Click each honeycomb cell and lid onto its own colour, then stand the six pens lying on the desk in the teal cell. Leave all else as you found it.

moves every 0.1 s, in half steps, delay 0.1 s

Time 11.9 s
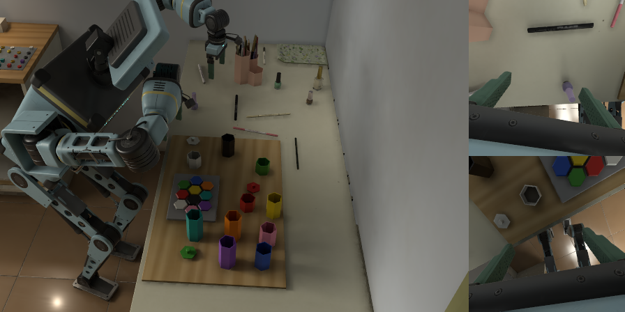C542 R456771579500600500466500406110e441728504 L491776680500600500466500406110e428718725

hold
R500494500 L500494500
R500482500e503504503 L500482500e500492503
R500468500e505500507 L500468500e501482506
R499456502e502488507 L500456500e501474506
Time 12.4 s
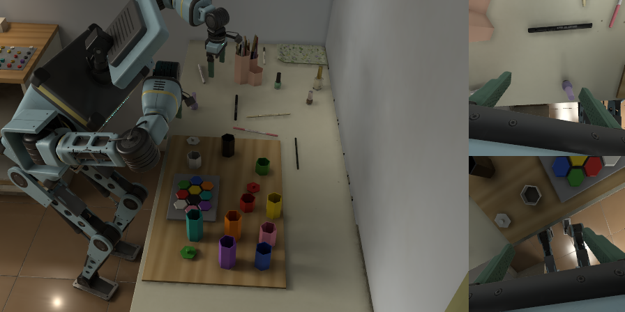C542 R456768579500600500466500406110e441729505 L491773680500600500466500406110e428717725

R499452502e499478507 L500452500500500500500e501472506
R500454500498500499500e498474506 L500454500e502470504
R501456498e496470505 L500456500e500468503
R501462498e496472502 L500462500500500500500e500472503
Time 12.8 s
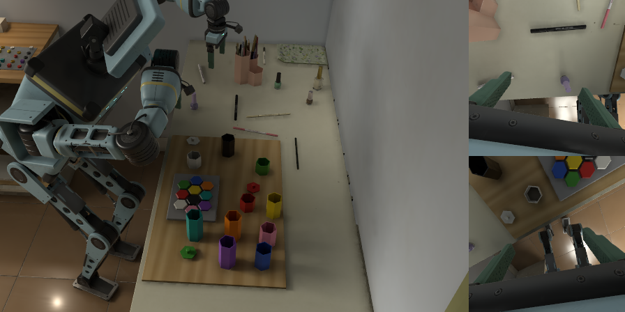C542 R456757579501600500466500406110e441724506 L491762680500600500466500406110e428711726

R500468500e496476502 L500468500e502476504
R500464500e497472503 L500464500e502472504
R500460500e496470502 L500460500e503468503
R500458500e496468502 L500458500e503468503
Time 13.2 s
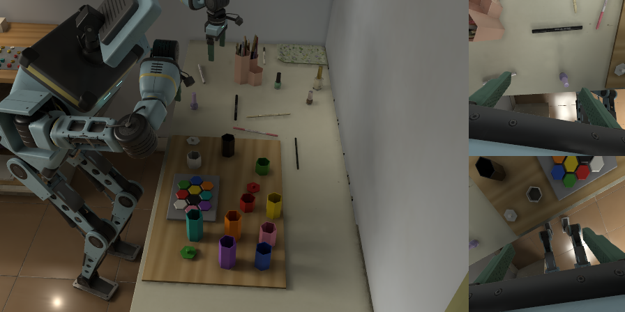C542 R456749579501600500466500406110e441718507 L491754680500600499466500406110e429705727

R500464500e496474502 L501464498e505472504
R502476501502500501500e496480502 L500476500e505478504
Re500498500 L500494500e506494502
hold
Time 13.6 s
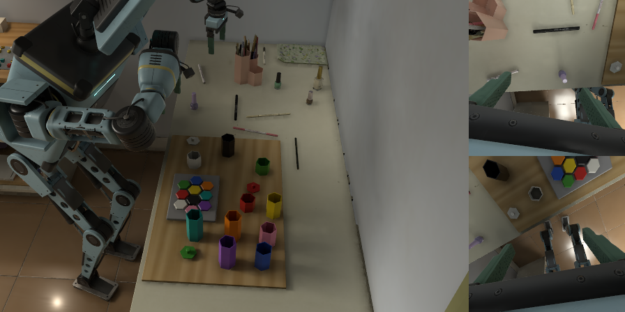C542 R456743579500600500466500406110e440712508 L491748680500600500466500406110e430699727

hold
L500496500500500500500
hold
hold
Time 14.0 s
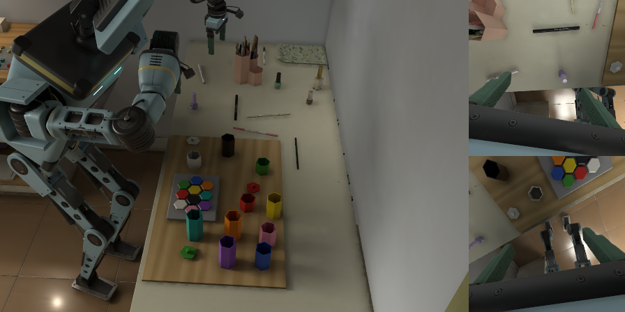C542 R456743579500600500467500406110e440713508 L491748680500600500466500406110e430699727

R500500500 B501497503
B502493507
B503488512
B505483517
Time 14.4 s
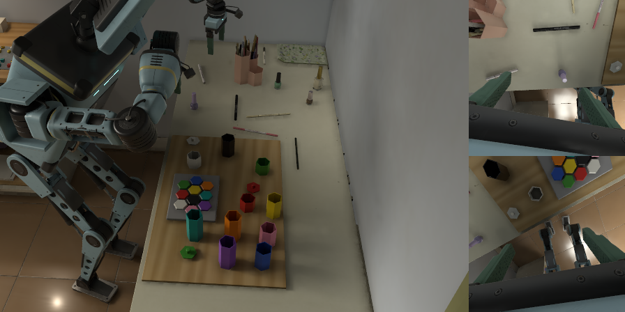C542 R456743579500600500468500405110e441713507 L490748680500600499468499405110e429699727

B506478521
B508474525
B509470529
B510467532
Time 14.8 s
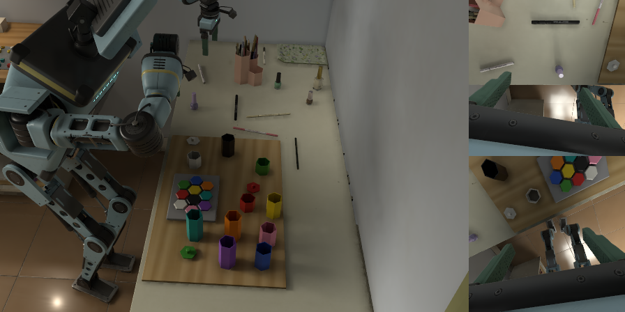C542 R457743574500600500474500403110e446713503 L483748678500600499474499403110e421699721

B510466534
B510465535
B511464536
B511464536
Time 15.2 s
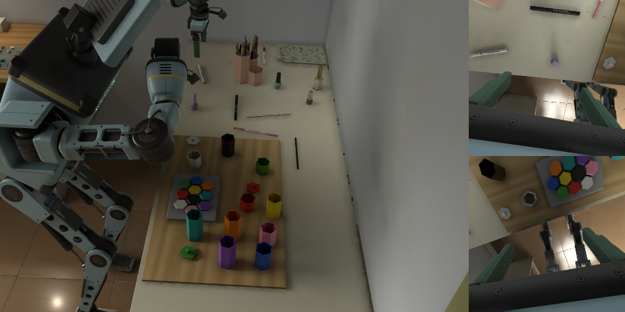C542 R458743568500600500484500401110e455713496 L474748674500600499484499401110e407699710

B511464535
B511465535
B510468532
B509471529
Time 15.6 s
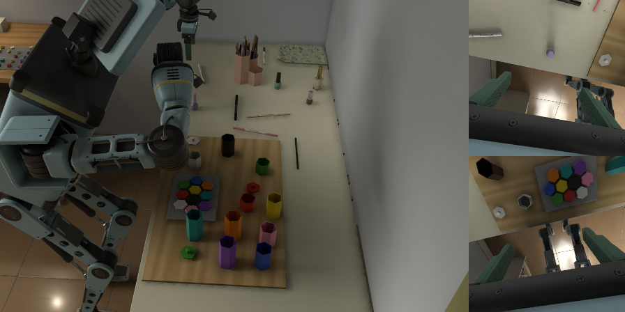C542 R461743562500600500495500400110e465713490 L465748668500600500495500400110e395699698

L500500503 B507474526
B506478522
B505482518
B504486513
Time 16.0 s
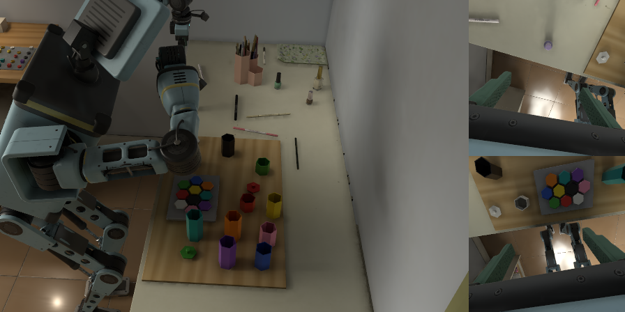C542 R463743558500600500503500400110e473713486 L459748664500600500502500400110e386699688

B502492508
hold
hold
hold
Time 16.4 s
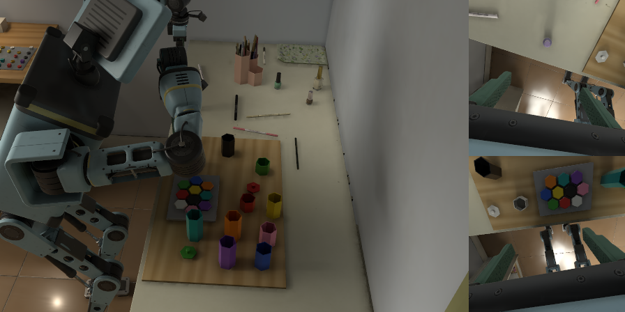C542 R463743556500600500505500400110e475713485 L458748663500600500504500400110e383699684

hold
hold
hold
hold
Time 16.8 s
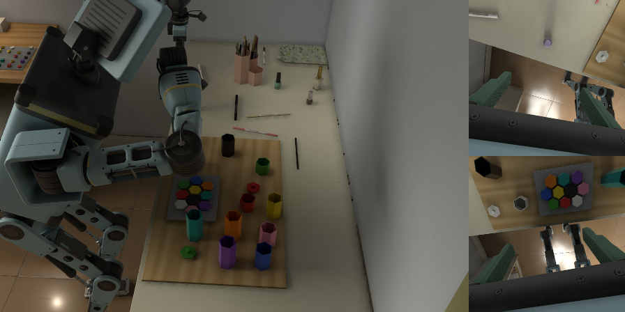C542 R463743557500600500505500400110e475713485 L458748664500600500504500400110e383699684

hold
L500502500
L502504501497500500500
L502510501496498499500
L504516501491498498500e499524507
L506520499490498497500e499538510
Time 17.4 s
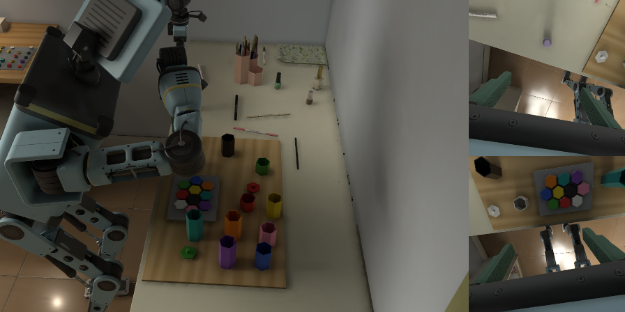C542 R463743557500600500505500400110e475713485 L458749664500600498505498400110e383700685

L510524498488498498500e502540510
L514530496486498498500e508542509
L518536491484500497500e511548509
L521540484484502497500e516556508
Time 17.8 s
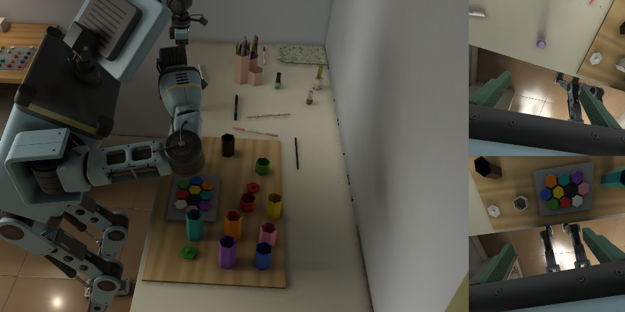C542 R463743557500600500505500400110e475713485 L460754663502599489506488401110e384708687

L526542478483504499500e522560508
L534542468481506497500e533560504
Re502500501 L539544459483508499500e541558500
L542544449483510499500e549556497
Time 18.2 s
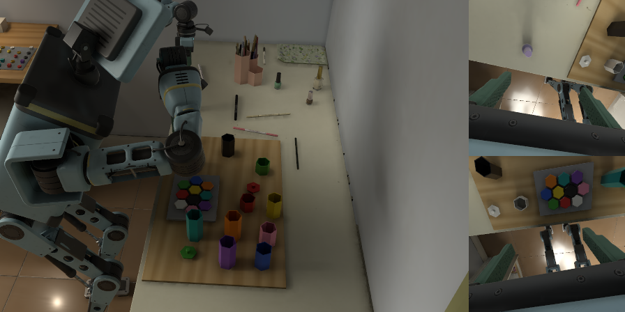C542 R463743557500600500505500400110e475713485 L466763658503597475503475403110e389721688

L548536439486514498500e559550492
L551534433488516498500e568546487
L554528425491518498500e572538482
L554524420494522498500e579528477
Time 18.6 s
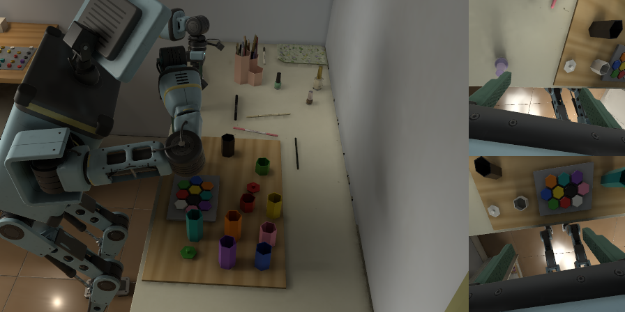C542 R463743557500600500505500400110e475713485 L476771646501594465493465407110e402732686

L553516417497524497500e583514473
L551510417500524497500e585504467
L548504417505524497500e583494463
L544500419509524495500e580484460
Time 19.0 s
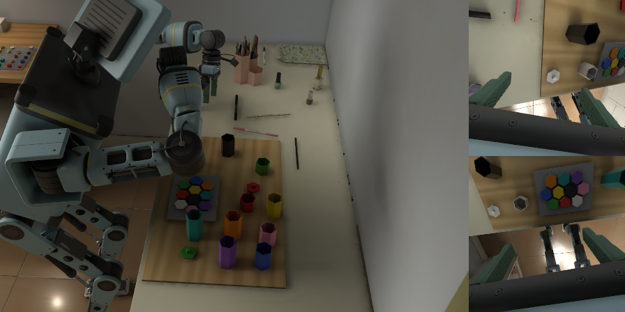C542 R463743557500600500504500400110e475713485 L487775628496593463477463410110e420736680

L540496427512524495500e576474459
L537492434512524495500e570468457
L535490443515522494500e563462456
L531488450519518493500e553456458
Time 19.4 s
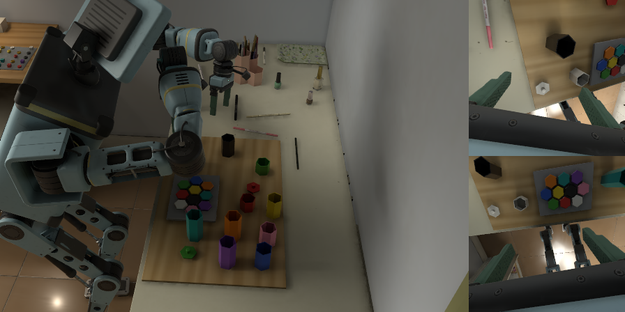C542 R463743557500600500505500400110e475713485 L496775612492596472459471413110e437731671

L527488458519516493500e547456459
L525484466518514491500e542458459
L522484474516514493500e532460464
L519486480516512493500e528462466
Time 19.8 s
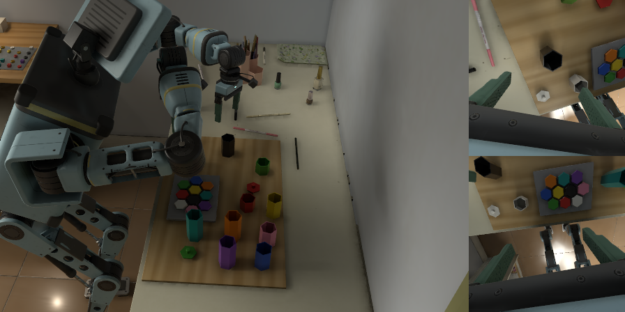C542 R463743557500600500505500400110e475714485 L502772602495599486447486416110e448722662

Re500498497 L517488486515508494500e521468471
L513488490512506495500e512470479
L509490492508504496500e507474485
L504498495505502497500
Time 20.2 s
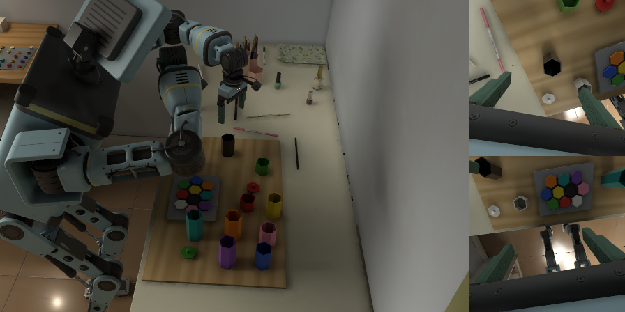C542 R463743557500600500504500400110e475713485 L506769599499600497441497419110e452714656

hold
hold
L502500501
hold
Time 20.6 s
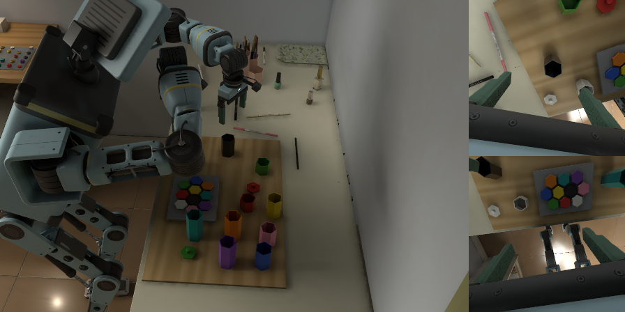C542 R463743557500600500505500400110e475713485 L507769598500600500440500420110e453713654

hold
L518504481500506503500
L539512462500510503479
L556534448500514503500
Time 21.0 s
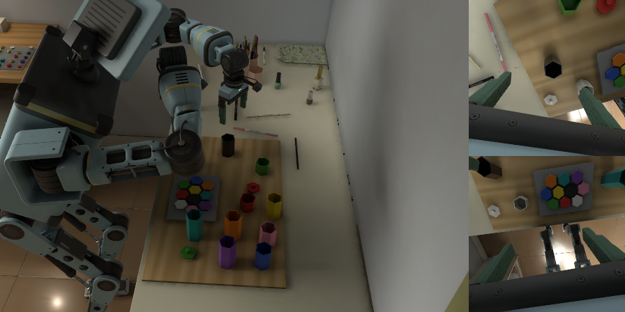C542 R463743557500600500505500400110e475713485 L508769597500600500439500421110e454713653

L562552445499516502463
L564562442500518500500
L567562441500518497487
L567564441500516497500
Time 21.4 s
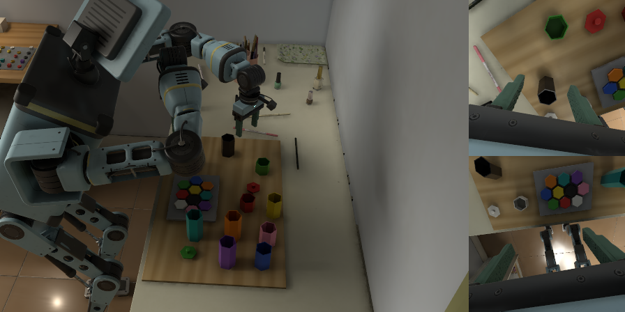C542 R463743557500600500505500400110e475713485 L521779585498600500430498428069e464719636

L564562444500516497500
L550560456501514498500
L533554470503510497500
L516532487
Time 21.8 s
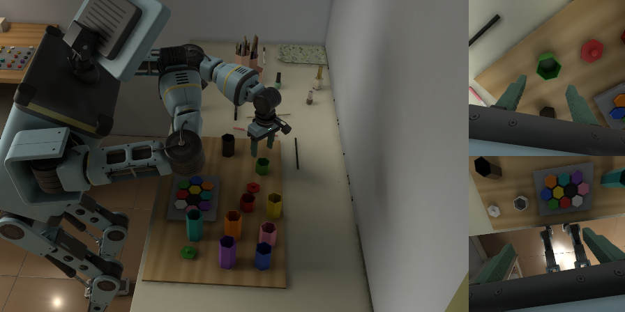C542 R463743557500600500505500400110e475713485 L534792574498600500422498437064e470728615

L505510497
hold
hold
R519516490503502500500e501494477 L496518499500502500496
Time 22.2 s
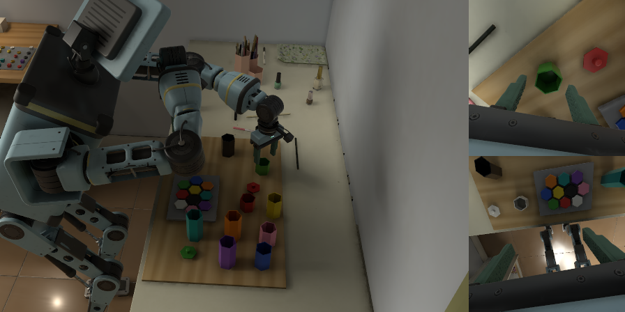C542 R463743557500600500505500400110e475713485 L536796572499600501421500439064e470731610

R538534479504502501493e500482453 L491536498500502500493e501512506
R553554474504500501500e499484442 L494542498e498514499
R562568469504498498489e499508445 L500532500e498512493
R568576465e501534454 L499530502
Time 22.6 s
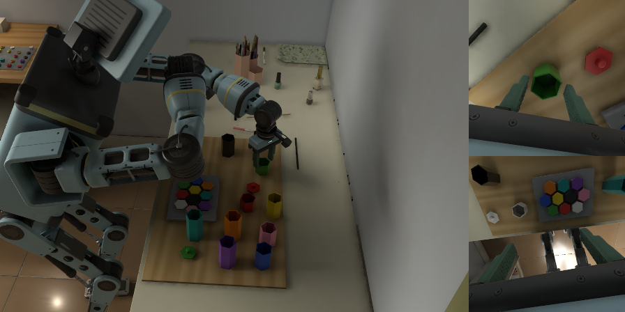C542 R470750553500600503504503400103e475710477 L535802572500600500421500439057e470733610

R572574466501496498488 L502520501500500500476
R575570466501494498500
R575568463500492500489 L498504499
R579566462498492499500
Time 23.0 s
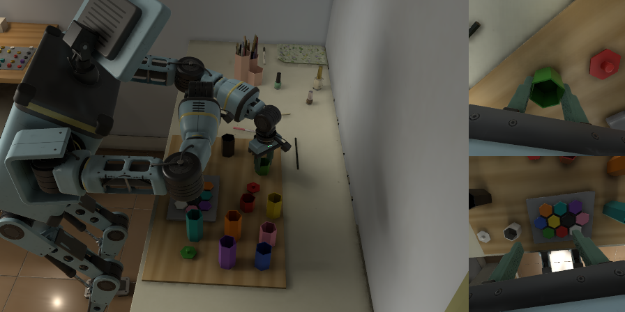C542 R485766546501600504507504400080e475719468 L535806572500600500421500439044e469735609

R579562462497492497496
R582560461498494499500
R583558463497494500500
R583558463497494500500
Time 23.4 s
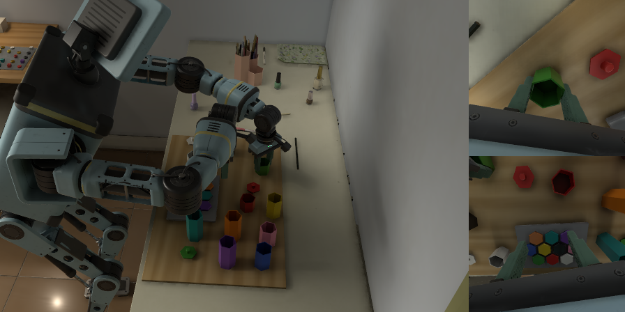C542 R503780537501600502513502401065e475726464 L535806572500600501421500439044e469735609

R579556464497494500500 L496500499
R563556472 L476486491498500499500
R542550480 L453468482497502497500
R519530493 L425468474498504499500
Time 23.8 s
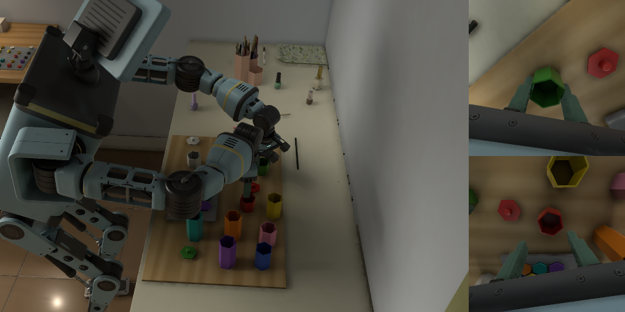C542 R519792529500600500517500401065e475732466 L533805571500600500421500439044e469734612

L406480469500504500500
R500500500 L396488466502506501500e493480546
L398490467502508504500e494480532
L395490467502510507500e497484516
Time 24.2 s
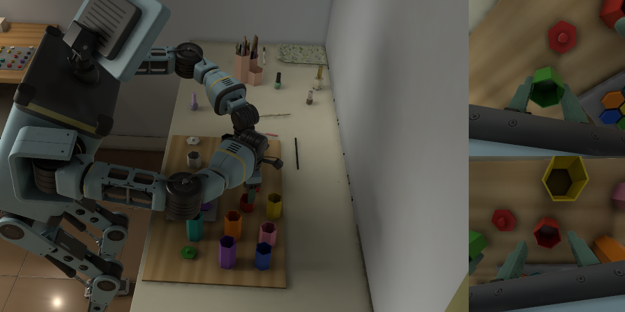C542 R522796528500600500517500401065e475734467 L514800565502600500418501442044e468729625

L396486466503510505500
L396486466502508504500
R499502502499500502500 L396488466502508504500
L400486467500510503500e503488490
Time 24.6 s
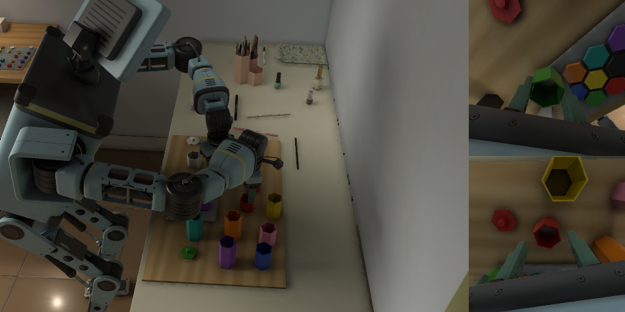C542 R522796528500600500517500401065e475734467 L491798557499600502415500448044e467726628

L403490466497510500500e504488485
L418502471497508497500
L443514478497504497500
L469514487
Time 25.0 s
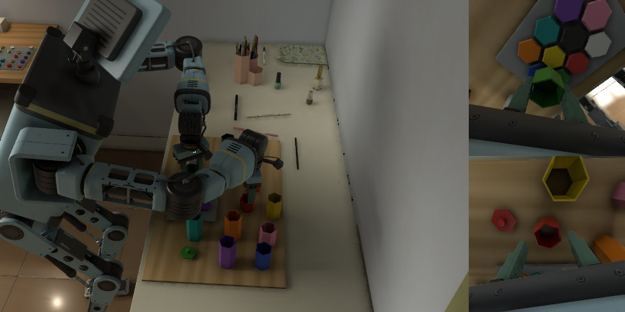C542 R522796528500600500517500401065e475734468 L471796551499600501411500454044e468725626

L490506497
hold
hold
L497504500500502500500
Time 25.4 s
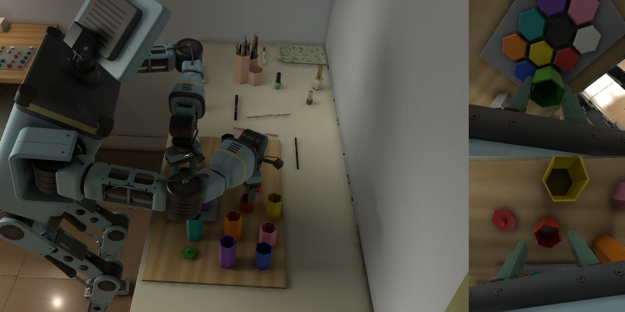C542 R522796528500600500517500401065e475734468 L467798549499600500411499454044e468726625

L496510499
L496514499
L498514499
L500518500
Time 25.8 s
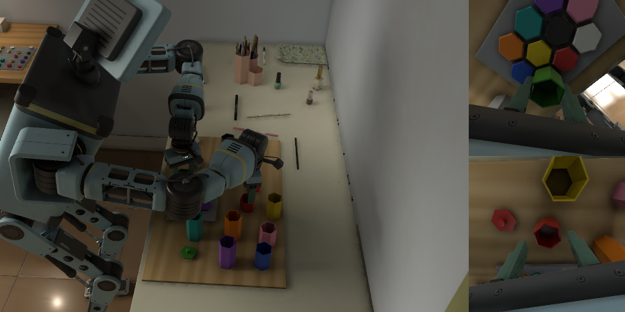C542 R522796528500600500517500401065e475734467 L466800549499600500411500455044e468727624

L500520500
L500522500
L499524502
hold
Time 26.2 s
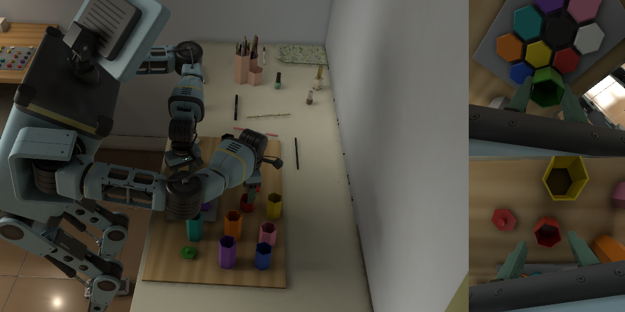C542 R521796528500600500517500401065e475734468 L466801549499600501411500455044e468729624

hold
L500518500
hold
R503504500500500500496
R503518497
R501534496500500500496
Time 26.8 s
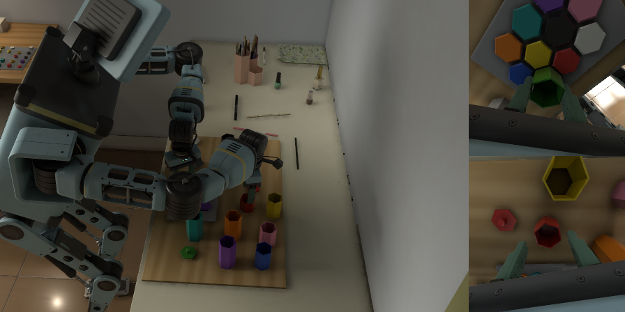C542 R522796528500600500517500401061e475734468 L466802549499600500411500455044e468729624

R501540498
R503536500 L500516500
R502528501 L500510503
R501518498 L500504503
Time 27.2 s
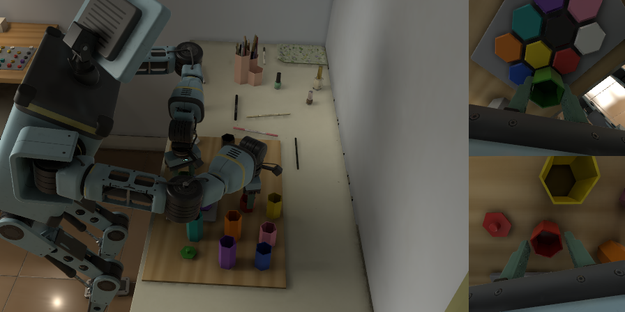C542 R522803528500600500517500401057e474738468 L466802549499600500411500455044e468729624

R500508500 L500502503
R500502500
R500500500500502500476 L500502503500500500515
hold
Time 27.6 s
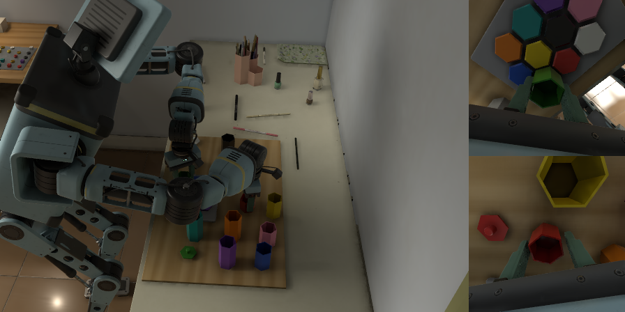C542 R522806527500600500517500401057e474739468 L466802549499600500411500455044e468729624

R500500500500500500500
hold
R497498500500498500500 L498496499
R482480503500490500500 L500468500
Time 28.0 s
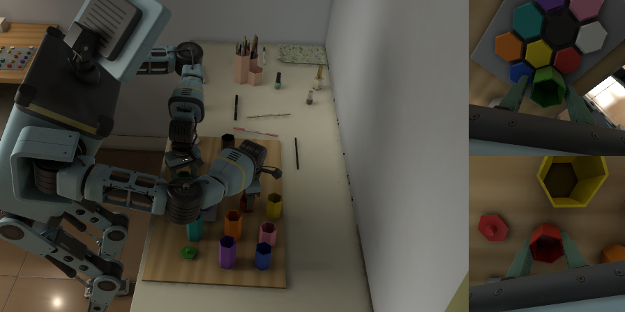C542 R522806528500600500516500401044e474739468 L466802549499600500411500455059e468729624

R462462505500482500500 L501442508499502502500
R440464507500472500500 L502450541501504506500e488464542
R423478509502466501500 L505472575502506507504
R418488508502464501500 L513490594503508503500
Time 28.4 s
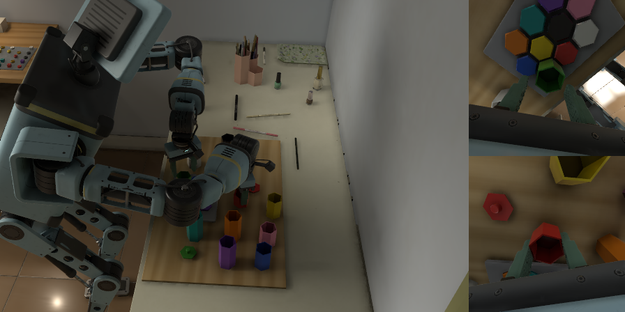C542 R514800528500600500529500404044e474736463 L466794553498600500410498456059e467724629

R420490506499464502500e496490473 L520496598503510500505
R421490504499464502500e497488479 L524498596501508498500
R420490506500464500500 L528502591500506497500
R422490506500464500500 L525514570498502496500
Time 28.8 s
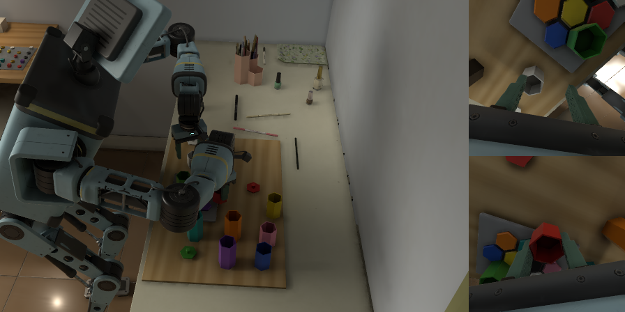C542 R496798530500600500553500416044e473734457 L470792573497600502408498462064e459722647

R420492506500464500500 L516524547
R417492506500464500500 L509518520
R414496506500466500500 L503506505
R427506512499472502500
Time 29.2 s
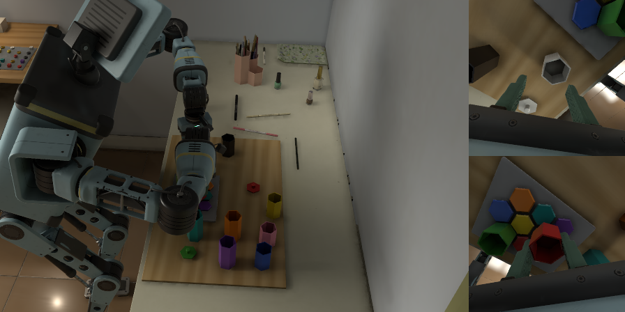C542 R479796532501600500574500433044e472733455 L474795584499600500407499463064e453724656

R446516518499478502500
R473512514499488502500 L500500500498500499500
R492504504
hold
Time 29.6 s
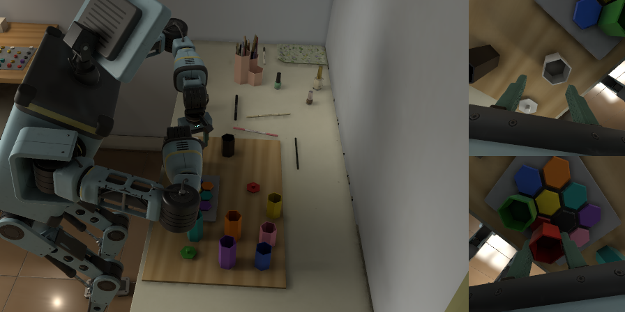C542 R467797535500600500584500446044e473735458 L474795584499600500407499463064e452724656

hold
R500508513
R501516524500498500500
R501518521
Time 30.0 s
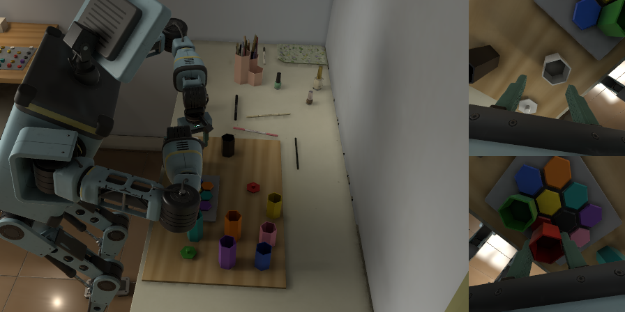C542 R467798535500600500584500446044e473736459 L474795584500600500407500463064e452724657

R501516508
R499518502
R500520500
R500524500
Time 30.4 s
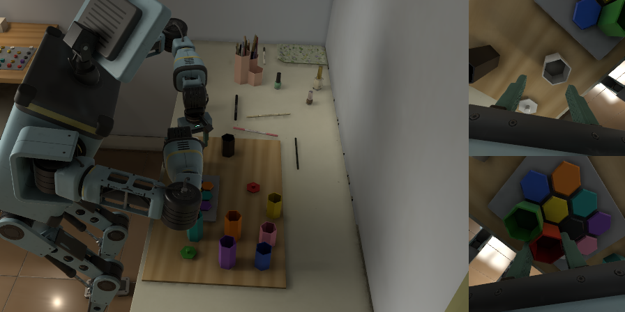C542 R467801538500600500585500447044e473738462 L474795584500600500407500463064e452724657

R501524498
R501520498
hold
hold
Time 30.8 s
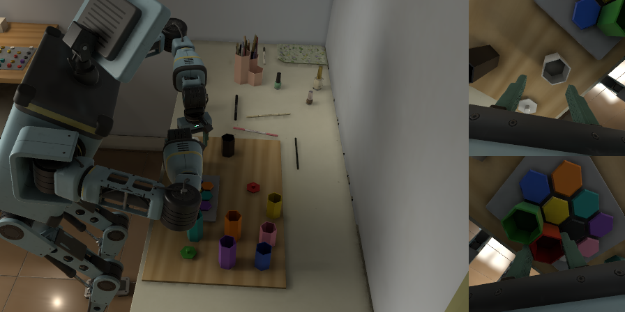C542 R467803538500600500585500447044e473738462 L474795584500600500407500463064e452724657

L497516479500502500493e515502479
L491532461500504500500
L493538471
L499536492
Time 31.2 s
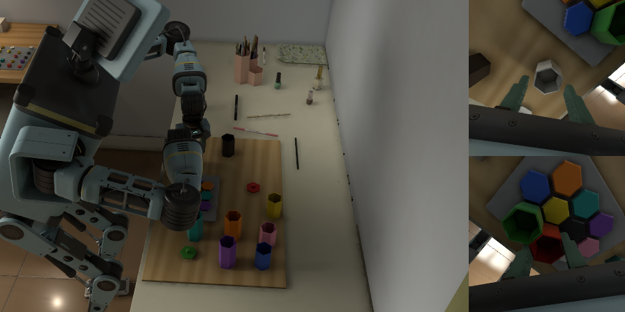C542 R467803538500600500585500447044e473738462 L472800579500600500407500464057e455725653

R500512497 L502528501
R498504496 L502520501
R498502496500500500500
hold
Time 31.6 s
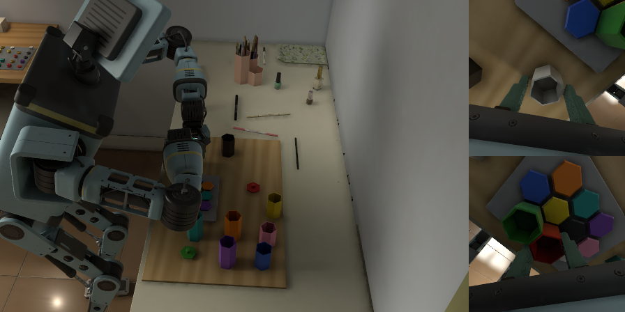C542 R467803538500600500585500447044e473738462 L473805579499600500407499464057e456729652

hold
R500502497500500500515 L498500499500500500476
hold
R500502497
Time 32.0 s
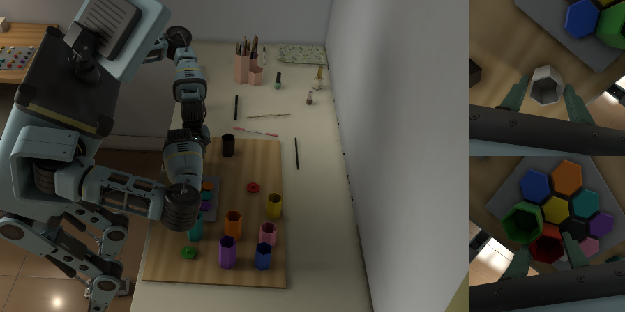C542 R467803538500600500585500447056e473738462 L472805579499600500407499464049e456729652

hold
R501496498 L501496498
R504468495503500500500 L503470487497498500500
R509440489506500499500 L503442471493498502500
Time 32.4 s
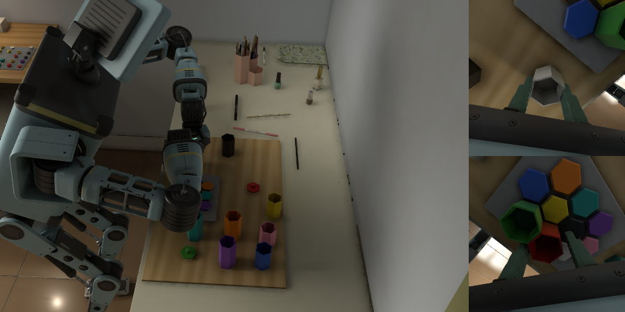C542 R467802537500600500585500447059e473738461 L473804579499600500407499464044e456729651

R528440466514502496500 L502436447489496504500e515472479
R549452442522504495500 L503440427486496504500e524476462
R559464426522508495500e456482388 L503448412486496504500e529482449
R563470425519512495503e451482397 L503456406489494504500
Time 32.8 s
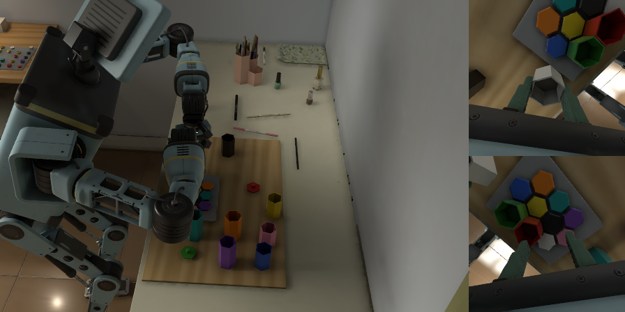C542 R474790528503599513584504445059e470733448 L473791566497600491408494462045e459724647

R566474427515516494500 L497466407492494504500
R567480426511518493500 L493474406493494502500
R570482425507522495500 L490478403497496500500
R570486423504524495500 L487488403500496500500e524488408
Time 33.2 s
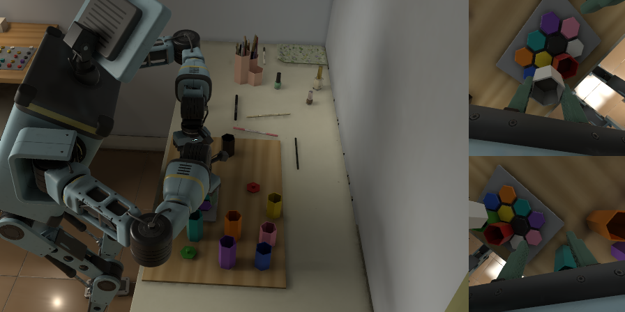C542 R489784512510597522576507436062e459730429 L472784545496599486410490458044e466722632

R571488424501524496500 L481500407503496500500
R574490426498526499503 L478514411507496498500
R576496428497528500500 L472540430513498497500
R577498426494528501500 L470562454514498496500
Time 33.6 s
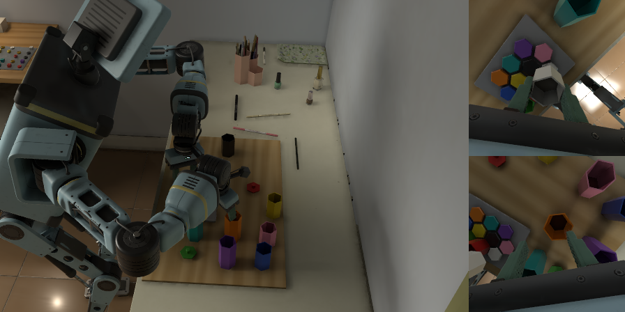C542 R504782496515597520563506422065e453729421 L468785526496599490411492456044e470721611

R576502428493526502500 L481566489514498496500
R578506432492524504500 L491556514512500495500
R578516435491522505500e522494524 L500532516e499504494
R575524438489520507500 L499512507503500500500
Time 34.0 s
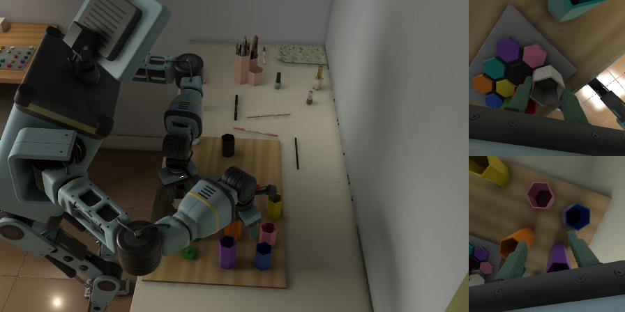C542 R521783480516598512547503412065e454729422 L464798524500600500411500455044e470726599

R560534453491516508500
R539540472494512508500
R519528487495506503500
L500498500
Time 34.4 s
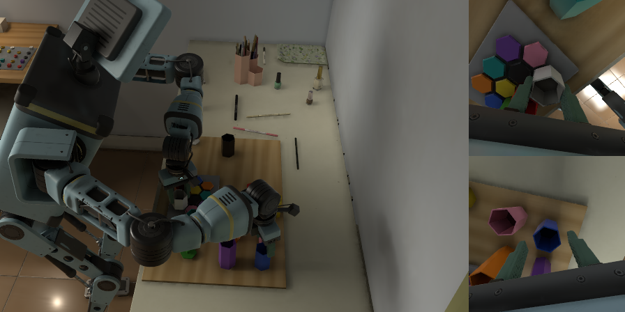C542 R532790471511599505537501407065e459730429 L464798524499600501411500454044e470725599

hold
hold
L502502507
L503504513
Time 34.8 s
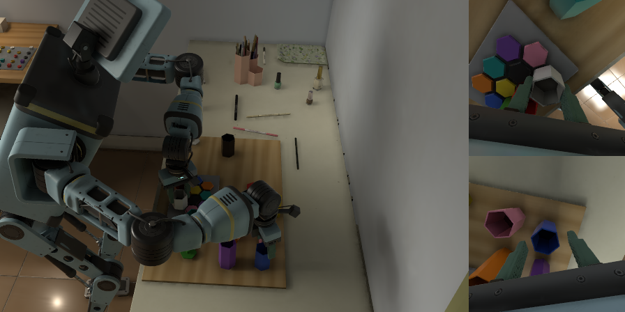C542 R532790471511599504537500407065e460730430 L464798524499600501411500454044e470725599

L502508510
L502512504
L502518501
L500520500
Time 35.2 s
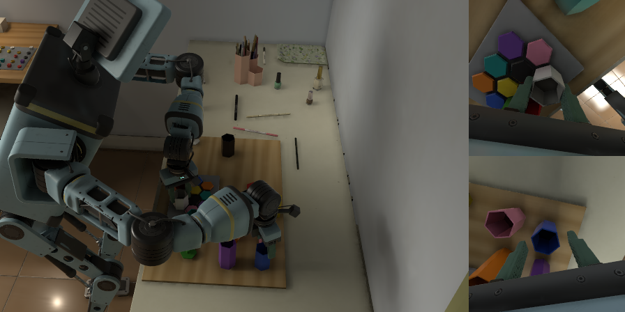C542 R532790471512599504537500407065e460730430 L465800526499600501411500454044e470726601

L498522499
L498526499
hold
hold
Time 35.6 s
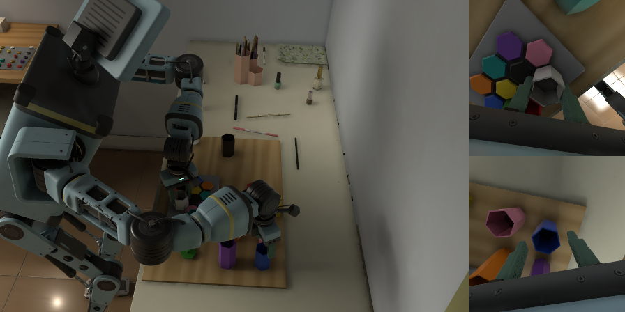C542 R532790471512599504537500407065e460730430 L465802526500600500411500454044e470727601

hold
R500514500500500500495
R499530502500500500492
R499540502 L500510500
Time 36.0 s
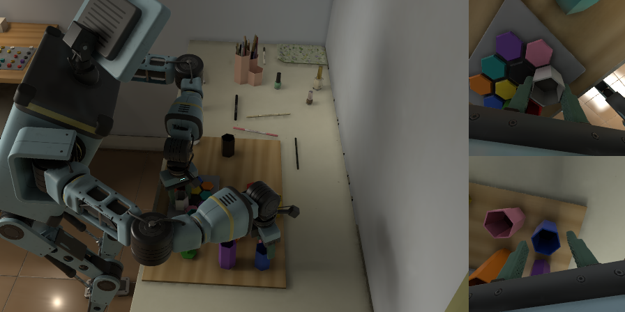C542 R532792471512599504537499407057e460730430 L465802526500600500411500454044e470728601

R500538500 L500504503
R500524500
L499502502
hold
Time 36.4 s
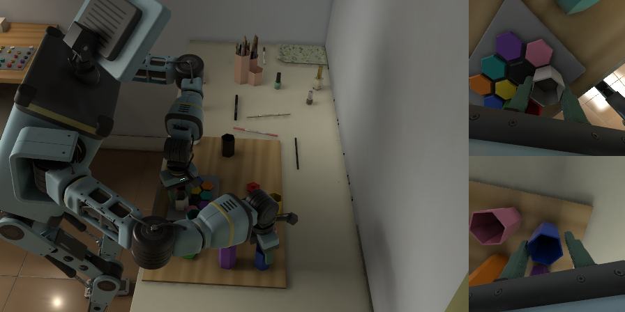C542 R532799471512599504537500407057e460734430 L465802526499600500411500454044e470728601

R500500500500500500476 L499502502500502500515
hold
hold
hold
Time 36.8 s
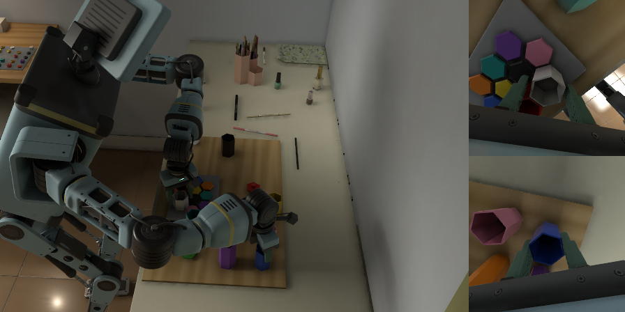C542 R532798471512599504537500407044e460734430 L465802527500600500411500455059e470728601

R500496500 L500494500
R499466502500504500500 L502462501
R498432506499506502500 L507434511500502500500
R492408516499508502500 L520442545500506500500e500460547
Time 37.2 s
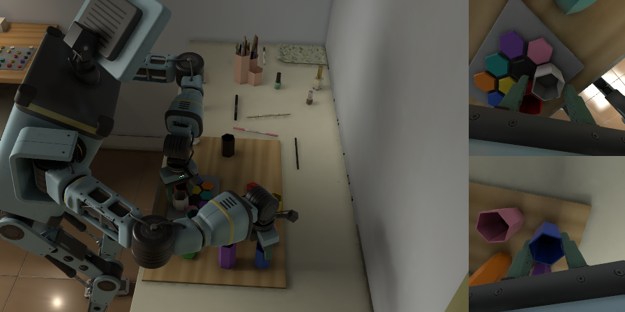C542 R532794471512599504535500406044e460732430 L465797527500600500411500455059e470726602

R482404532497510503500 L534474581500510500503e496474583
R473412551497512503500 L546494598500512500500e491488592
R465430570499512502500 L547502599500512500500
R457452584500510500500 L550504599500512500500
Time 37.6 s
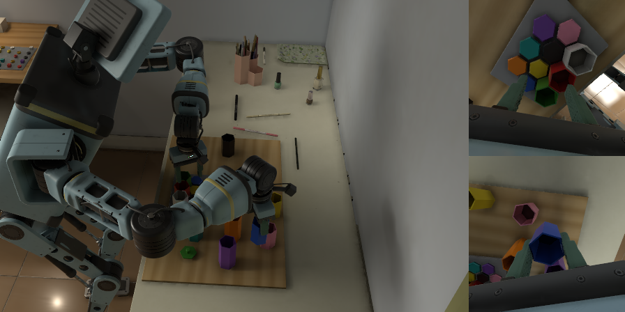C542 R527774480510599502527499404044e461724431 L473791544500600500407500462062e469720617

R451470590500510500500e517480527 L553500596500512500500
R450488594500510503500e520484535 L554498597500512500500
R449500596502512501500 L557494597500512500503
R446510596502512501500 L557492594500510500500
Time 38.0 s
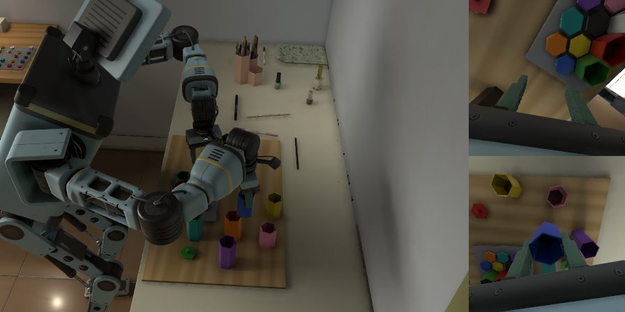C542 R517769499510599501520499402044e465720437 L484791565500600499404500471062e464720636

R448516594502510501500 L557488594501508498500
R448518594501510498500 L557486594501508498500e471492551
R447524591501510498500 L555488590502508501500e475490539
R446528590501510498500 L548500574502506501500e483500527
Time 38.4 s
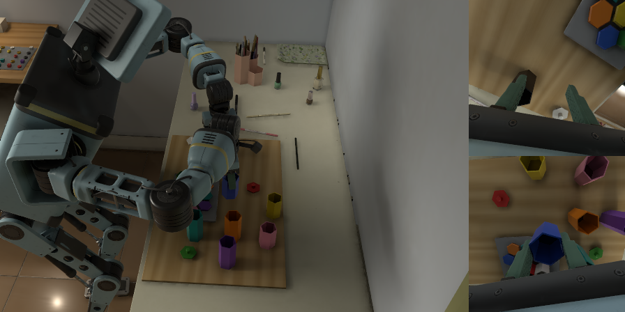C542 R505772520511599501512499401044e470721447 L497789585500600499403500477065e457719649

R446530590503510500500e520510566 L538510555502504501500e490506515
R444534586502510501500 L520512529
R445536585501512498500
R442542582501512498500
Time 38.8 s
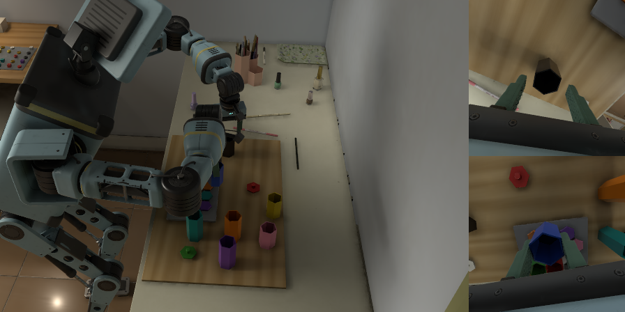C542 R494779540511599501504500400044e474723461 L504790595499600500402499480065e455720653

R442544576500510500500
R449544559500508500500
R457542537500506500500
R476526516
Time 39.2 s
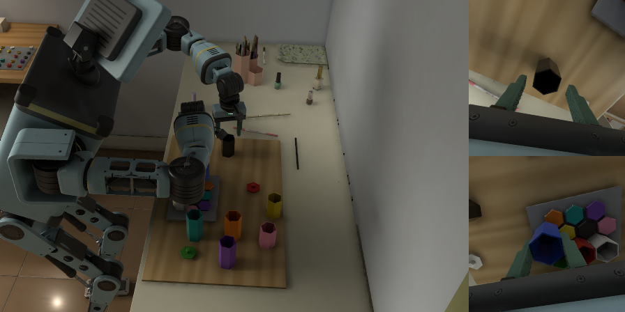C542 R482789554512599500497500400044e476729477 L503790595499600500402499480065e455720653

hold
hold
hold
R495504496500502500500
R491508492
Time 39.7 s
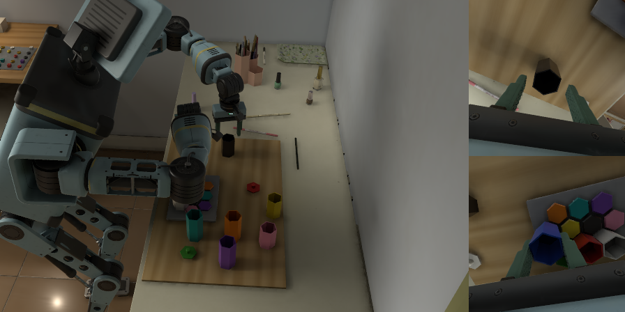C542 R480791555512599500496500400044e476731479 L503790595499600500402499480065e455720653

R494510492
R498514496
R498518499
R499520502
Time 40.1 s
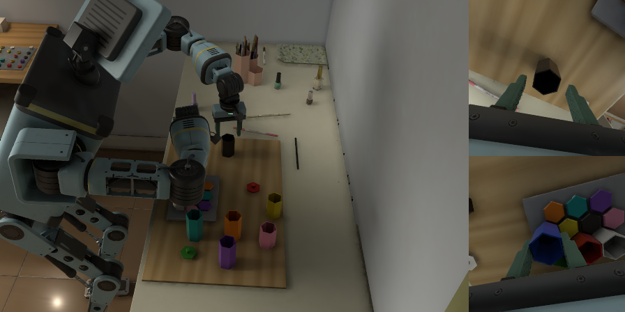C542 R479793554512599500495500400044e476732478 L503790595499600500402499480065e455720653

R500520500
R500524500
R501518498
hold
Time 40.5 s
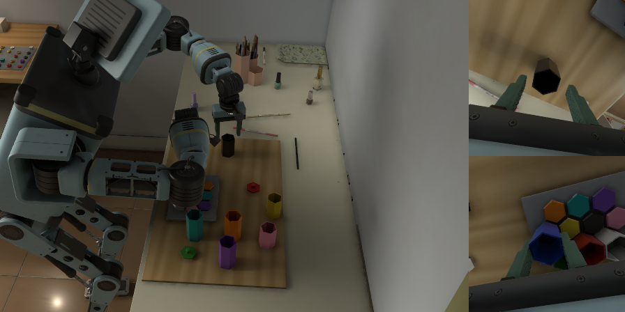C542 R478795554512599499495500400044e476733478 L503790595499600500402499480065e455720653

L502500501
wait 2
R501510498
R501504498502500501515
R501502498
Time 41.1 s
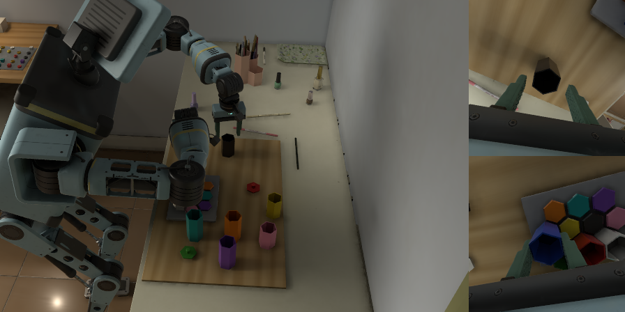C542 R478795554513599499495500400044e476733478 L503790595499600500402499480065e455720653

hold
R500500500500500500500
R500494500
R503468500502496501500
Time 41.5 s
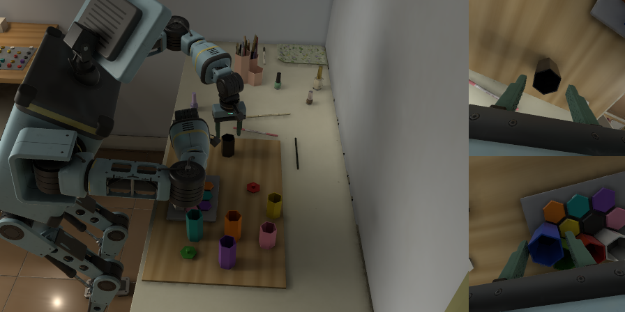C542 R478796554512599499495500400059e476733478 L503790595499600500402499480065e455720653

R513444497504492501500
R546452489508484499500
R579472480510476498503
R595490473508474496500
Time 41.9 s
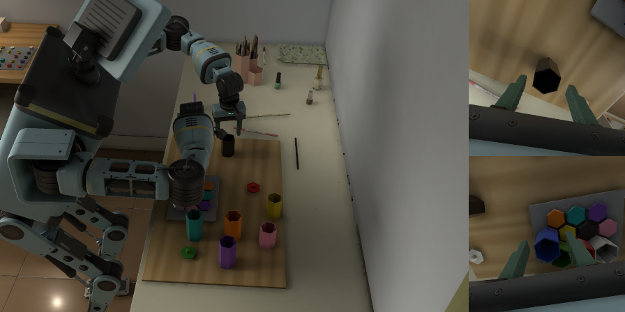C542 R485786552512599505504504400059e476729474 L503790595499600500402499480065e455720653

R599496468506476492500
R598500464502480491500
R597500458498484490500
R594502456496486489500
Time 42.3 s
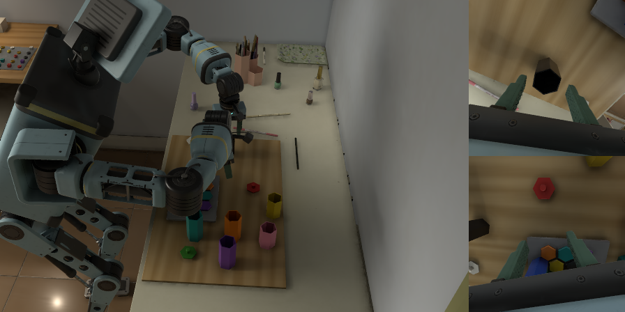C542 R507785545516598510521507402062e475729467 L503790595499600500402499480065e455720653

R594502453495486491503
R593502450495486491500
R590502448495486491500
R587506445497484495500
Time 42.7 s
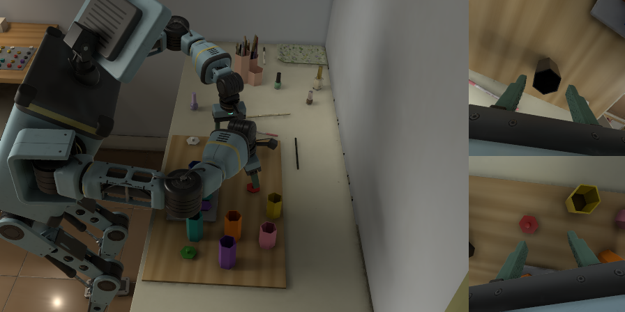C542 R527786534522597508531501405065e475728464 L503790595499600500402499480065e455720653

R583510447497482497500
R564520457500482500500
R543528471503486500500
R521520484501492498500
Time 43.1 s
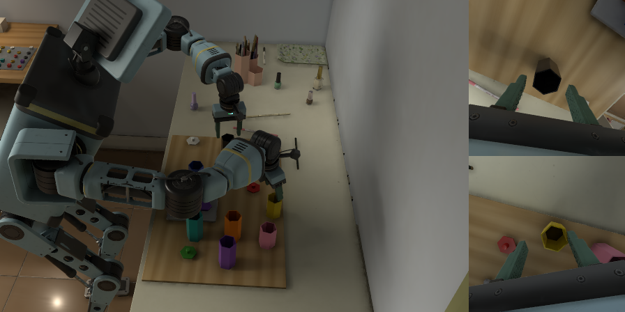C542 R543789524521597510543500410065e475730466 L503790595499600500402499480065e455720653

R507506495
hold
hold
R497514497500498500495
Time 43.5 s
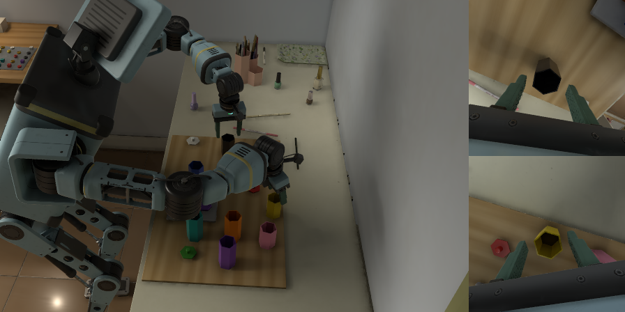C542 R545790522522597511545500411065e475732466 L503790595499600500402499480065e455720653

R494528495502498501492
R495538496
R500534497500500500500
R500522500
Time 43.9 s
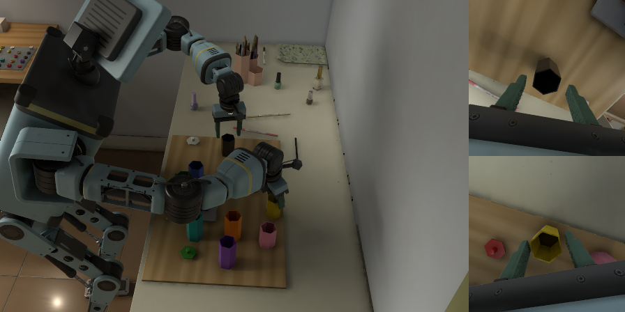C542 R544796522521597512546500411057e475734465 L503790595499600500402499480065e455720653

hold
R500500500
R500500500500500500476
hold
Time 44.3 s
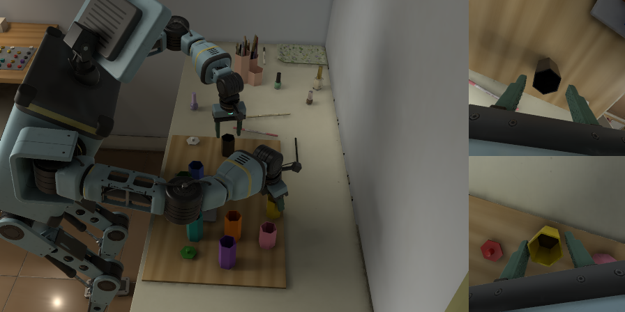C542 R544798522522597511546500411057e474736465 L503790595499600500402499480065e455720653

hold
hold
R496498502
R479480506500496500500
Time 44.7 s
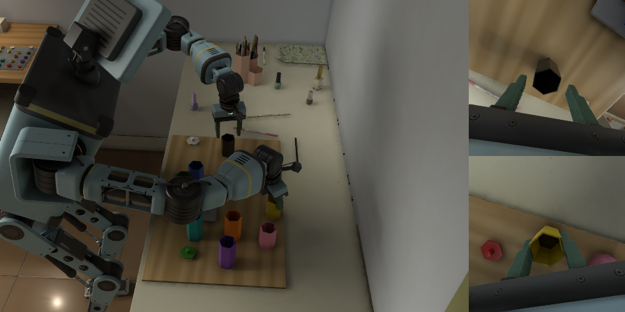C542 R544798522522597511546500411044e474736465 L503790595499600500402499480065e455720653

R460464511500490500500
R434464520500484500500
R414480525500480500500
R407488527500478500500e491486464
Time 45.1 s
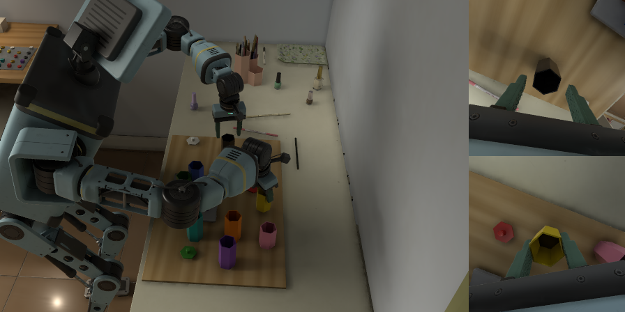C542 R533792525521597513554500416044e474733459 L503790595499600500402499480065e455720653

R403490529499476502500
R403490529499474502500
R403492529499474502500
R405492527500474500500
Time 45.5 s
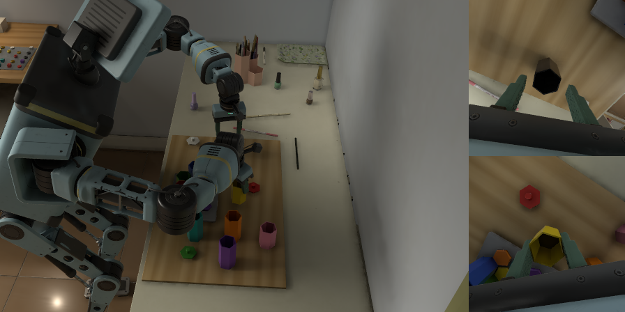C542 R512790531518597516568499427044e472730453 L503790595499600500402499480065e455720653

R405492527502476501500
R405494530502478501500
R408496530500478500500
R423508527499482502500
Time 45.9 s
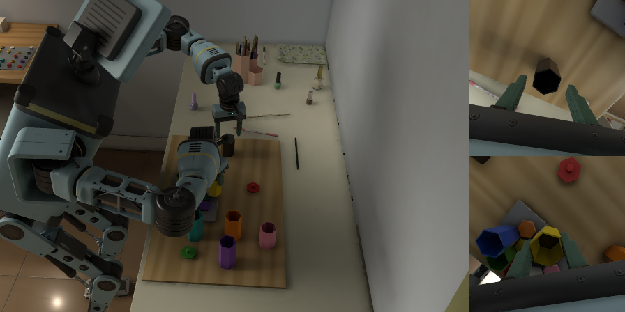C542 R491789538515597520580500440044e471730451 L503790595499600500402499480065e455720653

R444516521499488502500
R470514511
hold
hold
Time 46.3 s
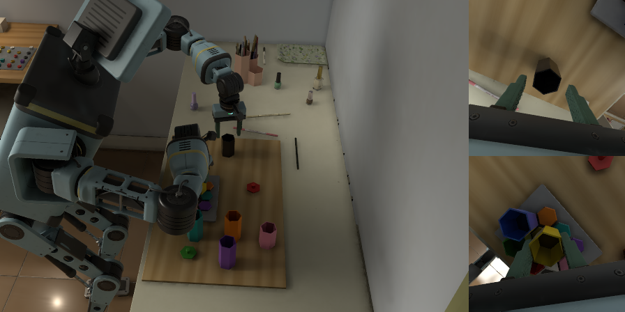C542 R481791541513597520584500446044e472732454 L503790595499600500402499480065e455720653

hold
R488504511
R479508519500498500500e506500518
R483512514e504502514
R493514505e502504504
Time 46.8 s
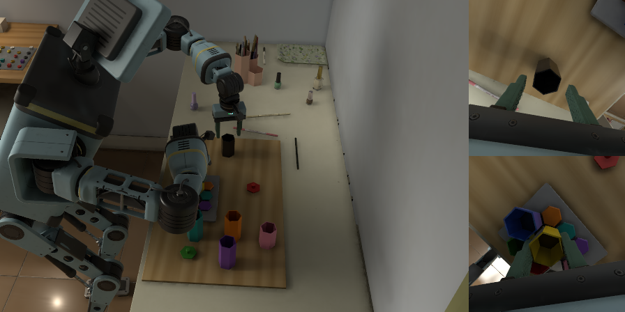C542 R479792543513597520585500447044e473732456 L503790595499600500402499480065e455720653

R497520503
R500520503
R502522501
R502524501
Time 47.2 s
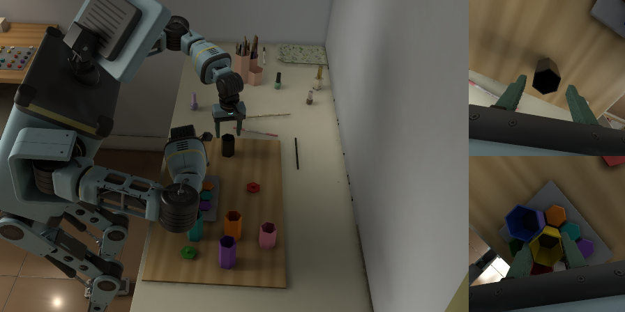C542 R478794544513597520585500447044e473733457 L503790595499600500402499480065e455720653

R502524501
hold
hold
L501516498500500500495
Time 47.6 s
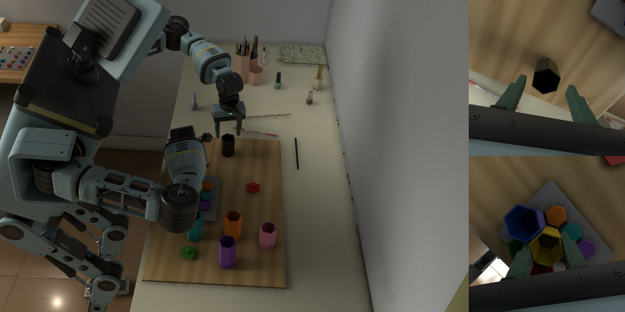C542 R478795544513597520585499447044e473734457 L503790595499600500402499480065e455720653

L501532498500500500492
L502536501
R500518500 L502532501
R501510498 L502524501
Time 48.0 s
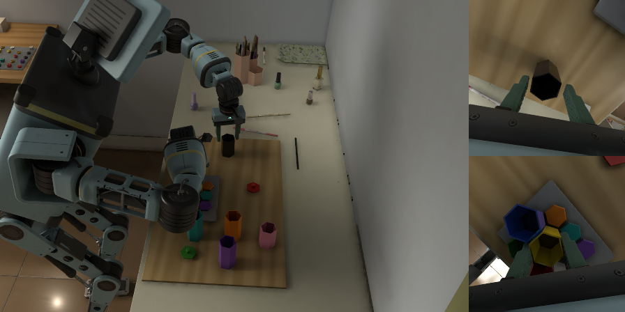C542 R478795544513597520585499447044e473734457 L503795595499600500402499480057e455723653

R501504498 L502518501
R501502498 L502510501
hold
hold
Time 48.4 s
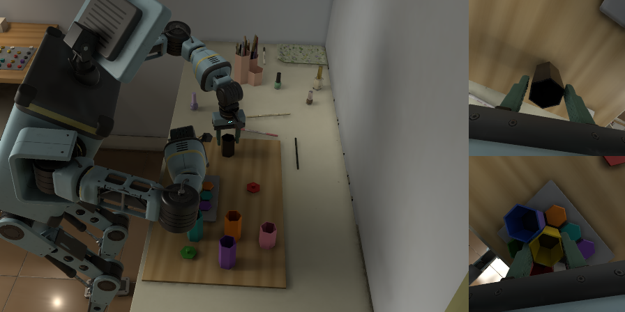C542 R478795544513597520585499447044e473734457 L503799595499600500402499480057e455725652

R501502498502502501515 L500500500500500500476
hold
hold
R500500500
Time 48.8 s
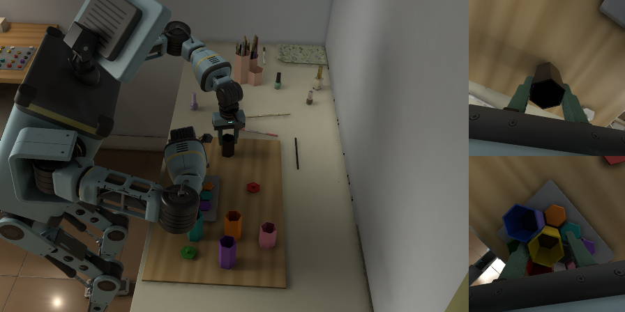C542 R478796544513597521585500447059e473734456 L503799595499600500402499480044e455725652

R498494499 L501496496
R495470493497500500500 L500482474500498500500
R487448481493500499500 L498468449499496502500e519484471
R470460449484502500500 L497470422497496503500e528484453
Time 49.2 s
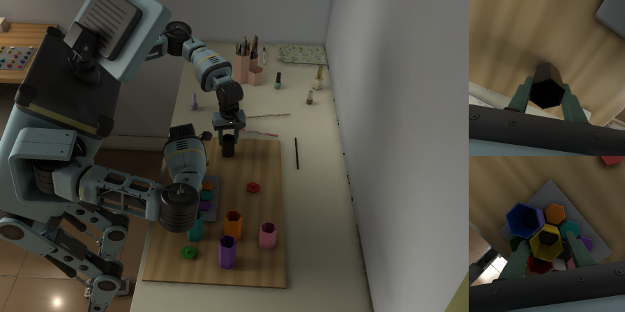C542 R477791543513597519584499447059e473732456 L503796592499600500402499479044e456724651

R454484420477506499491 L497480404497496503500e535492436
R450504404478506498500 L493488396497494503500e535498430
R454510402483504499485 L492490394496492502500e532498427
R461516400487504500500 L486494395496490502500e526502431
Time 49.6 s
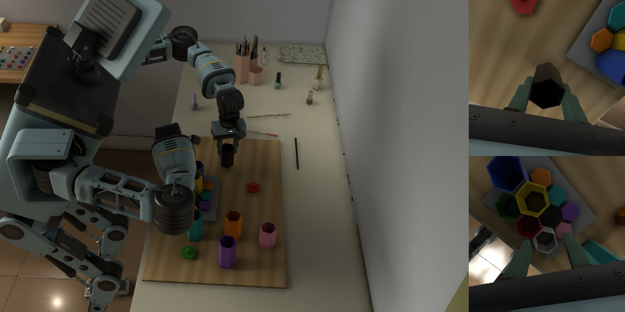C542 R467788526515599505583491444044e471726449 L502792571497600498403496475044e463722639

R471514400491504498492 L485490396497490500500e524500424
R482518399 L481492398498490499500e519502427
R492520400500500500496 L477490400498490499500e516498425
R508522403506500499500 L468492403500488500500e510494428
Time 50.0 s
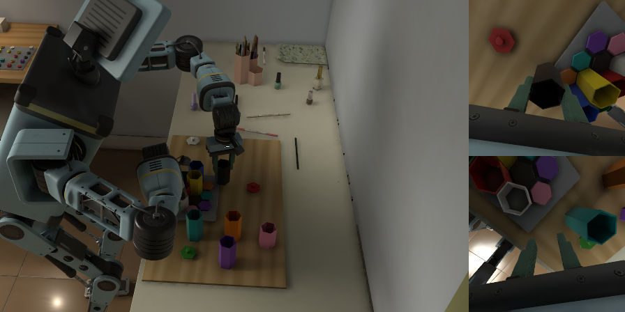C542 R462792504515599500581487443030e461726431 L498790549497600496406496467044e468722622

R526524407510498501500 L459488406501488498500
R544528419516496503500 L443488421503488497500
R556532432520496504500 L431492440503488497500
R554534454520496501500 L434508473504490498500
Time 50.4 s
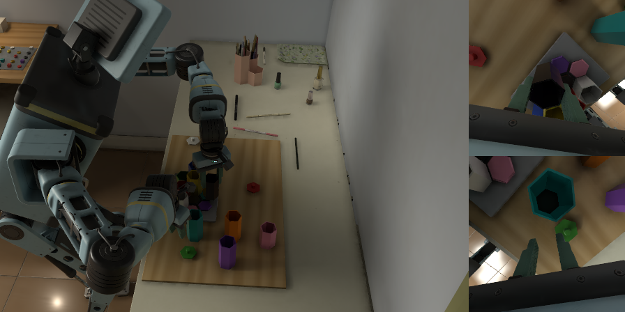C542 R469798485514598510582494444030e440728410 L488788530499600498409498459044e470721607

R540536476517496501500 L446522502506492499500e500498497
R525524492 L468518510
R510508498
L499500502
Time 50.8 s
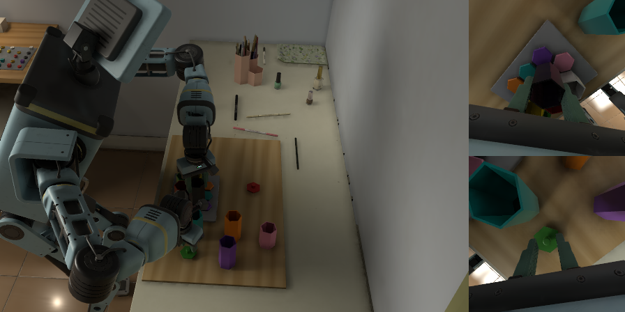C542 R476803480513597520584500445030e432730405 L478791529500600500411500455044e470720604

hold
L497500500
L489504507
L481510513
L485514511
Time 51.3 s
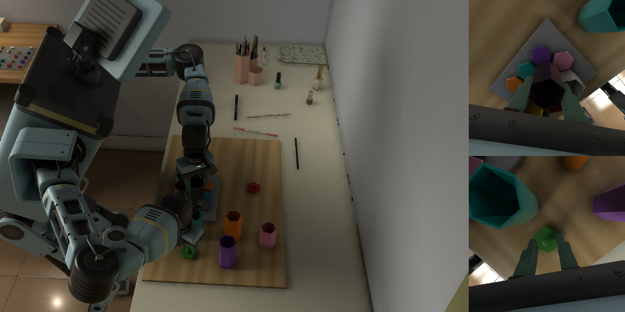C542 R476803480513597520584500445030e432730405 L477791530499600500411500455044e470720605

L493514505
L497518500
L500520500
L500520500
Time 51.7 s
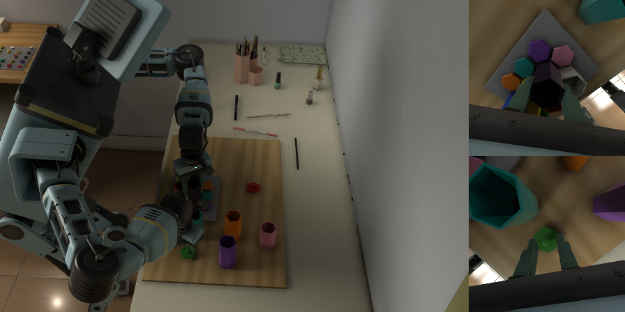C542 R476803480513597520584500445030e432730405 L475794531499600500411500455044e470722606

L500522500
hold
hold
R498510499500500500496
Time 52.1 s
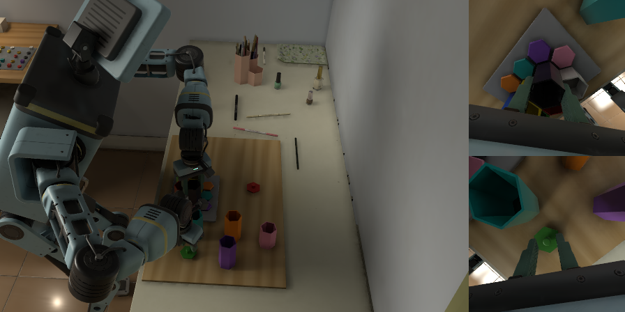C542 R476803480513597520584500445030e432730405 L475795531499600500411499455044e470723606

R497520497500500500493
R500526497 L500510500
R501526498 L500504500
R502516501 L500502500
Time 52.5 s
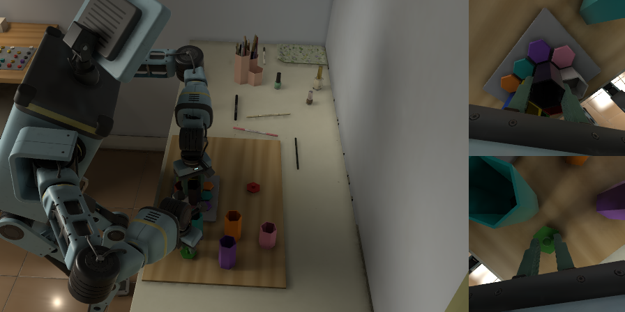C542 R476807480513597520584500445023e432731405 L475795531499600500411499455044e470723606

R500506500
hold
R500500500500500500477 L500502500500500500515
hold
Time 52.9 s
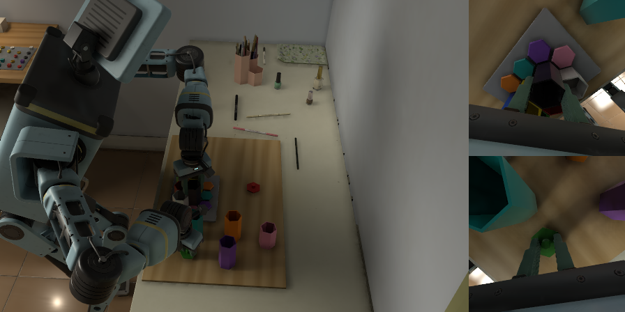C542 R476809480513597520584500445023e432732406 L475795531499600500411499455044e470723606

hold
hold
R500496500500502500500 L500494500
R501470498494508498500 L500466503500498500500e499474504
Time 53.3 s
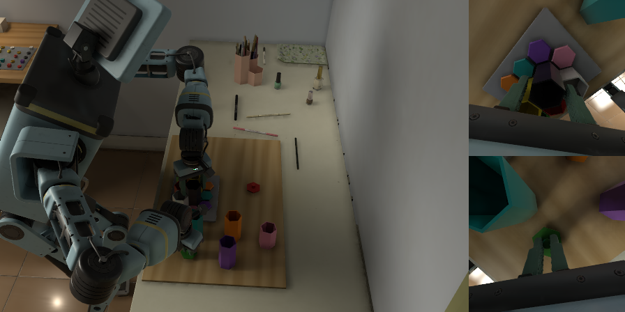C542 R476809480513597520584500445012e432732406 L475796531499600500411499455059e470723606

R501440496488514495500 L498438512500494500500
R501418498484522497500e516464506 L494440542497484503500
R502408504483528499500 L490462575496474505493
R503400513483532502500 L490484596496468505500
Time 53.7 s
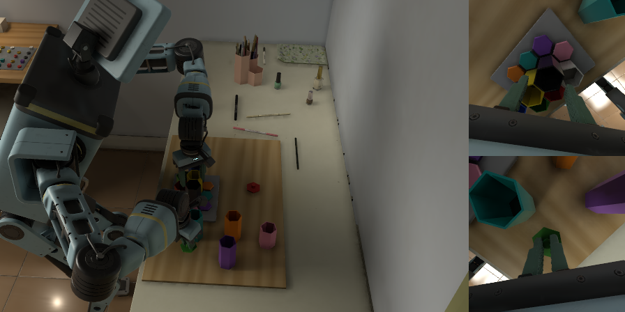C542 R476798479517598512577494437012e433728406 L474786535498600500414498450059e470717611

R503398521488534505500 L489498600497466503487e476492605
R503402537492534506500 L489508600499468504500e469496599
R502414557495534509500 L491514599500468503493
R502440582497534510500 L493520599500466503500
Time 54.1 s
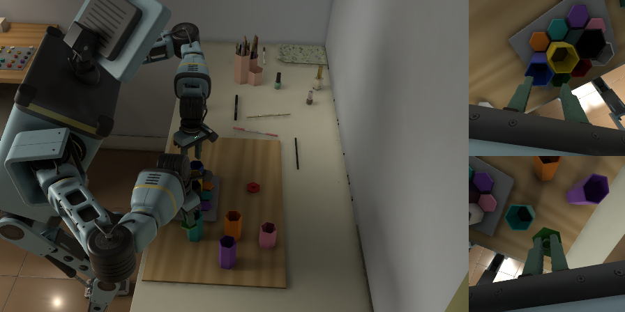C542 R477776484516599498560489421012e443718413 L472784556496600497429495430045e465715634

R499468601499532510500e584468590 L494524601500466503493
R494494607504532508500e575482594 L495524600502466501500
R490512609505532507500e564492595 L493526599503466500500
R486528608506532505500 L495530597503464500500
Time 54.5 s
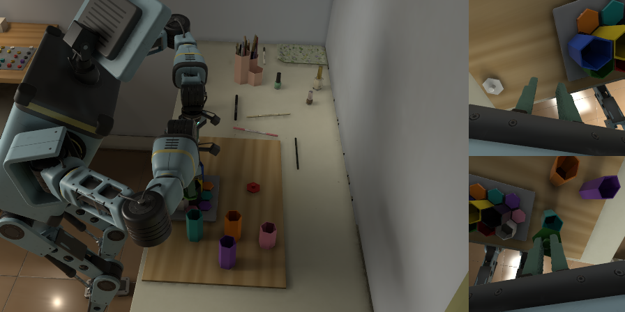C542 R477767504508600495539492408012e460711431 L471789578496600495449494414031e454718654

R484532607507530501500 L498530597504464498500e439508564
R481536604507530495500 L498538597506466499500
R477536600506528489500 L498540590505468497500
R474538600507528482500 L498544571505472497500
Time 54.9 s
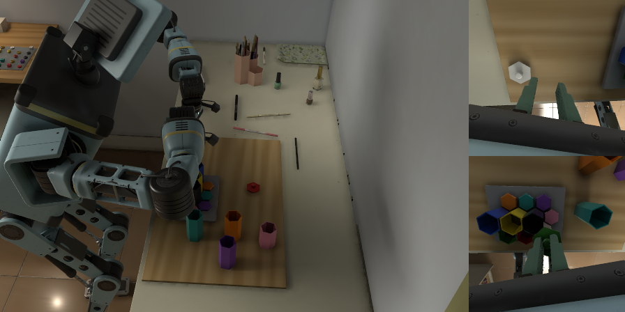C542 R473774527506600497517496402012e471714453 L470796599497600497473497404031e441721668

R474538593508526478500 L500542547504480498500
R479538569507520480500 L502528523504490498500
R485534543504512483500
R493520518503506490500e500500531 L500500497500500500500
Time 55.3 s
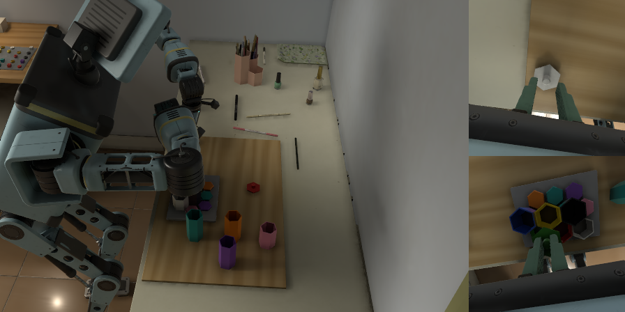C542 R468782547519598499498499400012e476717474 L470804610499600500488500401031e434725674

R496506505501502496500e499496510
R500500500e500496500
L500500500
R501502498
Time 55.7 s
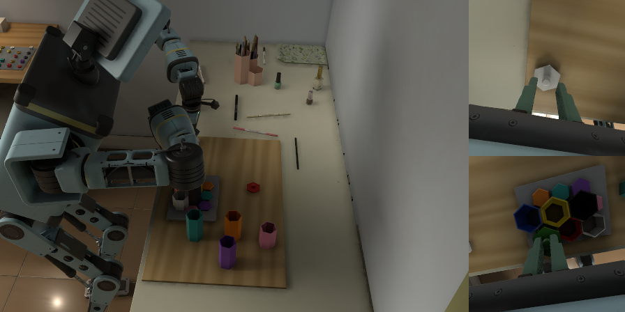C542 R467785549524597499496500400012e476717478 L470804610499600500488500401031e434724674

R503512500
R503526500
R504536501
R503538500
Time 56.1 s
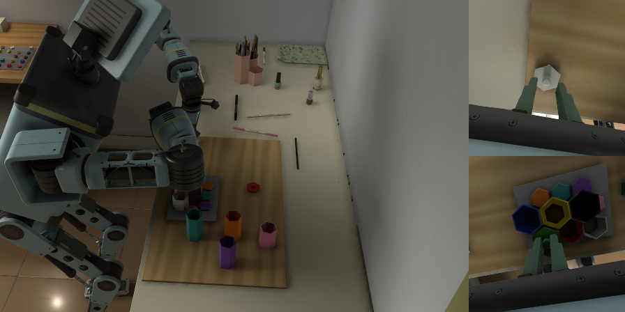C542 R467788549524597499496500400012e476719478 L470804610499600500488500401031e434724674

R502532501
R502524501
R502518501
R500516500
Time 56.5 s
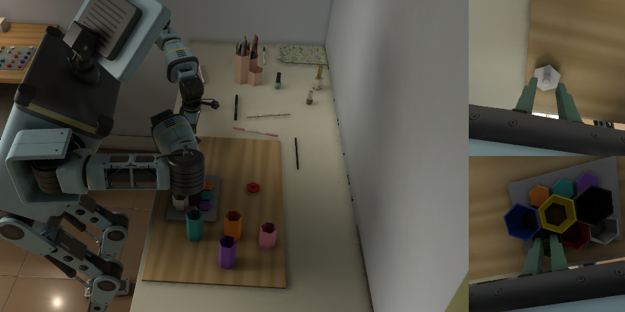C542 R468795549524597499496500400012e476723479 L470804610499600500488500401031e434724674

R498520499
R498524499
hold
R500524500
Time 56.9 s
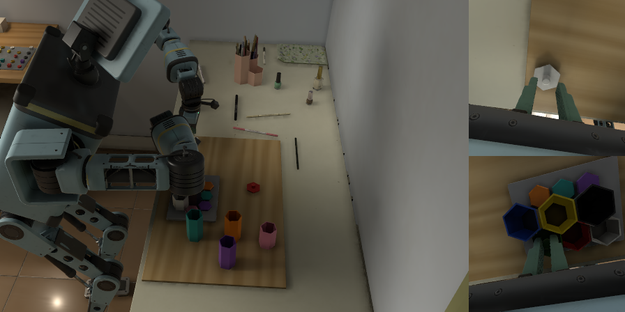C542 R468795549525597499496500400012e476723479 L470804610500600500488500401031e434724674

hold
hold
R500512497
R498504496500500503516
R498502496
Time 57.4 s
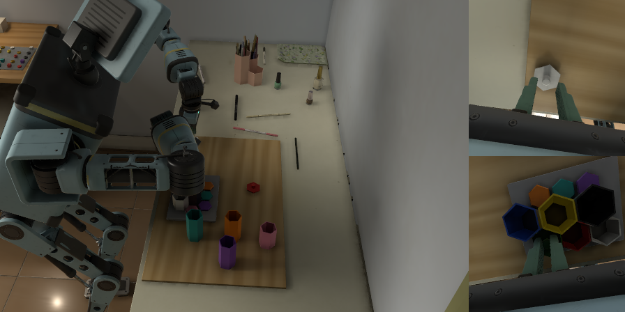C542 R468795549525597499496500400013e476723479 L470804610499600500488500401031e434724674

hold
hold
R501496496
R503468487500508500500
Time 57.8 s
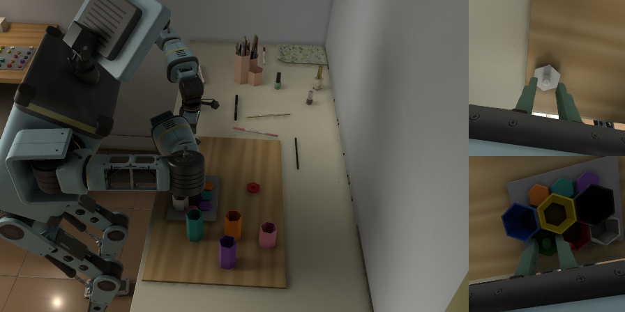C542 R468795549524597499496500400028e476724478 L470804610499600500488500401031e434724674

R509440474500516503500
R519440449503526505500
R533456423505534507508
R544470412505538507500
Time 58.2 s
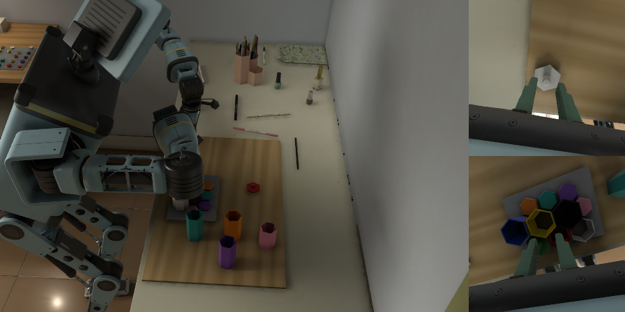C542 R471785541521598497481501402028e476718471 L470804610500600500488500401031e434724674

R552480413502538507512
R559486416502538507500e474490416
R564490420505538507507
R568494424505538507500
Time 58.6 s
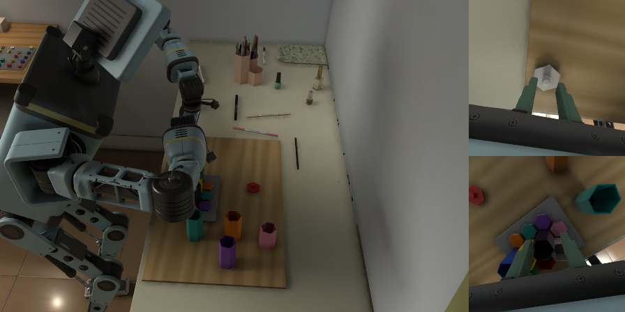C542 R482780522515599495454503411050e471716451 L470804610500600500488500401031e434724674

R572496430505536507507
R576498436505538507500
R581500440506538505506
R583502444505536504500
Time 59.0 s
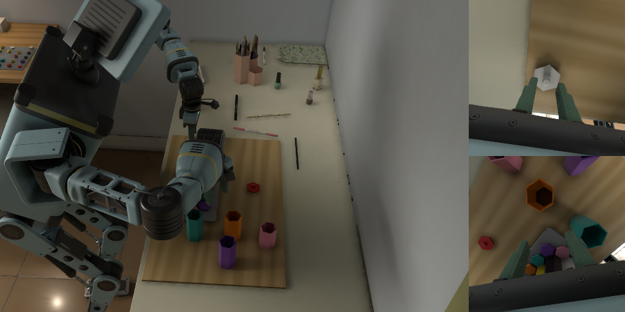C542 R498780507509600496431503428064e466718439 L470804610499600500488500401031e434724674

R586506449503538505500
R588508456503538505500
R592512462505538504500e517508527
R592520467505536504500e522508539
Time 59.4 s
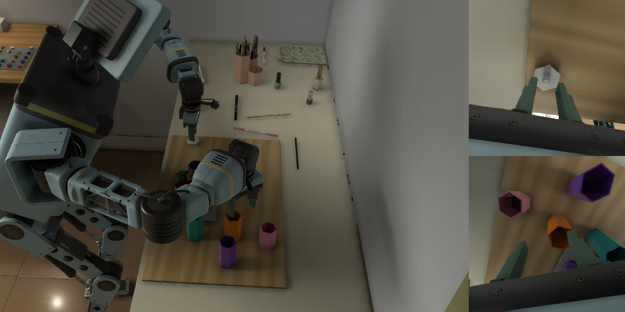C542 R517781496504600498413502451064e466720438 L470804610499600500488500401031e434724674

R590528473505536504500
R568540484503530503500
R543546492500524503500
R520530498
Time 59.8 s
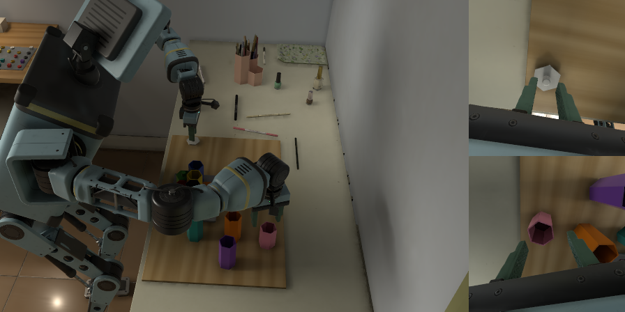C542 R534788490500600500404500473064e470724447 L470804610499600500488500401031e434724674

R507510501
hold
hold
R499514502500502500496
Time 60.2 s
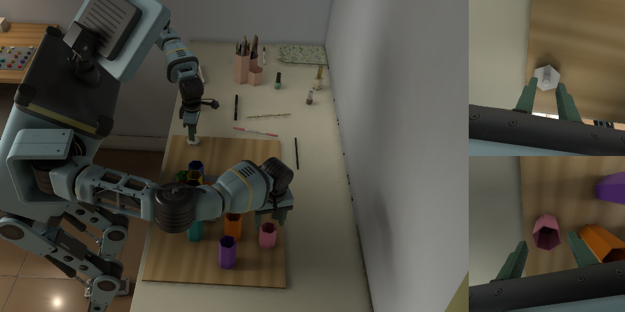C542 R536790490500600500403500477064e471726450 L470804610499600500488500401031e434724674

R500528500500502500493
R500538500
R500538500
R502524501
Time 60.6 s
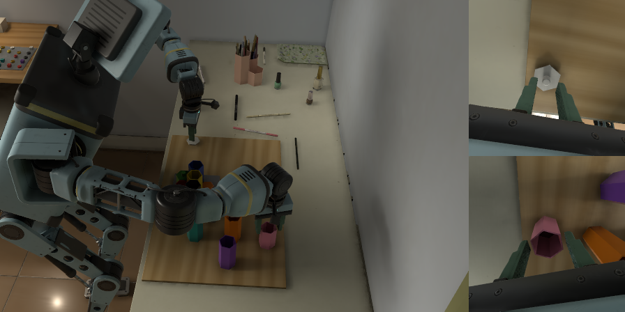C542 R536796490500600500403499477057e471728451 L470804610499600500488500401031e434724674

hold
R499500502
R499500502500500500476
R500500500
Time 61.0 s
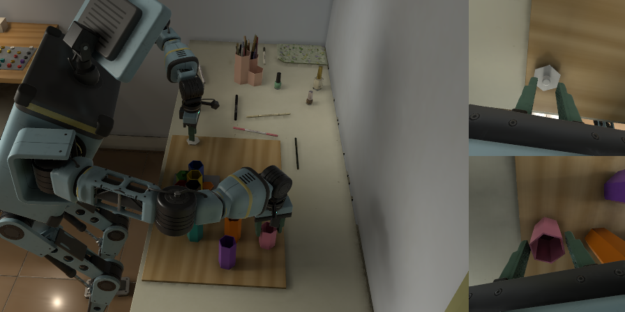C542 R536798491500600500403500477057e471730451 L470804610499600500488500401031e434724674

hold
hold
R499496502
R496472515501498498500
R490448531501496498500
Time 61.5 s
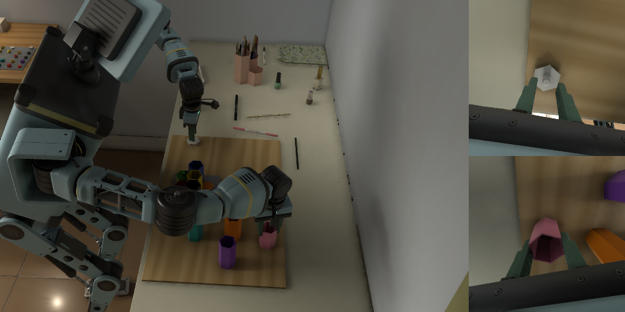C542 R536798491500600500403500477044e471730451 L470804610499600500488500401031e434724674

R475440549498492499500
R459448562498490499500
R443456565500490500500
R430464559500490500500
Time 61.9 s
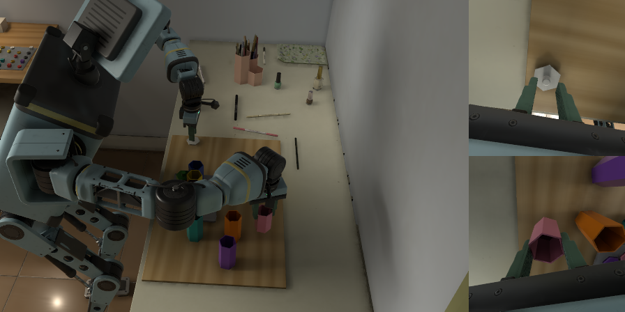C542 R531787500501600499404501472044e472724451 L470804610499600500488500401031e434724674

R422474547500490500500
R413484539500490500500
R408492530502490501500e489484475
R404498522500488503500e489488475
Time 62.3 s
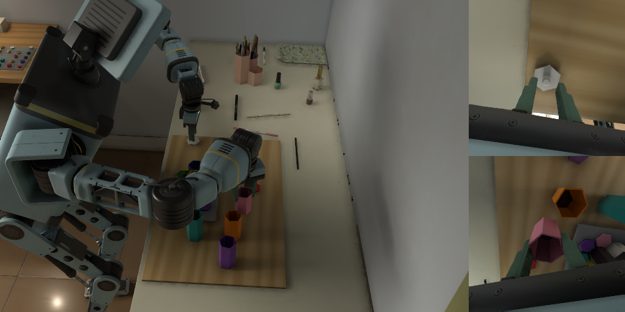C542 R514781512502600500406502465044e470720448 L470804610499600500488500401031e434724674

R403508513500490503500
R401516509499490502500
R406524507499492502500
R410534505500492503500
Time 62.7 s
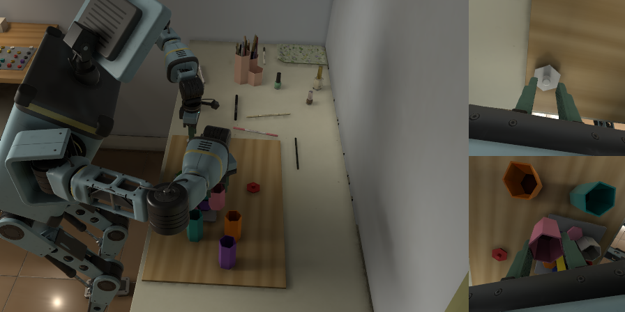C542 R493782516501600500409501458044e468720443 L470804610499600500488500401031e434725674

R431540508
R456540513502496501500
R478526511500498500500
hold
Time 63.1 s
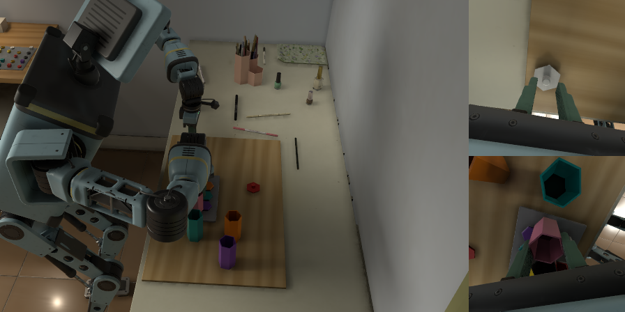C542 R478790517500600500411500454044e468724442 L470804610499600500488500401031e434725674

hold
hold
hold
R496502507e503494505
R493506512
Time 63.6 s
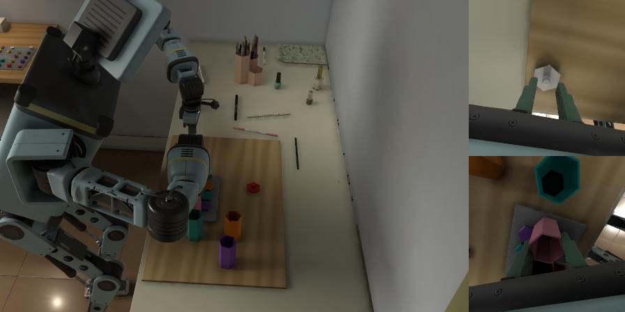C542 R477791518500600500411500454044e468725443 L470804610499600500488500401031e434725674

R495510509500498500500
R499514504
R500518503
R499520502
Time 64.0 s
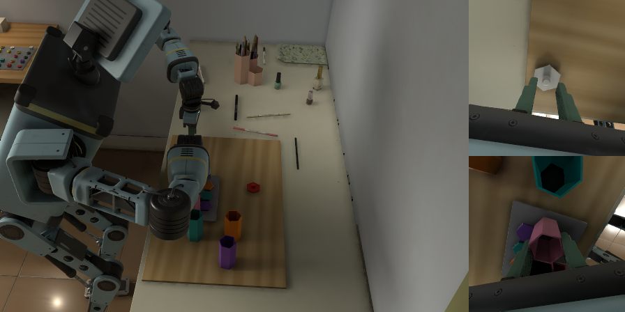C542 R476794520500600500412500453044e469725444 L470804610499600500488500401031e434725674

R500520500
R500526500
hold
R501520498
hold
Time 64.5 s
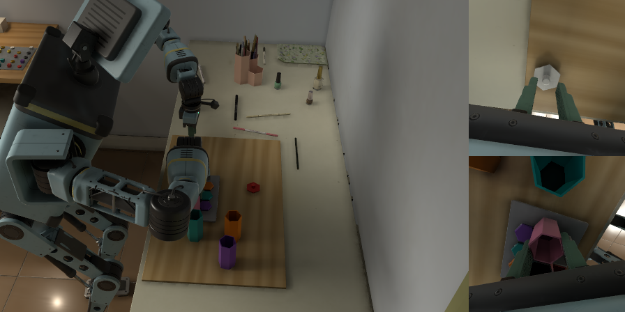C542 R476795520501600500412501453044e469726445 L470804610500600500488500401031e434725674

hold
L502506501500500500495
R501518498 L502514501500500500492
R500512497 L502520501
R500504497 L502522501
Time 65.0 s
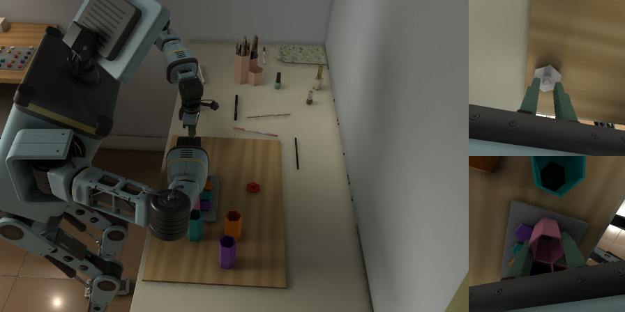C542 R476795520501600500412501453044e469726445 L470806610500600500488500401023e434725674

R498502499
L500504500
R498502499499500502515 L500500500500498500477
hold
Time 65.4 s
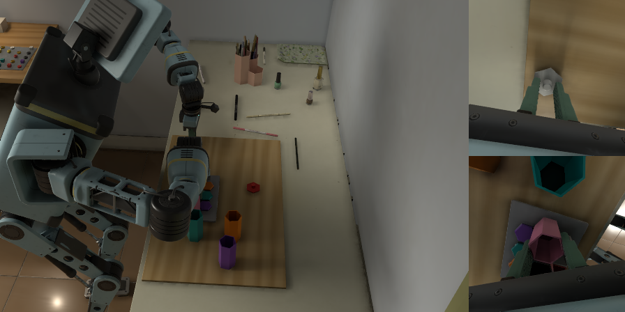C542 R476795520501600500412500453045e469726445 L470808610500600500488500401016e434727673

L500500500
hold
R501494498 L498496496
R500468497500498503500 L494476479
R502442491501496506500 L489456460501498498500e521474487
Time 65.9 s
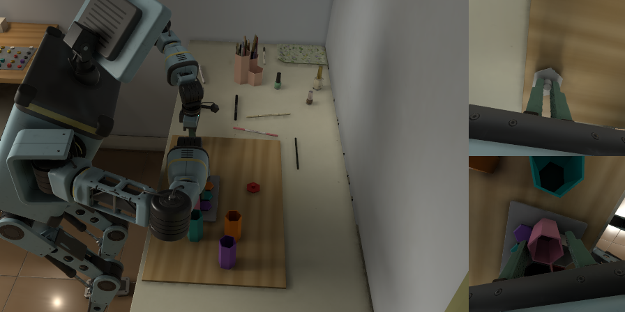C542 R476795520500600500412500453059e469726445 L470808610499600500489500401012e434727673

R515442466501486508500 L483452436
R530456436499474510503e473474449 L478458417501498498500
R539474425499468507500e470482449 L478462404498496499500
R542488428500466500500e470492452 L481466404498496499500
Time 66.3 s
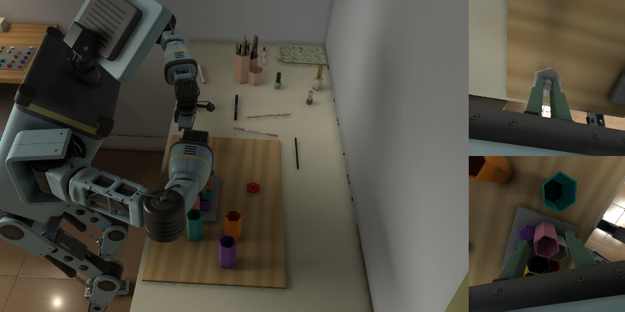C542 R480783510494600499419495441062e464720435 L466798595501600501491501400012e446721664

R539496434499466494500e470498454 L483470405498496499500
R538496435499466492500e471496460 L486472405501496498500
R538494438499466492500 L488472402
R540496440499468492500 L491474401500498500500
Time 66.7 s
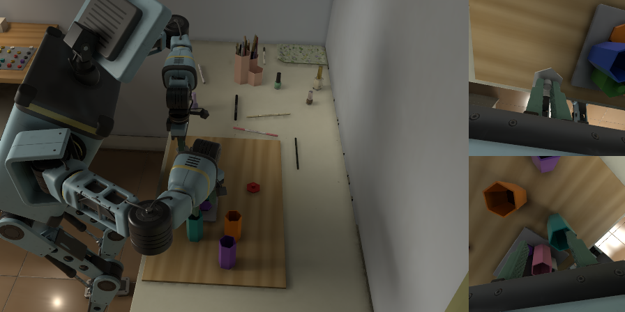C542 R487782498497600498434497425062e459719428 L462792577502600501494501400012e456719651

R543496439499466492503 L494474401
R543496439499466492500 L497478401
R544498435501466496500 L499480401500498500500e531492401
R545500433502468501500 L502480400499498502500e522490401
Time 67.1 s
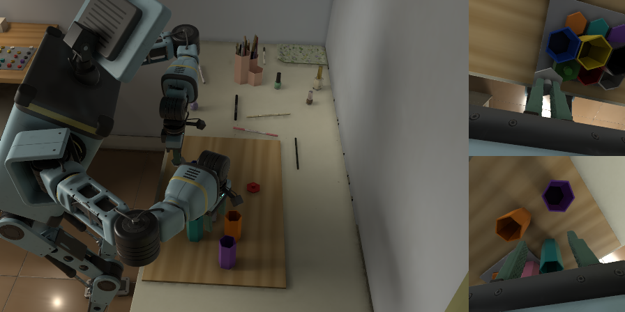C542 R496781484504600498455500411065e453720421 L461786555502600501495502400012e466717630

R538512445501474506500 L508484400e516496406
R527522465501482508500 L512490404499502502500e510502410
R513520482501490506500 L513506422497502503500e505508429
L510518444
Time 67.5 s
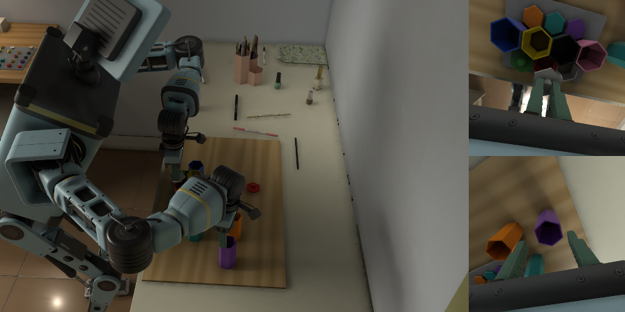C542 R504783473501600500473500404065e450721418 L462783534500600501495501400012e470716609

L506514474
L501508493
R500500503500500500500
hold
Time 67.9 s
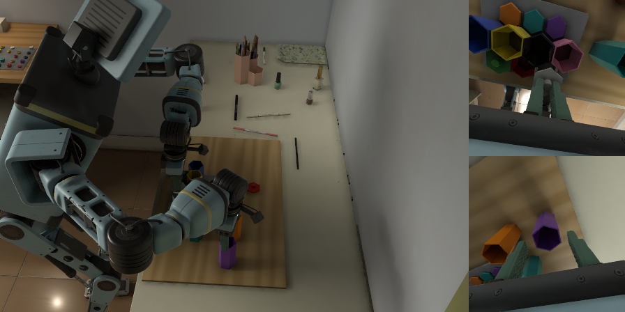C542 R505784472500600500474500403065e450721418 L463785526500600500495500400012e470718602

R500500500
hold
L502506501
L504516501
L506526502
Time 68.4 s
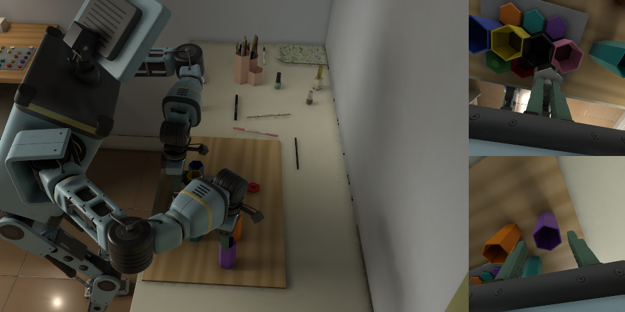C542 R505784472500600500474500403065e450721418 L464786526500600500495500400012e470719602

L503532503
L502532501
L501526498
L501520498
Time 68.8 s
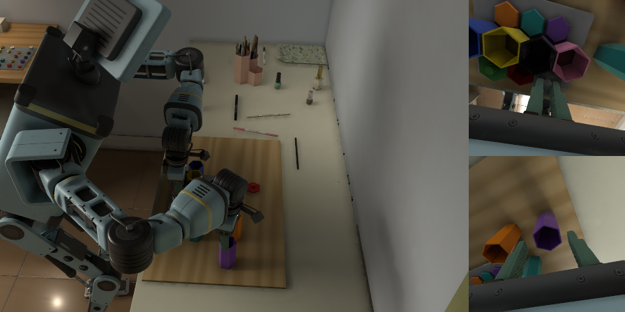C542 R505784472500600500474500403065e450721418 L464793526500600500495500400012e470723602

L500516500
L500516500
L500520500
L500524500
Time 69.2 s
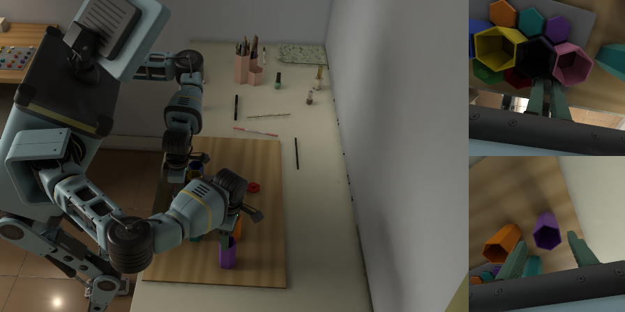C542 R504784472500600500474500403065e450721418 L464795526500600500495500400012e470724602

hold
hold
R501514498500500500495
R503530497500500500492 L500520500
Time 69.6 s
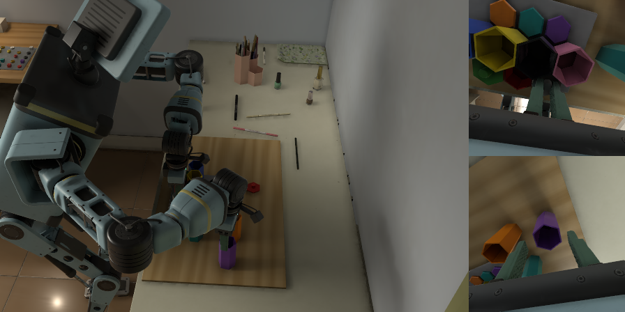C542 R504784472500600500474500403065e450721418 L464795526500600500495500400012e470724602

R503540497 L500512503
R503538500 L500504503
R500524500 L500502503
R500508500
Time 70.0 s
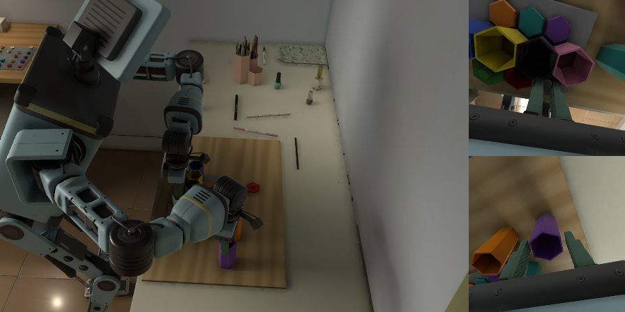C542 R505791472500600500474500403057e450724418 L464795526500600500495500400012e470724602

hold
R500500500500500500476 L500502503502500501516
hold
hold
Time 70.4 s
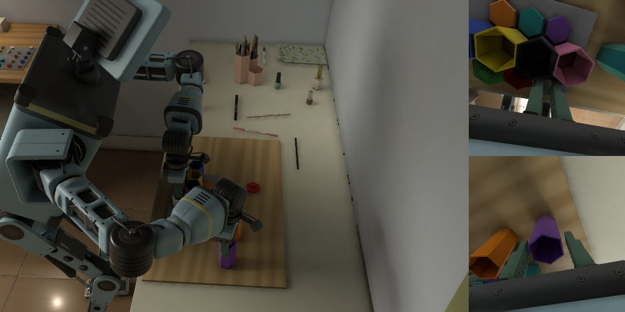C542 R505792472500600500474500403051e450725418 L465795527500600500495500400020e470724602

hold
R499494502 L499494502
R495466503496500505500 L501466511502506504500
R490432509494500508500 L507440529504512508500e500462526
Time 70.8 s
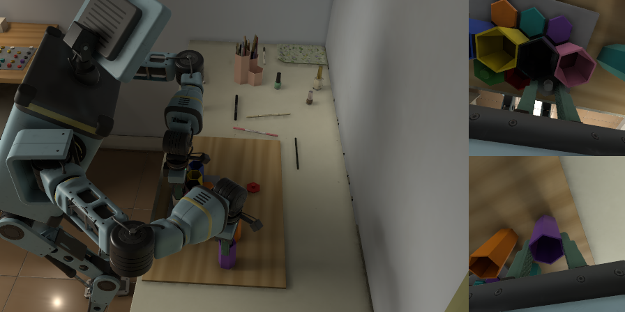C542 R504792472500600500474500403044e450725418 L464795527499600501495501400028e470724602

R481414526491498508500e516456518 L523444560507516511500
R470414543491496508500 L536464585505518512500
R467422561494494508500 L555482590499516510500
R470436574498492506500 L567498585496514507500
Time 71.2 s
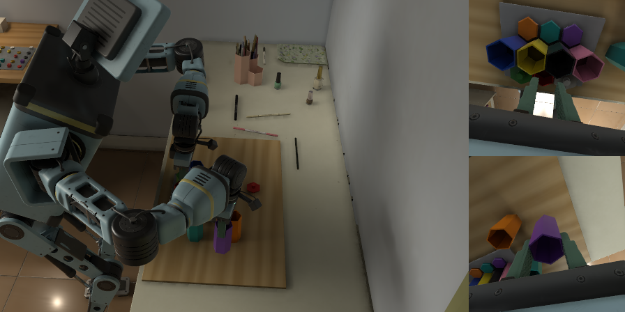C542 R500775477495600494476493403044e453717422 L469784538493600504484503401028e470717613

R478448589500492503500 L582506571495514503500
R485462597502492501500e543476561 L590514557493512499500
R492480603503490500500e543482570 L599520543491512495500
R497498604506490499500e539490569 L603524529492514494500
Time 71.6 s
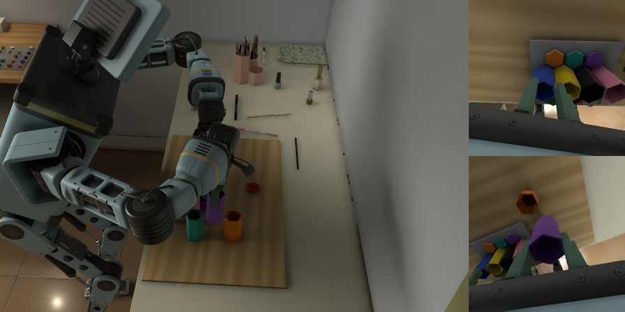C542 R495764496493599493482492402044e461711433 L486785554490599501474498404028e467720626

R498524602507488498500 L608528514494516492500
R499542592507488495500 L608530501495518491500e509518461
R487566572508490494500 L604536490498522490500e513520438
R476580553506492492500 L601538482502526491500e512524414
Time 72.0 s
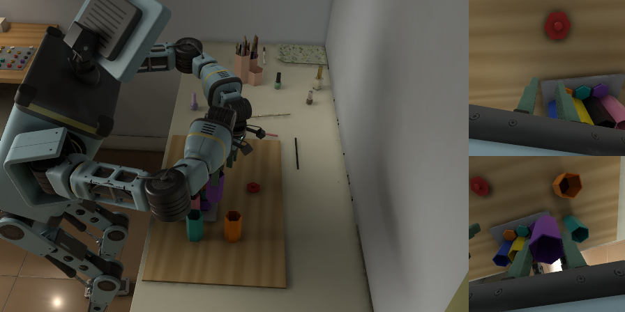C542 R495768517495600496490495401044e469712448 L509791558494600496463494407028e468725623

R470578530505494494500 L579540480506524492500
R470562514504496495500 L554540482508520494500
R481536505 L526528488504512495500
R492512501501498498500
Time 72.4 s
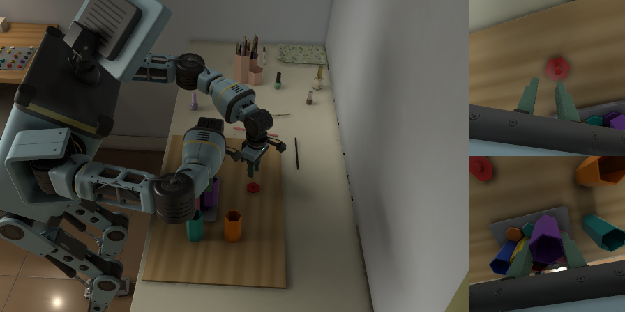C542 R489783525500600500495499400044e471719451 L526799555498600500447499415028e470731606

L501500498
hold
hold
R496502499
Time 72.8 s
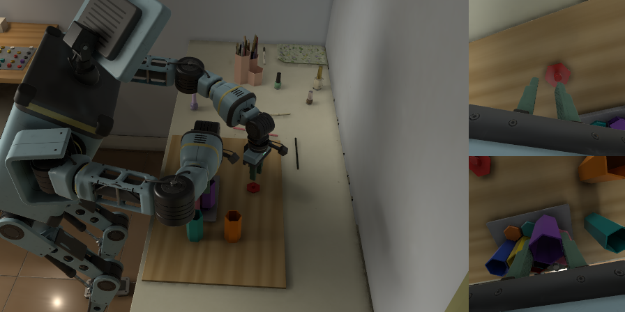C542 R488785525500600500496500400044e471720451 L527800554499600500446500416028e470732604

R488504498
R490508499
R496512499
R500518500
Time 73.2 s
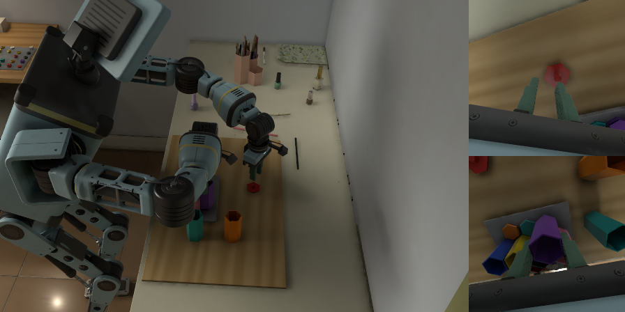C542 R487786525500600500496500400044e471721450 L527800554499600500446500416028e470732604

R500520500
R500520500
R500522500
R500522500
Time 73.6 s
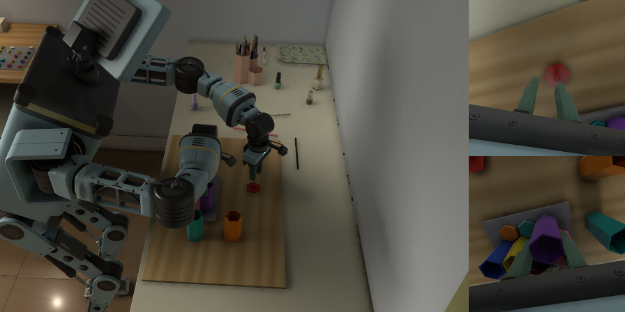C542 R486788525500600500496500400044e471722451 L527800554500600500446500416028e470732604

hold
hold
R500510497
R500504497502500501515
R500502497
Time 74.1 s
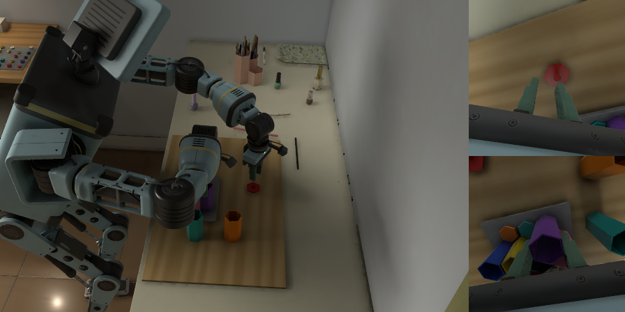C542 R486789525500600500496500400044e471723451 L527801554499600500446500416028e470732604

hold
hold
R500494500
R500468500498496499500
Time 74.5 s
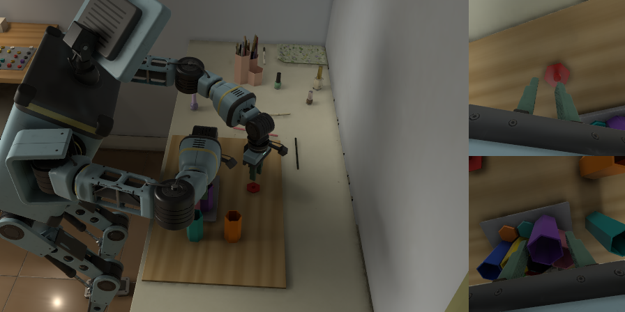C542 R486789525500600500496500400059e471723450 L527800554499600500446500416028e470732604

R500444497498490499500
R496446483499480502500
R492462470499470502503
R491480461499464502500
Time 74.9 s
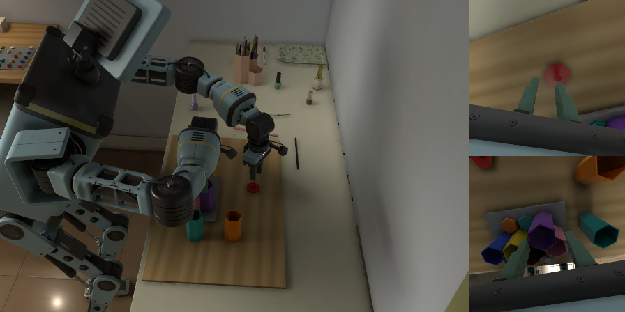C542 R486779523500600499507499400059e470718449 L527800554499600500446500416028e470732604

R490492458499462502500e482490462
R490500458500464500500
R489504460500464500500
R491506461499464502500
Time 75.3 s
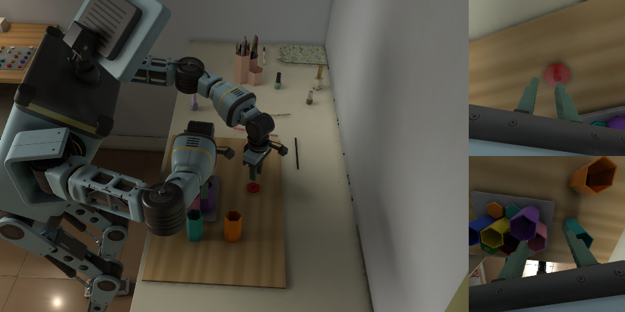C542 R484777514500600499534499406062e467716441 L527800554499600500446500416028e470732604

R492504460499464502500
R492506460502464501503
R490508458502464501500
R490510458500464500500
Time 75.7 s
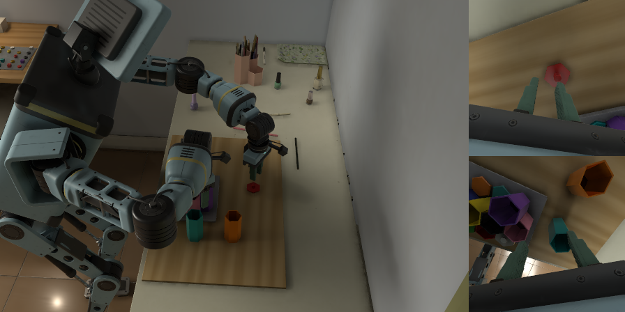C542 R482779505499600500558500419065e462718432 L527800554499600500446500416028e470732604

R490512458500464500500
R494522466501470498500
R495528478501478498500
R498520490
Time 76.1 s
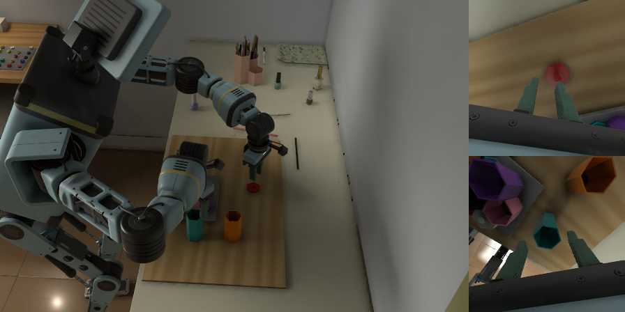C542 R480783497500600500576500435065e456720425 L527800554499600500446500416028e470732604

R500508497
R500500500500500500500
hold
R500502500500500500495
R502514501500498500500e503498503
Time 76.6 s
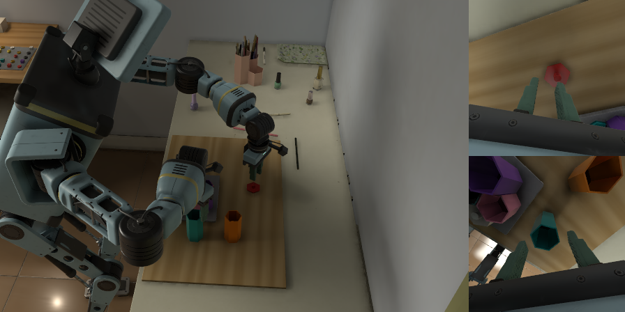C542 R479784496500600500578500437065e455722424 L527800554499600500446500416028e470732604

R502526504500494500493
R502534504
R500536503
R500526500
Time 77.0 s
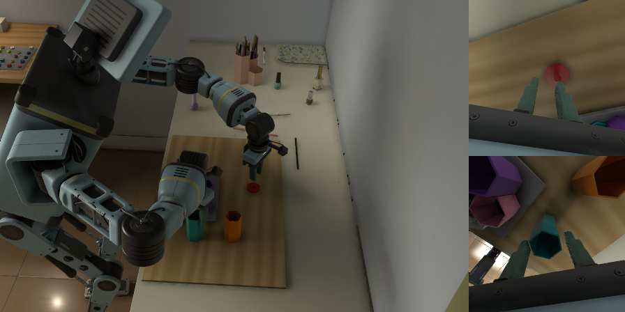C542 R480790497500600500580500439057e456723424 L527800554499600500446500416028e470732604

hold
hold
R500498500500500500476
hold
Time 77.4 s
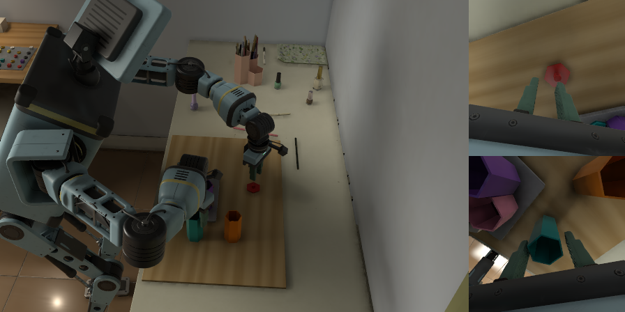C542 R480792497500600500580500439057e456725425 L527800554499600500446500416028e470732604

hold
hold
R503496503
R521480509498502493500
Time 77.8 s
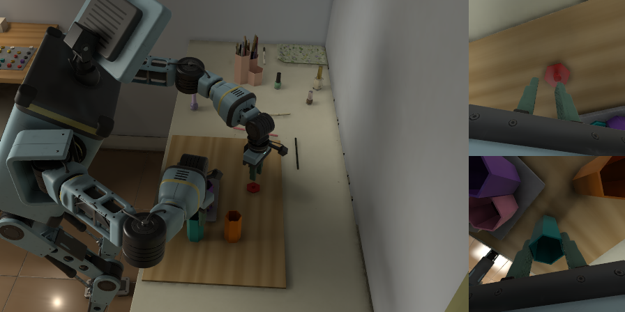C542 R480792497500600500580500439044e456725425 L527800554499600500446500416028e470732604

R542462522497506487500
R560458540500506484500
R571464559506506484500
R566466573509502486500
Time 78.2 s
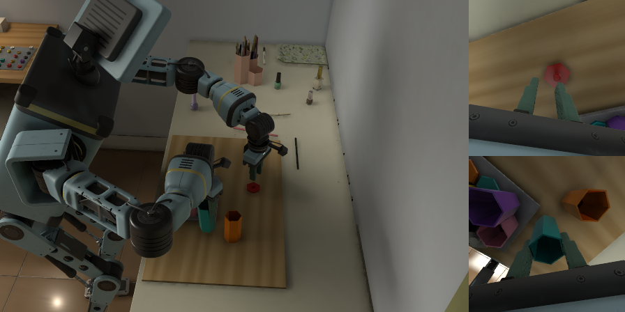C542 R490785503509600500577493437044e460722429 L527800554499600500446500416028e470732604

R557466581512500492500e534484557
R542462590514496496500
R527462593513494500500
R507468594507492504500
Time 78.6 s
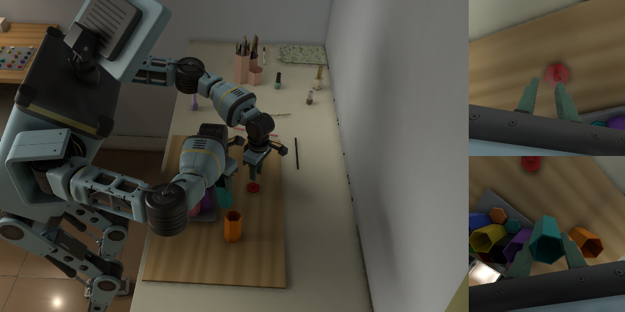C542 R501777521514599508577494437044e468719442 L527800554499600500446500416028e470732604

R487482593504490508500
R463512573495488512500
R447544542488488514500
R450554513484492513500
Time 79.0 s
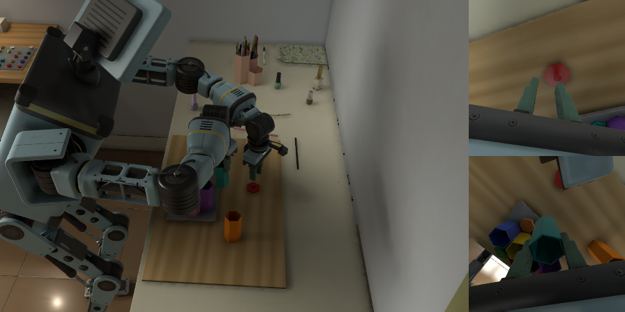C542 R497776539506599508582500443044e474719458 L527800554499600500446500416028e470732604

R464548496485494511500
R481528492491496505500
hold
hold
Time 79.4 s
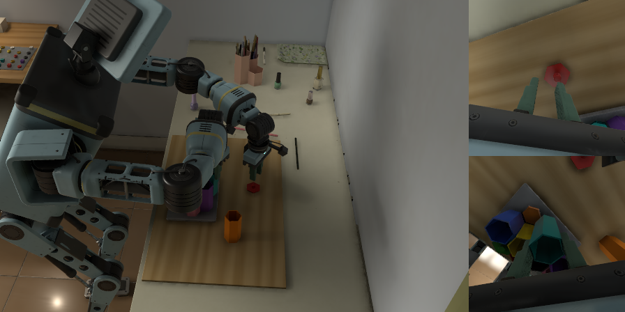C542 R490785539500600500584500446044e475723464 L527800554499600500446500416028e470732604

hold
R491502492
R482506487
R485512490
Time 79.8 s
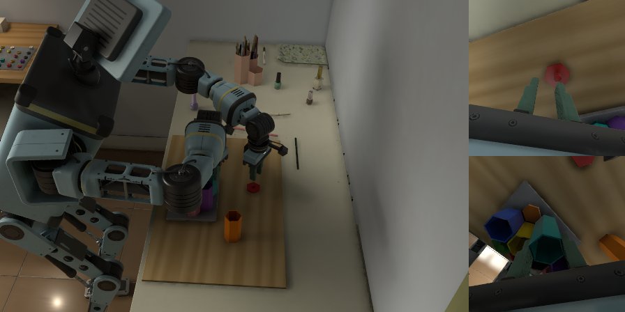C542 R489785538500600500584500446044e475722463 L527800554499600500446500416028e470732604

R494516495
R498518499
R500518500e500502503
R500520500
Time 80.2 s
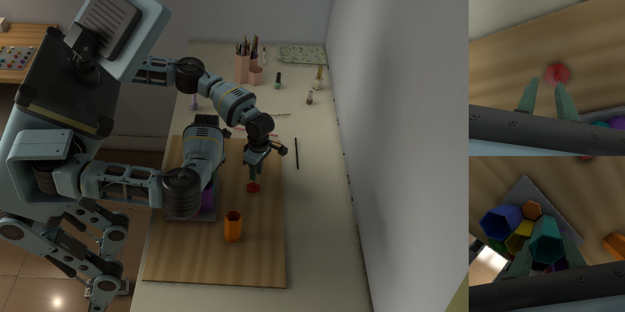C542 R487788537500600500584500446044e475724461 L527800554499600500446500416028e470732604

R500524500
hold
R501518498
hold
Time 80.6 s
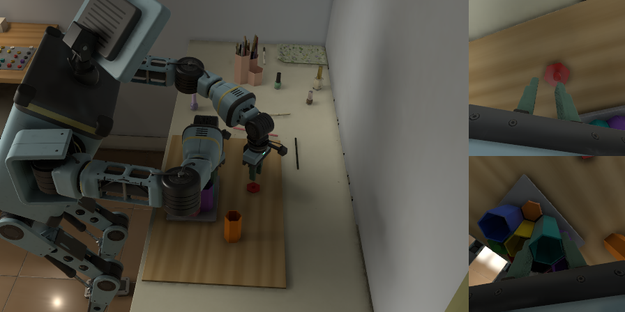C542 R487789537501600500584499446044e475724462 L527800554500600500446500416028e470732604

hold
L497516482
L491532467500502500495
L492538472
R501516498 L499532492
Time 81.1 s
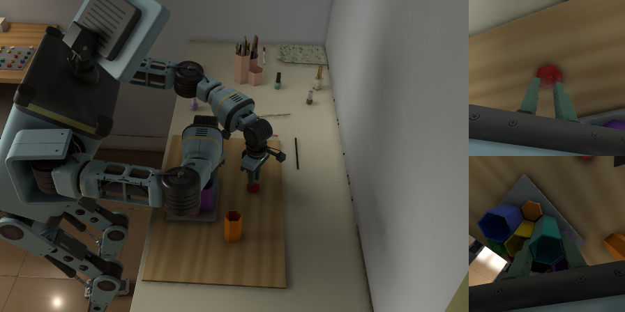C542 R487789537501600500584499446044e475724462 L525805550499600500445500416023e470734601

R501510498 L502526501
R501504498 L502518501
R500502497 L501508498
hold
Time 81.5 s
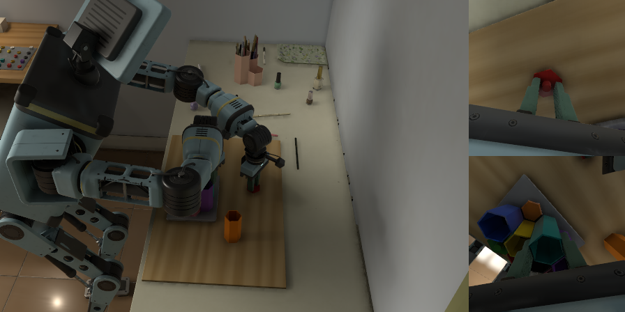C542 R487789537501600500584499446044e475724462 L525809549499600500445500416023e469737599

hold
R501502498499500502515 L500502500500500500477
hold
hold
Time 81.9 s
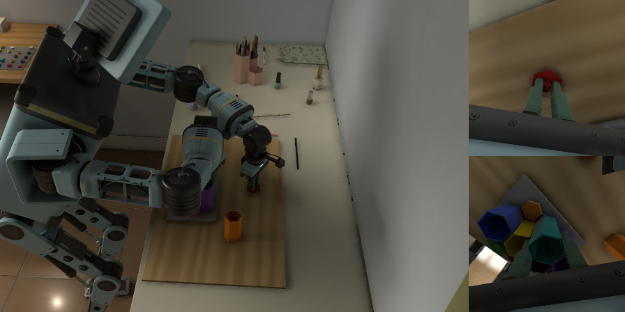C542 R487789537500600500584500446052e475724462 L525809549500600500445500416013e469737599

hold
R500494500 L497496500
R498468496500504500500 L485474508498494499500
R496440486500508500500 L470448517497486497500e505458569
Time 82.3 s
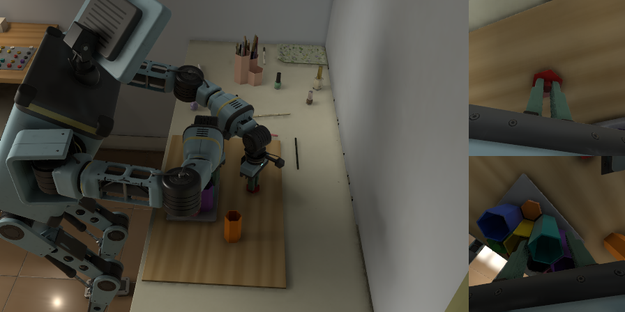C542 R487788536500600500584500446059e475724462 L525809549500600500445500416012e469737600

R492442462502520501500 L446436528494480498500
R491462438502532501503 L425440531494478501500
R496476427501536498500 L415444528496480505500
R503482427501536498500 L411448520498480509500
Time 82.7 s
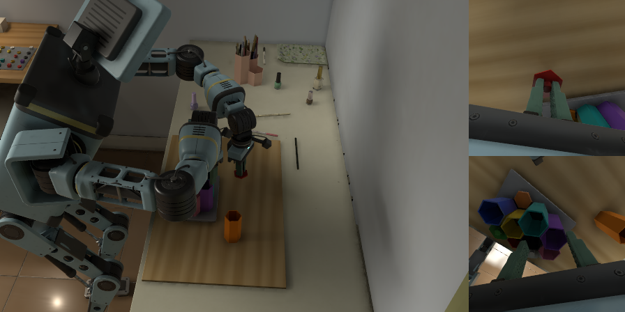C542 R486777527500600501573501432062e472718453 L512796555502600496458498409012e469728618

R513486428500536500500 L405452514499480510500e486468554
R519490433500536500500 L404454506499482510500e488466539
R530494436500536500500 L401458493502482510500e492472522
R539500441500536500503 L406462479504482508500e498480506
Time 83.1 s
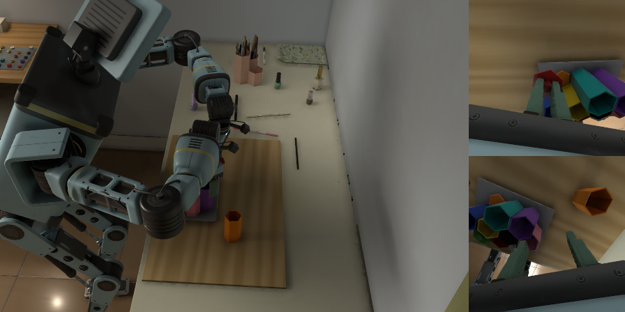C542 R489774512501600502552501415062e466717439 L492785558496600496472495404012e466722631

R547506443499536502500e483498473 L409470463503482505500e503478487
R555508449499536502500 L412478450505482504500e509478464
R560516459500536500500 L424490435504482498500
R561530467499534502500 L438508428504484495500
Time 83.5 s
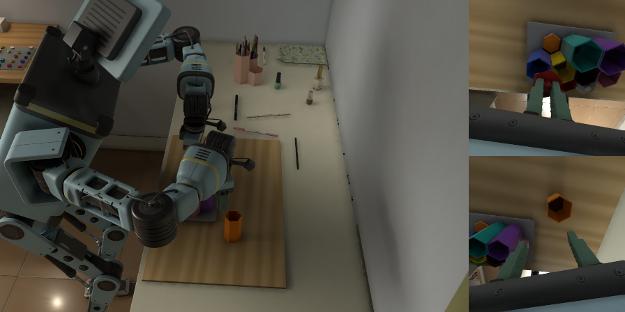C542 R500775500501600501527501404065e462717433 L472779549494600498485498401012e467716628

R550540477497530500500 L459526440504486493500
R530544489497522500500 L479536462502488491500
R514530496500512500500 L491526482
R504510501
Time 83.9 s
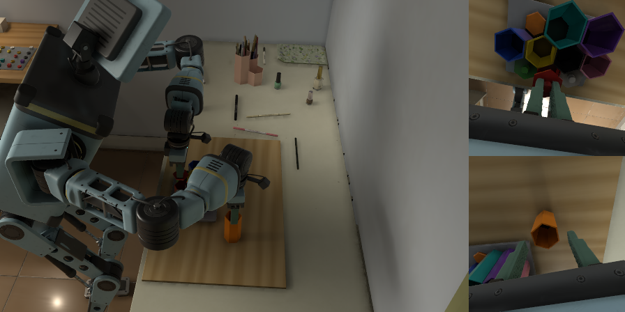C542 R509784496499600500508500400065e463721434 L464785538499600501495500400012e469717615

hold
L500500500
L501502498
L504514498
L507526501500502500500
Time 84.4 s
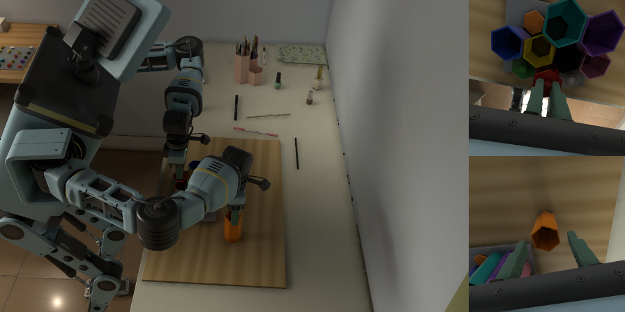C542 R509784496500600500507500400065e463722434 L464785538500600500495500400012e470718614

L504534501
L503538500
L503532500e501510496
L502522501
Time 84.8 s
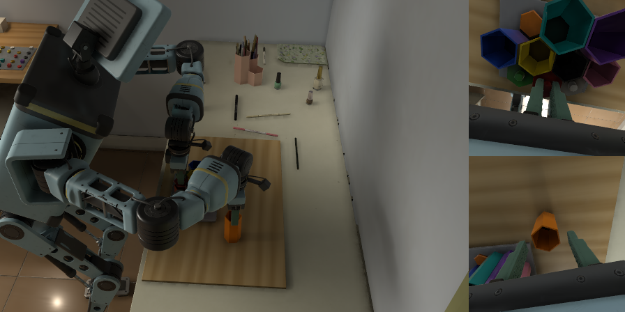C542 R509784496500600500507500400065e463722434 L465792538500600500494500400012e470722613

L502516501
L500518500
L501520498
L501522498
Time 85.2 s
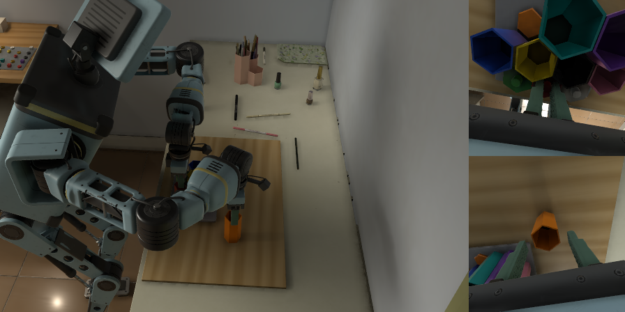C542 R509784496500600500507500400065e463722434 L465795538500600500494500400012e470723613

hold
hold
L503526500
L503530500
hold
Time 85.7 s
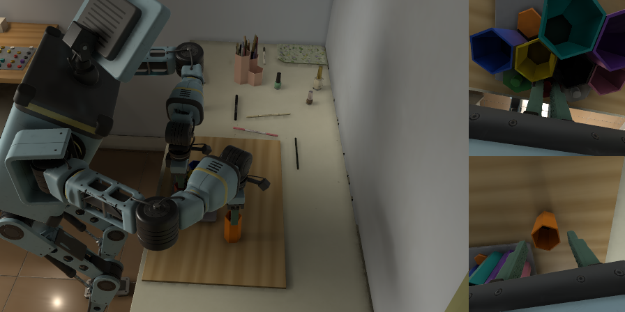C542 R508784496500600500507500400065e463722434 L465796538500600500494500400012e470724613

hold
R504514501500500500495
R504528501500500500492 L503526500
R503538500 L502516501
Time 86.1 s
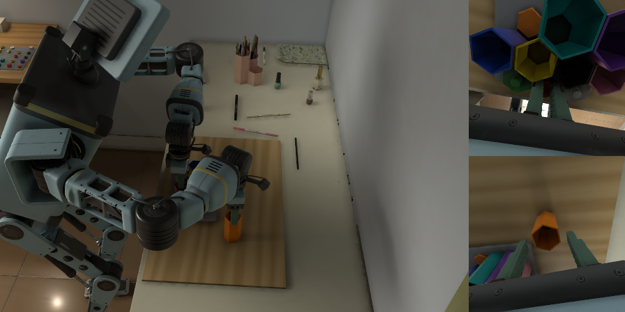C542 R508785496500600500507500400060e463722434 L465796538500600500494500400012e470724613

R503538500 L500504503
R503524500 L500502503
hold
hold
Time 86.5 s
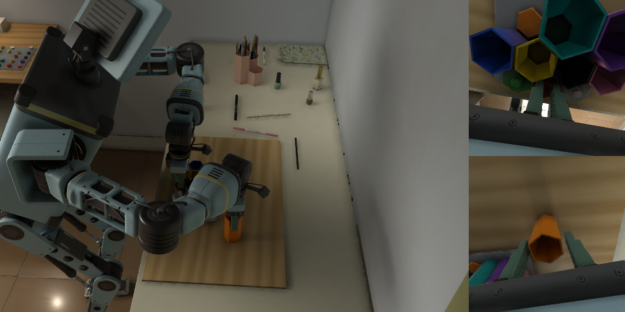C542 R509792496500600500507500400057e464726435 L465796538499600500494500400012e470724613

R500500500500500500476 L500502503502500501516
hold
hold
hold
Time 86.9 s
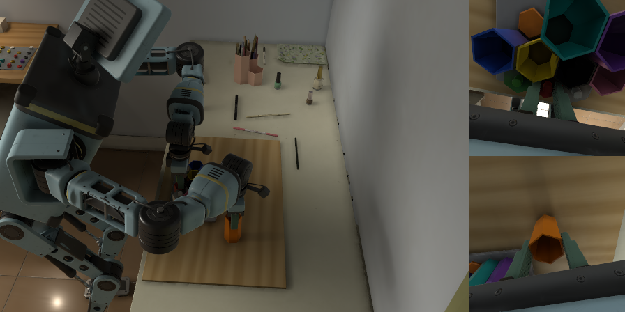C542 R509792496500600500507500400044e464726435 L465796538499600500494500400028e470724614

R500498503 L500496500
R503478518499492502500 L501474508500506503500
R506456539497482503500 L505450522501512506500
R506454565497474503500e529472556 L510446550501520508497
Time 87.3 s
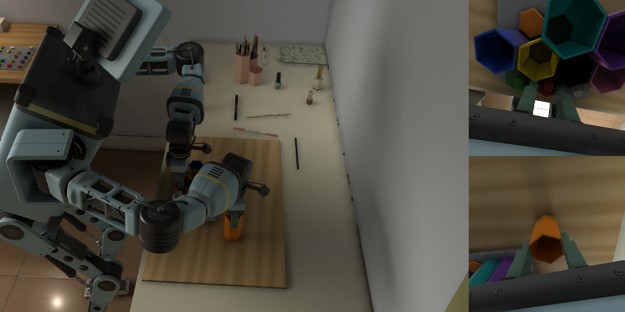C542 R509790497500600500509500400044e465725436 L465794539498600500492500400028e470723614

R506464586500468503500 L517454574501528511500
R503470596502464501500 L522460589501530511494
R499474595504464501500 L523464592501526508487e474480578
R494472594506466502500 L523464592502526504500e470478577
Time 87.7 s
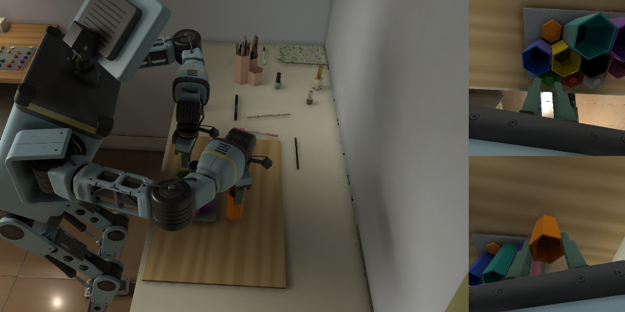C542 R511782514498600499532500405044e471721450 L469783553492600502474500403019e467718628

R490472590506466499500 L524466593500524503495e464484577
R484472591507466498500 L525466591498522499500e459484578
R477476587507466498500 L525470591497522497495
R465484583504466498500 L525472591498522496500
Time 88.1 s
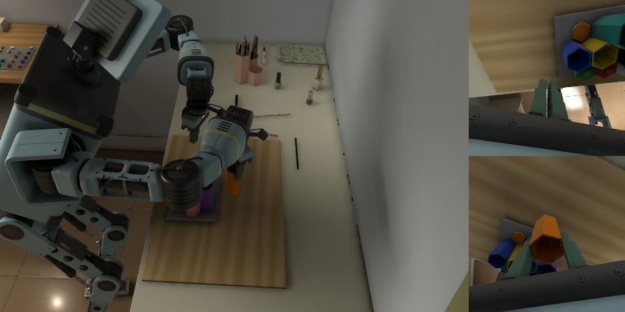C542 R509776535498600503555503417044e475719465 L474775573491600503457498410005e459714646

R453494575501464496500 L527470593499524494500
R444522552498464496500 L529472594498526493500
R443544525497468497500 L527480590496526492500
R452554504496474499500 L522500570498522493500e456504544
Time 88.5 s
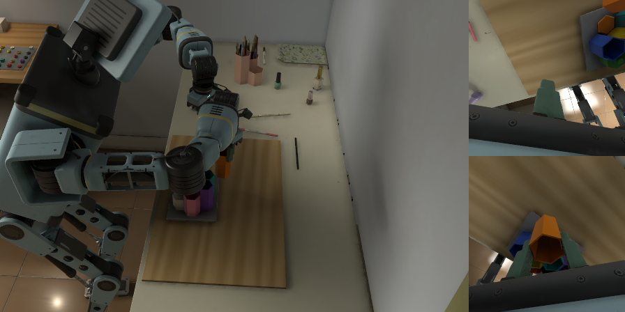C542 R499775550499600503575502434044e476719475 L480769593495600502442499419000e448713661

R467548493496480499500 L516516547499516494500
R484528492 L508514522500508497500
hold
R500500500500500500500 L500502500
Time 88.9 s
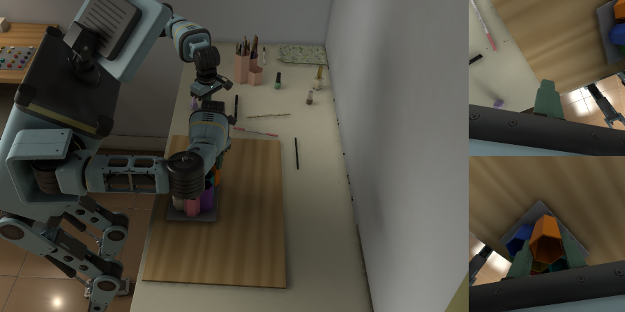C542 R491785550500600500584500446044e476723475 L484770604499600500432500427000e440715668

R500500500
hold
hold
R488502493
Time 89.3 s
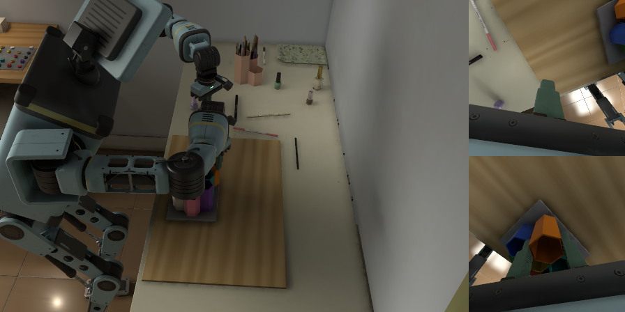C542 R491785550500600500584500446044e476723475 L484771605499600500432500427000e440715668

R477504486
R482510490
R493514496
R498518499
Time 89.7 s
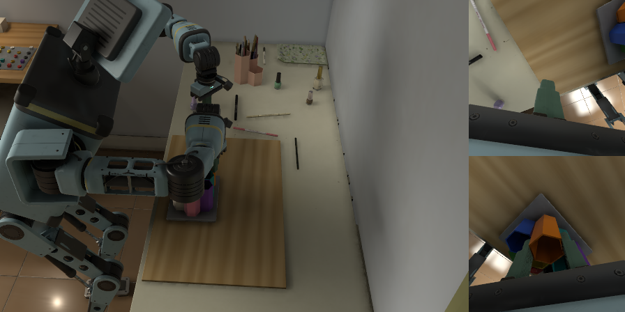C542 R488786548500600500584500446044e476723473 L484771604499600500432500427000e441715668

R500520500
R500524500
R500526500e500506503
hold
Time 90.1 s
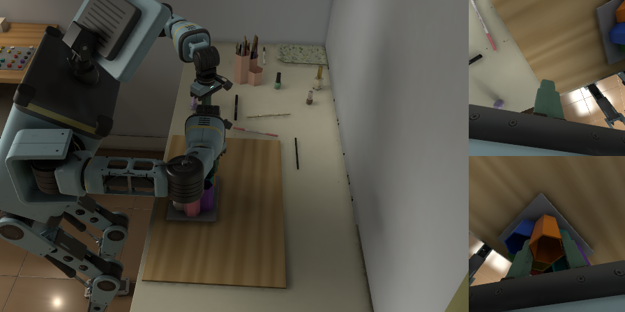C542 R488788548500600500584500446044e476724473 L483770604499600501432500427000e441715668

hold
R501526498 L503500500
hold
hold
R501530498
R501532498
R501534498
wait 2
R500538500
R500540500
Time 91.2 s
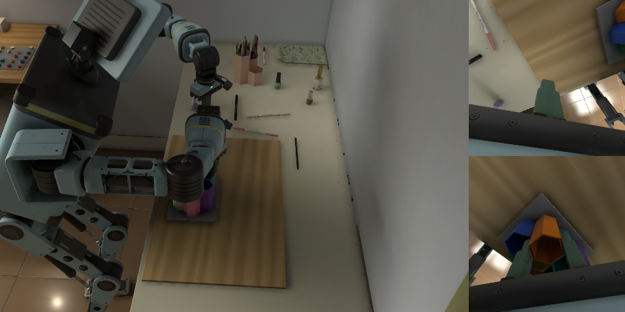C542 R488788548499600500584500446044e476724473 L483770604500600501432500427000e441715668

R501534498
hold
hold
R501518496
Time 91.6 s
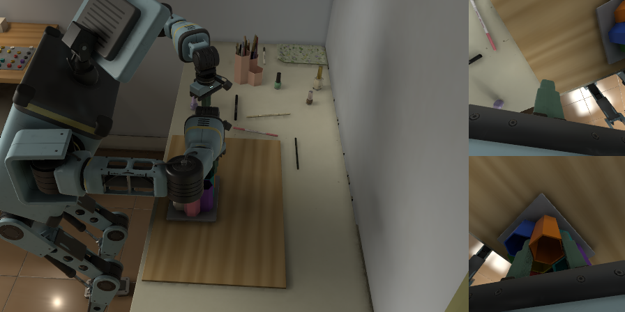C542 R488789548500600501584500446044e476724473 L483770604500600501432500427000e441715668

R499506494499500502515
R499502494
hold
hold
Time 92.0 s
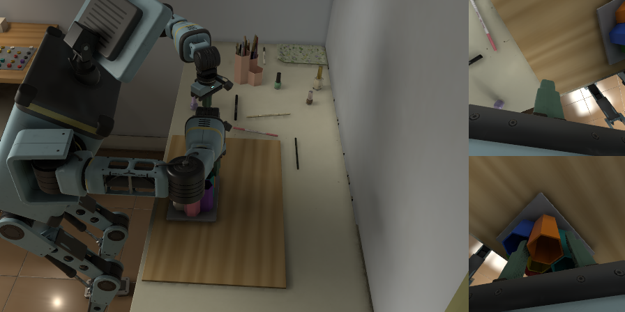C542 R488789548500600500584500446059e476724472 L484771604499600500432500427000e441715668

hold
hold
hold
R500498500 L500500500
R502488501e498500499 L500488500e502518501
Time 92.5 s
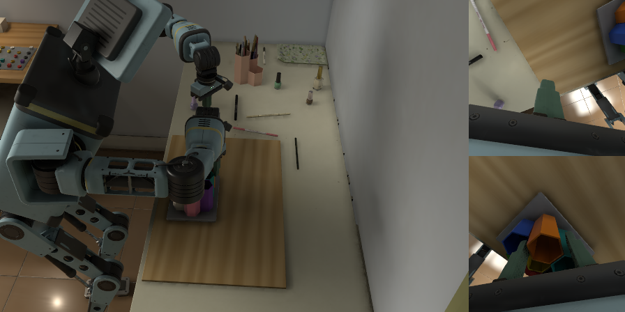C542 R488789548500600500584500446059e476724472 L484770604499600500432500427000e441715668

R502468501500500497500e496494499 L500468500500502497500e501530498
R503454500e491482498 L502454501e501524496
R502446501e490470499 L500448500e501512490
R500454500e489468501 L500454500e500504487
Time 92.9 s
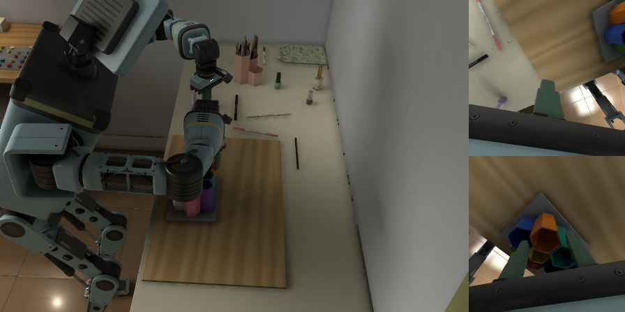C542 R488781548501600500584499446059e475722472 L484762605501600500431501427000e441719668

R498462499e489470501 L500462500e499500486
R498474499e486476501 L500474500e496504486
R497494500500500503500e489492501 L498494499500498503500e496516486
L500506500e498520490
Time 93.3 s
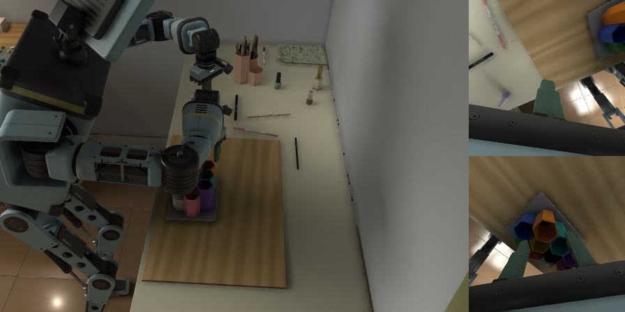C542 R488773548501600500584499446059e473715473 L484754604501600500432501427000e440720665

hold
L500498500
R500498500
hold
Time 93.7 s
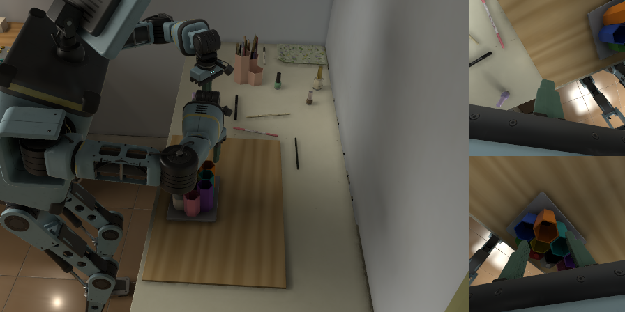C542 R488774548500600500584500446059e472716473 L484756604500600500432500427000e440722664

B500501499
B499504496
B498507493
B497510490
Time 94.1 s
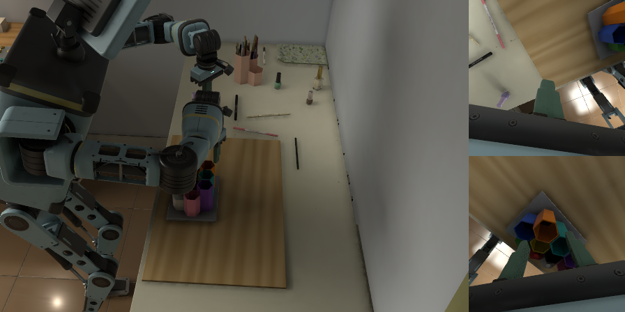C542 R487774548500600500584500446059e471716473 L484755604500600500432500427000e440722664

B497513488
B496515485
B495518482
B495521479
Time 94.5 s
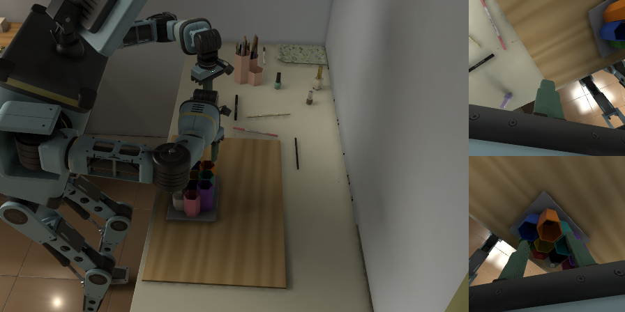C542 R486774549500600500582500442059e467716475 L485755606500600500429500430000e443722667

B494524477
B493526474
B493528472
B493530470
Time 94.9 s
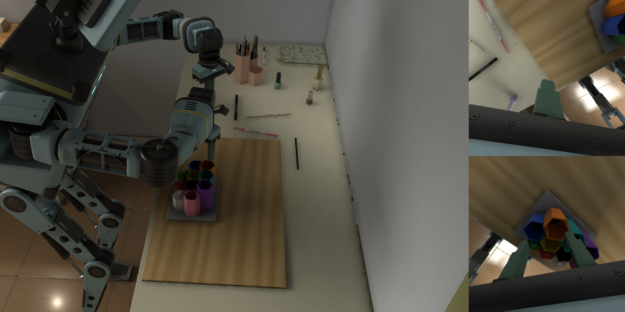C542 R483774551500600500577500437059e459716478 L486755608500600500424500435000e449722672

B492532468
B492534466
B492536465
B491537464
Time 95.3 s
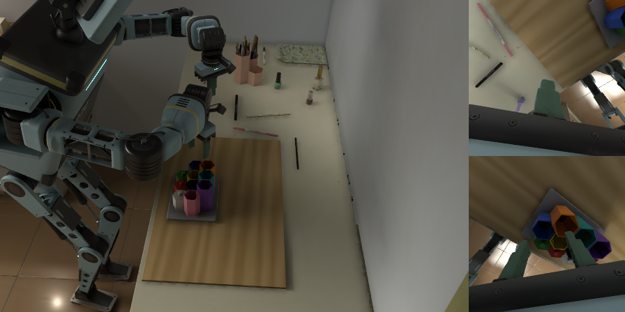C542 R480774554500600500571500429059e449716484 L488755610500600500418500443000e457722677

B491537463
B491539461
B491539461
B490540460
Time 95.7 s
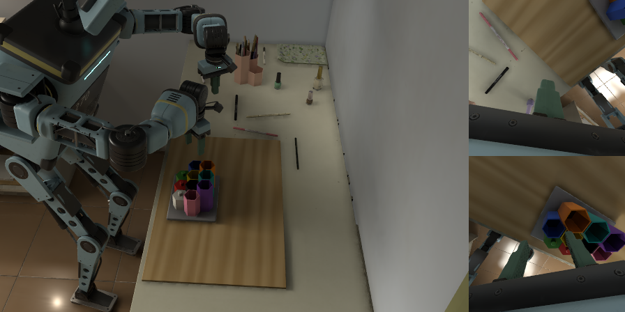C542 R476774559500600500562500422059e438716492 L491755613500600500412500453000e468722683

B490540461
B490540461
B491540461
B491540461
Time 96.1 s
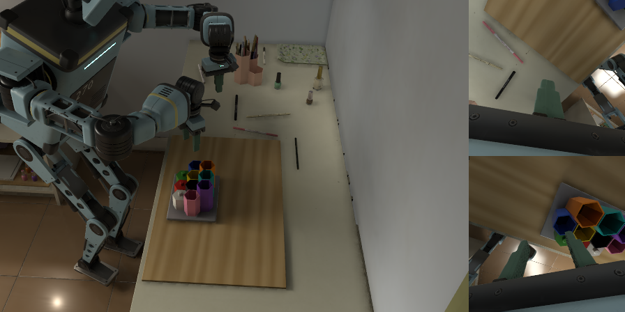C542 R473774564500600500552500415059e427716502 L494755616500600500407500464000e479722688

B491539462
B491537463
B491536464
B492534466
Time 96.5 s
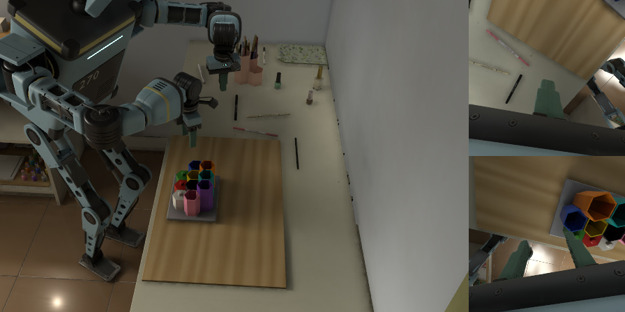C542 R470774569500600500542500409059e418716512 L498755618500600500403500475000e492722692

B492533467
B493532469
B493529471
B493527473
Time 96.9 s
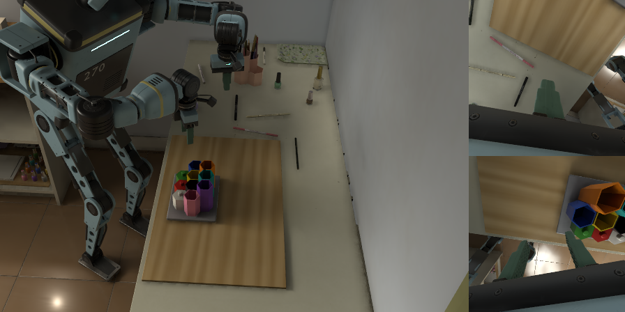C542 R469774573500600500533500406059e411716522 L501755620500600500401500484000e502722693

B493525475
B494523478
B495520480
B496517483
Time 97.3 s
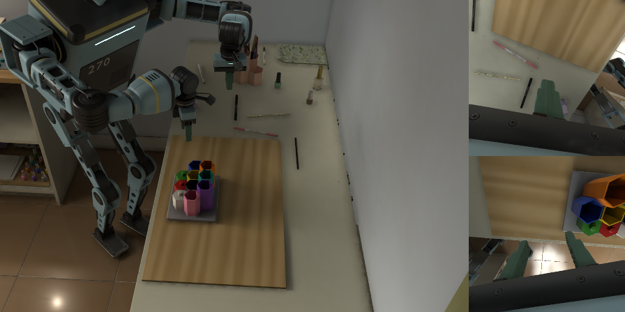C542 R468774576500600500526500403059e406716531 L503755621500600500400500492000e510722694

B497514485
B497511489
B498508492
B498506495
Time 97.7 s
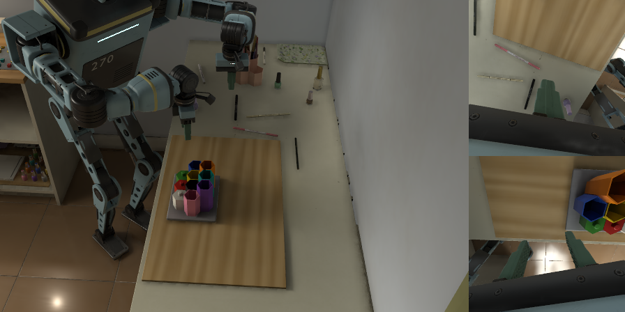C542 R468774578500600500522500402059e404716535 L505755621500600500400500496000e515722694

hold
hold
hold
hold
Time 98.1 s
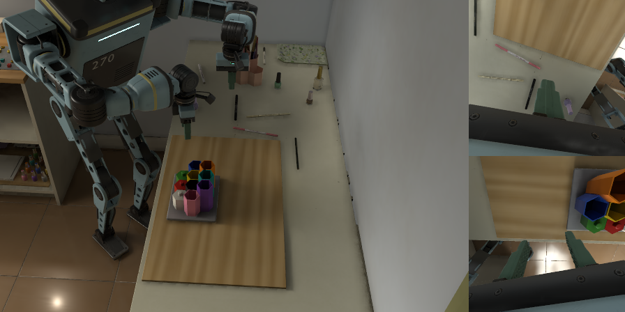C542 R468774579500600500522500402059e403716537 L505755621500600500400500496000e516722694

hold
hold
R480490483497512497500 L512496533498506509500e502480548
R458478465495524493500 L523494569493510518500e496474593
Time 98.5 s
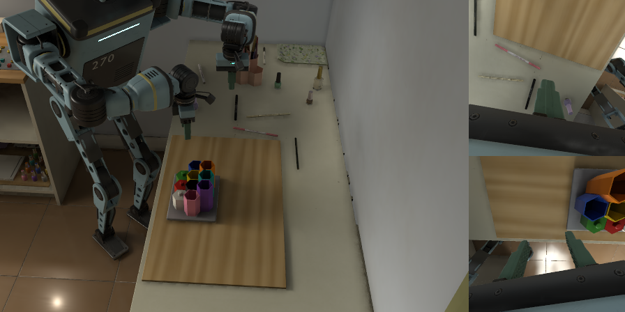C542 R467774578500600500521500402059e403716537 L505755622499600500400499497000e516722694

R449472458494530492500 L533490592489510522500e485482615
R448474459492532491500 L535490599489510522510e475486617
R451476459492534491500 L538490602488508521507
R454476459492536491500 L538492602487506518509
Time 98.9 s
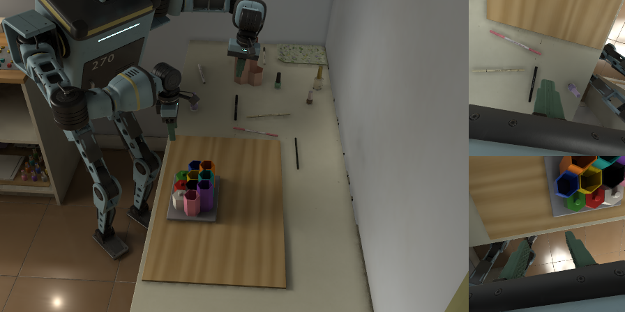C542 R456768569506600494497494400059e392712528 L512753641483598494402483505004e513717716

R455478460492534494500 L539492600487504515500
R455478463492534494500 L539494600487502513505
R458476463492534491500 L538496602487500510500
R458478463492534491500 L538496602488498508504
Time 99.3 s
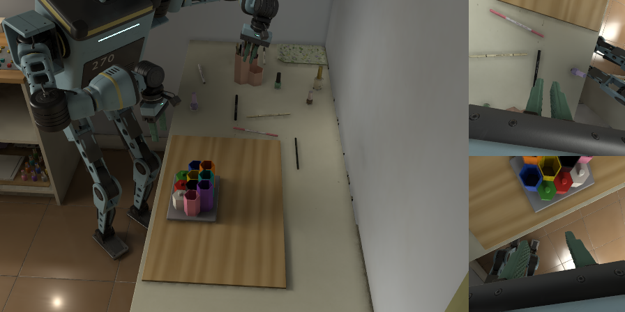C542 R447763561510599486471489405059e381710523 L521752663472595484404473510013e504712738

R457478464492534491500 L538496602489496507500
R457478464492534491500 L538498602489496504504
R455478463494534492500 L538500602489494504500
R454478462494534492500 L538504602490494502505
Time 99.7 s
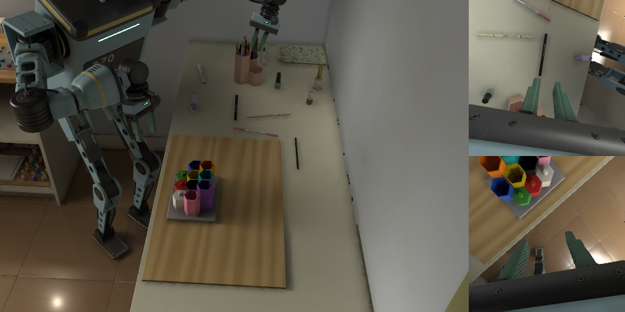C542 R437758553513597478447488416059e371707519 L529751686469591474405470510021e492705752

R454478462491534492500 L538506602493494499500
R452476460491534492500 L536506603494492498504e471488523
R451474459492534491500 L535510605495492496500
R448474457494534492500 L534514603495492496504
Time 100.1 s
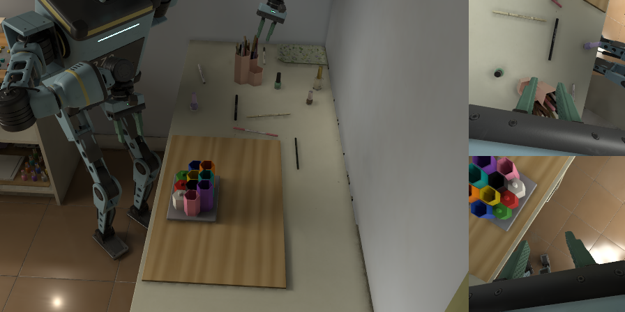C542 R427753545512594469426487434059e360705517 L538752708470590467405471506030e485700759

R450476461495530493500e446488499 L532518605498492493500
R457480467494522495500e449486499 L531522604501492493504
R475488480497512497500 L527530605504494493500
R492496494 L525540604505496491500
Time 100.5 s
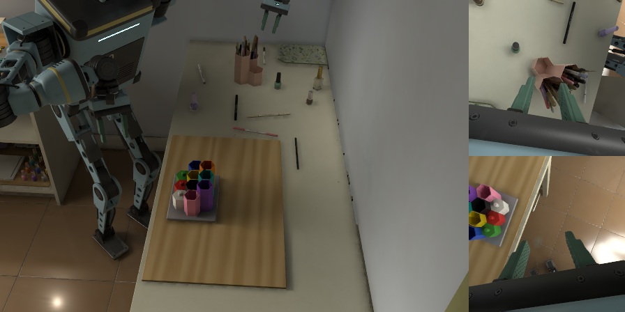C542 R417748537510592463414489450059e347703516 L544757731476590464403475501038e481699761

R500500500500502500500 L521552600507496488500
L516562594510498488500
R500500500 L506574580515498489500
L500588565517500488500
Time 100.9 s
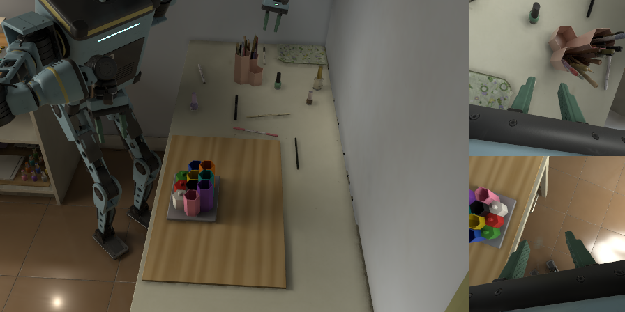C542 R416748537510592463413489451059e346702516 L548769752485594469401483498038e482699761

L495602550520504485500
L491608536523506485500
L489606522527506486500
L493600512529508487500
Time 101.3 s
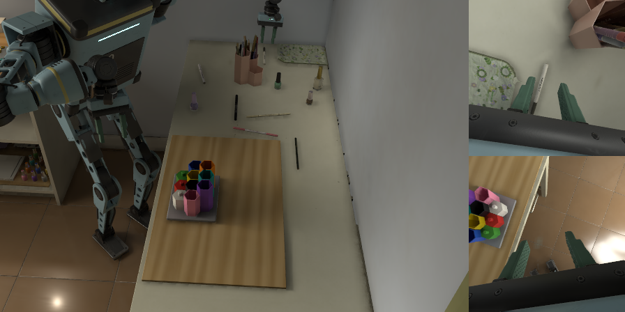C542 R416748537510592463413489451059e346702516 L547791762494598484400493498038e482701761

L496584505523508491500
L500562503516508493500
L500534503509504495500
hold
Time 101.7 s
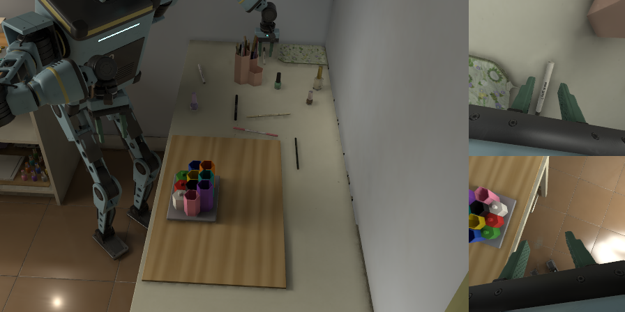C542 R417748537510592463413489451059e346702516 L546807763499600499400500504038e485704758

hold
hold
L502510488500502500494
L499520479500502500490
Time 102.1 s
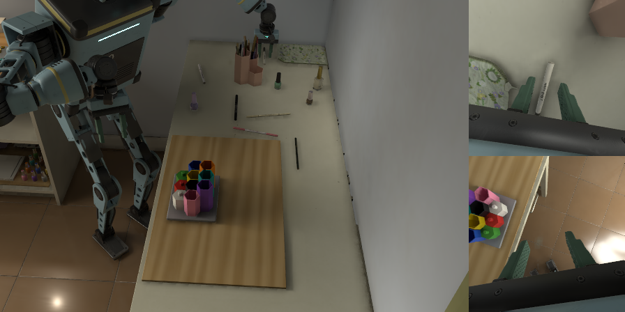C542 R416748537510592463413489451059e346702516 L546808763500600500400500503037e486704758

L498524483
L499522494500500500497
L501522498
L500520500
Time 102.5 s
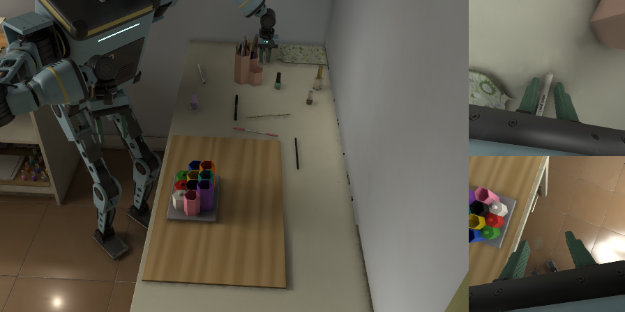C542 R416748537510592463413489451059e346702516 L546813760500600500400500504025e488706757

L500514500
hold
hold
hold
L500508500500500500475
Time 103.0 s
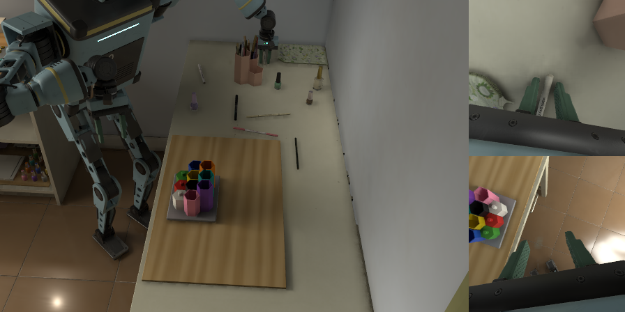C542 R416748536510592463413489451059e346702516 L546814760500600500400500504025e489708756

hold
hold
hold
hold
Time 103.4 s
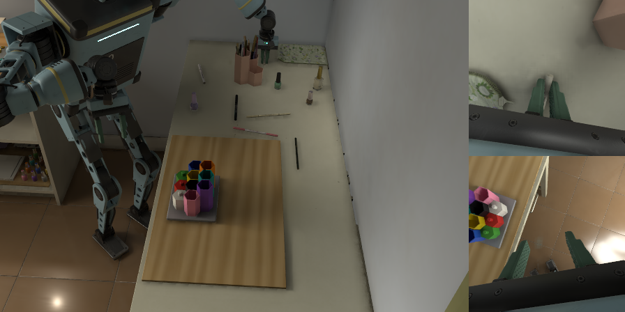C542 R416748536510592463413489451059e346702516 L546814760500600500400500504010e489708756

hold
L500504500
L500496500
L501480498496504502500
L499456494488506505500
L498442490481510510500
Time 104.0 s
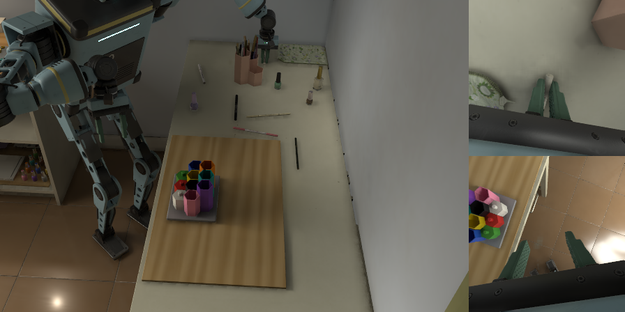C542 R417748537510592463413489451059e346702516 L546812760499600499400499505009e488707756

L499438489477512512500
L500436484473514514500
L502432476470514514500
L504426464467516514500
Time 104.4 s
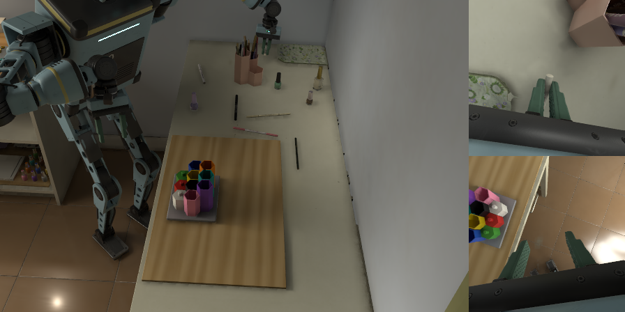C542 R416748537510592463413489451059e346702516 L546799758490598483401493514009e486705758

L508426452467516514500
L511428439469516516500
L513434428469516516500
L513438415467518514500
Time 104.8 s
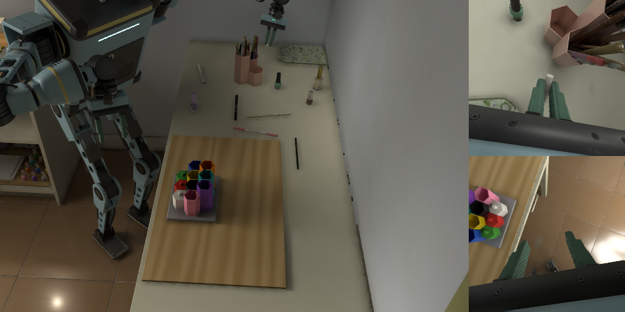C542 R416748537510592463413489451059e346702516 L547783748477590462405488528009e489706755

L511446405467516514500
L512454395470516514500
L510462391473514511500
L507470391477512509500
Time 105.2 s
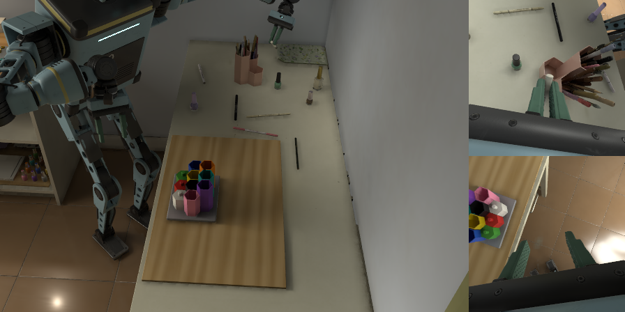C542 R416748537510592463413489451059e346702516 L550771728462576446411486543009e496711748

L504474389477512509500
L501478386478512508500
L498480387481510505500e524504471
L496482390483508504500
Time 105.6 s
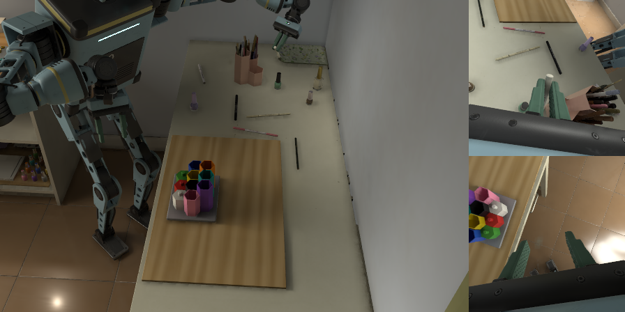C542 R416748537510592463413489451059e346702516 L551765704452563438416489554009e502714741

L491484389485506503500
L488488389486506504500
L487488390487506503500
L484490391489506501500
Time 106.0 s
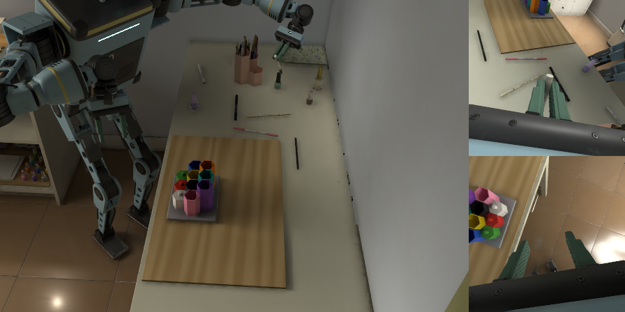C542 R416748537510592463413489451059e346702516 L549761679447554435420493559009e506715735

L480490390490504499500
L479490391492504501500e515504466
L476488391493502499500e515502466
L475488393493502499500e514504465
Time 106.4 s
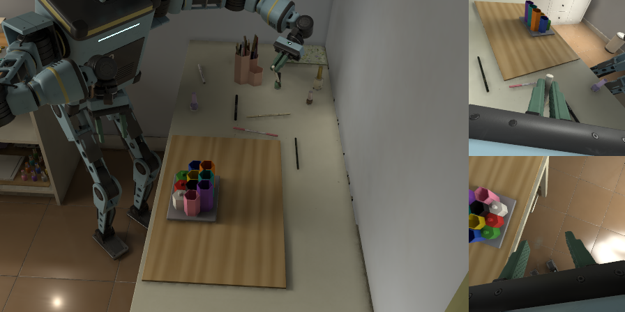C542 R416748537510592463413489451059e346702516 L545759655444549433422497563009e509717728

L470490395e515506463
L468490395496502499500e515506460
L465488395496500499500e515506457
L464488397496500499500e511506455
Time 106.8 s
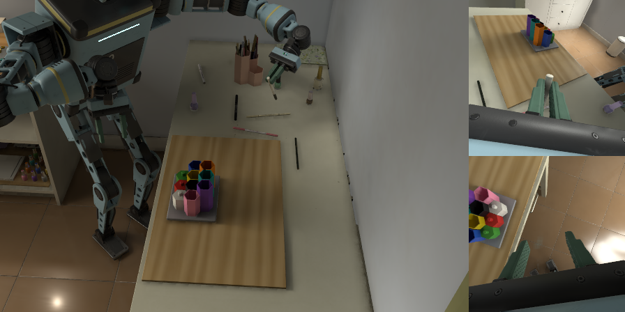C542 R416748537510592463413489451059e346703516 L538757632443546432424500564009e512718719

L460488394496500499500
L458488397496498499500
L457486399496498502500
L455484400496498502500
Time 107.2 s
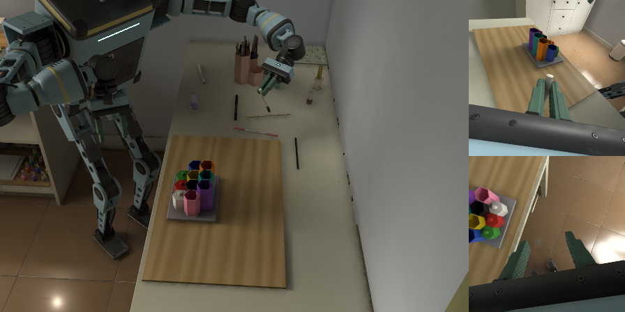C542 R417748537510592463413489451059e346702516 L530754609443545431423502564009e515720709

L453484401496498502500
L450484401496496502500
L448484402495496503500
L447484404493496505500e499506439
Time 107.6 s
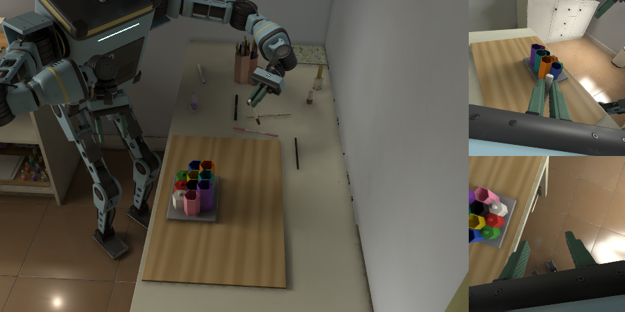C542 R417748537510592463413489451059e346702516 L519751588443542429422503563009e516723696

L444484404492496506500e496504436
L442482405492496506500
L440482406491494505500
L438484409491494508500
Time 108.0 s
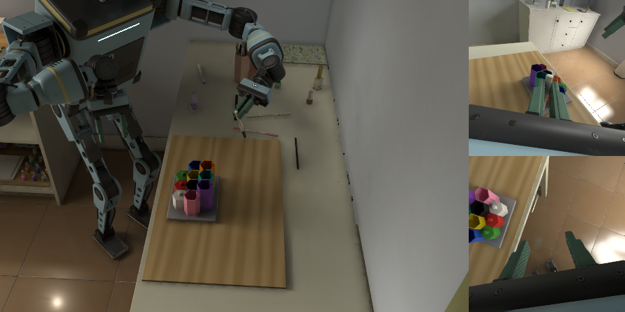C542 R417748537510592463413489451059e346702516 L507747567444535425421503561009e515724682

L436482411488494511500
L435482409485494511500
L435486409484494513500
L441494417486494514500
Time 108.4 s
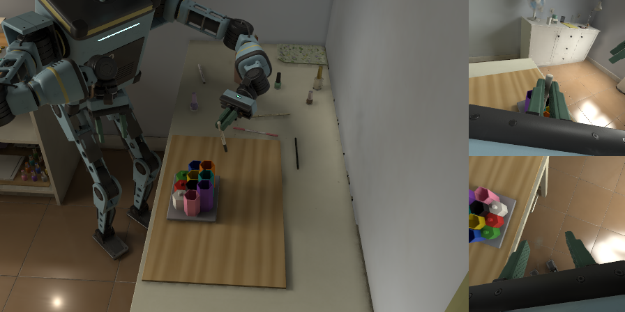C542 R417748537510592463413489451059e346702516 L493743547445525420418502558009e510729667

L451504431488494511500
L466508453491496508500
L484504479
hold
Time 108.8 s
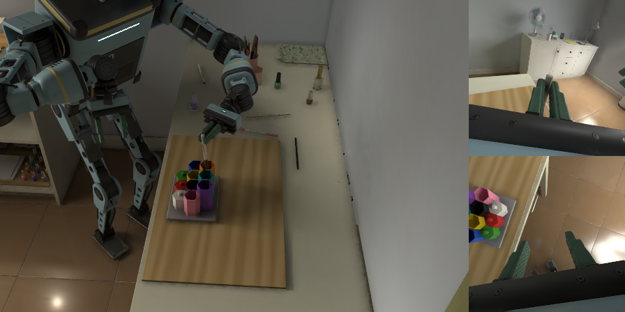C542 R416748537510592463413489451059e346702516 L482743532446513417416500554009e502737654

hold
hold
L502526504
L504554508
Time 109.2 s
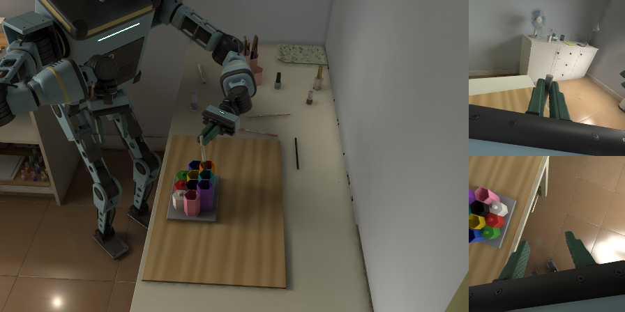C542 R417748537510592463413489451059e346702516 L482743532446512417416500554009e502737654

L503576505
L500586500e475542495
L498592499e469542490
L498586499e466538487
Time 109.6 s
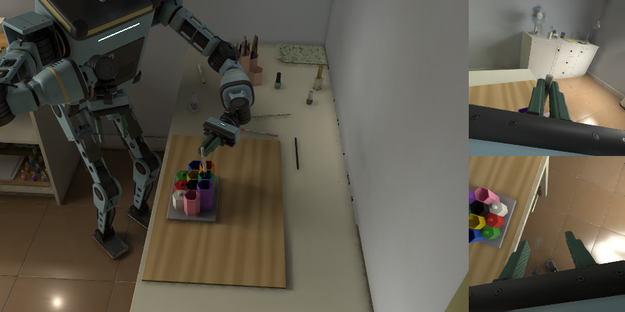C542 R417748537510592463413489451059e346702516 L483758532446512417416500554009e498745654

L498566499
L498546499
L500522500
hold
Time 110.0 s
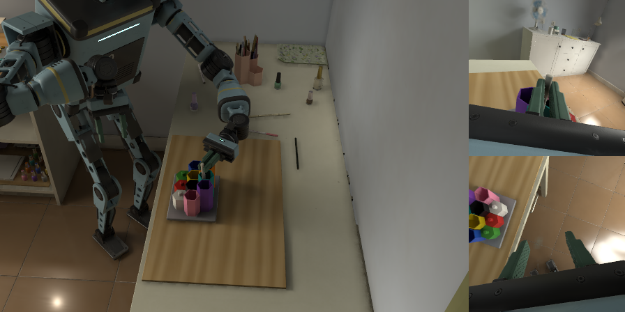C542 R417748537510592463413489451059e346702516 L482773532446512417416500554009e492752651

hold
hold
L500500500500500500500
hold
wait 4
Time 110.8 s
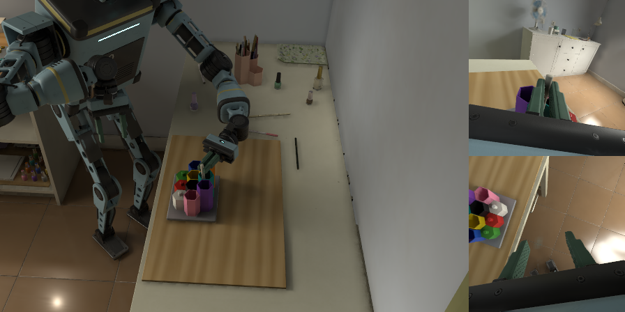C542 R416748537510592463413489451059e346702516 L482773532446512417416500554009e491752651

hold
hold
L500500500500500500513
hold
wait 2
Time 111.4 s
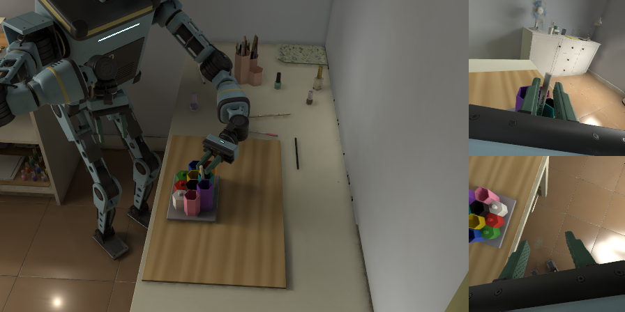C542 R417748537510592463413489451059e346702516 L482773532446512417416500554022e491752651

L505498507501500498500
L521488531505500497500
L537480559511500496500
L547490584521500494500
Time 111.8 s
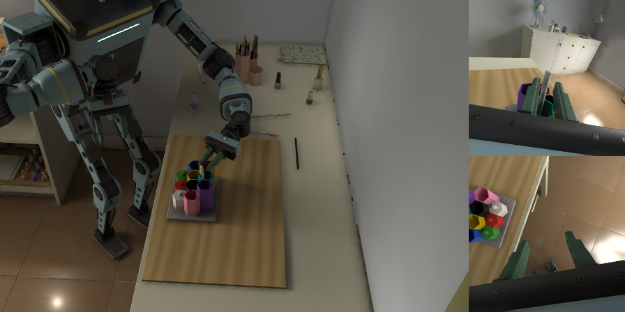C542 R416748536510592463413489451059e346702516 L485771537446515417416500554022e494751654

L547508596529500493500e566452589
L543518601535498493500
L539522603536496494500
L534526606538496492500
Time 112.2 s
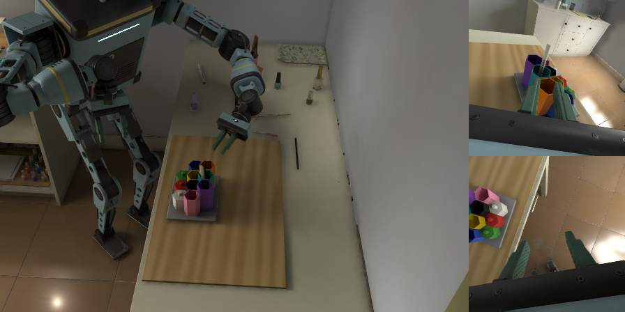C542 R417748537510592463413489451059e346702516 L495773557449536422415492552022e507742673

L531526609538496492504e531438578
L526524610536494494500e525438573
L521524609538492495500e518444569
L516526609538492495500e510450566
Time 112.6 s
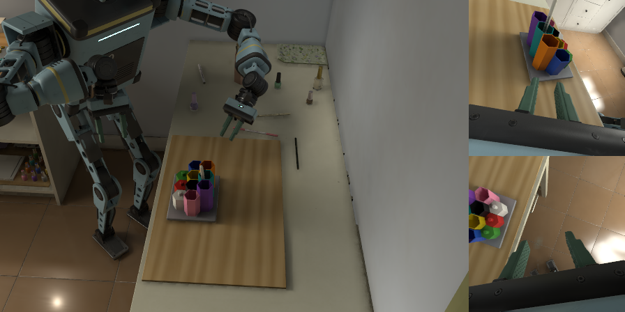C542 R417748537510592463413489451059e346702516 L501778581455558432412483544026e514730690

L513524607537494497503e504456561
L510524607537494497500e500460557
L507524610539492496500
L503520606537492497500
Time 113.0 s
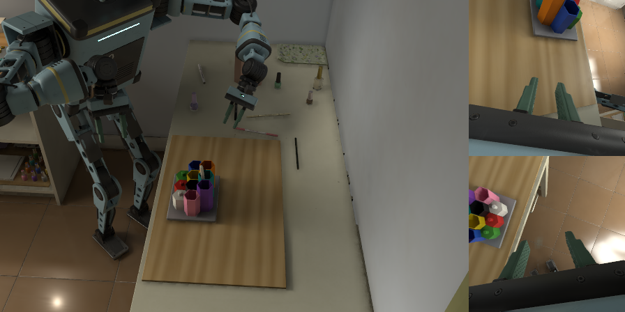C542 R417748537510592463413489451059e346702516 L504784605461576449409475533029e516720705

L499522608537492497504
L496520608538494498500
L493520609538494498500
L489518608537492497500
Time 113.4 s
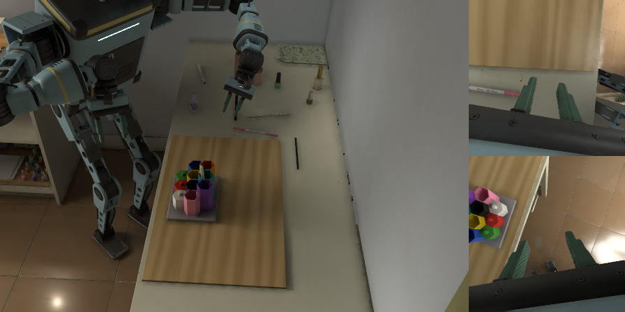C542 R416748537510592463413489451059e346702516 L503788628465588469407470520033e514715717

L487518609539492496503e487484541
L483518608539494496500e486486538
L480518608537494497500e484490538
L477516609537494497500e481498539
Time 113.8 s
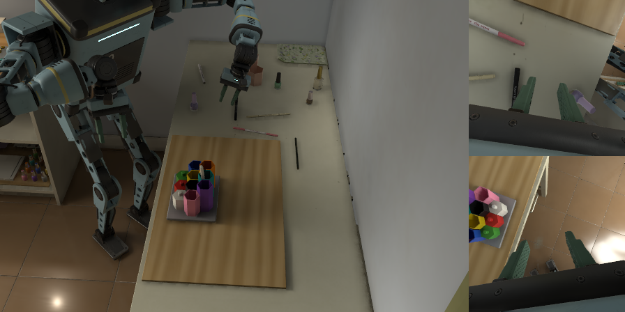C542 R416748537510592463413489451059e346702516 L500792652469595493405469506036e510712726

L475514609538494495500e481500536
L472514609538496495500
L469514609539496494500
L466514607538494492500
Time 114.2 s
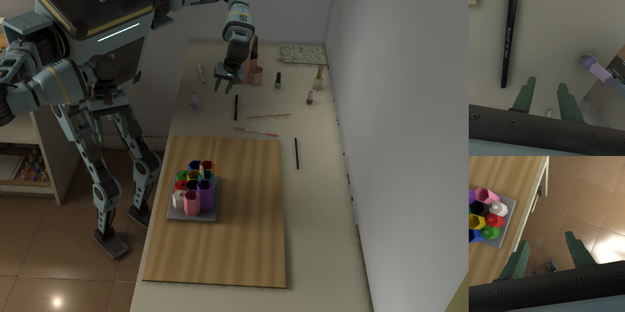C542 R416748537510592463413489451059e346702516 L495795676472594518404473493036e506712735

L463514607536496491500
L460514607537496489500
L457516605536496488500
L454518602534496487500
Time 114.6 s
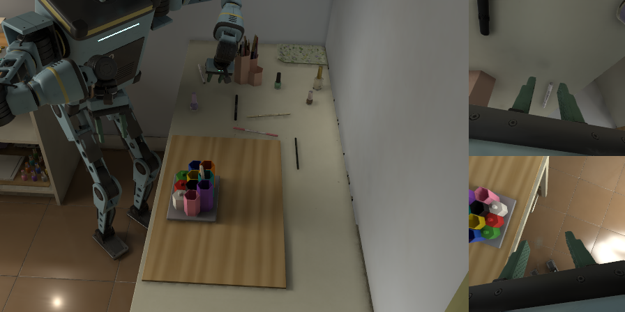C542 R416748537510592463413489451059e346702516 L486798699478588542403484484036e500713743

L453520597533498486500
L463526573527498486500
L473530551522498489500
L487520525
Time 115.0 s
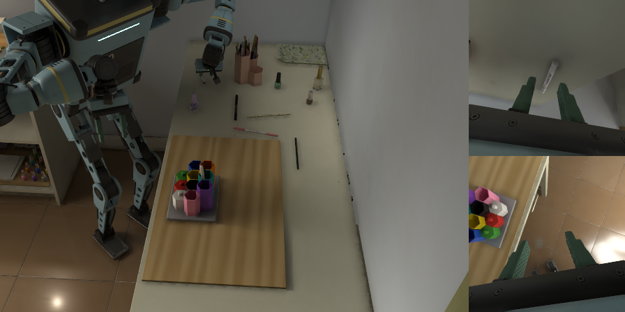C542 R416748537510592463413489451059e346702516 L477804718486578560402498479036e498715746

L496506507
L500500500500500500500
hold
L500504497500500500492
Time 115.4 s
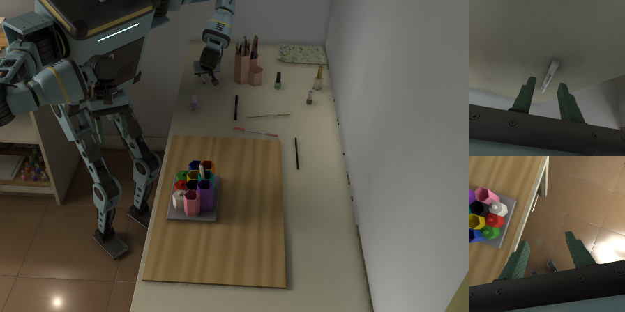C542 R416748537510592463413489451059e346702516 L476805720487577563402500479036e499716745

L497522495
L492536494500502500496
L494534495
L498524496
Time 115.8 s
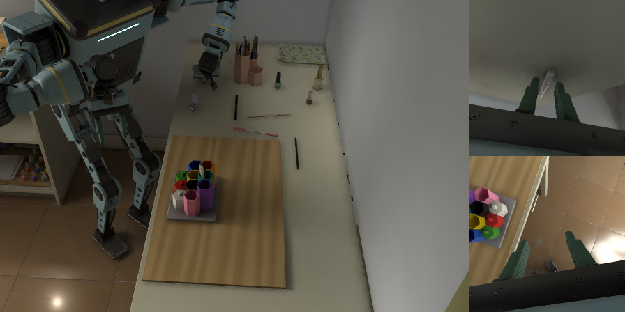C542 R417748537510592463413489451059e346702516 L475810719487576563402500480026e501719741

L500512500
L500506500498500499475
hold
hold
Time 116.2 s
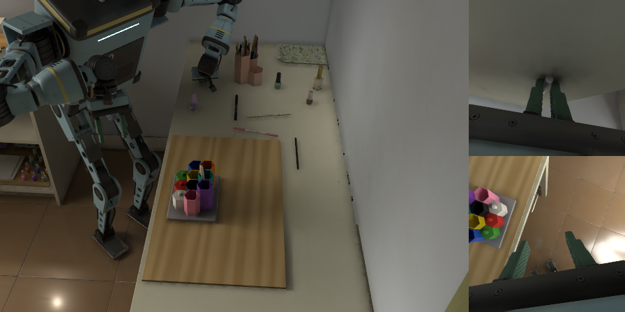C542 R416748536510592463413489451059e346702516 L474812718487576563402499480010e502720739

hold
hold
L506502502
L506496502
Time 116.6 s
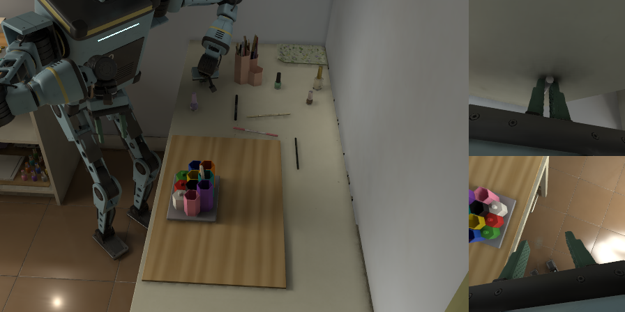C542 R416748536510592463413489451059e346702516 L475812718487576563402499480010e502720739

L507478488497500500500
L509456464495500503500
L514450436491502505500
L518454413486504507500
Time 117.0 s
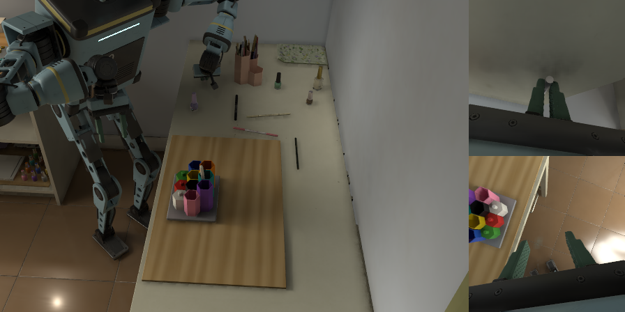C542 R416748537510592463413489451059e346702516 L477806713486578561402498480009e502719741

L519460402484506507500
L521462400484506507500
L519464399481506507500
L518464398479506506500
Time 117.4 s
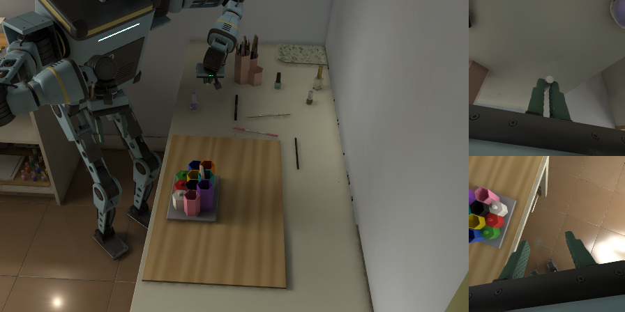C542 R417748537510592463413489451059e346702516 L481797692484584552402491485009e507718733

L517464395476508506500
L516464396476510506500
L514466395476510506500
L514466395475508505500
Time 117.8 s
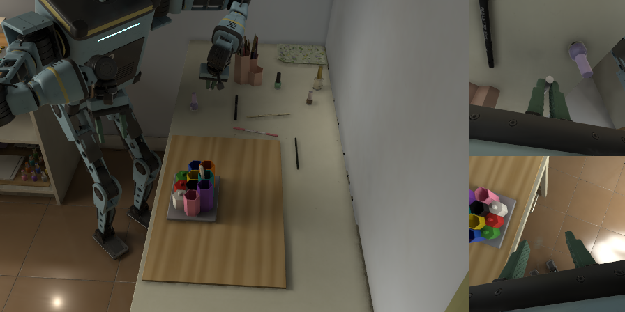C542 R417748537510592463413489451059e346702516 L484789670483591538401484494009e512716722

L513466394474508507500
L512464395474510507500e514488449
L512464395472512505500e512486448
L510464394472510505500e511486449
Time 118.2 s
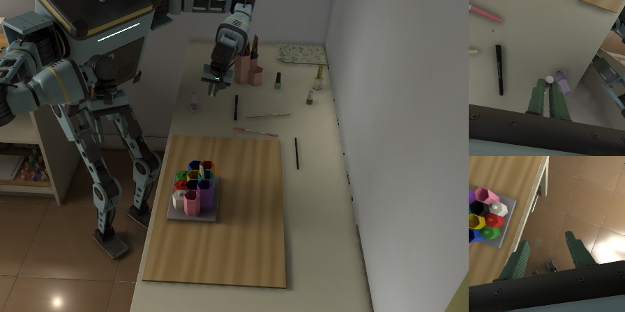C542 R417748537510592463413489451059e346702516 L487781647481596521402479504009e515715710

L509464393472510505500
L509462393471512504500
L507464394471512504500
L506464396471510504500
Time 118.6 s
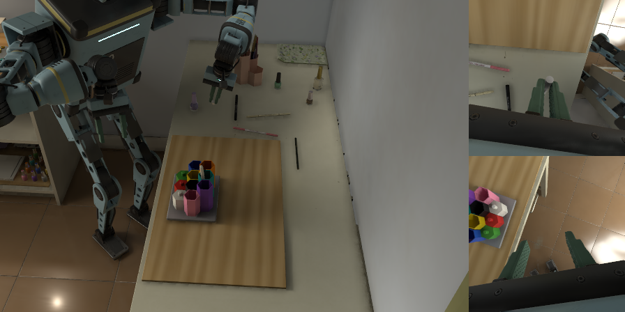C542 R416748537510592463413489451059e346702516 L489773623478597502404478518009e517713699

L504464394471510504500
L503462396471510504500
L502462395471512504500e496496445
L502462395472512503500e493496442
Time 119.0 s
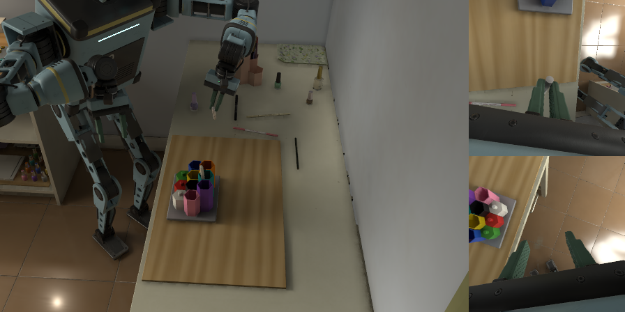C542 R417748537510592463413489451059e346702516 L490765600474595483407479530009e517713687

L500460393472510503500e490500440
L499462395472510503500e489502441
L497462394472510503500e486504439
L497462394472510503500e481504435
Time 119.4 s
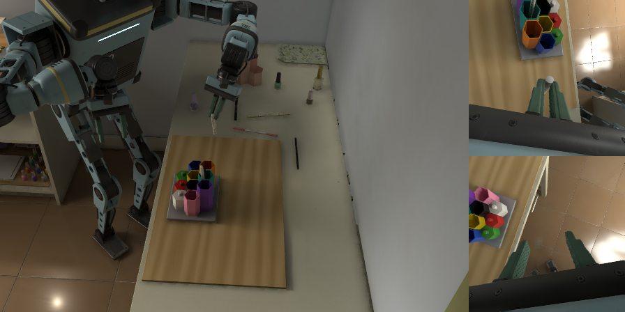C542 R416748537510592463413489451059e346702516 L490757577469589466410485541009e515712674

L495460394473508501500
L493462396474508500500
L490464396476508501500
L490464396476508501500
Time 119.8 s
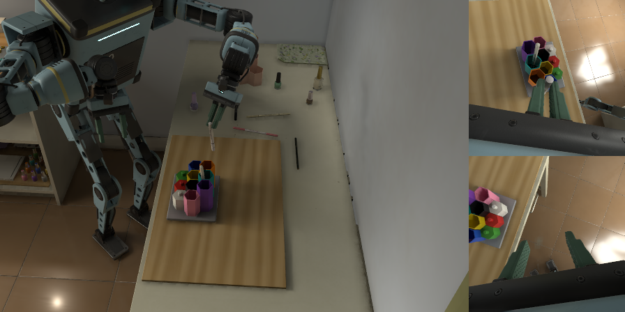C542 R416748537510592463413489451059e346702516 L488748554466581452414492550009e510713659

L486472405479506501500
L483488423484504500500
L485496449490502499500e474496463
L494500479
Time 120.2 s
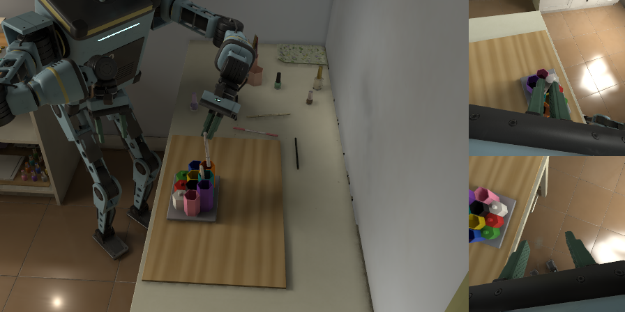C542 R416748537510592463413489451059e346702516 L485744535462573444416499554009e502714644

hold
hold
L500504500
L500526500
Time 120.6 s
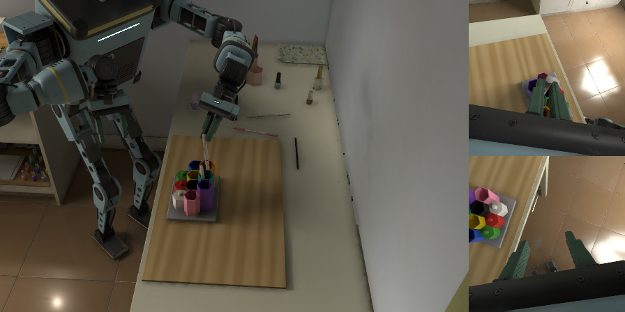C542 R417748537510592463413489451059e346702516 L485744534463573443416500554009e500713642

L501552498
L504574498
L504586498
L506590499
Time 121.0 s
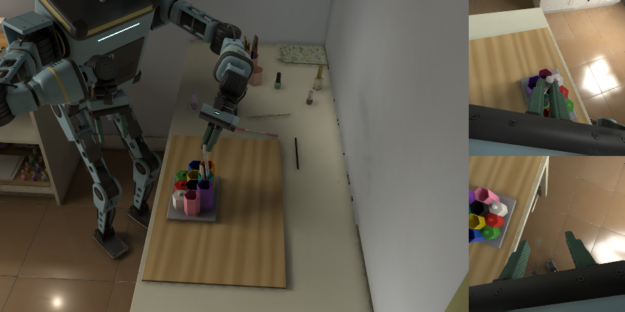C542 R417748537510592463413489451059e346702516 L485756534463573443416499554009e499719642

L506586499e490538499
L504566498
L503544500
L501520498
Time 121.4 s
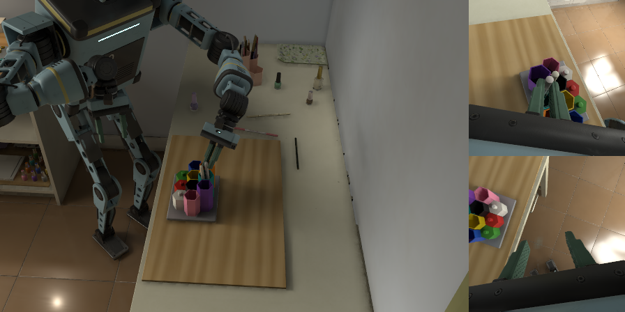C542 R417748537510592463413489451059e346702516 L486772534463573443416499554009e497728642

hold
L502508501501500498500
hold
L501500498500500500500
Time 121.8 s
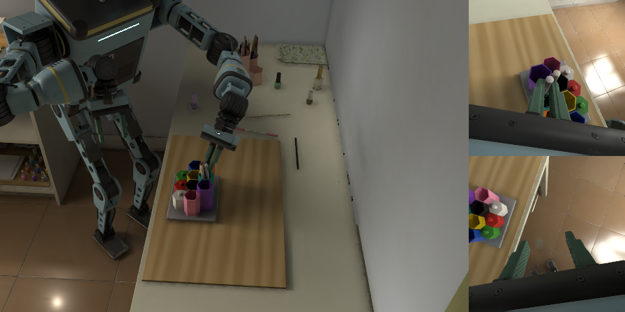C542 R416748537510592463413489451059e346702516 L486773533463573442416500554009e497729642

hold
hold
L500502500
L500502500500500500513
hold
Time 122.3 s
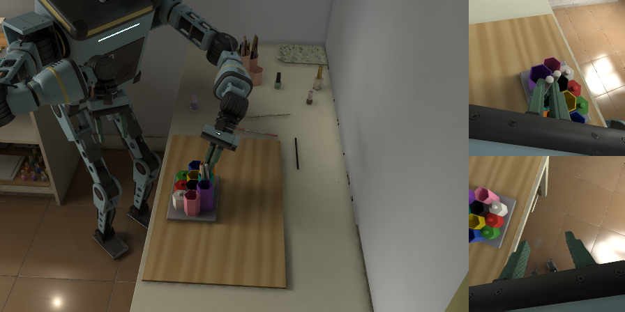C542 R416748537510592463413489451059e346702516 L486773533463573442416500554009e497729641

hold
hold
L500498503
L509484520503500497500
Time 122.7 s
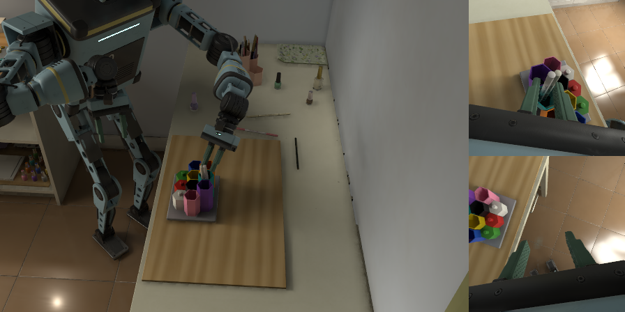C542 R417748537510592463413489451059e346702516 L486773533463573442416500554022e496729641

L520466542507498498500
L529480571514492496500
L530514595524490494500
L528534607529488493500e542482569
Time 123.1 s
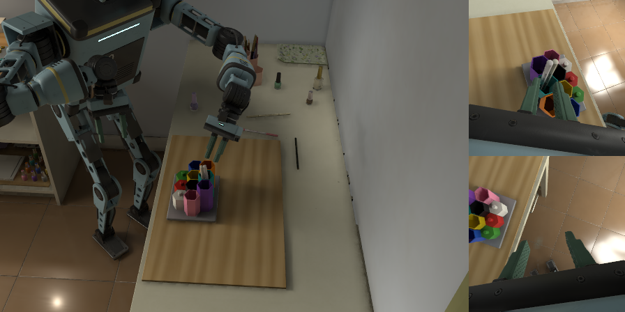C542 R416748537510592463413489451059e346702516 L490769542466576445414499552022e503726649

L527538605530488492500e536478563
L525540607533488491500e528482560
L524542611533488491500e524488556
L524540611533488491500e519486552
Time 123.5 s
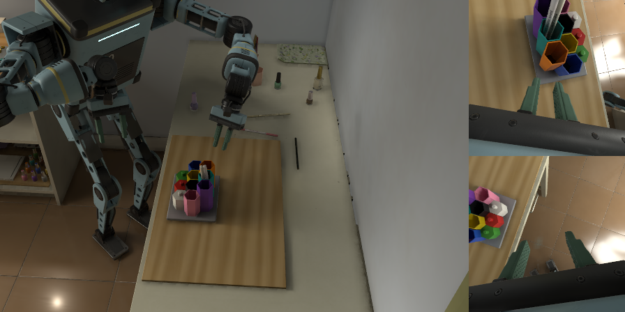C542 R416748537510592463413489451059e346702516 L496777565475589461410494543022e511722663

L523540613536486491503e516486547
L522536612536486491500e514488543
L522536612536488491500e511494540
L522534612535488490500e509492539
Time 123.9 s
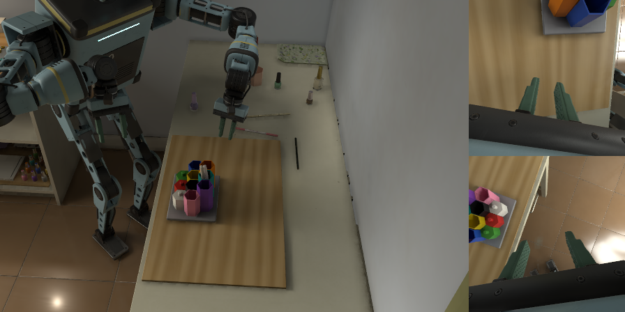C542 R416748537510592463413489451059e346702516 L501785589485597483405491531025e515719675

L522532612535488490500
L519532615536488491500
L519530612535488490500
L517530611532488490500
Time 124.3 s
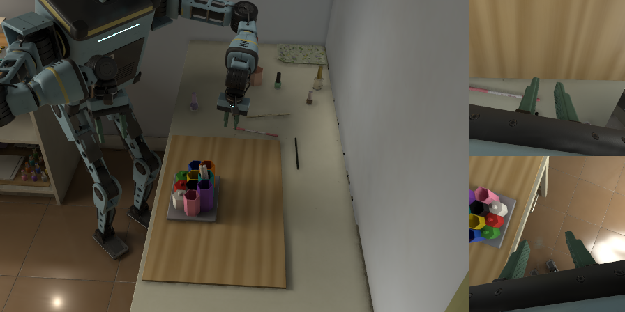C542 R416748537510592463413489451059e346702516 L506792614493599508402491520025e516718684

L518530613532488490500e501498540
L516530612529488490500e501498540
L517530608527488489500
L511536590523492491500
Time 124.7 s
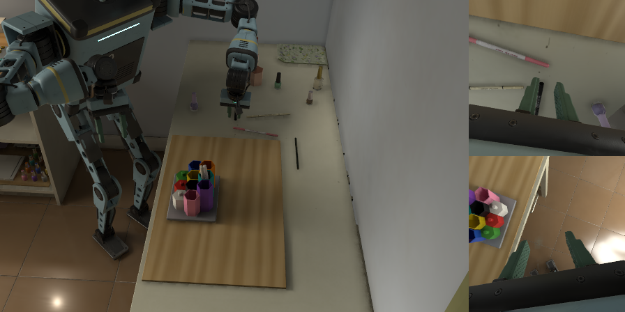C542 R417748537510592463413489451059e346702516 L509799638499595530401496509025e517718694

L509536567518494494500
L505526541511496496500
hold
hold
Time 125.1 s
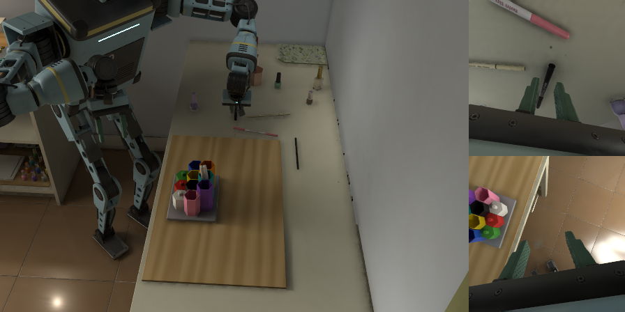C542 R417748537510592463413489451059e346702516 L511806654501591542400500504025e516721699

hold
hold
L499520502
L496538502
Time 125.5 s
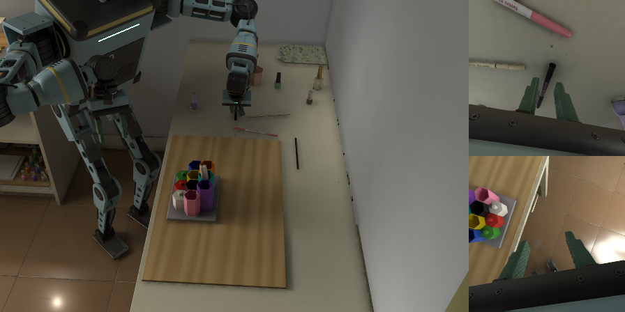C542 R416748537510592463413489451059e346702516 L511806654502591542400500504025e516721699

L496538502
L497526500
L500514500
hold
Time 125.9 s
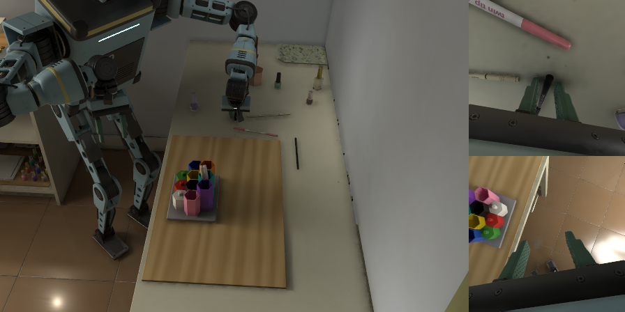C542 R416748537510592463413489451059e346702516 L511813654502590543400500504025e516725698

L500506500500500500474
hold
hold
L506506502498500499500
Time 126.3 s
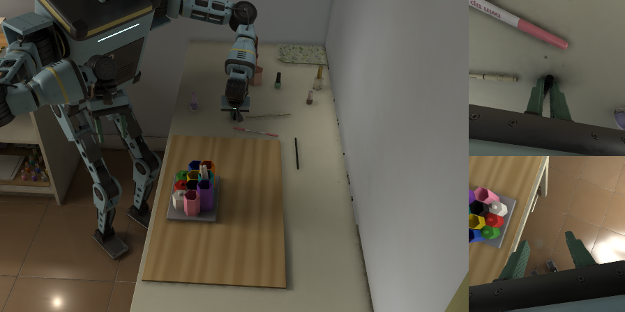C542 R416748537510592463413489451059e346703516 L510813654501590543400499504011e516725697

hold
hold
L504502501
L504496501
L501478490494502501500
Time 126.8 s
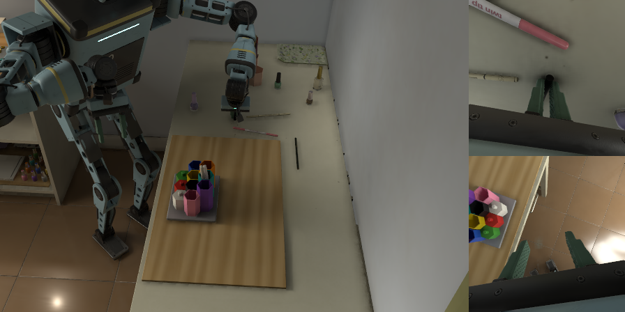C542 R416748537510592463413489451059e346703516 L510813654501590543400500504010e516725697

L493452468487504503500e504470508
L486436444478506505500
L483434421472506508500
L480438408468508510500
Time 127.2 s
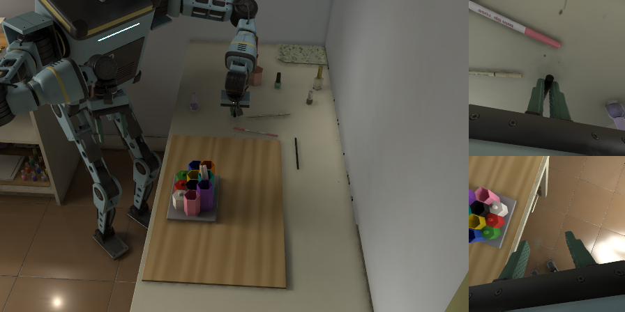C542 R417748537510592463413489451059e346702516 L509804647501594534400499507010e516720699

L478438404467510509500
L480438402467510509500e504480480
L480440402467510509500e504482477
L480440402465512510500e502486478
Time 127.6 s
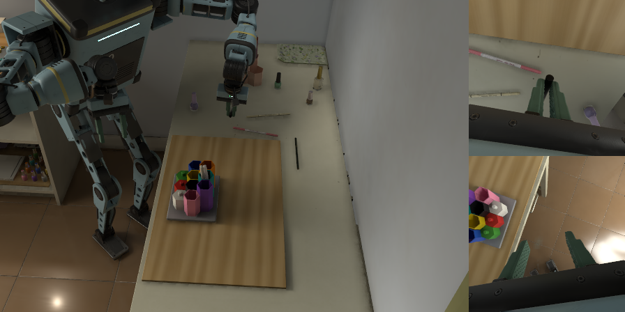C542 R417748537510592463413489451059e346702516 L505790627496599510401494514010e517716695

L480440402465512510500e501490477
L481438401464512509500e499492473
L480440402465512510500e499496470
L481438401465512510500e498498467
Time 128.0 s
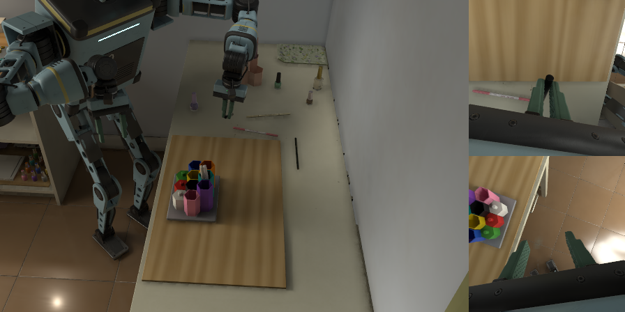C542 R417748537510592463413489451059e346702516 L500777606489598485403492525010e517713690

L480440402465512510500e498502465
L480438402465512510500e497502463
L480438402465512510500e493504458
L480438402465512510500e492506454
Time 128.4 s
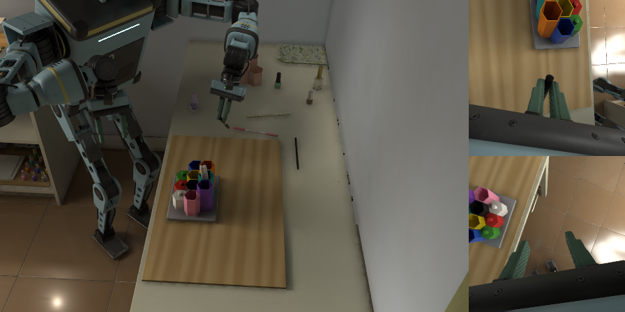C542 R416748537510592463413489451059e346703516 L496764584478590463407492536010e517713682

L480440402467512512500
L480442402467512512500
L479440400467510512500
L478446401467510512500
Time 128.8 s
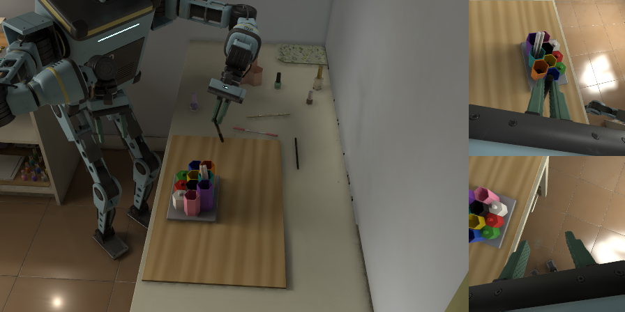C542 R417748537510592463413489451059e346702516 L491750563467576444411495546010e514715670

L475448399467510512500e471514432
L471464406473508511500
L471484422478504508500
L477502447486502504500
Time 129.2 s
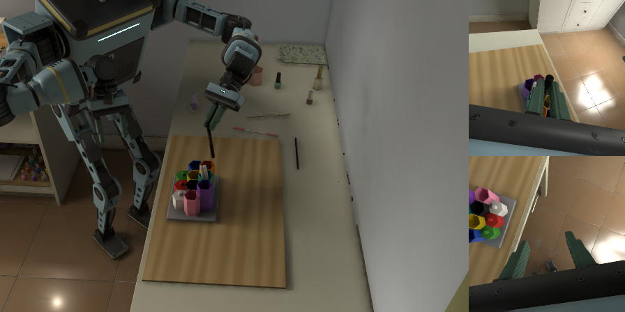C542 R417748537510592463413489451059e346702516 L486739541456558432415499553010e508719655

L491502477
L498500496499500502500
hold
hold
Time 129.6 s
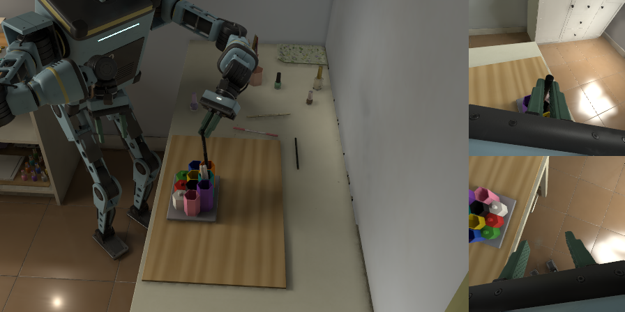C542 R417748537510592463413489451059e346702516 L483739534454553429416500554010e504721650

L500528500
L500558500
L497578500
L497584500e492540504
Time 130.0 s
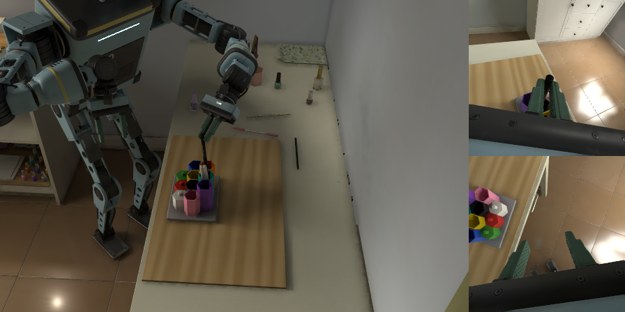C542 R416748537510592463413489451059e346702516 L483745534454553429416500554010e504725650

L496590502e489540504
L495588503e486542504
L495566503
L497544503
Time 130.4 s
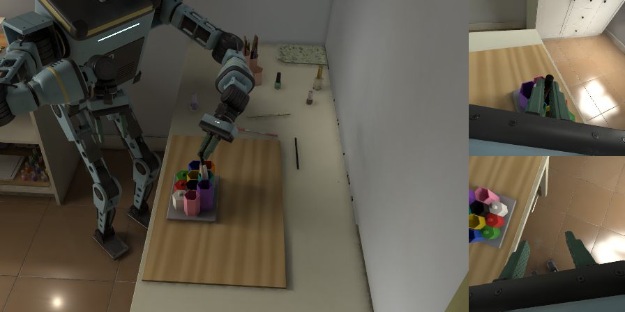C542 R417748537510592463413489451059e346702516 L482764535454553429416500554010e501734651

L500520500
hold
hold
hold
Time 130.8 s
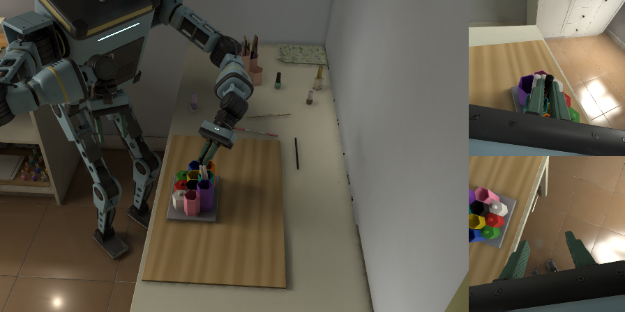C542 R416748537510592463413489451059e346702516 L482769535454552428416500554010e500737651

L501502498500500500500
hold
hold
hold
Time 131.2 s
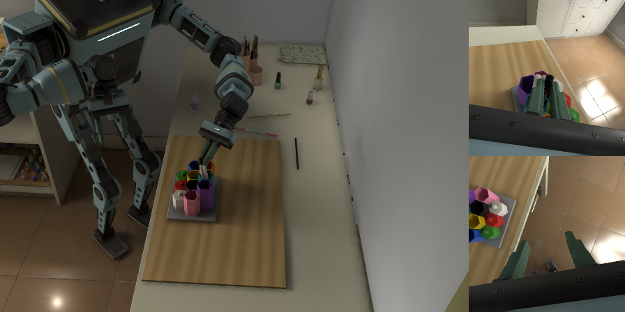C542 R416748537510592463413489451059e346702516 L482769535454552428416500554010e500737651

L500500500
hold
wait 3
L500500500500500500511
hold
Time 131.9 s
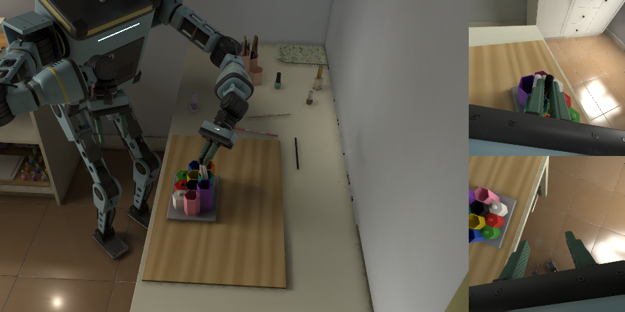C542 R416748537510592463413489451059e346702516 L482769535454552428416500554010e500737651

hold
hold
L508492512501500498500
L524476533504500498500
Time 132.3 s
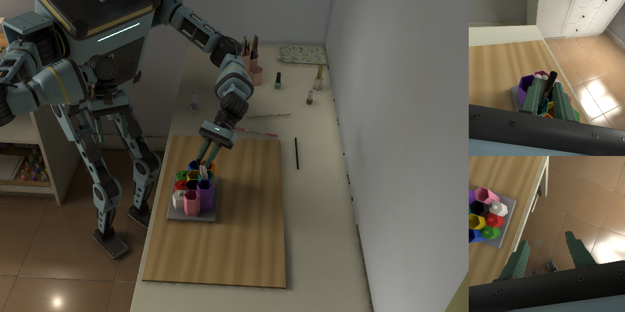C542 R417748537510592463413489451059e346702516 L482769535454552428416500554021e500737651

L548480555507496498500
L567502569510492498500
L578524572511490496503e532492565
L579534571514488496500e527490561
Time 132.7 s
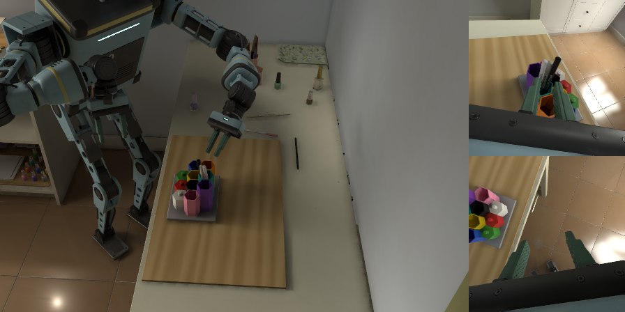C542 R416748537510592463413489451059e346702516 L491766545457556429414499551021e506735661

L579536571514486496503e521492556
L579536571515486494500e516492552
L579538571517486496503e514492548
L582540571517486496500
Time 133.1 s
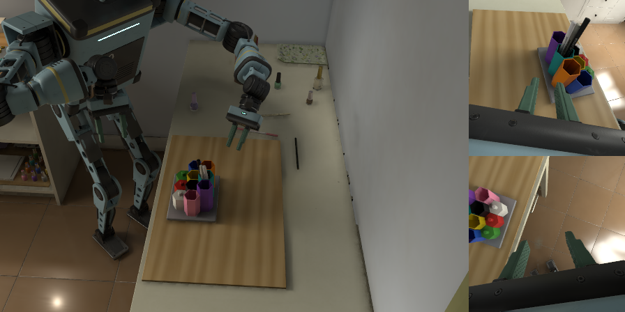C542 R417748537510592463413489451059e346702516 L509774561467565432409498542026e511733674

L583538572518484494503
L579536571518484494500
L579538571517484496504
L582538571517484496500e505490528
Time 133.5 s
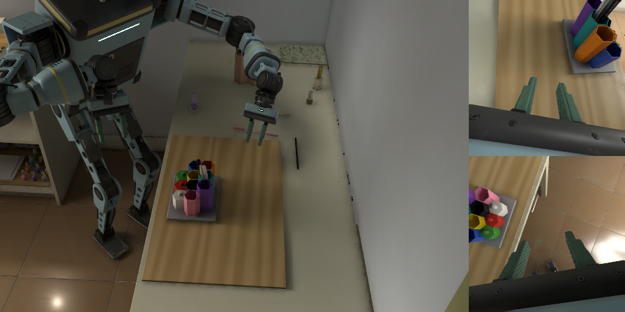C542 R417748537510592463413489451059e346702516 L526782576477574437405496531032e513732683

L579538571518486494500e505488522
L582536573518486494500e503492518
L580536572515486494500e500498513
L580536572515486494500e501500508
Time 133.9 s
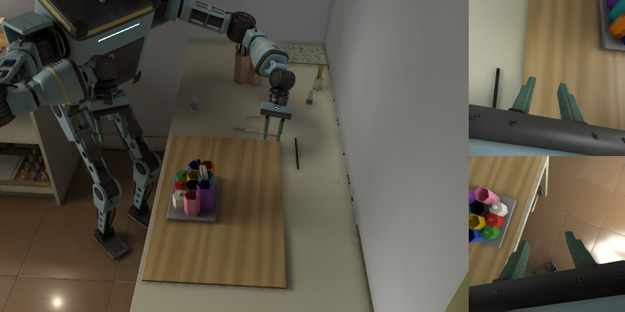C542 R416748537510592463413489451059e346702516 L544791592486583445402496520036e514731688

L579540571515486494500e500502500
L576544571515486494500e499506492
L568540562511490496500e496508483
L551546548510492498500
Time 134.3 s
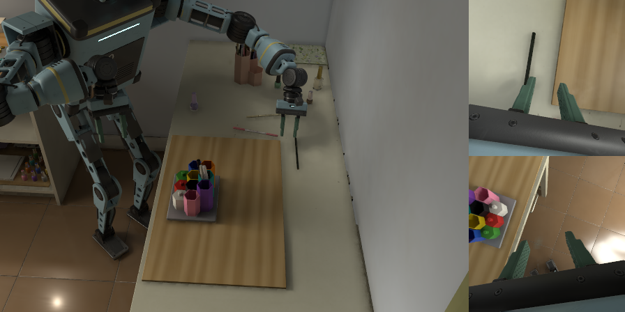C542 R417748537510592463413489451059e346702516 L561799608495588454400499509036e514731689

L531538528507494498500
L514516512
hold
hold
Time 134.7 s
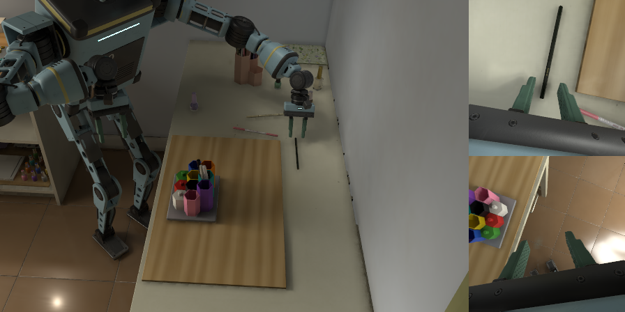C542 R417748537510592463413489451059e346702516 L569806615497591458400500505036e513734684

hold
L501520506500500500487
L499538510500500500484
L499538507
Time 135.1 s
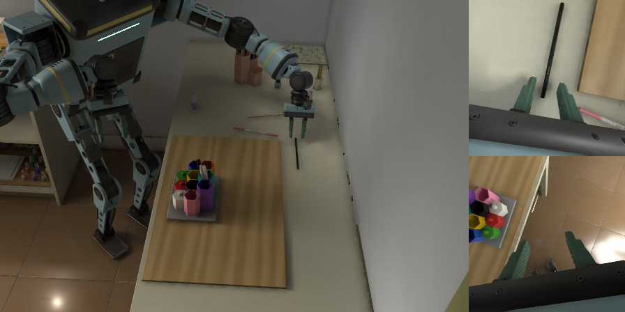C542 R416748537510592463413489451059e346702516 L569809616498591458400500505027e513734684

L500524503
L498514499
L500506500
hold
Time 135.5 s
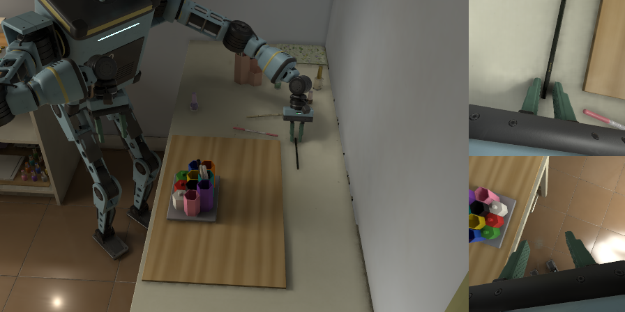C542 R416748537510592463413489451059e346702516 L569813616498590457400500505020e511737682

L500506500500500500480
hold
hold
hold
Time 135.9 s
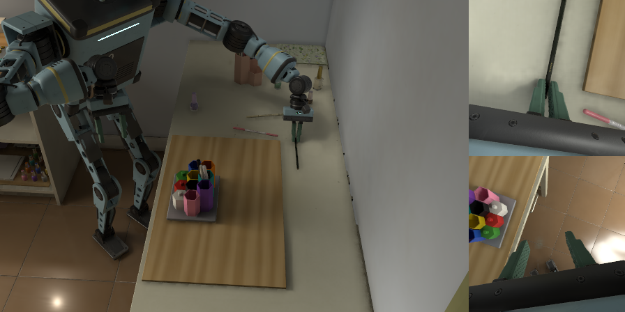C542 R416748537510592463413489451059e346702516 L569813616498590457400500505007e511737682

L500504500
L500500500
L498490499502498501500
L488466490505492507500
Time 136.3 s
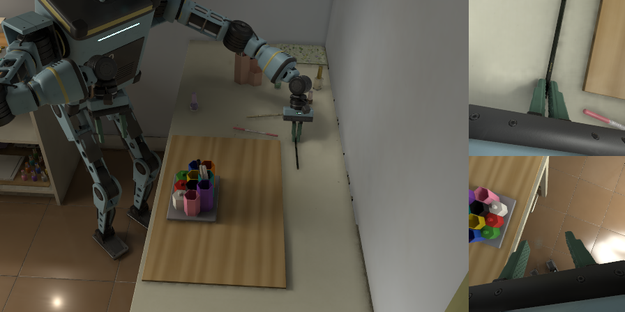C542 R417748537510592463413489451059e346702516 L569813616498590457400500505007e511737682

L474444481505486512500
L461442472509480518500
L453448466511476522500
L451454462511474525500e508470484
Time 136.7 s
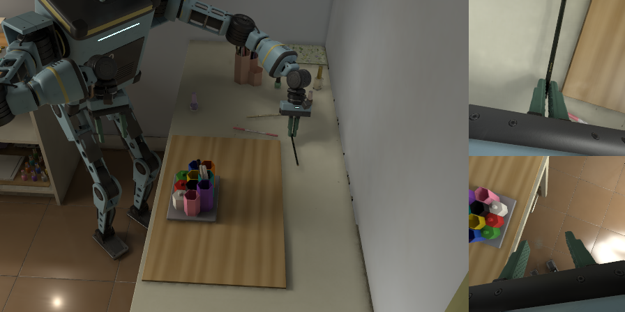C542 R416748537510592463413489451059e346702516 L562802611493592462401490492007e513732686

L453458463511474525500
L453458463511474525500
L454460464514474524500
L456462466512472523500
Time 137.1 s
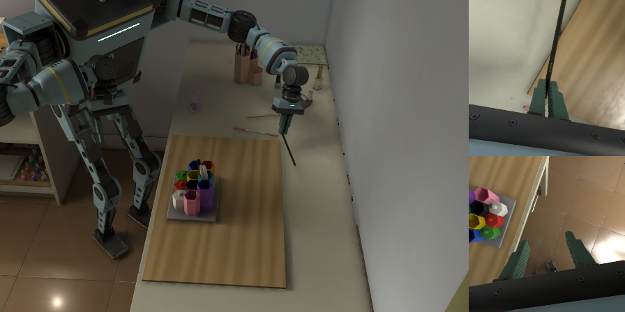C542 R416748537510592463413489451059e346702516 L551791603482593469409472469007e514726680

L457464464511472525500
L458466465511474525500
L458464465511474525500
L458466465511474525500
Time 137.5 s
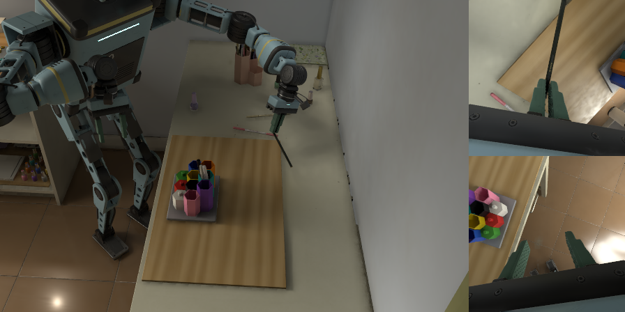C542 R417748537510592463413489451059e346702516 L543785596473592472422462451007e514724675

L460468467512472523500e494484469
L458466465512472523500e496482471
L460466467511474525500
L461468465511474525500
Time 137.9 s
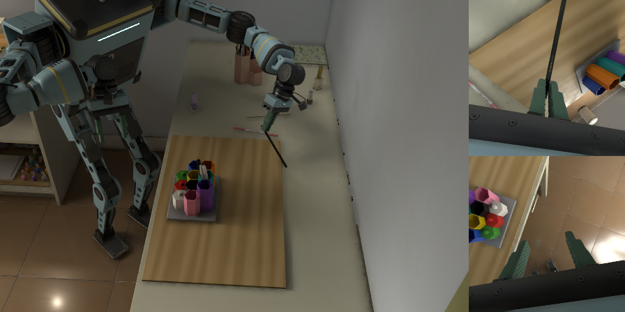C542 R416748537510592463413489451059e346702516 L534777589462589473441455433007e513721669

L463464464509474523500
L460468464511474525500
L461470465512474523500
L461468465512474523500
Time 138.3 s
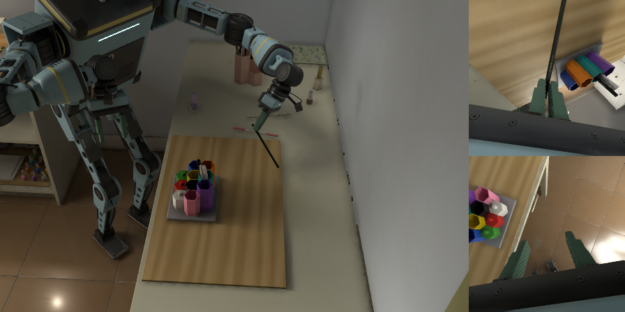C542 R416748537510592463413489451059e346702516 L525770581452583472464452420007e511719663

L461466465511472525500
L463466464509472523500
L461466462509474523500
L462466461512474523500e491488480
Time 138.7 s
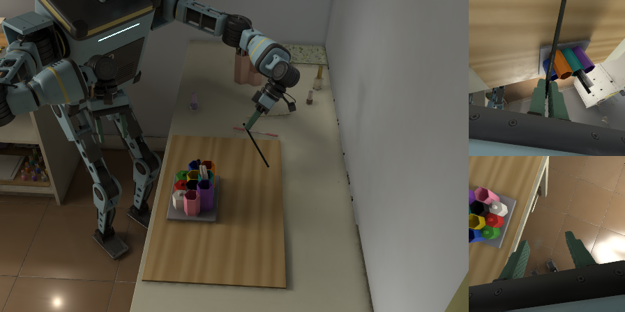C542 R417748537510592463413489451059e346702516 L517763573444577468490456411007e509719658

L462466461512472523500
L462466461511472525500
L462468461511474525500
L462466458511474525500
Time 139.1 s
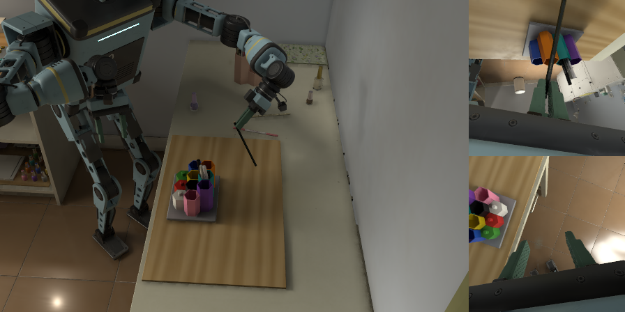C542 R416748537510592463413489451059e346702516 L509755565438569462516464408007e508717655

L461464457509474523500
L459464455512472523500
L459464455512472523500
L457464451511474525500e492490485
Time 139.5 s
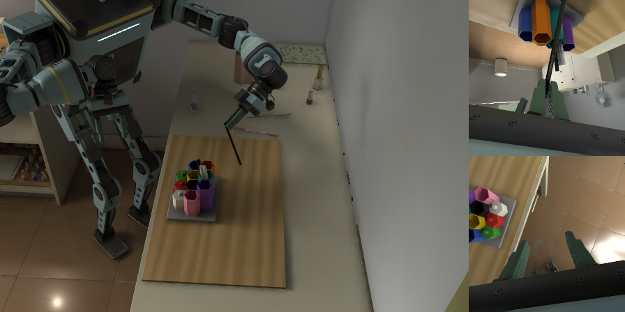C542 R417748537510592463413489451059e346702516 L500747555435561456540478411007e506717651

L458464450509474523500
L455464444511474522500
L455466442511474522500
L459478445509478520500
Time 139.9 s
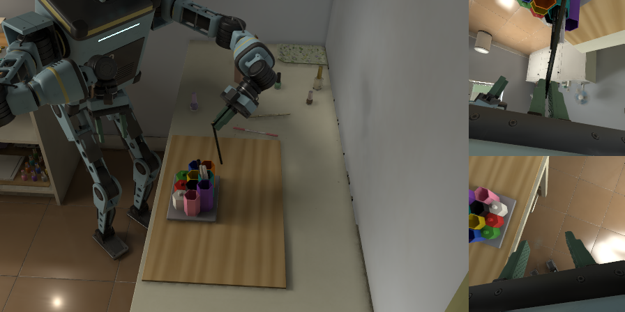C542 R417748537510592463413489451059e346702516 L490740544434554448559493419007e504715647

L467490452506482515500
L480498471504490508500
hold
hold
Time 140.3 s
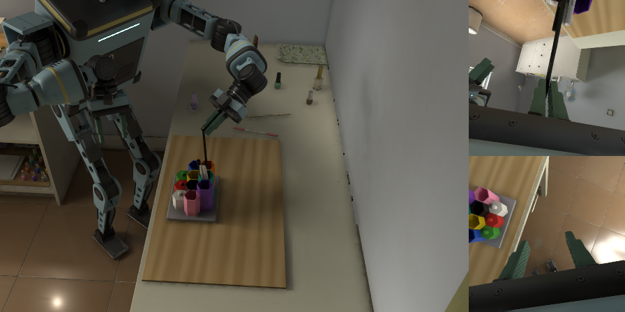C542 R416748537510592463413489451059e346702516 L484738536435550443567503426006e500715642

hold
L500526500
L501552498
L503576500e493532496
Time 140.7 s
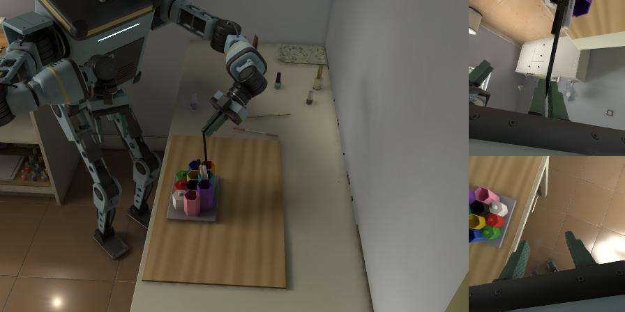C542 R416748537510592463413489451059e346702516 L484741536435550443567503426006e500715642

L503582500
L502588501
L499588502
L500568500
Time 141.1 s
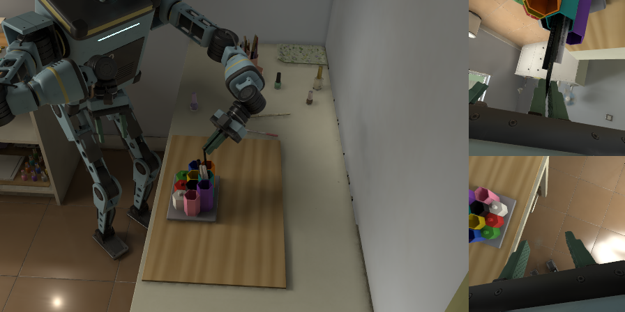C542 R416748537510592463413489451059e346702516 L485759536435550443567503426006e497724640

L500544500
L502522501
hold
hold
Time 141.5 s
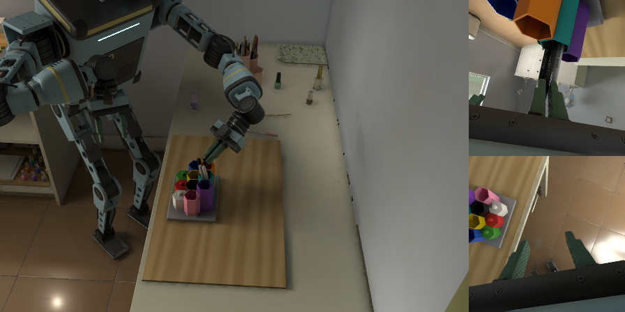C542 R416748537510592463413489451059e346702516 L485767536435550443567503426006e494729639

hold
hold
L500500500500500500500
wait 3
L500500500500500500511
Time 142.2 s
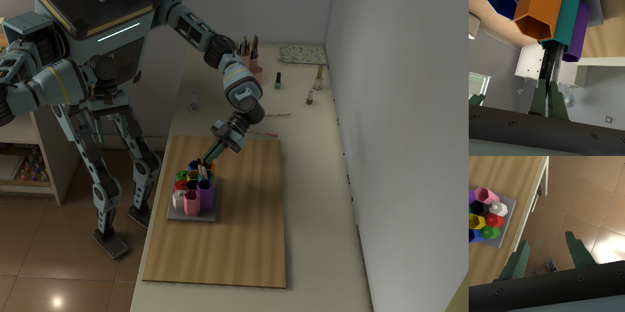C542 R416748537510592463413489451059e346702516 L485767536435549443567503426006e494729639

hold
hold
hold
L508494506501500498500
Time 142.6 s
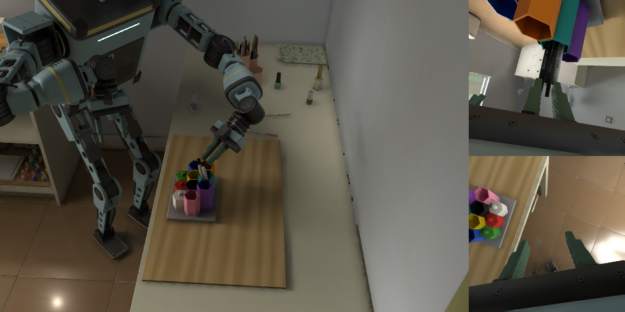C542 R417748537510592463413489451059e346702516 L485767536435549443567503426017e494729639

L525476523502502494500
L541472547502508491500
L552494569503516484500
L554522582504522480500
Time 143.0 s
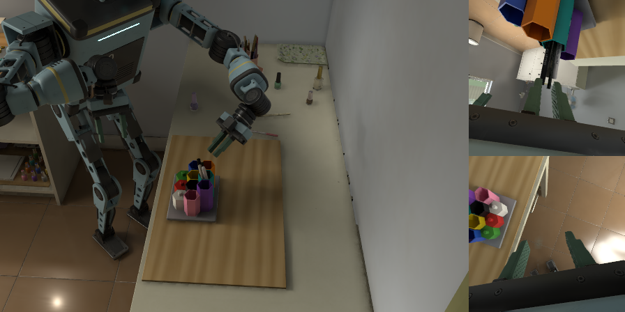C542 R416748537510592463413489451059e346702516 L491763543435554446564500423017e499727644

L556534586504526477500
L555540587505526475503e525490539
L553540586505526475500e523488538
L555540584505526475503e522492536
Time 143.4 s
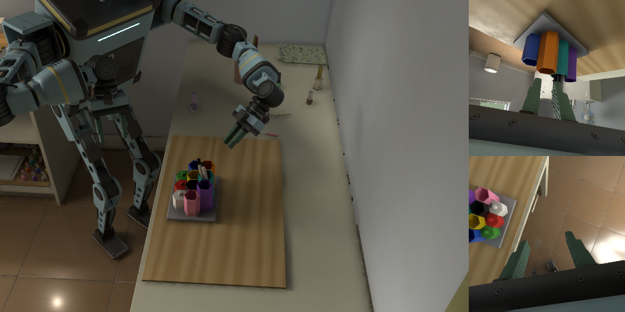C542 R417748537510592463413489451059e346702516 L503771561437567459548492413020e505726653

L555544584505526475500e519498537
L556542583505526475500e516498537
L556538583505526475500e515496536
L555542584506524477503e515496536
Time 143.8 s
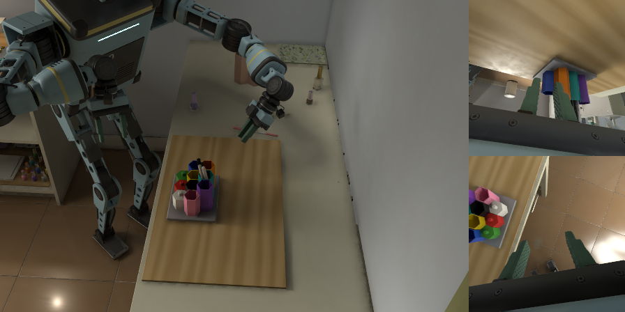C542 R417748537510592463413489451059e346702516 L515780580444579473529487405022e509724661

L557542584506524477500
L559542583506526477500
L557540581506526477500
L556540583506526477500
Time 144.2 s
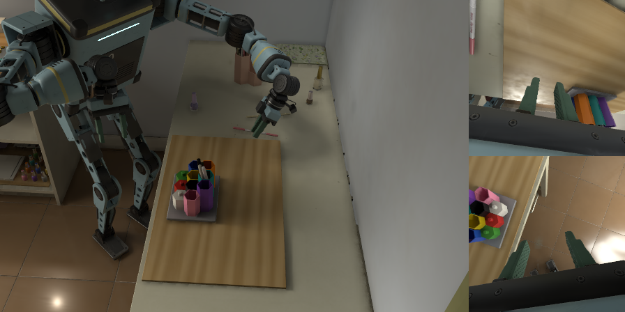C542 R417748537510592463413489451059e346702516 L528789598455588486508488401025e512724669

L557542584506526477500
L559542583508524478500e509496533
L560542581509524479500
L555542572508522481500
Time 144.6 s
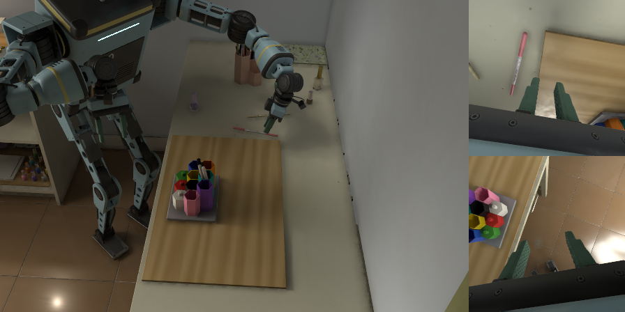C542 R416748537510592463413489451059e346702516 L540798616470595498487494401025e514724677

L541546555506518484500
L527538536505514488500
L513520516
hold
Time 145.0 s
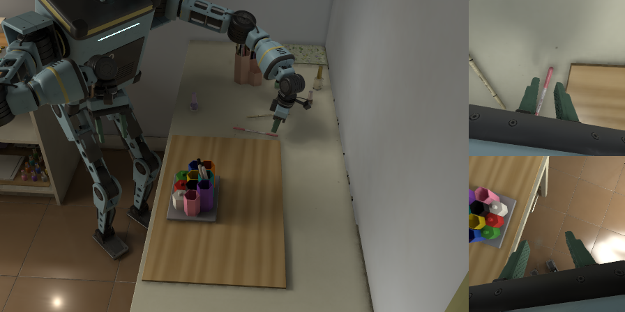C542 R417748537510592463413489451059e346702516 L548806626480598505475500403025e514726681

hold
L498500499
hold
L497504497
L491514495500502500500
L488522493500504500500
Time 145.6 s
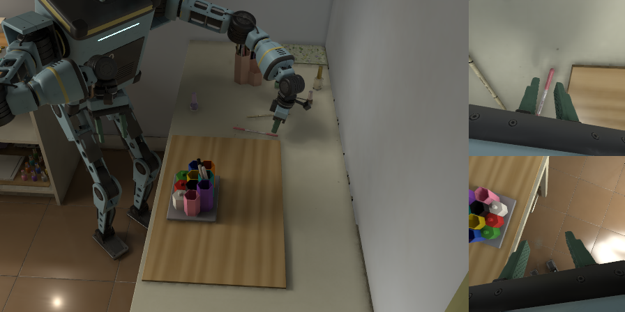C542 R417748537510592463413489451059e346702516 L548807626480598505475500403025e514727681

L491522495
L497522500500500500497
L502522501
L500518500
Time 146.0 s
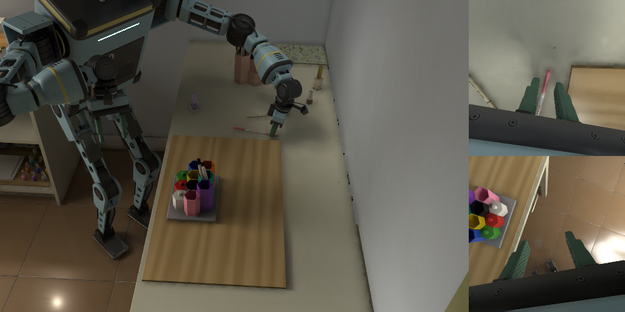C542 R416748537510592463413489451059e346702516 L546812625480598505473500404023e513730679

L498510499
hold
hold
L500506500500500500478
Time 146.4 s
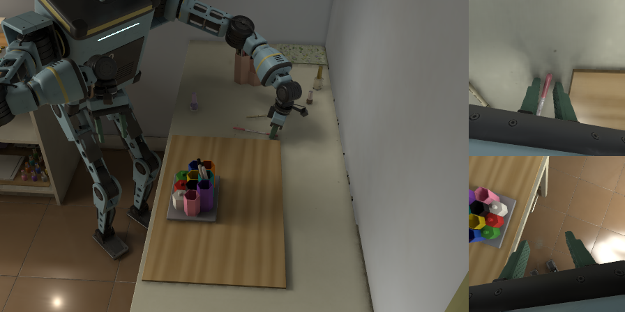C542 R416748537510592463413489451059e346702516 L547813625480598505473500404022e513731678

hold
hold
hold
L497504500
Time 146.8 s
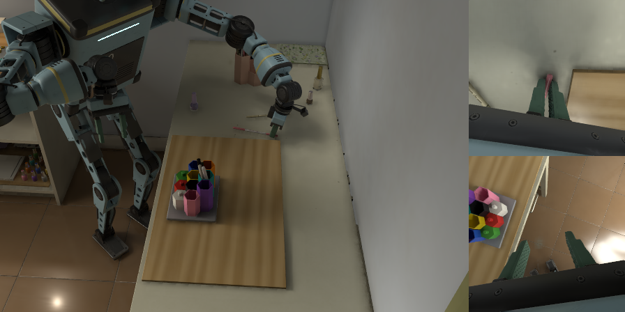C542 R416748537510592463413489451059e346702516 L547813625480598505473500404008e513731678

L497496500
L497482495498502499500
L494456479492506494500e512468523
L485436462487510487500
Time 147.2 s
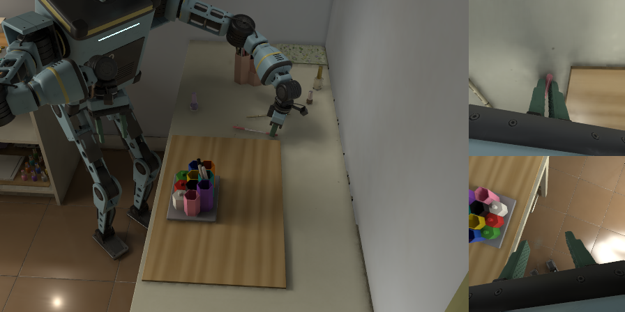C542 R417748537510592463413489451059e346702516 L546811624481598504472499404007e513730680

L477432447481516482500
L471436434477518481500
L469442430475518480500
L469442430477518478500
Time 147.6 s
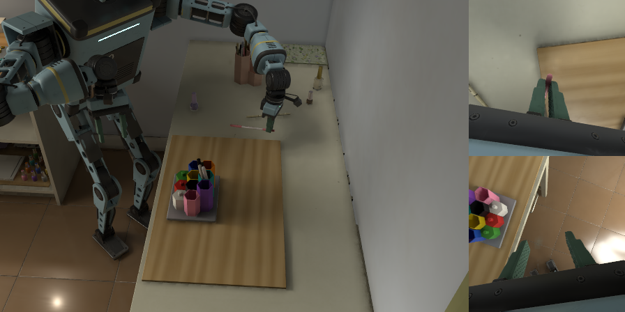C542 R416748537510592463413489451059e346702516 L541797612495599491460490409007e516722686

L468444435477518478500e503474505
L467446436477518478500e503474500
L467446436478518476500
L466450438479518478500
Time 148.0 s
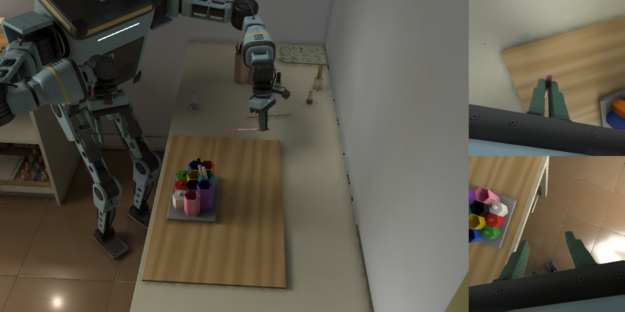C542 R416748537510592463413489451059e346702516 L534784598509596474446483417007e517716687

L464446437477520478500
L465448439477518478500
L463446441478518476500
L463448441478518476500e500486482
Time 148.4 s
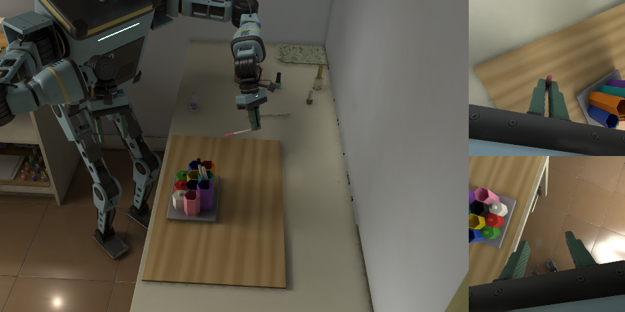C542 R416748537510592463413489451059e346702516 L526773585520588456432480429007e517714686

L463448441478518476500
L461448441479520478500
L461446441478520479500
L458446441477518478500
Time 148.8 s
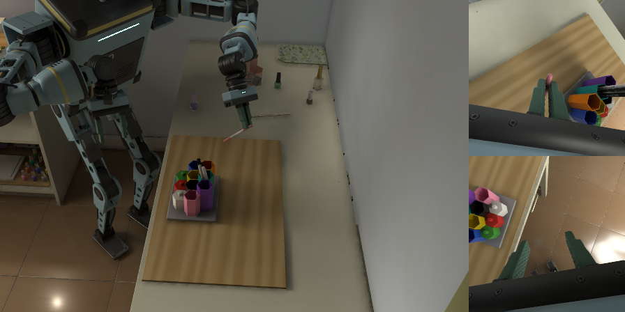C542 R416748537510592463413489451059e346702516 L518761572527575440420483443007e517712682

L456446443478518476500e495496472
L455446442478518476500e494496469
L453446440478518476500e493498465
L448450441478518476500e491504461
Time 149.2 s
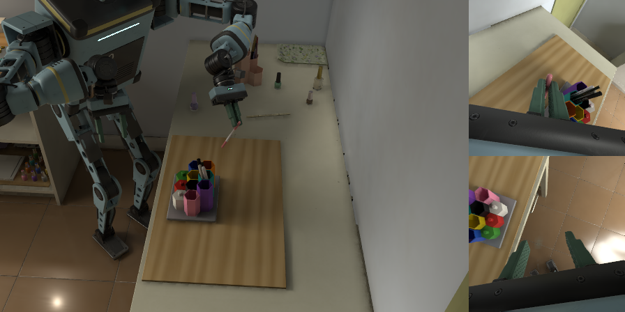C542 R416748537510592463413489451059e346702516 L508750559529559425411489457007e516711675

L445444438477518478500e489504460
R500500500 L443450437477518478500e486508454
L441452433478518476500
L441462433479518478500
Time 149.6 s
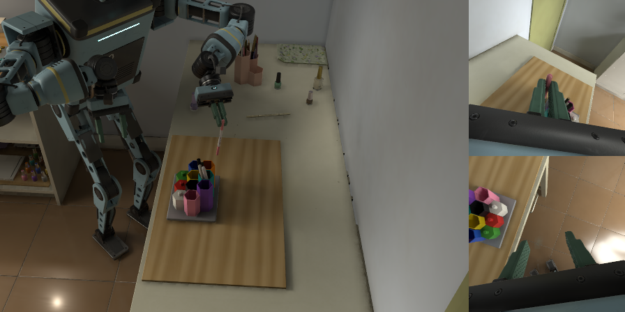C542 R417748537510592463413489451059e346702516 L496738546527540412404499470007e513712666

L449482439483514483500
L460498454488510490500
L479502478494504495500
hold
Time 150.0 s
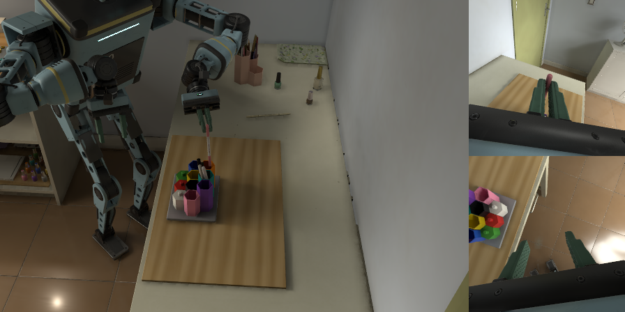C542 R417748536510592463413489451059e346702516 L486735534522528406402507479007e508717656

L502500501
hold
hold
L497532500e497514500
L496564502e494538501
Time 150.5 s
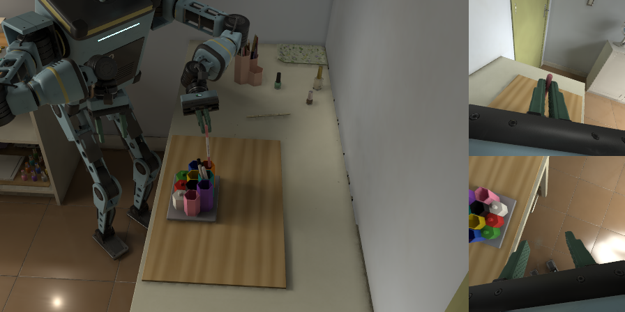C542 R417748537510592463413489451059e346702516 L486735534522527406402507479007e508717655

L499584502e492556504
L502588501e488560505
L503588500e485560506
L504588501e484558507
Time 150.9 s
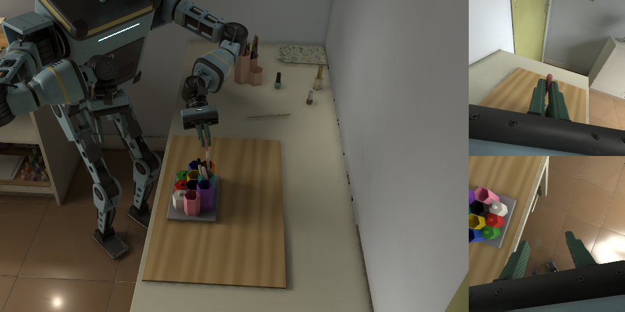C542 R417748537510592463413489451059e346702516 L486751534522527406402507479007e506727656

L504570501
L503542500
L502520501
hold
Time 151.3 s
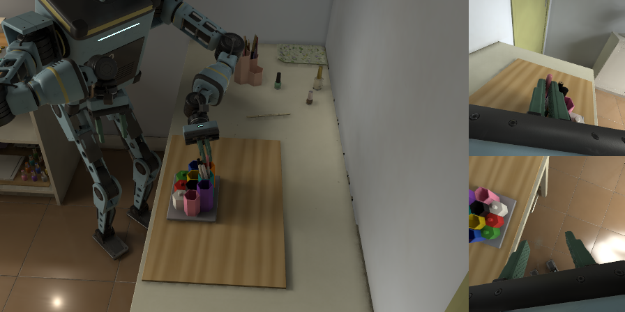C542 R417748537510592463413489451059e346702516 L487766534522527406402507479007e503737657

hold
hold
L501500498500500500500
hold
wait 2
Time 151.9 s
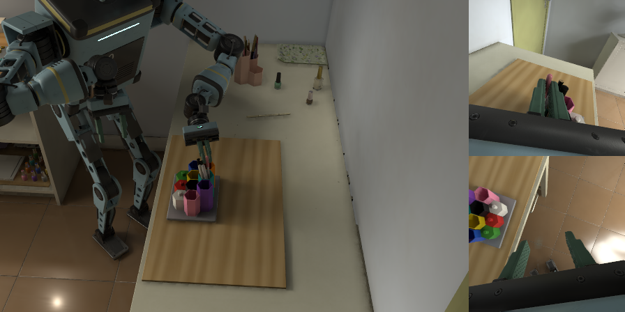C542 R417748537510592463413489451059e346702516 L487766534522526406402507479007e503738657

L500502500500500500511
hold
L500500500
hold
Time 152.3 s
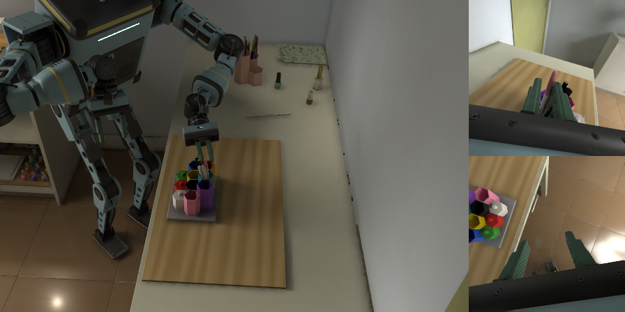C542 R417748537510592463413489451059e346702516 L487766534522527406402507479018e503738657

L498492512503498500500
L494476539504496498500
L488460565509494495500
L485456584520492488500e534442534
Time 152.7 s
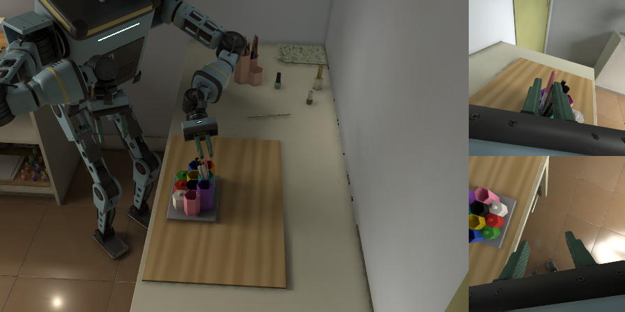C542 R417748536510592463413489451059e346702516 L486763540524529407403508477018e504737659

L486462592527492483500e532430527
L489474595533494483500
L492488595536498485504
L494496591536502485500
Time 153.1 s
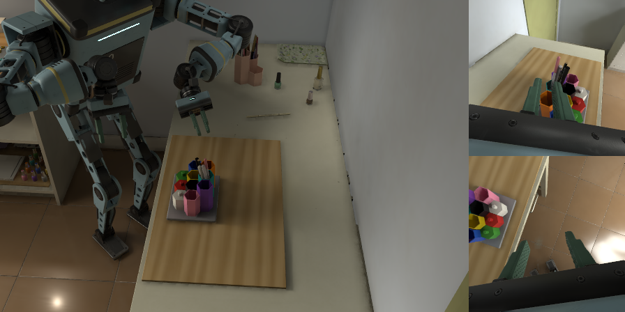C542 R416748537510592463413489451059e346702516 L483756560532543416406524476018e511724666

L500508588536504488506e516450534
L503514581536508491500e515452538
L506518578536510491500e512458539
L511524574536512491500e509464539
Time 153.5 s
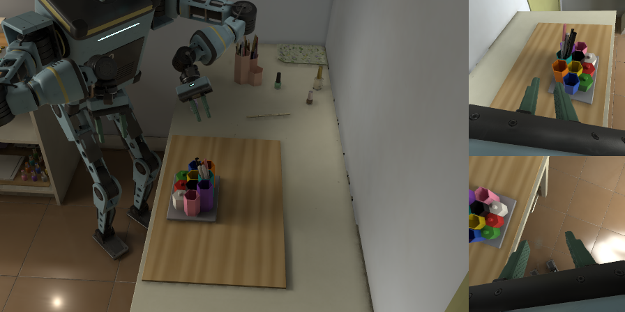C542 R417748537510592463413489451059e346702516 L483757578533561428408537489024e515714674

L515524570536512491503e508468538
L517526567535514493500e505470538
L519526565535516493500
L520528563534516494500
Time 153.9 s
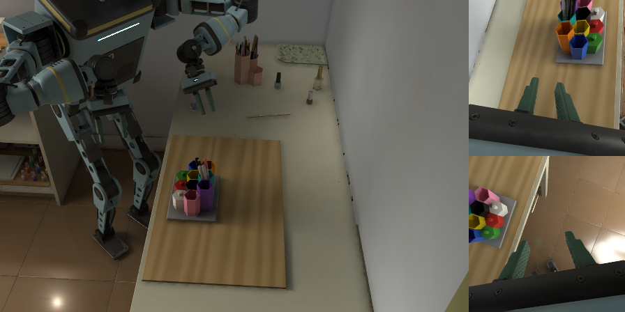C542 R417748537510592463413489451059e346702516 L486763594531576443410543509027e517707683

L520528561534516494504
L524528559532518493500
L526528556532518493500
L528528554531518494500e498486524
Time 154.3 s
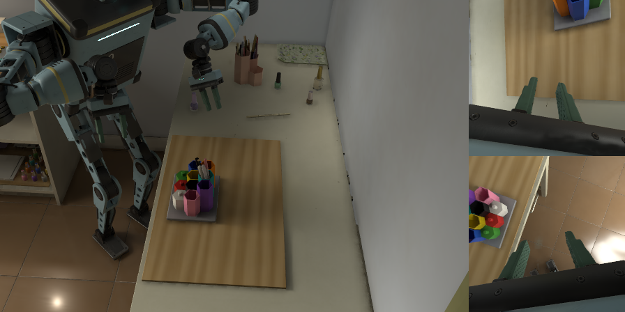C542 R417748537510592463413489451059e346702516 L492769608529587460416543534031e517702692

L528528554531520494503e498482522
L531528554531520494500e500488526
L532528552531522494500
L533528551531522494500
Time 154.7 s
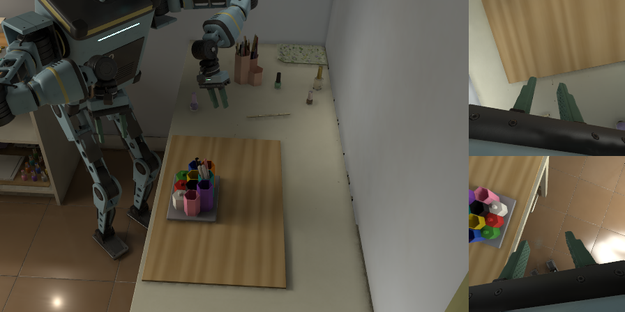C542 R416748537510592463413489451059e346702516 L497775618528593475423537552034e517700697

L533530554531522494503
L536530551529524493500
L539530550528524492500
L540530552526526493500e497498513
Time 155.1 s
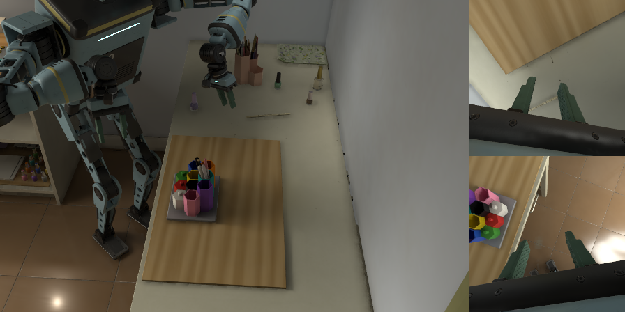C542 R417748537510592463413489451059e346702516 L505781630529595490436527572037e517700701

L542530550526526493500e499502520
L544532550525526492500e498520524
L544536550524528494500e497530532
L549538551522530492500e495532537
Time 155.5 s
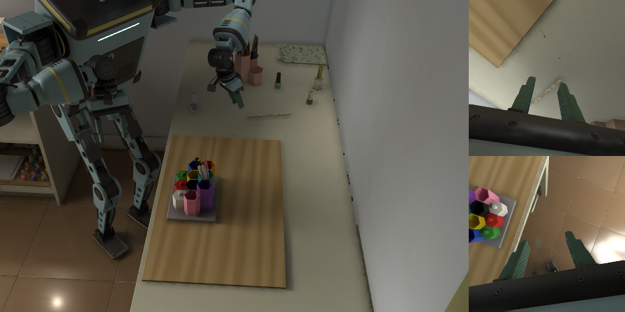C542 R417748537510592463413489451059e346702516 L514788641533594502453514587037e516702705

L550542549519530493500e493528533
L551548548519532493500e492532535
L546554541515530494500e493530528
L534556528509524495500e496526515
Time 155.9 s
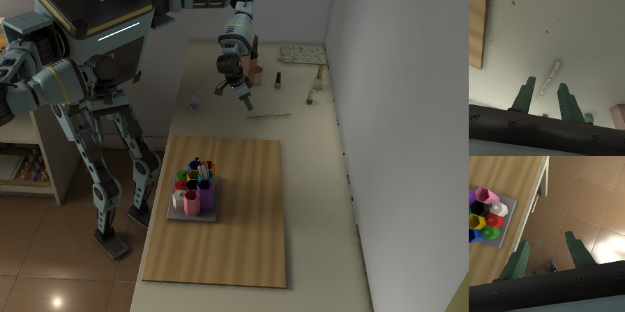C542 R417748537510592463413489451059e346702516 L525798651539592507476503597037e515709713

L521548515504518495500e496526507
L508526506501510498500e496518507
hold
hold
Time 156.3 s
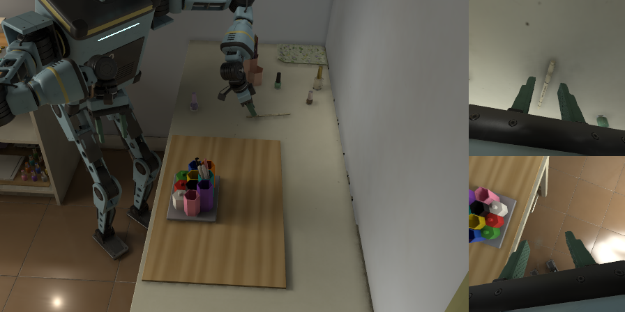C542 R417748537510592463413489451059e346702516 L529806654542591506487500599037e514714715

hold
L493518502500496500488
L489536504500496500485
L493538502500498500500
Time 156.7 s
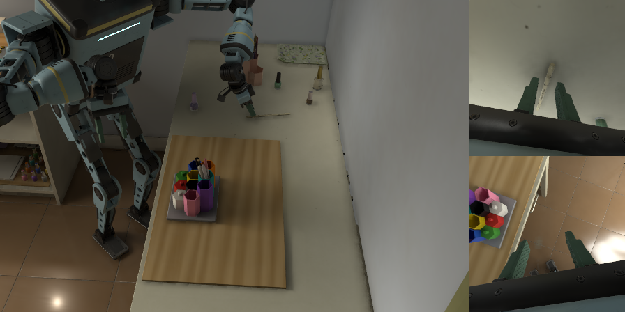C542 R417748537510592463413489451059e346702516 L528809654541591506485500599022e514715715

L497526500
L500512500
hold
hold
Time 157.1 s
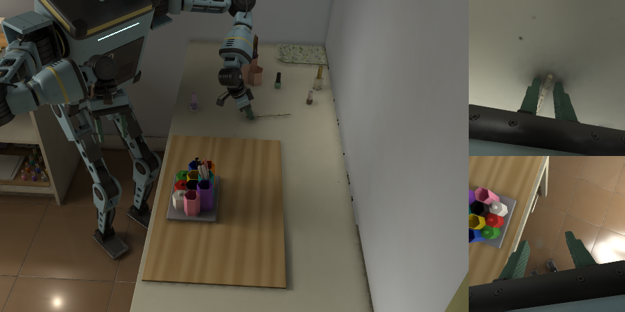C542 R416748537510592463413489451059e346702516 L527813654542591506484500599023e514718713

L499506502500500500477
hold
hold
L501506498
hold
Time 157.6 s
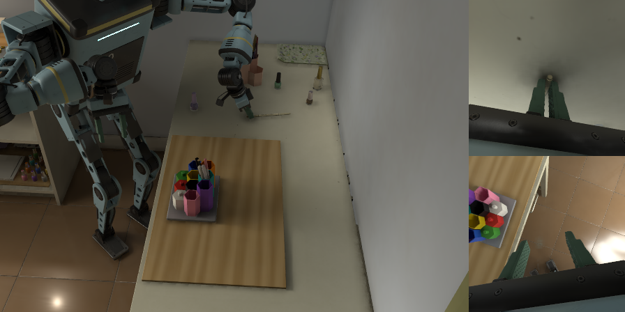C542 R416748537510592463413489451059e346702516 L527813655542590507484500599008e514718713

L501500498
L499490494499500502500
L495466478496496507500
L486446460494492513500
L477440437491490521500e508470478
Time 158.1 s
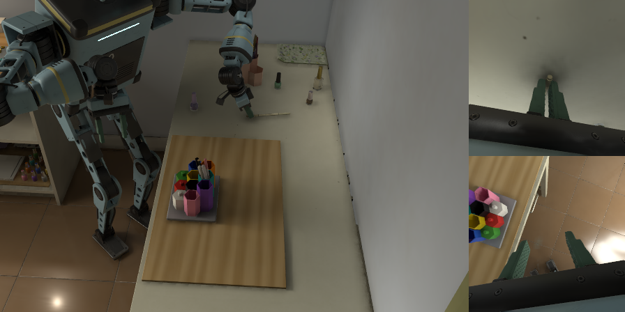C542 R417748537510592463413489451059e346702516 L527810653540592506483501599007e514716713

L473444420487490525500e509472464
L470446410485490527500
L468448411487490528500
L468446411486490530500
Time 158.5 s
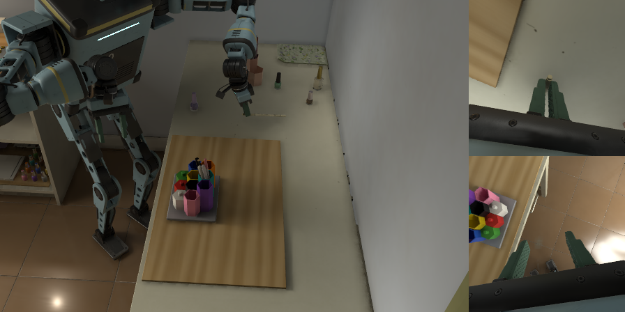C542 R417748537510592463413489451059e346702516 L521797637523597500475506597007e516711706

L468448411486490530500
L467446408486490530500
L466446409484490531500e503488450
L468444411484490531500
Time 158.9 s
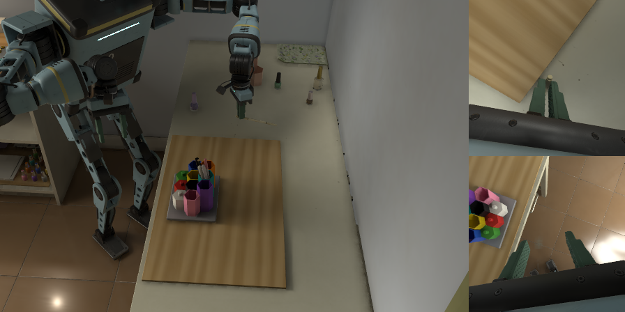C542 R417748537510592463413489451059e346702516 L514786617502600491466509594007e517709696

L468444411484490531500
L468446411484490531500
L466446409484490531500
L466442409484490531500e494502445
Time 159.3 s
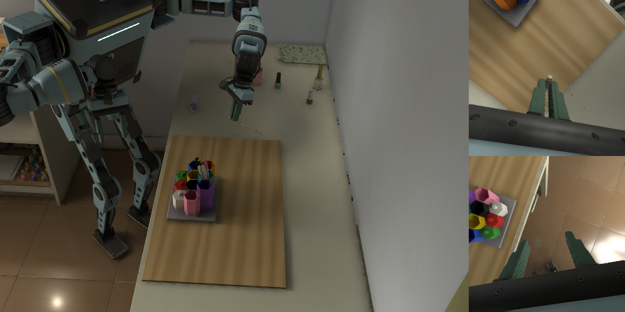C542 R417748537510592463413489451059e346702516 L507773598479596480457510590007e517708685

L468442411484490531500e490502443
L468440411484490531500e488506443
L468440411484490531500e486508439
L469442412486490530500e483510439
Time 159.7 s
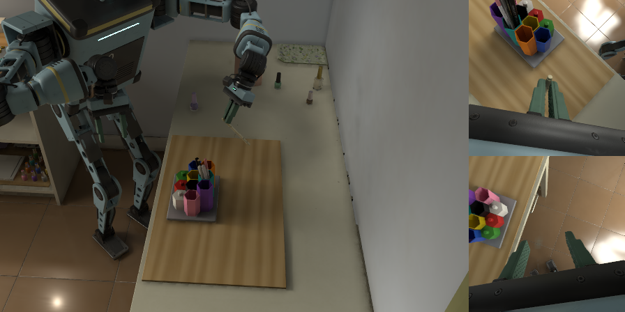C542 R417748537510592463413489451059e346702516 L500760578460585467448508585007e515709673

L468440411486490530500e479510438
L468438411486488530500e476508435
L468440411486488530500e472508437
L468442411486488530500e467506436
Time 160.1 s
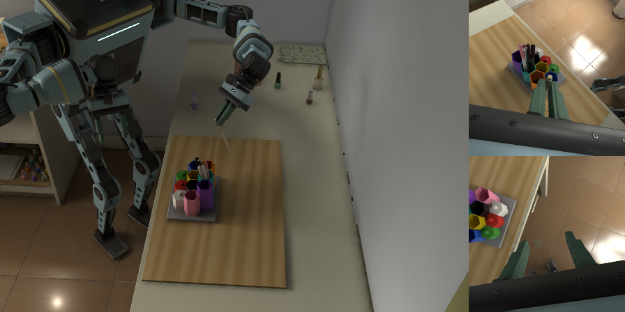C542 R417748537510592463413489451059e346702516 L493747559445570456441504580007e510711659

L468446413485488527500e466504435
L469462422489490522500e463506441
L473480439493492515500e467506452
L483492465495496509500
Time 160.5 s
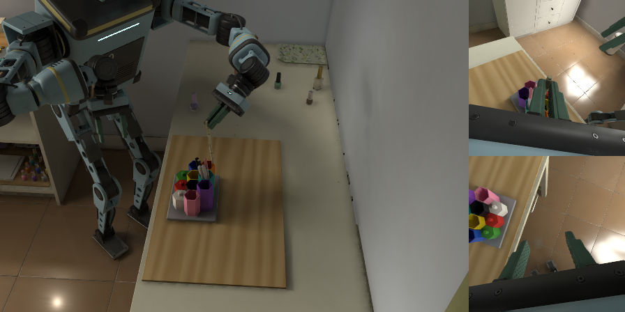C542 R417748537510592463413489451059e346702516 L486736540436554445434498575007e503712645

hold
hold
L502500501
hold
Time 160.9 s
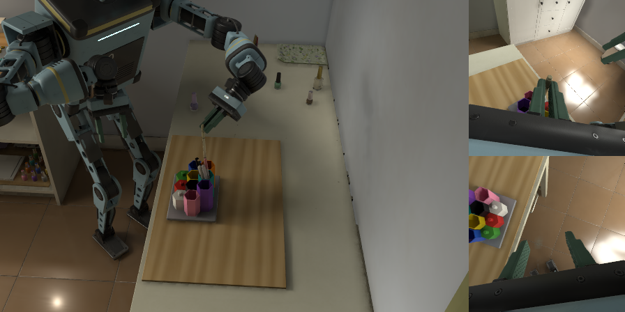C542 R417748537510592463413489451059e346702516 L483735536435550443433497574007e500713642

hold
hold
L502526501
L503554503
L502576501
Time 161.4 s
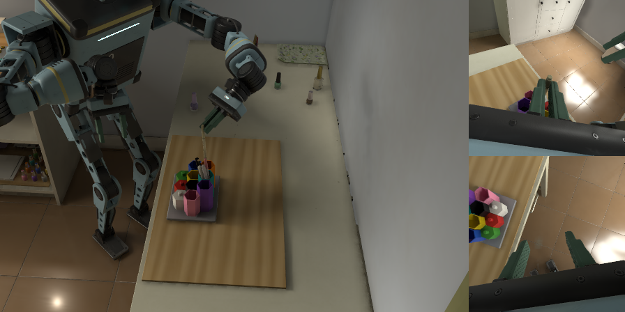C542 R416748537510592463413489451059e346702516 L484737536435550443433497574007e500714642

L500584503
L499590504e493542502
L498586506e492536501
L497568503
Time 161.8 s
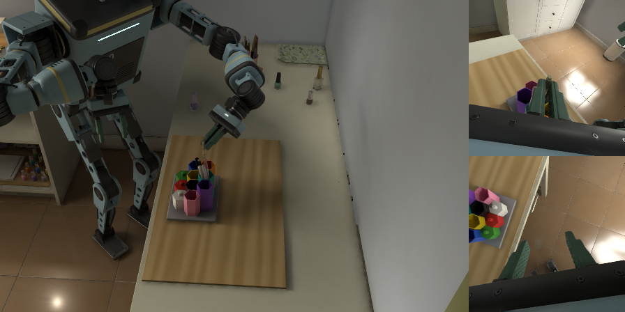C542 R417748537510592463413489451059e346702516 L484755537435550443433497574007e498723642

L499544502
L499520502
hold
L502506501501500498500
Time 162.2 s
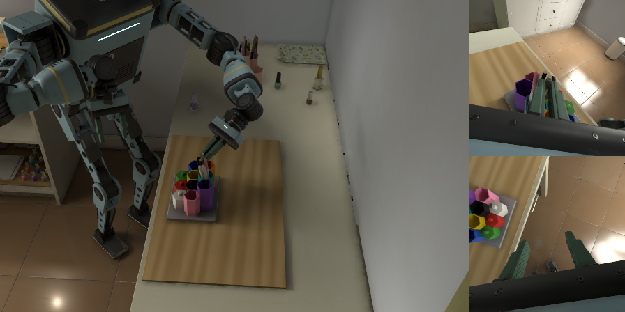C542 R416748537510592463413489451059e346702516 L483765537435550443433497574007e497728642

hold
L500500500500500500500
hold
hold
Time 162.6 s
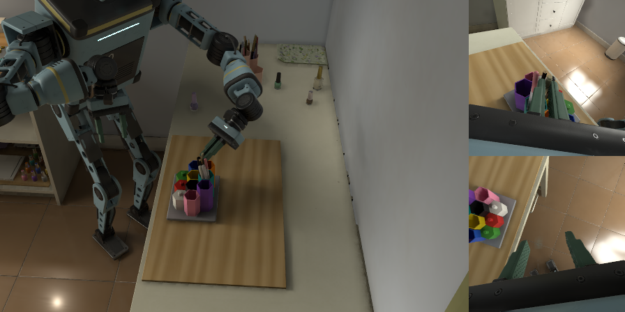C542 R416748537510592463413489451059e346702516 L483764537435550443433498574007e497728642

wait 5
L500500500500500500512
hold
hold
hold
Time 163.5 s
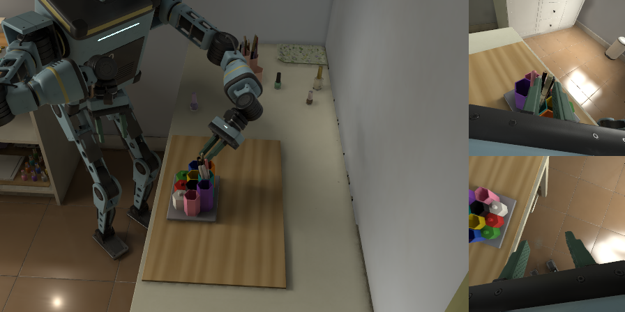C542 R417748537510592463413489451059e346702516 L483765537435550443433498574019e497728642

L500500500500500500503
L509488508
L526466522501500498528
L534440528
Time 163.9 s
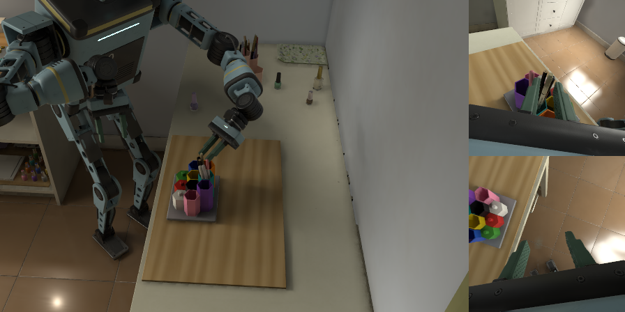C542 R416748537510592463413489451059e346702516 L484764538435550443433498574022e498728643

L529422527
L520418519
L514424512e515456513
L506448505
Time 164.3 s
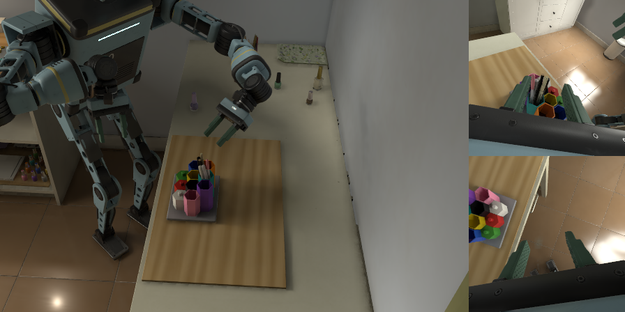C542 R417748537510592463413489451059e346702516 L490749543435551443433498574050e503721649

L502476501
L500498500
hold
hold
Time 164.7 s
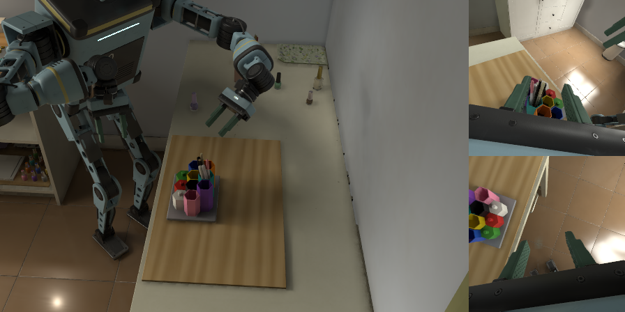C542 R417748537510592463413489451059e346702516 L491742544435551443433498574050e505717649

hold
hold
hold
hold
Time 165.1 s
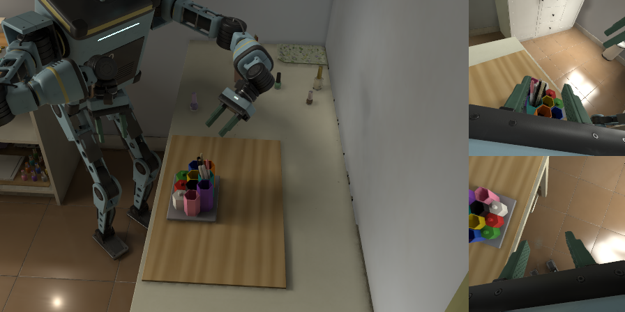C542 R417748537510592463413489451059e346702516 L491742544435551443433498574050e504717649

hold
hold
hold
hold
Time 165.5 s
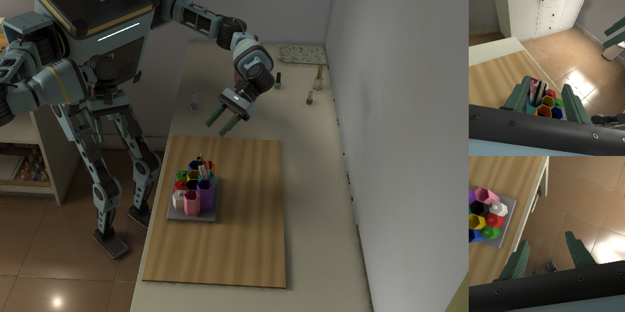C542 R417748537510592463413489451059e346702516 L491742544435550443433498574050e504717649

done
